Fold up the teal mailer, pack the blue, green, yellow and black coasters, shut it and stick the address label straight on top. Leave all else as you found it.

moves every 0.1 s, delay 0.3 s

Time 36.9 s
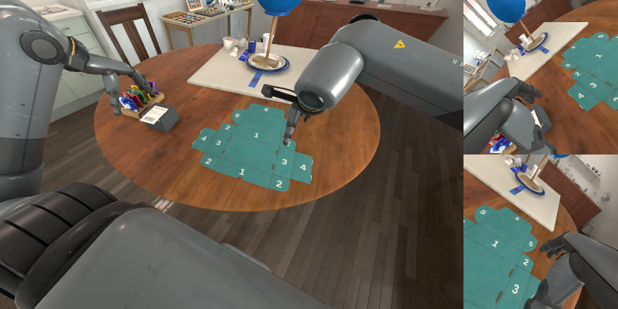C553 R545580335500600500543500590096t517487622i529606624m506607625r482607621e609539262 L428567350500600499457499410096t517513622i529394623m506393625r482393621e387581272 E526553

hold
B497500505
B490500519
B481499537
R497498498 L496499497 B473499554
R495498498 L495499496 B467498563
B465498567
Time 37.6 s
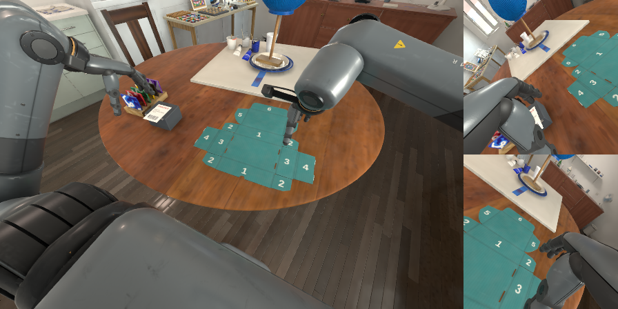C553 R545580334499600499543501590096t517487622i529606623m506607625r482607621e609539261 L428567350499600499457499410096t517513622i529394623m506393625r482393621e387581273 E526553

B467498564
B471498554
B477499540
R502500500 B486499523
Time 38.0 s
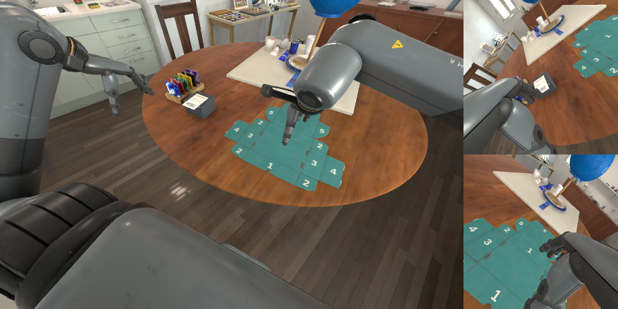C553 R545580335500600500543500590096t517487622i529606623m506607625r482607621e611539262 L428567350500600499457499410096t517513622i529394623m506393625r482393621e390581276 E526553

L503500502
R504501502
hold
hold
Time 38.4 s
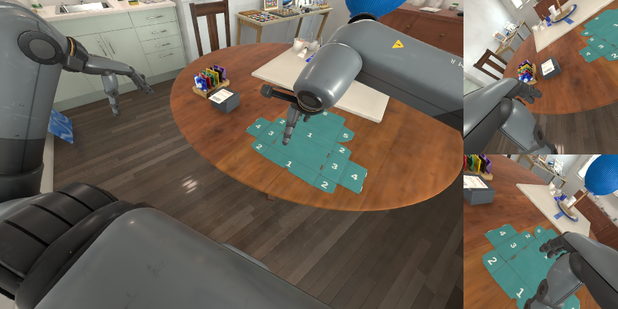C553 R545579335500600500543500590096t517487622i529606623m506607625r482607621e609539263 L428567350500600500457500410096t517513622i529394623m506393625r482393621e388581273 E526553

hold
L499500499
hold
hold
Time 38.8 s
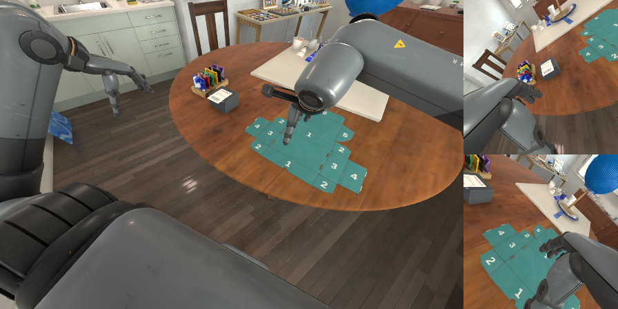C553 R545580335500600500543500590096t517487622i529606623m506607625r482607621e609539262 L428567350500600499457499410096t517513622i529394623m506393625r482393621e387581272 E526553

hold
hold
E494498
E473490
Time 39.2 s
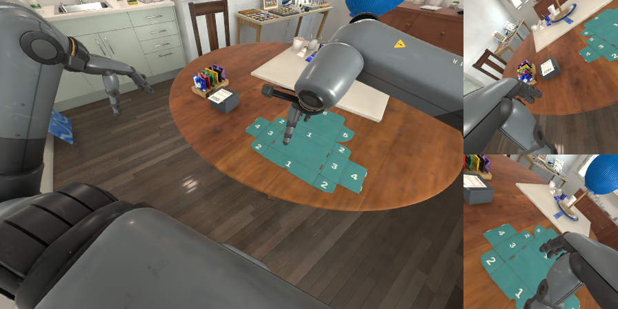C553 R545580335500600500543500590096t517487622i529606623m506607625r482607621e609539262 L428567350500600499457499410096t517513622i529394623m506393625r482393621e387581271 E526553

E443479
E418470
E410468
E425473
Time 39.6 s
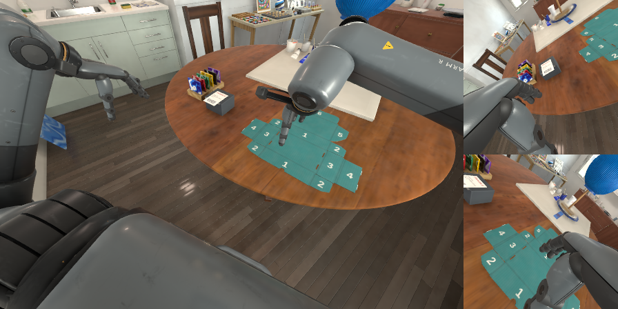C552 R539580337500600500538500592096t517487622i529606623m506607625r482607621e607539268 L422568345500600499462499407096t517513622i529394623m506393625r482393621e385581265 E523552

hold
hold
hold
hold
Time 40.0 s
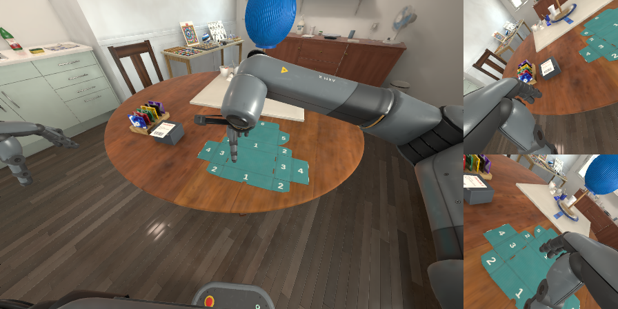C545 R500583342500600500504500600096t517487622i529606623m506607625r482607621e587542301 L387570310500600499496499400096t517513622i529394623m506393625r482393621e380584222 E503544

hold
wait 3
R499501499499501502500
R497502497497502505500
R494504494494503509500e505503498
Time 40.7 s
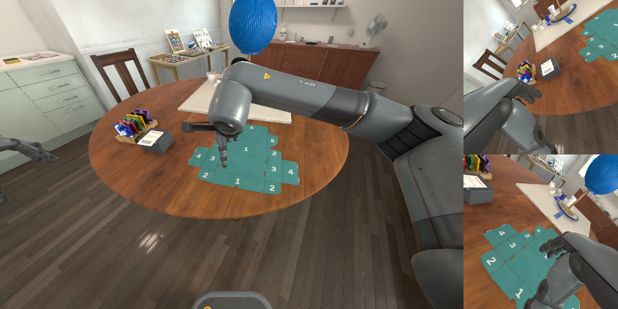C544 R495583342500600500500500600096t517487622i529606623m506607625r482607621e584542304 L384571304500600499501499400096t517513622i529394623m506393625r482393621e380584216 E500543

R491505491491504513500e507503497
R488505489488506516500e508505497
R486503487485509520500e510508496
R483501485482512524500e512512495
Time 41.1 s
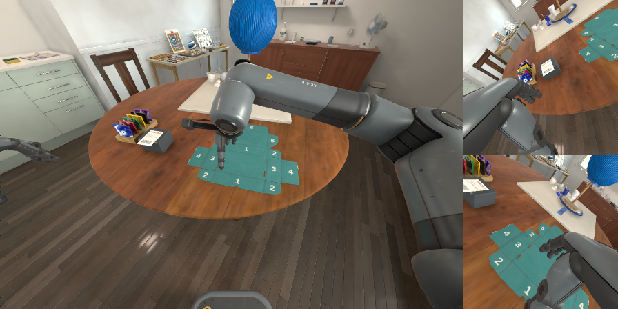C544 R493584339490599493503507600096t517487622i529606623m506607625r482607621e585543304 L384570304500600499501499400096t517513622i529394623m506393625r482393621e380584216 E500543

R481497484478515528500e512512494
R481490486475518530500e513512493
R482483490471522532500e515514492
R484476496466526535500e518515489
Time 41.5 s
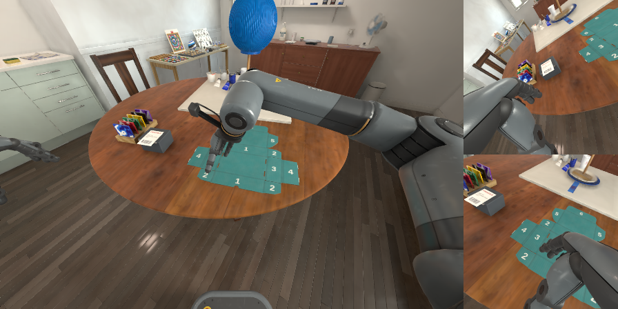C544 R485584333457587475511533594096t517487622i529606623m506607625r482607621e588547303 L384570304500600499501499400096t517513622i529394623m506393625r482393621e380584216 E500543

R488469505462529536500e518514488
R495463516458532537500e517515487
R505461528454535538500e518516485
R517462541450537539500e519515483
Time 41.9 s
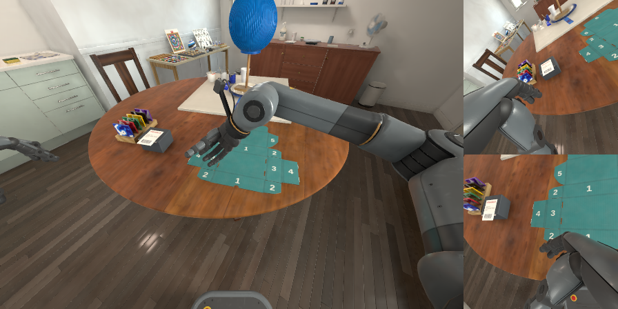C544 R476574330414540469512577563096t517487622i529606623m506607625r482607621e595551299 L384570304500600499501499400096t517513622i529394623m506393625r482393621e380584216 E500544

R530467553446538540500e518517482
R544476563443539541500e519514480
R558489569442540541500
R572504572441541542500
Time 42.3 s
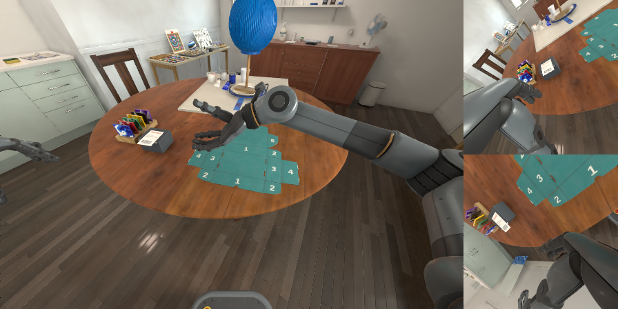C544 R479555345404477516477597498096t517487622i529606623m506607625r482607621e602558293 L384570304500600499501499400096t517513622i529394623m506393625r482393621e380584216 E500543

R584521569441542544500
R592537560443542546500
R582539545449540546500
R554527530456534545500e502511493
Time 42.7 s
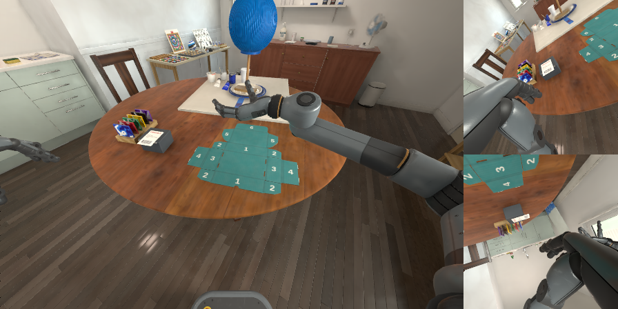C544 R508553378454478586415541466096t517487622i529606623m506607625r482607621e610563285 L384570304500600499501499400096t517513622i529394623m506393625r482393621e380584216 E500543

R528519517462529543500e495515501
R519525508463527539500e494517502
R523534502463527535500e494519500
R523541494463526531500e495517498
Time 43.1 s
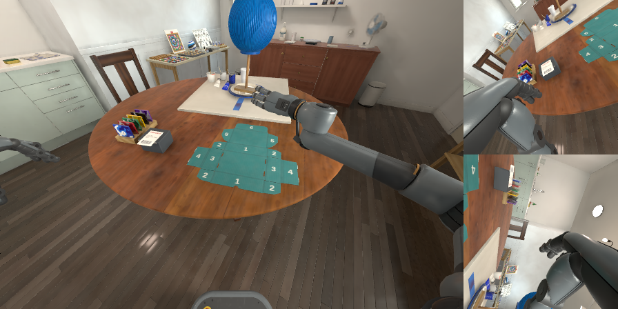C544 R538569395502536593407465515096t517487622i529606623m506607625r482607621e614567278 L383570304500600499501499400096t517513622i529394623m506393625r482393621e380584216 E500543

R519543486464524527500e496515497
R512542479465522523500e497514497
R505539475467519520500e497513497
R502534472469516517500e497511497
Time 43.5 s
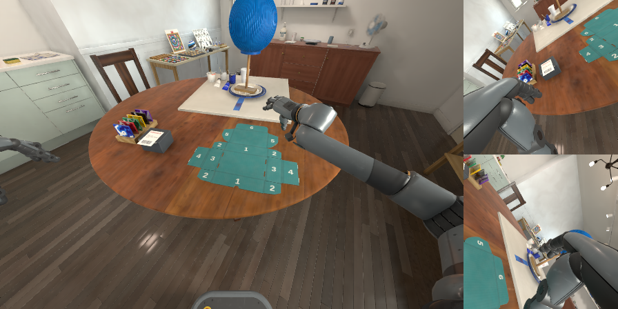C544 R548586393502581558448451570096t517487622i529606623m506607625r482607621e612574278 L383571304500600499501499400096t517513622i529394623m506393625r482393621e380584216 E500543

R500530471472513514500e497510497
R500525472475511511500e498508497
R518520479481512505500e502506493
R540517488489513497500e506504488
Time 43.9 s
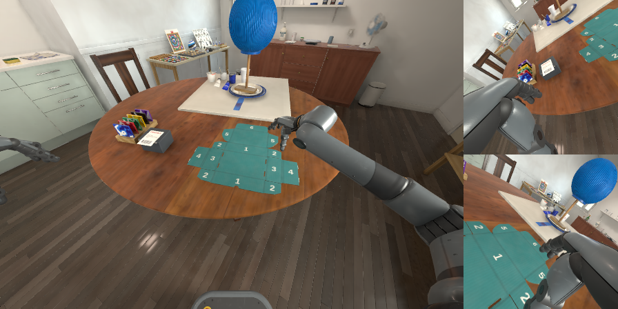C544 R550603381485598515481482597096t517487622i529606623m506607625r482607621e611580276 L384570304500600499501499400096t517513622i529394623m506393625r482393621e380584216 E500543

R547513493493512494500e507502487
R538510495495510495500e505501490
R525506497497506496500e503501494
R512503498499503497500
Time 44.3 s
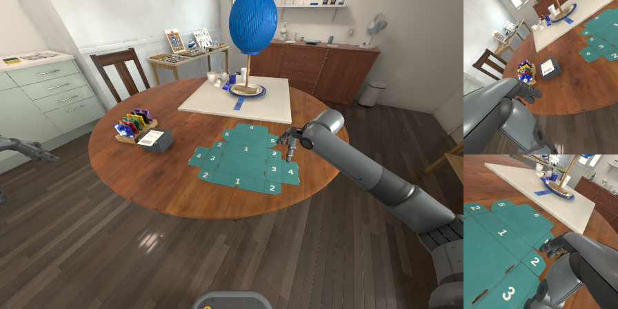C544 R560612372481598495500505600096t517487622i529606623m506607625r482607621e612583273 L384571304500600499501499400096t517513622i529394623m506393625r482393621e381584216 E500543

hold
hold
hold
R500507500 L514505517499502499500
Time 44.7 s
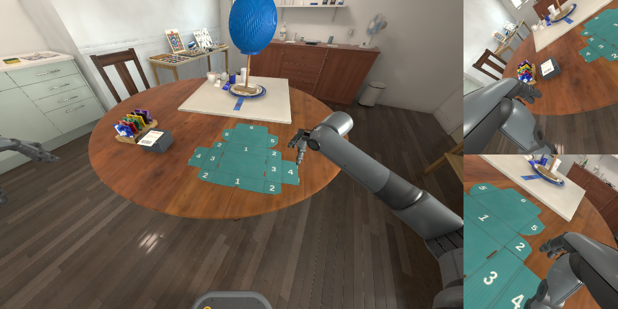C544 R569614371485599493509509599096t517487622i529606623m506607625r482607621e613583269 L384571304500600499501499400096t517513622i529394623m506393625r482393621e381584216 E500543

R500516500 L528511534499505499500
R501528501 L534514541499506499500
R501533501 L535513541499506498500
R500522500 L535513540499506498500
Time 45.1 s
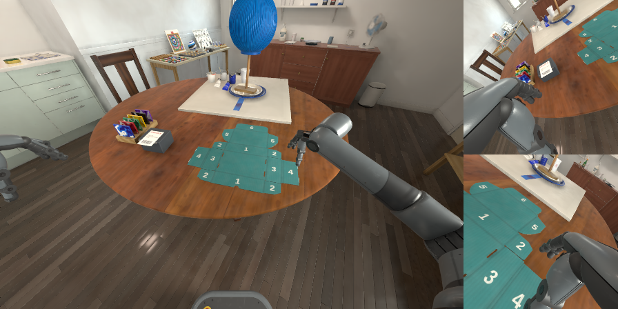C544 R569616371486599493509508599096t517487622i529606623m506607625r482607621e613584270 L388572309501600498499498400096t517513622i529394623m506393625r482393621e380583218 E500543

R499508499 L534513540499505498500
L535513540499506498500
L536513541499506498500
L536513541500506498500
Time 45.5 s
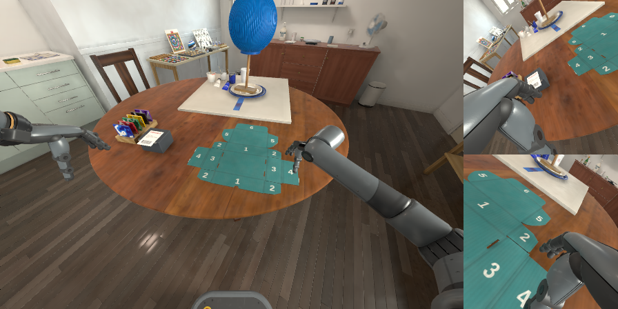C544 R569626371485599493509509599096t517487622i529606623m506607625r482607621e612588268 L402578326503600495490496401096t517513622i529394623m506393625r482393621e375574228 E500543

L535513540500505497500
L533513540500505497500e507495543
L534513541500506497500e514517551
L536514541499506498500
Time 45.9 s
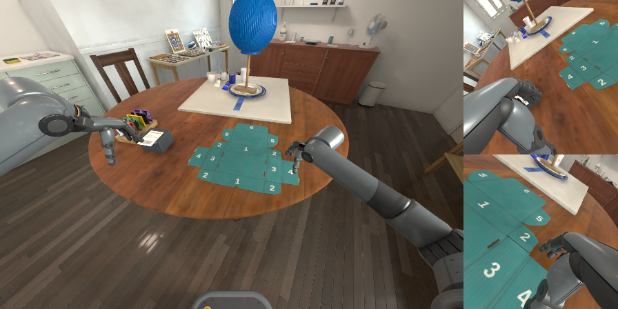C544 R569626371486599493509508599096t517487622i529606623m506607625r482607621e612588267 L417584343505600492481493402096t517513622i529394623m506393625r482393621e373560242 E500543

L537514541499506498500
L537513540500506498500
L537514539500506498500
L536515539499506498500
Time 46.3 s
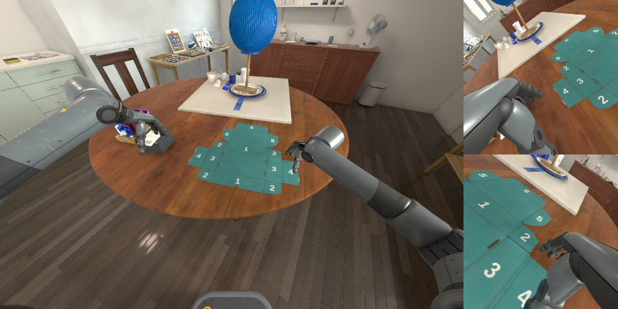C544 R569626371486599493509508599096t517487622i529606623m506607625r482607621e612588267 L431590360507599490473492404096t517513622i529394623m506393625r482393621e378564263 E500543

L534517538499505498500
L531525534500504499500
L527533529
L524540525501501499500
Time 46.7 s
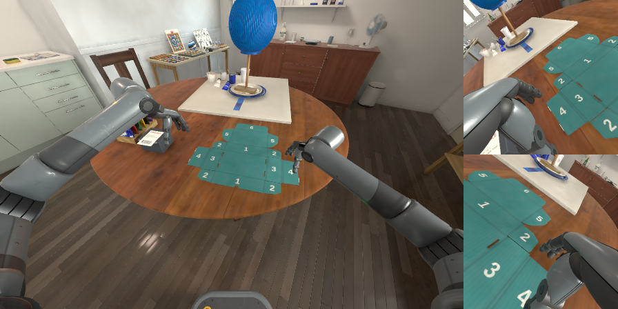C544 R569626371486599493509508599096t517487622i529606623m506607625r482607621e612588267 L446597377509599487465491407096t517513622i529394623m506393625r482393621e391570282 E500543

L522544524
L521546523
L520542521
L513526513
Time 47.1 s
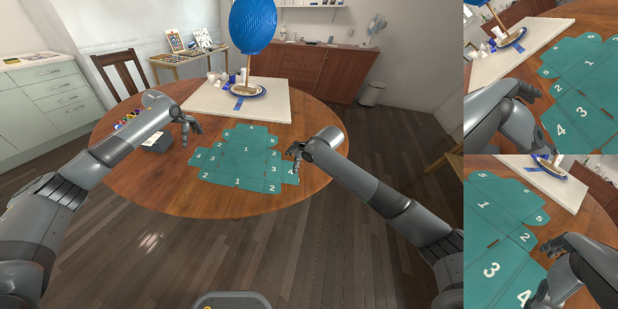C544 R569626371486599493509508599096t517487622i529606623m506607625r482607621e612588267 L456612389510599486462491408096t517513622i529394623m506393625r482393621e404575293 E500543

L505509504
L501501500
L500500499500500500500
hold
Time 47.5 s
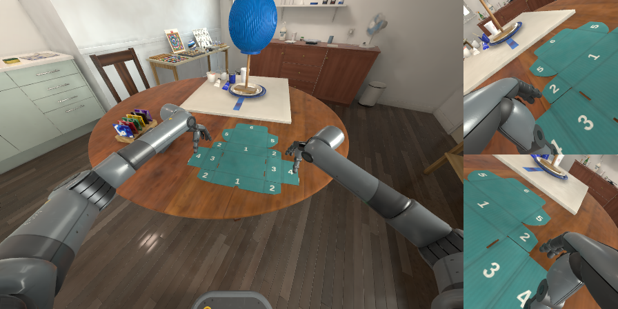C544 R569626371485599493509509599096t517487622i529606623m506607625r482607621e611588267 L462626396510599487462491408096t517513622i529394623m506393625r482393621e415579298 E500543

R500501500 L501502500
R500506500500499500500 L499507499
R499511499 L497512498
R498514499 L496515497
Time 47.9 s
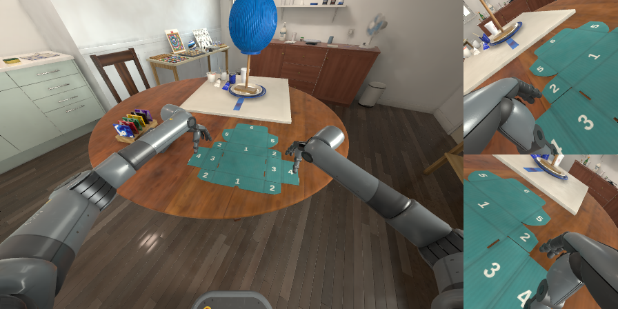C544 R569626371486599493509508599096t517487622i529606623m506607625r482607621e612588267 L462626396510599487462491408096t517513622i529394623m506393625r482393621e415579298 E500543

R498513499500499500500 L495515495500499500500
R496510497500497500500 L491511486500496500500
R493506495499495500500 L487505476500494500500
R490506499499492501500 L485502472500492500500e469506476
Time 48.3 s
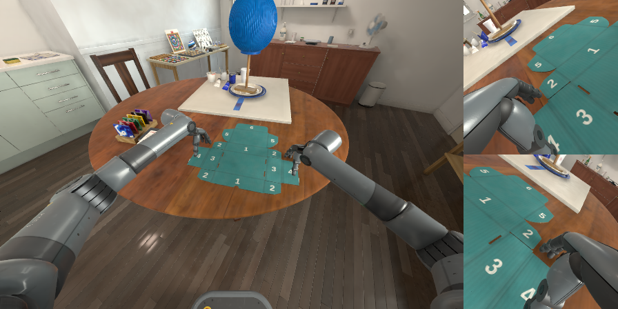C544 R569631370486599493508509599096t517487622i529606623m506607625r482607621e611589267 L461631395510599487462491408096t517513622i529394623m506393625r482393621e415581297 E500543

R489505505498490501500 L485501472500491500500
R488505508498490500500m500498501 L485502472500490500500
R487505509498489500500 L485501471499490500500
R487505508498489501500m500499501 L486501471499490500500
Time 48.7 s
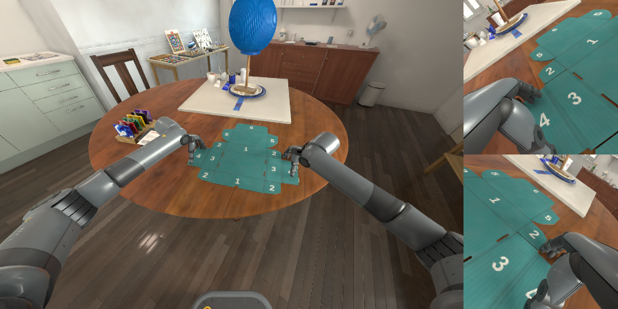C544 R566631371486599493499507600096t517487622i529606623m506608624r482607621e611590267 L456633385511599488472492404096t517513622i529394623m506393625r482393621e406585290 E500543

R486506507498490501500 L487501473499491500500
R487506507498491500500m500500501 L490502477499492500500
R489506506497492500500m500501501 L492501482500493500500
R493506503 L496501490
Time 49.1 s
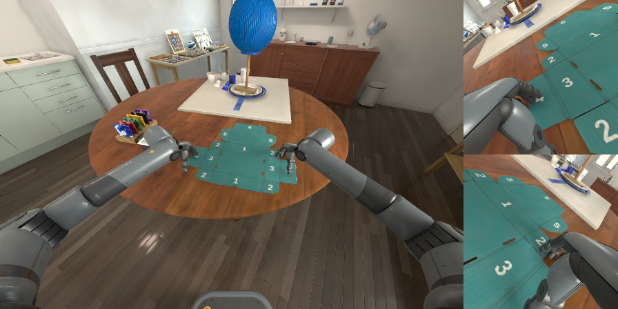C544 R562631375488599491485507599096t517487622i529606623m506606624r482607621e608589272 L450633372513599490486492401096t517513622i529394623m506393625r482393621e395587278 E500543

Rm500503501
R498506499498499501500 L500501501499500500500
hold
Rm500504500
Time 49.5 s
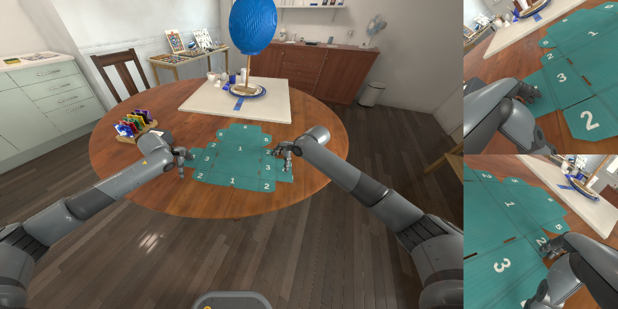C544 R559631377489599490477507597096t517487622i529606623m506605625r482607621e606589276 L448633366514599492494492400096t517513622i529394623m506393625r482393621e390587270 E500543

hold
hold
Rm500504499 L500502502
Rm500505499
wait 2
B496500500
B485500500
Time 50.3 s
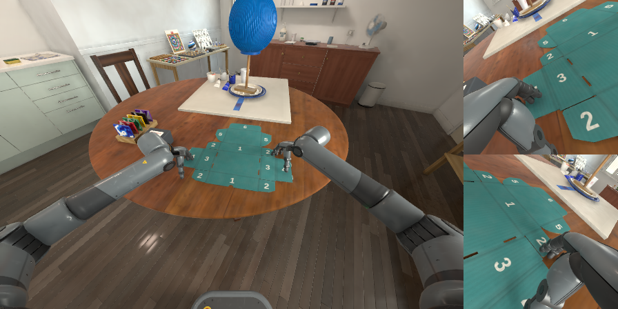C544 R558631377488599491477506597096t517487622i529606623m506606625r482607621e606589276 L447633366514599491494492401096t517513622i529394623m506393625r482393621e390587271 E500543

Rm500504500 B470500498
B456501493
Rm500495502 L500501496m500504501 B447501489
Rm500492503 Lm500505502 B443502490
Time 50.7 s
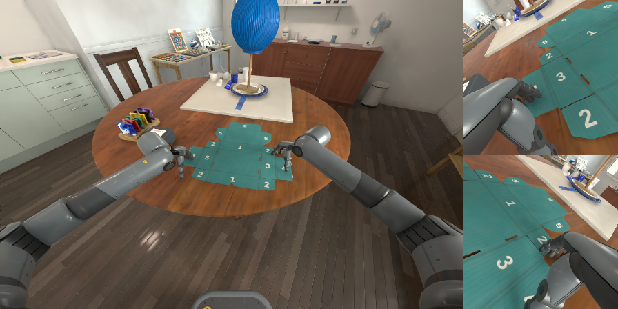C544 R558631376488599491477506597096t517487622i529606623m506613623r482607621e606588275 L447633366513599491494492400096t517513622i529394623m506390624r482393621e390587271 E500543

Rm500490503 Lm500505501 B444502492
Rm500489503 Lm500504501 B450502493
Rm500488502 B461502496
Rm500489502 Lm500502501 B475502497
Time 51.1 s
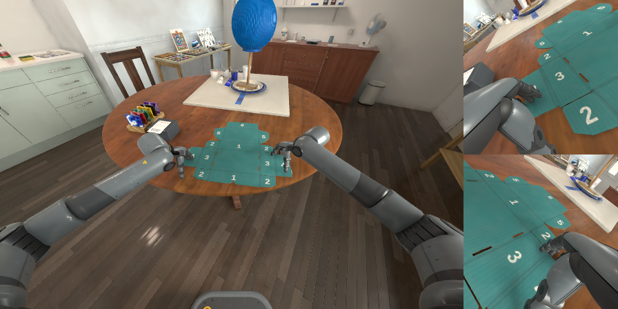C544 R558632377488599491476506597096t517487622i529606623m506615623r482607621e606589279 L447633366514599492494492400096t517513622i529394623m506392624r482393621e390587273 E500543

Rm500491501
Lm500499500
L500503503
hold
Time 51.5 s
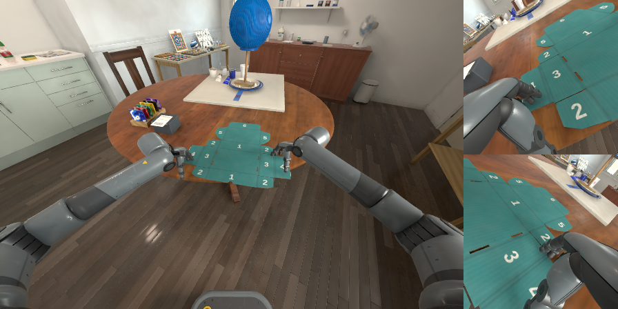C544 R558631377488599491476506597096t517487622i529606623m506608625r482607621e606589277 L448633366514599491494492400096t517513622i529394623m506394625r482393621e391588272 E500544

Lm500496499
Rm500499501 Lm500496499
Rm500499501 Lm500496499
Rm500500501
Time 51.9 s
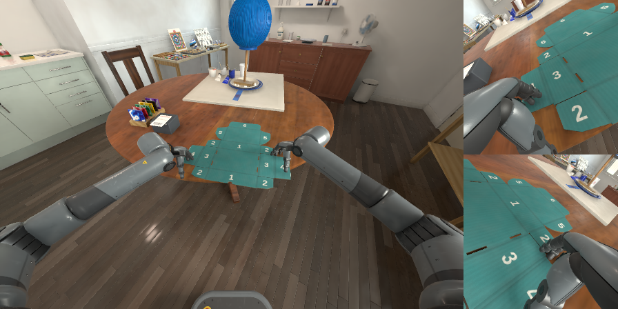C544 R558631377488599491476506597096t517487622i529606623m506604625r482607621e606589276 L448633366514599492494492400096t517513622i529394623m506396625r482393621e390587271 E500543

Rm500501501 Lm500497500
Rm500502501
R501501501500501500500m500503501 L501501505500501500500 B500500500
R503502501499505500500m500504500 L504501519500505500500
R505503500498509500500 L507502533499509500500
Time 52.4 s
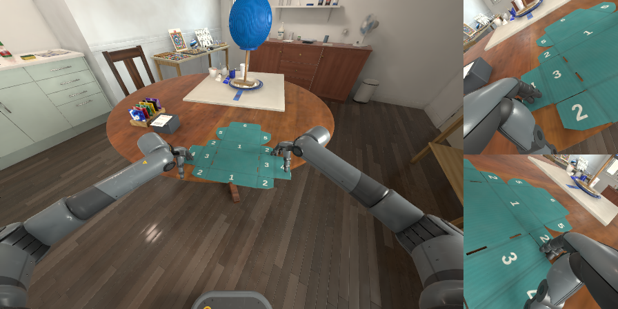C544 R558631377488599491476506597096t517487622i529606623m506603625r482607621e606589276 L448633366514599491494492400096t517513622i529394623m506393624r482393621e390587271 E500543

R506504499498511500500m500502499 L508502539499511500500
R507504498498511500500m500501500 L508503540499511500500
R507505498497511500500 L508504540499511500500
R507505498497509500500 L508504533499509500500m500499500
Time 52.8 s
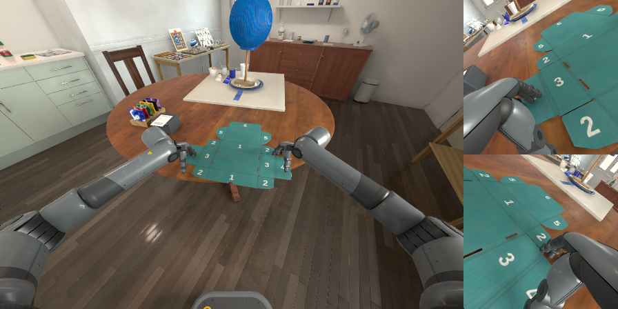C544 R559631376487599492484506599096t517487622i529606623m506608625r482607621e606589275 L449633375513599490485492401096t517513622i529394623m506392624r482393621e394587276 E500543

R506506500498502500500m500497501 L504504506499501500500
R505506501498495500500 L499505479500493501500
R505506501498491499500m500497501 L496504464500490501500m500500501
R503506501497491499500 L497504461499489500500m500503502
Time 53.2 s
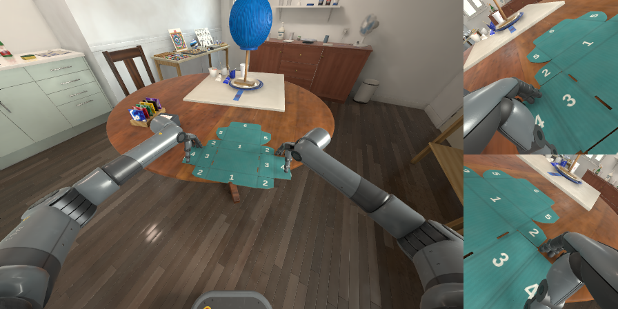C544 R561631376486599493497507600096t517487622i529606623m506610624r482607621e606591273 L452633390511599488472492404096t517513622i529394623m506393624r482393621e406584290 E500543

R502506502497491500500m500497501 L499504463498489500500m500504502
R500506502497491500500 L500504465498490500500m500506501
R498506501498491500500 L501504469498492500500m500508501e486502480
R497506500498493501500 L500504475498493500500m500508501
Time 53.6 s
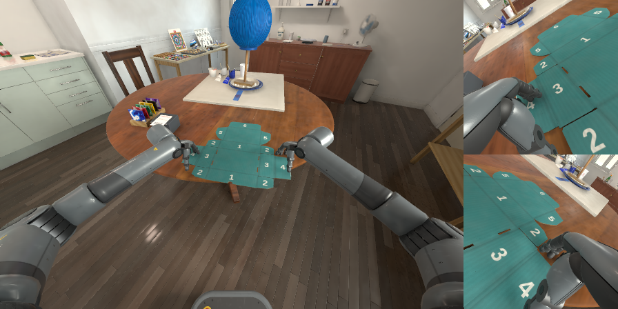C544 R563631377488599491485507599096t517487622i529606623m506607625r482607621e607589274 L452633376513599491486493401096t517513622i529394623m506387624r482393621e398587280 E500543

R497506500497496501500m500501500 L499504486m500508502
R498506500497498500500
Lm500507502
R500506499 L500504499m500507501
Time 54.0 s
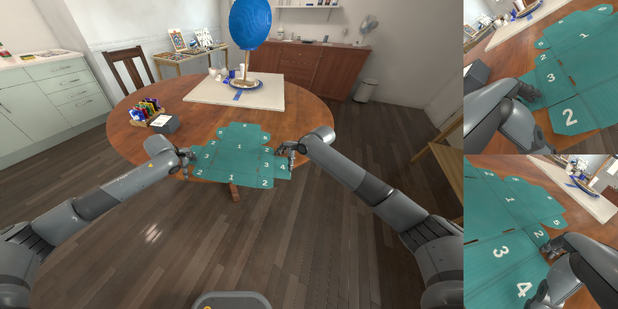C544 R563631378488599491475506597096t517487622i529606623m506605625r482607621e607588275 L452633364514599493496493400096t517513622i529394623m506390624r482393621e392589272 E500543

Rm500502500 L500502499m500508501
L500495501
Rm500502501 L500488507498501500500
Rm500503501 L501486522499505500500m500499500
L502491536499509500500m500495500
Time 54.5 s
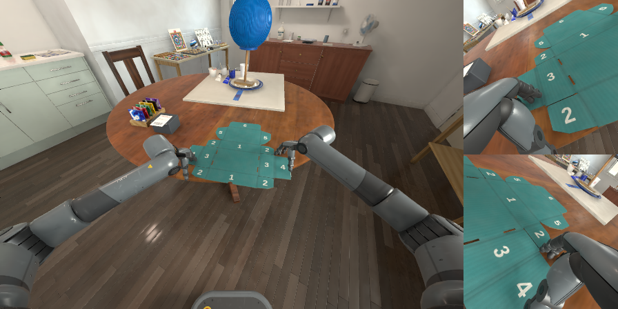C544 R563631378489599490474507596096t517487622i529606623m506606624r482607621e607588275 L452633364513599492496493400096t517513622i529394623m506393624r482393621e392589271 E500543

L502496546500512500500m500495499
Rm500503500 L502498550500513500500
R499506500 L502499551500513500500
Rm500504500 L503501549500513499500m500499500
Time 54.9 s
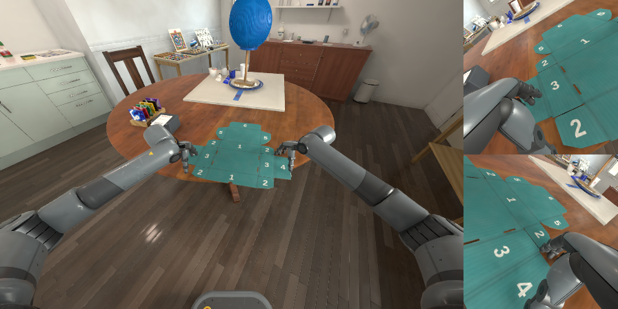C544 R563631378489599490474507596096t517487622i529606623m506606625r482607621e607588275 L453628372513599490490491401096t517513622i529394623m506396625r482393621e395586278 E500543

L502507536501509499500
Rm500505500 L501514522501505500500
L500517510
L500516504
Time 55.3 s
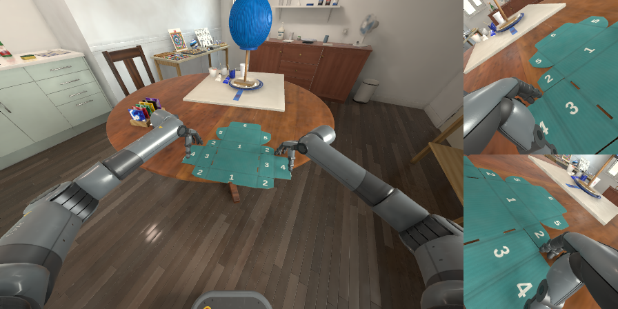C544 R563631378489599490474507596096t517487622i529606623m506606625r482607621e607588275 L453628393511598487470490405096t517513622i529394623m506393624r482393621e409581294 E500543

Rm500505499
Rm500505499 L500504501
Rm500505499
hold
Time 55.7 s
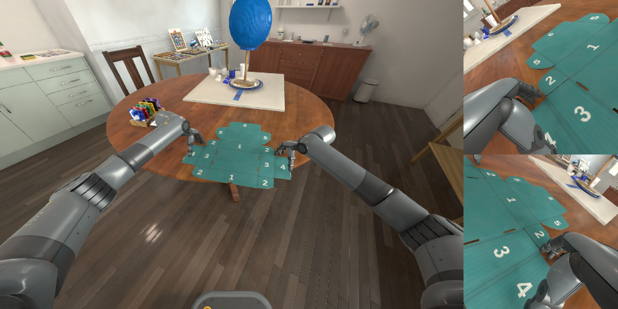C544 R563631378489599490474506596096t517487622i529606623m506606625r482607621e607588275 L453634399510599487466491406096t517513622i529394623m506393625r482393621e416580298 E500543

R498506500497501500500 L499503500
R492505499498508500500 L497504494
R486505498498515500500 L495505489499498500500
R482504497498518501500 L493505486499497500500
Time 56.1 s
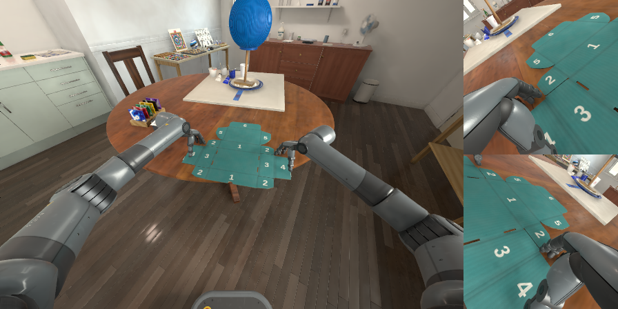C544 R563631378489599490474507596096t517487622i529606623m506608624r482607621e607588276 L453634399511599488466492406096t517513622i529394623m506393624r482393621e415581298 E500543

R482503497498516501500m500500501 L493505484499497500500m500504501
R484503498498507500500m500498501 L493505479498496501500m500505501e480503484
R487503499498498500500m500496501 L493505474498494501500m500506502
R489503498498493500500m500495501 L492505471498492500500m500507502
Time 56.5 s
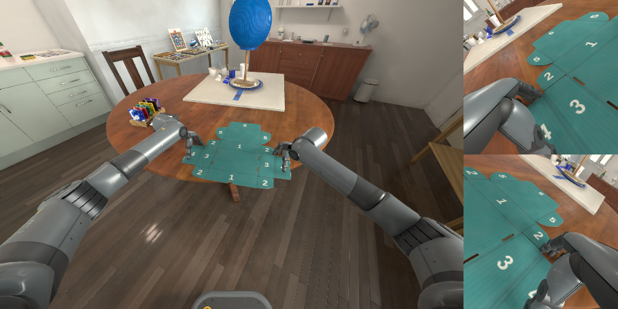C544 R557631377486599493495507600096t517487622i529606623m506613623r482607621e605591275 L451634395511599489469493405096t517513622i529394623m506389624r482393621e411583294 E500543

R490504497498492500500m500494502 L492505469498492500500
R492504497498492500500m500494502 L492505468497492500500m500508502
R493504496498492501500m500494502 L493505468497492500500m500508502
R494504496498492501500m500493502 L494505470497492500500m500509502
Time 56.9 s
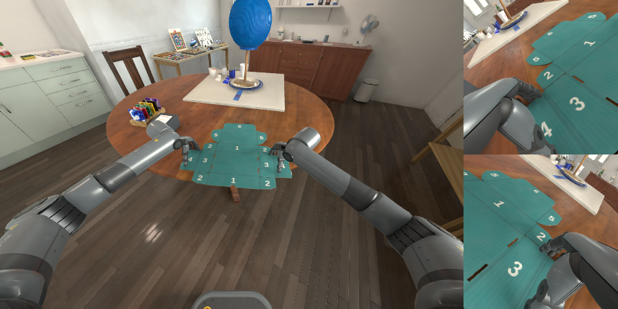C544 R553631376487599492493507600096t517487622i529606623m506611624r482607621e603592276 L449634384512599491477494403096t517513622i529394623m506390624r482393621e401585285 E500543

R494504497498492500500 L495506472497493500500
R495504497498493500500m500493501 L495506476497494500500
R496504497498495500500 L496506481497495500500m500508501
R497504498498497500500 L498506488
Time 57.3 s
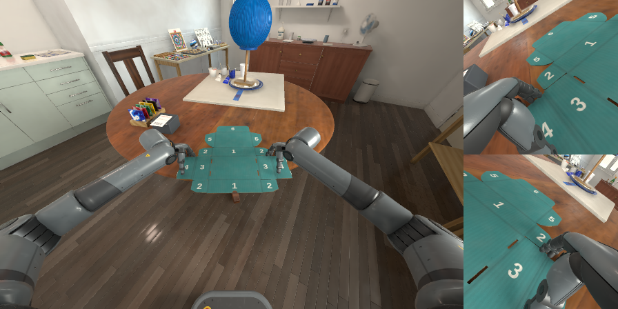C544 R550631375488599491483507598096t517487622i529606623m506609625r482607621e603591276 L447634371513599492488494401096t517513622i529394623m506392624r482393621e393587275 E500543

hold
Rm500497501
hold
R503502500t500503501i500497501m500495500r500496500 L500503499497500501500
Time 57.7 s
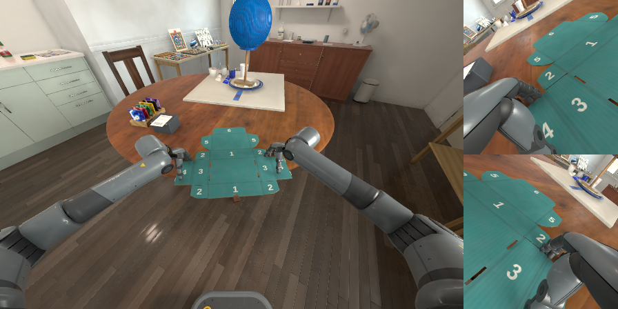C544 R549631374489599490477507597096t517487622i529606623m506606625r482607621e603591277 L446634365514599493493494400096t517513622i529394623m506393624r482393621e389588269 E500543

R518492505t500508502i499492501m500491500r501491500 L504493500498503501500m500507502
R532482511498502501500t500511502i499489501m500488500r501488500 L509484499500507502500
R531478513498505502500t500511501i499488500m500488500r501488500 L513485494503512503500m500500501
R521482511497507504500t500511500i499489500m500488500r501488500 L516495487505515503500m500495499
R508487511497511506500t500510500i499490500m500494500r501489500 L516501485505516503500m500494499
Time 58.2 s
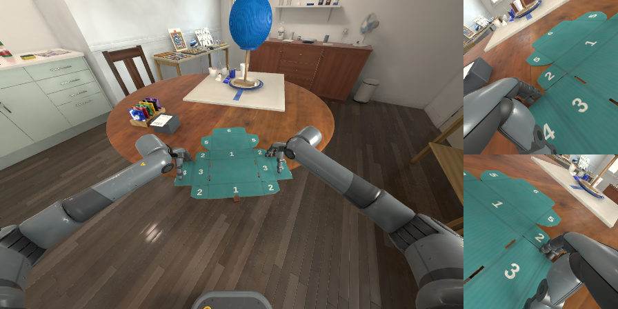C544 R552630375489599489477508597095t517490623i529602625m506601625r482603621e605590276 L447633365513599492491493401096t517513622i529394623m506397625r482393621e390587269 E500543

R498492511496514507500t500509500i500495500m500495500r500495500 L516503485506517504500e495496495
R495493511495515508500t500503500i500496500m500497500r500497500 L517503485506517504500m500498499
R495494510495515509500t500503500m500497500e494498508 L518503485506517504500
R494494510496516509500t500502500i500497500m500499500 L519502486506517504500
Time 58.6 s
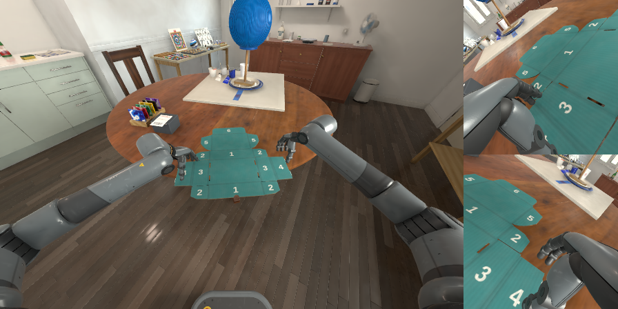C544 R561622380481597487487511599066t517504624i527587625m506587625r484587621e605586279 L453629361507600496471498404096t517513622i529394623m506395625r482393621e388585268 E500543

R494493510496516508500t500513499i499492499m500496499r500499500 L519502486505517504500
R494494511496515508500t500500499i500499500m500499500 L519502487505517504500
R495494512496515508500t500498500i500502500 L519502488506517503500
R495493512495515508500 L520501487506517503500
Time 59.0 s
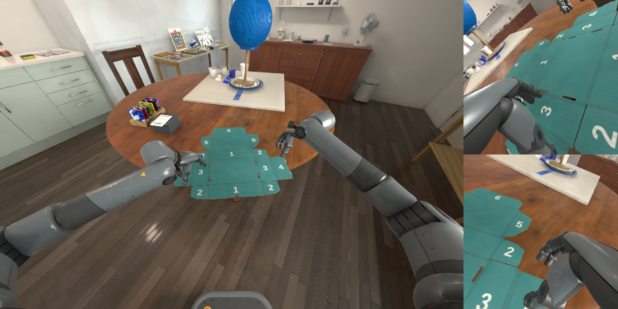C544 R558619385466593486508517598058t517509624i527583625m506584625r484584621e602586282 L460631355501600504447504415096t517513622i529394623m506393624r482393621e386584267 E500543

R494493511495515508500i500502500m500501500 L520501487506517504500
R494492512496516509500i500501500 L520501488506517504500
R495493512496516509500 L521500488506517504500
R495493513496515508500 L522500488506517504500
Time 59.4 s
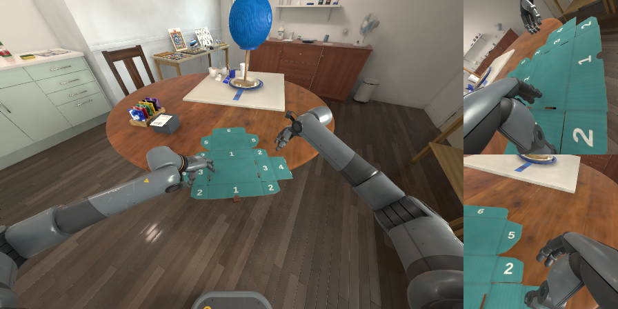C544 R556616390452587489527526592056t517511624i527582625m506583625r484584621e598586286 L469631349498599513427507432096t517513622i529394623m506393624r482393621e387584267 E500543

R495493513496515508500 L522501489505517504500
R495494513496514509500 L523500489505517504500
R496496514496513510500 L523500488506517503500
R496502515497512512500 L524499488506517503500
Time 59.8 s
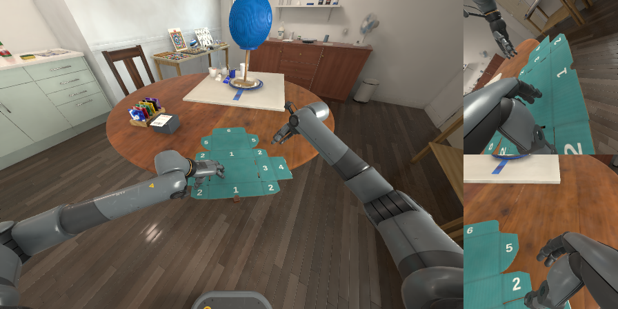C544 R553613395439579497544537582057t517510624i527583625m506584625r484584621e593586290 L478631344496597523412507453096t517513622i529394623m506393624r482393621e388583269 E500543

R497506516499510514500 L522500489505516504500
R498509517500509516500 L519503492504513503500
R498511517500508516500 L514508494503509502500
R498511517500508516500 L507512497
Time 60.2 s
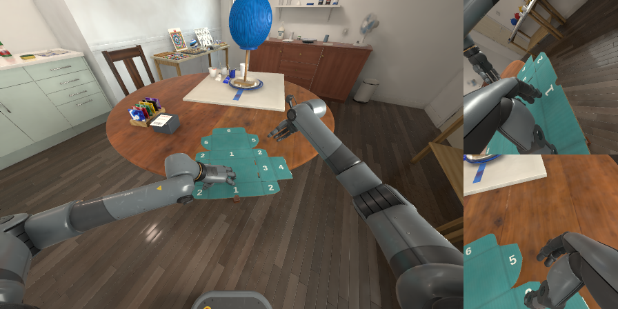C544 R551611402428569506552549570057t517510624i527583625m506584625r484584621e588585293 L488631340498595533403506478096t517513622i529394623m506393624r482393621e390583274 E500543

R498510516500508516500 L502514499501501500500
R497510516500508516500 L500516499
R498511517500509516500 L499516500
R499512517500509516500 L500510501
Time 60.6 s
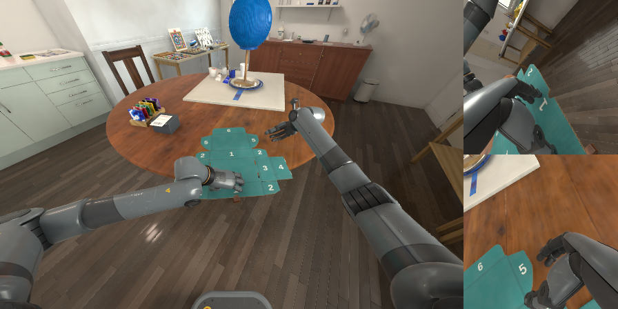C544 R549615410415550515547562563057t517510624i527583625m506584625r484584621e583587295 L494634337500593537400503492096t517513622i529394623m506393624r482393621e393585277 E500543

R498510515500508514500
R498506509500505508500
hold
R501500500500500500500
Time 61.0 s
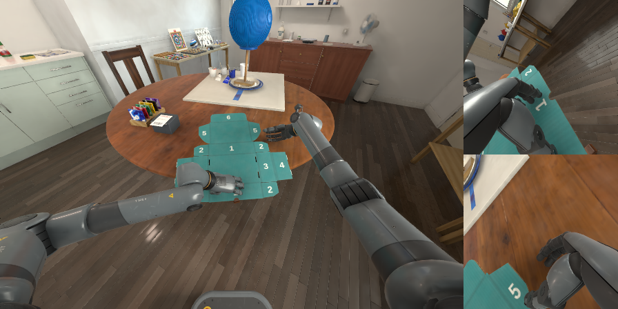C544 R548618417407527526538572558057t517510624i527583625m506584625r484584621e576585299 L494640337500593538400503492096t517513622i529394623m506393624r482393621e394587276 E500543

hold
Lm500500501
R496499501
R484494503500499500500
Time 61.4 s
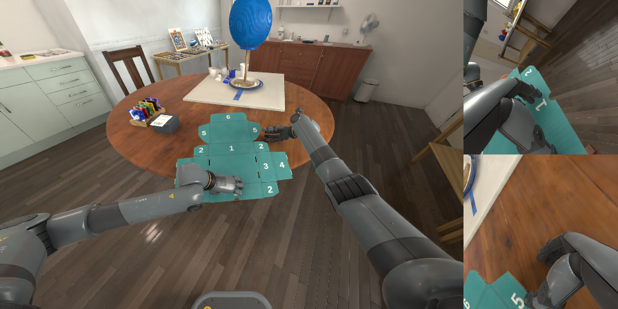C544 R548620420407520530535575556057t517510624i527583625m506584625r484584621e573584300 L494640337500593538400503492096t517513622i529394623m506393624r482393621e394587276 E500543

R470489504500498500500
R462492502500498500500
R459497498
R459499497
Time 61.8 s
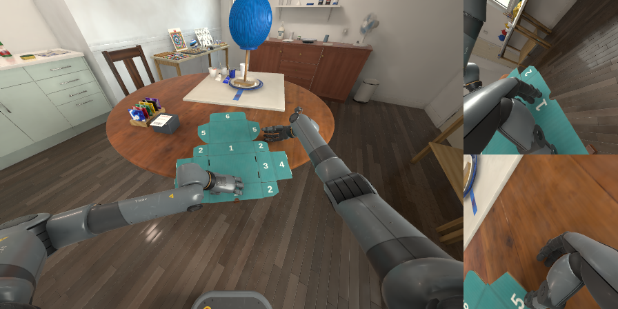C544 R545619420407520529534575557057t517510624i527583625m506584625r484584621e572583301 L494640337500593538400503492096t517513622i529394623m506393625r482393621e394587276 E500543

R463500496 L500500500
R477503498e495504499 L501495499
R493506499 L502490500499498501500m500500499
R501507500 L502485510498498500500
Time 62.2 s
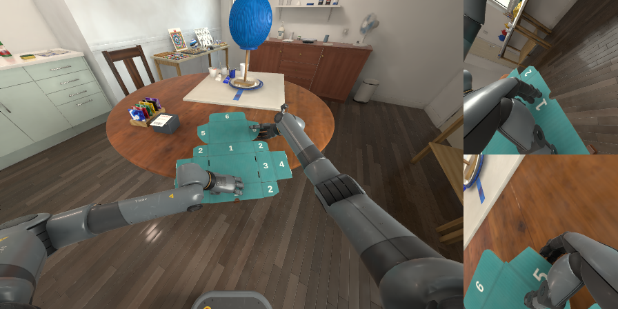C544 R528616420406521528533575557057t517510624i527583625m506584625r484584621e567586301 L494640337500593538400503492096t517513622i529394623m506393625r482393621e394587276 E500543

R502507500 L499483523497499500500
R500504500 L493487536494500501500
L490492544491500501500
L489494547490500500500
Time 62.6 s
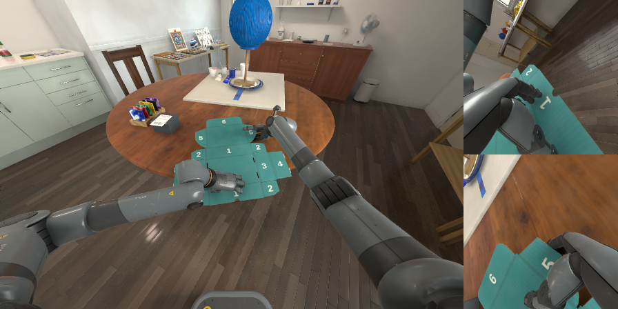C544 R522618420406521528533575557057t517510624i527583625m506584625r484584621e565587300 L495636339499593536400503490096t517513622i529394623m506393624r482393621e395586277 E500543

L489496546490500500500
L491499540491500500500
L493502531493500500500
L496508518
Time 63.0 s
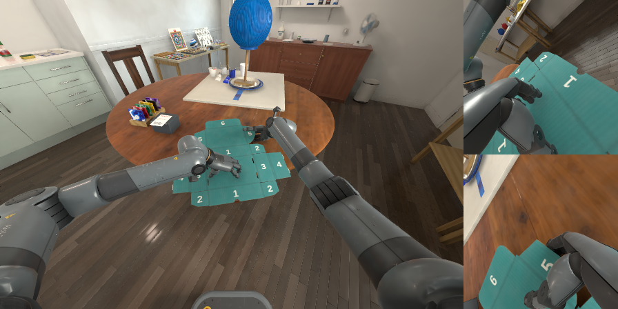C544 R522620420406520528533575557057t517510624i527583625m506584625r484584621e565587300 L491632356498597526401501490096t517513622i529394623m506393624r482393621e400578288 E500543

L498513507499500501500m500501501
L499517502
L498517500
L498516499m500501501
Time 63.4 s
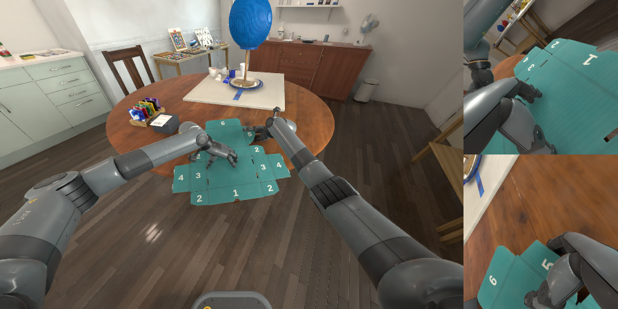C544 R522620420406521528533575557057t517510624i527583625m506584625r484584621e565587300 L487633370498599516400500490096t517513622i529394623m506392624r482393621e409576295 E500543

hold
Lm500502502
Lm500502502
R498499501500498500500i500498501 Li500501500
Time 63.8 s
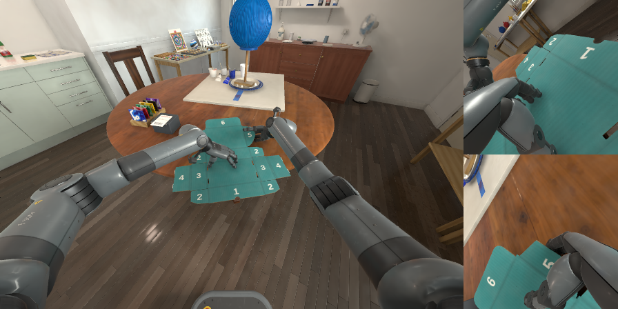C544 R522619420406520528533575557058t517510624i527585625m506584625r484584621e565587301 L488636371500599517400502490096t517513622i529393623m506392624r482393621e410578296 E500543

R491491496502492500500 L499515496
R485482489505486500500i500497500 L499515494
R488475483508484501500i500496500 L499515491e498499499
R496471478510485502500i500495500 L500515489t502499501i500502501
R503470474511486502500
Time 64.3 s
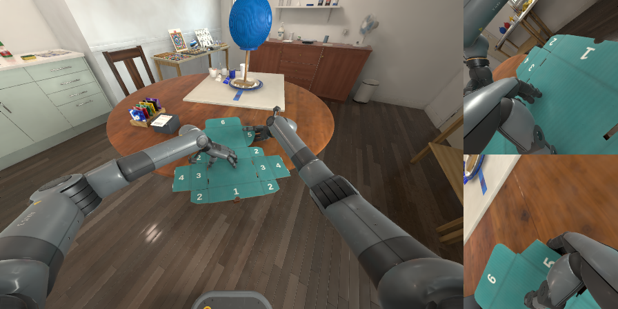C544 R521617419405520523530574560058t517510624i527586625m506584625r484584621e565587301 L488635371501599517401502490096t516514622i529394623m506393624r482393621e409578295 E500543

R507471472512486502500 Lt502498501
R509476469514487502500 L499515496
R510482465515489502500 L499515497
R511487462514490503500i500499499
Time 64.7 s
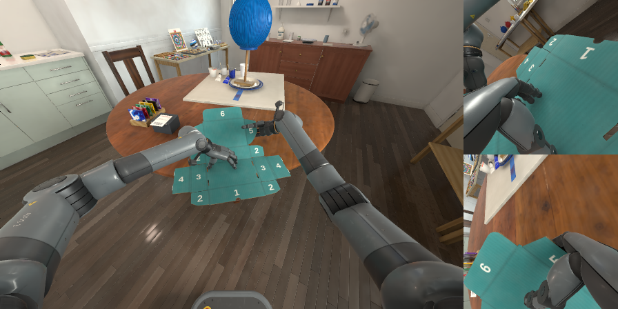C544 R518605408401516505515565574057t517510624i527583625m506584625r484584621e572591297 L488635369501598518401503489096t516514621i529394623m506393625r482393621e407578294 E500543

R511492462514489503500i500500499r500497500 Lt502498501
R511498463514489503500i500502500
R510504469513490502500i500503500r500496500
R509512492508494502500 Lm500502501
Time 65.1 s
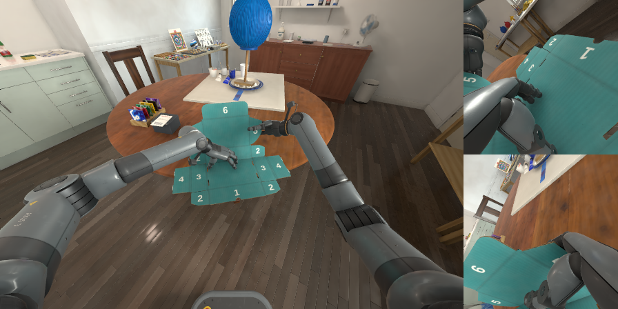C544 R522596393401514492499548588056t517510624i527581625m506584625r484586621e581600287 L488635370501598518401502489096t517513622i529394623m506393625r482393621e408578295 E500543

R508520516502497502500i500501500r500495499 Lt502498501
R506525531498499502500 Li500502500
R506527536496500501500
R510531532493502502500r500498500 Lt502497501
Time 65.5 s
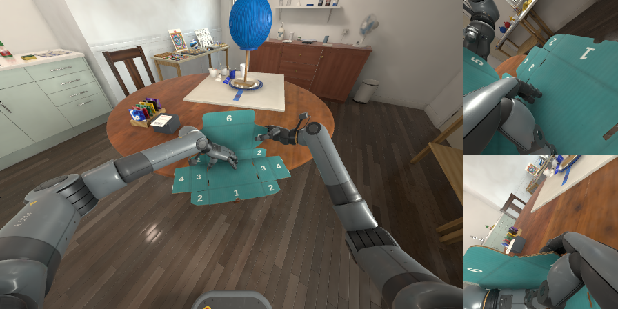C544 R526597381403514482486530594057t517510624i527583624m506584625r484585621e585606279 L488635370500598518401502490096t517513622i529394623m506392625r482393621e408578295 E500543

R513534524490504502500 Li499505502
R514532511486506501500r500502501 Li499508503
R515525501485506499500 Li499509503m500503502
R514516495485506495500r500502500 Li499508502
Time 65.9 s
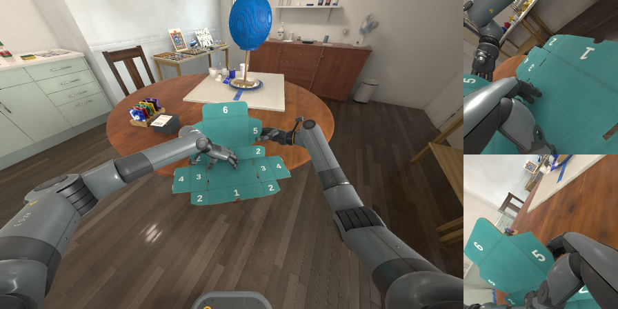C544 R530607393402509481485533593058t517510624i527584625m506584625r484582620e579599289 L488635369501598517401502490096t517513622i529393623m506392624r482393621e408578295 E500543

R511507492486506492500 Li499508502
R506501490487505489500 Li499508502
R503496489488505487500m500498500e521500488 Lt502496501i499509502
R499491486489504486500 Li499510503m500501501
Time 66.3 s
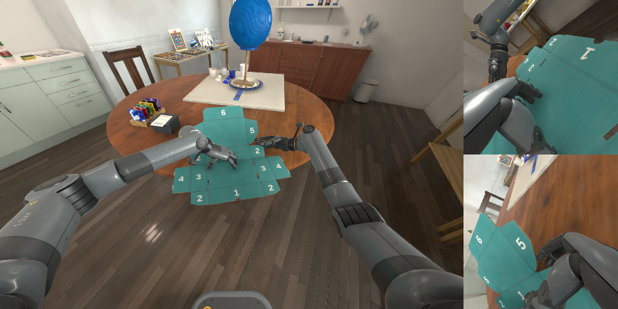C544 R536617395401508487493552585058t517510624i527584625m506585625r484583621e580598289 L488635369501599517401503490096t517514622i529395624m506393625r482393621e408578295 E500543

R494489483490504486500m500497500 Li499512503
R486489482492506487500 Li499513503
R479492483494507488500m500497499 Li499514503
R473495489495507488500 Lt502496501
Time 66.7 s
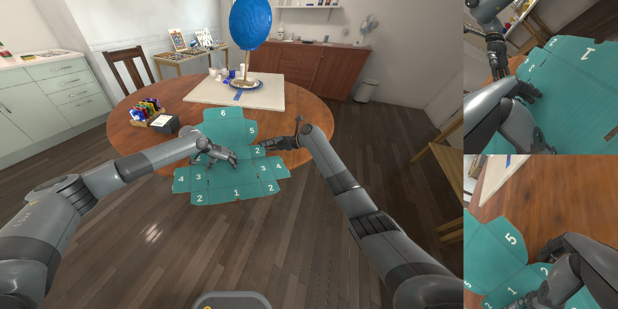C544 R537616389403524492510566574058t517510624i527584625m506586625r484584621e588599283 L488635369501599517401503490096t517513621i529395623m506394625r482393621e408578295 E500543

R469497497495508489500 Lt502495501i499514503m500499500
R467502504495508490500m500501500 Lt502495502i499513503
R468507508495507490500 L497516498t501495502
R470511510496506491500
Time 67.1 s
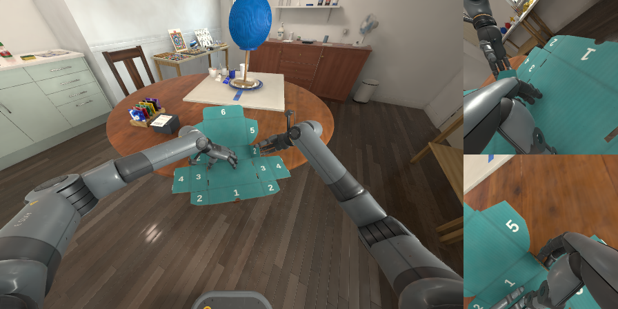C544 R529613382409542498531569566057t517510624i527584625m506582624r484584621e591599281 L488635369501599517401503490096t517513621i529396624m506395625r482393621e408578295 E500543

R474516511496505491500i500498500 Lt501494501i499514503m500498500
R477520512496505491500 Lt501495501
R481520511496506491500
R489513507
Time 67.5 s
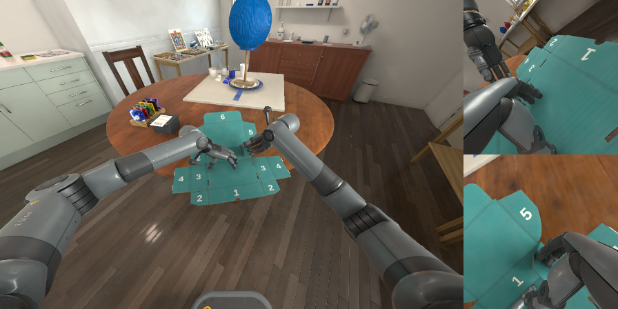C544 R516615384417555505548567557057t517510624i527584625m506583624r484584621e583597288 L488635369501599517401502490096t517512622i529396624m506394625r482393621e408578295 E500543

R499503503501500499500 Lt501495501
R512491499507497503500i500501500m500501501 Lt501496500m500498499
R522483496512495506500 Lm500497499
R527486496515493507500 Lt501497500
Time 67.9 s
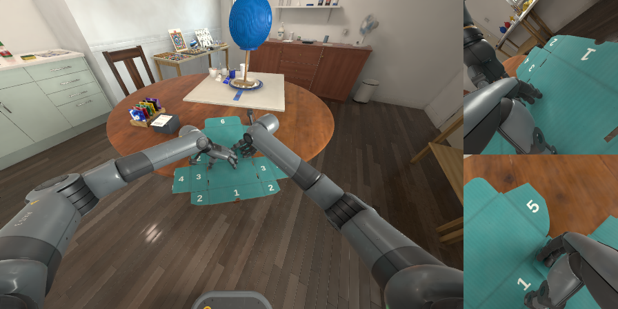C544 R509622387424565508559563550056t517510624i527582625m506583624r484584621e575595294 L488635369501599517401502490096t517512622i529396624m506394625r482393621e408577295 E500543

R529492499515492507500e530508474 Lm500501500
R529498500515492507500e527507474
R529500499515492507500 Lt501497501
R528503493515493506500
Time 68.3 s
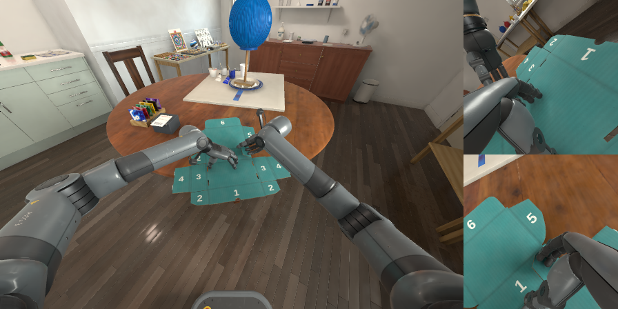C544 R516616386420558512551558563057t517510624i527583625m506584625r484584621e584598287 L488635369500599516401502490096t517511621i529396624m506391624r482393621e408577295 E500543

R527504486516493505500
R525505479516494505500
R524505475516494504500
R523505474517494504500
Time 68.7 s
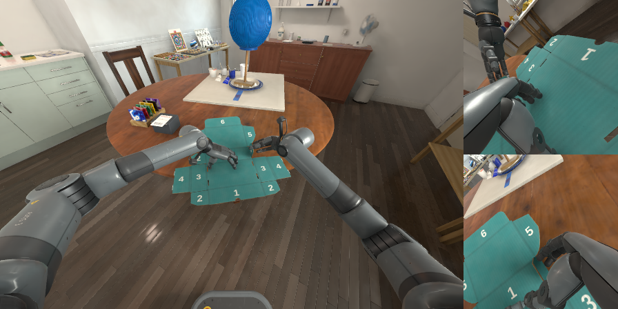C544 R528615384413547514538545581057t517510624i527583625m506584625r484584621e595602275 L488635369500599516401502490096t517512621i529396624m506393624r482393621e408577295 E500543

R519505472516494504500
R511506465514495503500
R502506458513495503500
R496506454512495503500
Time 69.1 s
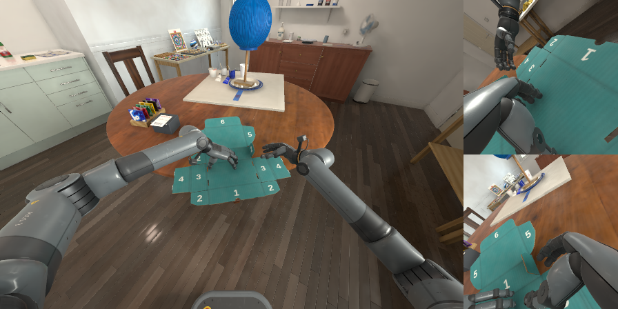C544 R539616373409538517528525593057t517510624i527583625m506584625r484584621e604605257 L488635369500599516401502490096t517512621i529396624m506393624r482393621e408577295 E500543

R494506452511495503500
R493506452511494503500
R493508452510494503500e504490461
R493511452509495505500e479514449
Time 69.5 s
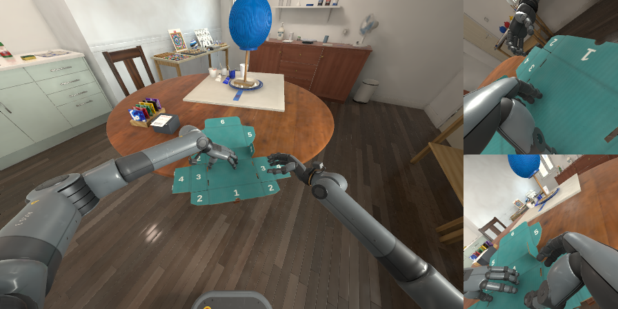C544 R541618355406530517520506598057t517510624i527583625m506584625r484584621e609604238 L488635369500599516401502490096t517511622i529396624m506393624r482393621e408577295 E500543

R494513452508496507500
R495516455508497508500
R492521462508497508500
R485532478506497506500
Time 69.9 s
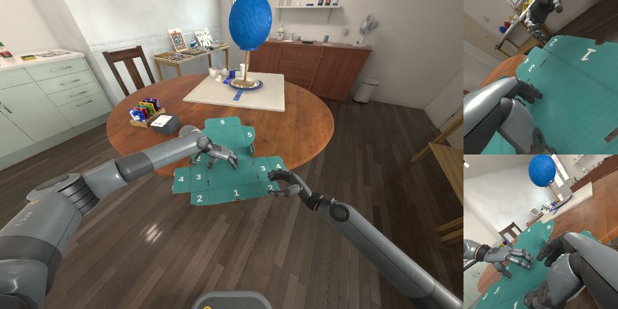C544 R538620333404523515513491599057t517510624i527583625m506584625r484584621e610601219 L488635369500599516401502490096t517511622i529396624m506393624r482393621e408577295 E500543

R478542492505498505500
R474547499504498505500
R475543500504498504500
R484526501
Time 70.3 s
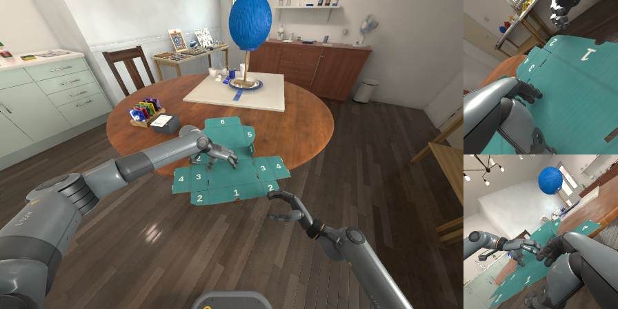C544 R535629317402511514512481597057t517510624i527583625m506584625r484584621e589611201 L488635370500599516401502489096t517511622i529396624m506393624r482393621e408577296 E500543

hold
hold
hold
hold
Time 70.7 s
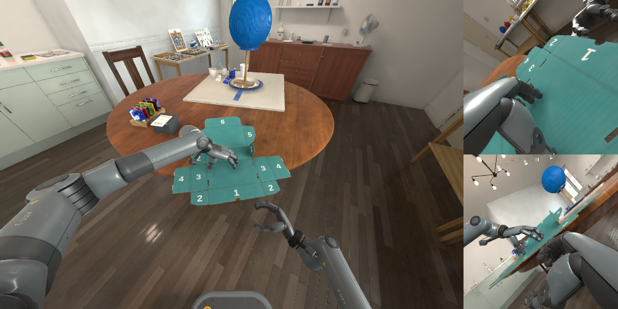C544 R526644316401505513512476596057t517510624i527583625m506584625r484584621e575619205 L488635369500599516401502490096t517511622i529396624m506393624r482393621e408577295 E500543

hold
R500502503
hold
hold
hold
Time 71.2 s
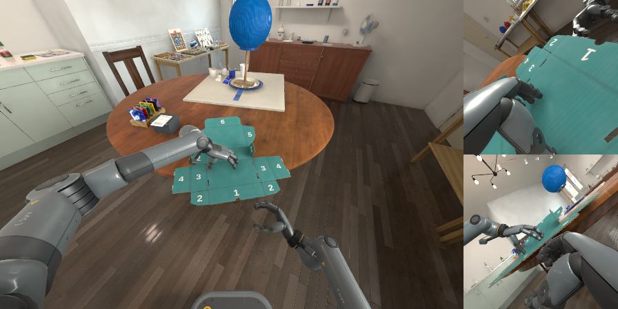C544 R525645316401505513511476596057t517510624i527583625m506584625r484584621e575619205 L488635369500599516401502490096t517511622i529396624m506393624r482393621e408577295 E500543

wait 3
Re494501499
Re486503499
R499501503e483504500
R492499514e494505509
R484496526498500499500
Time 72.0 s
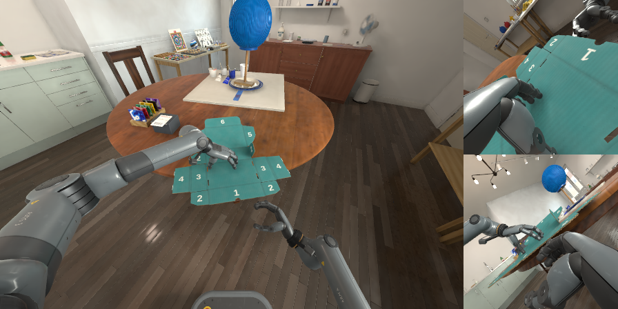C544 R525645317401505513511476596057t517510624i527583625m506584625r484584621e574619205 L488635369500599516401502490096t517511622i529396624m506393624r482393621e408577295 E500543

R484488523494503495500e508501507
R489479511491506491500e518492491
R493476504491507491500 Lt500497500
R493478503493506492500
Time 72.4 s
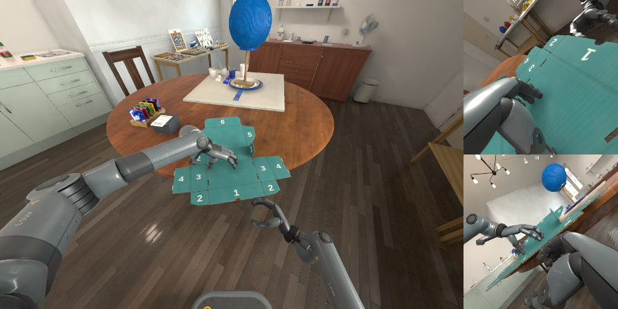C544 R522644322401506513511477597057t517510624i527583625m506584625r484584621e571621209 L488635369500599516401502490096t517511622i529396624m506393624r482393621e408577295 E500543

R493480503494506493500i500501500e519491496
R491477505494506493500e488501492
R490474509492507491500e451511491
R490474514489508489500e439515500 Lt501497501
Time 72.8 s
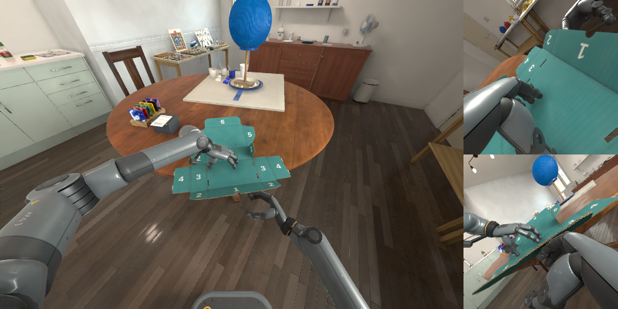C544 R518636325404520519517488598057t517510624i527583625m506584625r484584621e580618206 L488635369500599516401502490096t517511621i529396624m506393624r482393621e408577295 E500543

R490475519487508488500i500503500e452514516
R489478522487507488500e470514531
R488482525488506487500e483514542
R488490528488505486500i500504500e496512552
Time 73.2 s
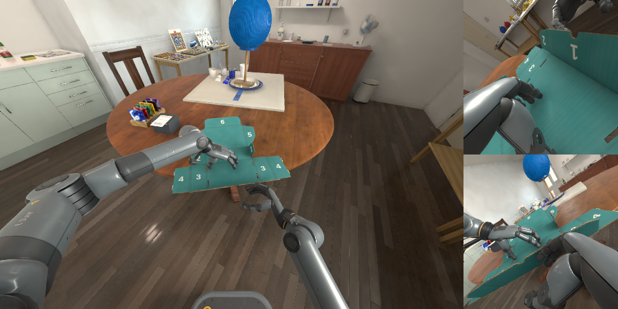C544 R515627328409534525526498596056t517510624i527581625m506584625r484584621e566620204 L488635369500599516401502489096t517511621i529396624m506393624r482393621e408577295 E500543

R489497531489503485500i500504500e510509560
R489502532491501485500m500502500e521504564
R488504532492498485500i500499500m500503500e527497566
R491505526494497488500m500504500e522493552
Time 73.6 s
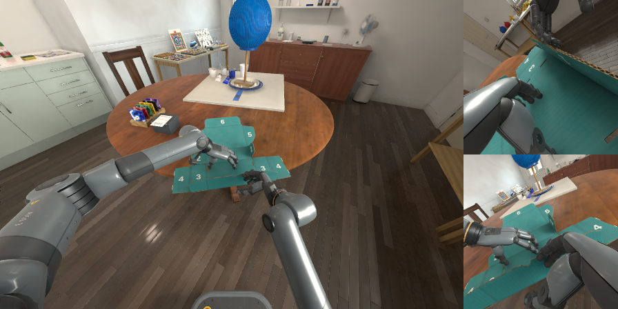C544 R511619337420555526536510593056t517510624i527584625m506582625r484584621e558626220 L488635369500599516401502489096t517511621i529397624m506393624r482393621e408577296 E500543

R496505515m500505500e511495526
R505504501499495496500
R515503491501489495500m500505500r500504501
R524504486501484493500
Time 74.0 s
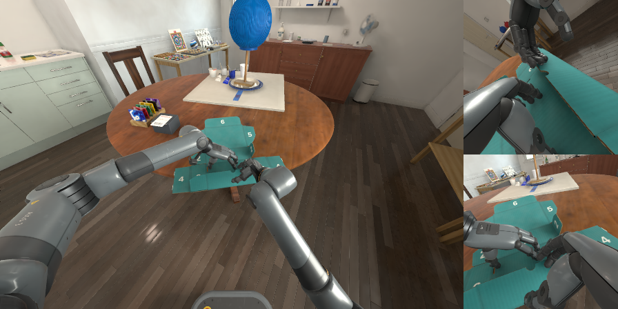C544 R507620348433572519538512592057t517510624i527584625m506582625r484582621e567625245 L488635369500599516401502490096t517511621i529397624m506393624r482393621e408577295 E500543

R527503484500483492500m500503500r500501500 Lt502498500
R526504485501483493500r500499500
R525506487501482495500
R525508488501481496500
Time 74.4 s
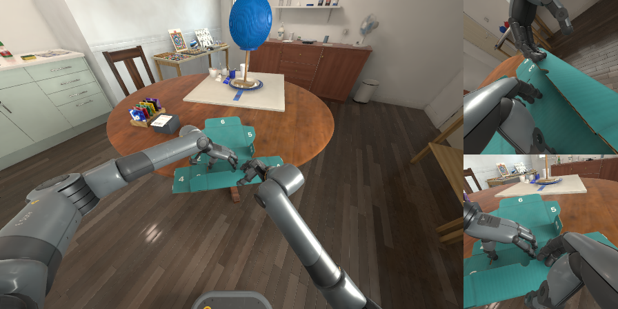C544 R513620344437577511526508596058t517510624i527584625m506584624r484585621e575624245 L488635369500599516401502490096t517511622i529396624m506393624r482393621e408577295 E500543

R524509490501481497500m500501501 Lt502498501
R524509492502482498500
R526509495502482499500
R528509499502483499500m500499500 Lt502497501
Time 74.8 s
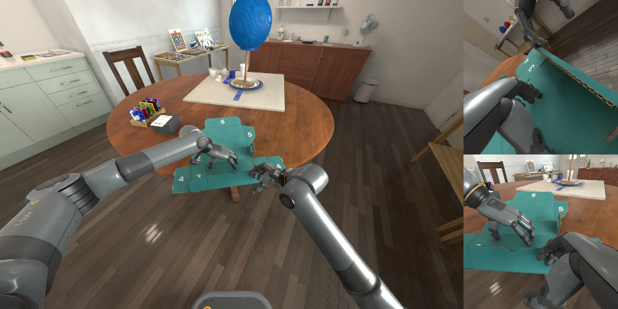C544 R523622337442581497501504600058t517510624i527584625m506585624r484584621e589619241 L488635369500599516401502490096t517511621i529396624m506393624r482393621e408577295 E500543

R530508504501484499500
R532508507501485499500
R532507509502484499500
R532507508502484500500
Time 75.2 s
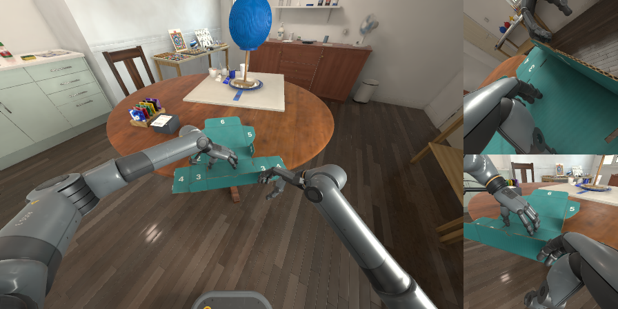C544 R534625334446583486475501597058t517510624i527584625m506585625r484584621e599613238 L488635369500599516401502490096t517511621i529397624m506393624r482393621e408577295 E500543

R531507508502485500500
R523506507501488499500m500499499
R511503505
R502502502500499500500
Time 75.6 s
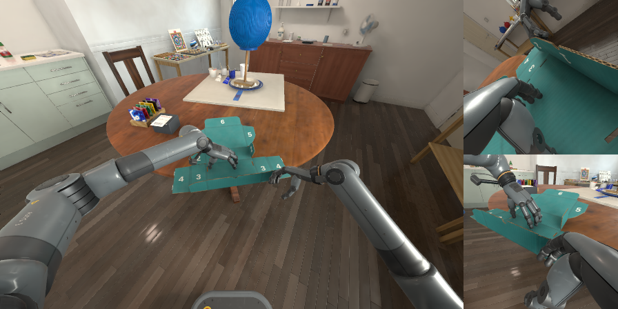C544 R548627336451584476453498588058t517510624i527584625m506584625r484584621e605607242 L488635369500599516401502490096t517511622i529397624m506393624r482393621e408577295 E500543

hold
hold
Rm500501501
hold
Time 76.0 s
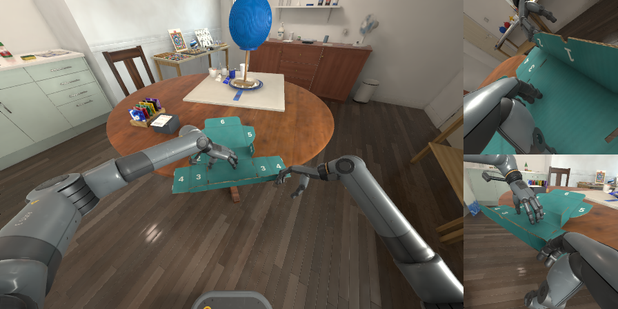C544 R554628337454585473444496583057t517510624i527584625m506583624r484584621e607605245 L488635369500599516401502490096t517511622i529397624m506393624r482393621e408577295 E500543

hold
R499502502m500501500
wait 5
R498498514
R497494525
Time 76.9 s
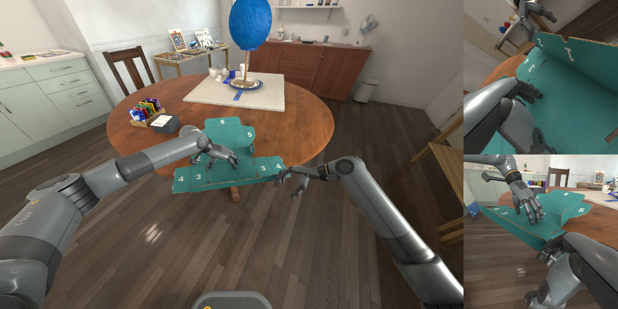C544 R554628337454585473444496583057t517510624i527584625m506584625r484584621e607606245 L488635369500599516401502490096t517511622i529397624m506393624r482393621e408577295 E500543

R494493529499500499500
R491494528499502499500
R486495525499503499500
R482497522499504499500
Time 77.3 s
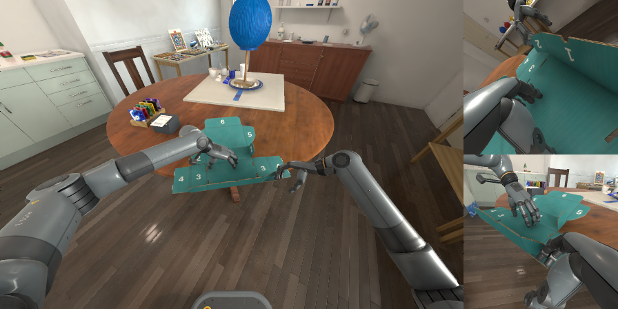C544 R553626343454585473444496583057t517510624i527583625m506584625r484584621e606605250 L488635369500599516401502490096t517511622i529397624m506393624r482393621e408577295 E500543

R477497517498505499500
R474497510498506499500
R472497502497507498500m500499500
R471496495497506498500
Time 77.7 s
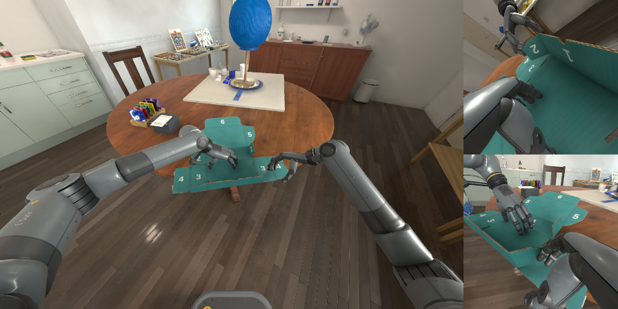C544 R547624353454585473448499586057t517510624i527583625m506584625r484584621e603604260 L488635369500599516401502490096t517511622i529397624m506393624r482393621e408577295 E500543

R473497488497505499500
R477499483497504499500
R481501479496504498500i500501500
R484503477495504498500i500501500e498508486 Lt503498500
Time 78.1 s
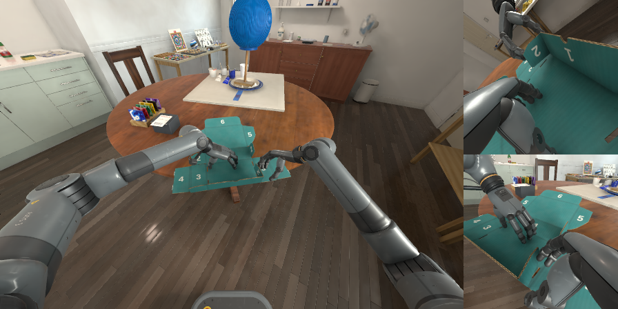C544 R535622352454585474456504590057t517510624i527583625m506584625r484584621e600605263 L488635369500599516401502490096t517511622i529397624m506393624r482393621e408577295 E500543

R488506476495505499500i500501500
R492508477495505499500
R496506486
R498503498499501499500i500499500
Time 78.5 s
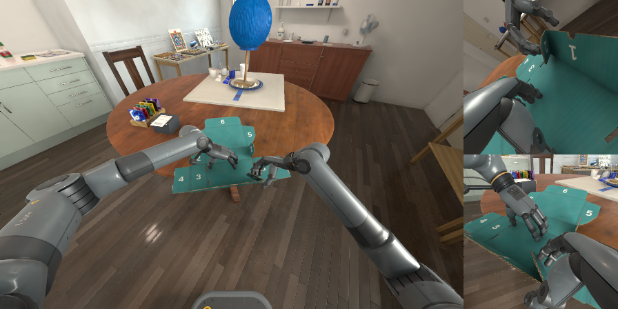C544 R527623342454584472463510592057t517510624i527584625m506583625r484584621e599608258 L488635369500599516401502490096t517511621i529397624m506393624r482393621e408577295 E500543

R500499515504505497500
R501497528509510495500
R502497531509513495500 Lt502497501
R502499528507515496500
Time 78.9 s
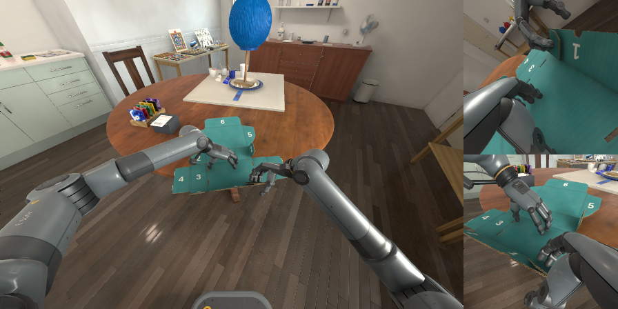C544 R526624338454585473468513594058t517510624i527584625m506584625r484584621e599610254 L488635369500599516401502490096t517511621i529397624m506393624r482393621e408577295 E500543

R503501523505517498500
R504503519504518499500 Lt502497501
R507501517504517500500
R512499514503514500500
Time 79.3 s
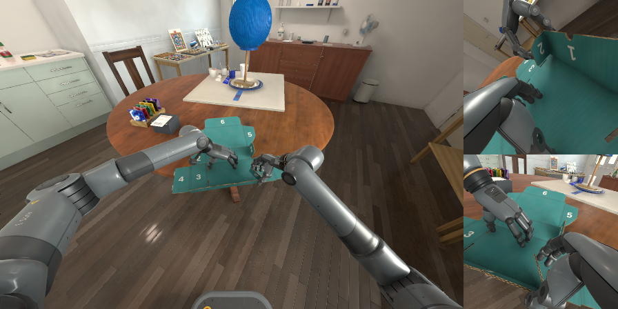C544 R527623350456590492488503599058t517509624i527584625m506583625r484584621e596611257 L488635369500599516401502490096t517511621i529397624m506393624r482393621e408577295 E500543

R525496509500506500500t500503500i500498500m500499500r500496500
R534494504498498500500t500509500i500495500m500497500r501494500
R524495502498496500500t500514499i499493500m500496499
R508499501t500499500i500502500m500501500r500503500
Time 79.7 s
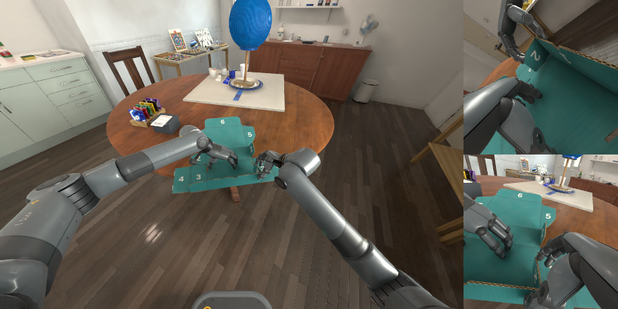C544 R531622356456590506510498599059t517508624i527584625m506583625r484584621e592614256 L488635369500599516401502490096t517511621i529397624m506393624r482393621e408577295 E500543

Rm500503500
hold
Ri500501500
hold
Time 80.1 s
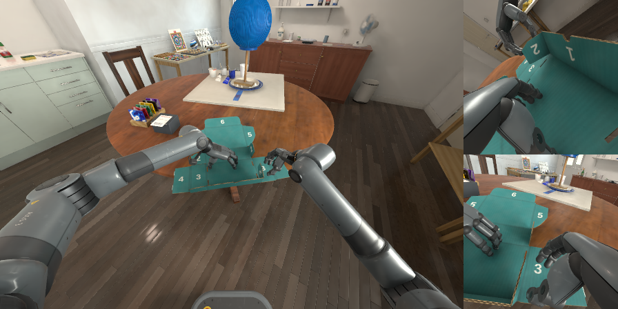C544 R539620356456590503507500600050t517515624i527581625m506581624r484581621e597611255 L488635369500599516401502490096t517511622i529397624m506393624r482393621e408577295 E500543

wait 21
Rt500499500i500501500
Rt500495500i501506501m500503500r500496499
Rt500487500i501511501m500511501r502480490
Rt500481499i502518500m500518501r503461470
Rt500482498i502516498m500519500r502464454 Lt501498500
Ri501511498m500513499r501480461
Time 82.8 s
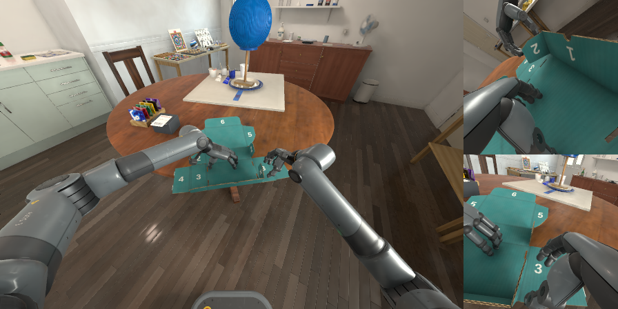C544 R539620356456590503507500600059t517509624i527585625m506584625r484582621e597611255 L488635369500599516401502490096t517511622i529397624m506393624r482393621e408577295 E500543

hold
Rr500499493
Rr500500495
R502502501500500501500t500508502i500498501m500498500
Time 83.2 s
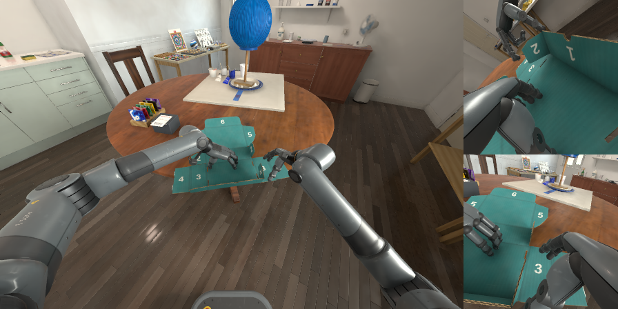C544 R539620356456590503507500600096t517489622i529605624m506605625r487541577e597611255 L488635369500599516401502490096t517511621i529397624m506393624r482393621e408577295 E500543

R515507494503500506500t500514502i499492501m500492500
R531512486506500512500t500517501i499488501m500488500
R539514482508500516500t500512500i499488500m500488500
R540515481509500517500t500510500i499490500m500488500
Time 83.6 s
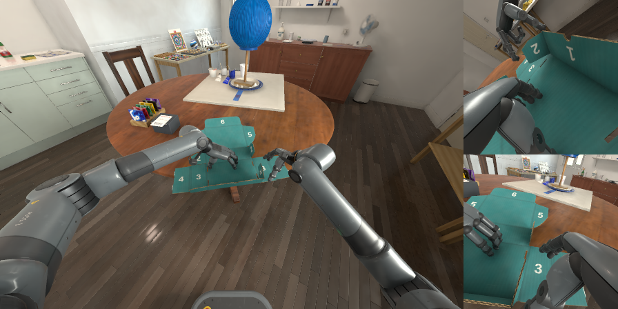C544 R540620356456590503507500600096t517489622i529605624m506607625r487540568e597611254 L488635369500599516401502490096t517511621i529397624m506393624r482393621e408577295 E500543

R539515482509500516500i499491500m500488500
R539515482509500516500t500512500i500497500m500496500r500500499
R536515483508501516500t500501500i500501500m500499500
R532516485507502515500t500499500i500501500m500499500
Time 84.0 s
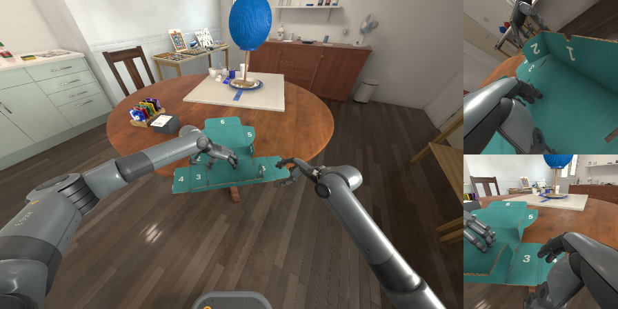C544 R553625349438577513507490599068t517506624i527590625m506592625r487540567e600612233 L488635369500599516401502490096t517511621i529397624m506393624r482393621e408577295 E500543

R517517492502507513500t500508499i500494500m500492499r500500499
R502518500497511511500t500498500i500500499m500498500r500500501
R492518504494513509500t500499500i500500499m500499500r500500501
R490518505493514509500t500494500i500501500 Lt502498501
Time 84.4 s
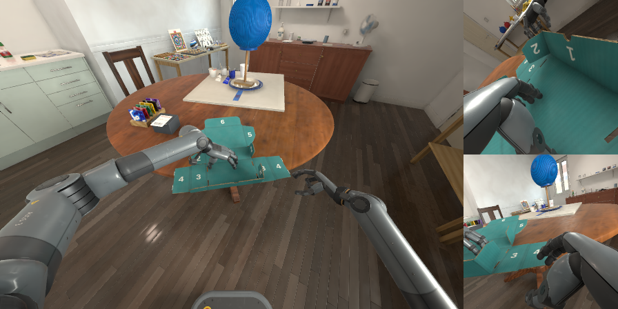C544 R568630341422559523512479597059t517512624i527587625m506587625r487540566e601609218 L488635369500599516401502490096t517511621i529397624m506393624r482393621e408577295 E500543

R490518505492515509500i500498500
R490518506493514508500
R487513512495510506500i500499500
R483506519497506503500
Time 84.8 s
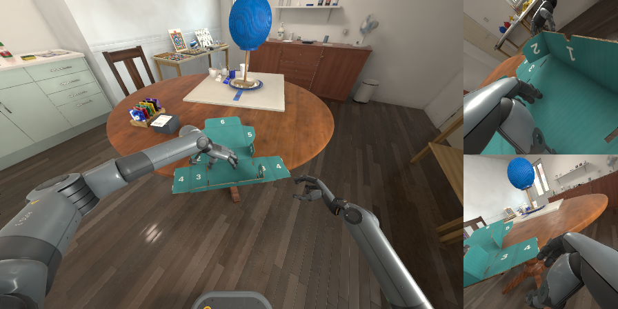C544 R568637342419548534533489594056t517512624i527585624m506583625r487540567e594613213 L488635369500599516401502490096t517511621i529397624m506393624r482393621e408577295 E500543

R485492519498503500500
R489478514498501498500 Li499512503
R491467510497500494500
R489462507496499491500 Li499513503
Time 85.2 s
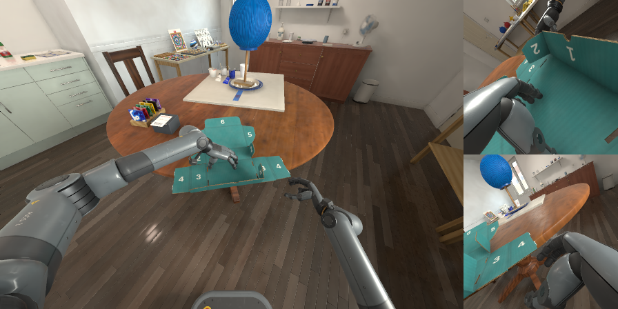C544 R563641347421544543548500588057t517510624i527584625m506583625r487540567e580620215 L488635369500599516401502490096t517511622i529397624m506393624r482393621e408577295 E500543

R484460506496498490500
R480462506495497489500
R476465506495494487500
R473469506496492487500
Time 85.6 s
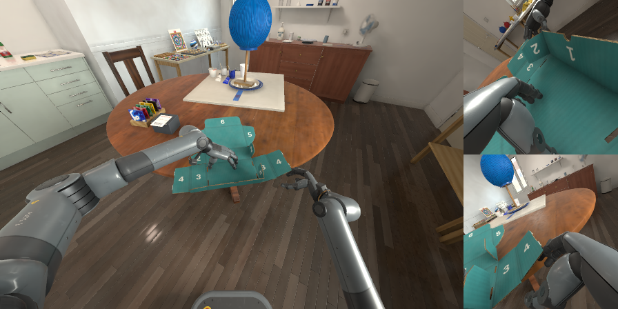C544 R558629350425551542548499588057t517510624i527583625m506583625r487540567e575623221 L488635369500599516401502490096t517510622i529397624m506393624r482393621e408577295 E500543

R469474505496490487500
R467478505496488487500
R465482504496486487500
R465487503496487488500
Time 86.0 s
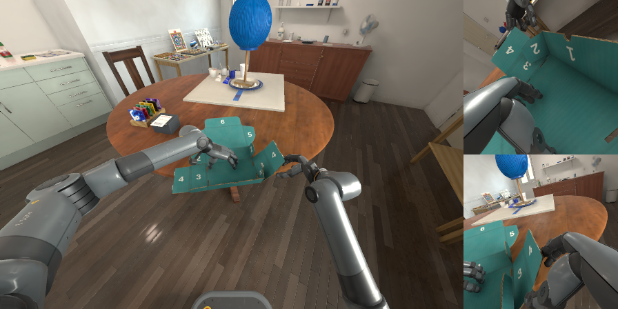C544 R549614352433567533541497591057t517510624i527583625m506583625r487540567e578624233 L488635369500599516401502490096t517510622i529397624m506393624r482393621e408577295 E500543

R477494502498491492500
R492497502499496496500 L496516498
R501491505499495496500 L496512498
R505480508499492493500 L496506498
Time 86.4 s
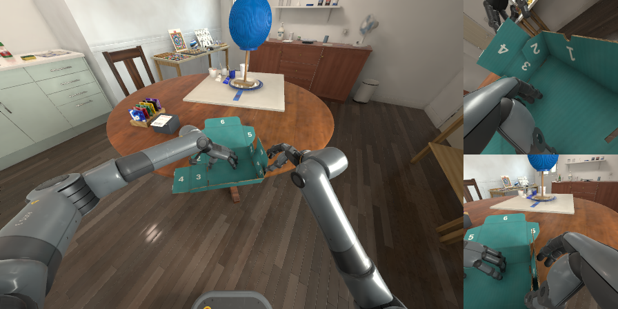C544 R534606352443580517524496597057t517510624i527583625m506583625r487540567e582620250 L488635369500599516401502490096t517510622i529397624m506393624r482393621e408577295 E500543

R507474509498490491500 L497501498
R506474507498490490500 L497496498t500501500i499512502
R504482504499494493500 L498496498t498503500
Lt498503500i499505501
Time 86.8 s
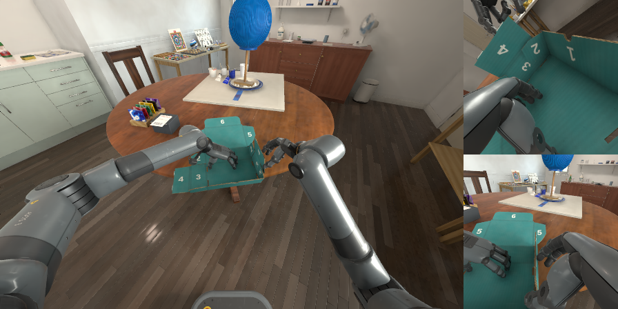C544 R534601352449585511514496599057t517510624i527584625m506583625r487540567e585617257 L488635369500599516401502490096t518510622i529398625m506393624r482393621e408577295 E500543

R501500500500499500500 L500500499i501489498
Lt500501500i501485497
Li501487497
Li501494498
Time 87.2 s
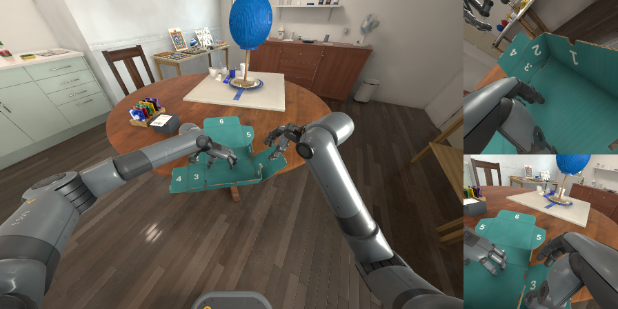C544 R536593354457590505505497600057t517510624i527584625m506583625r487540567e588611266 L488634368498599515401499490094t517512622i527410627m506393624r482393621e408576295 E500543

hold
R500500499
L500499499
R501500499
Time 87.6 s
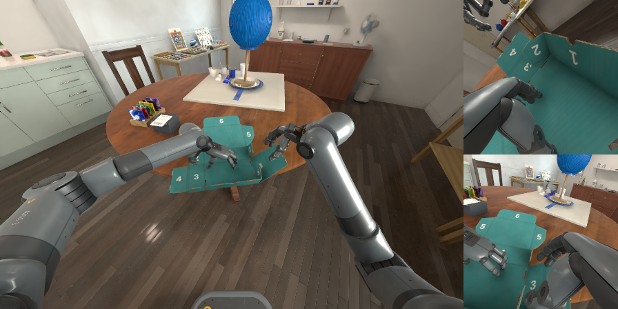C544 R536594354456590505504496600057t517510624i527584625m506583625r487540567e588611266 L487634368497599515401499490096t517513622i529395624m506393624r482393621e408576295 E500543

hold
hold
hold
R478499504500495494500 L489485493499496499500t500496501i500503500m500505500r500505500
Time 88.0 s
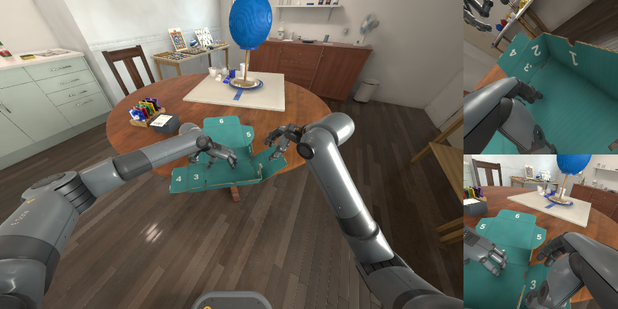C544 R536594354456590505504496600057t517510624i527584625m506583625r487540567e588611266 L487633368497599515401499490096t517513622i529397625m506393624r482393621e407576295 E500543

R458499507500490488500 L478470486498491499500t500490502i499508500m500511500r501510500
R452505509500489485500 L476469481495488498500t500489501i499510499m500513500r501512500
R457515510500489485500 L481475479492486496500t500488501i499507499m500513501r501512500
R466528512500489485500 L487479478490485496500t500488500i499507499m500512500r501512500
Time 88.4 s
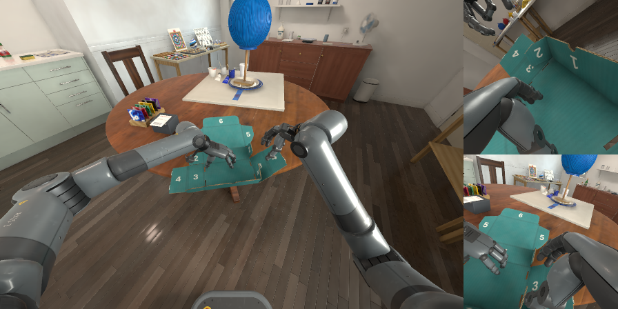C544 R530594355461592503499497600057t517510624i527584625m506583625r487540567e587610268 L484629366497599514401499486096t517511623i528401626m506396624r482396621e404575293 E500543

R473539513501489486500 L489481477489485496500t499489500m500505500r501510500
R479545511501491488500 L489481477489485495500t499496500i500505500m500505500r500505500
R483547508500493491500 L488481477489485495500i500501500m500501500r500503500
R490547504500496495500 L488482476489485495500t501492500i500505500m500504500e482485480
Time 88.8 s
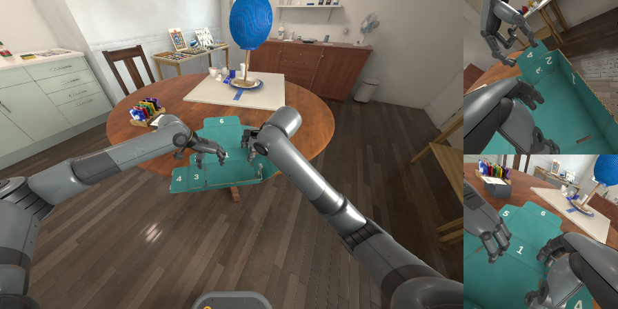C544 R515603359483599498482499598057t517510624i527584625m506583625r487540567e582604281 L477618356501600503406501465067t517495624i527411625m506412625r484412621e394570286 E500543

R497546501 L487484477490485495500t500499500i500502500m500502500e481482477
R500537500501500500500 L482489476491485494500t500494500i500504500m500503500
R500527499 L476496475493484493500t500502500i500499500m500501500
R499520499 L470501475494484492500i500499500
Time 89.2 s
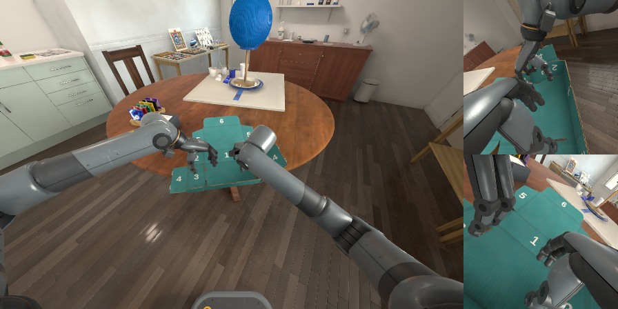C544 R510623362495600497474502596057t517510624i527584625m506583625r487540567e579605282 L473610346509599488417501445057t517489624i527416625m506415625r484416621e386565277 E500543

R499517499 L468505474494484492500i500499500m500499500
R500514499 L469506475495484492500
R501515499m500502501 L470507476495483492500
L473511478494483492500
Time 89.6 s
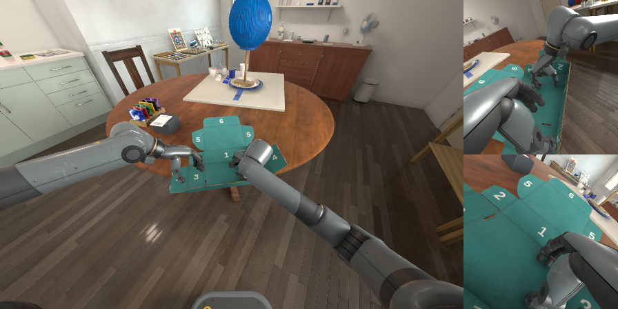C544 R509632363495600499474500597056t517510624i527584625m506582624r487540567e579608278 L462608335524596482433503426056t517490624i527416625m506417625r484416621e377555262 E500543

Rm500503502 L476516480494484492500
L483525485496485493500
L489533490497485494500
Rm500504502 L495532494498489495500
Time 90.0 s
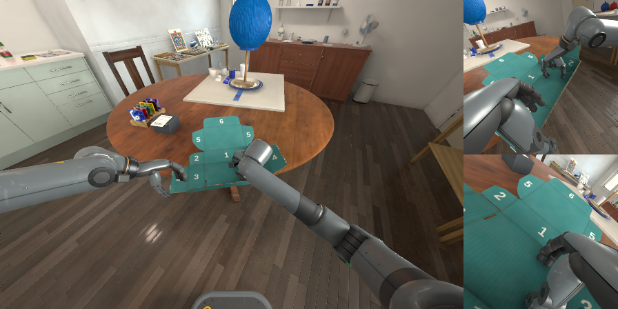C544 R509632364495600499474500597057t516510623i527584625m506582623r487540567e579608279 L450611324539590484454504411057t517490624i527416625m506416625r484416621e375535244 E500543

L500527498499494497500
L503524500499496498500
Rt501500501m500505503 L502523500499497498500
L501519501500497499500
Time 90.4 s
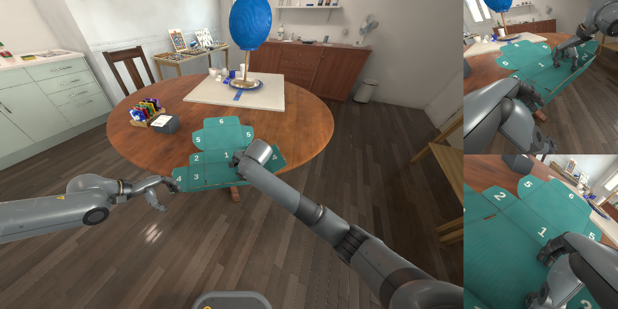C544 R509632364495600499474500597057t516510623i527584625m506582624r487540567e579608279 L447623319550586488471504404057t517490624i527416625m506416625r484416621e376531240 E500543

Rm500506503 L500510503
L499503503500499500500
hold
Rm500507502
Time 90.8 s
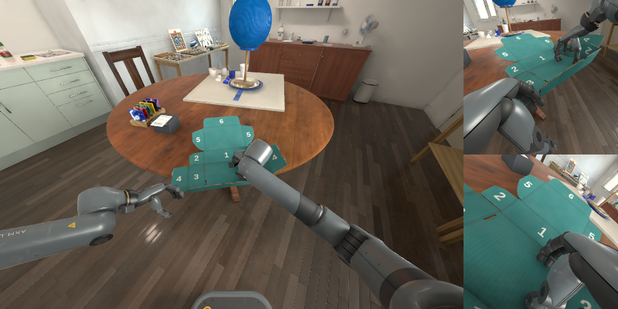C544 R509632364495600499474499597056t516510624i527584625m506582624r487540567e579608279 L448631318552585489475503403057t517490624i527416625m506416625r484416621e373544239 E500543

hold
Rm500508502
L500502503
L500502504
Rt501499500m500509502
hold
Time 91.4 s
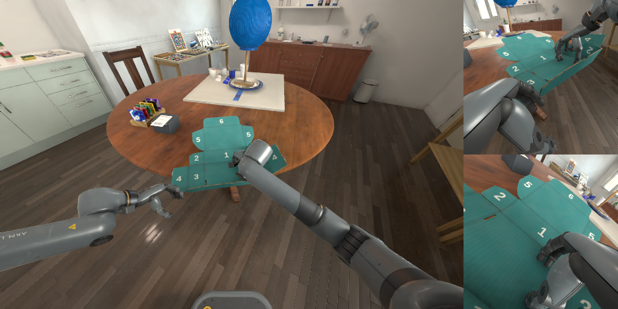C544 R509632364495600499474499597056t517510624i527584625m506582625r487540567e579608279 L448631318552585490475504403057t517490624i527416625m506416625r484416621e373545238 E500543

hold
Rt502499500 L514500506
Rm500510502 L527498511
L521494519
Rt502499500 L506492525
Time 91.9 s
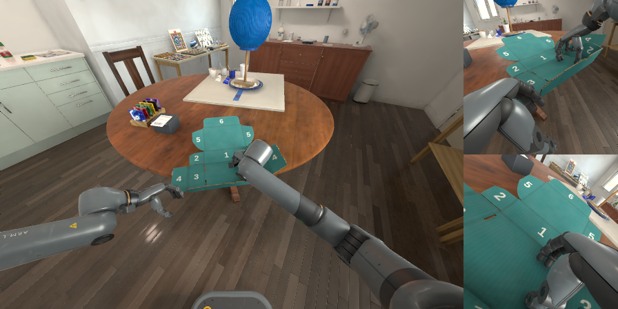C544 R509632364495600499474499597056t517510624i527584625m506582624r487540567e579608279 L448632318552585490475504403057t517490624i527416625m506416625r484416621e373546239 E500543

Rm500510502 L501493528499499500500
Rt502498500m500511502 L502494528498498500500
L507495527498497500500
R501515500497500500500 L511496526498496500500
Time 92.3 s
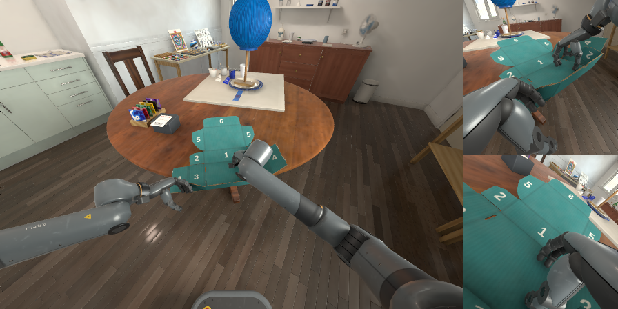C544 R509632364495600500474499597056t517510624i527584625m506582624r487540567e579608279 L455629325552585490475504403057t517490624i527417625m506416625r484416621e372556243 E500543

L516497522498495501500
Rm500512502 L521497518498494501500e509534513
L526497511497493500500
L528497505496494500500
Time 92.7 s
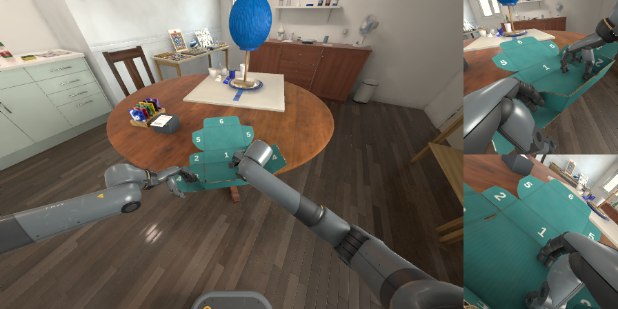C544 R509632364495600500474499596056t517510623i527584625m506583624r487540567e579608279 L458627336552585490479501402057t517490624i527417625m506416625r484416621e374563250 E500543

L528498498496495501500i500498500
Rm500513502 L527499492496496501500
L525502487496496500500
L522505484496496500500
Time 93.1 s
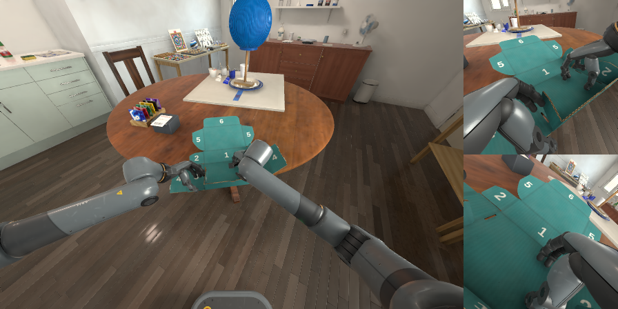C544 R509632364495600500474499596056t517510623i527584625m506583624r487540567e579608279 L468625340552585491488496401057t517490624i527417625m506416625r484416621e378576256 E500543

Rm500514502 L519508481495496500500
Rt502497501 L516508482495495500500
L509506489i500501500
L502503499499498501500m500501500
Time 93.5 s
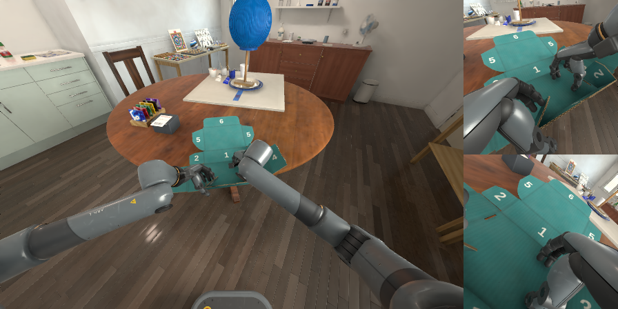C544 R509632364495600500474499596056t517510623i527584625m506583624r487540567e579608279 L479625334552585489495491401058t517490624i527415625m506416625r484416621e382584258 E500543

L495500514502495504500i500501500m500502500
L490497527506490507500
Rm500513502 L488497529507487507500
Rt502496500 L489499526506485506500
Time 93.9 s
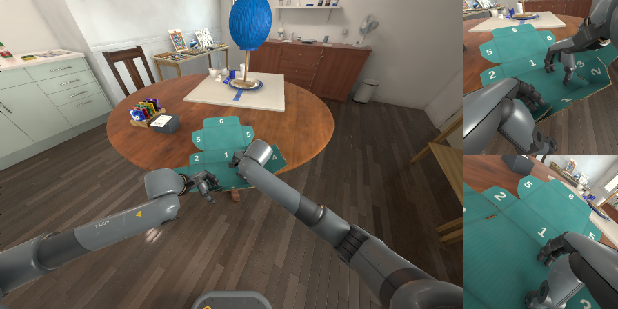C544 R509632364495600499474499596057t517511624i527584625m506584624r487540567e579608279 L483626329553584489500487401058t517490624i527416625m506415625r484415621e385589258 E500543

L490501522504483504500
L490503518503482502500t500499500
L489501514503483501500
L485499510503485501500
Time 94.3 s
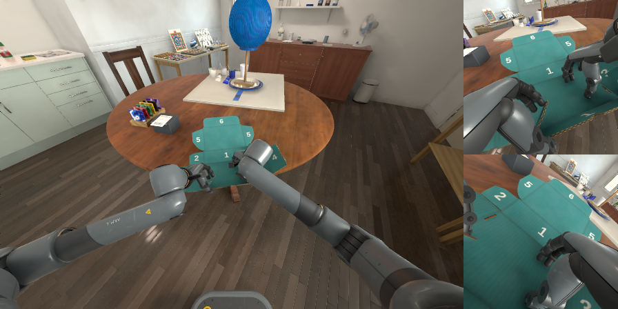C544 R509632364495600499474500596057t517511624i527584625m506584624r487540567e579608279 L479625339544589506518497402058t517491624i527416625m506417625r484416621e388593261 E500543

L474496501500494500500i500501500r500502500e486490487
L466494493498502499500t500494500i500503500m500502500r501506500e472475477
Rt501495500 L476496494498504499500t500489500i500506500m500503500
Lt500499500i500499500m500499500r500498500
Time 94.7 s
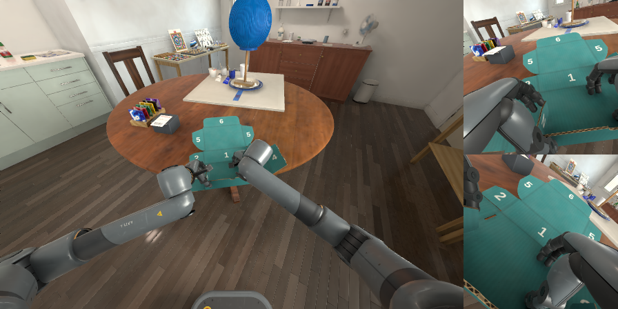C544 R509632364495600499474499596057t517511624i527584625m506584624r487540567e579608279 L473625345539590520542502409059t517492624i527416625m506417625r484416621e392598262 E500543

Rm500513502 L501501502t500503500
hold
L500502502i500499500
L498502503499499499500
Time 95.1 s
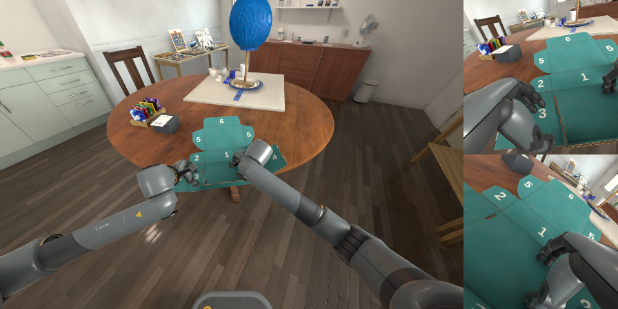C544 R509632364495600499474499597058t517510624i527584625m506584624r487540567e580608279 L464622343540590518540500408049t517485624i527420625m506418625r485421621e385590255 E500543

L492500508499496493500
Rt500498499 L485497513499493487500
L482496515499491484500
Rt500499500 L481496516499490484500
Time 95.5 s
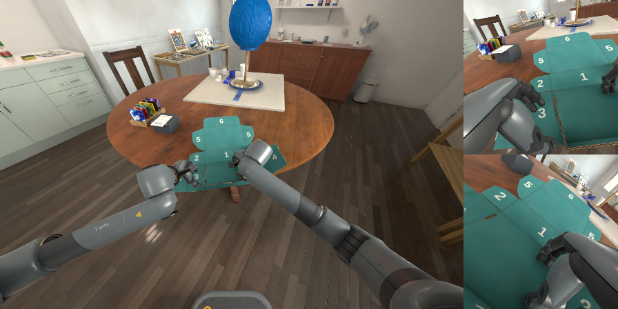C544 R509632364495600500474499597059t517508624i527584625m506584624r487540567e579608279 L464622343541590518540500409057t517490624i527417625m506416625r484417621e385590255 E500543

L481496516499490484500
L482495516499490484500e499501488
L482496516499490484500e500502490
Rt500500501 L483496517499490484500e502505493
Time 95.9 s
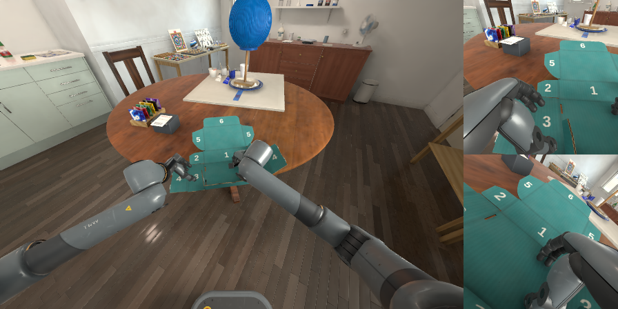C544 R509632364495600500474499597059t517508623i527584625m506584624r487540567e579608279 L458620348556579523550489414057t517490624i527417625m506416625r484417621e383591249 E500543

L487499523497491484500
Rm500512502 L492502530495492484500
R500515500t499500500 L495504534494492485500
Rt500503500i500498500m500502501r500500499 L496504535493492485500
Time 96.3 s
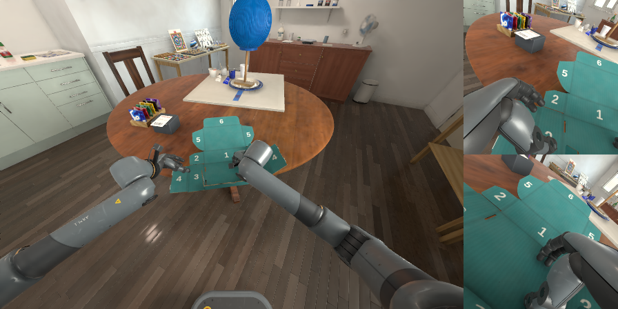C544 R509632364495600500474499597059t517509623i527584625m506584624r487540567e579608279 L450617354570564531558475423057t517490624i527417625m506416625r484417621e383592245 E500543

Rt500508499i500496500m500497500r500500497 L496504535492492484500
Rt500514499i499493500m500493499 L495504535493492485500
Rt500513499i500495500r500500497 L495504535493492485500e512503524
Rt500511500i500499500m500495500r500500497 L495504535493492484500
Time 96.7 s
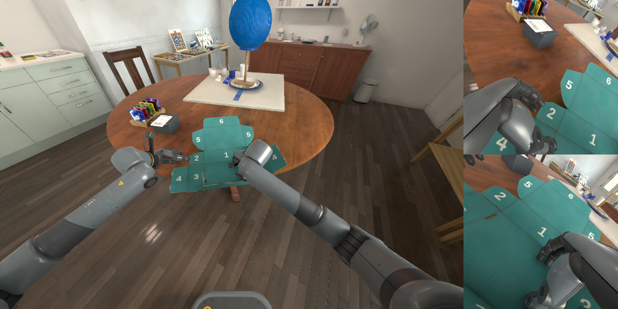C544 R509632364495600499474499597058t517509624i527583625m506585624r487540567e579608279 L448617367579549536559455433057t517490624i527417625m506416625r484417621e388596252 E500543

Rt501508500i500502500m500498501r500500497 L495504535493492485500
Rt501505500i500503500m500499501r500500497 L496505536493492486500
Rt501504500i500504500m500500501r500501498 L499509540495494489500
Rt501503500 L506513543497497494500
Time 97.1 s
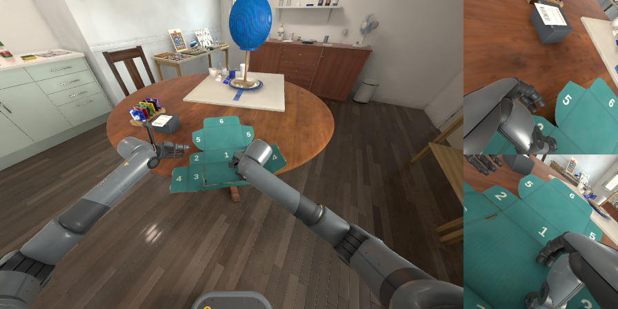C544 R509632363495600498474500597053t516510623i526578625m506582623r487540563e579608279 L446617382585534541553435445057t517490624i527417625m506416625r484417621e394598263 E500543

Rt500502500m500501501r500500501 L517513537
Ri500502500r500500502 L528511527
Rr500500503 L535506517
Rt500502500r500500503 L537501508502501501500
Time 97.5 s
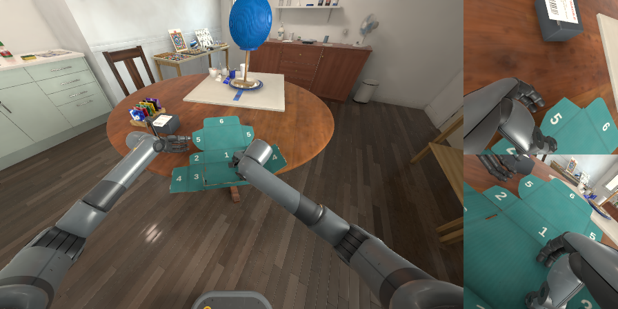C544 R509632363495600498474500596055t516510623i527581625m506582623r487541560e579608279 L445620398586523546545423454057t517490624i527417625m506416625r484417621e403598276 E500543

L525496496506505501500e501504496
L510492486511509501500e487504485
Rr500500501 L501491480513511502500
Rt500501500 L499490479514512502500
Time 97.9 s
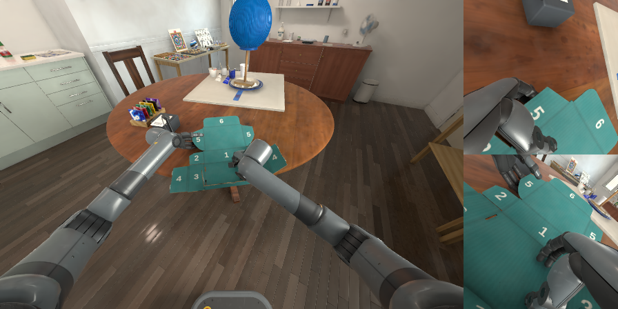C544 R509632363495600498474500596055t516510623i527582624m506581623r487541563e579608279 L459622406586523546545424453057t517490624i527417625m506416625r484417621e412598284 E500543

L497493480514512501500
L496497481515512500500
Rr500499501 L495501480515512499500
L494504480514511498500
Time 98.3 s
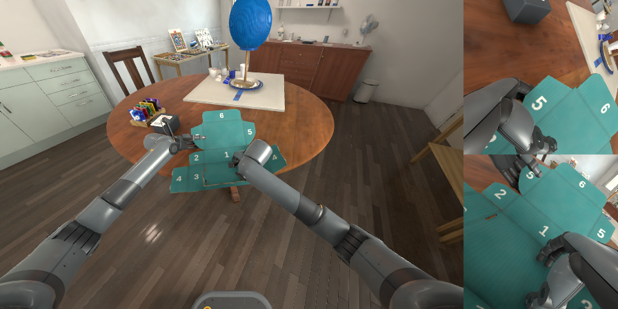C544 R509633364495600498474500596056t516510623i527582624m506581623r487541564e579608279 L462617397592517536538435434057t517490624i527417625m506416625r484417621e406600277 E500543

L492509481509509497500
L491512482503506497500
L491513484494501499500e488497486
L491512486487497501500e484490489
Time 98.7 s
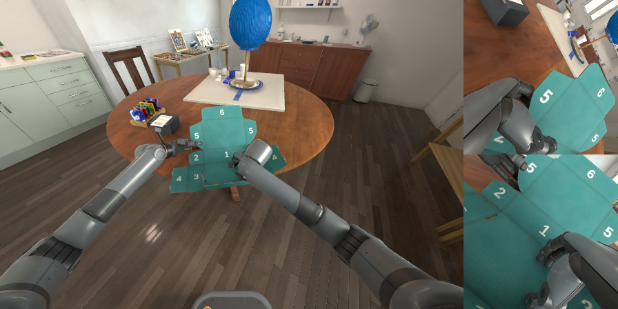C544 R509633364495600499474500596056t516509623i527582624m506581623r487540565e579608279 L460616388597510523525451416057t517490624i527416625m506416625r484417621e400601268 E500543

L494507487484495505500i500502500e484487493
L498501488483495508500i500501500
L504494487484496509500
L510490486485496510500m500502500
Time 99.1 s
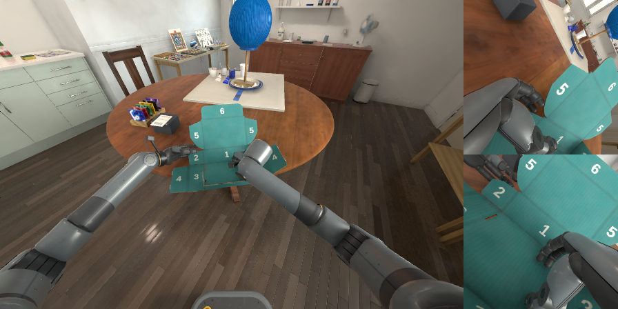C544 R509632363495600499474500596056t516509623i527582624m506581623r487540565e579608279 L456620380597509521522446419057t517490624i527416625m506416625r484417621e395600262 E500543

L517490486487495511500
L524491488489493511500m500503499
L529494496491492511500
L532497504491492510500
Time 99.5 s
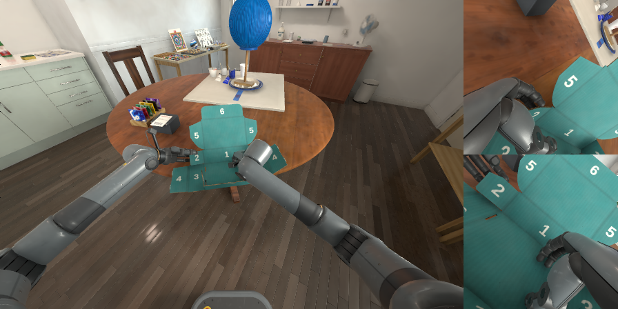C544 R509632363495600499474500596056t516509623i527581624m506581623r487540565e579608279 L457618373594527523535433435058t517490624i527416625m506415625r484416621e390594262 E500543

L532501512492492509500m500499500
L531505517492492508500
L528510519492493508500
L525515519493494508500
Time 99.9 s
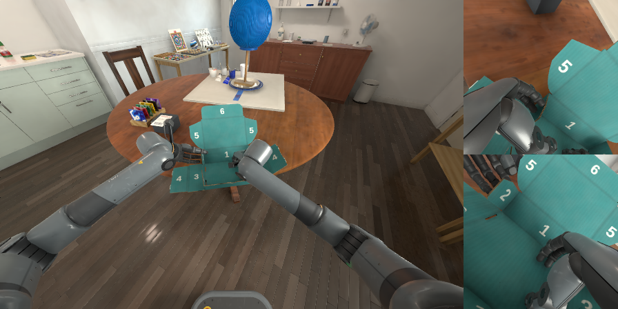C544 R509632364495600499474500597056t516509623i527582624m506581623r487540565e579608279 L468616371585545528553431450057t517490624i527416625m506418624r484416621e394593270 E500543

L520520519493494508500i500501500
L516521517493494508500
L510514511
L502505504
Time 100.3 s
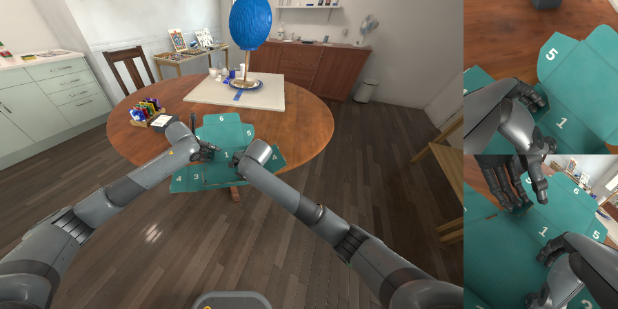C544 R509632363495600499474500596056t516509623i527582624m506581623r487540565e579608279 L479620378575558531566434464057t517490624i527417625m506416624r484416621e406593284 E500543

L491493497506503499500
L482484492513505498500i500499500m500499501
L476486489517507498500
L474491490517507498500e465502466
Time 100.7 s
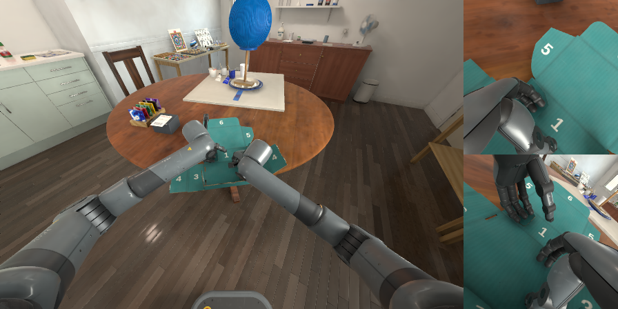C544 R509632363495600499474500596056t516509623i527582624m506581623r487540565e579608279 L483625382569565531572437471056t517490624i527417625m506417624r484416621e414592290 E500543

L473497491516508498500e468500465
L473499491516508498500e471500463
L475500488516508498500
L479499485516508498500
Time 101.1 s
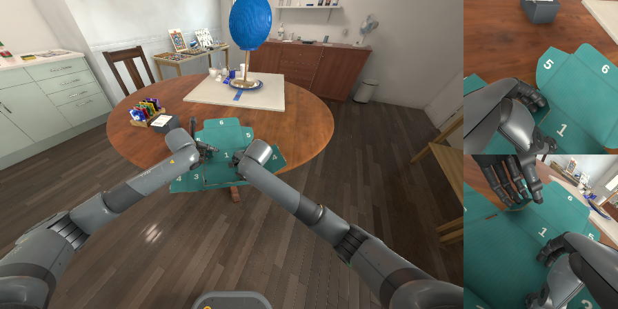C544 R509632364495600499474500596056t516509623i527582624m506581623r487540565e579608279 L475619377574556538567444452057t517490624i527417625m506416625r484416621e401594279 E500543

L483499482516508497500
L486498479515509497500
L487498478515509497500
L488497478515509497500
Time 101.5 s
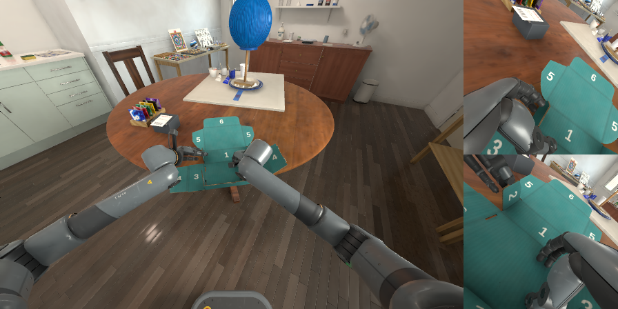C544 R509632364495600499474500596056t516509623i527582624m506581623r487540565e579608279 L465617371580544541559457432057t517490624i527417625m506416625r484416621e390594262 E500543

L487498479515509497500
L488498481514508497500
L493500489509505498500
L498501497
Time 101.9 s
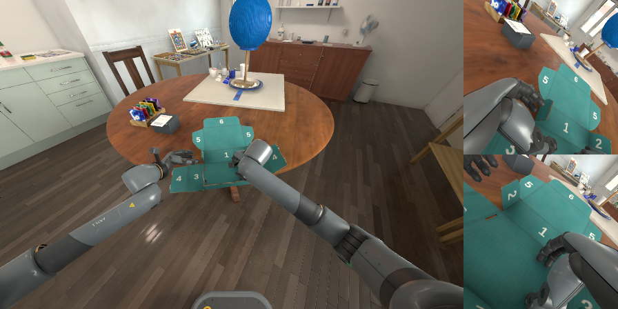C544 R509632364495600499474500596056t516509623i527582624m506581623r487540565e579608279 L459614360587532538547472416057t517490624i527417625m506416625r484416621e385594245 E500543

hold
hold
hold
hold
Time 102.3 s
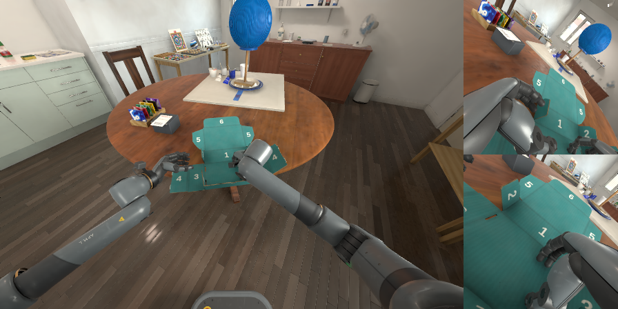C544 R509632364495600499474500597056t516509623i527582624m506581623r487540565e579608279 L456613354591524535539483410057t517490624i527417625m506416625r484416621e384594236 E500543

L500503502
hold
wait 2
Lt500502500i500497500
Lt499513500i501485498m500492499r500496500
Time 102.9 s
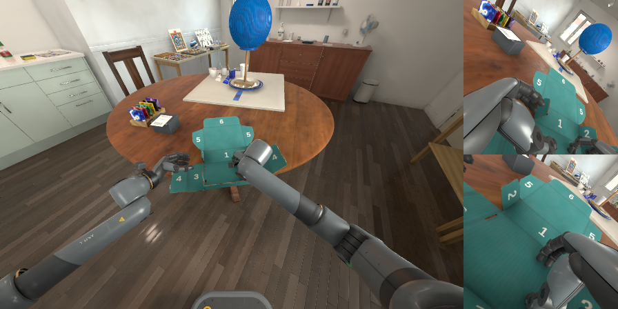C544 R509632364495600499474500596056t516509623i527582624m506581623r487540565e579608279 L456613354591524535539483410057t517490624i527417625m506416625r484416621e384595236 E500543

Lt499530495i503474494m500479496r499486498
Lt500539487i504465487m500462488r497472494
Lt501533483i503470485m500464485r496463487
Lt501520486i502480487r497472488
Li501490493m500488492
Lr499491493
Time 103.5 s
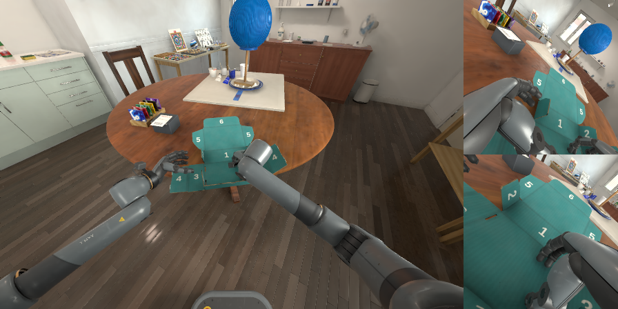C544 R509632364495600499474500596056t516509623i527582624m506581623r487540565e579608279 L456613354591524535539483410096t516517620i530391619m506394621r483402619e384595236 E500543

hold
hold
L511498514503504498500
L521495525507507496500
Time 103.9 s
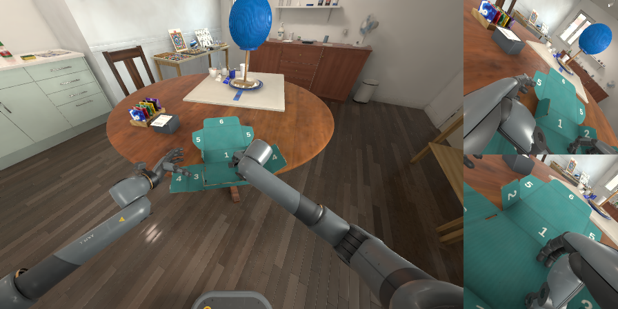C544 R509632364495600499474500596056t516509623i527582624m506581623r487540565e579608279 L456613354591524535539483410096t517535609i532370606m506369608r480373607e384595236 E500543

L524494531509508494500
L524495530509508494500
L524495530508508494500
L523497529508507495500
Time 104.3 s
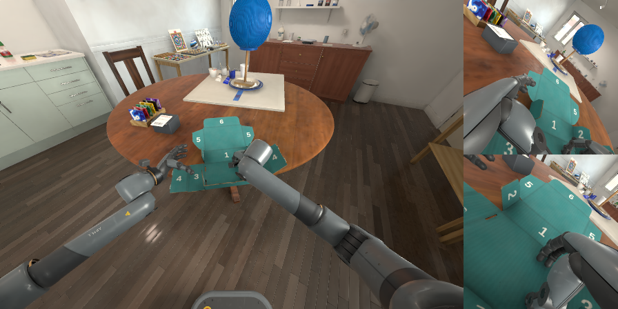C544 R509632364495600499474500597056t516509623i527582624m506581623r487540565e579608279 L461612359593520531534487407096t517537606i532370606m506369607r480369604e386596243 E500543

L519502524506505497500
L515508517503503498500
L512513513
L510515510
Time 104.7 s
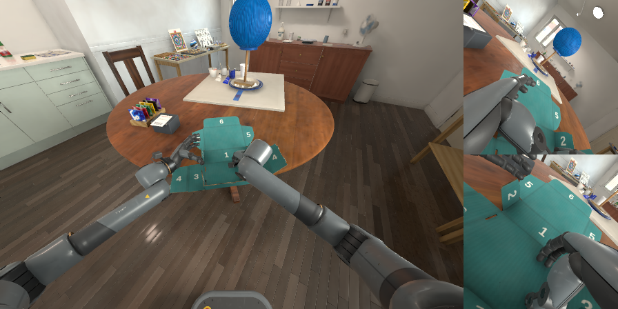C544 R509632363495600499474500596056t516509623i527582624m506581623r487540565e579608279 L471609371597508522522497402096t517537606i532370606m506369607r480369604e392599258 E500543

L506511506
L502505501
L500505493500500500500
L501507486500501500500
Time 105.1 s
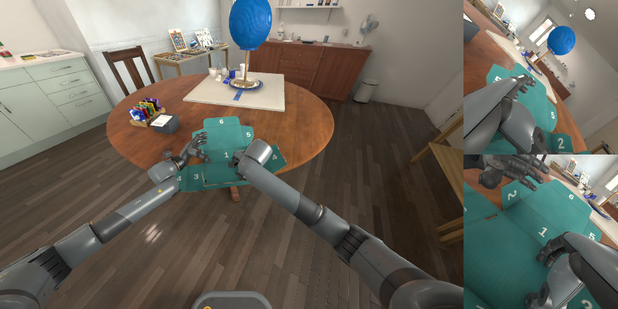C544 R509632363495600499474500596056t516509623i527582624m506581623r487540565e579608279 L476613376598505519519500402096t517537606i532370606m506369607r480369604e398602264 E500543

L501503482500503500500
L500496481500505500500
L500494480499506500500r500500501
L500495479499506500500
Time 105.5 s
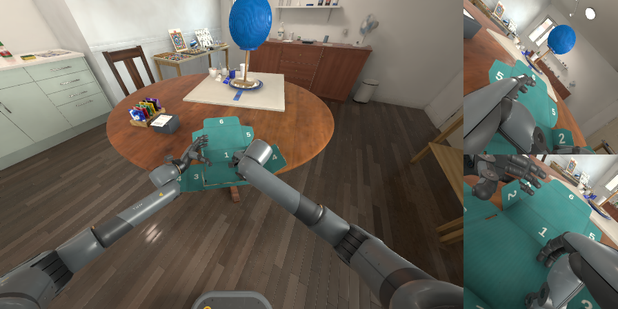C544 R509632364495600499474500596056t516509623i527582624m506581623r487540565e579608279 L477615372598505519519500402096t517537606i532370606m506369607r480369604e398604261 E500543

L500498478499506500500e487490489
L500500478499506500500r500502502
L501505478501504501500
L502510478503502501500r500503502
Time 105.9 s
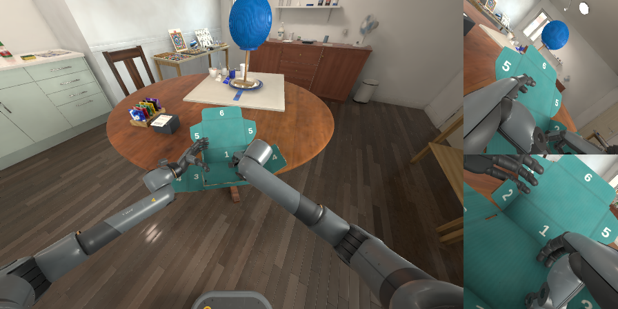C544 R509632364495600499474500596056t516509623i527582624m506581623r487540565e579608279 L477612363599506511511501401096t517537606i532370606m506369607r479368603e392599258 E500543

L502513478504502501500
L503515480504502502500
L502517486508501503500
L500518492512501503500
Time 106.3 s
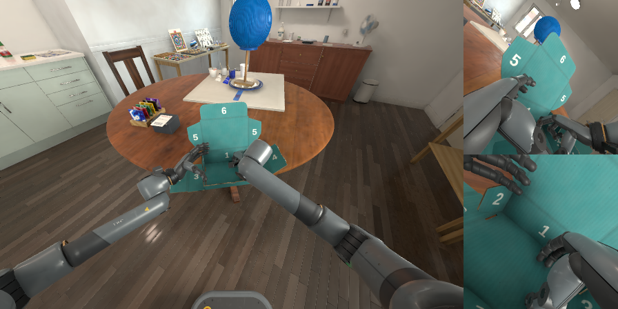C544 R509632364495600499474500596056t516509623i527582624m506581623r487540565e579608279 L478612353600507505505505400096t517537606i532370606m506369607r479368604e389598251 E500543

L499519498515502503500
L499519500515502503500
L499514501508501502500
hold
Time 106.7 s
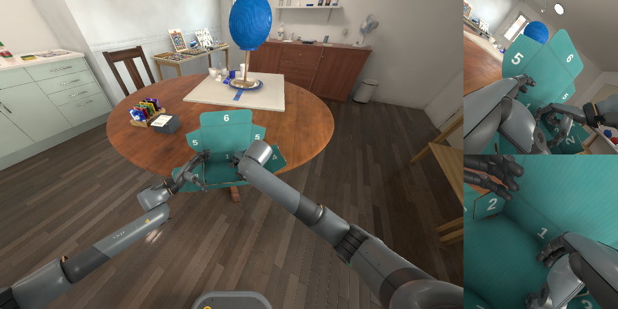C544 R509632364495600499474500596056t516510623i527582624m506581623r487540565e579608279 L479617345599511504501520402096t517537606i532370606m506369607r480369604e391602246 E500543

L500506503
hold
Lt500498502i500504503m500503503r500504503
L499504505499499501500t500495503i499506505m500505505r501505505
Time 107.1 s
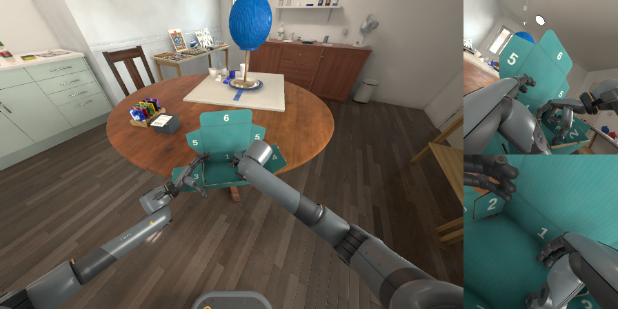C544 R509632364495600499474500596056t516510623i527582624m506581623r487540565e579608279 L478621344599514503498536407096t517537606i532370606m506369607r480369604e394605246 E500543

L499503508501499501500
L500501510502500501500t500496503m500504503r500504504
L500500512502500500500t500496503i500503502r501508505
L500501512502500500500r501507505
R502513500 L500502512t499496503i500503502m500502501r501507505
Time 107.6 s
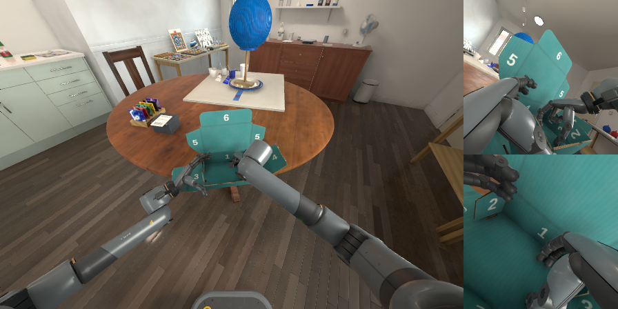C544 R509632364495600499474500596056t516510623i527582624m506581623r487540565e579608279 L478621346599516504498538407096t517533609i531375611m506373611r480372607e394605246 E500543

R502509500 L501502509500500499500t499496502m500502501
R502504500 L501503505t499495503i500503502m500503502r500502501
R501498500 Lt499494503r500502501
R501494500i500501500 Lt499496503
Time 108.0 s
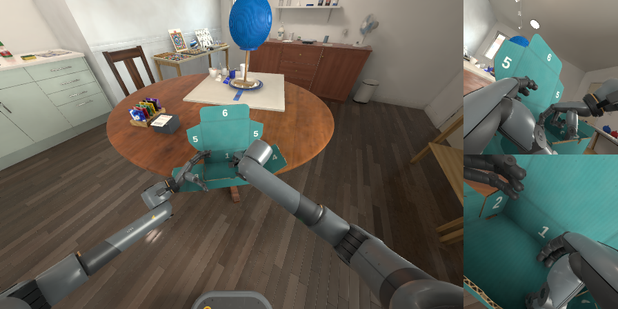C544 R509632364495600499474500596056t516510623i527582624m506581623r487540565e579608279 L478620349599516505497542409096t517531611i531378613m506375613r480378612e395605250 E500543

R501494500t500499501m500501501r500500501 Lt499498501r500501501
Lt499500500i500499500
Lt500501500
Lt500501499i500499499r500502501
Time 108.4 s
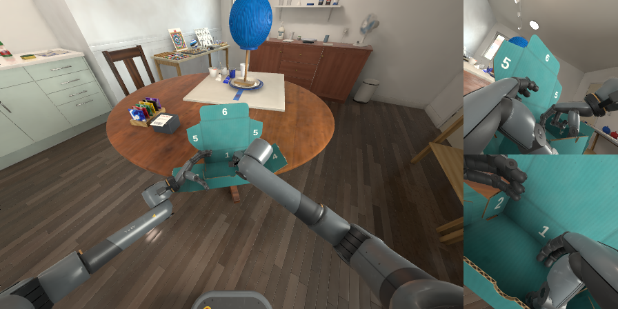C544 R509631363495600497474501597056t516510623i527583625m506583624r487540565e579608279 L478620349599516504497543410096t517528613i531381614m506378615r481379612e396606250 E500543

Lt500501500
hold
R500489502t500504500i500495500m500494500 Lt499501500
R500468503t500510500m500490500e501488513
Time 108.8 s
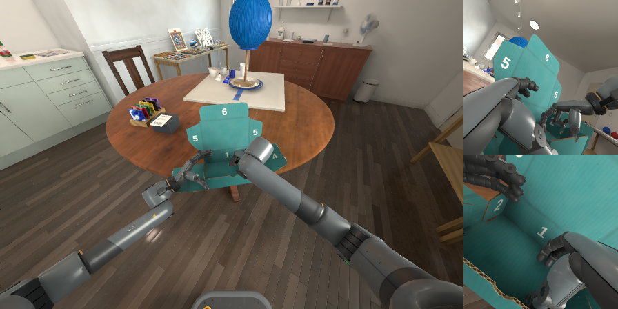C544 R509630362495600497474501597058t516509624i527583624m506584625r487540566e579608279 L478620349599516505497543410096t517529613i531380614m506378615r480378612e396606250 E500543

R503454503500499500500t500510500i500495500m500495500
R507452502500499501500t500504499i500495500m500495499
R517461499501500504500t500503499i500495500
R533473495502501508500t501502499i500499500
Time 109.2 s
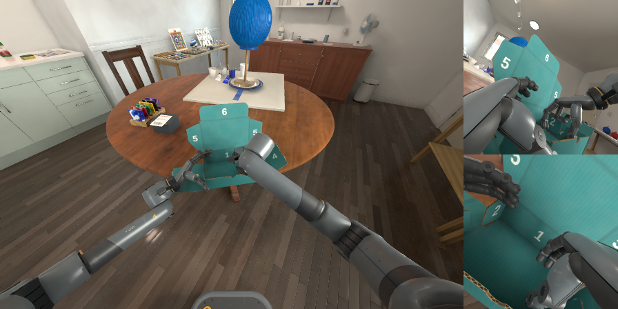C544 R509624363495600497474501597050t516513624i527580625m506579625r487540566e579606281 L478620349599516505498543410096t517530612i531380614m506378615r481379612e396606249 E500543

R546483491502501510500t501513498i500495499m500494499r500500498
R551487489502501511500t500501500i500499500m500500501r500500501
R551488489502501512500t501509499i499494499m500495499r500500499
R551489489503501512500t500495501i500501501m500502501r500500501
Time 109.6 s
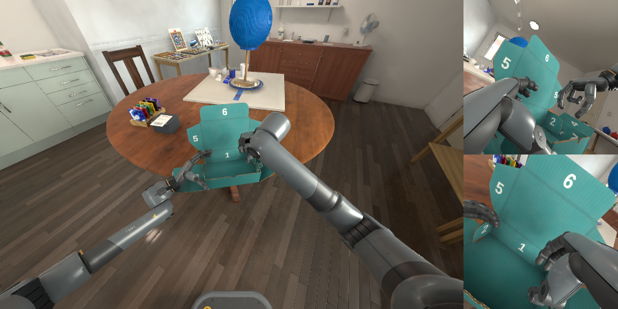C544 R517607362489599499474498596038t517519623i526575625m506574624r487540566e585602282 L478620349599516505497543410096t517530612i531380614m506378615r481379612e396606249 E500543

R551496488503501512500
R550506487503501512500
R548516487503501513500
R546524486503501514500e498515453
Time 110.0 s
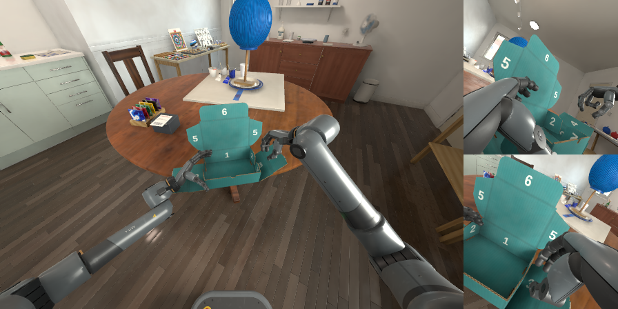C544 R538601357472596504476489596028t517527623i526571624m506570624r487540566e596606266 L478620349599516505497543410096t517531612i531380614m506378615r481379612e396606250 E500543

R542528490503501514500
R535530497503501514500
R522529511502501512500
R506529528502501509500
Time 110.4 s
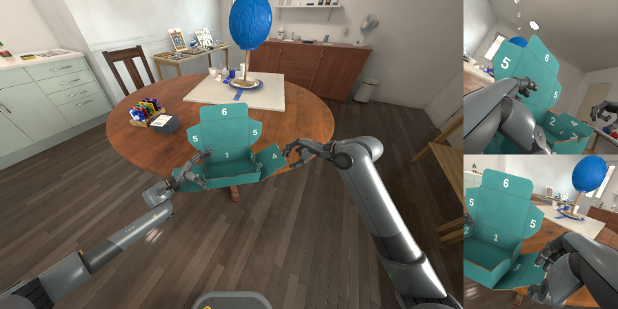C544 R558606352453588509480480596036t517521623i526573625m506573625r487540566e599611246 L478620349599516505497543410096t517531612i531380614m506378615r481379612e396606250 E500543

R492524536502500507500
R483518533501500505500
R479508525501499502500
R478499516502496498500
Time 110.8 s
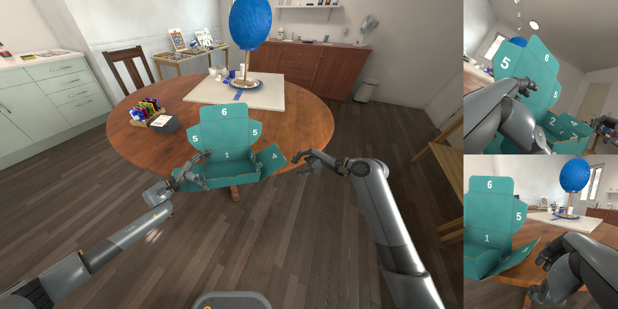C544 R567618356438578513486472595036t517521623i526573625m506573625r487540566e595615242 L478620350599516505497543410096t517531612i531380614m506378615r481379612e396606250 E500543

R481491509503492495500
R486487504504488492500
R489485503505485491500
R489485503506484491500
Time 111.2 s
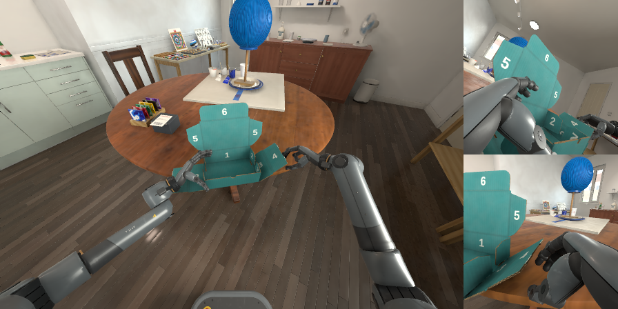C544 R560622367435575513484470594036t517521623i526573625m506573625r487540566e591615252 L478620349599516505497543410096t517531612i531380614m506378615r481379612e396606250 E500543

R489485503506485491500
R489484502505485491500
R488485502505484491500
R486487502505484491500
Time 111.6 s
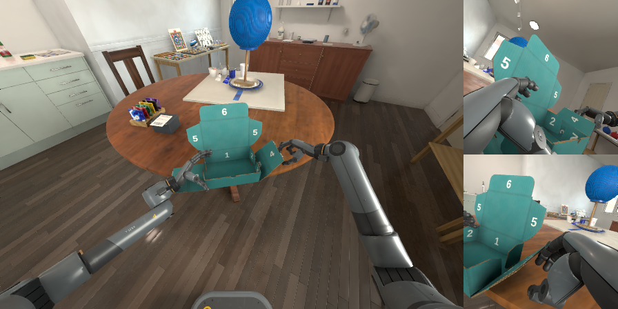C544 R554616368443582506461466586036t517521623i526573625m506573625r487540566e594611260 L478620349599516505497543410096t517531612i531380614m506378615r481379612e396606250 E500543

R484489501504485491500
R484489501504485491500i500500499
R483489500505484491500
R482491497505484492500
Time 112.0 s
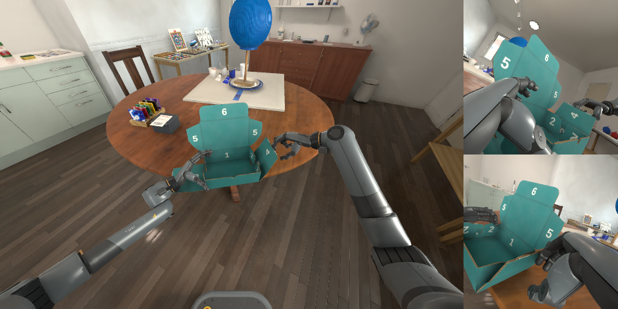C544 R550610369454589501438467571036t517521623i526573625m506573625r487540566e596605269 L478620349599516505497543410096t517531612i531380614m506378615r481379612e396606250 E500543

R482492495505484491500
R482493494504484491500
R485495495503488493500i500501501
hold
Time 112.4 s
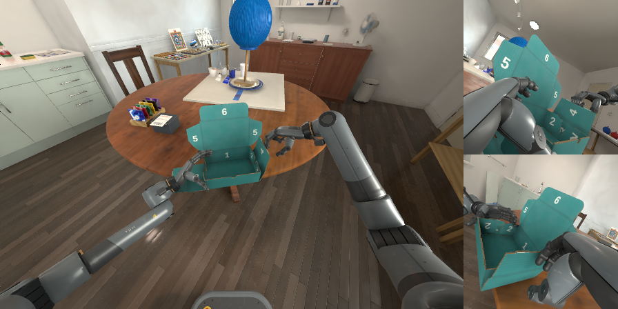C544 R543606368466594498419472552036t517521623i526573624m506573625r487540566e595599277 L478620349599516505497543410096t517531612i531380614m506378615r481379612e396606249 E500543

hold
R500500500500500500500
hold
hold
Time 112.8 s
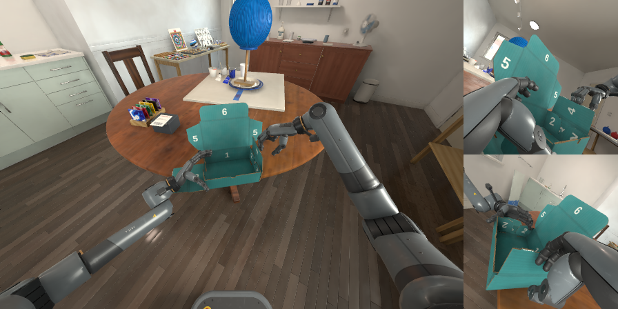C544 R538604366476597498410479537036t517521623i526573625m506573625r487540566e594596282 L478620349599516505497543410096t517531612i531380614m506378615r481379612e396606250 E500543

L502505498498498500500
R499501500500499500500 L504507496498496500500
R493501498501493497500 L508509496498491499500
R486502496502487495500 L510508498498487499500
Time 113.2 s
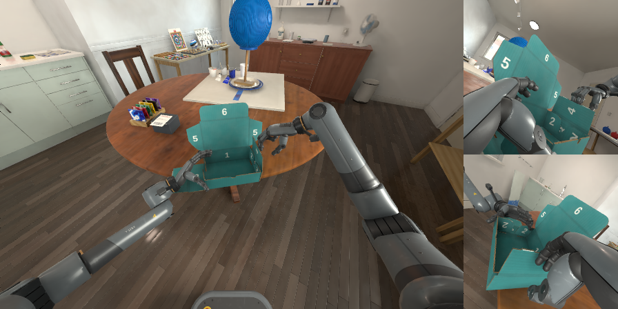C544 R538604366476597498410479537036t517521623i526573625m506573625r487540566e594596282 L478620349599516505498543410096t517531612i531380614m506378615r481378612e396606250 E500543

R482505495503484494500 L506507500497490499500
R481508496504483495500
R480512498503483496500
R481517499502483496500i500501500
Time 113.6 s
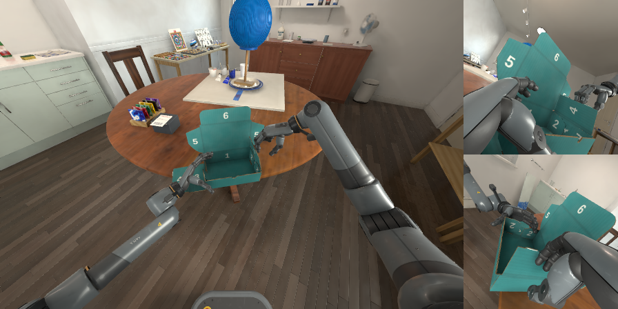C544 R534604364481598497405482524036t517521623i526573625m506573625r487540566e592594284 L481622348597516518509543410096t517531612i531380614m506378615r480378612e401612242 E500543

R485523500503484495500i500502500
R488527501503485493500i500503500
R494525501502488492500
R497520500502492492500
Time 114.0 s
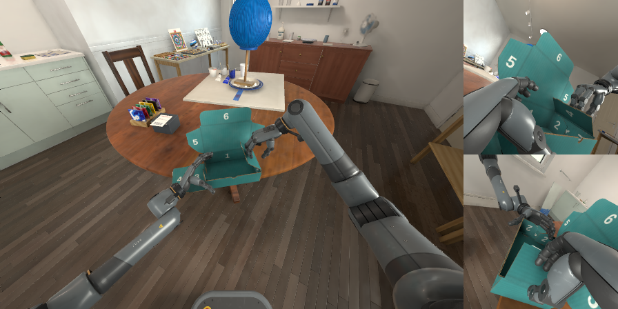C544 R526610363488599498401488499035t517521623i526572625m506573625r487540566e587592290 L482622348597516519511543411096t517531612i531380614m506378615r481379612e403613240 E500543

R499518500501496494500i500499500
R499517500500499496500m500503501
R499516500500500498500 Lt500500499i500497498m500497498r500497497
R500515501t500501500 Lt501500500i500499500m500499500r500501501
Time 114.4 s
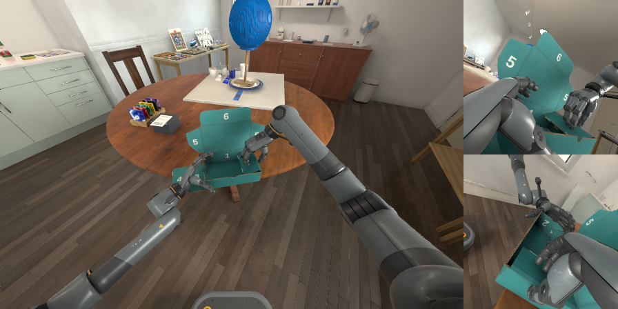C544 R524619363499600500401499483036t517520623i526574625m506572624r487540566e583591293 L482622348597516519511543411096t517531612i531380614m506378615r481379612e403614240 E500543

R500511501 Lt500500501i500500501r500501500
Lm500501501r500501500
Rm500499500 Li500499499m500499499r500499499
Rt500502500 Lt500500498r500498498
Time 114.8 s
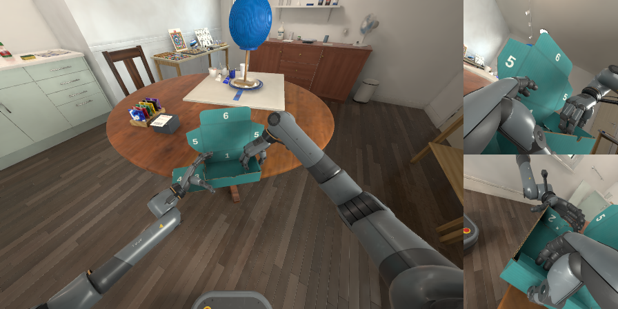C544 R524625363501600500402501482038t517519624i526573625m506575625r487540566e582592293 L482622348597516519511543411096t517531611i531378613m506377614r480377611e403614240 E500543

Lt500501498i500498498m500498498
Rm500498500 Lm500499499
Rt500503500
hold
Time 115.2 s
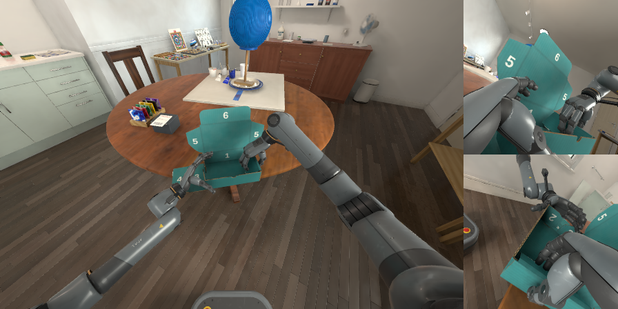C544 R524625363501600500402501482038t517519624i526573625m506575625r487540566e582593292 L482622348597516519511543411096t517531612i531377613m506376614r480375609e403614240 E500543

Rt500506499i500498500m500497499 Li500501501m500501501r500502502
R500502504500500499500t501519496i499491498m500490497r500501498 L499503502499499499500t500495503i500502501r501507505
R501502508500499500500t503532490i499485496m500484494r500500497 L500502503500498500500
R501502507t504536487i499483495m500483494 L501502504499497499500t500495504i500502501m500501500r501506504
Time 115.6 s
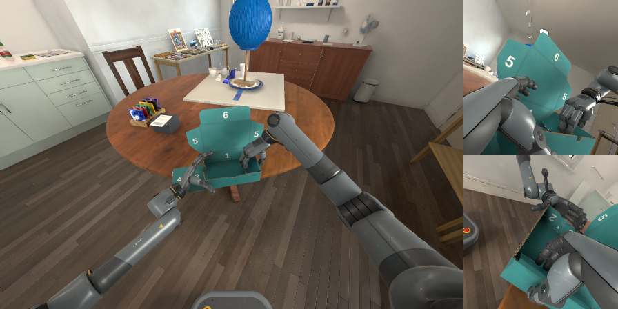C544 R524625363501600500402501482038t517519624i526573625m506574625r487540566e582593292 L482622348597516519511543411096t517531611i531377612m506375613r480375608e403614240 E500543

R500501503500500502500t503530488i499488497m500489496r500500497 L502502504499496499500
R500500501t504529489i499488497m500488497r500500497
R501500500t504529488i499487496r500500497 Lt500498501
R501500500499501501500t504530488i499485496m500486496r500500497 L502502502
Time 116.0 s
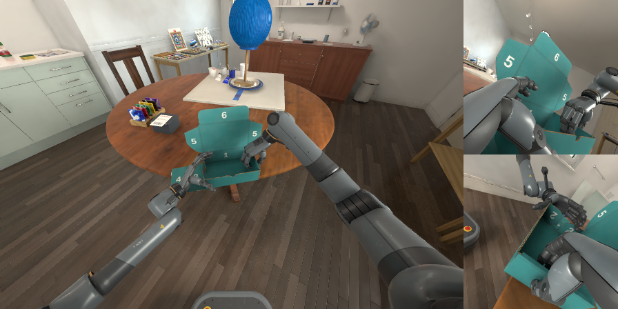C544 R525626365501600500402501481017t517531622i525563622m506564622r487540564e581591293 L481622349596516523513545411096t517528613i531379613m506377614r481380612e404615239 E500543

R501500501499501502500t504530487m500486495
R502500501499500502500r500501497
R503500500499500502500
R503499501500500502500 Lt500498501
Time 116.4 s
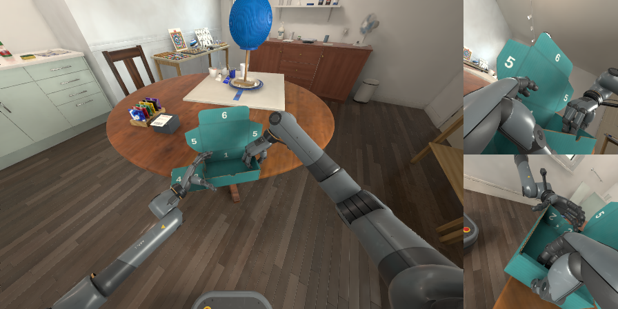C544 R526625365499600500402499481015t517532622i525562623m506564623r487540560e581592293 L482622349596516524515545412096t517527614i531379613m506377614r481380613e406616238 E500543

R503498501500501502500r500501499
R503497501499501502500
R503497501499500502500
hold
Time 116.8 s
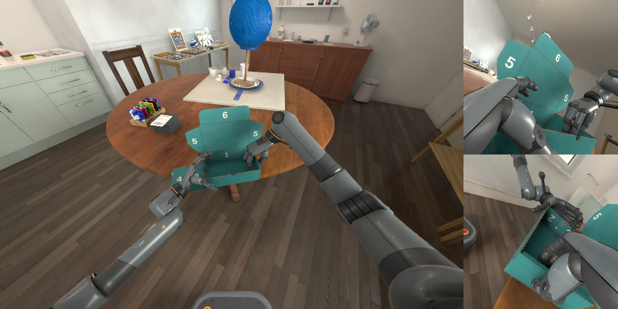C544 R526625366496600500402496481014t517533622i525563624m506564623r487541557e582592293 L482622349596516524515545412096t517526614i531379613m506377614r481380613e406616238 E500543

R501500500500500501500
R500500500
hold
Rt504527488i499484494r500501499
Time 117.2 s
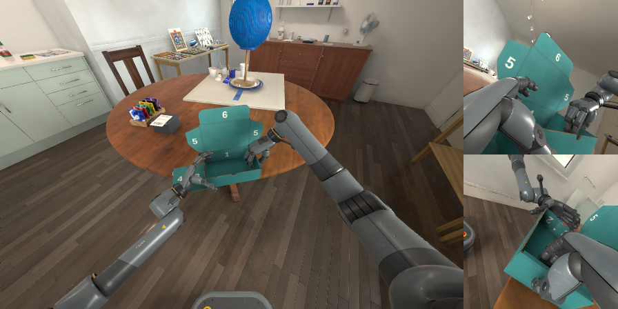C544 R527624366493600499402493481014t517533622i525563624m506564624r487542557e582592293 L482622349596516524515545412096t517526615i531379613m506377614r481380613e406616238 E500543

hold
R500501500501500497500
R498502499502498490500
R497502499503498485500
R497502500503499484500
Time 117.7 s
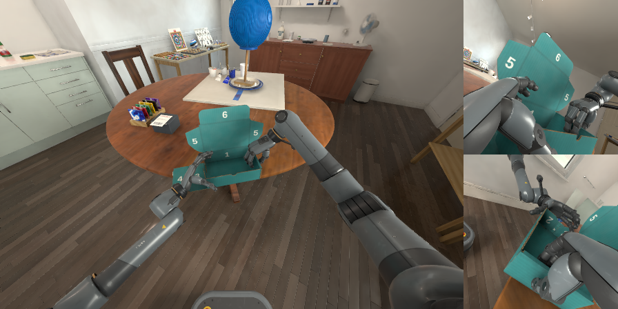C544 R527625366493600499402493481014t517533622i525563624m506564624r486543556e582592292 L482622349596516524515545412096t517526615i531379613m506377614r481380613e406616238 E500543

R498503500503500484500
R499503500504500483500t503531486i499487495m500488495 Lt500499501i500501501m500501501
R499504499504500483500
R499504500503500482500i499490496m500490497 Lt500498502i500502501
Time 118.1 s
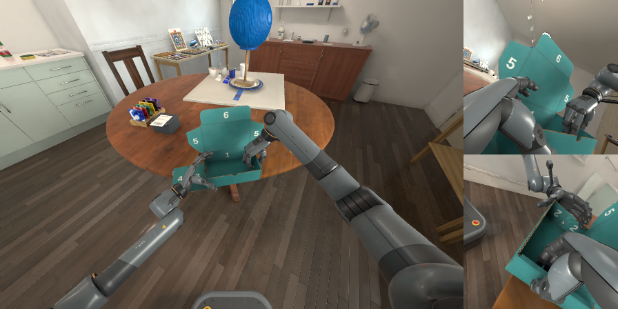C544 R527625366513599503403513479015t517530623i525561623m506563622r486543556e581590294 L482622349596516524515545412096t517525615i531379613m506377614r481380613e406616238 E500543

R500505500503500484500 Lm500501501r500502502
Rt504535485m500491499 Lt499500500r500496498
R500504500 Lt500507496i500497498m500499499r500496497
Lm500498499
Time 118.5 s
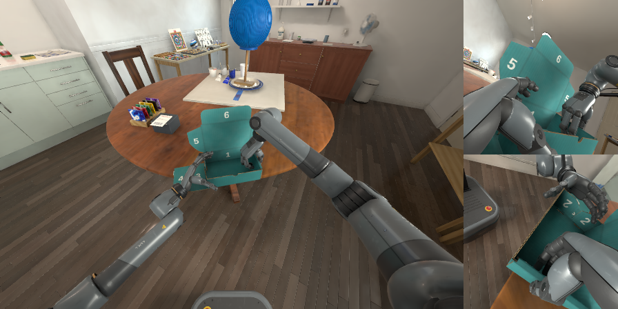C544 R526625366533594508408534480016t517528623i525560622m506561620r486543556e578587297 L482622349596516524515545412096t517524617i531381614m506378615r481380613e406616239 E500543

Rt504528487i499489497m500490497 Lr500499498
Li500499500
hold
R500501501500500500500 L500500501500500500500
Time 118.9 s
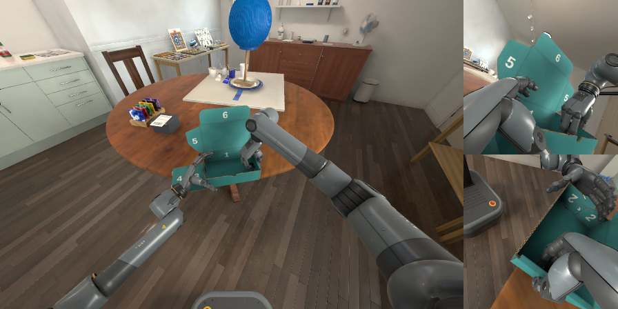C544 R527626366538592509410539481006t516536621i525558622m506559622r486543556e578587298 L482622349596516524515544412096t517529614i531379613m506377614r480376610e406616239 E500543

hold
R500501500 Lr500500501
hold
Lr500501501
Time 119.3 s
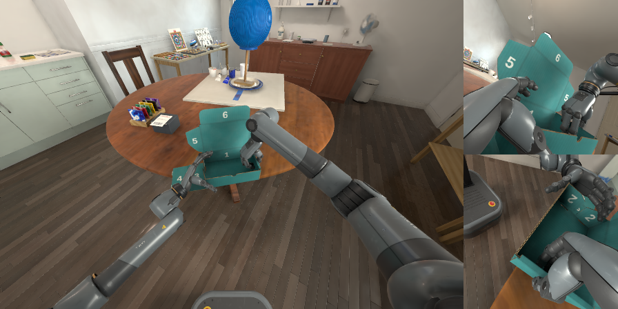C544 R527626366537593509409538481006t516536621i525558622m506559622r486543556e578587297 L482622349596516524515545412096t517530613i531378613m506377614r480376609e406616238 E500543

L500501500
R499502500500500497500 Lr500501501
R499504500500500495500 L499501499499500499500r500501501
L499501499
R500504500 L500501500499500499500
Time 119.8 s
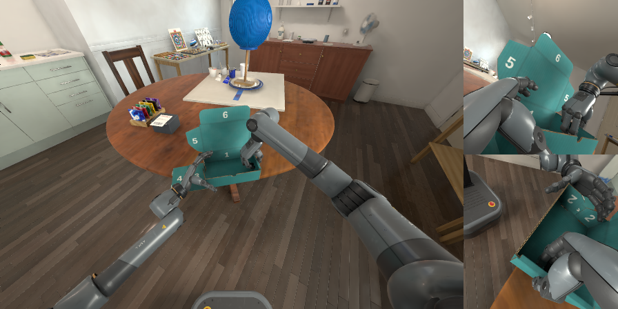C544 R527626366537593509409538481006t516536621i525558622m506559622r486543556e578587297 L482622349596516524515545412096t517530613i531378613m506377614r480376610e406616238 E500543

R500504500499500497500
Lr500502501
R500504500500500497500
hold
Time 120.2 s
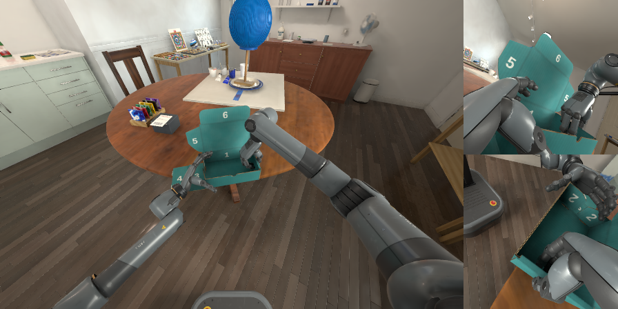C544 R527626366539592509410540481006t516535622i524557622m506559622r486543556e577586298 L482622349596515524515544412096t517530613i531378613m506377614r480376610e406616238 E500543

Lr500502501
R501503500499500502500t502524490i500492497m500494498
R503501500497500508500t502521492i500494498m500495499
R503500500496500512500t501518494i500495499m500497500
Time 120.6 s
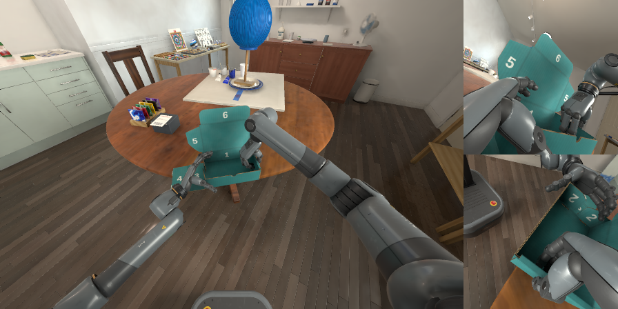C544 R527626366539592509410540481007t517535622i524557622m506559622r486543556e577586298 L482622349596515524515544412096t517530613i531378613m506377614r480377610e406616238 E500543

R503499501496500514500t501515495
R502499500497500515500t501513495i500494498
R502499500497500516500t501514495i500491497m500494498
R502501501496500517500t501513496
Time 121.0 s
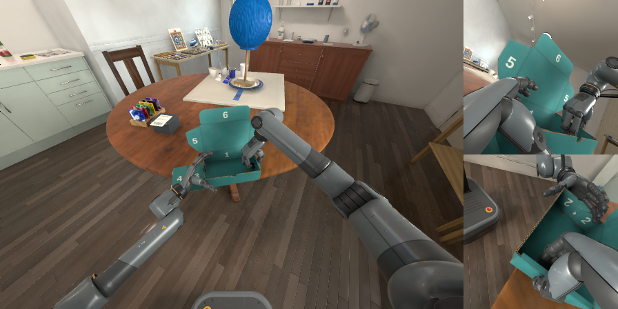C544 R527626366528596506406528479006t516537621i525559623m506559623r486543556e579588296 L482622349596515524515544412096t517530613i531378613m506377614r480377611e406616238 E500543

R502505501496500517500t501512496m500494498
R501509500497500512500
R500513500i500492498
R500517500i500493498m500496499
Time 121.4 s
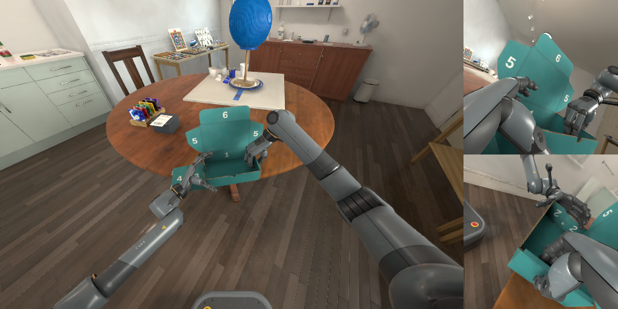C544 R528625366504600501402504479005t516538621i525559623m506559624r486543556e581590294 L482622349596515524515544412096t517530613i531378613m506377614r480377611e406616238 E500543

R501520500t503514496i500495499m500495498 L500502501
R501523500
R502526500 L500502503
R502526500r500500501
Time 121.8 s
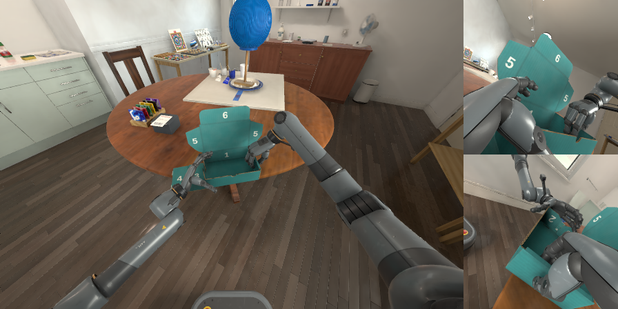C544 R527626367493600500403493478005t516537622i524557623m506558623r486543556e581592294 L482622350596515524515544412096t517530613i531378613m506377614r480377611e407616239 E500543

hold
R503525499
hold
Rt502514495
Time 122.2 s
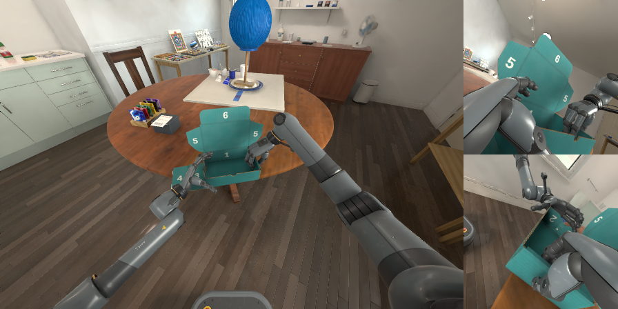C543 R527627368492600503403493478005t516535623i524556623m506556623r486543555e581592294 L482622350596515524515544412096t517530613i531378613m506377614r480378611e407616240 E500543

R502521500t501506498i500498499m500499499r500500501 L500499501r500500499
R501516502494502498500t500499500i500501500m500501500r500500501 L499493498
R500511503495502498500r500500501 L498484495r500499500
R500505503496502497500t500499500i500502500m500502500r500500501 L495474493r500499500
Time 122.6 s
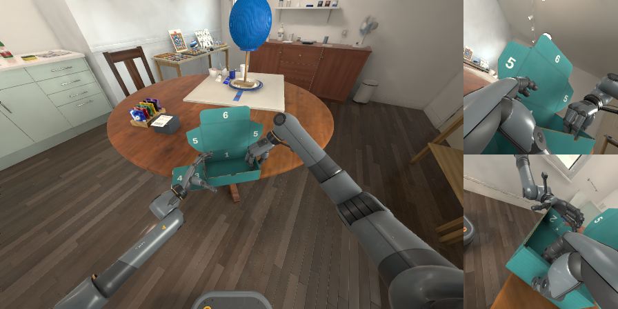C544 R527627367492600503403493478005t517535623i524556623m506556623r486543555e582593294 L482622350596515524516544412096t517530613i531378613m506377614r480378611e407616239 E500543

R499494503497502496500t500499499i500503500m500503500 L490468487
R497482502498501496500t500498499i500504500m500504500 L485467479
R494465500499500496500t500498500 L488476481
R494455498500500496500 L495489490
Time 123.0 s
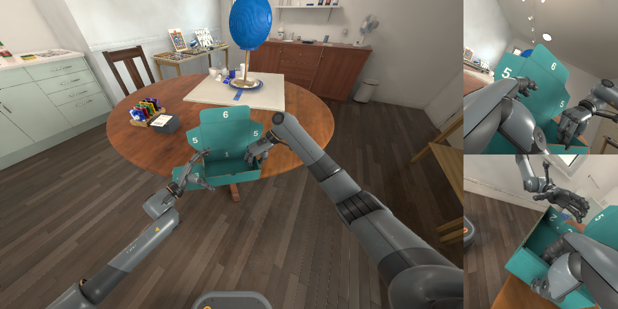C544 R527626367496600501402496479010t517532623i524558623m506558622r486543554e581592293 L480612345596515524516544411096t517530613i531378613m506377614r480377611e403614235 E500543

R496466499
R499487500i500502501m500502501r500499504 L501501501
Rt500499500i500503501m500503501r500499505
Rt500499501i500503501m500503502r500499505
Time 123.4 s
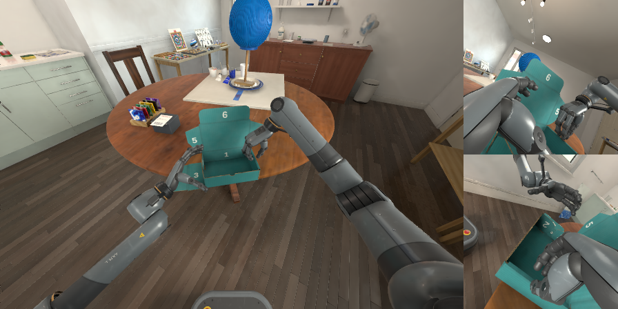C544 R525612367501600501402501480015t517530623i525561623m506561623r486543555e581587297 L476604339596515524516544411096t517530613i531378613m506377614r480377611e397609228 E500543

Rm500502501r500499505
R499500500r500499506
Ri500501500m500501500r500499505 L500500500
Rr500499504 L499499498
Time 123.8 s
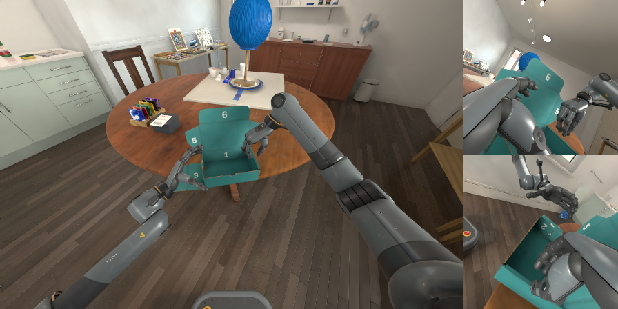C544 R525610366501600500402501480019t516529623i525564624m506564624r487542560e580586297 L476604339596515524515544411096t517530613i531378613m506377614r480377611e397609228 E500543

hold
Rr500500501
hold
hold
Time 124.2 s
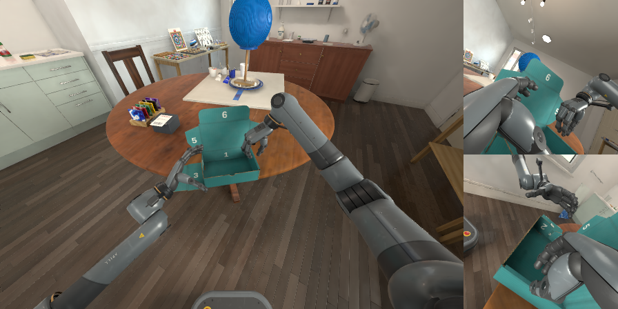C544 R524610366501600500402501480020t516528624i525565624m506565624r487540566e580586297 L476604338596515524515543411096t517530613i531378613m506377614r480377611e397609228 E500543

hold
Lt500496502i500504503m500502501r501507503
Lt500491505i499510507m500507505r503535506
Lt500486507i499512508m500512508r506572485
Lt500486507i499512507m500514509r506570461
Lr503543455
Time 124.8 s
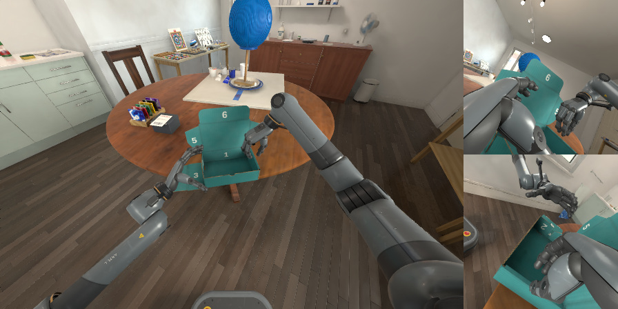C544 R524610366501600500402501480020t516528624i525565624m506565624r487540567e580586297 L476604338596515524515544411096t517528614i531380615m506378615r481382613e397609228 E500543

hold
hold
Lr500500494
R495500501500504500500 L492502496498497502500t500495502i499510502m500505500r500500496
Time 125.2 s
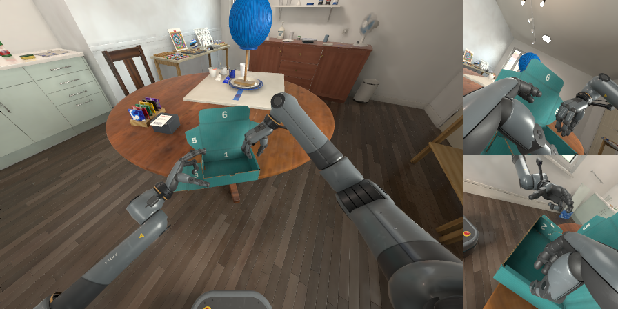C544 R524610366501600500402501480020t516528624i525565624m506565624r487540567e580586297 L476604338596515524515544411096t517513622i529393623m506392624r487459575e397609228 E500543

R483501503500510500500 L476508487494492506500t500490502i498516502m500511500
R475506504500514501500 L463512480491489508500t500489501i499515501m500512500
R474514502500512501500 L459512478490487509500t500489500i499511500m500512500
R477525501501508501500 L460512479490487509500t500489500i499510500m500512500
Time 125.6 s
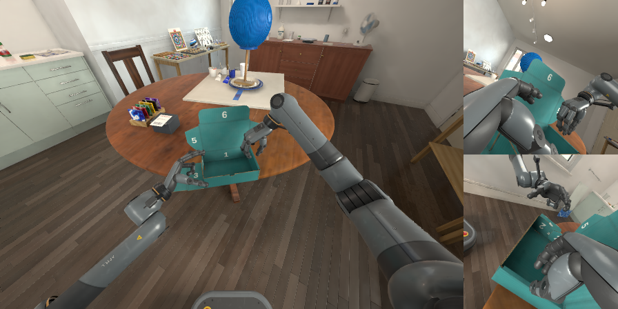C544 R523611367501600500401501484020t516528624i525565624m506565624r487540567e580586297 L474605337595518527517542411096t517510623i529399624m506396625r487460567e397609226 E500543

R481536499501504500500 L461513480491487510500t500488500i499511500m500512500
R485538498 L461513480491487510500t500487500i499511500m500512500
R490532498 L461513480490487509500t500489500i499506500m500512500
R495524499 L465516481491488508500t500490500i499505500m500505500
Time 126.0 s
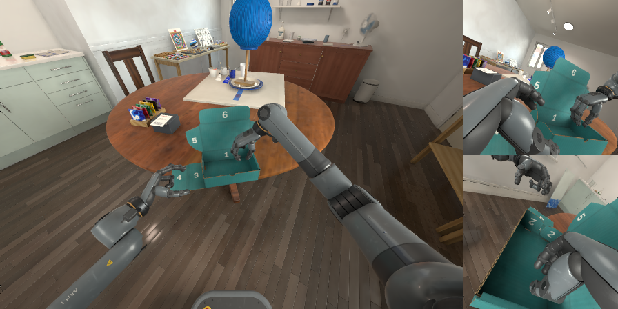C544 R512619368500600500400500499020t516528624i525565624m506565624r487540567e576590296 L456611329585535540529532410065t517496624i527416625m506412625r487460567e394600208 E500543

R498519499 L473522485493490507500t500498500m500505500
R500513500 L484530491494492505500t499498500m500503500
L496536498496494501500t500499500i500502500m500502500
R500509500 L504537504497493496500t500489499i500506499m500505499r500500498
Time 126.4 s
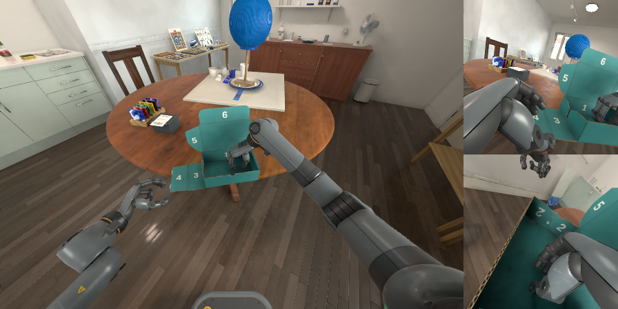C544 R509631367501600500400501500020t516528624i525565624m506565624r487540567e573595294 L440618321571552548541525412041t517482624i526425625m506423625r487460567e396592193 E500543

L507530506497490492500t500499500i500501500m500501500r500499500
L508523506497487490500t499500500i500499500r500500501
L507520506497486490500t500503500r500500501
Rt501500500i500501501 L506519506496486489500e551521500
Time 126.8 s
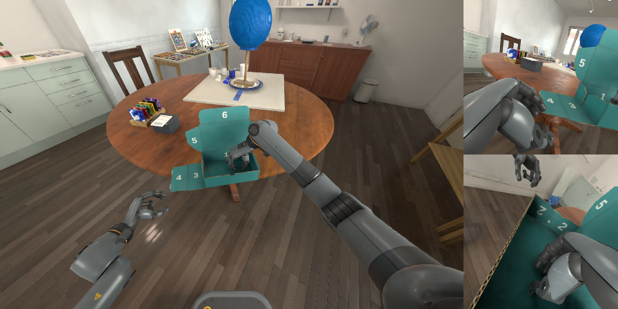C544 R508632368501600501400501500021t517528624i525565624m506565624r487540567e573595294 L439632320566553553551519416032t517477623i526430624m506428624r487460566e406599189 E500543

L505519506496485489500i500499500e552517502
L504515506497488491500e544511504
L503508504498494495500
Ri500503500
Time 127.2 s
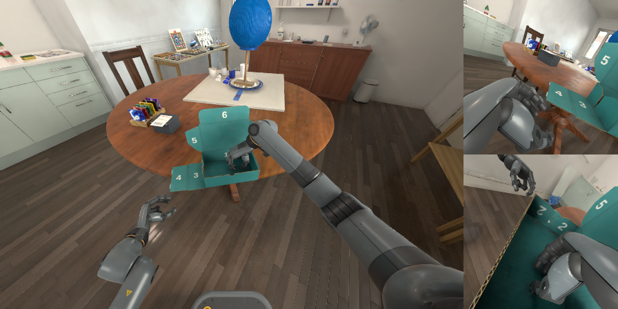C544 R508632368501600501400501500021t517528624i525564624m506565624r487540567e573595294 L441640323562546564570506429036t517479623i526427625m506427625r487460567e428610188 E500543

hold
hold
Rt501501500i500503501
hold
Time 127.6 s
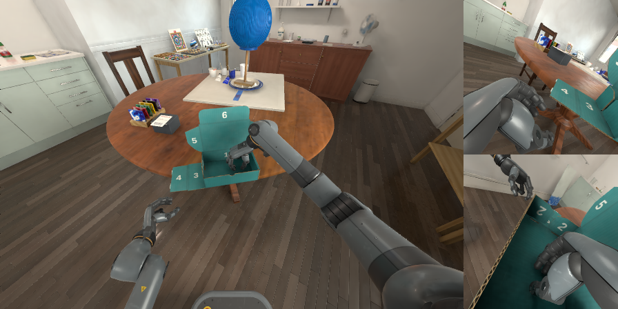C544 R508632368501600501400501500021t517528624i525565624m506565624r487540567e573595294 L442643324559544568576500435036t517479623i526427625m506427625r487460567e440613189 E500543

hold
hold
L499501502
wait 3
Ri500503501 L505499515
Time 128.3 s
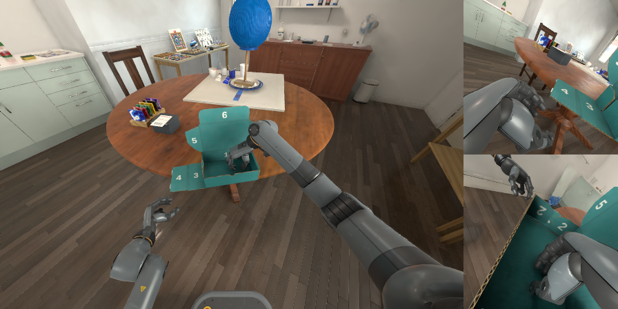C544 R508632368501600501400501500021t517528623i525565624m506565624r487540567e573595294 L442643324559544568576500435036t517479623i526427625m506427625r487460567e439613189 E500543

L509496527
Ri500504501 L508486525499500503500
L505474516499502506500e486506513
L504467510500505509500e469502510
Rt501501500 L504466508500508513500e455498512
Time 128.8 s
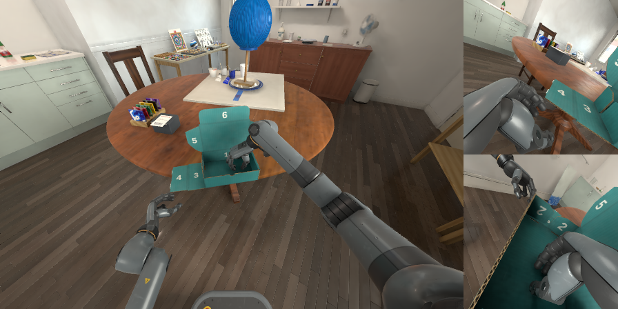C544 R508632368501600501400501500021t517528623i525565624m506565624r487540567e573595294 L443642330559544568576500435036t517479623i526427625m506427625r487460567e440616194 E500543

L505469508499510515500e450494516
L506473508499511515500e450490520
L506479508499512514500e451487522
L506482508499513514500e452484524
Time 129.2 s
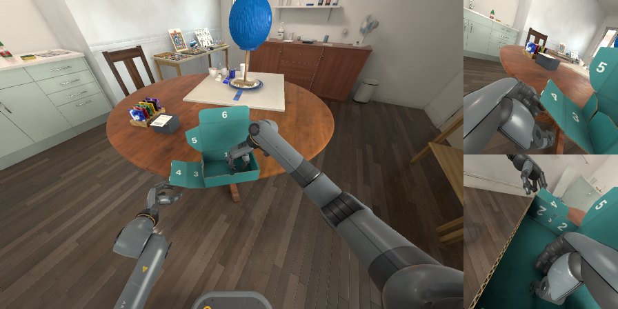C544 R508632368500600501400500500021t517528623i525565624m506565624r487540567e573595294 L445630335557552564571509430036t517479623i526427625m506427625r487460567e428617200 E500543

L507483508499514514500
L507484508499514514500
L507486508500514513500
Ri500505501 L507488509500515511500
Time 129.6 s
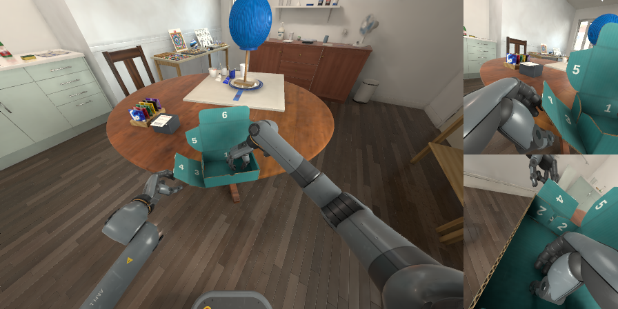C544 R508632368500600501400500500021t517528623i525565624m506565624r487540567e573595294 L448621337555565553554522418036t517479623i526427625m506427625r487460567e407612209 E500543

L507490509500516511500
L507491509500516511500
Ri500505502 L508491509500516510500e471459529
L509491509500516510500i500499500
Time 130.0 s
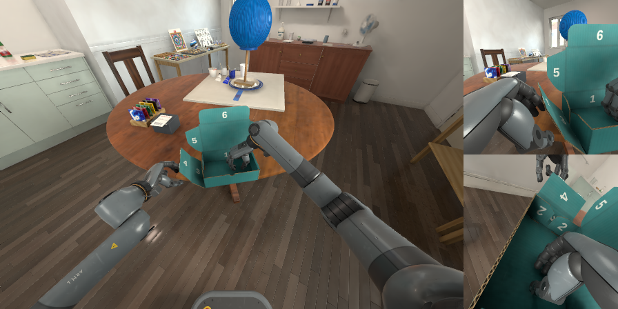C544 R508632368500600501400500500021t517528623i525565624m506565624r487540567e573595294 L451615340551575541530530409036t517479623i526427625m506427625r487460567e391602221 E500543

L509491510500516511500
L509491510500517511500
L510493510500517510500
L511494510500517509500e495467527
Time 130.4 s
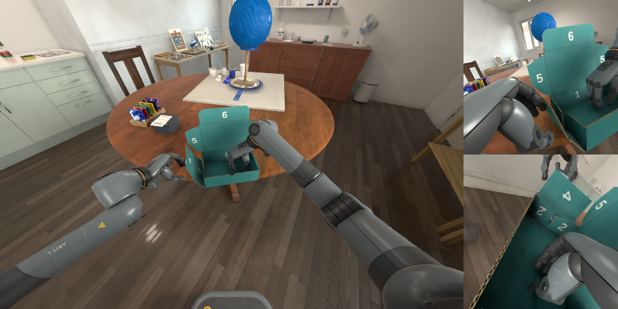C544 R508632368500600501400500500021t517528624i525564625m506565624r487540567e573595294 L454611342547583530502533405035t517479623i526427625m506427625r487460567e379585233 E500543

Ri501507501 L512495509501517509500i500498500
L513495510501517509500
Rt501502500 L513495510500517509500
L513496510500517509500
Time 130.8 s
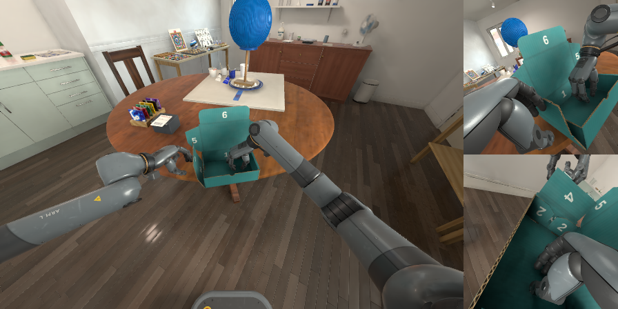C544 R508632368500600501400500500021t517528624i525564625m506565624r487540567e573595294 L458608346540590519474531409035t517479623i526427625m506427625r487460567e374568246 E500543

L510497509501517509500
L508499508501517509500
L507500507500518508500
L507501507500518508500
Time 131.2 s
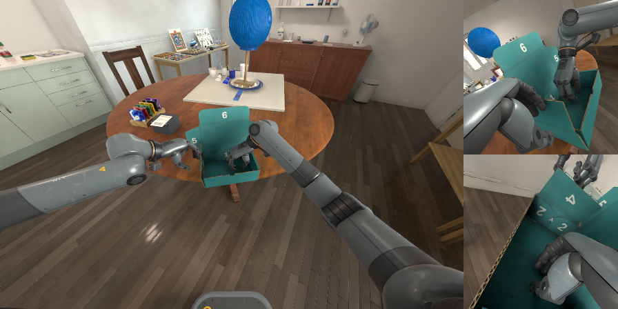C544 R508632368500600501400500500020t517529623i525565625m506565624r487540567e573595294 L463606349532594511448527419036t517479623i526427624m506427625r487460567e376560258 E500543

L507501507500518508500
Ri501507501 L508503507501519507500
L512508507501519506500
Rt501500500 L516514508501518505500
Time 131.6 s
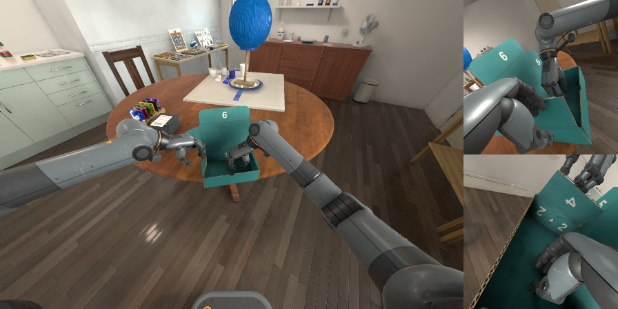C544 R508632368500600501400500500020t517529624i525565625m506565624r487540567e573595294 L465606352522597506426520435036t517479623i526427624m506427625r487460567e379559267 E500543

L517521508501518506500i500499501
Rt501500501 L514526507501517507500
L509527505500515508500
L504524503499511509500
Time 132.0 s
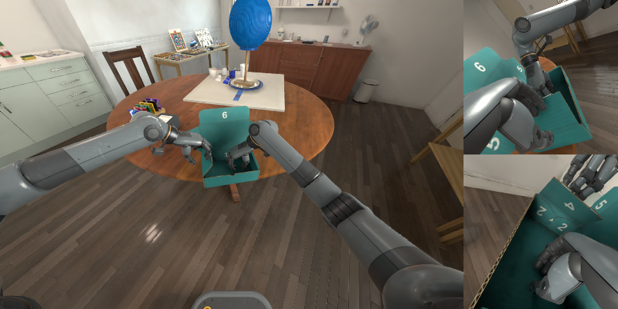C544 R508632368501600501400501500020t517529623i525566624m506565624r487540567e573595294 L470609355514599502410514458036t517479623i526427624m506427625r487460567e385564277 E500543

Rt501499500i500504501 L501520502499506507500
L501519501499502505500
Rt500499500i500503501 L501520501i500501499
Rt500499500 L501517502500500501500
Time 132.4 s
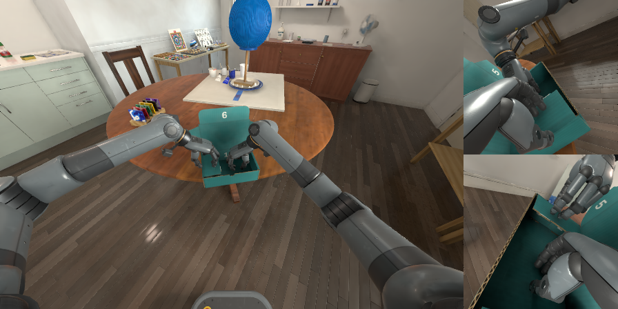C544 R508632368501600501400501500021t517529624i525568625m506565624r487540567e573595294 L474619356503600500402503479036t517479623i526425625m506427625r487460567e393568286 E500543

Ri500503501 L501512502t500496500
Lm500499501
R501509499 Lt500495499i500501500m500501500
R501509499499500500500i500503501 Lt501490499i500504500m500504499r500500497
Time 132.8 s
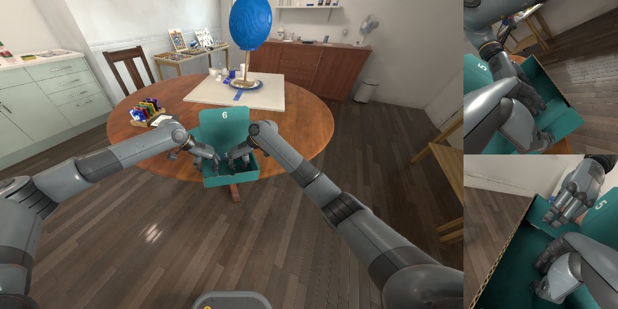C544 R508632368500600501400500500022t517528624i525567625m506565624r487540567e573595294 L474625356499600500402499482039t517482624i526427625m506427624r487460567e395570287 E500543

Lt501484497i499507499m500507498
Ri500502501 L499504501500499500500t502472493i499512497m500513496r500500497
L497505501500498500500t504463488i499515496m500517494r500500497
Rt500501500 L498504501500498499500m500513495r500500497
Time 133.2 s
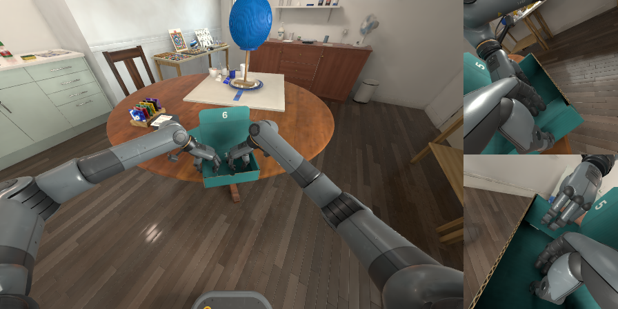C544 R508632368500600501400500500022t517528624i525566625m506565624r487540567e573595294 L474626356498600500402498482038t517482624i526427624m506427624r487460566e395571287 E500543

R502509500 L501503501500499497500t504467487i499511497m500511496r500500497
L503502501t503471488i499511497m500510497r500500497
Rt501503500 L503502501
Rt501503500 L502502501r500499497
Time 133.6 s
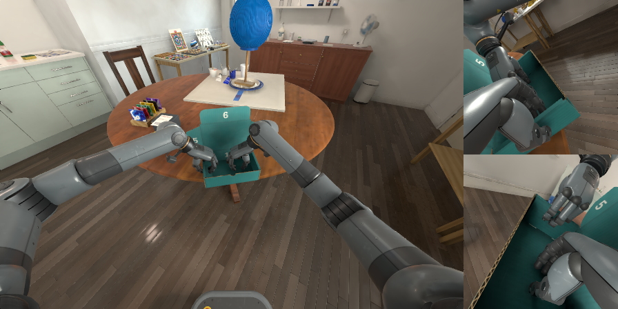C544 R509632368501600501400501500023t516526624i525565625m506565624r487540567e573595294 L472627356498600500402498480014t517470621i525439622m506439621r487460562e395571286 E500543

Ri500504501 L501502501500500498500t504470488
Rt501503499 L500502501500500497500
Rt501503499 L499501500500500497500r500499499
R500509500 L498500500500499497500
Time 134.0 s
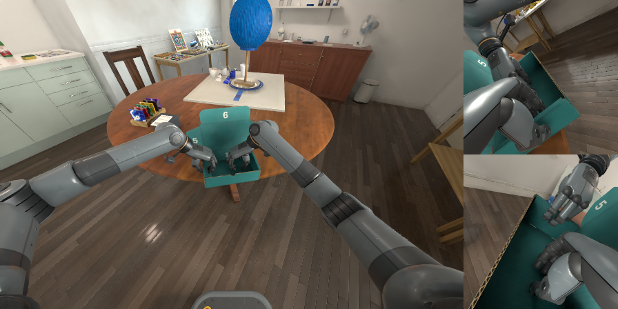C544 R509632368500600501400500500022t517527624i525566625m506565624r487540567e573595294 L472627356500600501402500480013t517469622i525439623m506439622r487459559e394571286 E500543

Ri500503501 L498499500500499497500
L498499500500500497500t503473489i499513495m500512495r500499499
Rt500501500 L498498501
hold
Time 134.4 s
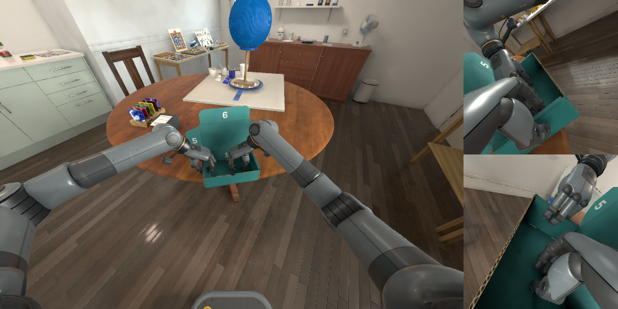C544 R508632368500600500400500500020t517529623i525566625m506565624r487540567e573595294 L471627356504600501402504480013t517467622i525438623m506438623r487458557e392571284 E500543

Lt504471488i499518494m500517493
Ri500503500
Rt500500501
hold
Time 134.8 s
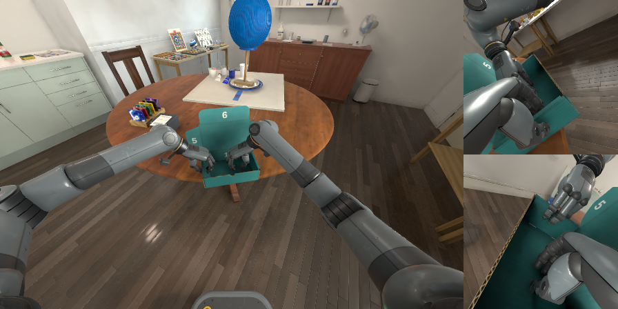C544 R508632368499600500400499500020t517529623i525566625m506565624r487540567e573595294 L470627355506600501402506480012t517466622i525438624m506438623r486457556e391572282 E500543

hold
Rt499498500
Ri500501501
Rt499497500
hold
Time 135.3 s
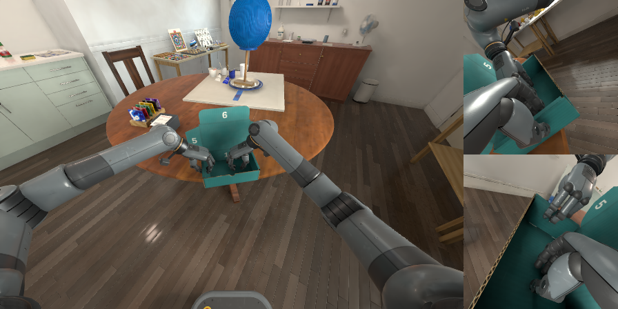C544 R508632368501600500400501500019t517530624i525567625m506565624r487540567e573595294 L470627355506600501402507480011t517466622i525438624m506438624r486457556e391572282 E500543

L500501501499500506500
L502502501497500512500
Rt499498500 L502503501496499516500
L501504501496499517500t504469485
L500506501496499518500e515489518
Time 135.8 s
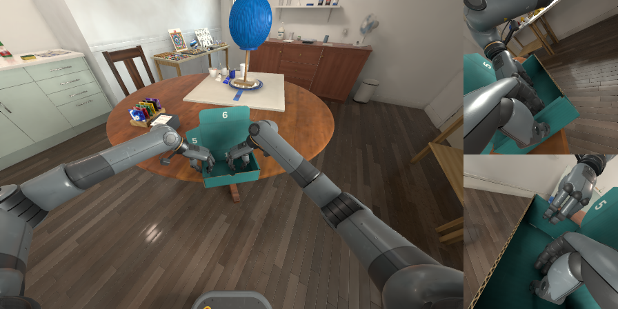C544 R508632368500600500400500500020t517528623i525565625m506565624r487540567e573595294 L470627356504600501402504481012t517466622i525438624m506438624r486457556e392571283 E500543

Rt499498501 L499507501496499518500
L498507501496500519500t504465484i499513495m500514495
L497508500496500518500
Ri500503500 L495508500497499514500
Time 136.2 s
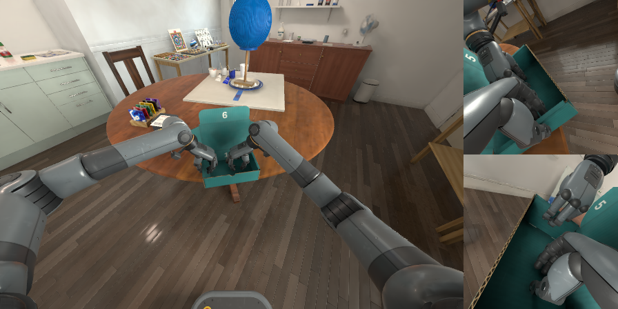C544 R508632368500600500400500500020t517528623i525565625m506565624r487540567e572595294 L471627356482598497404482480013t516470623i525441623m506439622r486457556e397568291 E500543

hold
Rt499496501
Lt505462483
L494509500
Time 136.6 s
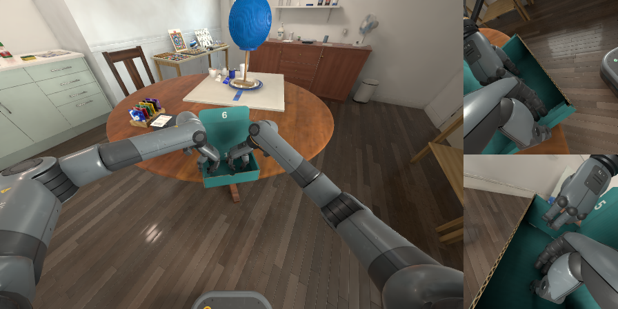C544 R508632368500600500400500500020t517529623i525566625m506565624r487540567e572595294 L472626356465593494409464481016t516472624i525440623m506439622r486457556e403565296 E500543

Rt499495501
Ri500501501
Rt498494501
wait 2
L493508500498500502500
Rt498494501 L493507500499500498500
Ri500502500 L493507500501500493500
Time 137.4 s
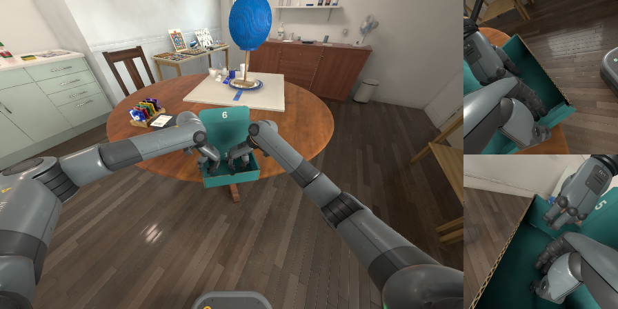C544 R508632368500600501400500500020t517529624i525565625m506565624r487540567e572595294 L472626356465593494408464481016t516472624i525440623m506439622r486457556e403565296 E500543

L494506500501500489500
L496506500501500487500
R502509501 L498507501502500487500t505468485i499515494m500515493
R503509501 L500507501502500487500
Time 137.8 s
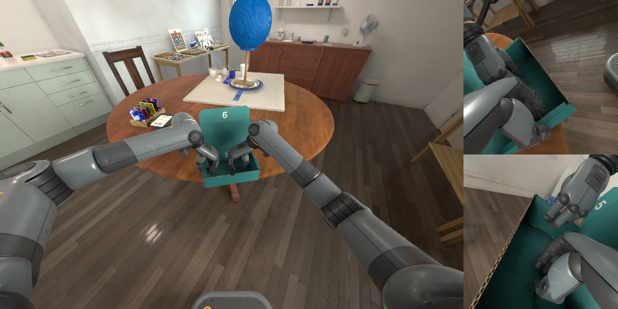C544 R508632368500600501400500500020t517529624i525565625m506565624r487540567e572595294 L471626356473596495406473481013t516469623i525441623m506439622r486457556e400566294 E500543

L502506501501500488500t505472487
R503509501t500496500 L503506502500500492500
hold
Lt505474488
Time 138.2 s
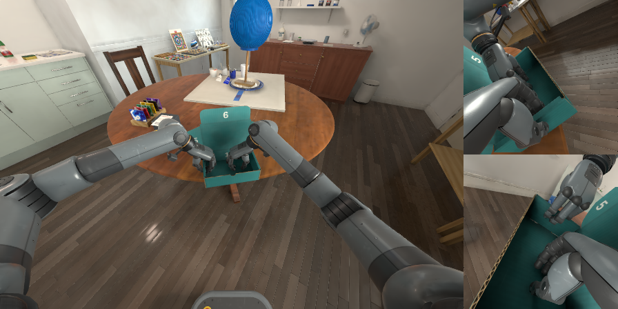C544 R508632368501600501400501500022t516527624i525566624m506565624r487540567e573595294 L471626356493600499402493480003t516463621i524443623m506443622r486457556e395569287 E500543

hold
Rt501505499i500499500m500498499r500500499 Lt505476490i499512495
Rt502511498i500496499m500495498r500500497 L500507500501500496500t504480493i499509496m500509496
Rt502516496i499493498m500493497 L497508499501500491500t504484495i499508497m500507497
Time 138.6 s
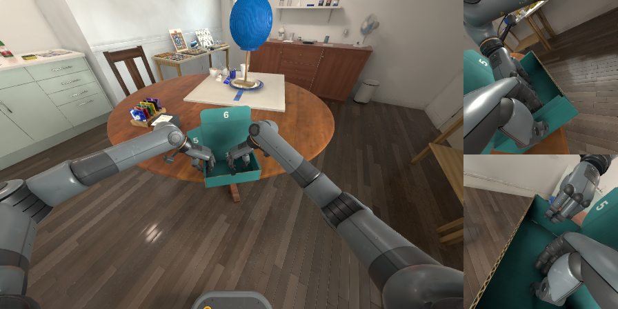C544 R508632368501600501400501500023t516526623i525565624m506565624r487540567e573595294 L471626356500600500402500480003t516463621i524443623m506443622r486457556e393570285 E500543

R502508500m500495499r500500497 L496512499500500492500t503486495i499507497
Rt499493502i500501501m500505502r500500502 L497516500t503488496i500506498m500506497
R502507501r500500503 L498519500t502490497
Rt499489503i500504502 L499520500t502491497
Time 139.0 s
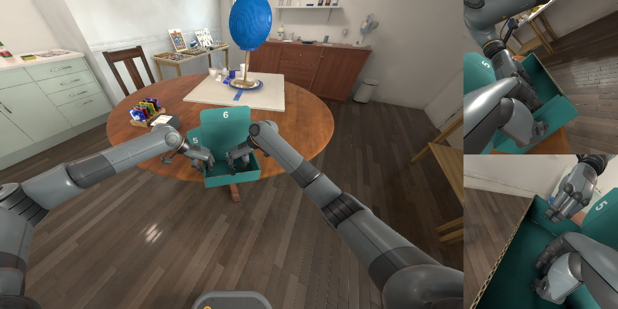C544 R508632368499600500400499500011t517535622i525565624m506561622r487540564e573595294 L470627356506600502402506480004t516463621i524443623m506443622r486457556e392571283 E500543

Rt500493502 Lt502488496i500504499m500504499e500501500
Rt500493501i500504501 Li500503499
Rt500493501i500505501 L498514500t502488496m500503499
R500502503500500500500t500492501 L500502503500500500500m500503499 B500500500
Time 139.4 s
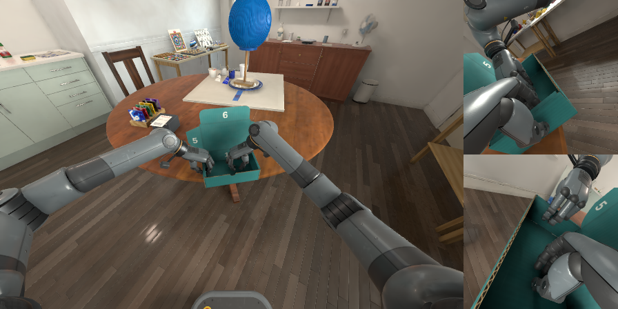C544 R508632368499600500400499500014t517533622i525563624m506565624r487540566e573596294 L470629356509600503402509480004t517464622i524443623m506443622r486457555e391573282 E500543

Rt500492502i501506502
Lt502487496i500506498m500505498
R501503500t499495501i500505501
Rt499497501 Lm500506498
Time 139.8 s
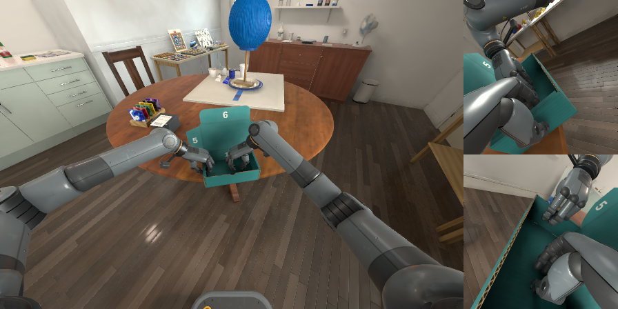C544 R508632368500600501400500500019t517530623i525564624m506566624r487540567e573595294 L470629356508600504402509481005t517463621i525442623m506442622r486457556e391572282 E500543

L500504500
R501506500499500500500i500502500 L499509499498499500500
R502508499t499499500 L499515497497499500500
R502509500t499499500i500499500 L498519497
L498521497497500500500
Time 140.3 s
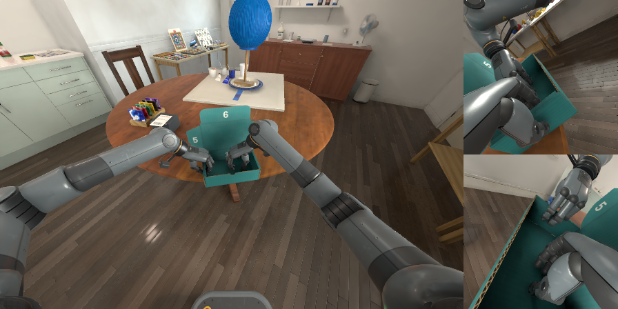C544 R508631368500600501400500500025t517526624i525568625m506566624r487540567e573595294 L470629356508600504402509481005t517463622i525442623m506442623r486457556e391572282 E500543

Ri500498500 L498522497
Rt500499500i500497499
Rt501500500
Ri500497499
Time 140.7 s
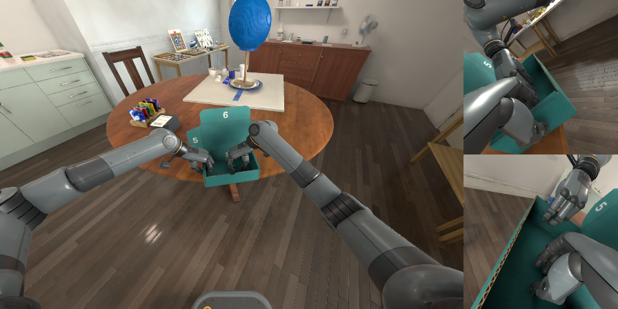C544 R508632368499600501400499500024t516527624i525569625m506566624r487540567e572595295 L470629357509600504402509480004t517463622i524442623m506442623r486457556e391573283 E500543

R502505502t501497501i500501500m500502500 L499519497t501490497i500504499m500504499
R504487502498499500500t502496501 L500513498495500501500t500497499i500501500m500501500
R509466503499497500500m500502500 L502506498495501502500t500499500
R518454502500493500500t501499500i500501500 L502500498496500503500i500501500m500501500
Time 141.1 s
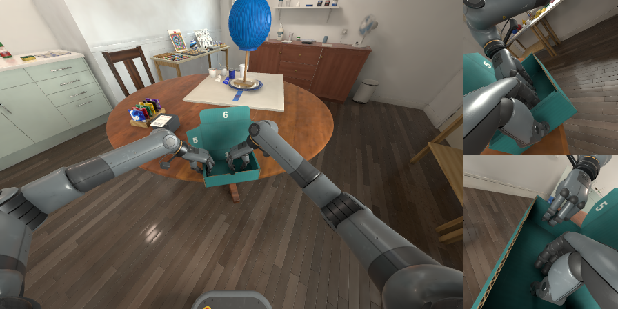C544 R508632368500600501400500500022t516527623i525566624m506566624r487540567e572595295 L470629357509600505402509481004t517464622i524443623m506443623r486457555e391573283 E500543

R528459497499489500500t500501499 L502495498498500504500
R536472497499489500500 L502490499499500505500
R538486500500491500500 L501489500499500504500m500501499
R528505501500495500500 L500493500499500503500i500502499
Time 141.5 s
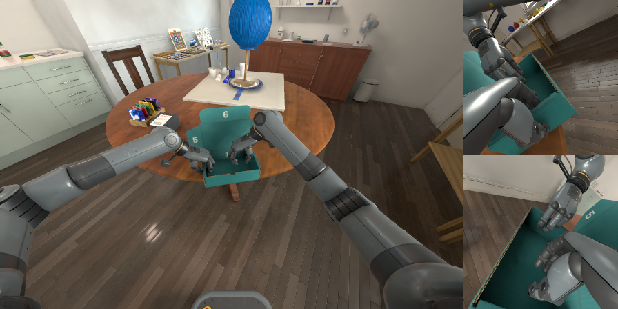C544 R512620367500600500400500495027t517524624i525568625m506568624r487540567e575591295 L470629355506600501402506481007t516466622i525442623m506442623r486457555e392572283 E500543

R514520501499498500500 Lt501496499
R505528501 Lm500502499
R501527501 L500500500i500502499
R500518499 Lt501496498
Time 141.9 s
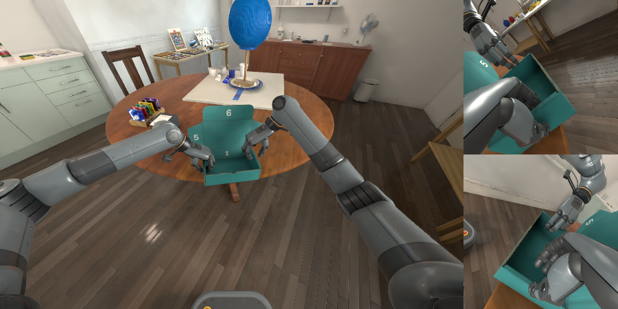C544 R526613367500600500402500482026t517525623i525568625m506568624r487540567e581587296 L470625355500600499402500481007t516465622i525442624m506442623r486457556e392569284 E500543

Lt501495498i500503499
Lm500503499
Lt501501501i500497501m500499501r500503510
Lt501498500i500498500
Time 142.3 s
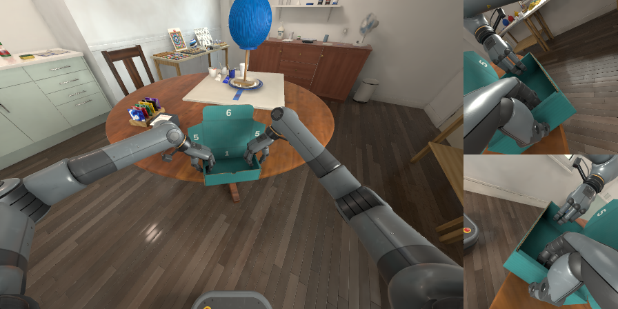C544 R528624367500600499402500482026t517525623i525568625m506568624r487540567e581590294 L471625355499600499402499481006t517465622i525442623m506442623r486457556e393569284 E500543

Lt501494499i500501500m500502500r500501505
R500500500 Lt500493498m500503498r500499498
L501499499t500495499r500500497
Lt500497499m500502499r500500497
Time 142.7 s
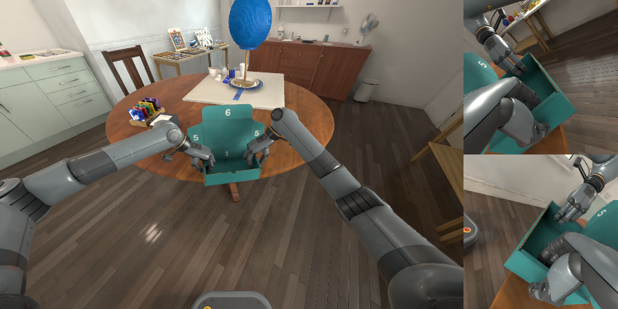C544 R528624367500600499402500482026t517525623i525568625m506568624r487540567e581590294 L471625355500600499402499481009t517466623i525440624m506441624r487460563e393569284 E500543

L500500499t500499500i500501500m500501500r500500497
Lt500500501i500499500r500499498
Lt500501500m500501500r500499500
Rt499504500i500496500m500495500 Lt500495499i500502500m500503499r500500502
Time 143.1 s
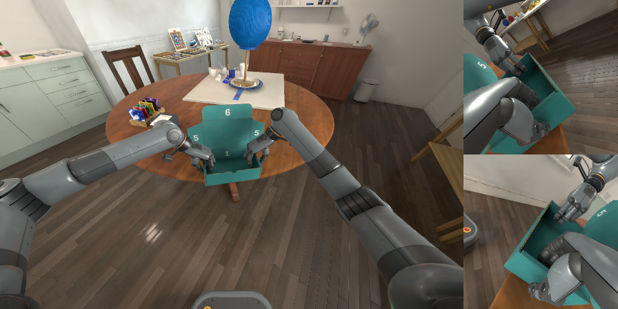C544 R528624367500600499402500482026t517525623i525568625m506568624r487540567e581590294 L471625355500600499402499481006t517464622i525441624m506441623r487459561e393569284 E500543

Lt501487495i499506498m500507497r500500501
Rt500504500i500495500m500495500 Lt502480492i499510496m500510495r500500499
Rt500504500i500495500m500495500 Li499509497r500499497
Ri500495500m500495500 Lt502481493i499509497m500510496
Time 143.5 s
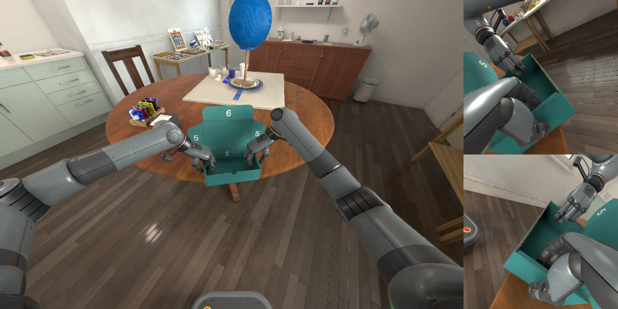C544 R528624367500600499402500482025t517526623i525567625m506567624r487540567e581590294 L471625354500600499402499481008t517465623i525440624m506441624r487459560e393569284 E500543

Rt500503500i500495500m500495500 Lr500499498
Rt500504500i500495500m500495500
Ri500495500m500500499 Lm500510495r500499499
Rt500504500i500498500m500501499
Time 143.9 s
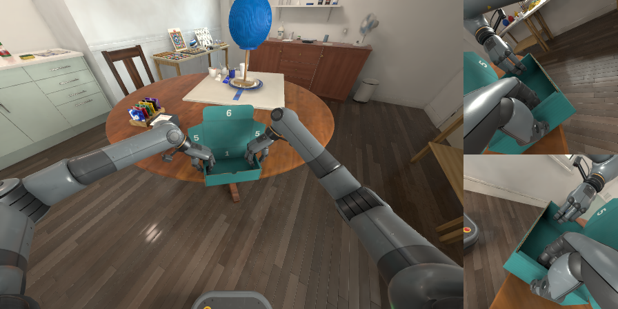C544 R528624367500600499402500482013t517531623i525561625m506560625r487540567e581590294 L471625354500600499402499482004t517463622i525442624m506442623r487458558e393569284 E500543

Rt500504499i500497499m500496499
Rt501513496i499493497m500491498r500500497
Rt503520492i499488495m500488495
Rt503521491i499488495m500489494r500500497
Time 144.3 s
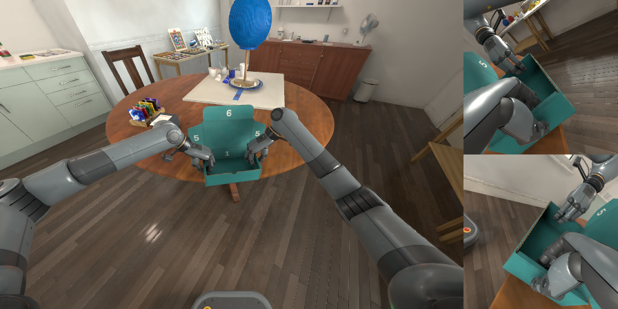C544 R527624367500600499402500482008t517534624i524558625m506559624r487540567e581590294 L471625354500600499402499482004t516463622i525442624m506442624r486457557e393569284 E500543

Rt503522491i499488495m500488494r500500497
Rr500500497
Rr500500497
R500498500r500500497 L500497500
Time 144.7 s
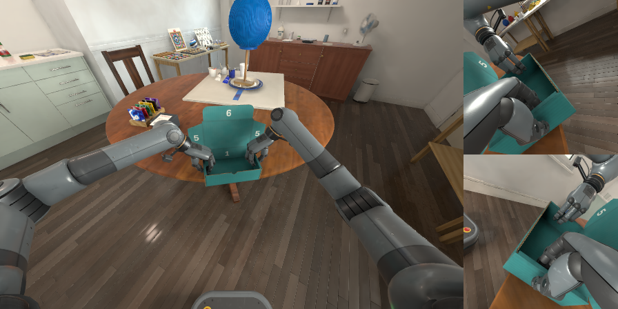C544 R527624367500600499402500482004t517536623i524556624m506556624r487540563e581590294 L471625354500600499402499482004t516462622i525442624m506442624r486457557e393569284 E500543

R500493500 L500492500
R500489500r500501498 L500489500
R500487500 L500488499
R500489492500502500500 L499489494500502500500
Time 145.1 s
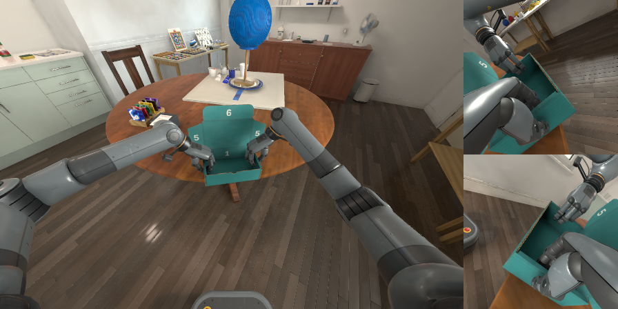C544 R527623367500600499402500481004t516536623i524556624m506556624r487540560e580590294 L471624354500600499402499481004t516463622i525442624m506442624r486457557e393569284 E500543

R501491477500505500500r500501498 L499490487500505500500
R502491465500508500500 L499492480500507500500
R502490462500509500500 L500492478500508500500e492491493
R502492462500509500500 L500492478500509500500e493493493
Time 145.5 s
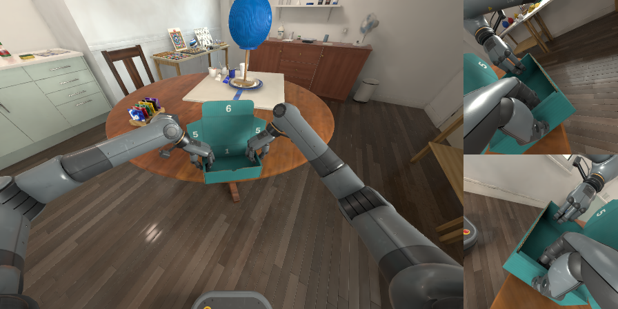C544 R527618364500600499401500483004t516536623i524556624m506556624r487541558e582589294 L471620353500600499401500484004t516463622i525442624m506442624r486457557e392567284 E500543

R501493464500508500500 L499492480500509500500e494493494
R500494472499506500500 L499495484499506500500e495495495
R500496486 L500497492m500511494e498498498
L500499499500501500500
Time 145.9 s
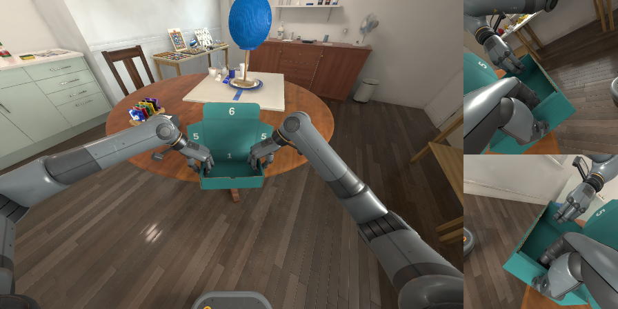C544 R528615348500600500400500496004t516535623i524556624m506556624r487542556e591597282 L471616344500600499400500496004t516463622i525442624m506442624r486457557e389565281 E500543

R500501501500500500500 L500500501
hold
hold
hold
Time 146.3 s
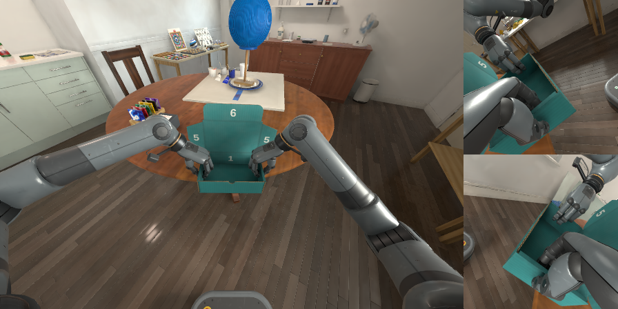C544 R528614343500600499400500500004t516536623i524556624m506556624r487542556e595599277 L471615341500600499400500500004t516463622i525442624m506443624r486457557e387563280 E500543

R500499500 L500499500
R500495500e502494500 L500495500e500496500
R500488500e502487500 L500488500e500489500
R501480500e501481500 L500480499e500482500
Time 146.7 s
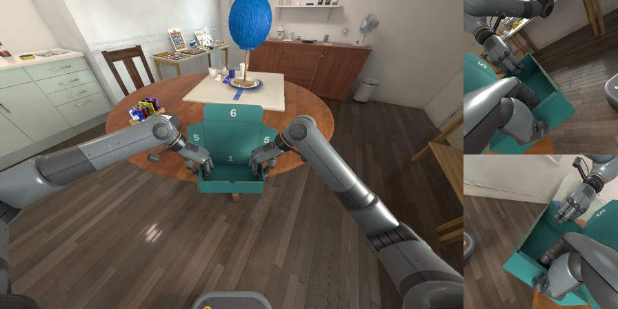C544 R528614343500600500400500500004t516535623i524556624m506556624r487542556e595599277 L471615341500600499400500500004t516463622i525442624m506443624r486457557e387563280 E500543

R501475500e500478501 L500475499e500478500
R500474500e500478501 L500475500e500477500
R500478500e500479500 L500478500e500479500
R500479500e500479500 L500479500e500479500
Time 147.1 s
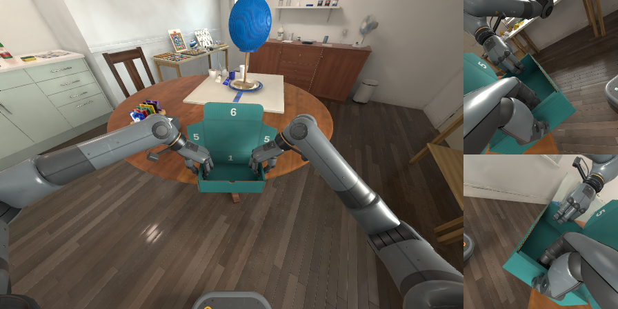C544 R528613343500600500400500500004t516536623i524556624m506556624r487542556e595600277 L471614341500600499400500500004t516463622i525442624m506443624r486457557e387565280 E500544

R500481500e500480499 L500480500e500479500
R500479500e500479499 L500479500t503481492i499508497e500479500
R500483499e501480498 L500482500e500480500
R500489499t504522492i499489496m500487494r500501500e501485498 L500489500e500485500
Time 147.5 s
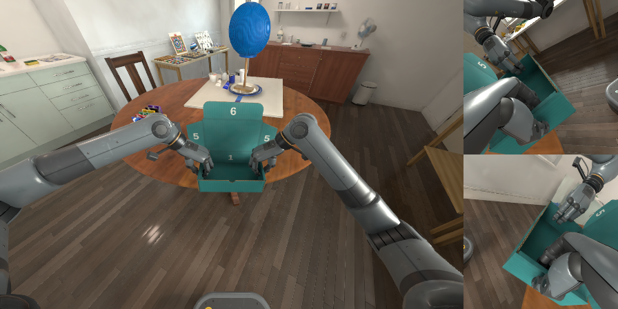C544 R528612343500600500400500500004t516535623i524556624m506556624r487542556e595599277 L471613341500600499400500500004t516463622i525442624m506443623r486457557e387564280 E500543

hold
hold
hold
hold
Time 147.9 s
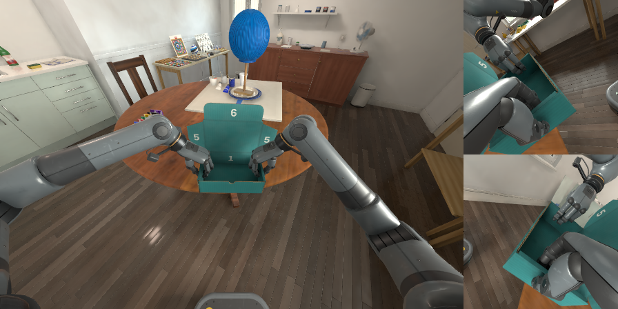C544 R528614343500600500400500500004t517535623i524556624m506556625r486543556e595599277 L471615341500600499400500500004t517463622i525442624m506442624r486457557e387564280 E500543

hold
R500499500 B500500502
B500500507
B500500516
B500500526
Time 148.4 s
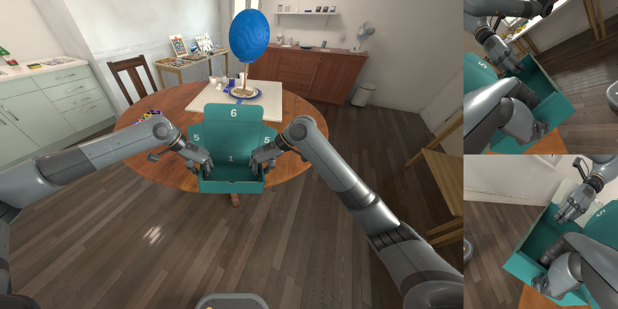C544 R528614343500600500400500500004t517535623i524556624m506556625r486543556e595599277 L471615341500600499400500500004t517462622i525442624m506442624r486457557e387564280 E500543

L498499499 B500500536
R498499500 B500500544
L498500499500499500500 B500500551
B500500557
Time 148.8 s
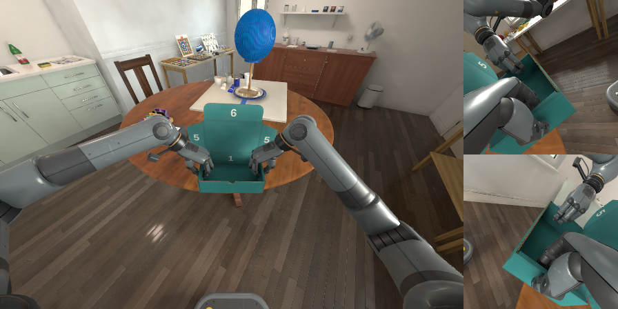C544 R528614343500600500400500500004t517535623i524556624m506556625r486543556e595599277 L470615341500600499400500500004t517462622i525442624m506442624r486457557e387563280 E500543

B500500563
B500500568
B500500573
L499499500 B500500578
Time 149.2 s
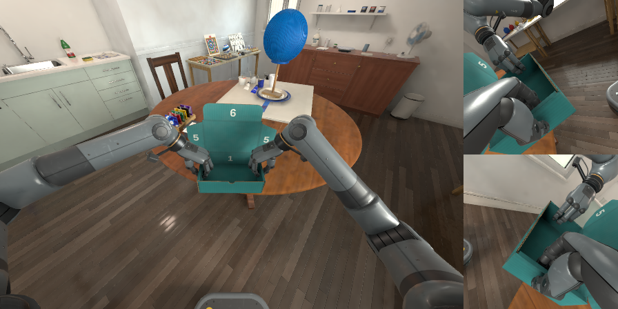C544 R528614343500600500400500500004t517535623i524556624m506556625r486543556e595599277 L470615341500600499400500499004t517462622i525441624m506442624r486457557e387563279 E500543

R499500499 B500500581
B500500583
B500500584
R500499500 B500500583
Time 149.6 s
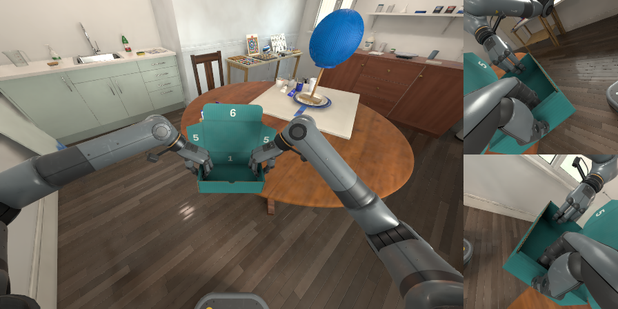C544 R528614343500600500400500500004t517535623i524556624m506556625r486543556e595599277 L470615341500600499400500499004t517462622i525441624m506442624r486457557e387563279 E500543

B500500582
B500500581
Rt504522491m500487492 Li499507498m500512494 B500500577
B500500573
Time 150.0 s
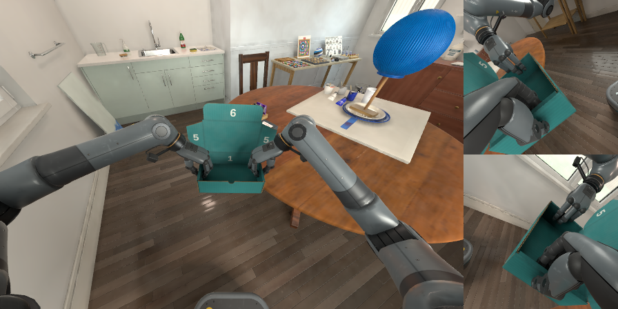C544 R528614343500600500400500500004t517535623i524556624m506556625r486543556e595599277 L470615341500600499400500499004t517462622i525441624m506442624r486457557e387563279 E500543

B500500568
B500500562
B500500555
B500500547
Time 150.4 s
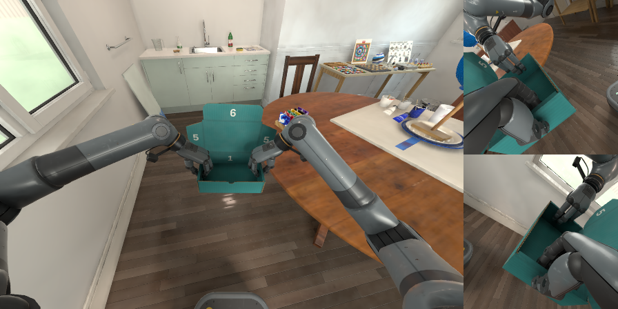C544 R528614343500600500400500500004t517535623i524556624m506556624r486543556e595599277 L470615341500600499400500499004t517462622i525441624m506442624r486457557e387563279 E500543

R501500499 B500500540
R502500499 B500500532
L502500500 B500500523
B500500514
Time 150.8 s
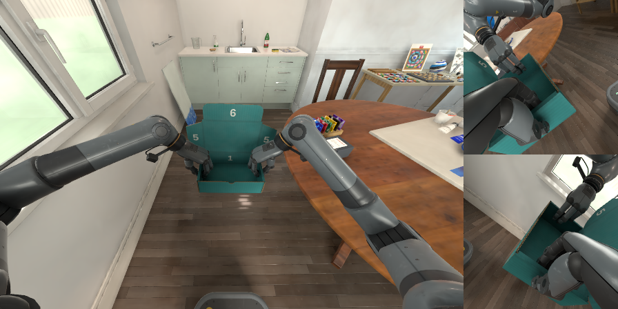C544 R528614343500600500400500500004t517535623i524556624m506556624r486543556e595599277 L470615341500600499400500500004t517462622i525441624m506442624r486457557e387563279 E500543

R502500500
L501499500 B504500501
B511500499
B518500499
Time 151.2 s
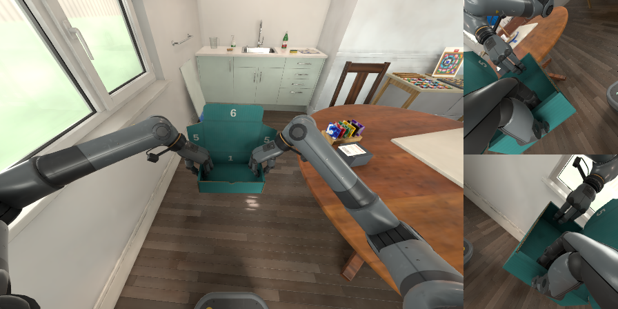C544 R528614343500600500400500500004t517535623i524556624m506556624r486543556e595599277 L471615341500600499400500500004t517462622i525441624m506442624r486457557e388563280 E500543

B526500499
B533500499
B540500499
B546500499
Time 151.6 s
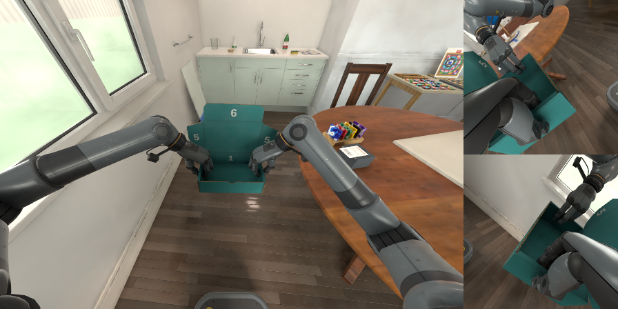C544 R528613343500600500400500500004t517535623i524556625m506556624r486543556e595599278 L471615341500600499400500500004t517462622i525441624m506442624r486457557e387564281 E500544

R500500501 B552500499
B557500499
B561500499
B565500499
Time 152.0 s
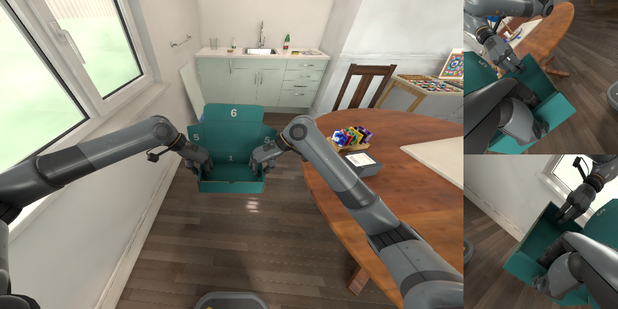C544 R528613343500600500400500500004t517535623i524556625m506556624r486543556e595599277 L471615341500600499400500500004t517462622i525441624m506442624r486457557e387563280 E500543

B567500499
B570500499
L500500500 B571500499
B571500499
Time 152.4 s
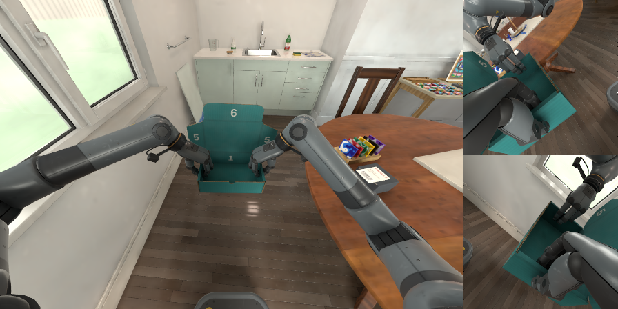C544 R528613343500600500400500500004t517535623i524556624m506556624r486543556e595599277 L471615341500600499400500500004t517462622i525441624m506442624r486457557e387563280 E500543

B570500499
B569500499
B567500498
B565500498
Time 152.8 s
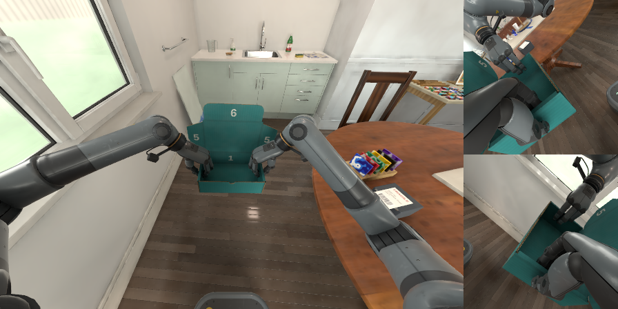C544 R528614343500600500400500500004t517535623i524556624m506556624r486543556e595599277 L471615341500600499400500500004t517462622i525441624m506442624r486457557e387563279 E500543

B561500499
B556500499
Lm500513493 B551500499
B546500499
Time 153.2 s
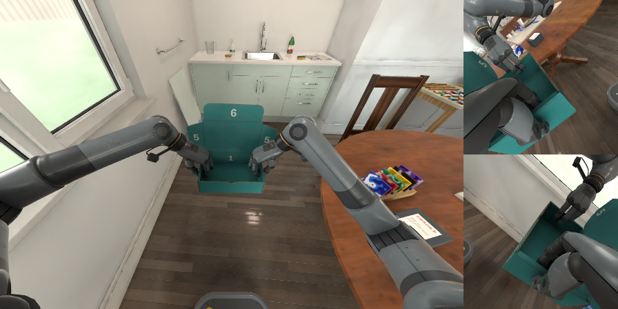C544 R528614343500600500400500500004t517535623i524556624m506556624r486543556e595599277 L471615341500600499400500500004t517462622i525441624m506442624r486457557e387563280 E500543

B539500499
B532500500
B525500500
B518500500
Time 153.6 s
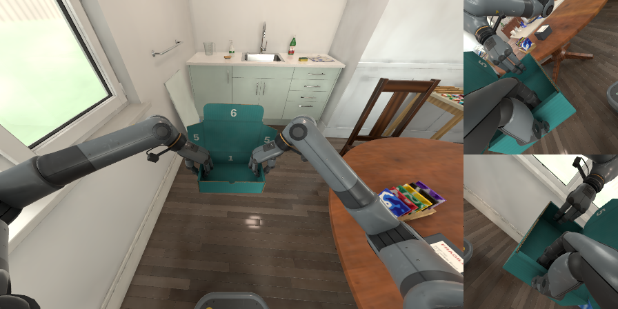C544 R528614343500600499400500500004t517535623i524556624m506556624r486543556e595599277 L471615341500600499400500500004t517462622i525441624m506442623r486457557e387563279 E500543

B510500500
B503500499
B500500495
B500500489
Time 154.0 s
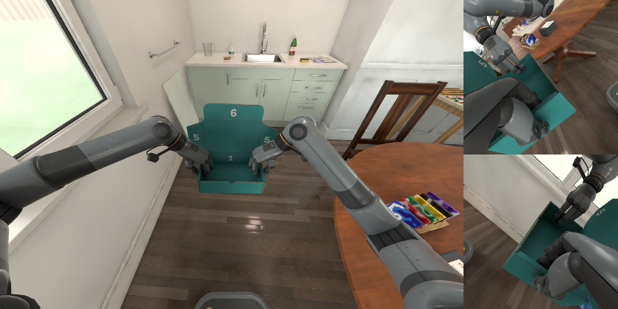C544 R528614343500600499400500500004t517535623i524556624m506556624r486543556e595599277 L471615341500600499400500500004t517462622i525441624m506442623r486457557e387563279 E500543

B500500481
B500500474
R502500500500501500500 B500500467
L501499499 B500500461
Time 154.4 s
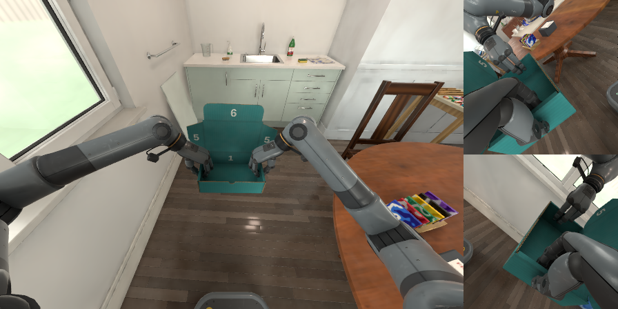C544 R528613343500600500400500500004t517535623i524556624m506556624r486543556e595599278 L471615341500600499400500500004t517462622i525441624m506442623r486457557e388563280 E500543

L501499499 B500500456
R501500500 B500500450
L501500500500501500500 B500500445
R501500500 B500500439
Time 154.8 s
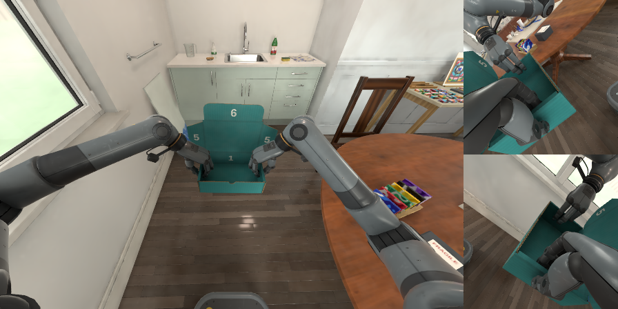C544 R528613343500600500400500500004t517535623i524556625m506556624r486543556e596599277 L471615341500600499400500500004t517462622i525441624m506442623r486457557e387563280 E500543

B500500435
B500500430
B500500426
B500500423
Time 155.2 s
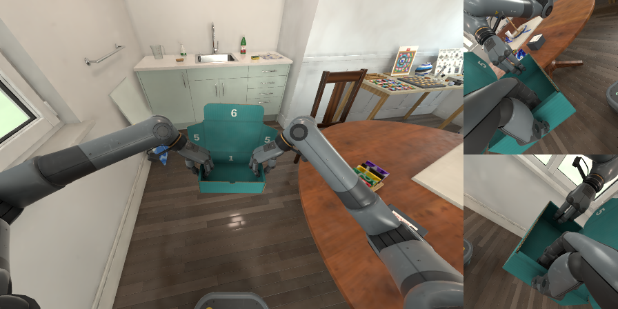C544 R529614343500600500400500500004t517535623i524556624m506556624r486543556e596599277 L471615341500600499400500501004t517462622i525441624m506442623r486457557e388564280 E500543

B500500421
B500500418
B500500415
L501500500 B500500414
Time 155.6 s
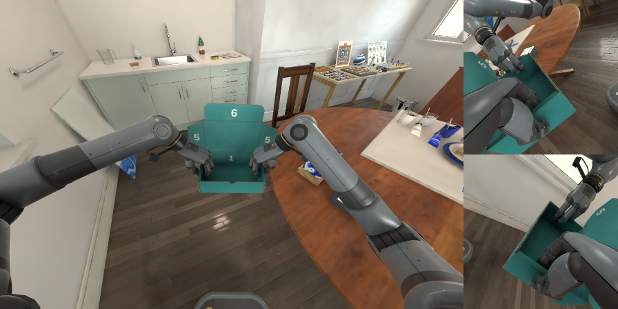C544 R529613343500600500400500500004t517535623i524556624m506556624r486543556e596599277 L471615341500600499400500501004t517462622i525441624m506442623r486457557e388564280 E500543

B500500414
B500500414
B500500414
B500500415
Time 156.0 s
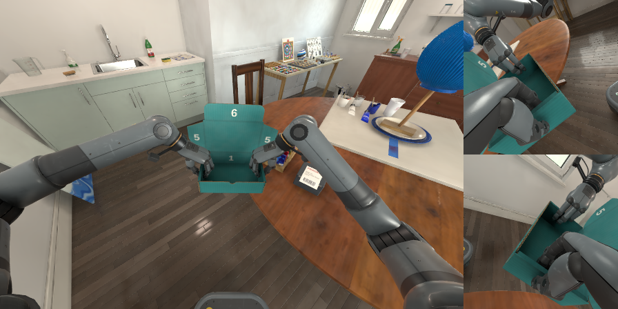C544 R529614343500600500400500500004t517535623i524556624m506556624r486543556e596599277 L471615341500600499400500501004t517462622i525441624m506443623r486457557e388564280 E500543

B500500417
B500500419
B500500421
B500500425
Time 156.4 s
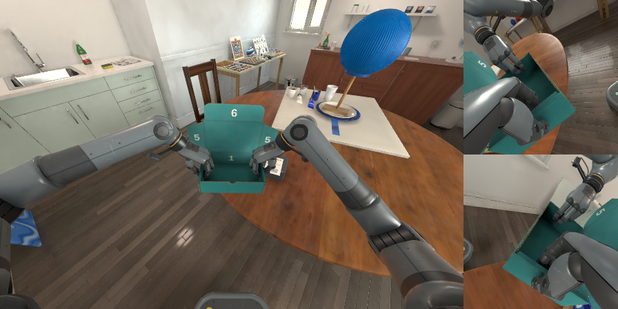C544 R529614343500600500400500500004t517535623i524556624m506556624r486543556e596599277 L471615341500600499400500501004t517463622i525441624m506443623r486457557e388564280 E500543

B500500429
L499499499 B500500433
B500500438
B500500443
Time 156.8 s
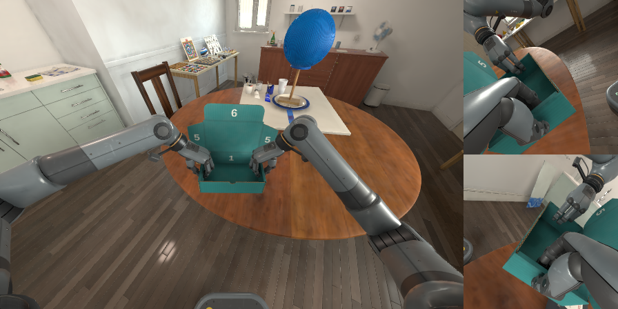C544 R529614343500600500400500500004t517535623i524556624m506556624r486543556e596599277 L471615341500600499400500501004t517463622i525442624m506443623r486457557e388564280 E500543

B500500449
B500500454
B500500459
L499500500 B500500465
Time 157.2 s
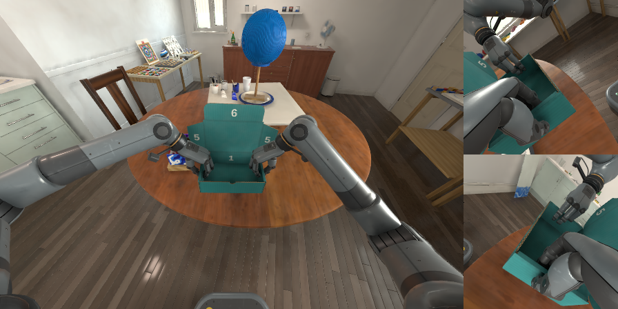C544 R528614343500600500400500500004t517535623i524556624m506556624r486543556e595599277 L471615341500600499400500501004t517463622i525441624m506443623r486457557e388564280 E500543

B500500472
R499500500 L499500500500499500500 B500500479
B500500486
L498499499 B500500493
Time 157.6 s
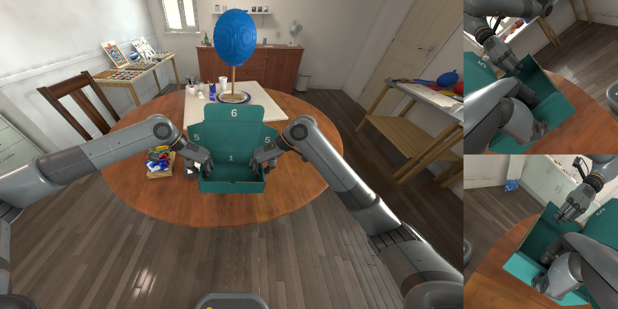C544 R528613343500600500400500500004t517535623i524556624m506556624r486543556e595599277 L471615341500600499400500501004t517462622i525441624m506443623r486457557e388564280 E500543

R499499500
hold
hold
L500500500
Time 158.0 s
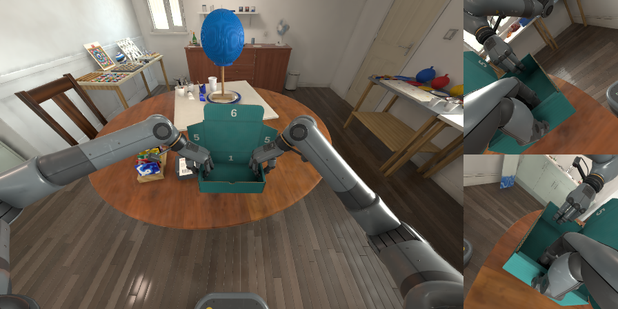C544 R528614343500600500400500500004t517535623i524556624m506556624r486543556e595599277 L471615341500600499400500500004t517462622i525441624m506442623r486457557e387564280 E500543

hold
hold
B504500497
B516500491
B528500483
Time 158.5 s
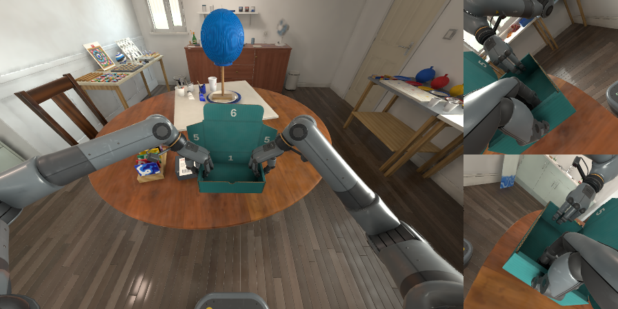C544 R528613343500600500400500500004t517535623i524556624m506556624r486543556e595599277 L471615341500600499400500500004t517462622i525441624m506443623r486457557e387564280 E500543

B532499480
B525500484
hold
hold
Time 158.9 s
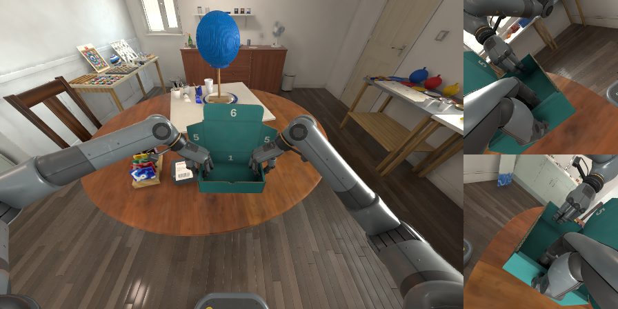C544 R528613343500600500400500500004t517535623i524556624m506556624r486543556e595599277 L471614341500600500400500500004t517462622i525441624m506443623r486457557e387564278 E500544

hold
hold
hold
hold
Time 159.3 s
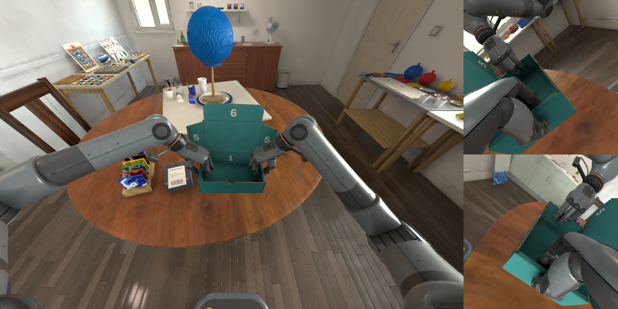C544 R528614342500600499400500500004t517535623i524556624m506556624r486543556e595599275 L471615340500600499400500500004t517462622i525441624m506443623r486457557e387563278 E500543

hold
hold
Rt505522492i499490497m500486493
hold
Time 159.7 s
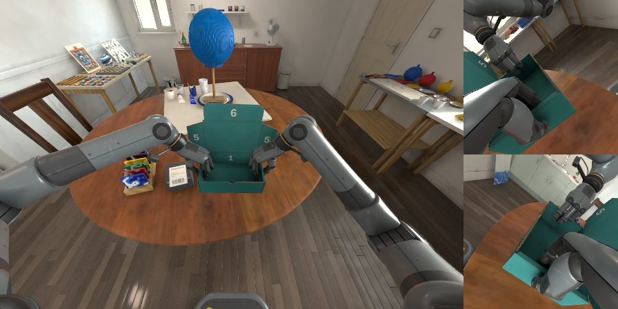C544 R528614343500600499400500500004t517535623i524556624m506556624r486543556e595599276 L471615341500600499400500500004t517462622i525441624m506442623r486457557e387563278 E500543

R503504506 L503503506
R510513518 L510512518
R517520529 L517519529
R520523534 L521522534
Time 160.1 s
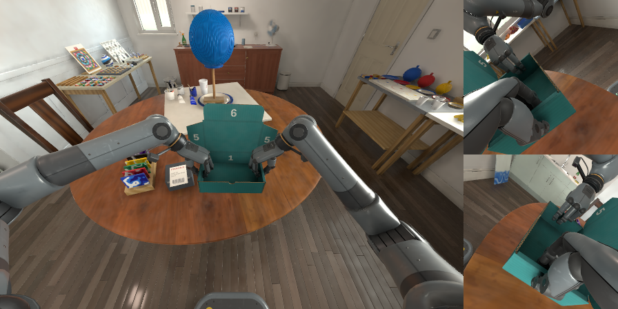C544 R528613343500600500400500500004t517535623i524556625m506556624r486543556e595599277 L471615341500600499400500500004t517462622i525441624m506442623r486457557e387564280 E500543

R518526531 L519525531
R510531517 L511531517
R502536504501500499500 L503537505
R499538498 L500539499
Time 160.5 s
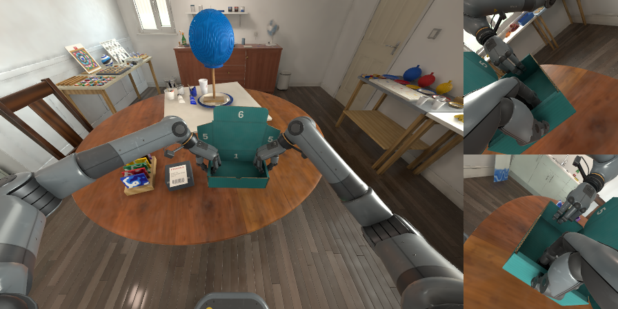C544 R535622355500600499400500500004t517535623i524555625m506556624r486543556e593597280 L478623353500600499400500500004t517462622i525441624m506443623r486457557e396569288 E500543

R499535498 L500536500e506513499
R500526499 L501526501e504508499
R500516500 L501516501e502505499
R499512500 L500512499i500506498m500513492
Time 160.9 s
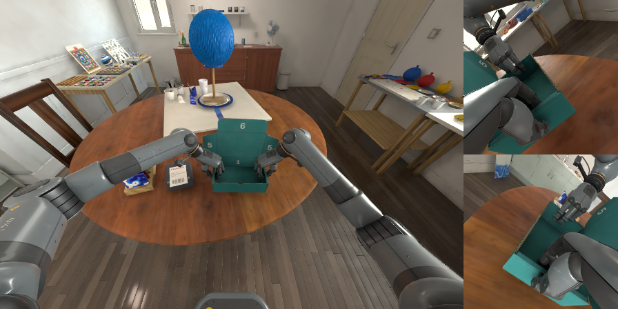C544 R537638358501600499400501500004t517535624i524555625m506556624r486543556e591599280 L479639356500600499400500500004t517463622i525442624m506443623r486457557e403576291 E500543

R499510499 L500509499
R499505499500500500500 L500505500500499500500
hold
hold
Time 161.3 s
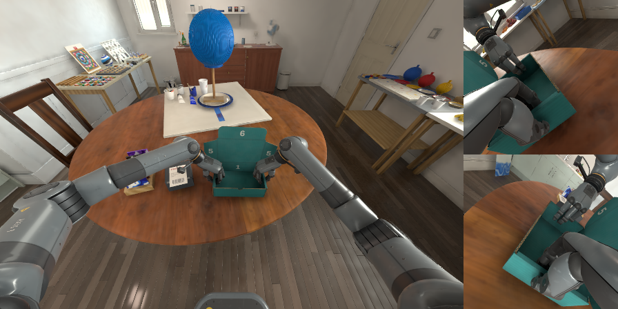C544 R537645358500600500400500500004t517535624i524555625m506555624r486543556e590602279 L479646356500600499400500500004t517463622i525442624m506443623r486457557e404579291 E500543

Rt503521492i499492496m500488494 Lt502483494i500505499m500512494
Rt501510497i500496498m500495497 Lt501492497i500502499m500505497
Rt500499500i500501500m500501500 Lt500501500i500499500m500499500
hold
Rt501499500i500502500m500502500 Lt500501500i500498500m500498500
Rt501499500i500502500m500502500 Lt500501500i500497500m500498500
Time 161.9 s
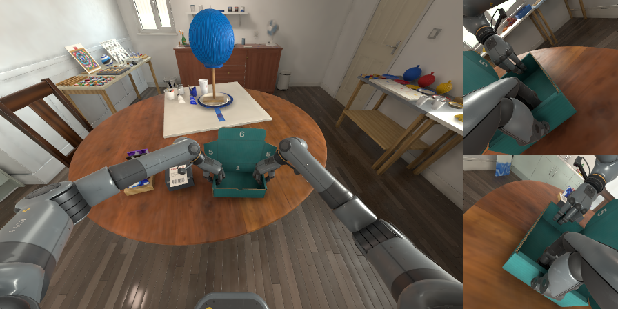C544 R537646358500600499400500500005t517534624i524556625m506556624r486543556e589602278 L479647356500600499400500499005t516464623i525442624m506442623r486457557e404580291 E500543

Rt500497500i500504500m500504500 Lt500503500i500496500m500496500
Rt500491499i501511500m500509500r500498504 Lt500508500i501494500m500493500r500502504
Rt500492500m500509500r500497506 Lt500508500i501494500m500494501r500503506
Rt500496500r500498508 Lm500496501r500502507
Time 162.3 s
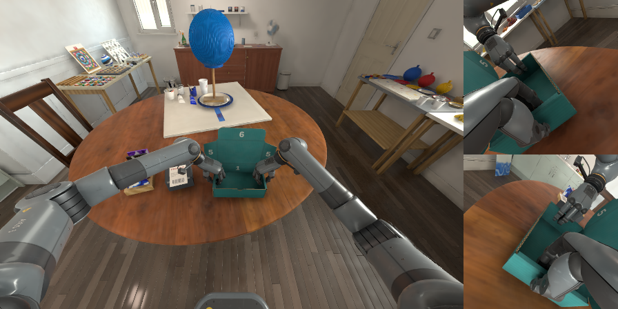C544 R537646358500600500400500500010t517531624i524558625m506558624r486543556e590602278 L479647356500600499400500499010t516466623i525439624m506440623r486457557e404580291 E500543

Lt500502501m500498501r500501505
Rt500501500r500500504 Lr500500504
hold
Lt501500500m500499500
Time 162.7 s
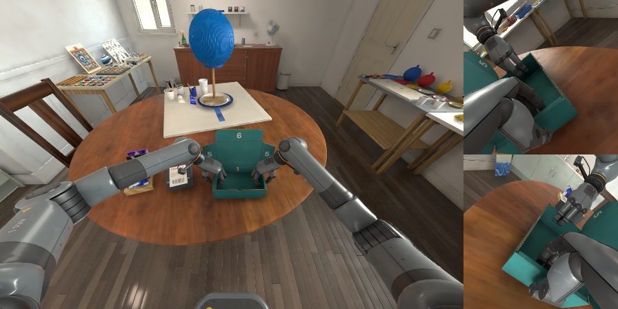C544 R537646358500600500400500500027t517524624i525568625m506567624r487540563e589602278 L479647356500600499400500499024t516474623i525432624m506433624r487460563e404580291 E500543

Rr500500501
R501492500 L501489500
R501481500 L503475499
R501472500 L503463499501501500500
R501470500500499501500 L503457498
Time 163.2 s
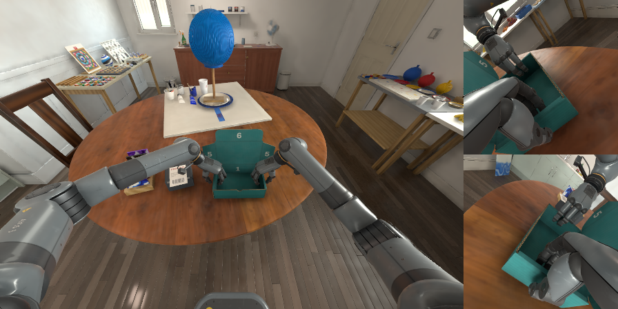C544 R537646358500600500400500500027t517525624i525568625m506568624r487540566e589602278 L479647356500600499400500499025t517474624i525432624m506432624r487460566e404580291 E500543

R501467500 L501452499
R500463501500500500500 L500448499e493478502
R500460501 L500462499500500500500e495482502
R500459500 L500484499
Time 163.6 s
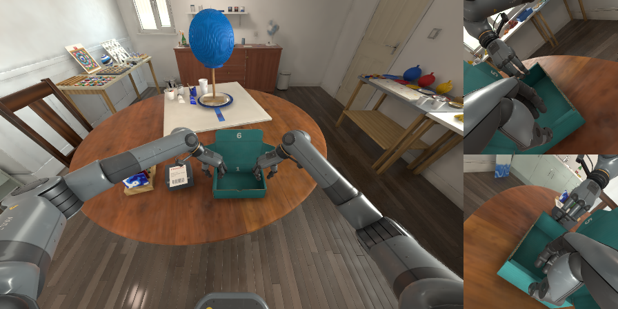C544 R537636358500600500400500500027t517525624i525568625m506568624r487540567e591600280 L480633356500600500400500500026t517474624i525432624m506432624r487460566e402575291 E500543

R500471500
R500488500
hold
hold
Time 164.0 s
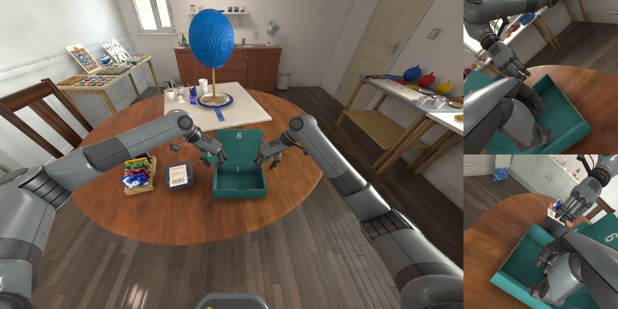C544 R537619358500600500400500500027t517525624i525568625m506568624r487540567e593595283 L480618356500600500400500500026t517474624i525432624m506432624r487460566e400568292 E500543

hold
Lt499502500i500497501m500502499
Lt499512502i501486503m500512492
Lt499525501i502477502m500521475
Lt501532499i503470499m500520462
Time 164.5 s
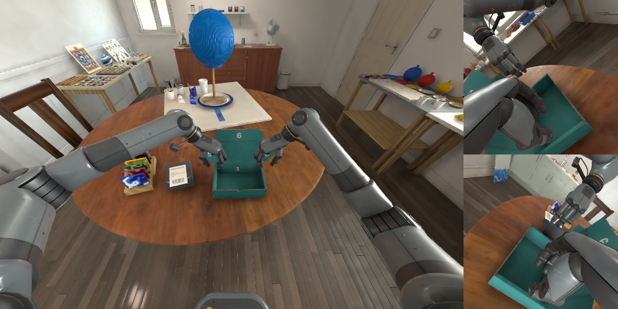C544 R537616358500600500400500500027t517525624i525568625m506568624r487540567e593594284 L480618356500600500400500500026t517474624i525432624m506432624r487460566e400568292 E500543

Lt501527497i502476497m500511463
Lm500502479
Lt500507498m500501490
Lm500501496
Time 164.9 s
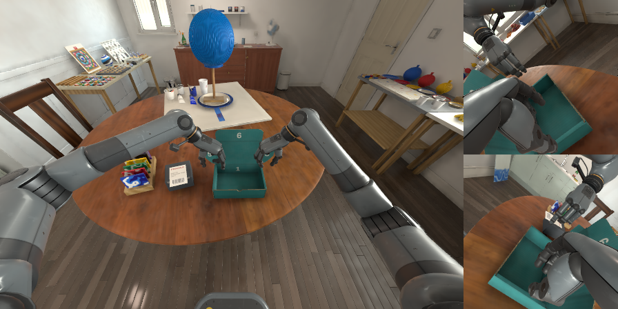C544 R537616358500600500400500500027t517525624i525568625m506568624r487540567e593594284 L480618356500600500400500500049t516497625i528408627m506453599r487460566e400568292 E500543

hold
R502499500502500500500t500497500i500503500m500504500 L498501500500498500500t500497501i500503501
R509499499508499500500t500491500i501509500m500509500 L490505501500491500500t500492502i499509501
R517498498513499501500t500488500i501512500m500512500 L480510501500485500500t500489502i499512501
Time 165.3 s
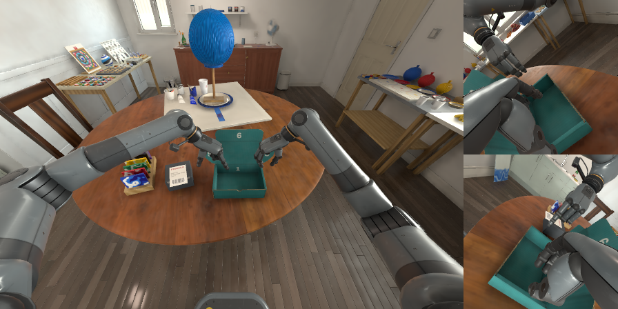C544 R537616358500600500400500500027t517525624i525568625m506568624r487540567e593594284 L480618356500600500400500500070t517513622i529396624m506456576r487460566e400568292 E500543

R521498497516499501500 L476511501500482499500t500490501i499510500
R521499497516498500500m500505500 L476511501500482499500t500489500
R521499498516498500500 L476512501500482500500t500490500i500505499
R521499499516499501500 L477513502500481501500t500490499i499509499
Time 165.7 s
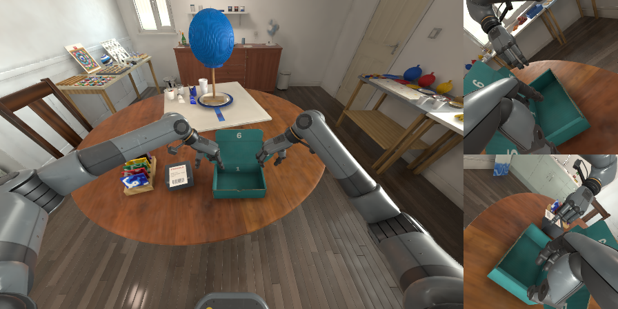C544 R541616358499599510400500499042t517518624i526576625m506576624r487540567e597595279 L476620356500600500401500488058t517506624i528405627m506456575r487460566e396568288 E500543

R521500498516499501500 L476511502500481500500t500490500i499509500
R521500498516499500500 L475507501501482500500t500490500i499511500
R521500498516499500500 L474504500501482500500t500490500i499512500
R519500498515499500500 L474502499500482500500t500492500i499511500e487490482
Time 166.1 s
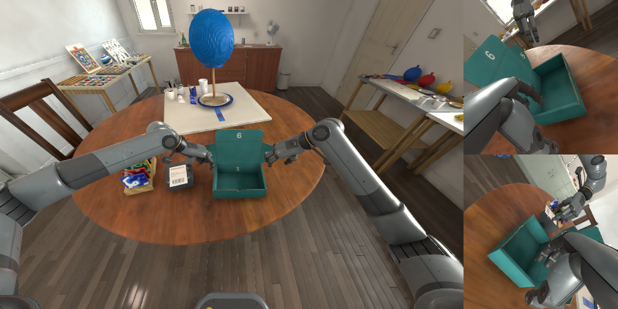C544 R550615358498594534400499496052t517513624i527581625m506581624r487540567e603598268 L466626356500600499408500461041t517493624i527414625m506456575r487460566e389568280 E500543

R512500499509499500500 L474500500500482500500t500493500
L474499500500481500500t500499500i500506499m500500499
L473500500500481500500t501486497i499516495m500500497r500500498
L473500499500482500500t500498500i500499500m500499500r500500501
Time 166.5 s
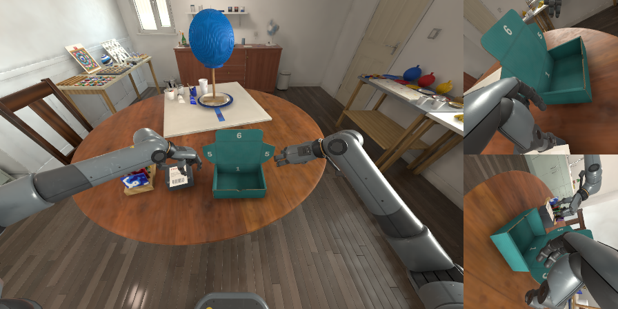C544 R558615358497583555400500494052t517513624i527581625m506581624r487540567e607602256 L455628356500600500422500438022t517481624i526429625m506456575r487460566e383566272 E500543

L473499499500482500500m500500501r500500501
L474499499500481500500t499504501
L474499500500481500500
L473499500500482500500
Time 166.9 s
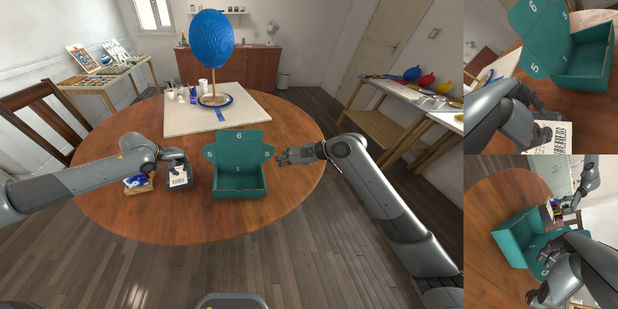C544 R559615358496582557400500494052t517513624i527581625m506581624r487540567e607602255 L444627356500600500442500419007t518472623i525440623m506456574r487460566e379562265 E500543

L473499499500482500500
L473499499500481500500
L473499499500481500500
L473499499500482500500
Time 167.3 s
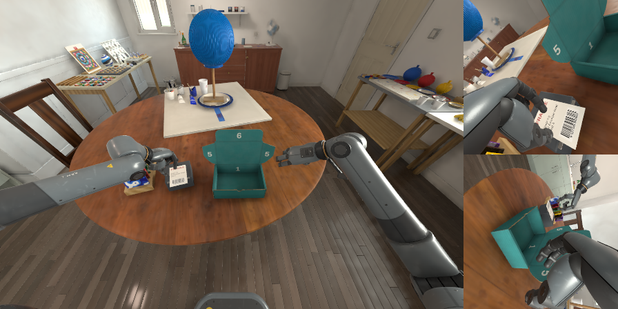C544 R559615358496582557400500494052t517513624i527581625m506581624r487540567e607602255 L432627356500600500466500406015t517476624i525431625m506456575r487459567e376560259 E500543

L474499499500482500500
L474499499500481500500
L474499499500482500500
L473499499500482501500
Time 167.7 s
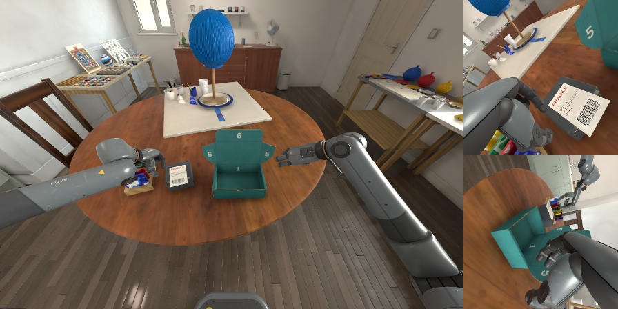C544 R559615358496582557400500494052t517513624i527581625m506581624r487540567e607602255 L421626355501600500493500400015t517476624i526431625m506456575r487459567e375558254 E500543

L473499499500482501500
L474499499500482500500
L474499499500481500500e500497500
Re499502500 L474499499500481500500e500497501
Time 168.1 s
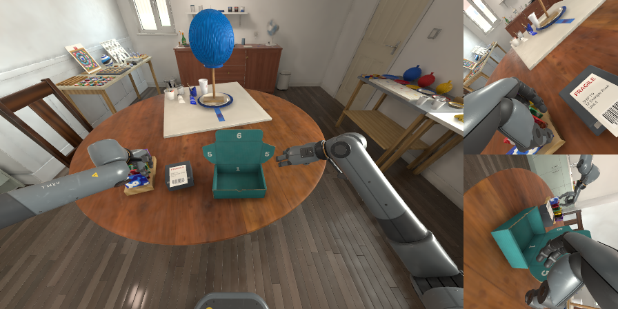C544 R559615358496582557400500494052t517513624i527581625m506581624r487540567e607602255 L409626355500600500521500402015t517476624i526431625m506456575r487459567e374557252 E500543

L474499499500482500500
L476500499500484500500
L486498500500490500500
hold
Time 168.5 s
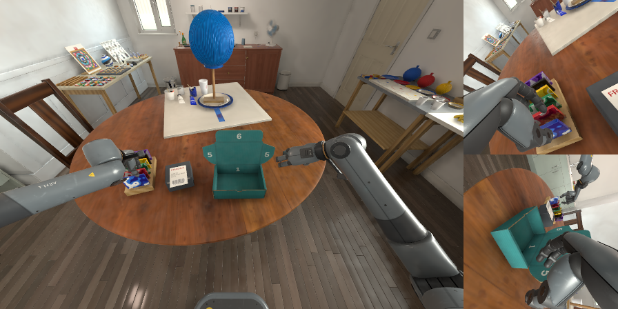C544 R559615358496582557400500494052t517513624i527581625m506581624r487540567e607602255 L398626354500600500547500412015t517476624i526431625m506456575r487459567e374556251 E500543

hold
L501501500t500499500i500501500
L500505500t500494500i499505500
L500510500
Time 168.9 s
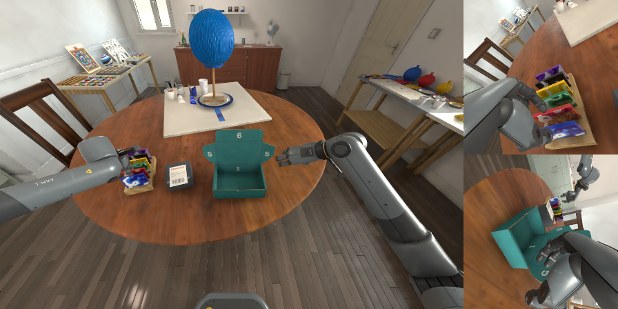C544 R559614358496582557400500494052t517513624i527581625m506581624r487540567e607602255 L391625354500600500560500420015t517476624i526431625m506456575r487459567e374556251 E500543

L500512500t500495500i499506500
L500512500500499500500t500496499i499505499m500500499
L500512499t501487496i499514495m500500497r500500497
L500512499t500498499i500503499m500500499r500500499
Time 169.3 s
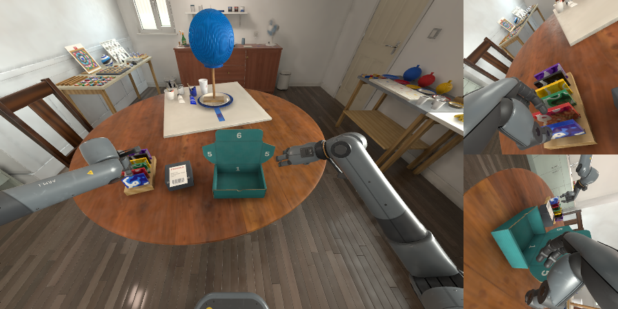C544 R559614358496582557400500494052t517513624i527581625m506581624r487540567e607602255 L391627354500600500560500420009t517471624i525435625m506456575r487459567e374557252 E500543

L500512500t501494498i500507498m500500499r500500498
L500511500t501494498i500506498m500500497r500500497
L500508500t501495499i500505498
Lt501495499i500505498m500500497r500500497
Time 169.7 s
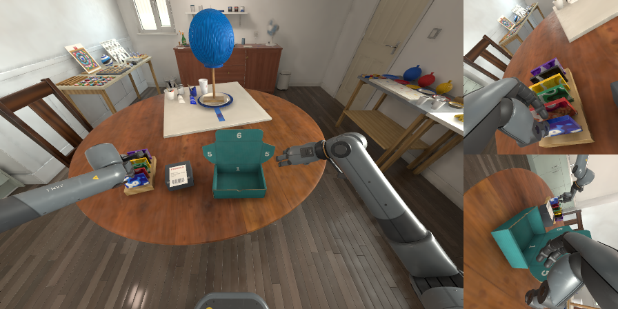C544 R559614358496582557400500494052t517513624i527581625m506581624r487540567e607602255 L391632354500600500561500421000t517463621i524446622m506456573r487459565e374560252 E500543

Lt501497500i500503500m500500497r500500497
Lt501498500i500501500m500500497
Lm500500497r500500497
Lt502493498i500507497m500500497r500499498
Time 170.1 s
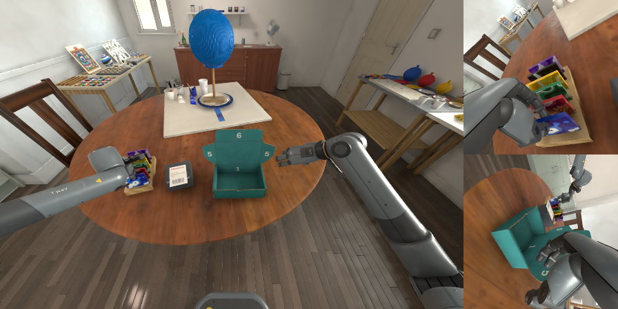C544 R559614358496582557400500494052t517513624i527581625m506581624r487540567e607602255 L391635354500600500561500421000t517464622i524445623m506456570r487459562e375562253 E500543

L500499500t502489496i499510496r500499498
L500489500t502488496i499511496m500499498
L501477500m500499498r500499498
L506468501
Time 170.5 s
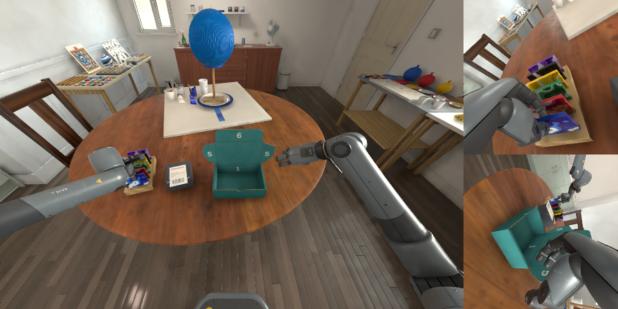C544 R559614358496582557400500494052t517513624i527581625m506581624r487540567e607602255 L391635354500600500561500421000t517464622i524445623m506456566r487459558e375562252 E500543

L511463502r500499499
L518459504i499511496
L524459505500501500500e501489510
L528469505501506499500t504488496
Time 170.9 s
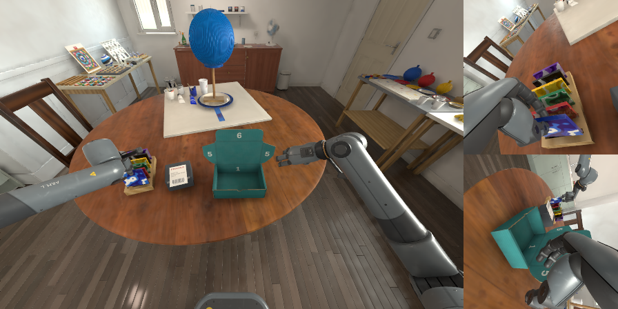C544 R559614358497582557400500494052t517513624i527581625m506581624r487540567e607602255 L393626354500600500561500421000t516463622i524446623m506455564r486458557e374558252 E500543

L530481503502511498500
L530493501503515498500
L531499501504517497500
L531502501504518497500
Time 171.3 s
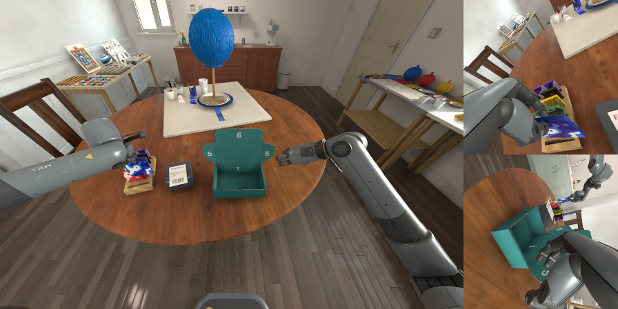C544 R559614358496582557400500494052t517513624i527581625m506581624r487540567e607602255 L403611357501600502556501417000t516463622i524446624m506455564r486457556e375553254 E500543

L532501501504518497500t504487496i499512495
L532501501504518497500
L532502500504518497500
L532503500504518497500
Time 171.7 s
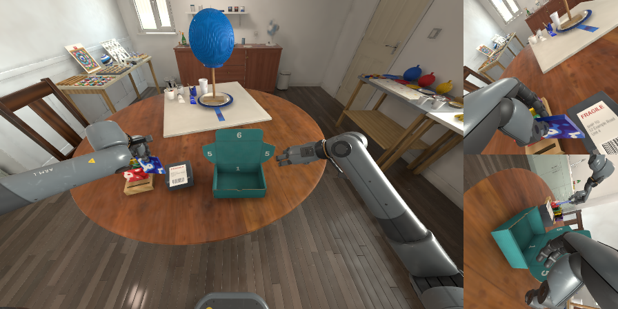C544 R559614358497582557400500494052t517513624i527581625m506581624r487540567e607602255 L417610357506600506534504406000t516463622i524446624m506455564r486457556e375554254 E500543

L532502501504518497500
L532501501504518497500
L532501501504518496500e502504506
L532502501504518496500
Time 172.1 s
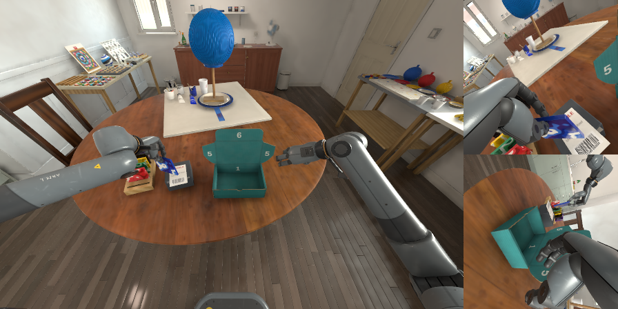C544 R559614358497582557400500494052t517513624i527581625m506581624r487540567e607602255 L431611358512599509507508401000t516463622i524446624m506455564r486457556e375557255 E500543

L531502501505518497500
L532502500504518497500
L532501501504518497500t505488496i499513494
L532501501504519497500
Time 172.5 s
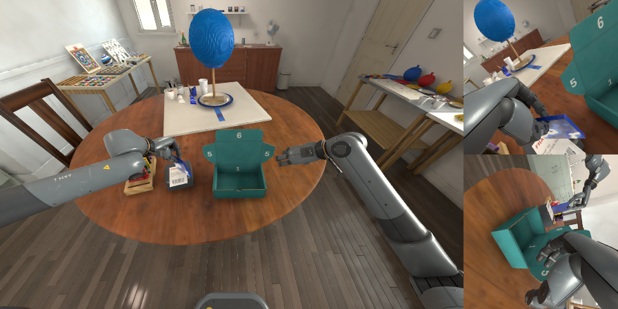C544 R559614358497582557400500494052t517513624i527581625m506581624r487540567e607602255 L445612358520597511481515403000t516463622i524446624m506455564r486457556e376560258 E500543

L532502501504518497500
L532502501504518497500
L533502500504518497500
L534504500504518497500
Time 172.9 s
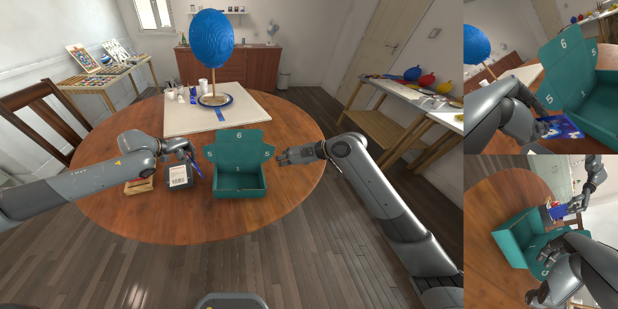C544 R559614358497582557400500494052t517513624i527581625m506581624r487540567e607602255 L459613359527596510456522413000t516463622i524446624m506455564r486457556e378564263 E500543

L537509500504518497500e515507523
L541516501504517497500e519512525
L544521501504516497500
L546524500503515497500
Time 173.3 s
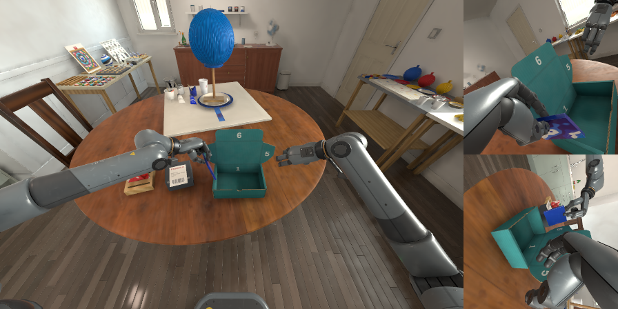C544 R559614358497582557400500494052t517513624i527581625m506581624r487540567e607602255 L474615359534594508436529429000t517463622i524446624m506455564r486457556e383567271 E500543

L546524500503515498500
L545524500504515498500
L543522500504514497500
L534519500502510498500
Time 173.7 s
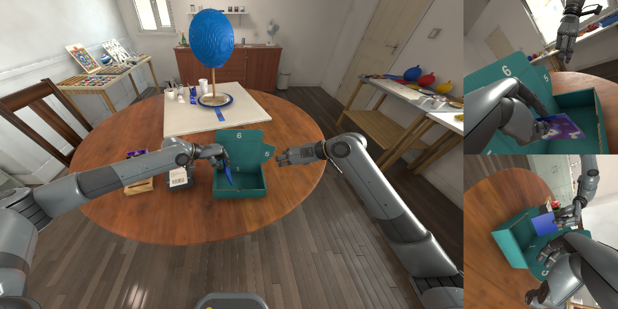C544 R559615358497582557400500494052t517513624i527581625m506581624r487540567e607602255 L493625359539592503423535447000t517463622i524446624m506455564r486457556e393574282 E500543

L524516500501505499500
L518514500
L514512500501500500500
L508506500
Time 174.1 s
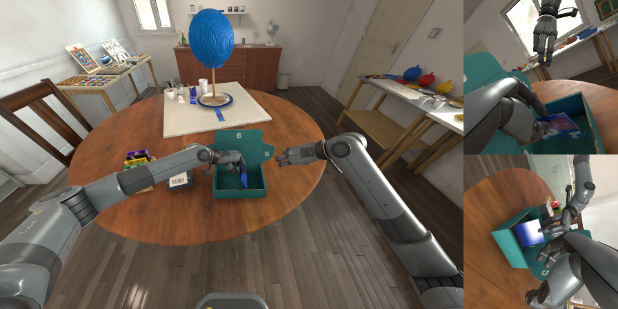C544 R559615358497582557400500494052t517513624i527581625m506581624r487540567e607602255 L510634360542591500416539462000t517463622i524446624m506455564r486457556e407584290 E500543

L503502500e501498502
hold
hold
L493509501t504491497i499510496
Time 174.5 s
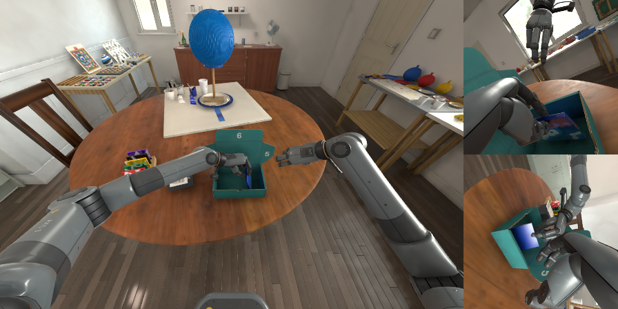C544 R559614358497582557400500494052t517513624i527581625m506581624r487540567e607602255 L515638360542591501416540463000t517463622i524446624m506455564r486457556e413587293 E500543

L487515502t502497499i500503499
L485520502t500501500i500499500
L488522502499500502500t500501500i500498500
L491521502500500504500t500501500i500498500
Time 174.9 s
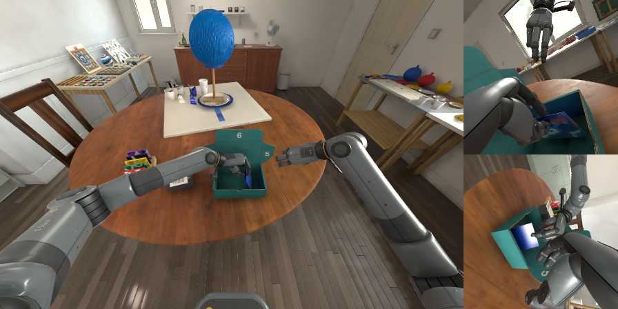C544 R559614358496582557400500494052t517513624i527581625m506581624r487540567e607602255 L513639361542591501416540463000t517463622i524446624m506455564r486457556e412586293 E500543

L492520502500500505500t500501500i500498500
L492518500500500505500t500504500i500494500m500500502r500501502
L491516500500500505500t501507500i501490500m500501505r500501505
L488510500t502507499i501490500m500500506r500502506
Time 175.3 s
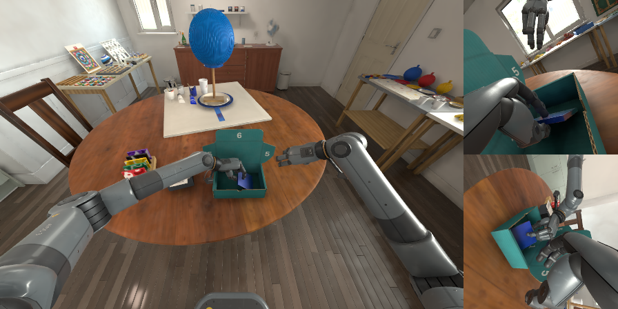C544 R559614358496582557400500494052t517513624i527581625m506581624r487540567e607602255 L509648361539592501415537463003t516468623i525442624m506455564r486457556e412589290 E500543

L486500501i501492500m500500506r500502506
L487487500t501503500i500497501m500500506r500501505e488489499
L490477499t500500501i500501500
L493464499t500498500i500503500r500500502
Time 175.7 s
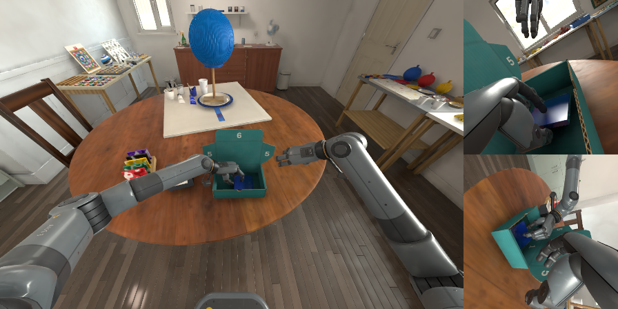C544 R559614358496582557400500494052t517513624i527581625m506581624r487540567e607602255 L504653361535594500413532463017t517477623i526431624m506456569r487459562e412590290 E500543

L493456499500498501500t500497500m500500501
L481466499499492502500m500500501r500500501
L467484496497485502500
L460492495496482502500
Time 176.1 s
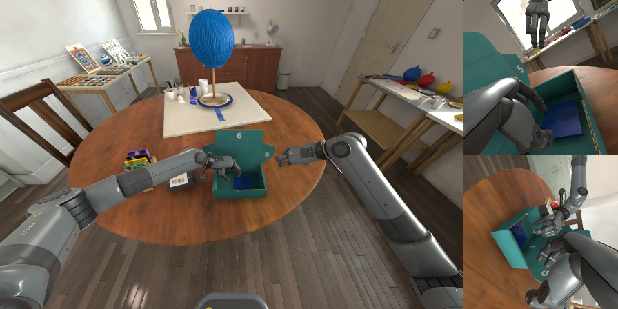C544 R559615358496582557400500494052t517513624i527581625m506581624r487540567e607602255 L500641361534594501413532463018t517477623i526431625m506456574r487460566e406584290 E500543

L459493494496481502500
L460493495496481502500
L461492495497481502500
L461492495497481502500
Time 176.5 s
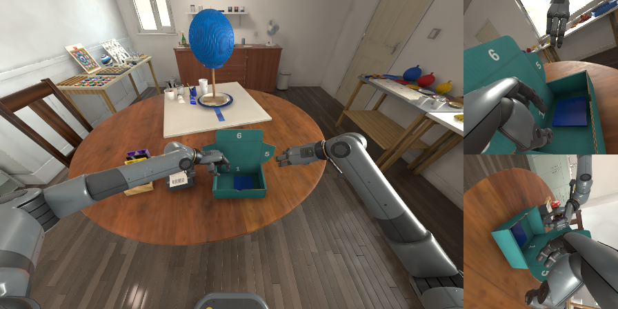C544 R559615358496582557400500494052t517513624i527581625m506581624r487540567e607602255 L486633360531595504422528444016t517476623i526431625m506456575r487460567e395576284 E500543

L460493496497481502500
L460494499496481502500
L460496501496481502500
L460497504497481502500
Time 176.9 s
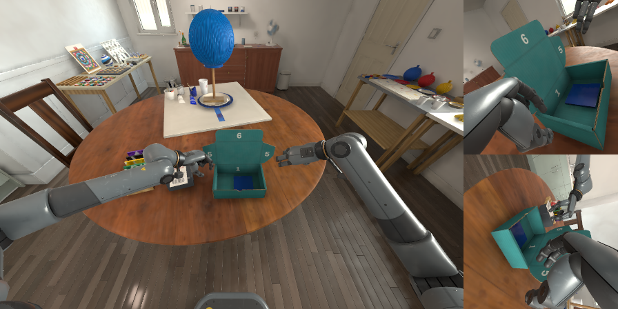C544 R559615358496582557400500494052t517513624i527581625m506581624r487540567e607602255 L469630357526596507440522423016t517476623i526431625m506456575r487460567e384573271 E500543

L460498506497481503500
L460498507496481503500
L460498508496481502500
L461498508497481502500
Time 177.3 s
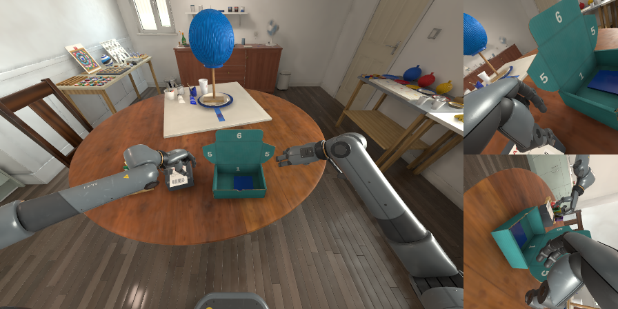C544 R559615358496582557400500494052t517513624i527581625m506581624r487540567e607602255 L451628358521597509463516408016t517476623i526431625m506456575r487460567e379570262 E500543

L460499508497481503500e497494495
L460499508497482503500e498493498
L460498508497482503500
L460498508496481503500
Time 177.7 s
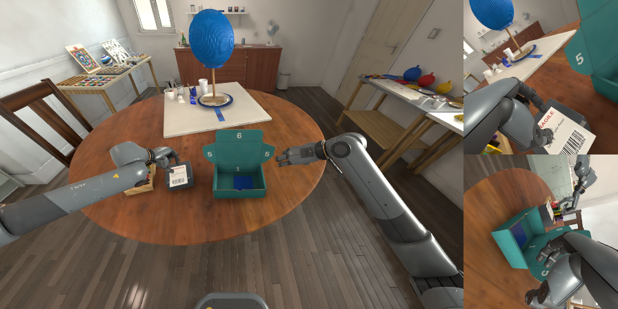C544 R559615358496582557400500494052t517513624i527581625m506581624r487540567e607602255 L434627361515599509490510401016t517476623i526431625m506456575r487460567e377569258 E500543

L461498507496481502500
L461498507497481502500
L461498508497482503500
L461498508497482503500
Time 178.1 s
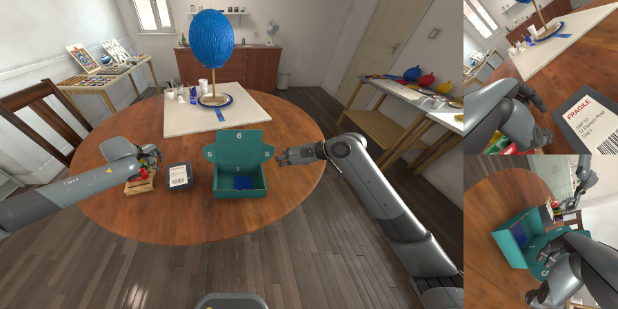C544 R559615358496582557400500494052t517513624i527581625m506581624r487540567e607602255 L416626365508599506518505402016t517476623i526431625m506456575r487460567e377566257 E500543

L461499508496481503500
L460499508496481502500
L464499507497483502500
L478499504498489502500
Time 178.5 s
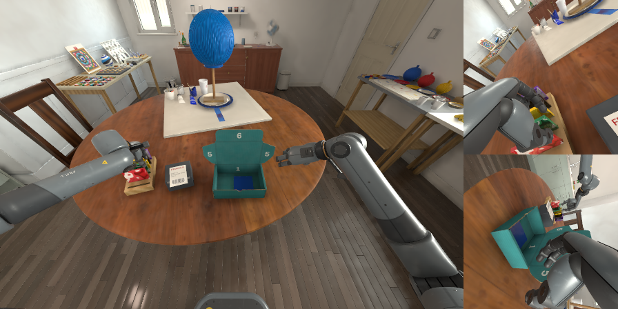C544 R559615358496582557400500494052t517513624i527581625m506581624r487540567e607602255 L399626368503600503544502410016t517476623i526431625m506456575r487460567e377567259 E500543

L492499501
Le499495500
hold
L501500500
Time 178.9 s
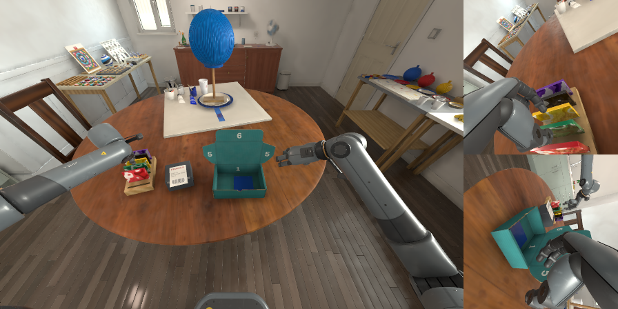C544 R559615358497582557400500494052t517513624i527581625m506581624r487540567e607602255 L386626370501600499561499421016t517476623i526431625m506456575r487460567e379568263 E500543

L501502500t500499500i500502500
L500506500t500497500i500504500
L499510501
L500512501t500496500i500504500
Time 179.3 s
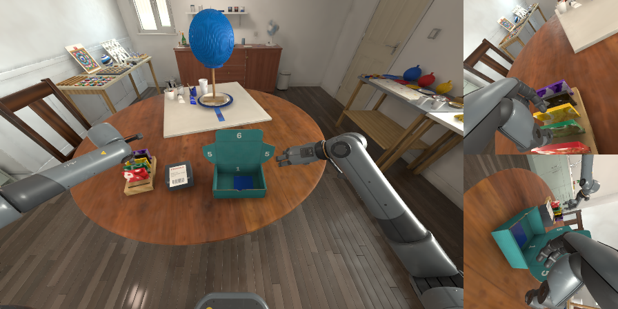C544 R559615358496582557400500494052t517513624i527581625m506581624r487540567e607602255 L386625370500600500561500421016t517476623i525431625m506456575r487460567e379567263 E500543

L500512501i500504500
L499512500t500497500
L500512500501501500500t499501500i500499500
L500512501t500492498i499508498m500500499r500500499
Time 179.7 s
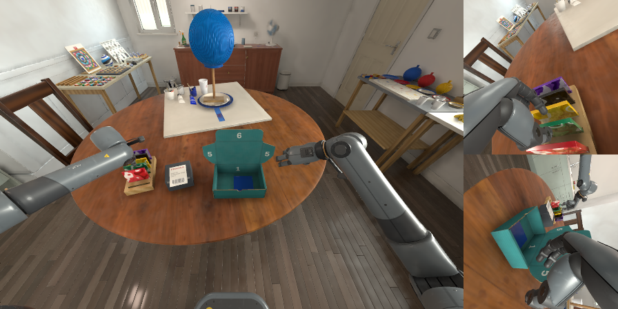C544 R559615358496582557400500494052t517513624i527581625m506581624r487540567e607602255 L386629370500600499561500421010t517472623i525436625m506456575r487460567e379569264 E500543

L500511501t500499500i500501500m500501500r500500501
L499507500t501495499i500505499m500500499r500500499
L500502500t501486496i499513495m500500497r500500497
Lt500501500i500500501m500500501r500499500
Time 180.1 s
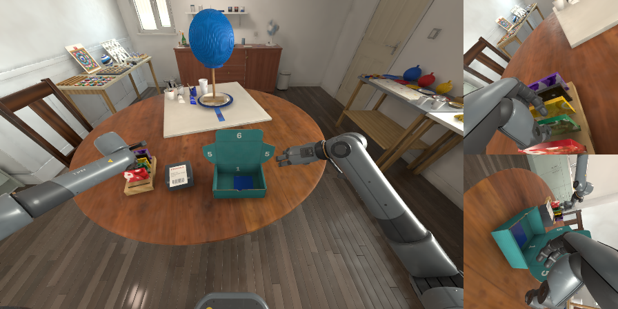C544 R559615358496582557400500494052t517513624i527581625m506581624r487540567e607602255 L386635371500600500560500420003t517468623i525441624m506456574r487460566e380571264 E500543

Lt500496499i500503499m500500499r500500499
Lt501498500m500500497r500500497
Lt500497500i500503499m500500497r500500497
Lt500499500i500501500m500500497r500500497
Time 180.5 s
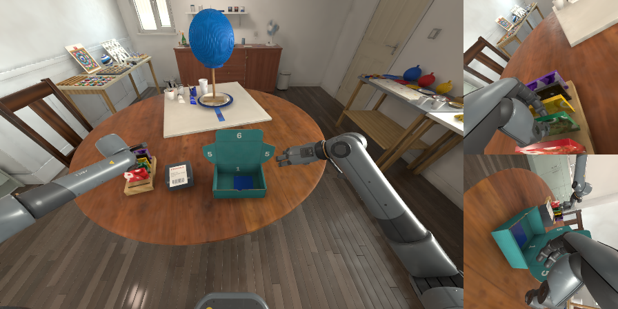C544 R559615358497582557400500494052t517513624i527581625m506581624r487540567e607602255 L386636371500600500561500420000t517465622i524444624m506456574r487459565e380572264 E500543

L499499500t500500501i500499500m500500497r500499498
Lt500501500i500499500
Lm500500499r500499500
Lt500501500i500499501m500500502r500500502
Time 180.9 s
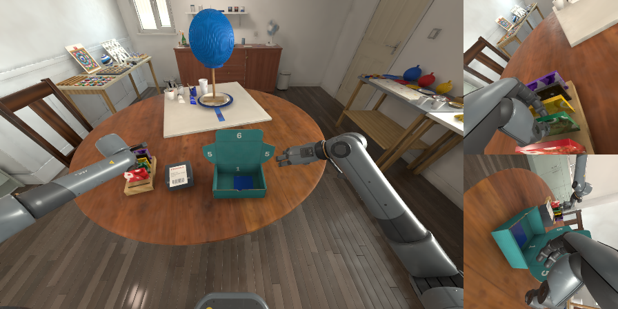C544 R559615358496582557400500494052t517513624i527581625m506581624r487540567e607602255 L386636371500600500561500420000t517465623i524444624m506456570r487459562e380572264 E500543

Li500497501m500500503r500501502
Lt501497500i500503500r500501502
Lt501492498i499509497m500500499r500500499
Lt500497501i500503501m500500504r500500504
Lt500499500i500499500
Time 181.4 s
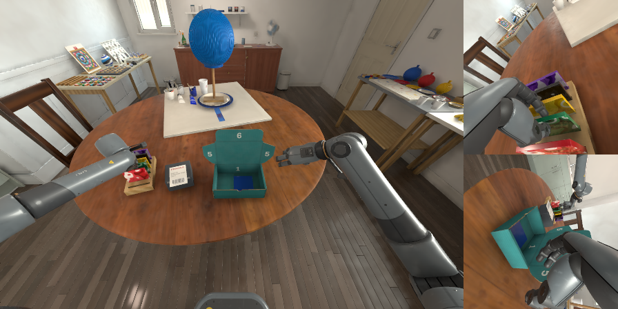C544 R559615358496582557400500494052t517513624i527581625m506581624r487540567e607602255 L386636371500600500561500420001t517466623i525442624m506456571r487459563e380572264 E500543

Lt501494498i500505498m500500502r500500502
Lt501488495i499512494m500500497r500500497
L500494500t502487495i499513494r500500497
L500483499i499513495m500500497r500500497
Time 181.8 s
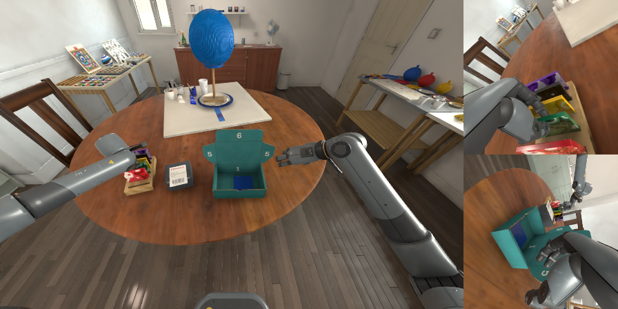C544 R559615358496582557400500494052t517513624i527581625m506581624r487540567e607602255 L386635371500600500561500420000t517464623i524444625m506456574r487459566e380572264 E500543

L503472500m500500497r500500497
L508465501m500500497
L515461503m500500497r500500497
L520458505499501500500
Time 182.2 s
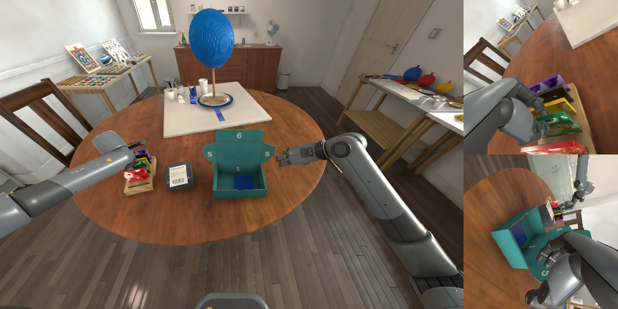C544 R559615358497582557400500494052t517513624i527581625m506581624r487540567e607602255 L386631371500600500561500421000t516463622i524445624m506456570r487459563e380571263 E500543

L525463504500504500500t503488496m500500497r500499497
L527474499502508499500e498489500
L527487494503512498500
L527495492503516497500t504488496m500499498r500499499
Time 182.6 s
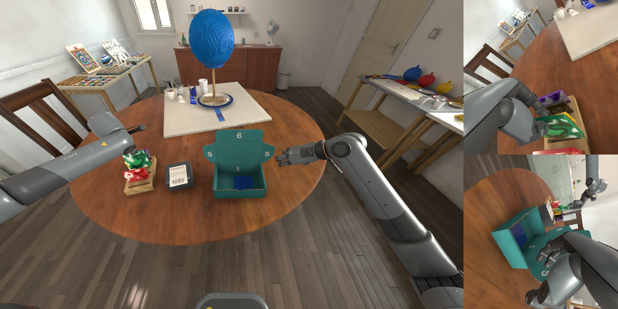C544 R559615358497582557400500494052t517513624i527581625m506581624r487540567e607602255 L393614373500600500560500420000t516463622i524445624m506456567r487459559e380566265 E500543

L528499491504518497500
L528500490504518497500
L528501490504518497500
L528500491504518497500
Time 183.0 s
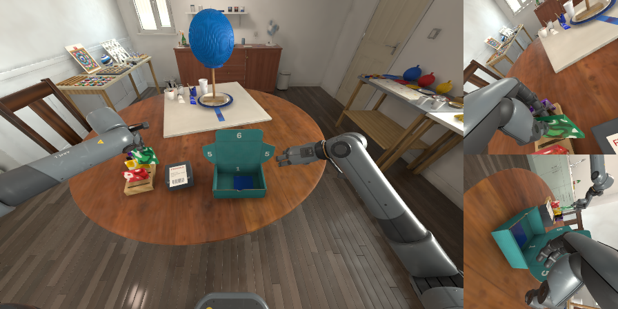C544 R559614358496582557400500494052t517513624i527581625m506581624r487540567e607602255 L405610371504600504543502410000t516463622i524445624m506456564r487458557e378562263 E500543

L528500491504518497500
L527500490504518496500
L527500490504518496500
L528500491504518497500e498493495
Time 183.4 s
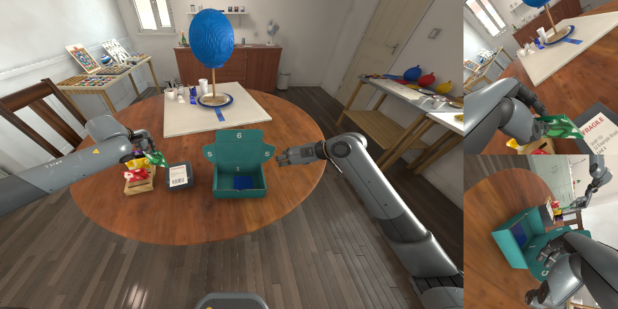C544 R559614358496582557400500494052t517513624i527581625m506581624r487540567e607602255 L418610367509599508517507402000t516463622i524445624m506455563r486458557e376561258 E500543

L528500491504518497500e499494498
L528500491504518497500
L530502491504518497500
L533502493504518497500
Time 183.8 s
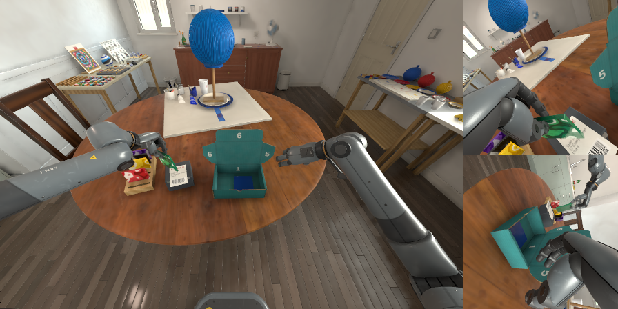C544 R559615358497582557400500494052t517513624i527581625m506581624r487540567e607602255 L430610363517598511491513401000t516463622i524445624m506455563r486458557e375559255 E500543

L538503495503518497500
L544504498504518497500
L548505500504518497500
L549505501504518497500
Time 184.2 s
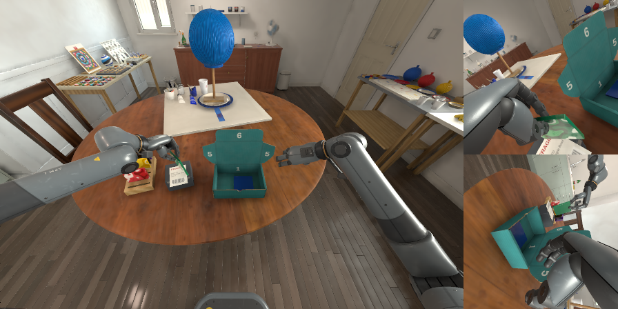C544 R559614358497582557400500494052t517513624i527581625m506581624r487540567e607602255 L444611359524596511465519408000t516463622i524445624m506455563r486458557e375560256 E500543

L549506500504518497500
L548508500504518497500
L548512500504517497500t505488496i499513494
L547517500503516497500
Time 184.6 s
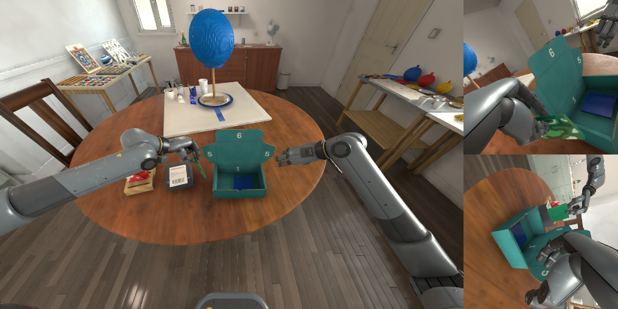C544 R559615358497582557400500494052t517513624i527581625m506581624r487540567e607602255 L465613359531595509443526422000t516463622i524445624m506455563r486458557e380568265 E500543

L547521500503516497500
L547522501504516497500e529517525
L546522501504515497500
L545521500504514497500
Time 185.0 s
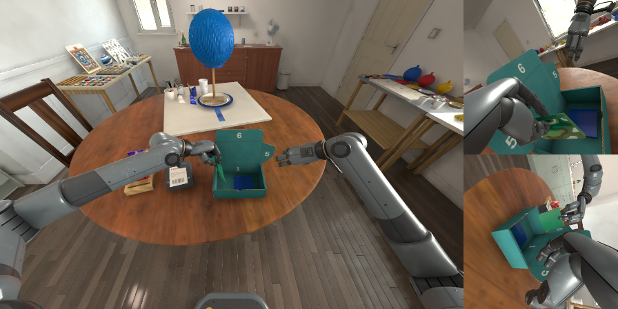C544 R559614358497582557400500494052t517513624i527581625m506581624r487540567e607602255 L485620359537593505427532440000t516463622i524446624m506455563r486458557e389576276 E500543

L539519499503512498500
L529516500502507499500
L521514500501503500500
L517513500
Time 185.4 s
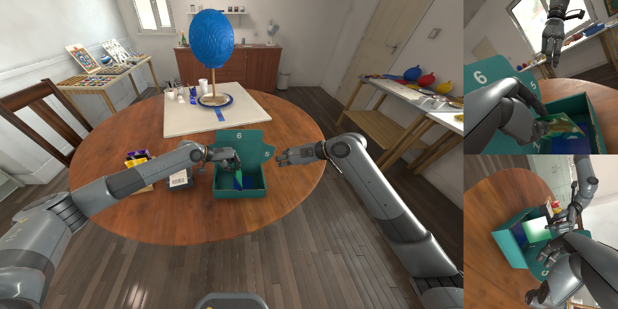C544 R559615358497582557400500494052t517513624i527581625m506581624r487540567e607602255 L505630360542591501417539459000t517463622i524446624m506455563r486458557e403584287 E500543

L511509500
L505504500
hold
hold
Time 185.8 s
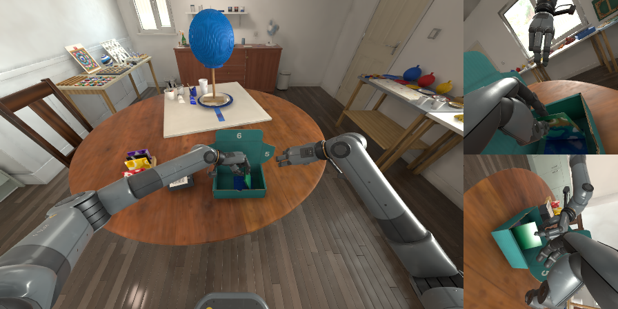C544 R559615358497582557400500494052t517513624i527581625m506581624r487540567e607602255 L515636360542591500416539463000t517463622i524446624m506455563r486458557e412589290 E500543

L493507501t503490497i499510496
L487512502t501497499i500503499
L486517502t500501500i500499500
L488518503500500501500i500498500
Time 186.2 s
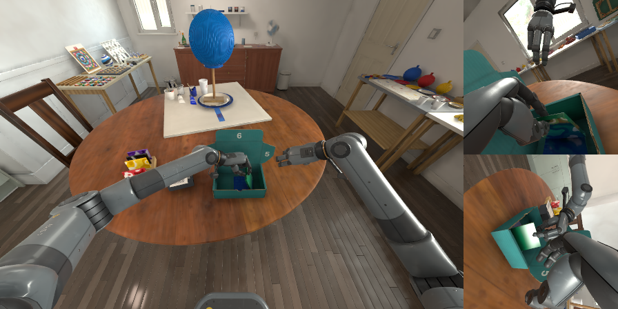C544 R559615358496582557400500494052t517513624i527581625m506581624r487540567e607602255 L515637360542591501416539463000t517463622i524446624m506455563r486458557e413589291 E500543

L491519503500500503500t500500499i500498500
L493518502500500504500t500501500i500498500e502499502
L493518500500500505500t501504500i501494500m500500502r500501501
L491515501500500505500t501509500i501490500m500501506r500501505
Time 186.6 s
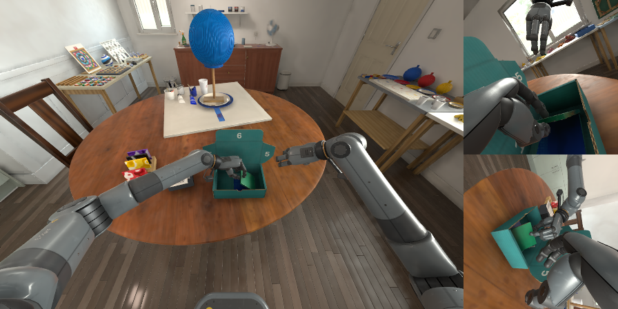C544 R559615358496582557400500494052t517513624i527581625m506581624r487540567e607602255 L509644361541591500415538463001t516466623i524443624m506455563r486458557e412592289 E500543

L489508500m500502507r500502506
L487499500500500501500m500501507r500502506
L487490499t500502501i500498501m500500505r500501505
L489482499m500499504
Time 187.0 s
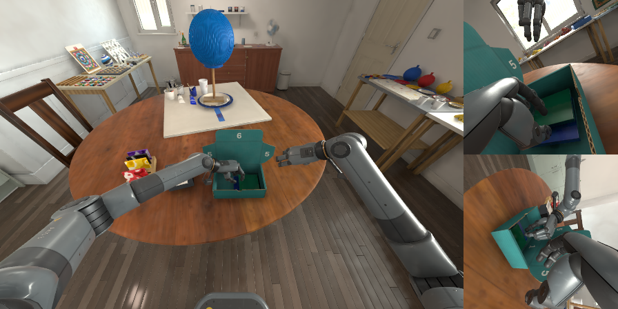C544 R559615358496582557400500494052t517513624i527581625m506581624r487540567e607602255 L505651361535594500413532463010t517472623i525435624m506456567r487459560e413592289 E500543

L492469499
L492459500500499501500r500500501
L480468498499492502500
L466483496497485502500e468481483
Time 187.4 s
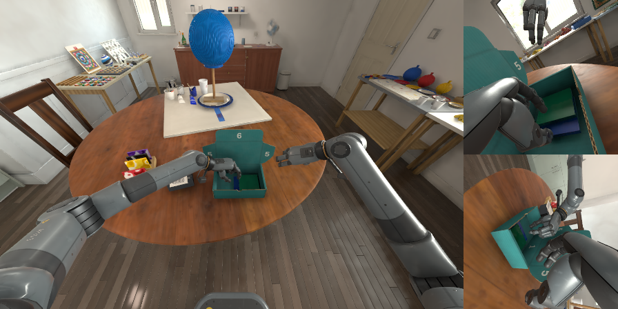C544 R559615358496582557400500494052t517513624i527581625m506581624r487540567e607602255 L500646361535594500413532463015t517476624i525432625m506456574r487460566e409590288 E500543

L459492494496482502500
L458492495497481502500
L459493495497481502500
L459492495497481502500
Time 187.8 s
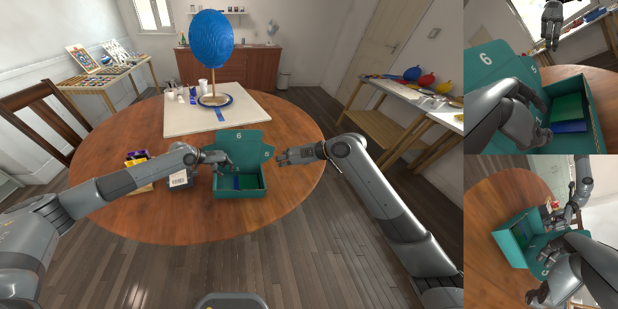C544 R559615358496582557400500494052t517513624i527581625m506581624r487540567e607602255 L490634360532595503419529450015t517476624i525432625m506456574r487460566e398582284 E500543

L458492495496481502500
L458493497496481502500
L459495501496481503500
L459496505497481503500
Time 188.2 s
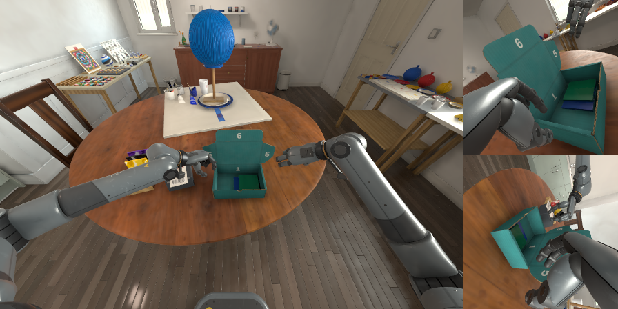C544 R559615358496582557400500494052t517513624i527581625m506581624r487540567e607602255 L472630358527596507435524428015t517476624i525432625m506456574r487460566e387577272 E500543

L459497508497481502500
L460498510496481502500
L460499512496481502500
L459498513497482503500
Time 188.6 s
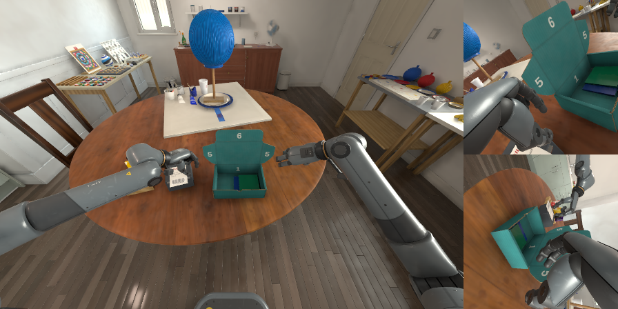C544 R559615358496582557400500494052t517513624i527581625m506581624r487540567e607602255 L454628358522597509457518411015t517476624i525432625m506456574r487460566e381574263 E500543

L459498512497482503500
L460498512497481502500
L460498512497481502500
L460499512496482503500
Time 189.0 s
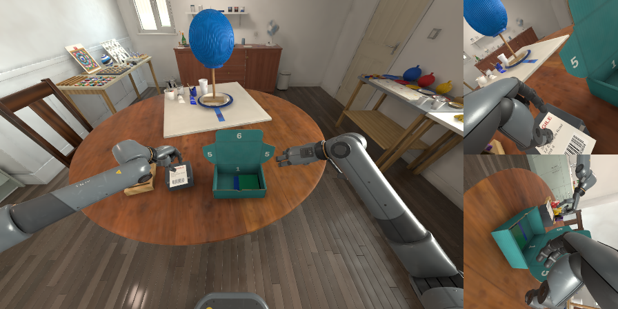C544 R559615358496582557400500494052t517513624i527581625m506581624r487540567e607602255 L436627364516598509482511402015t517476624i525432625m506456574r487460566e379573259 E500543

L460498512496482503500
L461498512497481503500
L460499512497481503500
L460499512497481503500e503498510
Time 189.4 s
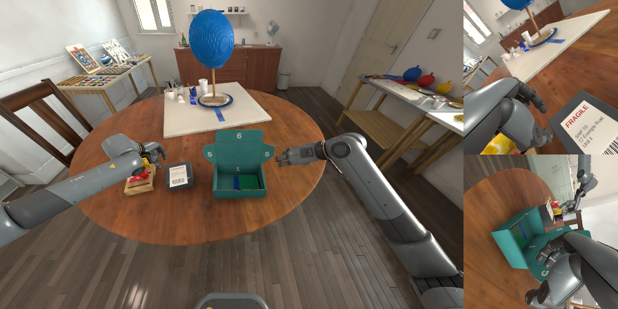C544 R559615358496582557400500494052t517513624i527581625m506581624r487540567e607602255 L418627369510599507510506401015t517476624i525432625m506456574r487460566e379572259 E500543

L460498512497482502500
L460498512496482502500
L460498512496481503500
L463499511497483503500
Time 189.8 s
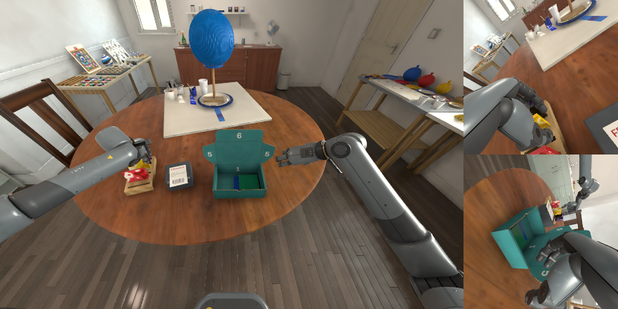C544 R559615358497582557400500494052t517513624i527581625m506581624r487540567e607602255 L401626374504600504537502407015t517476624i525432625m506456574r487460566e380572262 E500543

L478499507498489502500
hold
L500499500
hold
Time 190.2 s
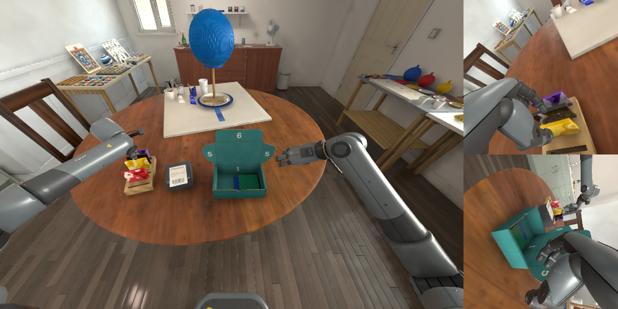C544 R559615358497582557400500494052t517513624i527581625m506581624r487540567e607602255 L384625379501600500560499420015t517476624i525432625m506456574r487460566e383573269 E500543

L500501500t500496500i499504500
R500500500 L499506500t500494500i499506500
L499510500t500494500i499506500
L499512500t501495499i500506499
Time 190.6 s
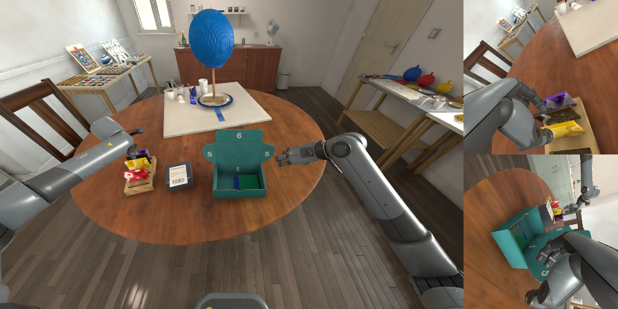C544 R559615358496582557400500494052t517513624i527581625m506581624r487540567e607602255 L383625379500600500561500421015t517476624i525432625m506456574r487460566e384573270 E500543

L500512501t501487497i499513496m500500498r500499498
L500512500t500499500i500500499m500500501r500499500
L499512500i500496501m500500501r500500501
L499512500501499500500
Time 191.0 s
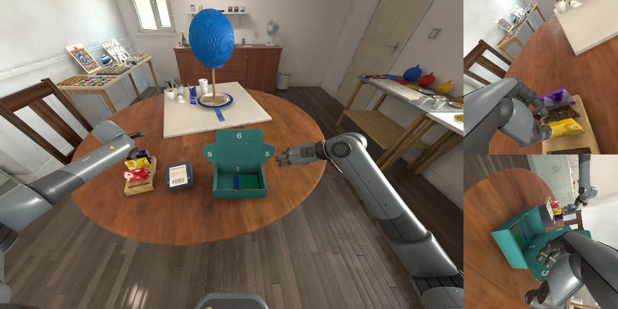C544 R559615358496582557400500494052t517513624i527581625m506581624r487540567e607602255 L383629379500600500561500420004t517469623i525440625m506456574r487460566e384574270 E500543

L499511500
L499507500
L500502500
hold
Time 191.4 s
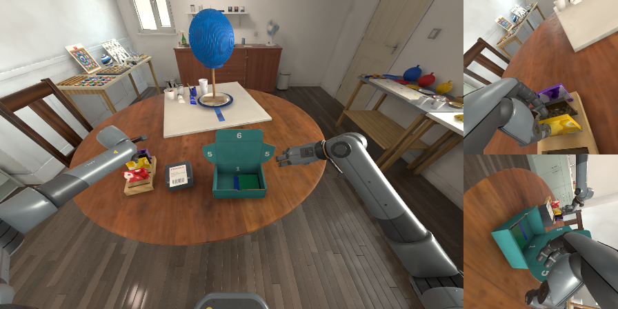C544 R559615358496582557400500494052t517513624i527581625m506581624r487540567e607602255 L383634379500600500561500421004t517468624i525439625m506456575r487460567e385577270 E500543

hold
Lt500496500i500503500
Lt500494500i499505500
Lt500494500i499506500
Lt500494500i499506500
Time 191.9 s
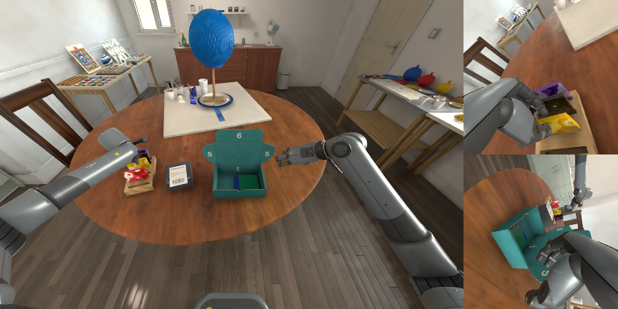C544 R559615358496582557400500494052t517513624i527581625m506581624r487540567e607602255 L383636379500600500561500421004t517468624i525438625m506456575r487460567e385578270 E500543

Lt500499499i500502499
Lt501493497i500507497m500500499r500500499
Lt502487495i499512494m500500497r500500497
Lt502484494i499515493
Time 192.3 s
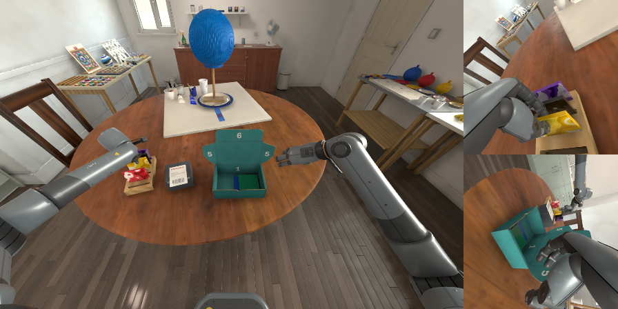C544 R559615358496582557400500494052t517513624i527581625m506581624r487540567e607602255 L383635379500600500561500421000t517464624i524443626m506456575r487460567e385578270 E500543

L500497500m500500497r500500497
L500488500i499514494m500500497r500500497
L501477500m500500497r500500497
L505469500t503485495m500500497r500500497
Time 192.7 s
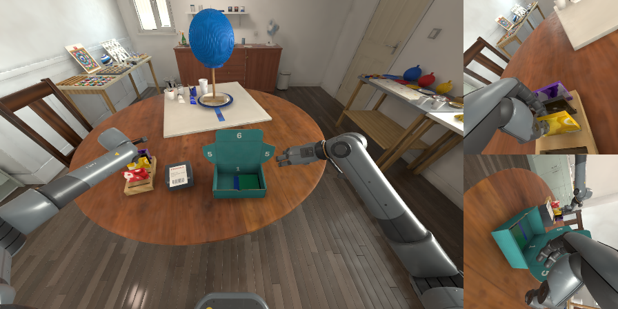C544 R559615358497582557400500494052t517513624i527581625m506581624r487540567e607602255 L383636379500600500561500421000t516462623i524445624m506456573r487460565e385578270 E500543

L511464502e497485504
L517459504m500500497r500500497
L523459504499502500500
L527468500501506499500t505486495m500500497r500499498
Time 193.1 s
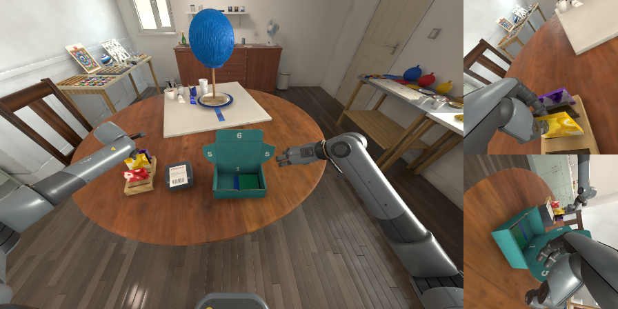C544 R559615358497582557400500494052t517513624i527581625m506581624r487540567e607602255 L384628379500600500561500421000t515462623i524445624m506456569r487460561e384575270 E500543

L528480494502510498500
L528491489503514498500
L529497486504517497500m500499498r500499499
L530501485504518497500
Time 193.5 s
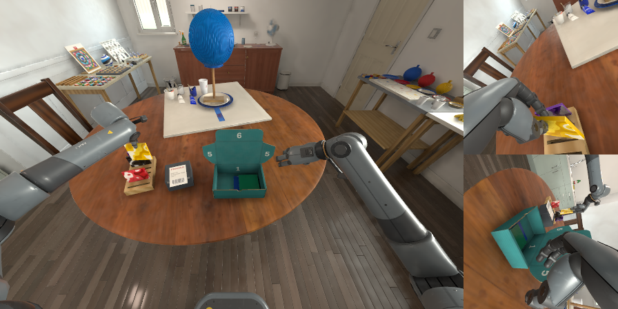C544 R559615358496582557400500494052t517513624i527581625m506581624r487540567e607602255 L393612381500600501558501419000t515461623i524445624m506456566r487460558e384570272 E500543

L530501485504518497500e491495482
L529500486504518497500e492493484
L529500485504518497500e493493485
L529500485504518497500
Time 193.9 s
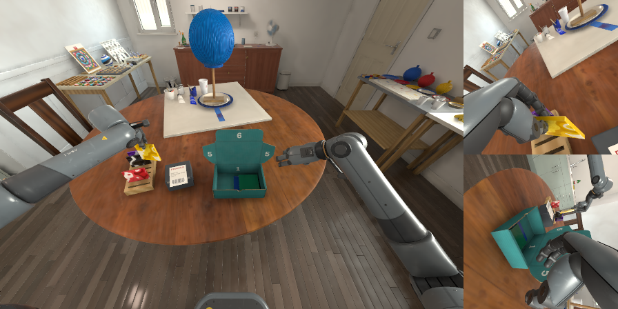C544 R559614358496582557400500494052t517513624i527581625m506581624r487540567e607602255 L406610376505600506538503407000t515461623i524445624m506455564r487458557e380569265 E500543

L529500485504518497500
L530501486504518497500t506486495r500499499
L530500486504518497500
L529500486504518496500
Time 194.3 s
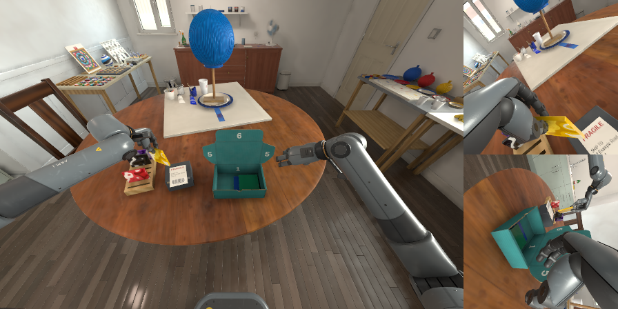C544 R559615358496582557400500494052t517513624i527581625m506581624r487540567e607602255 L419610369511599509512508401000t515461623i524445624m506455563r487458557e377566259 E500543

L530501486503518497500
L533501488503518497500
L536502490504518497500
L541503495504519497500
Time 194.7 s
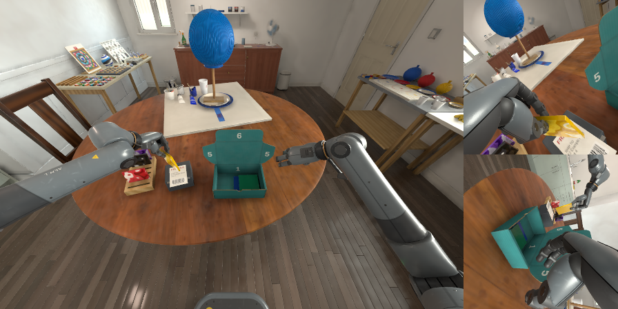C544 R559615358496582557400500494052t517513624i527581625m506581624r487540567e607602255 L432611363519598511485514402000t515462623i524445624m506455563r486457556e376565255 E500543

L545504499504519497500
L548505500504518497500
L548506500504518497500
L549507500504518496500
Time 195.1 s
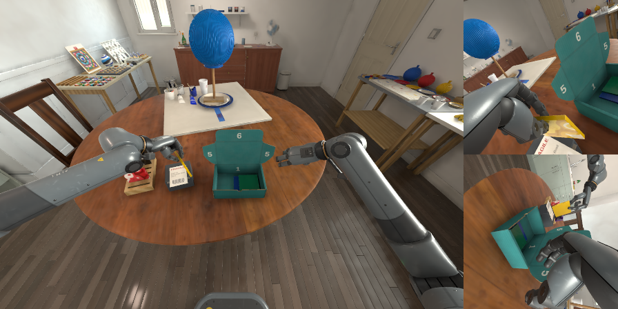C544 R559615358497582557400500494052t517513624i527581625m506581624r487540567e607602255 L448612359526596511460521411000t515462623i524445624m506455563r486457556e377568258 E500543

L548509500504517496500
L548513500504517497500
L548517501504517498500e524514527
L548519501503516497500
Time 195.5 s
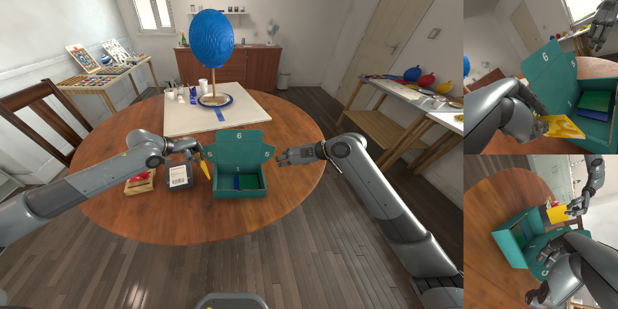C544 R559615358497582557400500494052t517513624i527581625m506581624r487540567e607602255 L469614359533594508439528426000t515462623i524445624m506455563r486457556e383576268 E500543

L547519501503515497500t507486495i499515494
L546519500504515497500
L544518500504514498500
L535517499502510498500
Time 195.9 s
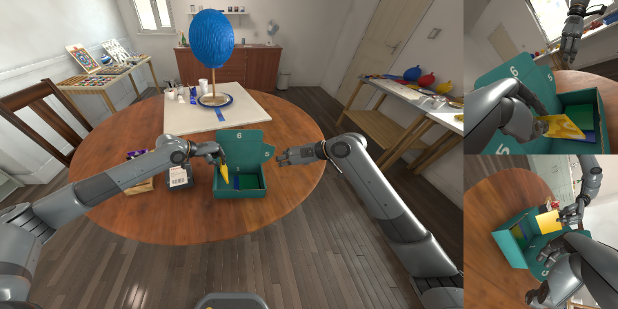C544 R559615358497582557400500494052t517513624i527581625m506581624r487540567e607602255 L490621360538592504424534444000t515462623i524445624m506455563r486457556e394582279 E500543

L525514500501505499500
L518513500
L514511500501500500500
L508507500
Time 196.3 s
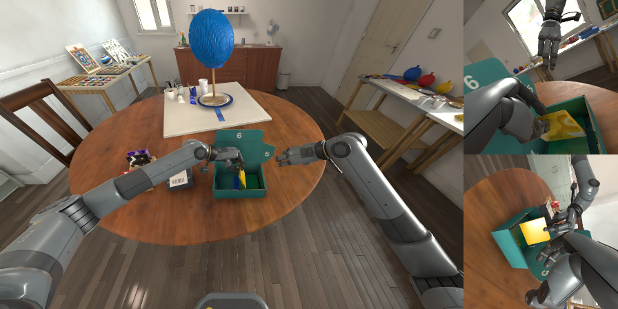C544 R559615358497582557400500494052t517513624i527581625m506581624r487540567e607602255 L508630360542591500416539462000t517462623i524444625m506455563r486457556e408589288 E500543

hold
hold
Lt504486495
L499502500t503489496i499512495
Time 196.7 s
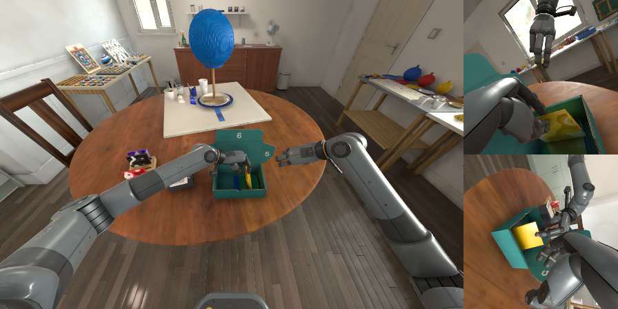C544 R559615358497582557400500494052t517513624i527581625m506581624r487540567e607602255 L515634360542591500416539463000t518462623i524444625m506455563r486457556e413591289 E500543

L494506501t501496499i500504499
L488511502t500501500i500499500
L486517503t500501500
L488518504500500501500t501501500i500498500
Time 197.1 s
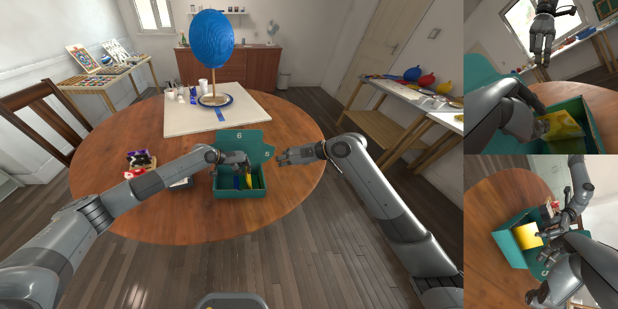C544 R559615358497582557400500494052t517513624i527581625m506581624r487540567e607602255 L515634360542591501416539463000t517462623i524444625m506455563r486457556e413592289 E500543

L491518502500500503500t501501500i500498500
L493518501500500504500t501504500i501495500m500500502r500501502
L494518500500500505500t500511499i501489499m500501506r500501505
L493516501500500505500t500511499i501488499m500500506r500501505
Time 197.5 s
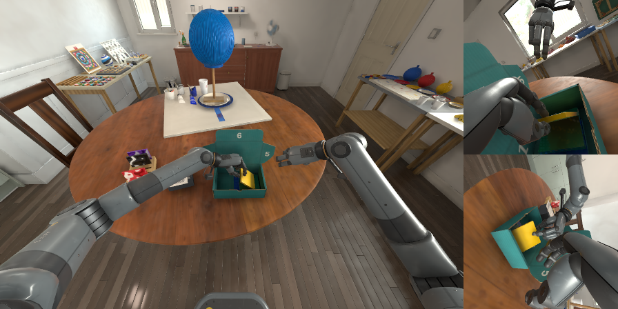C544 R559615358496582557400500494052t517513624i527581625m506581624r487540567e607602255 L509640361542591501416539463000t517465624i524442625m506455563r486457556e412593287 E500543

L490509501500500503500t500510499i501492500m500500506r500501505e496496501
L487501500t500502500i500499500m500500505r500501505
L486493500500500501500m500501505r500501505
L489486499t500497500
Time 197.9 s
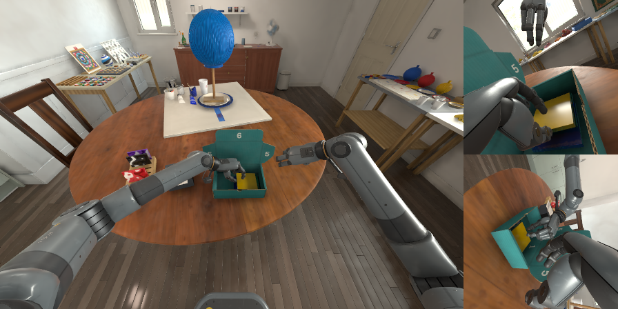C544 R559615358496582557400500494052t517513624i527581625m506581624r487540567e607602255 L506648361536593500413533463015t517475623i525432624m506456568r487458560e413594287 E500543

L492472500t500498500i500501500
L492462499500498500500
L479470497499492501500
L464484495497485502500
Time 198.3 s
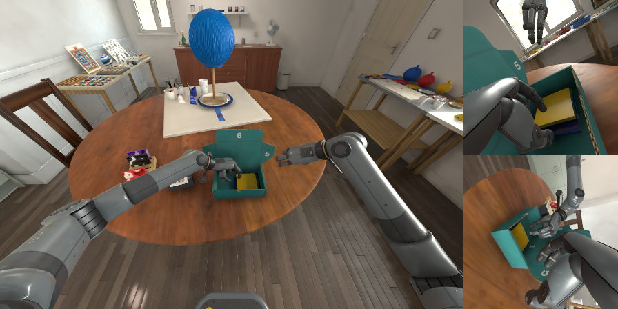C544 R559614358496582557400500494052t517513624i527581625m506581624r487540567e607602255 L501646361534594500413532463017t517477623i526430625m506456574r487460566e409592287 E500543

L456491494496482502500
L456492494496481502500
L456493495497481502500
L457492495497481502500
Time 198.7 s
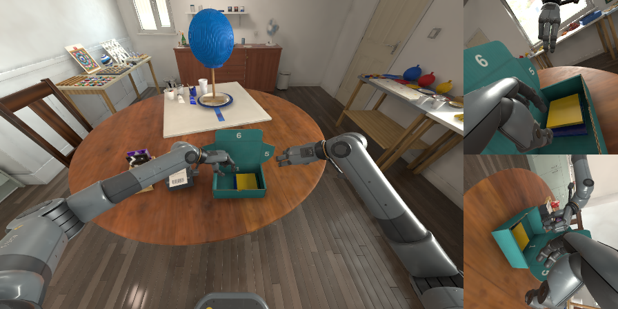C544 R559615358496582557400500494052t517513624i527581625m506581624r487540567e607602255 L492634360532595503417530453016t517476623i526431625m506456574r487460566e399586282 E500543

L457492496496481503500
L457493499496481503500
L458495504497481502500
L458496509497481502500
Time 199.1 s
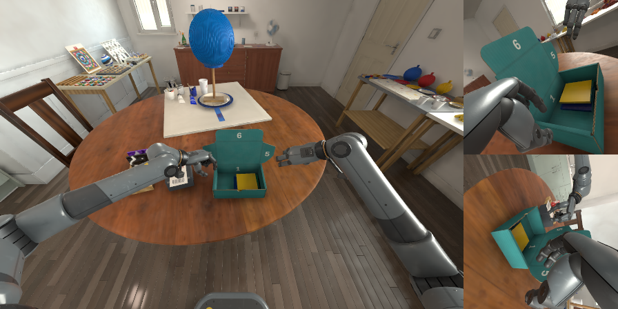C544 R559615358496582557400500494052t517513624i527581625m506581624r487540567e607602255 L473630358528596506433525430016t517476623i526431625m506456574r487460566e387581270 E500543

L458497513496481502500
L459499515496481502500
L459499516497481503500
L459498516497482503500
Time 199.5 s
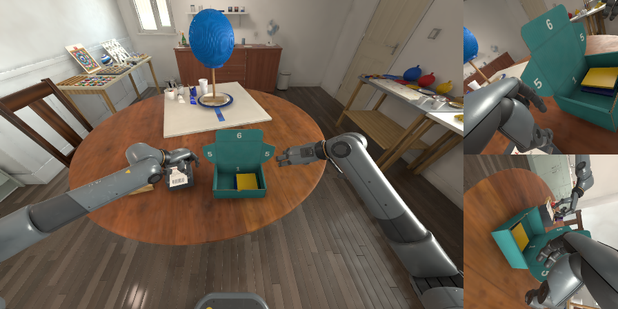C544 R559614358496582557400500494052t517513624i527581625m506581624r487540567e607602255 L454628359523597509454519413016t517476623i526431625m506456574r487460566e381578261 E500543

L459498516496482503500
L460498516496481502500
L460499516497481502500
L459498516497481503500
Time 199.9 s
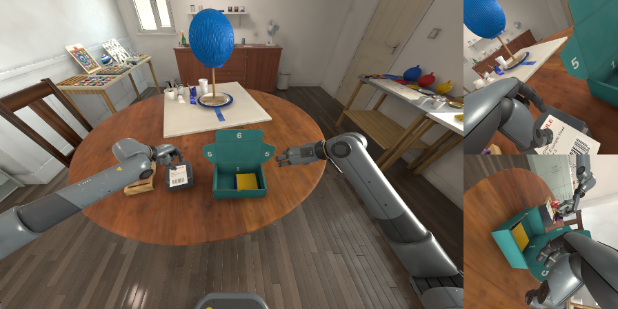C544 R559615358496582557400500494052t517513624i527581625m506581624r487540567e607602255 L436627366517598509480512403016t517476623i526431625m506456574r487460566e380577259 E500543

L459498516497482503500
L460498516497482503500e504497511
L460499515497481503500
L459498516497481503500
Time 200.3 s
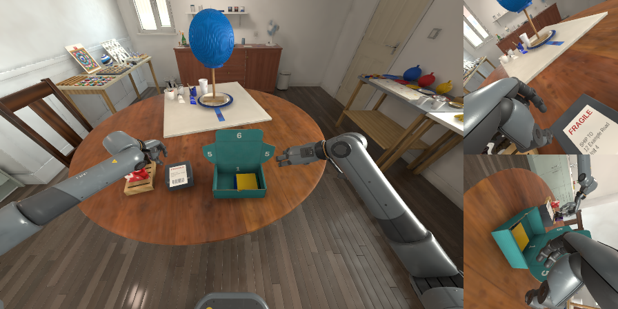C544 R559614358496582557400500494052t517513624i527581625m506581624r487540567e607602255 L418626373511599507507507400016t517476623i526431625m506456574r487460566e381577261 E500543

L460499516496481503500
L460498516496481503500
L460498516497482502500
L463498515497483502500
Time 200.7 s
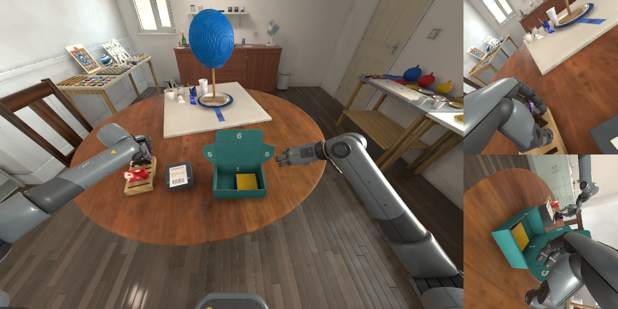C544 R559615358497582557400500494052t517513624i527581625m506581624r487540567e607602255 L400626380505600505534503406016t517476623i526431625m506456574r487460566e383577267 E500543

L477499509498489502500
L492500503
hold
hold
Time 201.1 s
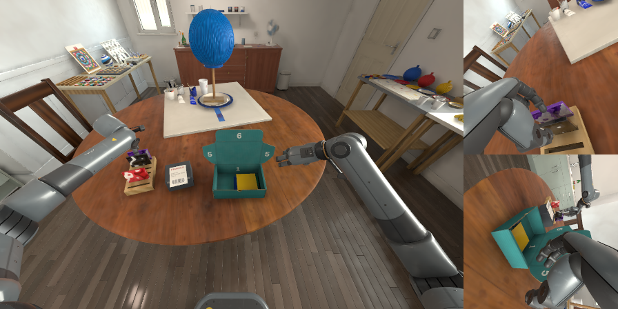C544 R559615358497582557400500494052t517513624i527581625m506581624r487540567e607602255 L382625386501600500559499419016t517476623i526431625m506456574r487460566e389577276 E500543

L500505500t500499500i500502500
L500510500t500497500i500504500
L500513500
L500512500t500497500i500504500
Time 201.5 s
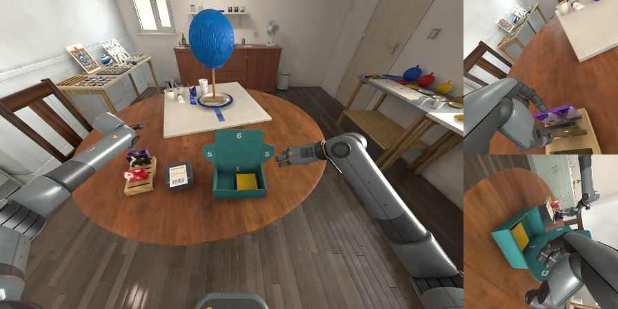C544 R559615358496582557400500494052t517513624i527581625m506581624r487540567e607602255 L380625387500600500561500421016t517476623i526431625m506456574r487460566e390577277 E500543

L500512500t500497500i500504500
L499512500t500497500
L499512500t500497500i500502500
L500511500i500502500
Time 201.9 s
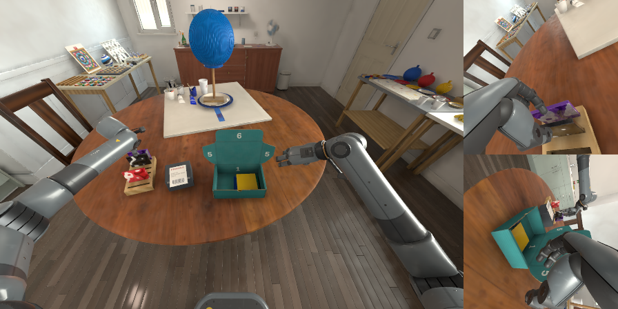C544 R559615358496582557400500494052t517513624i527581625m506581624r487540567e607602255 L380630387500600500561500421011t517473623i525435625m506456574r487460566e391579277 E500543

L500507500t501489497i499512496m500500498r500500498
Lt502479493i498521491m500500497r500500497
Lt502479492i499520491m500500497r500500497
Lt501488496i499511495m500500497r500500497
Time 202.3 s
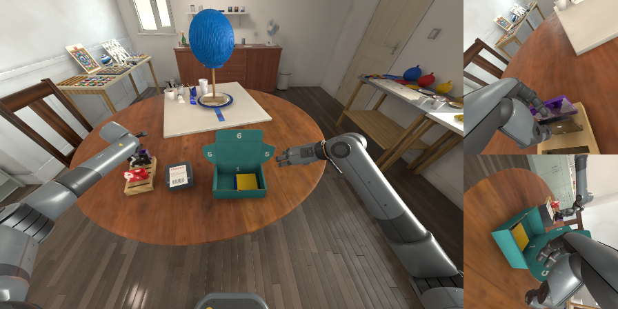C544 R559615358496582557400500494052t517513624i527581625m506581624r487540567e607602255 L380635387500600500561500421006t517470623i525438625m506456574r487460566e392581277 E500543

Lt501494498i499506498m500500497r500500497
Lt502492498i500508497m500500497r500500497
L500498500m500500497r500500497
L500488500t502490497i499510496m500500497
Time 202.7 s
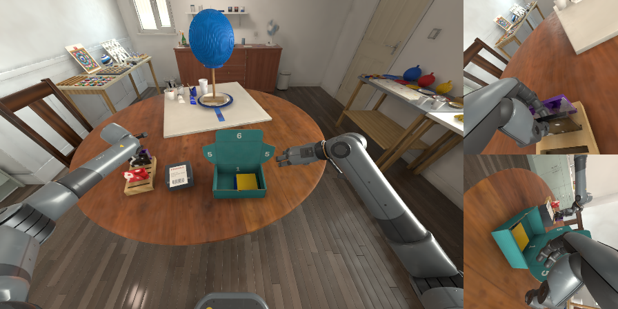C544 R559615358496582557400500494052t517513624i527581625m506581624r487540567e607602255 L380636387500600500561500421000t517463622i524446622m506456571r487459563e392581277 E500543

L501477500m500500497r500499497e494489499
L505468501t502489497i499511496m500500497
L511464502
L518460504m500499498r500499499
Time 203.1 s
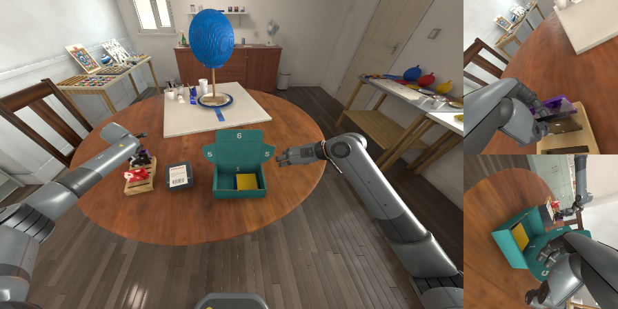C544 R559615358497582557400500494052t517513624i527581625m506581624r487540567e607602254 L380634387500600500561500421000t517464622i524445623m506456567r487459559e392580277 E500543

L523459504500501500500
L527468498501506499500
L529480491502510498500t503488496i499512495r500499500
L529491485503514498500
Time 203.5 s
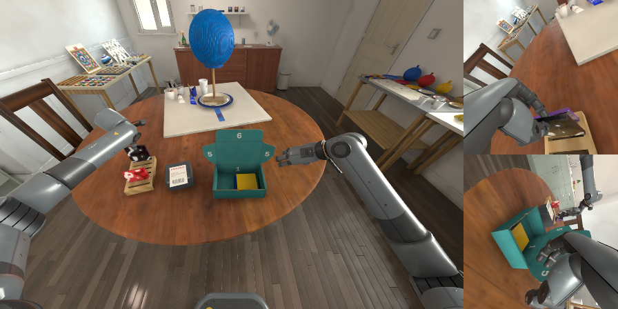C544 R559615358497582557400500494052t517513624i527581625m506581624r487540567e607602255 L384619388500600500561500421000t516464622i524446623m506456564r487458557e390575279 E500543

L530497482504517497500e485499477
L531500480504518497500e485497476
L532500480504518497500e487497478
L532500481504518497500
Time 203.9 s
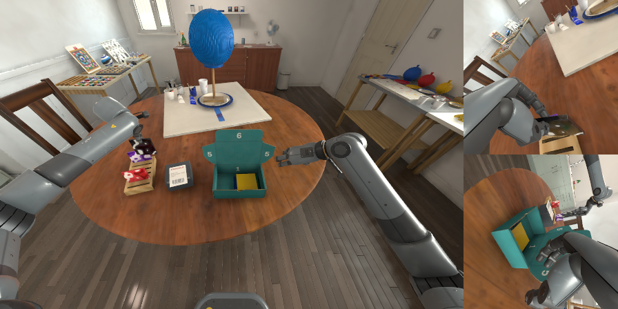C544 R559615358496582557400500494052t517513624i527581625m506581624r487540567e607602255 L396610385502600503550501413000t516464622i524446623m506455563r486457557e387573275 E500543

L531501481504518497500
L531500480504518496500
L531501480504518496500
L531500481504518497500
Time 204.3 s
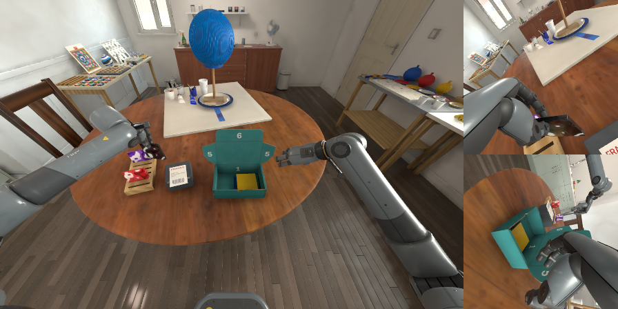C544 R559615358496582557400500494052t517513624i527581625m506581624r487540567e607602255 L410610377508599508525505403000t516464622i524446623m506455563r486457557e381572266 E500543

L531500481504518497500
L531501481504518497500
L532501481504518497500
L533501484503518497500e498496497
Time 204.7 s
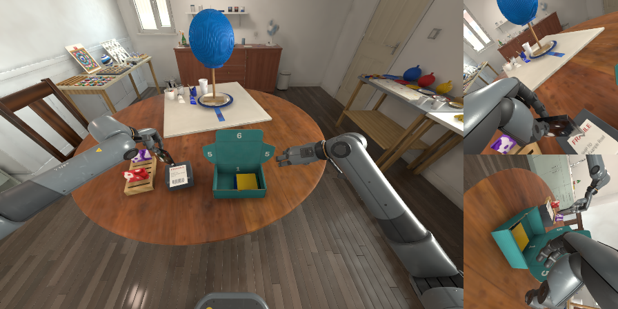C544 R559615358496582557400500494052t517513624i527581625m506581624r487540567e607602255 L425610369515598511499511401000t516464622i524446623m506455563r486457557e378572258 E500543

L536502487503518497500
L541503493504518497500t504488496
L546505497504519496500
L547505500504518496500
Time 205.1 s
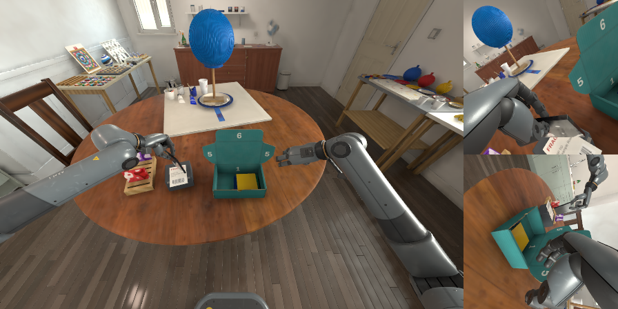C544 R559615358496582557400500494052t517513624i527581625m506581624r487540567e607602255 L439611361522597511473517405000t516464622i524446623m506455563r486457557e377571255 E500543

L548505500504518497500
L548506500504518497500
L547508501504518497500
L548512501504517497500
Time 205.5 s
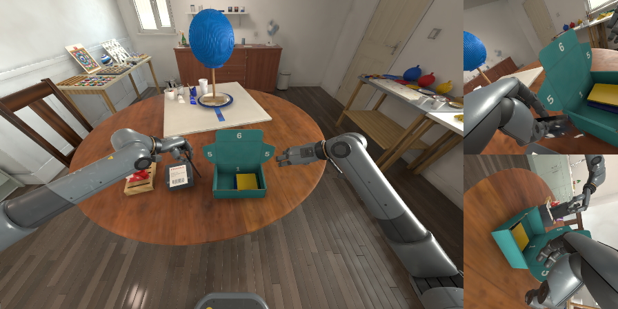C544 R559615358497582557400500494052t517513624i527581625m506581624r487540567e607602255 L458613359530595510450524417000t517464622i524446623m506455563r486457557e381576261 E500543

L549515500504516497500
L549516500503516497500
L548516500503516497500
L547517500504516497500
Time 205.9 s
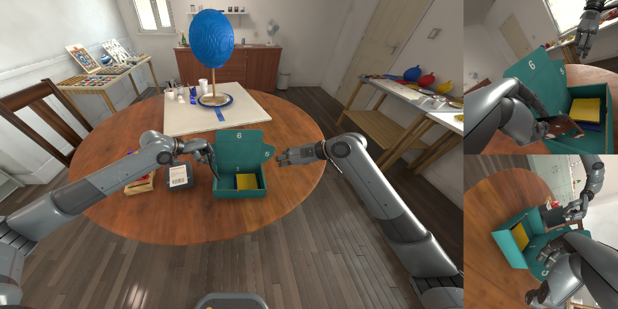C544 R559615358497582557400500494052t517513624i527581625m506581624r487540567e607602255 L479617360536593507431531434000t517464622i524446623m506455563r486457557e389583272 E500543

L545517500504514498500
L535514500503510498500
L526513500501505499500
L518513500
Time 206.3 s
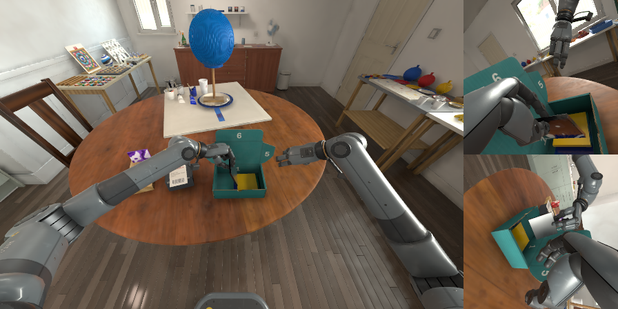C544 R559615358497582557400500494052t517513624i527581625m506581624r487540567e607602255 L500624360541591502419537454000t517464622i524446623m506455563r486457557e402589283 E500543

L514512500t505488496
L508507500
hold
hold
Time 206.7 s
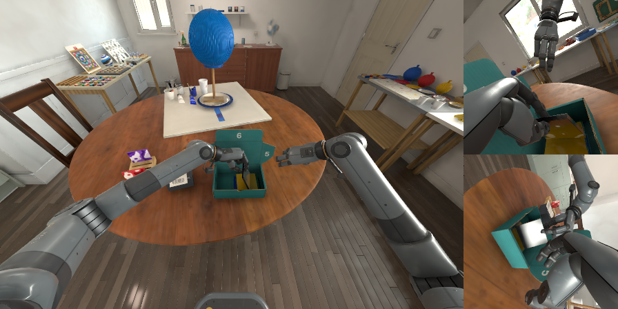C544 R559615358497582557400500494052t517513624i527581625m506581624r487540567e607602255 L512631360542591500416539463000t517464622i524446623m506455563r486457557e412593288 E500543

L493506501t503490497i499509496
L487511502t501497499i500503499
L486515503t500501500i500499500
L489517503500500501500i500498500
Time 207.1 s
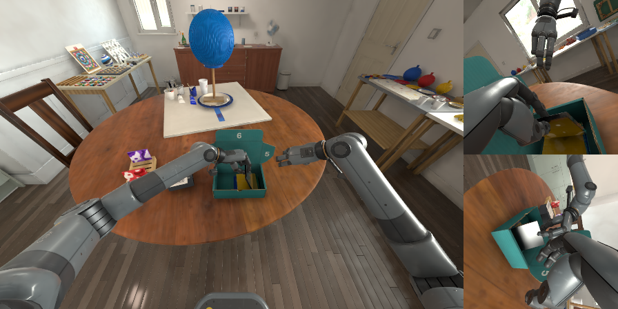C544 R559615358496582557400500494052t517513624i527581625m506581624r487540567e607602255 L515632360542591500416539463000t518464623i524446623m506455563r486457557e414594288 E500543

L492518502500500503500t500500499i500497500e499500500
L493518501500500504500t500501499i500498500e499498501
L493517501500500505500t501504500i501494501m500500502r500501501
L493516500500500505500t501507500i501489501m500501506r500501505
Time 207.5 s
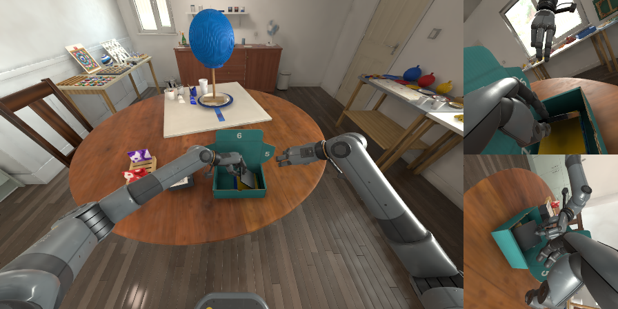C544 R559615358497582557400500494052t517513624i527581625m506581624r487540567e607602255 L509638361542591500416539463001t517467623i524444624m506455563r486457557e413595286 E500543

L491510500t501508500i501489501m500502507
L488504500500500502500t500504500i501494500m500501507r500501505
L487496500m500500505r500501505
L488488500m500499504r500501504
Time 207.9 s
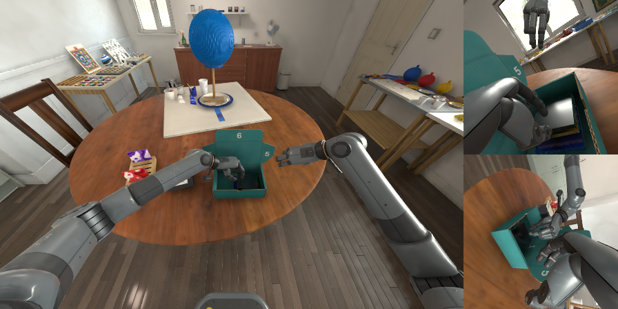C544 R559615358496582557400500494052t517513624i527581625m506581624r487540567e607602255 L506646361536593500413533463009t517472623i525437624m506456566r487458558e413595287 E500543

L491476500r500501503
L492466499501501501500i500500501
L485465493506503504500
L476470488512505508500r500500501
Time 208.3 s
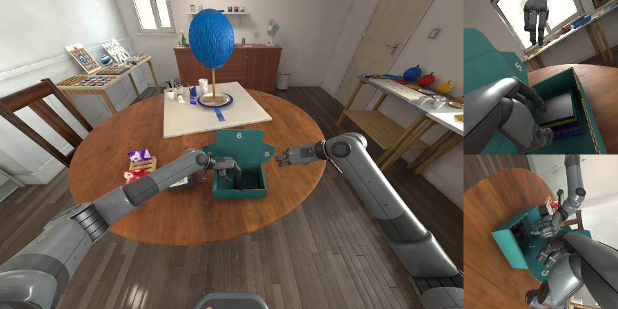C544 R559615358496582557400500494052t517513624i527581625m506581624r487540567e607602255 L501645361534594500413532463016t518476623i526431624m506457573r487459565e410594285 E500543

L471474485515506509500t499500501
L470475486515506509500
L470479489514506510500
L471484492514506510500
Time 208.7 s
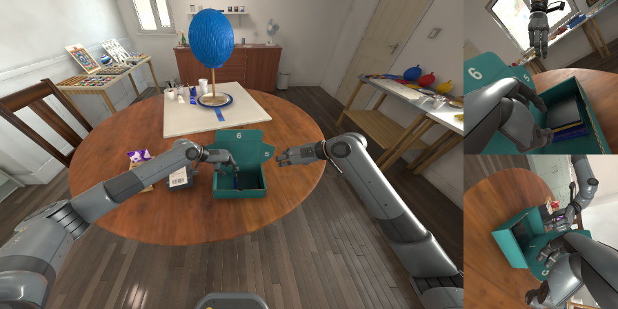C544 R559615358496582557400500494052t517513624i527581625m506581624r487540567e607602255 L494631359528596508409529469016t518476623i525431625m506456574r487460566e401588283 E500543

L470489495514506510500e480481484
L469493497514506510500e481481483
L469494498515506510500e483482482
L469495498515506510500
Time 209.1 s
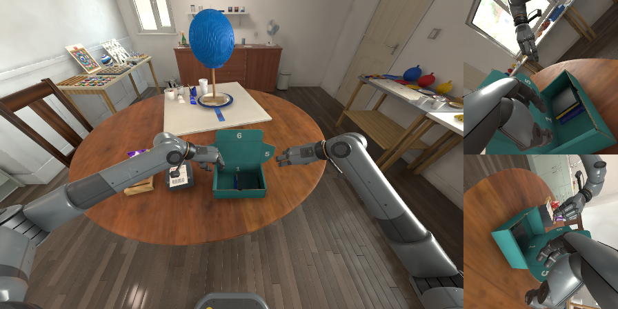C544 R559615358496582557400500494052t517513624i527581625m506581624r487540567e607602255 L481622355516595527404521484016t517476624i525431625m506456574r487460567e390580275 E500543

L469495498514506510500
L471495498513506509500
L482497499508504506500
L494499500503501502500
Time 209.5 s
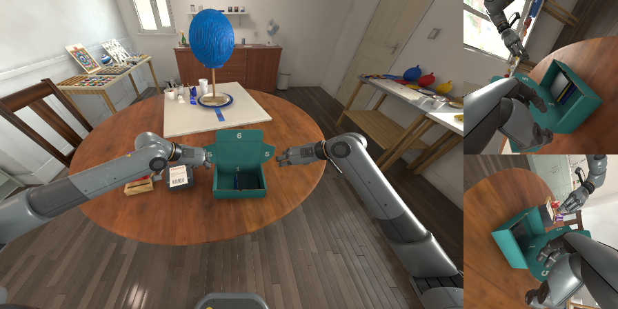C544 R559615358496582557400500494052t517513624i527581625m506581624r487540567e607602255 L467618354506588547400509496016t517476624i525431625m506456574r487460567e382572267 E500543

hold
hold
hold
hold
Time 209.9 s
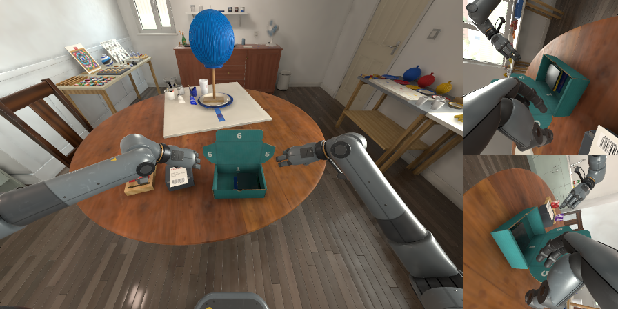C544 R559615358496582557400500494052t517513624i527581625m506581624r487540567e607602255 L459617354501582557400500502016t517476624i525431625m506456574r487460567e379567262 E500543

Lt500501500i500498500m500500501
Lt500509501i501489502m500499512r500501505
L500500500t500522501i502477501m500488532r500499524
Lt500530499i503469499m500458546r499473549
Lt500528497m500446537r496445548
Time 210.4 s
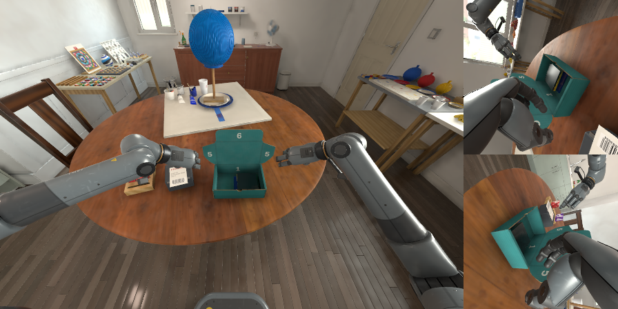C544 R559615358496582557400500494052t517513624i527581625m506581624r487540567e607602255 L459617354501582557400500502016t517476624i526431625m506456575r487460567e378567262 E500543

Li501485496m500455516r495437527
Lm500476501
Lm500487499r498483498
Lr499494499
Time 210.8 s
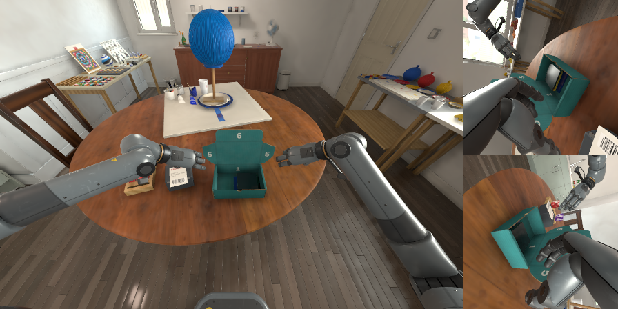C544 R559615358496582557400500494052t517513624i527581625m506581624r487540567e607602255 L459617354501582557400500502078t517505624i528399625m506421623r486437616e378567262 E500543

hold
Rt500496501i500505501m500502501r500500501
Rt500488501i501513501m500509501r500498515
Rt500481500i502517501m500518501r500510540
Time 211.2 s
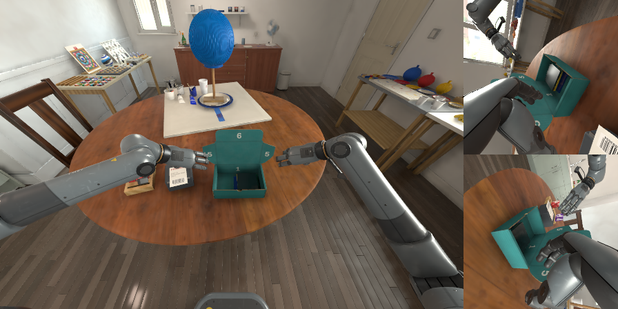C544 R559615358496582557400500494052t517513624i527581625m506581624r487540567e607602255 L459617354501582557400500502096t517513622i529398625m506394625r482395621e378567262 E500543

Rt500480498i502516499m500522500r497550552
Rt500486497i501512497m500517499r495566537
Ri501507498r495554513
hold
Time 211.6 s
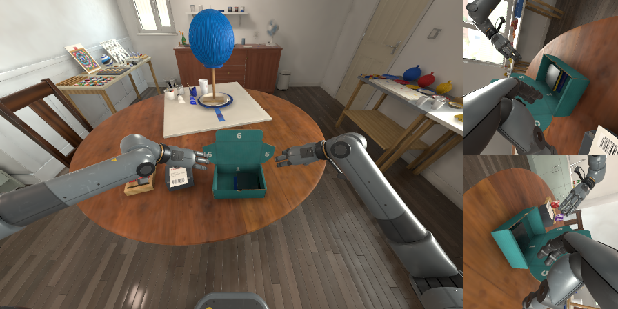C544 R559615358496582557400500494074t517501625i528594626m506590626r487538585e607602255 L459617354501582557400500502096t516513622i529398625m506393625r482393621e378567262 E500543

Rr499509498
Rr500503499
hold
hold
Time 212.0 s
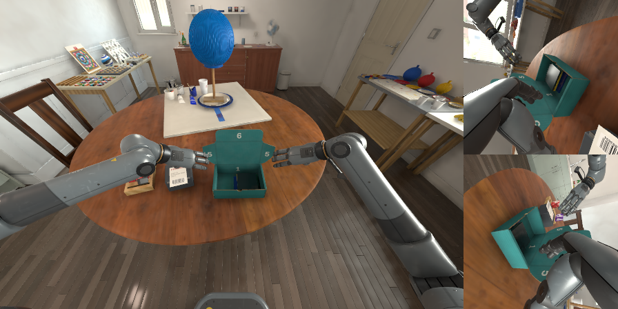C544 R559615358496582557400500494096t517488622i529604624m506607625r482604622e607602255 L459617354501582557400500502096t516513622i529398625m506393625r482393621e378567262 E500543

R497503504504494502500t500511502i499495501m500495500r500495500 L503503504504507498500t500489502i500503500m500505500r500505500
R494506508508487503500t500517502i499489501m500490500r501490500 L505506509508513497500t500483502i499509500m500510500r501510500
R494508510510485504500t500516501i499489500m500489500r501488500 L506507512509515497500t500484501i499510500m500512500r501511500
R494508510510485504500t500511500i499492499m500488500r501489500 L506507512510515496500t500489500m500512500r501511500
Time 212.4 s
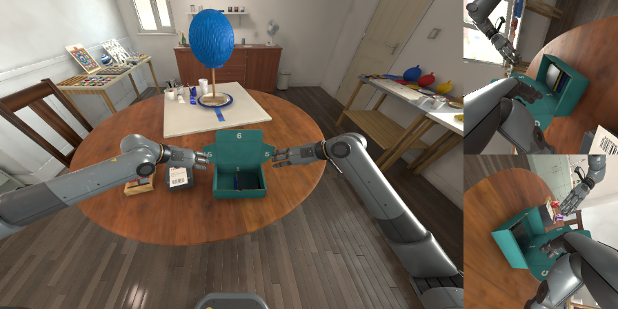C544 R559615358496582558400500493096t517488622i529605624m506607625r482606621e607602255 L459617354502582558400500503096t517512622i529398625m506393625r482393621e378567262 E500543

R495508509510485504500t500510500i499492499m500488500r501488500 L506507511510516496500t500490500i499507499m500512500r501511500
R495507509509485504500t500507500i499489500m500488500r501488500 L506507510510516496500i499509500m500512500r501511500
R494507509509485504500t500507500i500498500m500500499r500495500 L506507511510516496500i500499500m500499500r500505500
R494508510510485503500t501518498i500494500m500499499r500497500 L505508512510515497500t501487499i500502500m500500499r500503500
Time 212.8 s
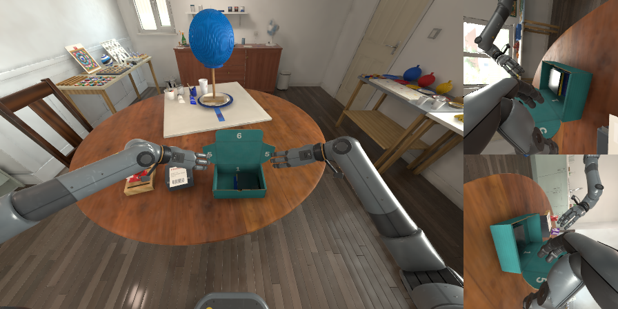C544 R556618363477572566404496471069t517506624i528591625m506593625r483592621e604604257 L462620359520572566403504525069t517494624i528409625m506408625r483407621e380571264 E500543

R495509510510485503500t500501500i500497500m500496500r500497500 L505508512510515497500t500500499m500503500r500502500
R495508510509485504500t500507499i499492500 L505507511510515496500t500502500m500505500r500504500
R495507512508487503500t499491501i500499500 L505506514509513497500i500504499m500505500
R495506516506490502500t500494500 L504505517507510498500t500495500i500502500m500501500
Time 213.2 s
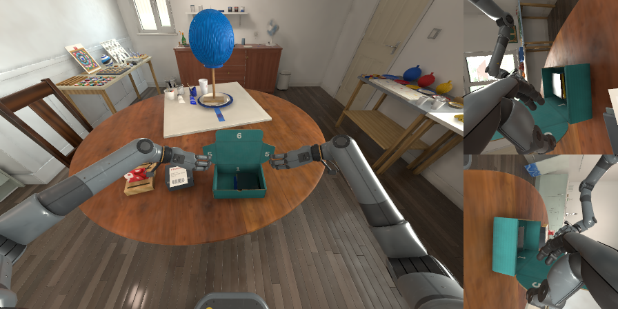C544 R553621367458560568414497449049t517520623i527583625m506587624r484584621e601605262 L465623364539561569412503547053t517483624i527414625m506412624r484415621e385581267 E500543

R495503520504494501500 L504503521504506499500t501482498i499508500m500503500e517504520
R494501522 L505501522t500498500i500503500m500501500e515499521
R491500517500500500500t500499500 L509499518501501500500t500507500i500501500e513498517
R488500511 L513500511500500500500t499512501i500497500
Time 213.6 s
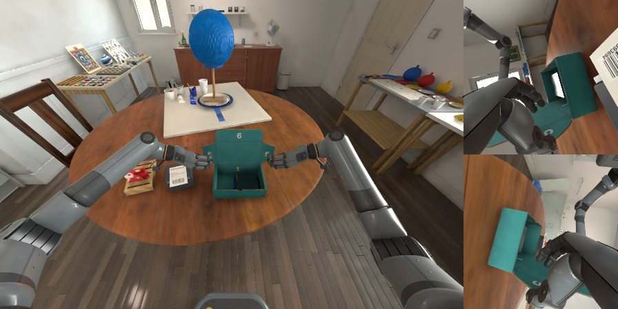C544 R550623373444551565424499435051t517514624i527580625m506582625r484581621e596603271 L467625371554551567422500562050t517484624i527418625m506418624r484419621e393588273 E500543

R486500506 L515500506t499509500i500498500
R484499502500502500500 L515499502500498500500t500503500
R488499496500508500500 L511500497500492500500t501500500
R494500491500514500500 L506501492500486501500t500498500
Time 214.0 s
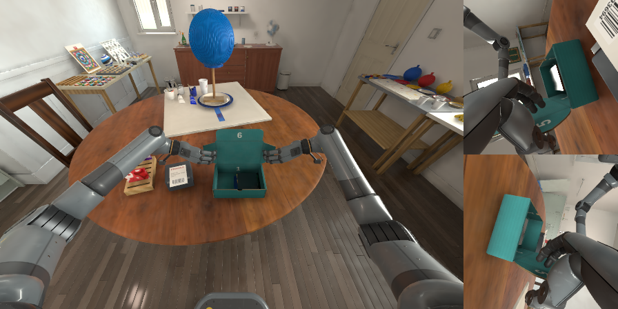C544 R546623380443550565425500434052t517512624i527581625m506582625r484581621e592600278 L472625378555550567423500563051t517487624i527420625m506419624r484419621e399588281 E500543

R497499488501518500500 L504500489500482501500t500498500
R497498489501518500500 L504500489500481500500
R496499491500518500500 L504501491500481500500t500498500
R495500493500518500500 L505502493500482500500
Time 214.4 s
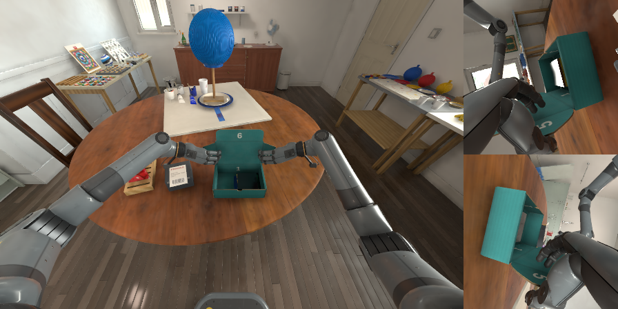C544 R542623378453550572416500446052t517512624i527581625m506581625r484581621e592605273 L475626376544551574414499551053t517489624i527419625m506419624r484419621e398589278 E500543

R494500493500516500500 L506501493500484499500t501497500
R495500493500515501500 L507500493500485499500
R492500492501514500500t500502500 L509500492501485500500t501496500r500501499
R488500489501514500500 L512500490501485500500
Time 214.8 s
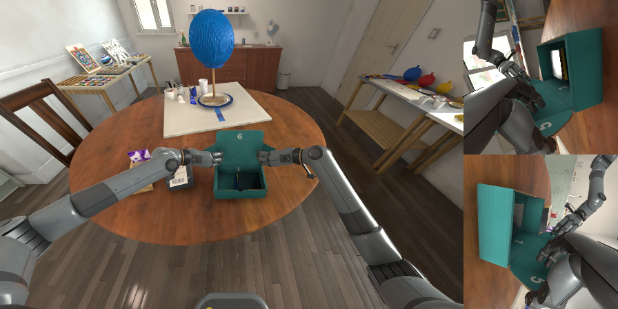C544 R541623375474551582405500470054t517511624i527581625m506581625r484581621e593611261 L477626373523551583404500527054t516489623i527419625m506419624r484418621e391585273 E500543

R482499486500510500500t500503500r500501500 L516500488500488500500t501495500
R476499485t500504500 L522500487t501494500r500499500
R474499488500499500500t500505500 L524500489501500500500
R475501490500497500500t500505500 L524501491501503500500
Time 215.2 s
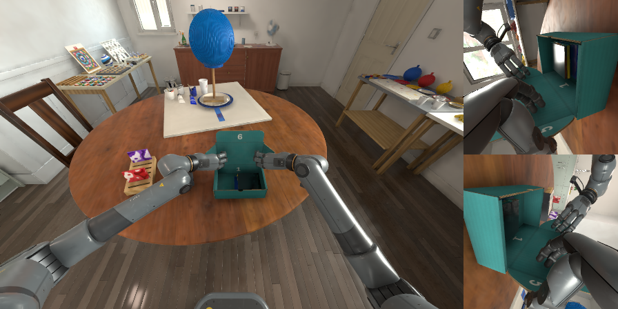C544 R538623371491550586400500490055t517510624i527581625m506581625r484581621e590616252 L481626369507550586400500508054t517490623i527419625m506419624r484420620e397600265 E500543

R484501487500496500500t500506500 L515501487500503500500
R498500479 L502501478t500495500
R505499478 L492492476498497498500
R504499487t500504500 L487478481494492494500e500508481
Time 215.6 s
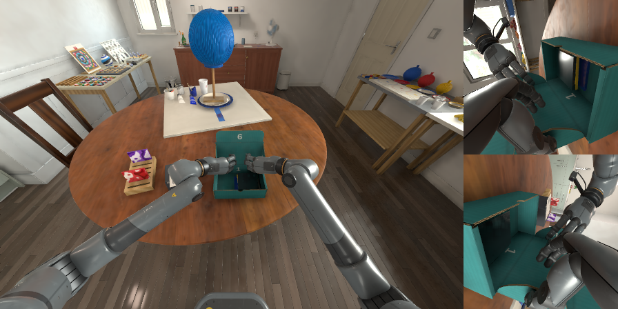C544 R527623366490550586401500489054t517511624i527581625m506581625r484581621e586619249 L491625364507550586400500508053t517488624i527419625m506419624r484419621e405608262 E500543

L487470488491488492500
Rt500499500 L489469494490486491500t500501500
Rt500497500 L494470498490486490500t500503500
L499473500490486490500t500504500
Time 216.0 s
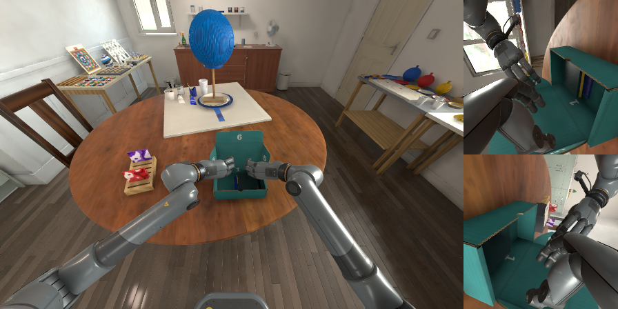C544 R528622359489550586401499488049t517515624i527581625m506581625r484582621e588619244 L487619356504554584400506501048t517484624i527419625m506419624r484419621e403610256 E500543

R499498496 L502474502490487491500
R496494490 L504474504490487491500
R493492488500501500500 L504475505490486491500
R491492490501501500500e491505492 L504475504491486491500
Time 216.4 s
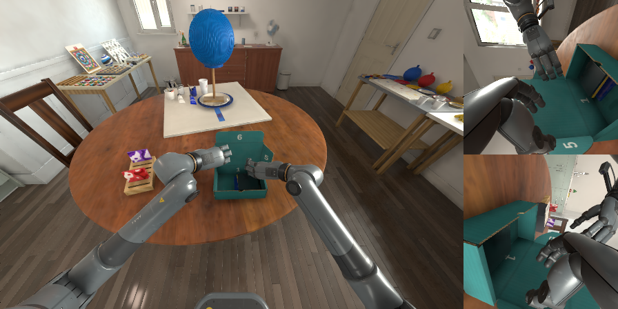C544 R528623359489550586401500488051t517513624i527581625m506581625r484582621e588619244 L485608355496567574404519478051t517487624i527419625m506419624r484419621e409614256 E500543

R489494496502502500500 L503474504491487491500
R487498504503504500500 L503474504490487490500e527498522
R485500510504505500500 L503475505490487490500
R485501513504506500500 L504476505490487491500
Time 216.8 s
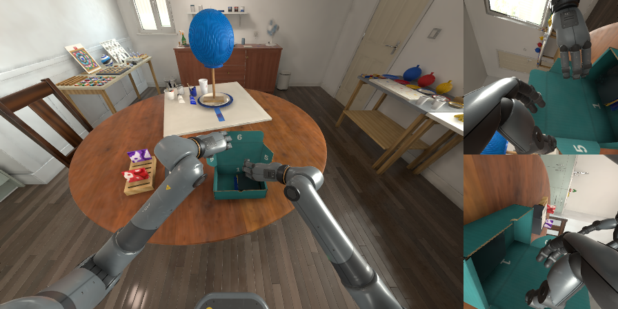C544 R525620355490549586401500489052t517513624i527581625m506581625r484582621e586620241 L487597356492577563414527457052t517487624i527419625m506419624r484419621e419616264 E500543

R485501514505506500500 L505477507491486491500
R485501514505506500500 L507480512491486491500
R488501510503504500500 L511484521490487491500e518482528
L515490532490487491500e510475531
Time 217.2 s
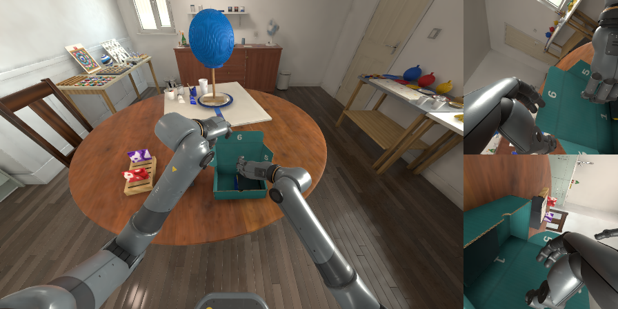C544 R520620360497545590400500497052t517513624i527581625m506581625r484582621e578623242 L488587358493587549429530436052t517488624i527419625m506419624r484419621e430614274 E500543

R499500501 L518494539491487491500e508472530
L519496541491487491500e507470529
R500500500 L519497541491487490500e506467528
L519497541491487490500e510466525
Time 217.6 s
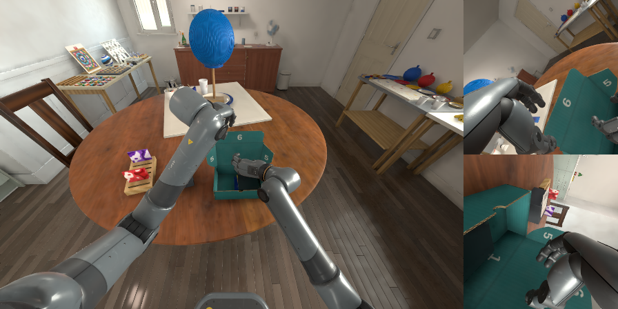C544 R516620363502541591400500502052t517513624i527581625m506581625r484582621e571625243 L493581369497594534448528419052t517488624i527419625m506419624r484419621e439606286 E500543

L514497532493490492500e513474517
L507499515497495496500
L502500503
hold
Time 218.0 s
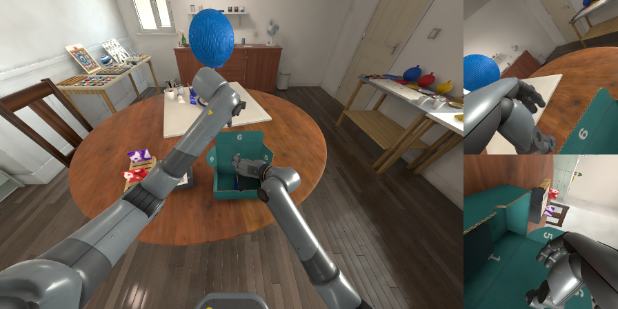C544 R516620363502541591400500502052t517513624i527581625m506581625r484582621e571625243 L501580386505598520469521407052t517488624i527419625m506419624r484419621e443591298 E500543

hold
hold
L500501501
L500501501
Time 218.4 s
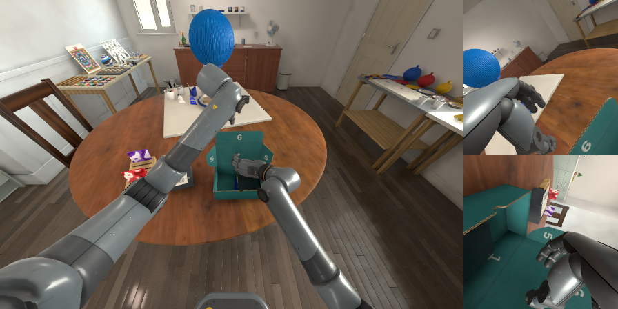C544 R516620363501541591400500501052t517513624i527581625m506581625r484582621e571625244 L502580388506598519471520406052t517488624i527419625m506419624r484419621e445588301 E500543

R500499500
hold
hold
hold
R499499508 L499507500t500494500i499506500m500505500r501505500
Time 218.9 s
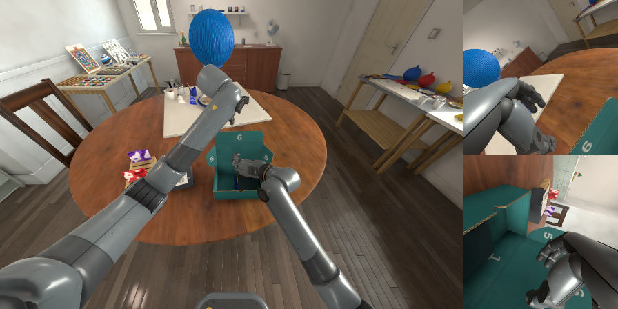C544 R516620363501541591400500501052t517513624i527581625m506581625r484582621e571625243 L502580388506598519471520406052t517488624i527419625m506419624r484419621e445588300 E500543

R499499515501499500500 L499513499500499500500t500490500i499510500m500511500r501510500
R499499512 L499516499t500491499i500505499m500502499r501506500
L500517499t499500500i500501500m500501500r500501500
L500516498501499500500t500498500i500503500m500503500r500503500
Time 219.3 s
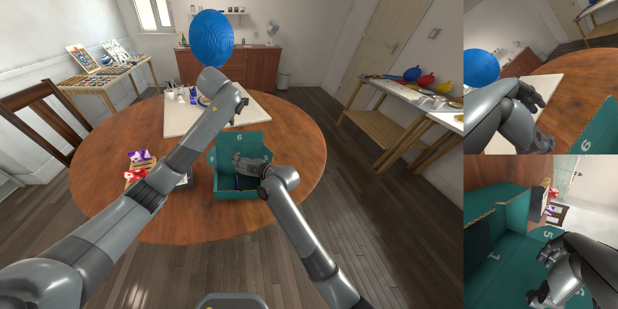C544 R516620366501541591400500501052t517513624i527581625m506581625r484582621e571625245 L502582388506598519471520406047t517485624i526422625m506421624r485421621e445589300 E500543

L500514495t501490499i499507500m500505500
L500510481t500499500i500501500m500501500r500501500
L500507466t500498500i500502500m500501500r500501500
L500506464498500501500t499503500i500499500m500501500
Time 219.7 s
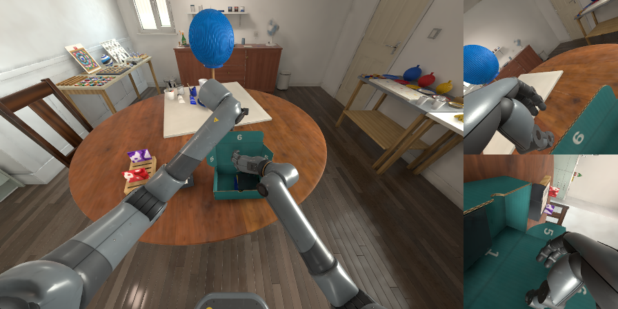C544 R516619368501540591400500501052t517513624i527581625m506581625r484582621e571624248 L502589388506598520473521406036t517479623i526428625m506427624r485427621e444593297 E500543

R500500499 L501508470495500502500t499503500
R501503502 L502513477493500502500t500505501
R501507504500500501500 L502517483491500502500t500507501e494501499
R501513505 L501521489490500503500t501509502e490496503
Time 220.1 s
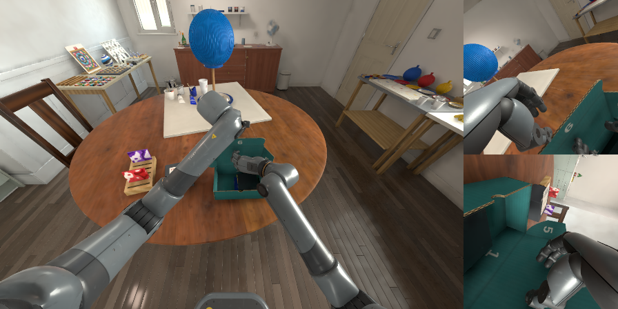C544 R515620367500541591400500500052t517513624i527581625m506581625r484581621e571624248 L502592375505598519473520406027t517473622i526430624m506428624r485429621e441600292 E500543

R501517506 L501524495490500503500t501510502e494496503
R500518507 L501527501490500503500t501511502
R500518506r500501501 L501527506491500503500t501511502
R501517501e496502495 L501525508492502502500
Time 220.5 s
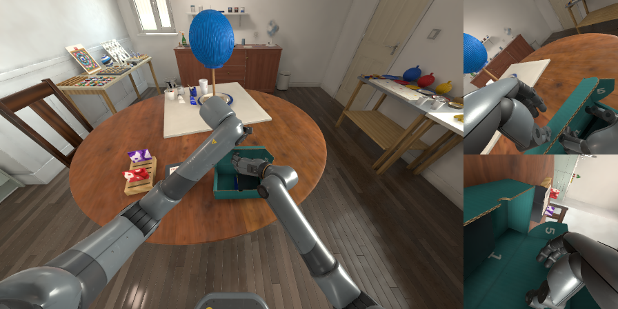C544 R515623368499540592400499500052t517513624i527581625m506581625r484581620e572624247 L503599368502600507472507404026t517472622i526430624m506429624r485429621e439601292 E500543

R501516494 L500527508493504502500t500507501
R500515488r500501501 L498531509494505503500t500501500i501492503
R500513486r500499500 L497532510495506503500t500494499
R500508492r500499500 L495528509t500485498i501486506m500501500
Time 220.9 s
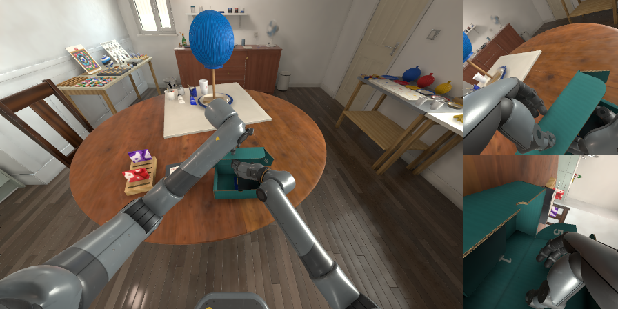C544 R516629368500540592400499500052t517513624i527581625m506581625r484581621e572624247 L504606370500600497470497405034t517485625i525439621m506429624r485429621e440599294 E500543

R498504500 L492525508t500480497i501484507m500502499r501506500
Lm500502500r500500501
Lt501483498r500499500
Lt501484498i501483509m500501500
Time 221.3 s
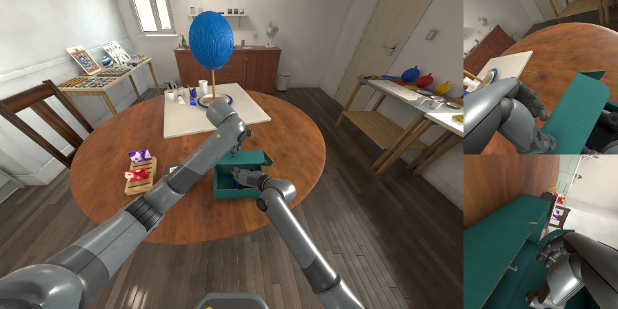C543 R516633363500540592400499500052t517513624i527581625m506581625r484581621e572625241 L504609371498600493464493407030t517487624i524451616m506429624r485429621e441598296 E500543

Lt501483498m500501500
R498503506 Lm500502500
R498504507 Lt500488498i501485507m500501500r500503500
R499504506 L498510505t498503501i501491502m500498501r500500501
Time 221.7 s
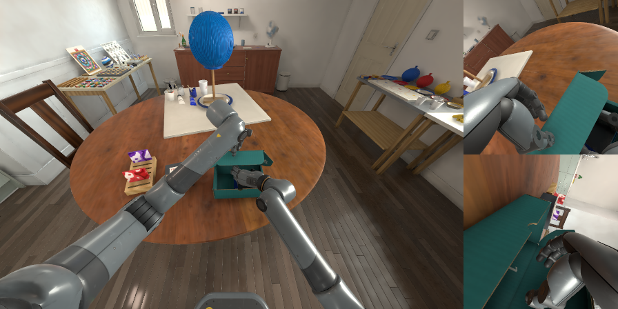C543 R515633363500540592400499500052t517513624i527581625m506581625r484581621e571625241 L504609371498600493464493407023t517481624i524452615m506431624r485429621e441598296 E500543

R501502503 Lt497505501i501494501r500499500
R501500500 Lt497505501i501494501
R501500500 L501502501m500499500
Li500499500
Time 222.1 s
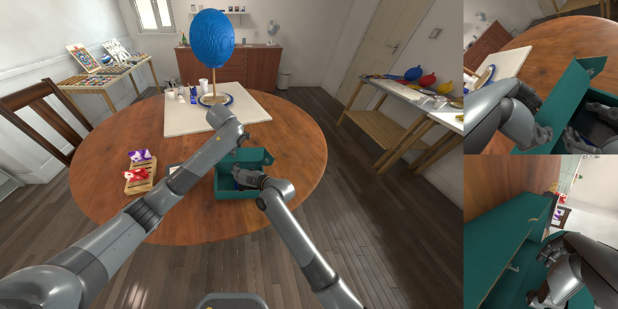C544 R515634363500541591400499500052t517513624i527581625m506581625r484581621e572625240 L503614371497600491465491407028t518476624i526430625m506431624r485430621e441599292 E500543

Li500501500
L500500500
L500500500t499497500i500502500
Lt500497499i500503499
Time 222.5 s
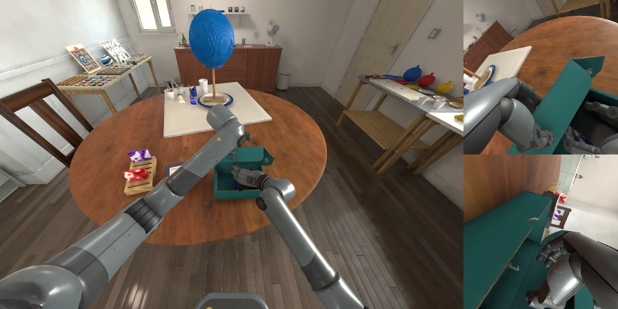C544 R516634363500541591400499500052t517513624i527581625m506581625r484581621e572625240 L503614371497600492464491407035t516480624i526426625m506430625r485429621e441599293 E500543

Lt500496499i500504499
Lt500495499
Li500504499
R500499498 L500502501t500494499
R500499496 L499503502i500505499
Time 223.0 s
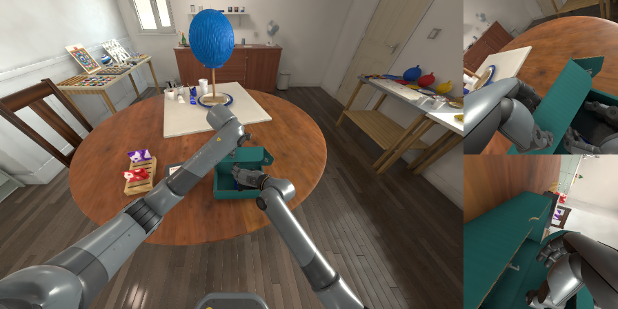C544 R516634363500541591400499500052t517513624i527581625m506581625r484581621e572625240 L503614371497600492465491407035t516480624i526427625m506430625r485429621e441599293 E500543

R500499497 L499503502t500493499
R500500499
Lt501493499i500505500
hold
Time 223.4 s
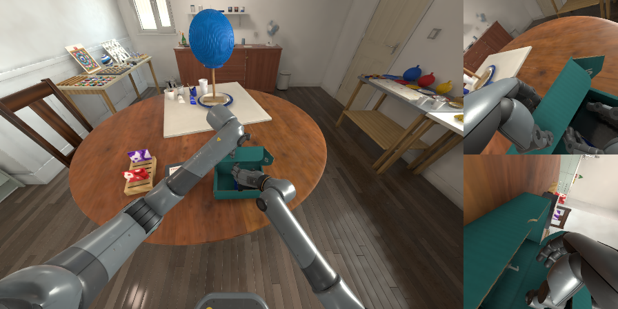C544 R516634362500541591400499500052t517513624i527581625m506581625r484581621e572625239 L503614371497600492464491407034t516479623i526428624m506430625r485429621e441599293 E500543

Lt501493499
hold
R500500500
Lt501492499
Li500505499
L500500500
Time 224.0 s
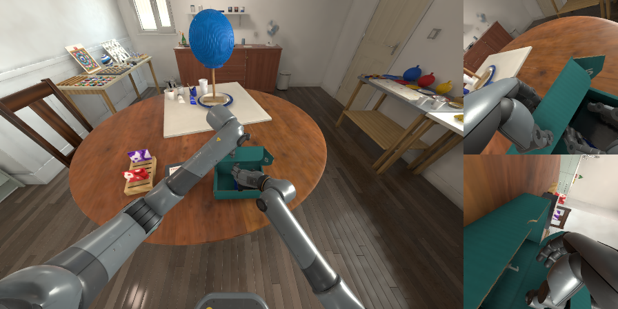C544 R516633362500541591400499500052t517513624i527581625m506581625r484581621e572625239 L503614371497600492464491407033t516478623i526429625m506430625r485429621e441599293 E500543

hold
Lt501492499
hold
hold
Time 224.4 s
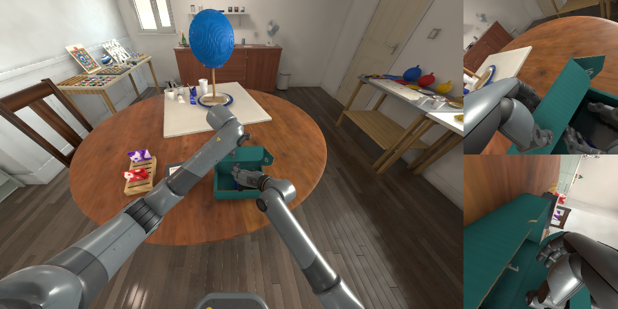C544 R516633362500541591400499500052t517513624i527581625m506581625r484581621e572625239 L503614371497600492465491407032t516477624i526429625m506430625r485429621e441599293 E500543

L500502500
Lt502493499i499506499
L500502499
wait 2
L500500500t501494499
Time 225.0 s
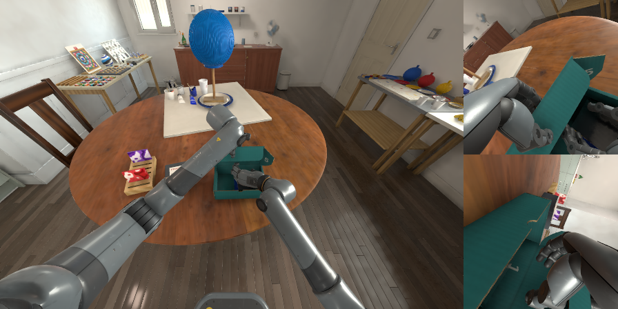C544 R516633362500541591400499500052t517513624i527581625m506581625r484581621e572625239 L503614371497600492464491407031t517477624i526429625m506430625r485429621e441599293 E500543

hold
L500499500t500494499
hold
hold
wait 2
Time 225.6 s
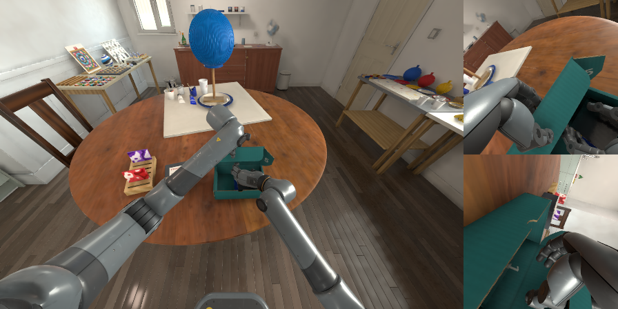C544 R516633362500541591400499500052t517513624i527581625m506581625r484581621e572625239 L503614371497600492464491407031t518477624i526429625m506430625r485429621e441599292 E500543

hold
Li499506499
Lt499495499
hold
Li499506498
hold
R502498497 L499497498t499497499i500504498m500498500r500498500
R514491484497502502500 L499485493503500499500t499504499i500498499m500492500r499493500
R526483471494504505500 L497472489507500497500t499509500i501493500m500490500r499490500
R533479470492505508500 L492464487510502496500t499510500i501492501
R535478477491506510500e512496479 L484462489510505495500t500508500i501493500
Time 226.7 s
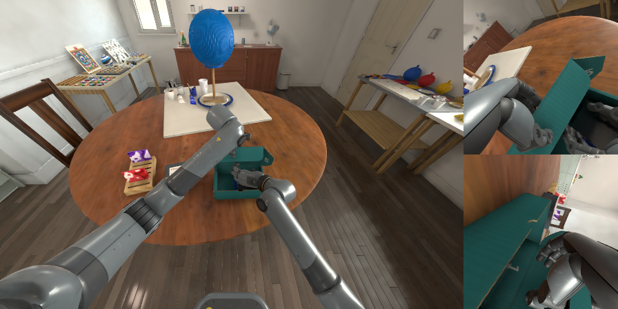C544 R516633362500541591400499500052t517513624i527581625m506581625r484581621e572625238 L503614370497600492465491407031t517477624i526429624m506429625r485428621e441599292 E500543

R535477489489507511500e508497490 L472468495510507494500t501504500i500496500
R536476498488508512500e508497501 L460477500511508492500i500498500
R534475504488508512500e507498510 L452488505510507490500
R530475506488508512500 L450497508509505489500
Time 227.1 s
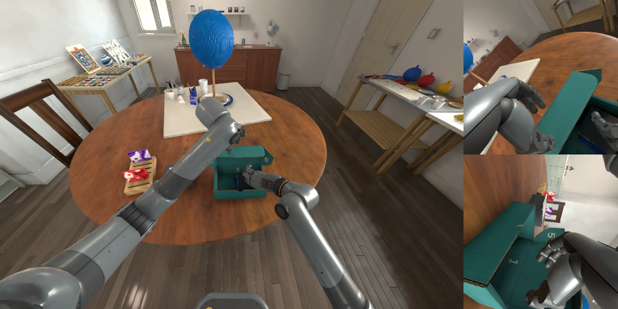C544 R528625351501550586401489508052t517513624i527581625m506581625r484581621e578623228 L500599367502600505461505408049t516486623i526421624m506420625r484419621e435601291 E500543

R523475510487508513500 L457510512508503490500
R517477514487508513500 L469522516507501490500
R514478516488508512500 L483536521506500491500
R512478517488508512500 L493541521505499492500
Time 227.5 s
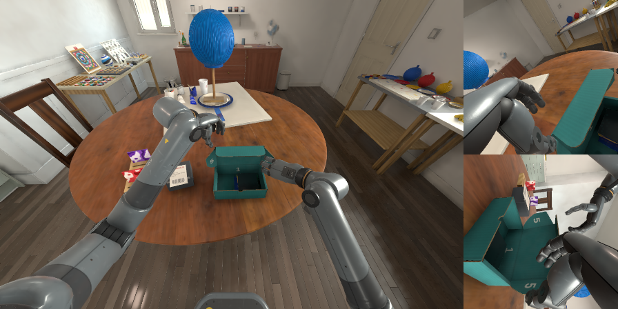C544 R543615350500565576406474522052t517513624i527581625m506581625r484581621e581622231 L482593368517597519455525414052t517488623i527419624m506419625r484419621e423606281 E500543

R511479518488508512500 L499528513503499495500
R509481518488508512500 L501510504
R506484520488508513500
R504488522488508513500 L500500499500500500500
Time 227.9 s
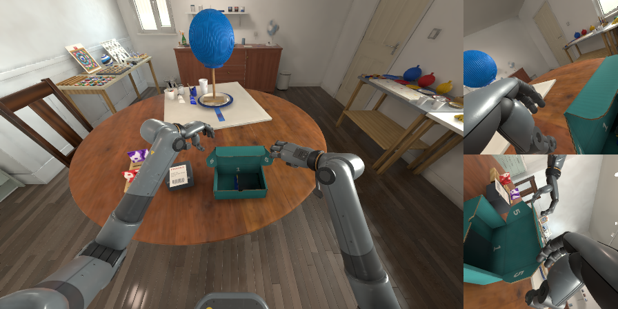C544 R549606356495578563415463538052t517513624i527581625m506581625r484581621e581622244 L473606376530591528458539418052t517488623i527419624m506419625r484419621e421612271 E500543

R502492524488508512500e490492530
R500495524488508512500
R495502524488508512500
R490510523488508512500
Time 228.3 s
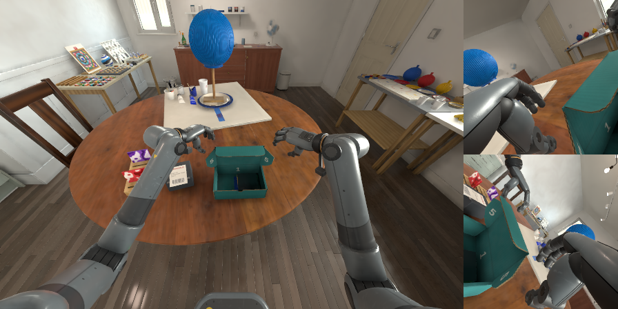C544 R552599364486586548429457555052t517513624i527581625m506581625r484581621e580619258 L473608377531590529459540418052t517488623i527419624m506419625r484419621e421613270 E500543

R483520522489508512500
R480525520489507511500
R485518512493504507500
R495506504498502502500
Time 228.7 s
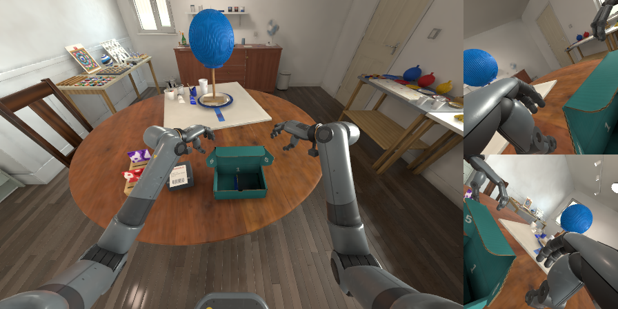C544 R550600374474590534444457571052t517513624i527581625m506581625r484581621e575616269 L473609377531591529459540418052t517488623i527419624m506419625r484419621e421613270 E500543

R500500499
hold
hold
hold
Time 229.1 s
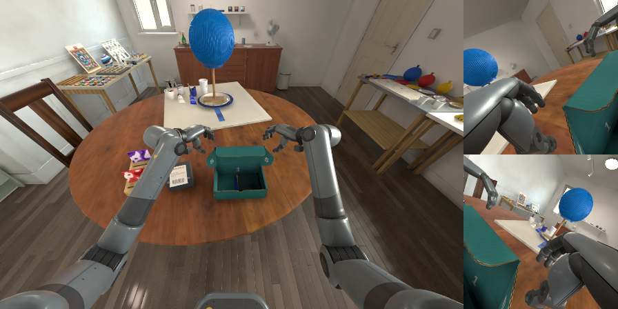C544 R544607380467591526454460579052t517513624i527581625m506581625r484581621e570615271 L473609377531591529459540418052t517488623i527419624m506419625r484419621e421613269 E500543

R495506495 L505505496
R490511489e501507486 L510510492
R488513486e507508483 L512513490
R488512486e505507484 L512512490
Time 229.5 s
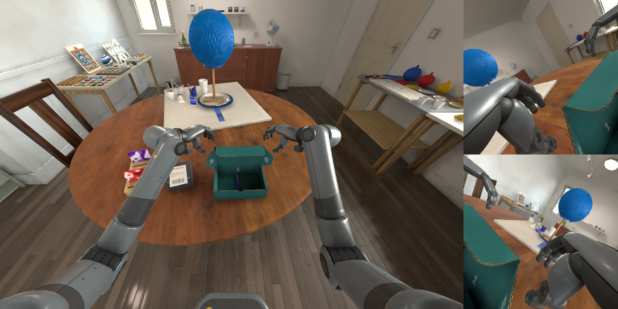C544 R544607380467591526454460579052t517513624i527581625m506581625r484581621e570616271 L473609377531591529459540418052t517488623i527419624m506419625r484419621e421613270 E500543

R485510486 L514511490
R482506487501499501500 L515509490
R484505486502498501500 L516506490t500499500
R488506484503496503500e505506482 L516505489501500500500
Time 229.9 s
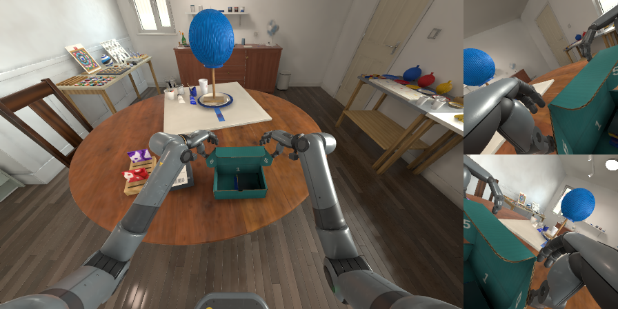C544 R539612375467591527454460579052t516513624i527581625m506581625r484581621e571619265 L478613374531590529459540418052t517488623i527419624m506419625r484419621e423616266 E500543

R494511480506494505500t502500500e515505474 L513505487503502498500
R499517476507493506500t503500500e514506467 L509507484505505496500t502498501
R501522476507493506500 L505512481507506495500t504498501
R501524479505493505500t503501500 L502517479507507495500
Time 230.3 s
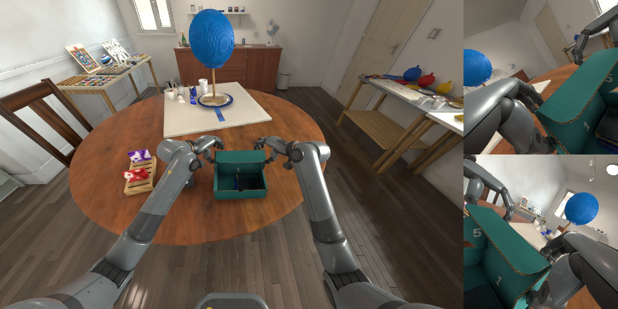C544 R533615368464589528452457576053t515512624i527581625m506581625r484581621e571621258 L484616369531590529459541418053t515489623i527419624m506419625r484419621e426619262 E500543

R500517487503495503500i500498500 L501521479506507495500t505496500
R500508496500497501500t502502500i500499500r500499499 L499520481505505496500t504496500
R501503503497494497500t500506500i500497500m500498500r500496499 L486505481504496497500t504496500
R503503507495490493500t500511500i500494500m500497500 L475487481503488497500
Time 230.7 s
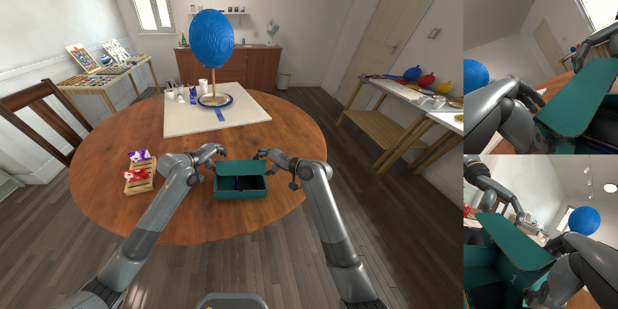C544 R532623359454583533449446566055t516511624i527583625m506581625r484581621e575624245 L487621362539586534455550426054t515490624i527419624m506419625r484419621e423621252 E500543

R504502509494488491500t500513499i499491500m500496500 L479471483502488498500
R504502509494487491500t500508499i500493500m500498500 L491464486501492499500t499500500e516506488
R503503510494487491500t501504499i499493499m500497499r500496500 L511470491500496500500t498502500e522506500
R503503510494488491500t501500500i500494500m500498500 L530482496e525505508
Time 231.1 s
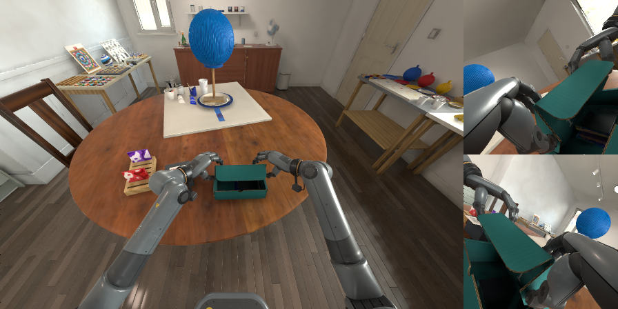C544 R533625359455585526441449562051t517515624i527584625m506580625r485578621e579622249 L482623353542581541461557428050t519486624i527419624m506419625r484419621e422623238 E500543

R503503510494488491500t500499500i500496500m500499500 L543496500t498502500e517503513
R503503510494488491500t500498500i500498500 L548508501e509501514
R501503510494487491500t500492501i500501500m500505500r499507500 L549514502e510501514
R501503509495488492500 L546516502e509500514
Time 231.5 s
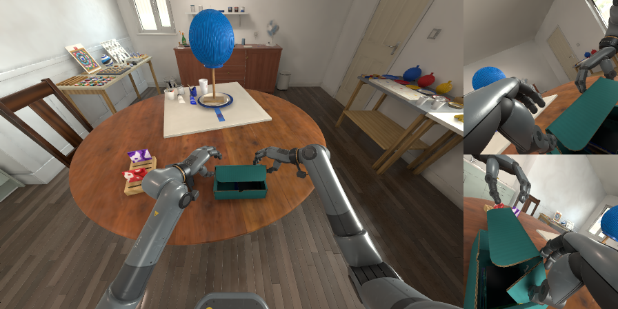C544 R534626363463592510424463553041t517521623i527580624m506576624r485574621e584615263 L485610349539580545467558426051t518487624i527419624m506419625r484419621e430625236 E500543

R501502505497493495500 L529516503e501499510
R501501501i500498500 L509515505e495498505
R500502497 L500515506e495499502
R499503496 L499515507e498500500
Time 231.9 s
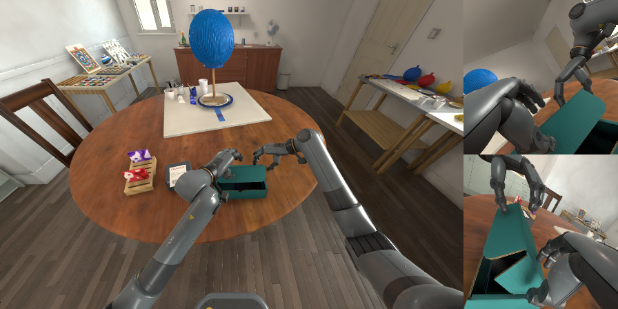C544 R536627366474596496411477541050t517515624i527582625m506580624r485579621e585607276 L506615349539580545466558426052t517488624i527419624m506419625r484419621e435626243 E500543

R500505495i500496500 L500516505500499500500t500499499e500501498
R500507494 L500516502e501501494
R500509493 L500518498
R500510493i500495500 L500517497
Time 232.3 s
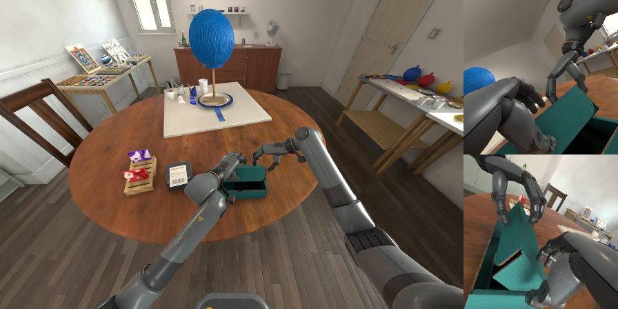C544 R536628366476597495410479539053t517513624i527583625m506581624r484581620e585606277 L508622352539580545466558426052t517488624i527419624m506419625r484419621e434625244 E500543

R500511493 L500513495t499498500
R500511494 L500508494501500500500
R500512494i499494499 L500504494t498496501
R500512494 L500503495
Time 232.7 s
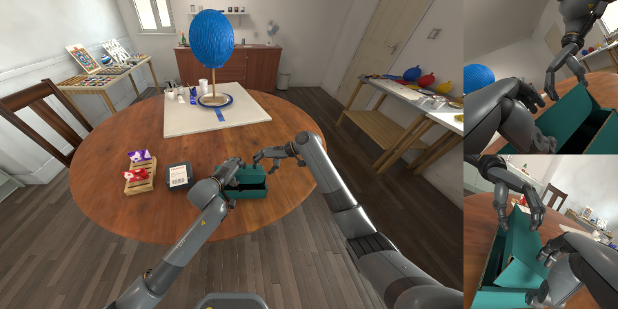C544 R536631364475597495411479540053t517513624i527583625m506581624r484581620e585608274 L508629351539581545467558425053t518489623i527419624m506419625r484419621e434626241 E500543

hold
Ri499493500 Lt499494500
L499498501t499493500
Ri499493500 Lt499492499
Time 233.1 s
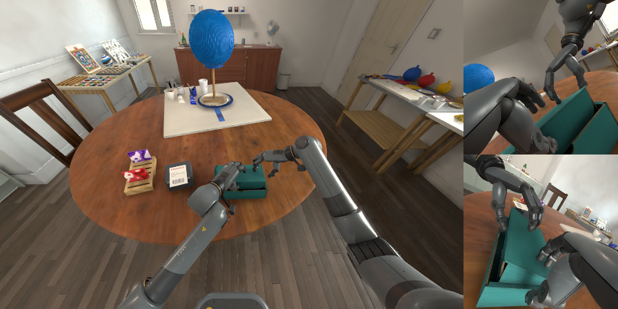C544 R536634362475597496411478540053t517513624i527583624m506581624r484581620e586610272 L508632348539580545467558426055t517491624i527419624m506419625r484419621e435626237 E500543

R500505498 Lt499498500i500503501m500503500r500503500
R500509494i499492500 Lt500501500i499508501m500509500r501508500
R501512489 L499497499t500498500i500501500m500501500r501506500
R501514488 L496489486501499500500t500486499i500503499m500500499
R501515490 L490482474501498500500t501471497i499508498m500502499
R500513493i500498500 L482483474502494501500t502466493i499515497m500507498r500502500e497499468
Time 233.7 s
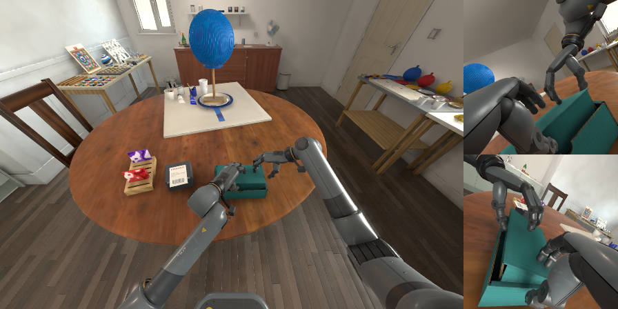C544 R536635361474597496411478540053t517513624i527582624m506581624r484581620e586610271 L508632348539580545467558426054t517493624i526422625m506423625r485422621e434626237 E500543

R499510496i500504500m500497500 L474489481503490502500t502472493i499516497m500511498r500505500e498498468
R499511497i501506501m500496501r500500501 L467494489504487502500t499508502i500498501m500500501r500502500e502496467
R500511498i500505500 L462497495505484502500t498513504i500494502m500498501r500503500e503495469
R500511498m500495502 L461498497505483502500t498516505m500499502e504495472
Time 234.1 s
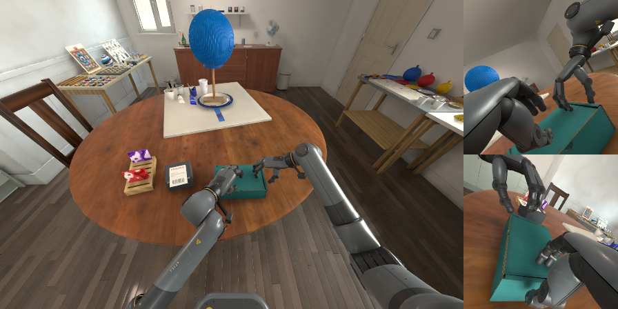C544 R537639358475597496411478539050t517513624i526575624m506584624r484581620e586612267 L504626340537579549470559425024t518470621i526432623m506426624r485425621e433626228 E500543

Rm500495501 L460499497505483502500i500498501e504494474
Rm500494501 L461498498505484502500e505494476
L461498498505484502500m500501500e505494479
Rm500494501 L461498498505483502500e503494482
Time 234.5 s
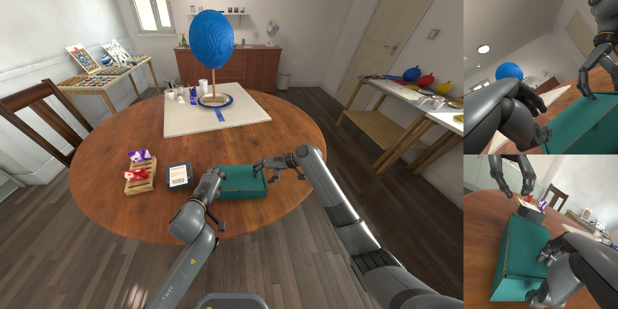C544 R537639358474597498411477539053t517513624i527581625m506584624r484581621e586612267 L488624337522577560485564425027t517473623i525431624m506428624r485429621e434624215 E500543

Rm500493501 L461498498505483503500e497494487
L461498498505484503500e495495490
Rr500501501 L461498498506484502500e498496490
Rm500493501 L462497498506484502500e497497493
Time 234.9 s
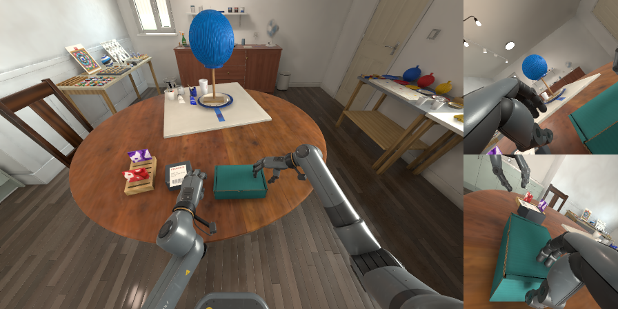C544 R537639358474597498411477539053t517513624i527581625m506583624r484581621e586612267 L471622335504572569501569428029t517476624i526431625m506430625r485430621e435621205 E500543

Rm500493501 L465497498505485502500e497498496
Rr500502500 L478499499503490501500e499499498
L492501501
Rm500492501
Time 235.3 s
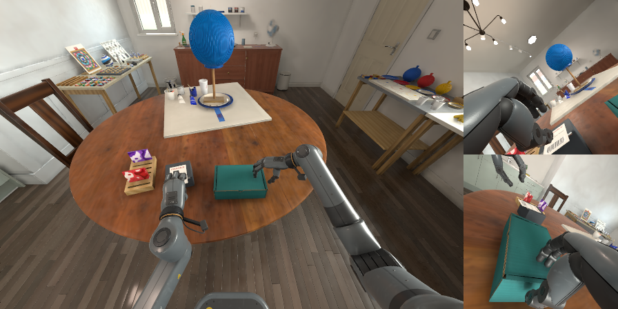C544 R536639358474596498411476539053t517513624i527581625m506582625r484580621e586612267 L454621334485566573514575435029t517476624i526431625m506430625r485430621e434619201 E500543

hold
Rr500499500
L501500501
L500511504504500502500t500494500i499505500m500506500r500504500
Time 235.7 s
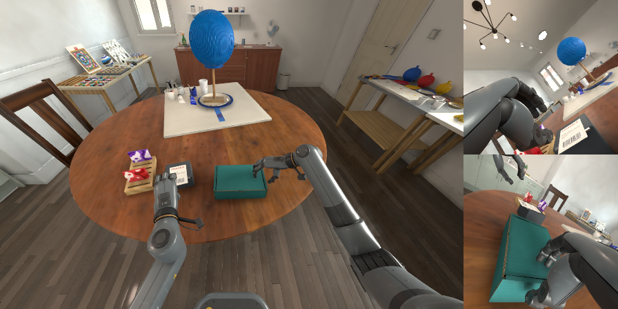C544 R536639358474596498411476539052t517513624i527581625m506582625r484582621e586612267 L447620333478564574519577439029t517476624i526431625m506430625r485430621e433619201 E500543

L498531509511501504500
Rm500492500 L496543514515503504500t500494500i499506500m500506500r500505500
L494541519514504504500t500496499i500503499m500502499r500504500
L495531522511503503500t500499500i500502500m500501500r500501500
L496519523507501501500r500502500
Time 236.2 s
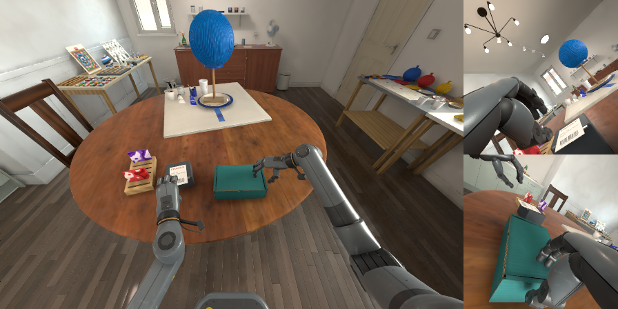C544 R536639358473596498411476539052t517513624i527581625m506582625r484581621e586612267 L447626335476558578516581444021t517472624i525434625m506434625r486433621e428619203 E500543

L496509523503500500500r500501500
L495504523501500500500
R500501501500500500500 L500501501
R500501502
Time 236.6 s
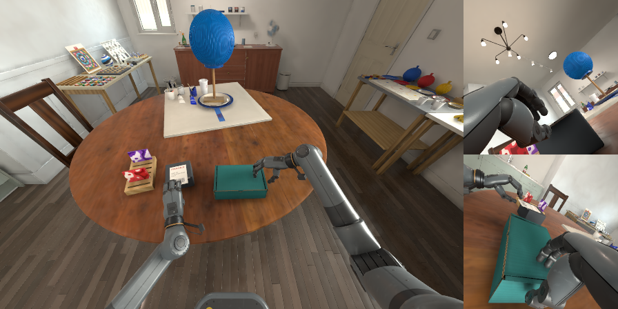C544 R536639358474596498411476539052t517513624i527581625m506581624r484581621e586612267 L445640343477543587511590458016t517469624i525437625m506437625r486436621e418620217 E500543

hold
Rm500501500
Rm500502500
Rm500503500 L500501502
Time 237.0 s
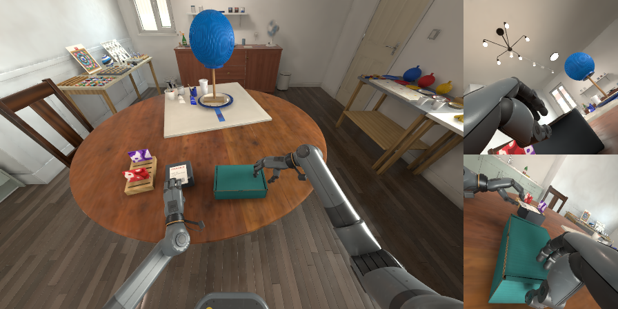C544 R536639358473596499411475538050t517513624i527581625m506576625r484581621e586613267 L444640345477542588511591460016t516470624i525438625m506437625r486437621e417620219 E500543

Rm500503500 L500497500
Rm500504500 L500494499
Rm500504501 L500493497
Rm500504501 L499495497
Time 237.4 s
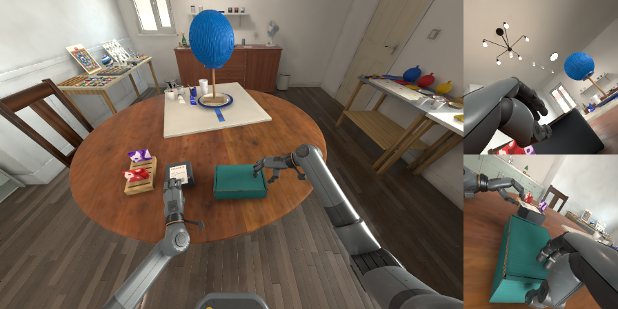C544 R536639358473596498411476538050t517513624i527581625m506577624r484581621e586612267 L444640345477542588511591460016t516470624i525438625m506437625r486437621e417620219 E500543

R499501501m500504501
Rm500504501
hold
Lt500498500i500502500m500502500 B500500500
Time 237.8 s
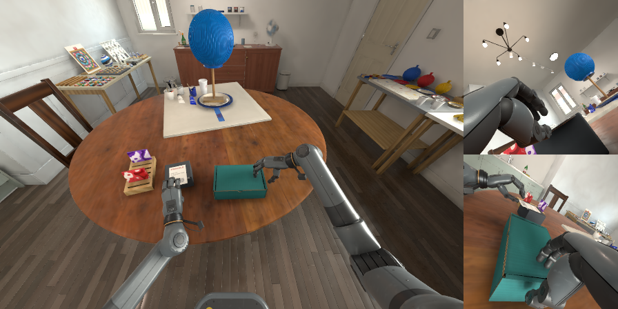C544 R536639358474596498411476538051t517513624i527581625m506580624r484581621e586612267 L444637343477542588511591459016t516470624i525438625m506437625r486437621e417619217 E500543

Rm500503501 L500500500t500494500i499506500m500506500r500504500
hold
Rm500503501 Lt500494500i499506500m500506500r500505500
Lt500494500i499506500m500506500r500505500
Lt500494500i499505500m500506500r500505500
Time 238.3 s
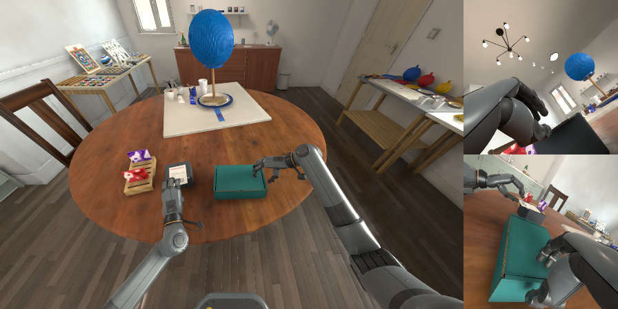C544 R536639358474596498411476538052t517513624i527581625m506581624r484581621e586612267 L444637343477542588511591459012t517468624i525440625m506439625r486438621e416619217 E500543

Lt500498499i500503499m500502499r501506500
R499495501499500499500m500502501 L499496507t501493498i500505498m500503499
R499486502498500498500 L497489517t501491497i500506498m500503499
R500480504497502496500m500499500 L496477518t501489497i499507498m500504499
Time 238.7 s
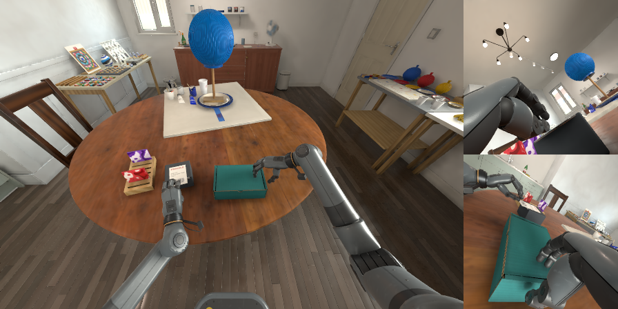C544 R536639358474596498411476539052t517513624i527581625m506582624r484581621e586612267 L444637343477542588511591459000t517460624i524447625m506447625r487444621e417619217 E500543

R501481504495504493500m500498499 L497465512t501496499i500503499m500501499
R501483504494506490500m500498499 L500457506t501497499
R500485504494507487500 L504456503t501498499m500501500e515505496
R501487505493508485500 L515465503500502500500t501496499m500501500
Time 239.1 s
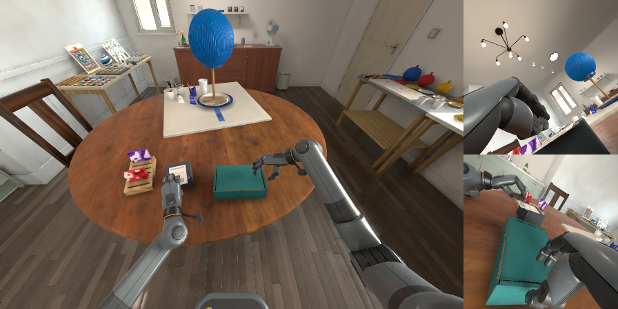C544 R536634359477597496410480540053t517513624i527581625m506583625r484581621e587610269 L443632348477542588511591459000t516458623i524448625m506449625r487448621e417620219 E500543

R501489505493508485500 L530480503500503500500
R501489506493508485500 L543493504501504500500t501496499
R501489506493508485500 L550500505501504500500t501497499i500502499
R501492504495505489500 L552503505501505500500
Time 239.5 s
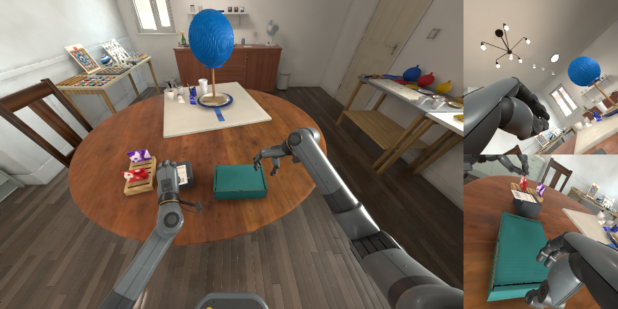C544 R537628360494599488413501550052t517513624i527581625m506582624r484581621e587606276 L445615351478542588510591459000t516459623i524448625m506449625r487448621e423622219 E500543

L553503505502506501500
L553503504502505500500i500503499e509503525
R500500499500500500500 L554503504501505500500e505502531
L553503505500506500500e502500537
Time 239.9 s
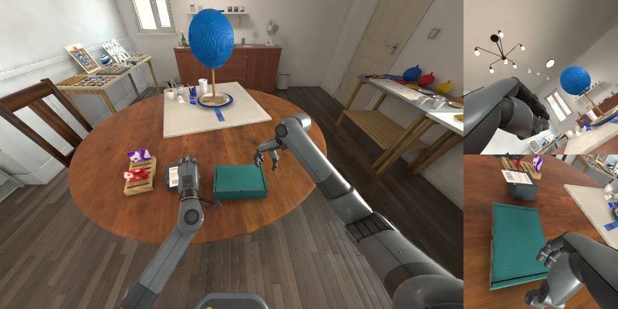C544 R538623362512597478422523558052t517513624i527581625m506582624r484581621e586600283 L466613353484541590508591460000t516459624i524448625m506449625r487448621e431625225 E500543

L552504505501506500500e502497541
L552504504501505500500e505494544
L552503504501505501500e514495537
L537501503500504501500e515497521
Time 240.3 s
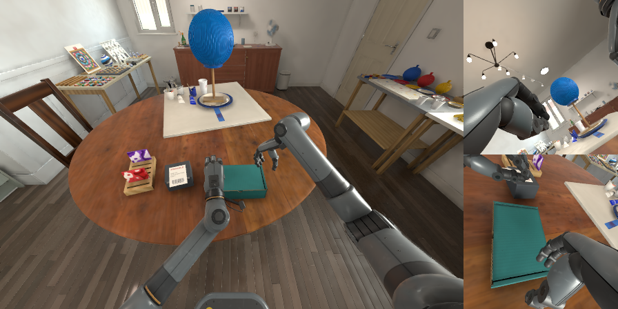C544 R538623362513596477422524558052t517513624i527581625m506582624r484581621e585599284 L489615355490539592504592461000t517459623i524448625m506449625r487448621e434626238 E500543

R500500500 L516500501
L502500499
hold
hold
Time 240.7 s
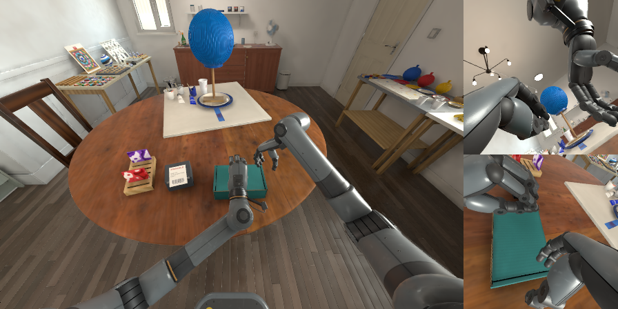C544 R538623362513596477422524558052t517513624i527581625m506582624r484581621e585599284 L509616357496537593501593463000t517459623i524448625m506449625r487448621e438624253 E500543

hold
hold
hold
R500500499
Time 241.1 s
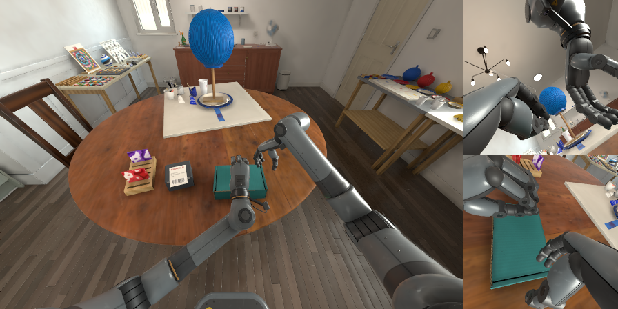C544 R538623362513597477422524558052t517513624i527581625m506582624r484581621e586600284 L510616357497538593501593462000t517459623i524448625m506449625r487448621e439624253 E500543

hold
R501500500
hold
L494501498499500499500
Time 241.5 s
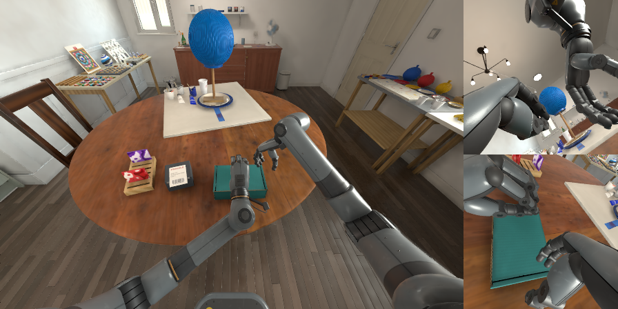C544 R538623362513597477422524558052t517513624i527581625m506582624r484581621e586600284 L510616357497538593501593462000t517459623i524448625m506449625r487448621e439624253 E500543

L476502492496497499500t500502500i500497500m500496500r500496500e483501488
L459504486493495499500t500510500i501490500m500489500r499492500
L452504483492494499500t500513500i501485501m500490500r499487500
L451504482493494499500i501490500m500490500r499491500
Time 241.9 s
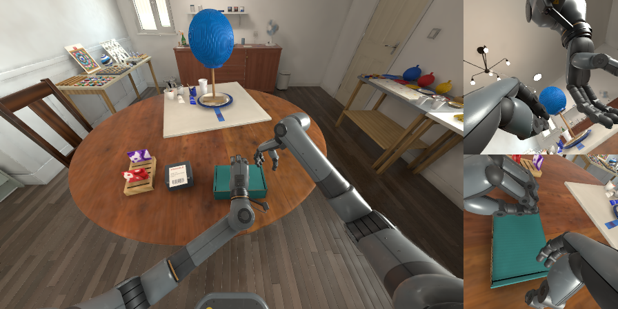C544 R539623362513597477422524558052t517513624i527581625m506582624r484581621e585600284 L509616356497538592502592462000t517459623i524448625m506449625r487448621e438624252 E500543

L452505483493494499500r499494500
L453505483492494498500
L452505483492494498500
L452505483492494499500
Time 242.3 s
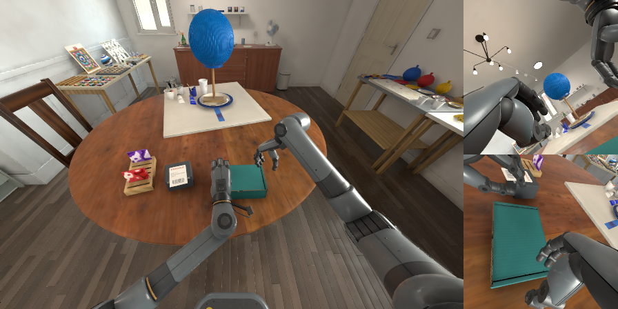C544 R539623362513597477422524558052t517513624i527581625m506582624r484581621e586600284 L490618349490548587506588452017t516470624i525435625m506438625r486437621e428625240 E500543

L452505483492493499500
L453504483492493499500e480488473
L452505483492494499500
L458504486493495499500
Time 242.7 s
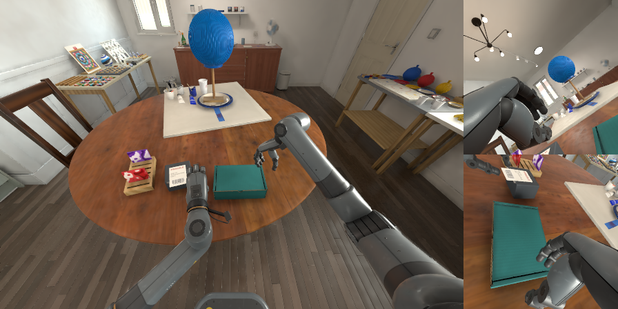C544 R539623362513597477422524558052t517513624i527581625m506582624r484581621e586600284 L469621342485559580513581443020t516472623i525435625m506435625r486435621e418622226 E500543

L477502492
L494500498499498500500
L500500500
hold
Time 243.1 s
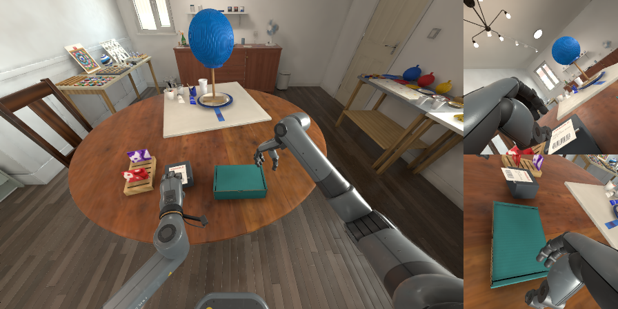C544 R539623362513597477422524558052t517513624i527581625m506582624r484581621e586600284 L449622334480568571519574435021t516472623i525435625m506435625r486435621e410615214 E500543

L500506502
L498523507
L497537512501501501500
L495537516502501501500
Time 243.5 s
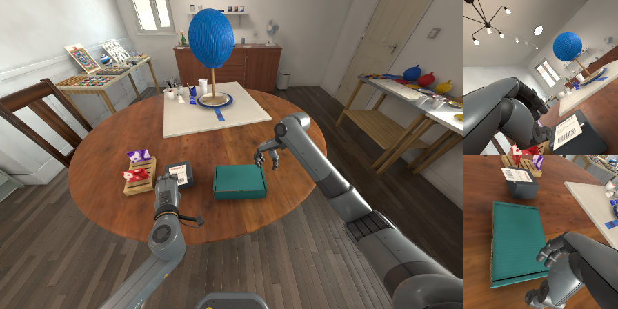C544 R539623362513597477422524558052t517513624i527581625m506582624r484581621e585599284 L447623334479568570520573435021t516472623i525435625m506435625r486435621e409615213 E500543

L494527519503500500500e497502517
L494516520502500500500
L495508520
L495503519
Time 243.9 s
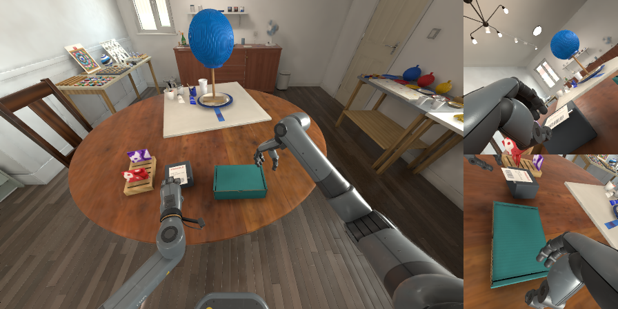C544 R539623362513597477422524558052t517513624i527581625m506582624r484581621e586600284 L446635338479567571519574436021t516472623i525435625m506435625r486435621e410616216 E500543

L495500517
L497500510500500500500
L499499503
hold
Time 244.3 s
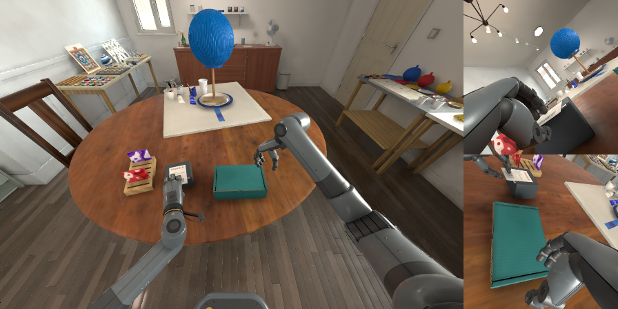C544 R539623362513597477422524558052t517513624i527581625m506582624r484581621e586600284 L443640347478566572519575437021t516472623i525435625m506435625r486435621e410617224 E500543

hold
Lt500496500i500504500m500504500r500503500
Lt500495500i500505500m500505500r500505500
Lt500495500i500505500m500505500
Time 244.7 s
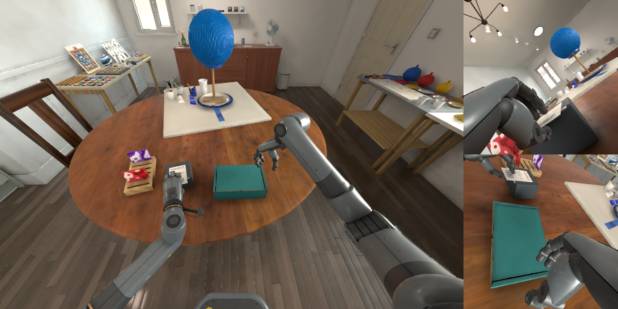C544 R539623362513597477422524558052t517513624i527581625m506582624r484581621e586600284 L443640350478566572519575437021t516472623i525435625m506435625r486435621e410618226 E500543

Lt500496500i499505500m500505500r500505500
Lt500496500i500505500m500505500r500505500
Lt500496500i499506500m500505500r500505500
Lt500496500i499506500m500505500r500505500
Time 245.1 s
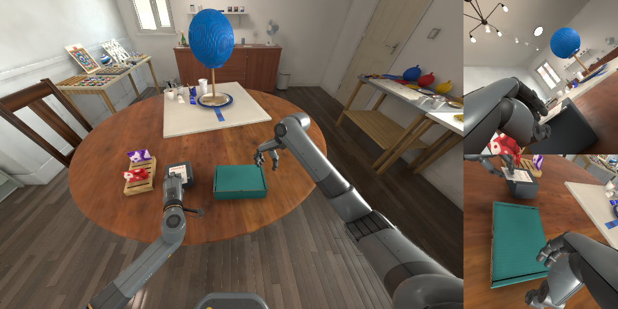C544 R539623362513597477422524558052t517513624i527581625m506582624r484581621e586600284 L443640349478566572519575437012t516468623i525439625m506439625r486439621e410618226 E500543

Lt500495500m500501500r500505500
Lt501497499i500502499m500501499r501506500
Lt501493497i500504497m500502498
Lt502491496i500506497m500504498r500502499
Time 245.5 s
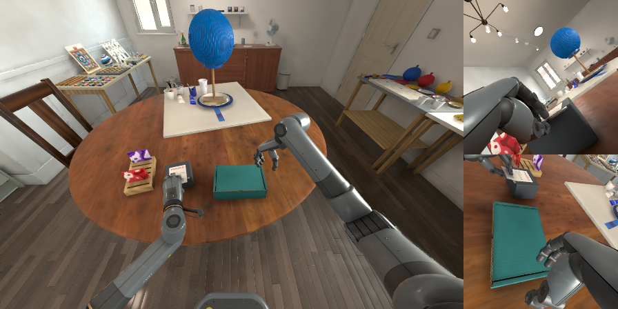C544 R539623362513597477422524558052t517513624i527581625m506582624r484581621e586600284 L443640349478566572519575437003t516464624i524444625m506444625r487445621e410618226 E500543

Lt501491497r500503499
L500498500
L500486499r500503499
L500472499r500504498
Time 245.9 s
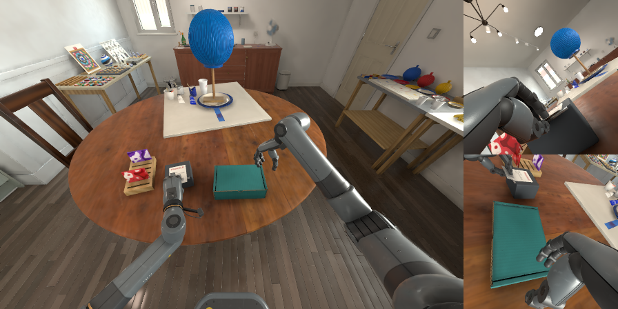C544 R539623362513597477422524558052t517513624i527581625m506582624r484581621e586600284 L443640350478566572519576437000t517462623i524446624m506445624r487448622e410618226 E500543

L500460500i500505498m500503499r500502499
L501454501e497499504
L504454502500501500500e497500509
L511461503501501500500e502502512
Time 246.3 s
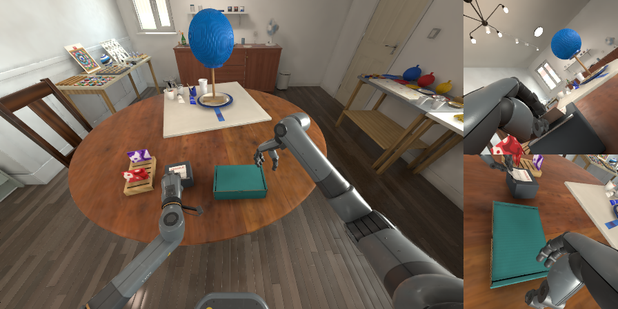C544 R539624362513596477422524558052t517513624i527581625m506582624r484581621e586600283 L443634349478566572519575437000t517460622i524447624m506446624r487450620e410618225 E500543

L525475504502503500500e510506515
L539488504503504501500e515508517
L548498504503505501500e519510519
L551502505503505501500e520509519
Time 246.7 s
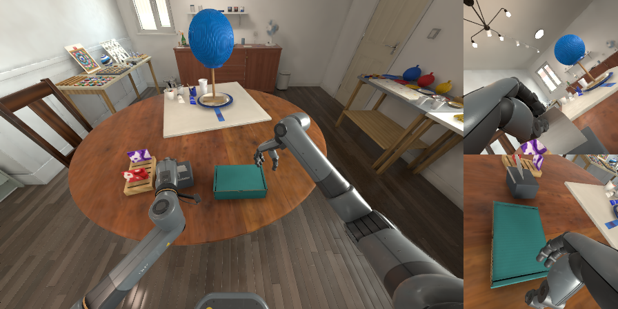C544 R539623362513596477422524558052t517513624i527581625m506582624r484581621e586600284 L445615351479565573518576437000t517460622i524447624m506446624r487451620e410618228 E500544

L552503505503506500500
L551503505504506500500
L552503505504506500500
L552503505503506501500
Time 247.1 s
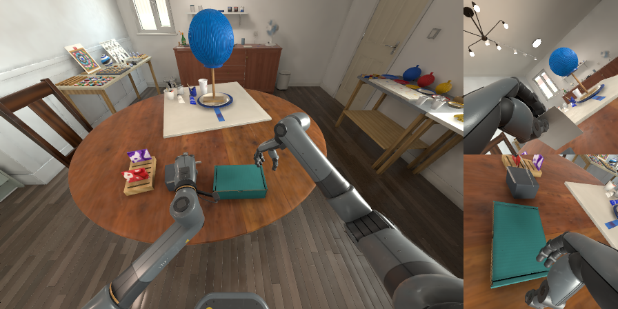C544 R539623362513597477422524558052t517513624i527581625m506582624r484581621e586600284 L464613353483562577513578439000t517460622i524447624m506446624r487451620e417622236 E500544

L552503504503506501500
L551503504504507500500
L551503505504507500500e519497526
L545502504503506500500e512494531
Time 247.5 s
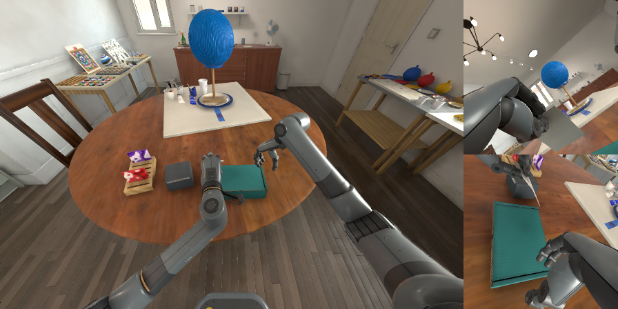C544 R539623362513597477422524558052t517513624i527581625m506582624r484581621e586600284 L486614355489558581508582443000t517460622i524447624m506446624r487451620e428624245 E500543

L526501502e505495521
L507500501500501500500
hold
hold
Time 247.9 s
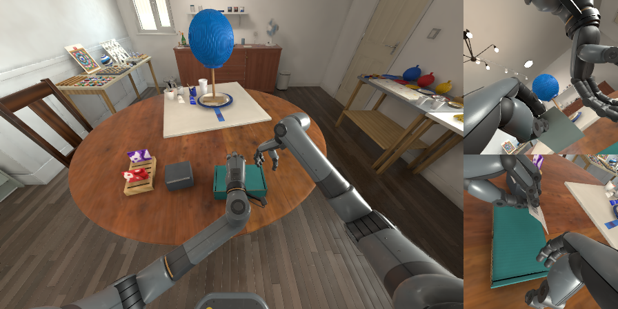C544 R539623362513597477422524558052t517513624i527581625m506582624r484581621e586600284 L508615357496553585502585447000t517460622i524447624m506446624r487451620e437623256 E500543

hold
Ri500499500m500499500r500499500 L500510499t500495498m500503498
R499501500t500506499i499493500m500493500r500495500 L500519498
R496502501500495500500m500492500 L499523497
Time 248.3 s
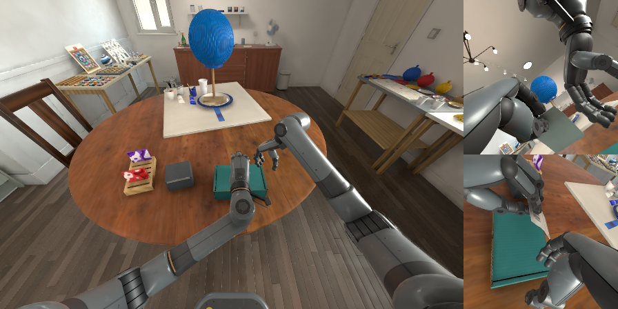C544 R539623362513597477422524558052t517513624i527581625m506582624r484581621e586600284 L510615357497553585502585447000t517460622i524447624m506446624r487451620e437623258 E500543

R492503502500490500500t500509499m500498500r500494500 L499522495500499500500
R490504502500488501500t500501500i500499500m500499500r500498500 L500521492
R491504502500489501500t500503500i500496500m500496500r500495500 L501519489
R494502501500493500500t500502500 L501518488
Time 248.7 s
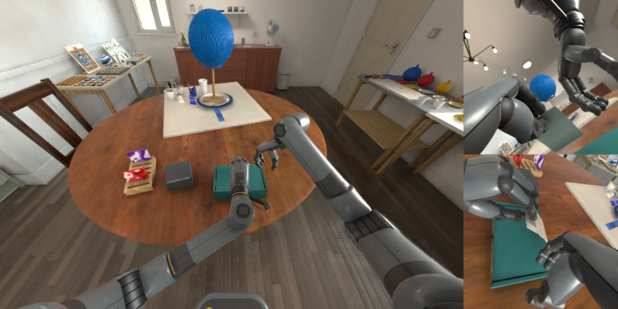C544 R538624362514597478420524556043t517517623i526576625m506576624r485577621e585599284 L510622356497553585502585447000t516460622i524447624m506446624r487451620e436623257 E500543

Ri500498500m500499500 L500517489
Rt501517497i499491498m500496499 L500511494
Rt500500501i500499500m500499500 L501504498
Rt500504500i500497500m500497500 L501500500
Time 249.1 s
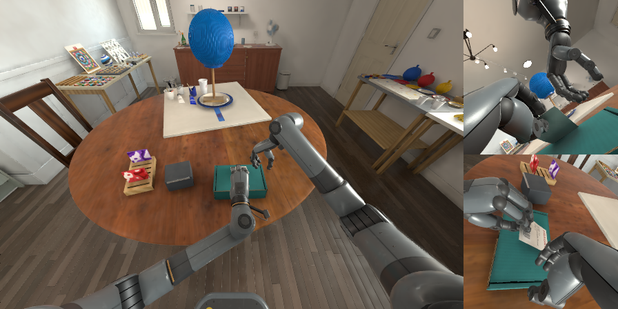C544 R535625363516597480413524543035t517521623i526572625m506572624r485572621e583598287 L510630352496553585502585447000t516460622i524447624m506446624r487451620e436624254 E500543

Rt499493501i500504501m500501500
R497500501500499500500
R480501503500495500500m500501500
R461501506500490500500
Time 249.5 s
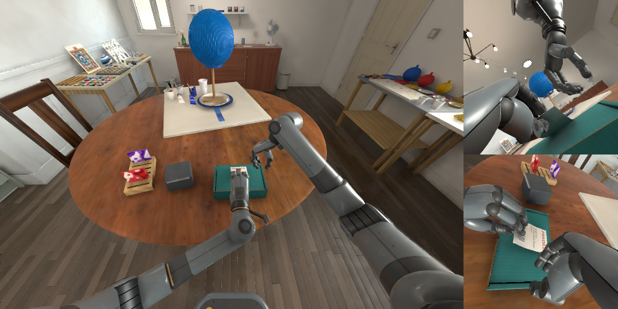C544 R534625363516597480413524543026t517527623i525568624m506570624r485571621e583598287 L510633350496553585502585447000t516460622i524447624m506446624r487451620e435624253 E500543

R455502507500488500500
R461504506500490500500
R476510503500494500500
R490515500
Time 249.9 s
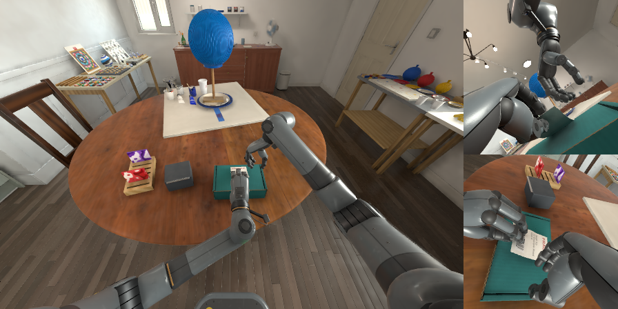C544 R526626365518597481410524536031t516523623i526570625m506571624r485571621e577596291 L510633351496553585502585447000t516460622i524447624m506446624r487451620e435624253 E500543

R497518499
R497518499
R497518500
R497517500
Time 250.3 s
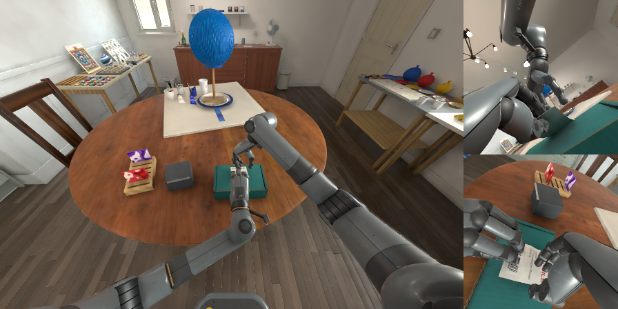C544 R515630366520596482407524527031t516523623i526570625m506571624r485571621e570594295 L510633350496553585502585447000t516460622i524447624m506446624r487451620e436624253 E500543

R499511499
R501510499i500503501m500503502
Ri500504501m500504502r500503501
Ri500505501m500505502r500504501
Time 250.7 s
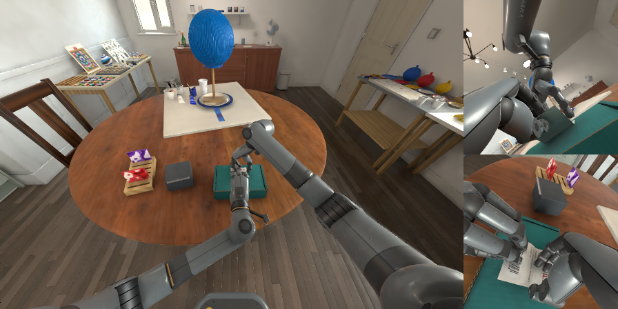C544 R514636367519597483407523527029t516523623i525568624m506568623r485569621e569596294 L510633351496553585502585447000t517460622i524447624m506447624r487451620e436624253 E500543

Ri501506501m500506503r500505501 Lt500496499i500503499m500502499
Ri501507501m500507503r499506501 Lt500499500i500501500m500501500
R502510499i501507502m500508504 Lt500501500i500499500m500499500r500499500
Ri501508502m500508504r499507502 Lt500501500i500498500m500498500r500498500
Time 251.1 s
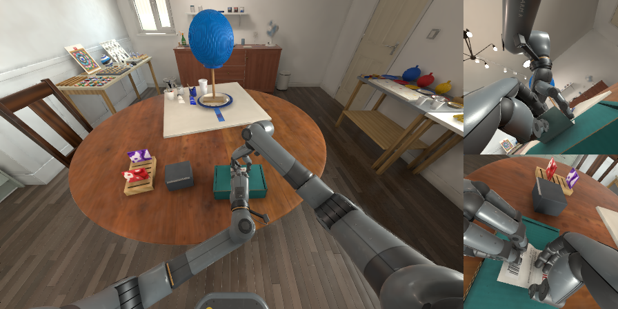C544 R513636367519597484407523528028t516523623i525567624m506567623r486568620e569596294 L510633351496553585502585447000t516460622i524447624m506447624r487451620e436624254 E500543

R501510499m500509504 Lt500501500i500497500m500497500r500497500
Ri501508501m500509504 L500501499t500501499i500497500m500497500r500497500
Ri501509501m500510504r499506502 L500501497t500505499i501493500m500493500r499493500
L500500496t501509500i501491501m500491501r499489500
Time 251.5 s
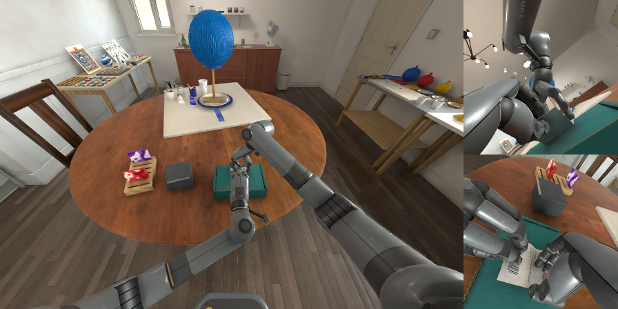C544 R514636367519597484407522528029t516523623i525568624m506568623r485570620e569597294 L510633351496553585502585447001t516463623i524446624m506445624r487450620e436624254 E500543

Rm500511504r499507502 L500499494t501508500i501492501r499488501
Ri501508501m500512504 L500499492t501506500
L501499490
Ri501509501m500513504r499508502 L502499488t500500499i500499500
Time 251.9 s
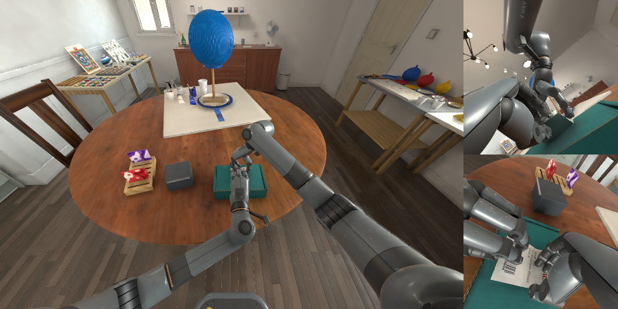C544 R513636367519597484407522528030t516523623i526570624m506568624r485570621e569597294 L510633350496553585502585447019t517473624i525438624m506437624r486440620e435624253 E500543

L502498487t499498499
Rm500513504 L500499489
Ri500505501m500512504 L500500492t499497499
Ri500504501 L500502496t500497499
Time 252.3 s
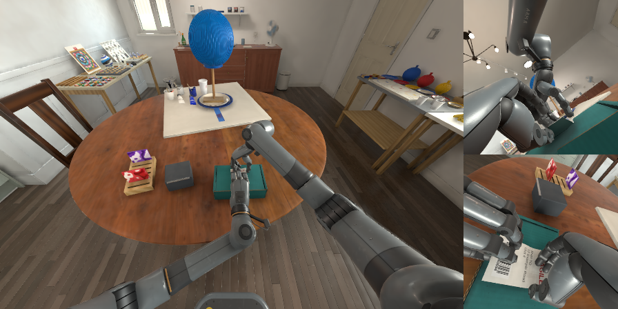C544 R513636367518597485407522528032t516523623i526572625m506569624r485571621e569597294 L510633346496553585502585447026t518477624i525435625m506435625r486435621e435624251 E500543

Ri500503501 Lt500497500
Ri500502501r499506501 Lt500497500
L500500501t500497500
Ri500501501 Li500501500m500501500r500501500
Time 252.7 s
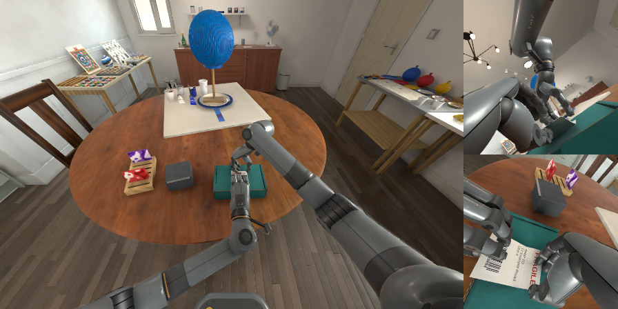C544 R513636367518597485406522528033t516523623i526574625m506571625r485572621e569597294 L510633343497553585502585447024t517475623i525435625m506435625r486435621e434625249 E500543

R503507499r500505500 Lt500495500i500505500m500505500r500505500
R506497498i500501500
R517493497i500499500r500502500 Lt500496500i499506500m500505500r500505500
R530494496i500497499r500496500 Lt500496500i499506500m500505500r500505500
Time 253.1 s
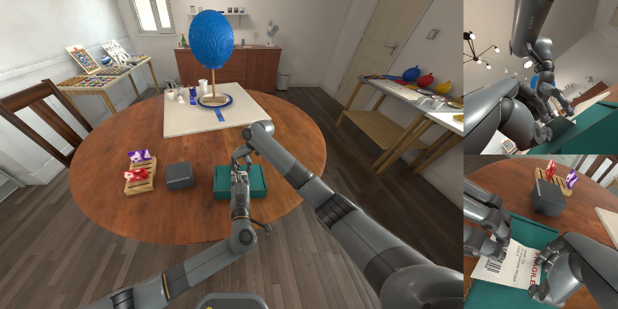C544 R513636367518597485406522528033t516523623i526573626m506571625r485573622e569597294 L510633343497553585502585447020t517472623i525435625m506436625r486435621e434625249 E500543

R535497495i500497499m500499500r500495499 Li499506500m500505500r500505500
R531501495m500492497r500495499 Lt500497501i499506500m500505500r500505500
R522506497500501500500m500490497 Lt500496501i500505500m500505500r500505500
R513511498r500499500 Lt500495500m500504500r500504500
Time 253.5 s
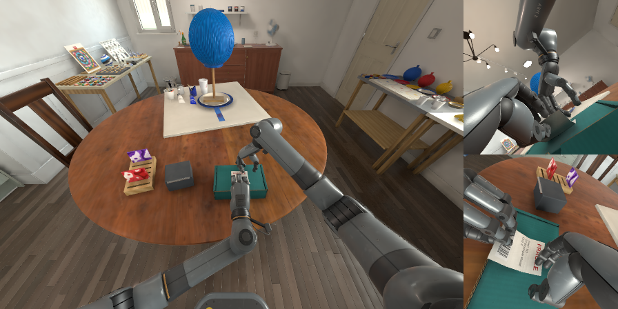C544 R523633365519597483407524527038t516523623i526572625m506581628r485574622e574597292 L510633343497553585502585447008t517467623i524443625m506442625r486442621e434625248 E500543

R506510499 L499494506t500493500
Rm500499500 L499484514500501500500t500496499i500503499m500501499r500505500
R502505499499500499500 L500480522t501493497i500506498m500502498
L500483525t501490496i499508497m500503498
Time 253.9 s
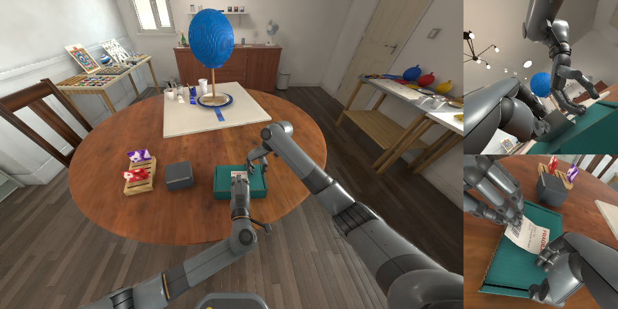C544 R530636364519597483407523528032t516522623i526571625m506571624r485571621e579598288 L510633343497553585502585447000t517463624i524448625m506447625r487447621e434625248 E500543

L500485522t501489496
L499486517m500503499
Rm500501501 L500486512r500501500
L500486509
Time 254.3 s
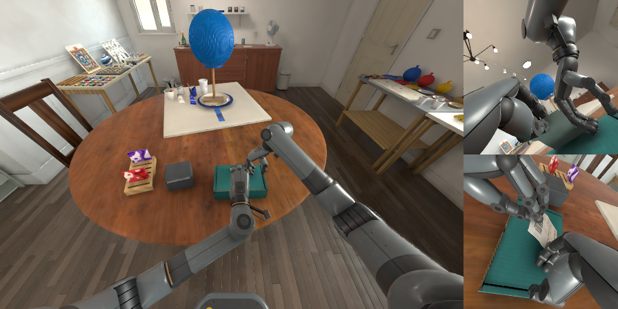C544 R530636364519597484407523528032t516523623i526571625m506570624r485571621e580598288 L510625352497553585502585447000t516462624i524449625m506448624r487452621e435624253 E500543

Rm500501502r500500501 L500485506t502490497
L500485505e500498507
L501489504
hold
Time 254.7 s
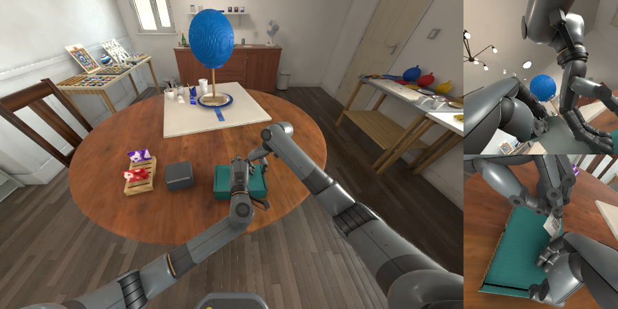C544 R530636364519597484407523528031t516523623i526571625m506570624r485571621e580598288 L510619357497553585502585447000t516462623i524449625m506448624r487452621e437623256 E500543

Rm500502501r500501500
hold
hold
hold
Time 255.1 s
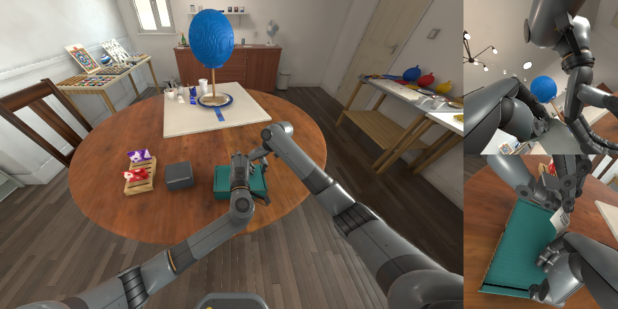C544 R530636364519597484407523528031t516523623i526571625m506570624r485570621e580598288 L510615358497553585502585447000t516461623i524449625m506448625r487453621e437622258 E500543

Rm500502502 L500501501
hold
Rm500503502 L501501502
hold
hold
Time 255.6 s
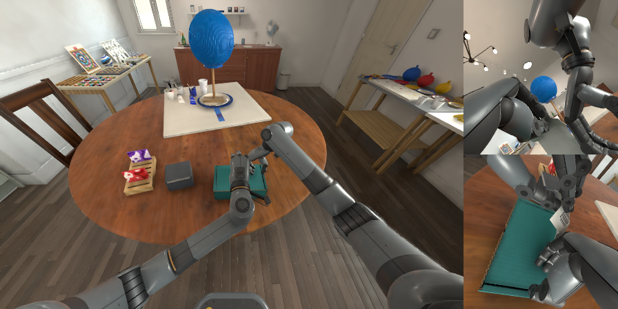C544 R530636364519597484407523528032t516523623i526571625m506570624r485571621e580598288 L510615358497553585502585447000t516461623i524449625m506448625r487453621e437622258 E500543

R503504500
R506500502
R510495503499499499500
R513494503
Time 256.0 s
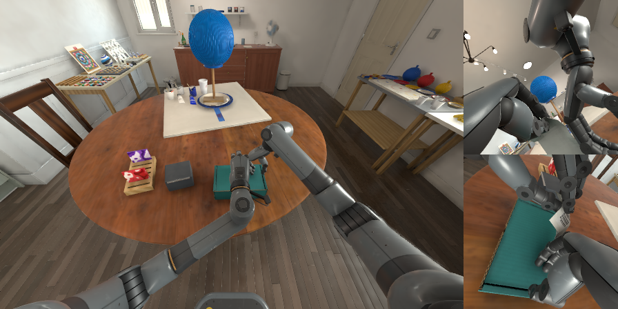C544 R530636364519597484407523528032t516523623i526571625m506570624r485571621e580598288 L510615359497553585502585447000t516461623i524449625m506448625r487453621e437622259 E500543

R513494502m500499499 L500500500
R514494501
R514493501500501500500m500498499
R516491501500502500500
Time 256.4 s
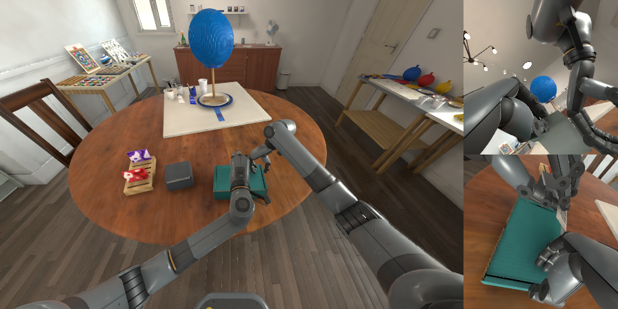C544 R534634365520597483407524527033t516523623i526571625m506573626r485571621e581597288 L510615359497553585502585447000t516461623i524449625m506448625r487453621e437622258 E500543

R515489500500503500500
R509492499
R503497500500501500500
hold
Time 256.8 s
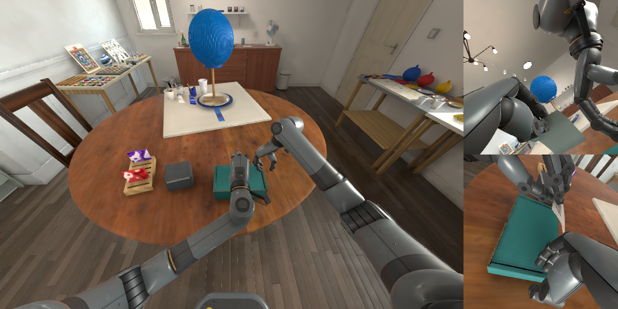C544 R540631365519597483407524528032t516523623i526571625m506571625r485571621e584596288 L510615359497553585502585447000t516461623i524449625m506448625r487453621e437622258 E500543

hold
hold
hold
L500508499
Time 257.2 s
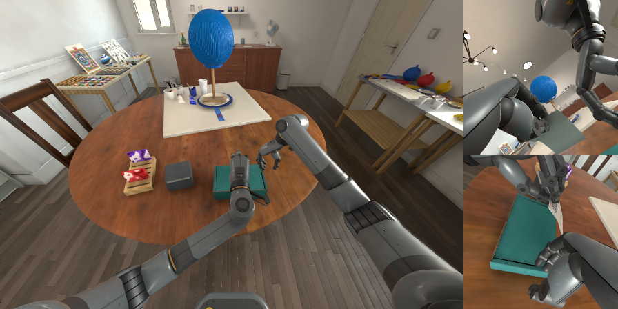C544 R543629365519597482408524530032t516523623i526571625m506571625r485571621e585596288 L510615359497553585502585447000t516461623i524449625m506448625r487453621e437622258 E500543

R498499500 L500517498
R490496502500498500500 L500521498
R483494505500497500500 L500520497499499500500
R487495504 L500519495497499500500
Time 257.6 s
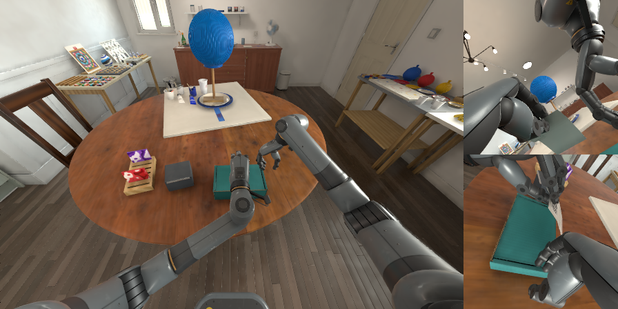C544 R543629365519597482408524530032t516523623i526571625m506571625r485571621e585596288 L510616359497553585502585447000t516461623i524449625m506448625r487453621e437622258 E500543

R495498501500499500500 L500518493495500500500
L501517491494500500500
L501516490494500500500
L500516490494500499500
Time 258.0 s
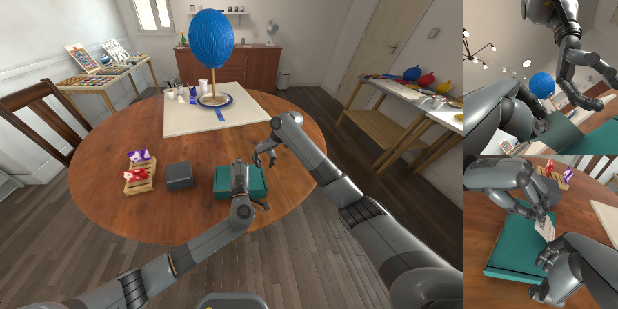C544 R538627366519597483407524528032t516523623i526571625m506571625r485571621e582594290 L510625357496555584502584445000t516461623i524449625m506448625r487453621e437623256 E500543

L500516491494500499500
L501510494
hold
hold
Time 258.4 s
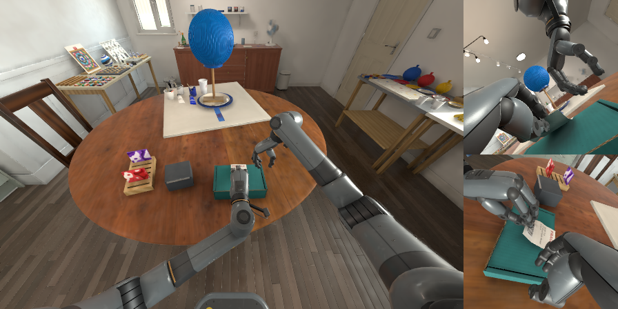C544 R538627366519597483407524527032t516523623i526571625m506571625r485571621e582594290 L510633353497562579503579438000t516461623i524449625m506448625r487453621e437624252 E500543

hold
R481500499
R462501499
R453501499
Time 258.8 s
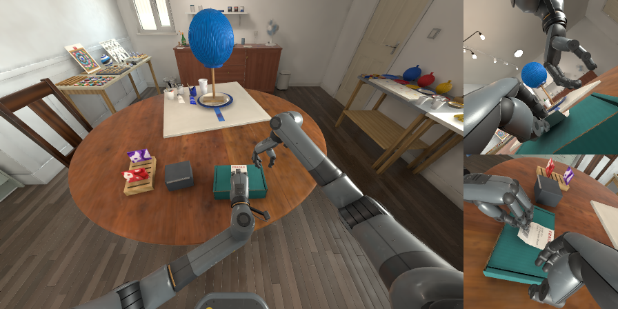C544 R538627366519597483407524527032t516523623i526571625m506571625r485571621e582594290 L510635351497564577503577436000t516461623i524449625m506448625r487453621e438625251 E500543

R457501499
R471506499
R484512499
R493516499 L500500499
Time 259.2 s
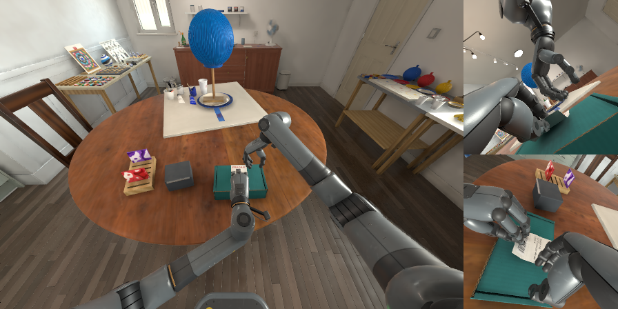C544 R525628366520597483407524527032t516523623i526571625m506571625r485571621e576594293 L510635351497564577503577436000t517461624i524449625m506448624r487453621e438625251 E500543

R496517499
R497516499 L500501498
R496515498
R492511498m500501500 L500499497
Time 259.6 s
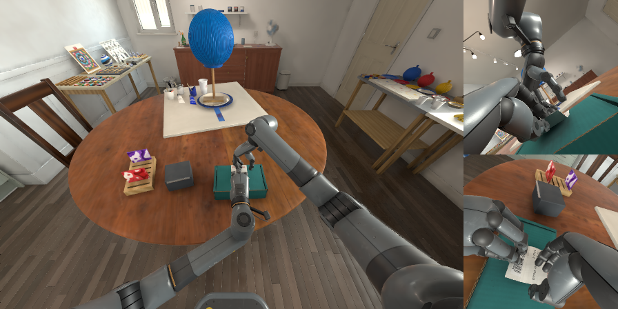C544 R516632366520597483407524527032t516523623i526571625m506571625r485571621e571595294 L510635351497564577503577436000t517461624i524449625m506448624r487453621e438625251 E500543

R487510498 Lt502490497r500502499
R486509498i501506502m500505502
R489508498i501509502m500507502r500506502
R499507499i501510503m500508503r499507502
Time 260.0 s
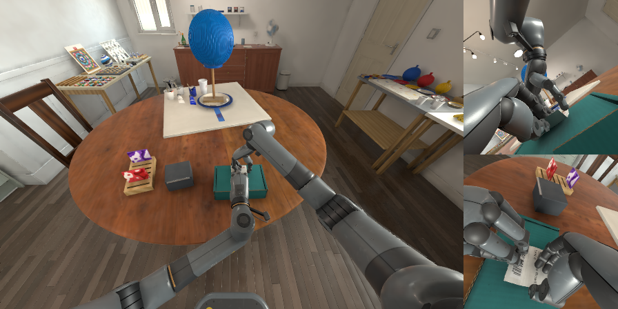C544 R514636366519597484407523528027t516523623i525566623m506567623r486568620e569597293 L510636351497564577503577436000t517462624i524449625m506448624r487452622e437625251 E500543

R510507499i501512502m500509503r499508502 L500499500
R517508500i501512502m500509503r499508502
R521510501i501510502m500507503r499506501
R524511501 L501500500
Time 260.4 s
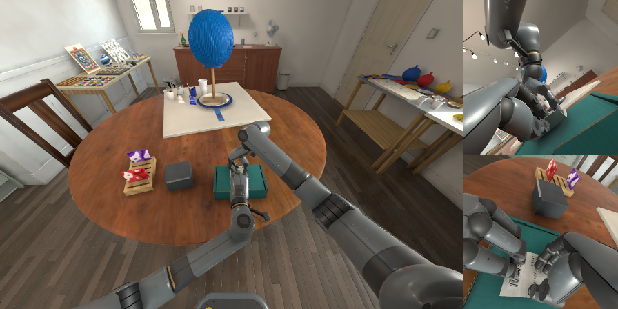C544 R510636366519597484407523528027t516523623i525565623m506567623r486567620e568597294 L510636351497564577503577436000t517462624i524449625m506448624r487453621e437625251 E500543

R523512501
R514513501i500498500m500501501r500497500
R503513501i499494500m500500501r500496500 L501499501
R495513502i499493499m500500501
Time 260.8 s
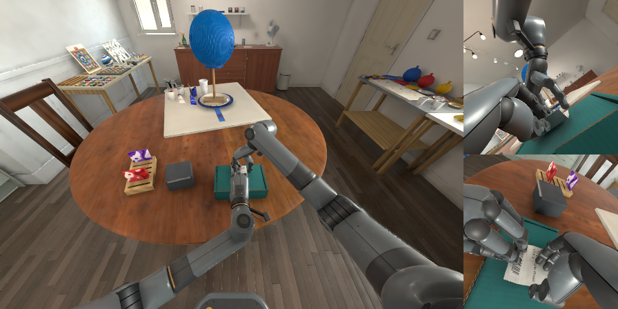C544 R516635367517597485406521527037t516523623i526578626m506574625r485575622e572597293 L511636351497564577503577436000t517462624i524449625m506448624r487453621e438625251 E500543

R491512503i499493499m500501501r500498499
R494512502i500496499
R498510501i500499500m500506502 L500500501
Rm500509503r500504501
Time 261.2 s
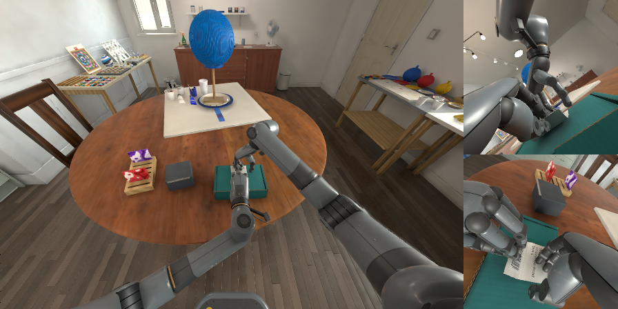C544 R516636367517597484406521527033t516523623i526574625m506570625r485571621e571597294 L510636351497564577503577436000t517462624i524449625m506448624r487453621e438625251 E500543

R501509500i500502501m500510503
Ri500503501m500511503r500505502 L500500501499500500500t501492497i500505498m500501499
R500510501m500512503 L499499501496500500500t500497499i500502499m500501500e499499501
R499510501i500504501m500512503r500506502 L499498501491500500500t500501500i500499500m500499500r500499500e500499503
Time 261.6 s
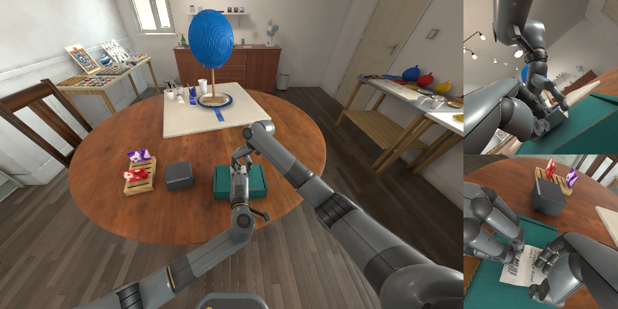C544 R514636368518597484406522528028t516523623i525568624m506566623r486568620e569596294 L510636351497564577503577436000t517462624i524449625m506449624r487454621e437625251 E500543

R499511503i500505502m500513504 L500498503486500500500t500502500i500499500m500499500r500498500e502499506
R500511506i501506502m500513504r499507502 L500499506483500499500t500502500i500498500m500498500r500497500e504498511
R500511505498499499500i501507502m500514504r499508502 L500500507481500499500t500502500i500497500m500497500r500497500e504496515
Ri501507501m500514504 L500501506480500499500t500505500i501492500m500493500r499492500e504495518
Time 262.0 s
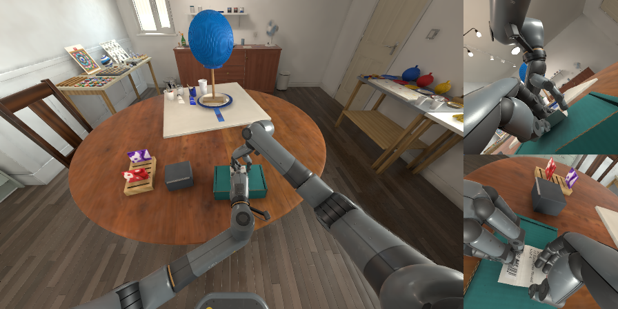C544 R513636368518597484407522528028t516523623i525567624m506567623r486568620e568596295 L510635351497569573503573432000t517463624i524448625m506448624r488454621e437625252 E500543

R502511501i501508501m500515504r499508502 L501503505480501499500t500508499i501491500m500491500r499487501e504494519
L501504505481501499500t500508499r499489500e503493521
Ri501508501m500515504r499508502 L501503505481500499500r499493500e503491523
Ri501508501m500515504 L501503503481500500500t500505500e503490523
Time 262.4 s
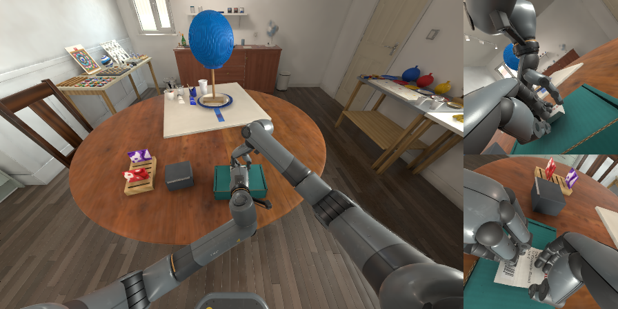C544 R513636370519597484406522527029t516523623i525568625m506568623r485569620e567595296 L510635352498585553504553415004t517466624i524445625m506445624r487449620e439623258 E500543

Rm500516504r499508502 L501502502483500500500e502490522
R500512501i501508501 L500502502485500499500t500504501e500490519
Rm500516505 L500501501491500499500t500501501
Li500501500
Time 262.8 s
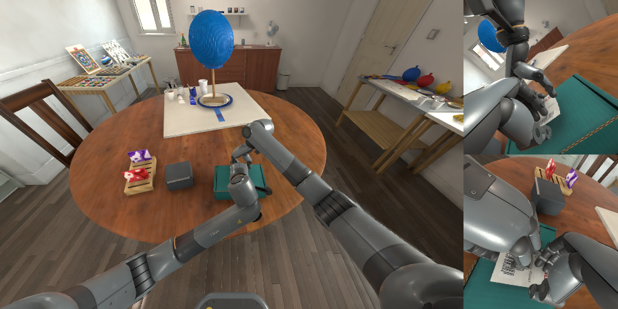C544 R514636369519597484406522527030t516523623i526570625m506569624r485570621e568595296 L510637353499596527504527404016t517471623i525438625m506438624r486438621e440619267 E500543

Rr499508501 Lt501493499i500503499m500501500
Rm500516505 Lt500496500i500499500
Lt500496500i500501500
Ri500505500m500517504 Lt500500501i500498500
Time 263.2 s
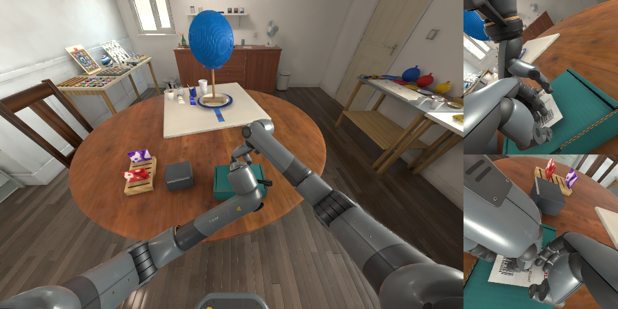C544 R514636370519597485406522527032t516523623i526572625m506570624r485571621e568595296 L510637352500599514504514401019t517473624i525438625m506437624r486438621e440617273 E500543

Rr500505501 L499502504i500499500m500499500
Ri500503500 L498503505
Ri500502501m500518504 L498503505
Rr500504501
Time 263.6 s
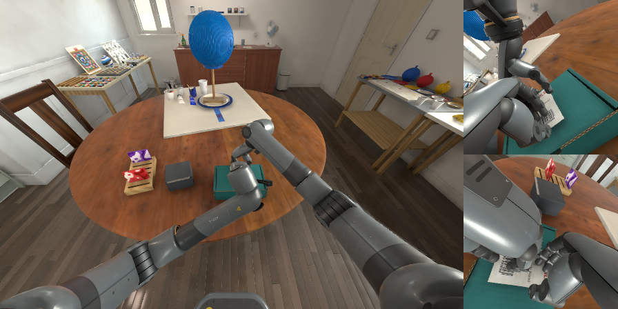C544 R514636370519597485406522527032t516523623i526573625m506569624r485573621e568595296 L510637352500599514504514401013t517469624i525439624m506438624r486438621e440617273 E500543

Ri500501501m500519504
hold
Ri500501500r500503501 L499501503t500502499i500498500m500498500r500497500
Rm500519504 L497493500t500507499i501492500m500493500r499492500e494496506
R501513501498500498500i500501500 L494483495t500513500i501487500m500487500r499487500e491496507
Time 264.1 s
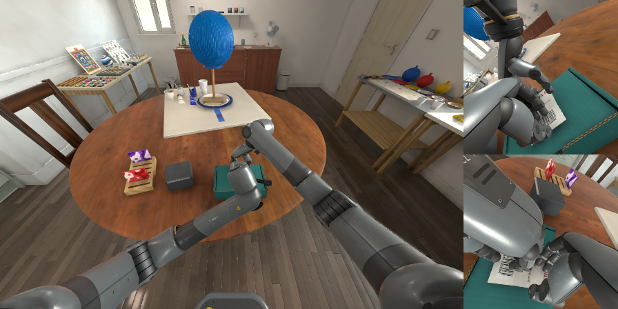C544 R513636370518597485406522527032t516523623i526573625m506570624r485573621e568595296 L510637353500599514504514401015t517469624i525438624m506437624r486438621e440617273 E500543

Ri500500501m500520504r500502501 L486477491t500516500i502484500m500484500r499485500e488499501
R501512500498501499500 L477476489t500517500i502483500m500483500r499484500
R500512497497507499500 L468478489500500500500r499488500
R499511493497514499500i500500499r500501501 L463481490501500501500
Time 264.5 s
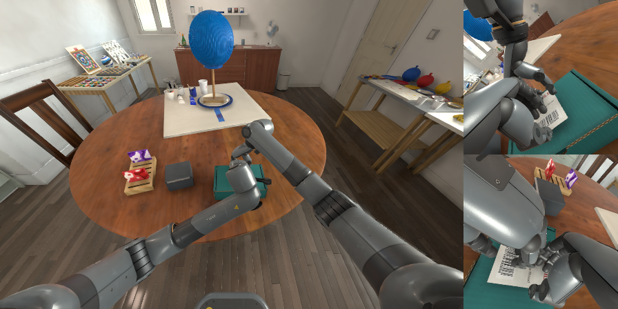C544 R513636370519597485406522527032t516523623i526572625m506569624r485572621e568595296 L509633351500599515504515401028t517475623i526431624m506431624r485430621e438616274 E500543

R498510489497518499500i500500499m500519504 L458483494503500501500
R497509487497519499500r500499500 L456485497505500500500
R496509485497518499500m500516504r500498500 L455487499506500500500e464496479
R495510484496518499500i500499500m500513504r500498499 L454488500506500501500e464493478
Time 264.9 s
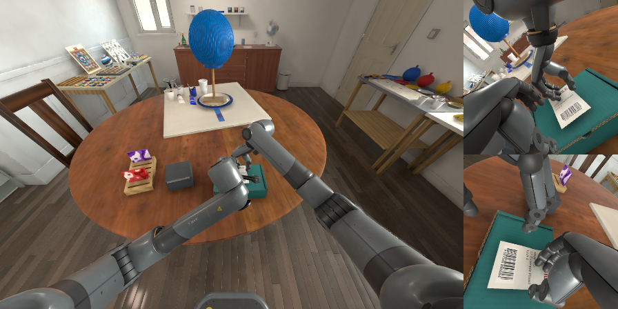C544 R513635368517597483410522537033t516523623i526571625m506572624r485574622e569597293 L496623345500599516504516401061t517492623i527414624m506414624r484414621e429617269 E500543

R495510484496518499500r500498499 L453488500506500501500e466492475
R494511483496518499500m500508503 L454489500506500500500e468492472
R494511482496518499500m500506503 L454489500506500500500e470491470
R494511482496518500500m500503502 L456489500506500501500e473489470
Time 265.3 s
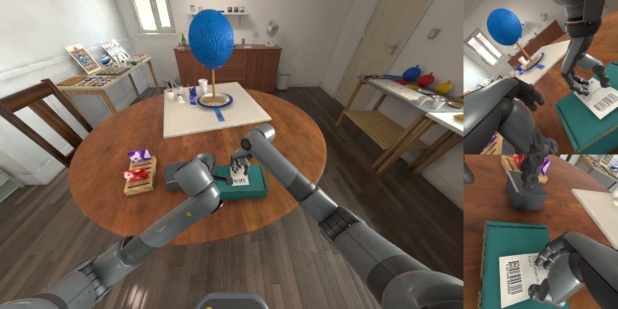C544 R511635364511597480423521560036t516523623i526571625m506578626r485572622e571603287 L477616344499597524504524403062t517492623i527414624m506414624r484413621e414615260 E500543

R494512482496518500500m500501502 L472492500504500501500
R494512481496518499500m500498502 L490497500
R495512480495518499500m500495501
R497513480495518500500m500493501
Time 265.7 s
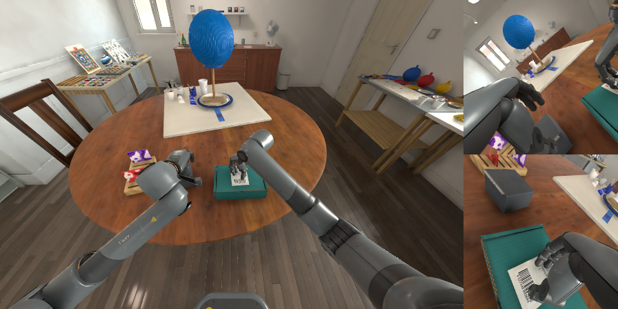C544 R508635358504597478442520579037t516523623i526570625m506581627r485571621e571609281 L458611344499594533503533406062t517492623i527414624m506414624r484413621e401611248 E500543

R499511481495517500500m500493500
R503510483496515499500m500495500 L500501501
R511508489496509499500
R518507495497504500500m500500501
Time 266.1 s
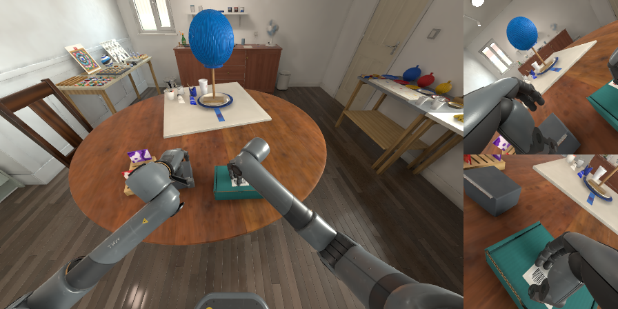C544 R505636351497597477465520592034t516523623i526570625m506576626r485571621e570614275 L455610344499594534503534406062t517492623i527414624m506414624r484413621e400611245 E500543

R519506503
R515505510
R509505517m500505502
R504505521i500501500m500507502
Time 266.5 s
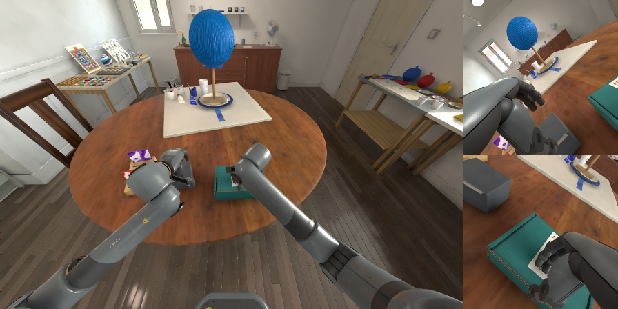C544 R509637347494597476478522595030t516522623i526570625m506567624r485571621e571616270 L455610344499594534503534406062t517492623i527414624m506414624r484413621e400611246 E500543

R501505523i500503500m500509502
R501505523i500504501m500510503r500503501
R501505523m500511503
R500505523499500500500i500504501m500511503r500504502
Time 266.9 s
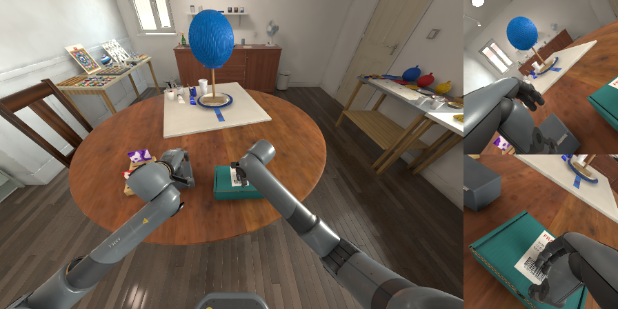C544 R512637353494597475479523595028t516523623i525568624m506565624r485569620e571614273 L455610344499594534503534406062t517492623i527414624m506414624r484413621e400611246 E500543

R500505524i500505501m500512503
R499506523m500512503r500504501
R495506518i500505501m500512503r500505501
R490507512m500512503
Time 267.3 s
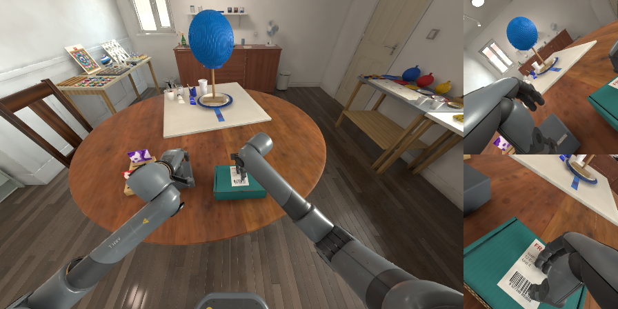C544 R512637363494597475479523595028t516523623i525568624m506567624r485569621e568611280 L455610344499594534503534406062t517492623i527414624m506414624r484413621e400611246 E500543

R484507507m500512503
R480506502m500512503r500505501
R487496497
R498483494
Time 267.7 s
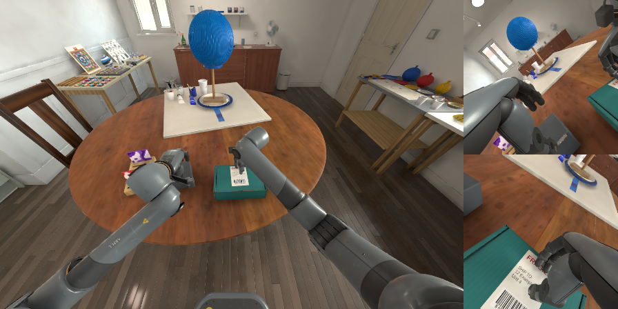C544 R510636370495597475479523595030t516523623i526570625m506569624r485570621e564607286 L455610344499594534503534406062t517492623i527414624m506414624r484413621e400611246 E500543

R512475492501499501500i500499500r500499500
R523473488504498501500i500497500m500494499r500497499
R534477484507497500500i500497499m500491498
R542481483509496500500m500491498r500498499
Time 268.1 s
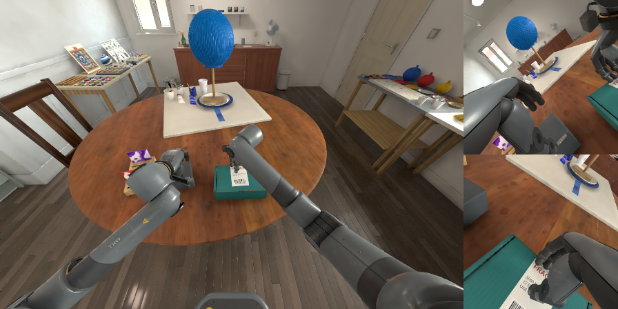C544 R505633369495597475479524595038t516523623i526574625m506580627r485575622e562606286 L455610343499594534503534406062t517492623i527414624m506414624r484413621e400611245 E500543

R546483483510496501500
R547484482510496501500
R547484482510496500500
R547484482510496500500
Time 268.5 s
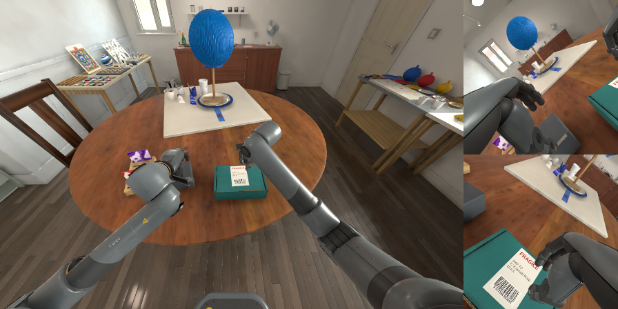C544 R518623363495599484475514596033t516523623i526571625m506572625r485572621e573609279 L455610344499594534503534406062t517492623i527414624m506414624r484413621e400611245 E500543

R547484482509496500500
R547484482509497500500
R547484482510497500500
R544485483509496500500
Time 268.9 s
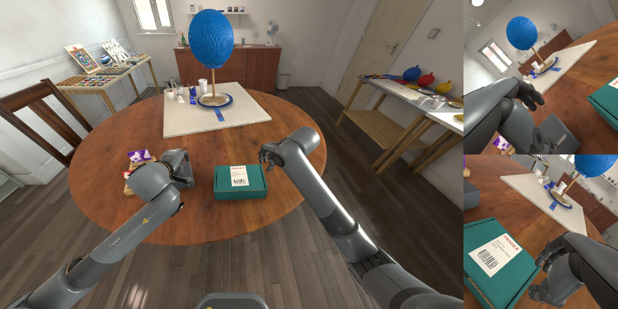C544 R538616356494600500469498595032t516523623i526571624m506571625r485571621e587613265 L455610344499594534503534406062t517492623i527414624m506414624r484413621e400611245 E500543

R529490489506497500500
hold
R501500501
hold
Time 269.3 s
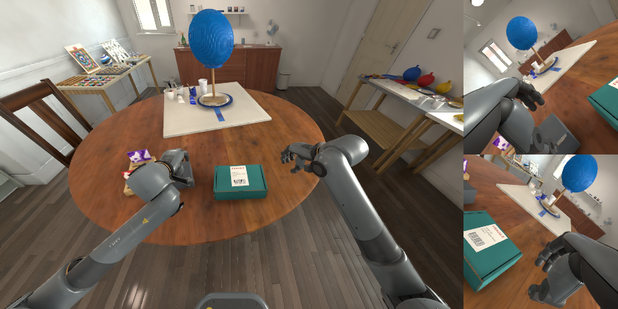C544 R558609348494599514464484592032t516523623i526571624m506571625r485571621e597613249 L455610344499594534503534406062t517492623i527414624m506414624r484413621e400611245 E500543

hold
hold
L500499499
L500499498
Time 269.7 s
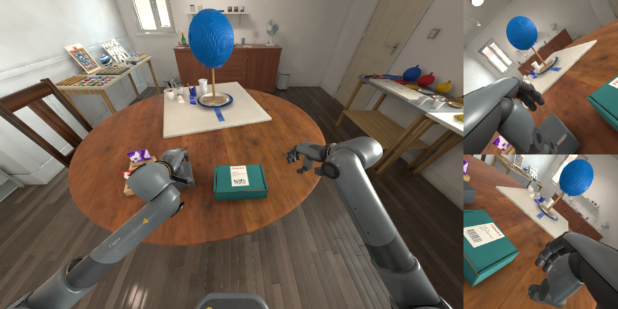C544 R561608347493598516463483591032t516523623i526571624m506571625r485571621e598613246 L455610343499594534503534406062t517492623i527414624m506414624r484413621e400611245 E500543

L501499497
L501499498
hold
hold
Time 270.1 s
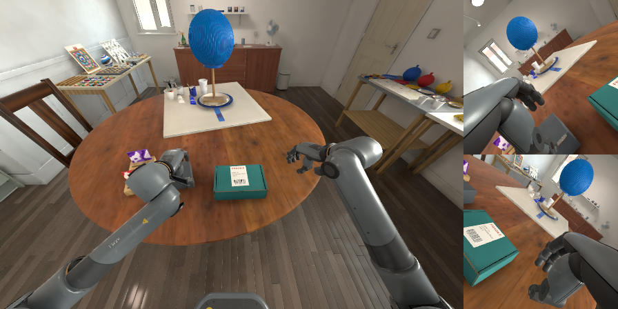C544 R561608348493598516463483591032t516523623i526571624m506571625r485571621e598613247 L455610343499594534503534406062t517492623i527414624m506414624r484413621e400611245 E500543

hold
hold
hold
hold
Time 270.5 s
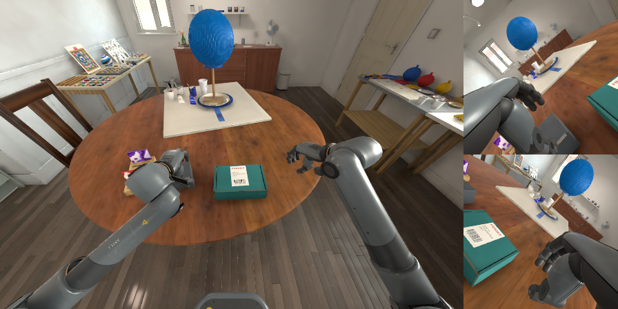C544 R561608348493598516463483591032t516523623i526571624m506571625r485571621e598613247 L455610343499594534503534406062t517492623i527414624m506414624r484413621e400611245 E500543

hold
hold
hold
hold
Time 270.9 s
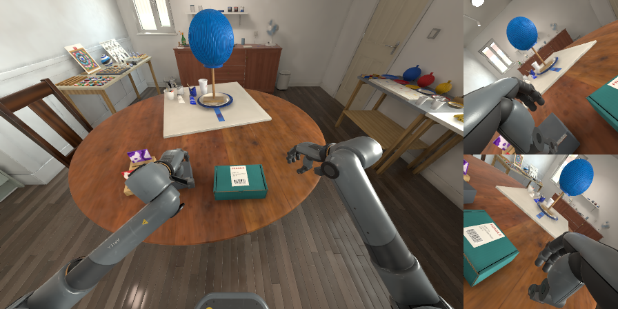C544 R561608348493598516463483591032t516523623i526571624m506571625r485571621e598613247 L455610343499594534503534406062t517492623i527414624m506414624r484413621e400611245 E500543

hold
hold
hold
hold
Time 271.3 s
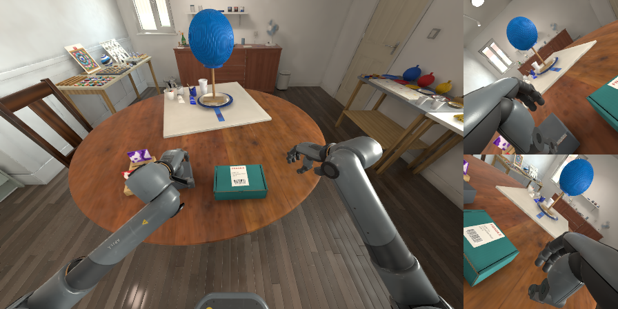C544 R561608348493598516463483591032t516523623i526571624m506571625r485571621e598613247 L455610343499594534503534406062t517492623i527414624m506414624r484413621e400611245 E500543

done
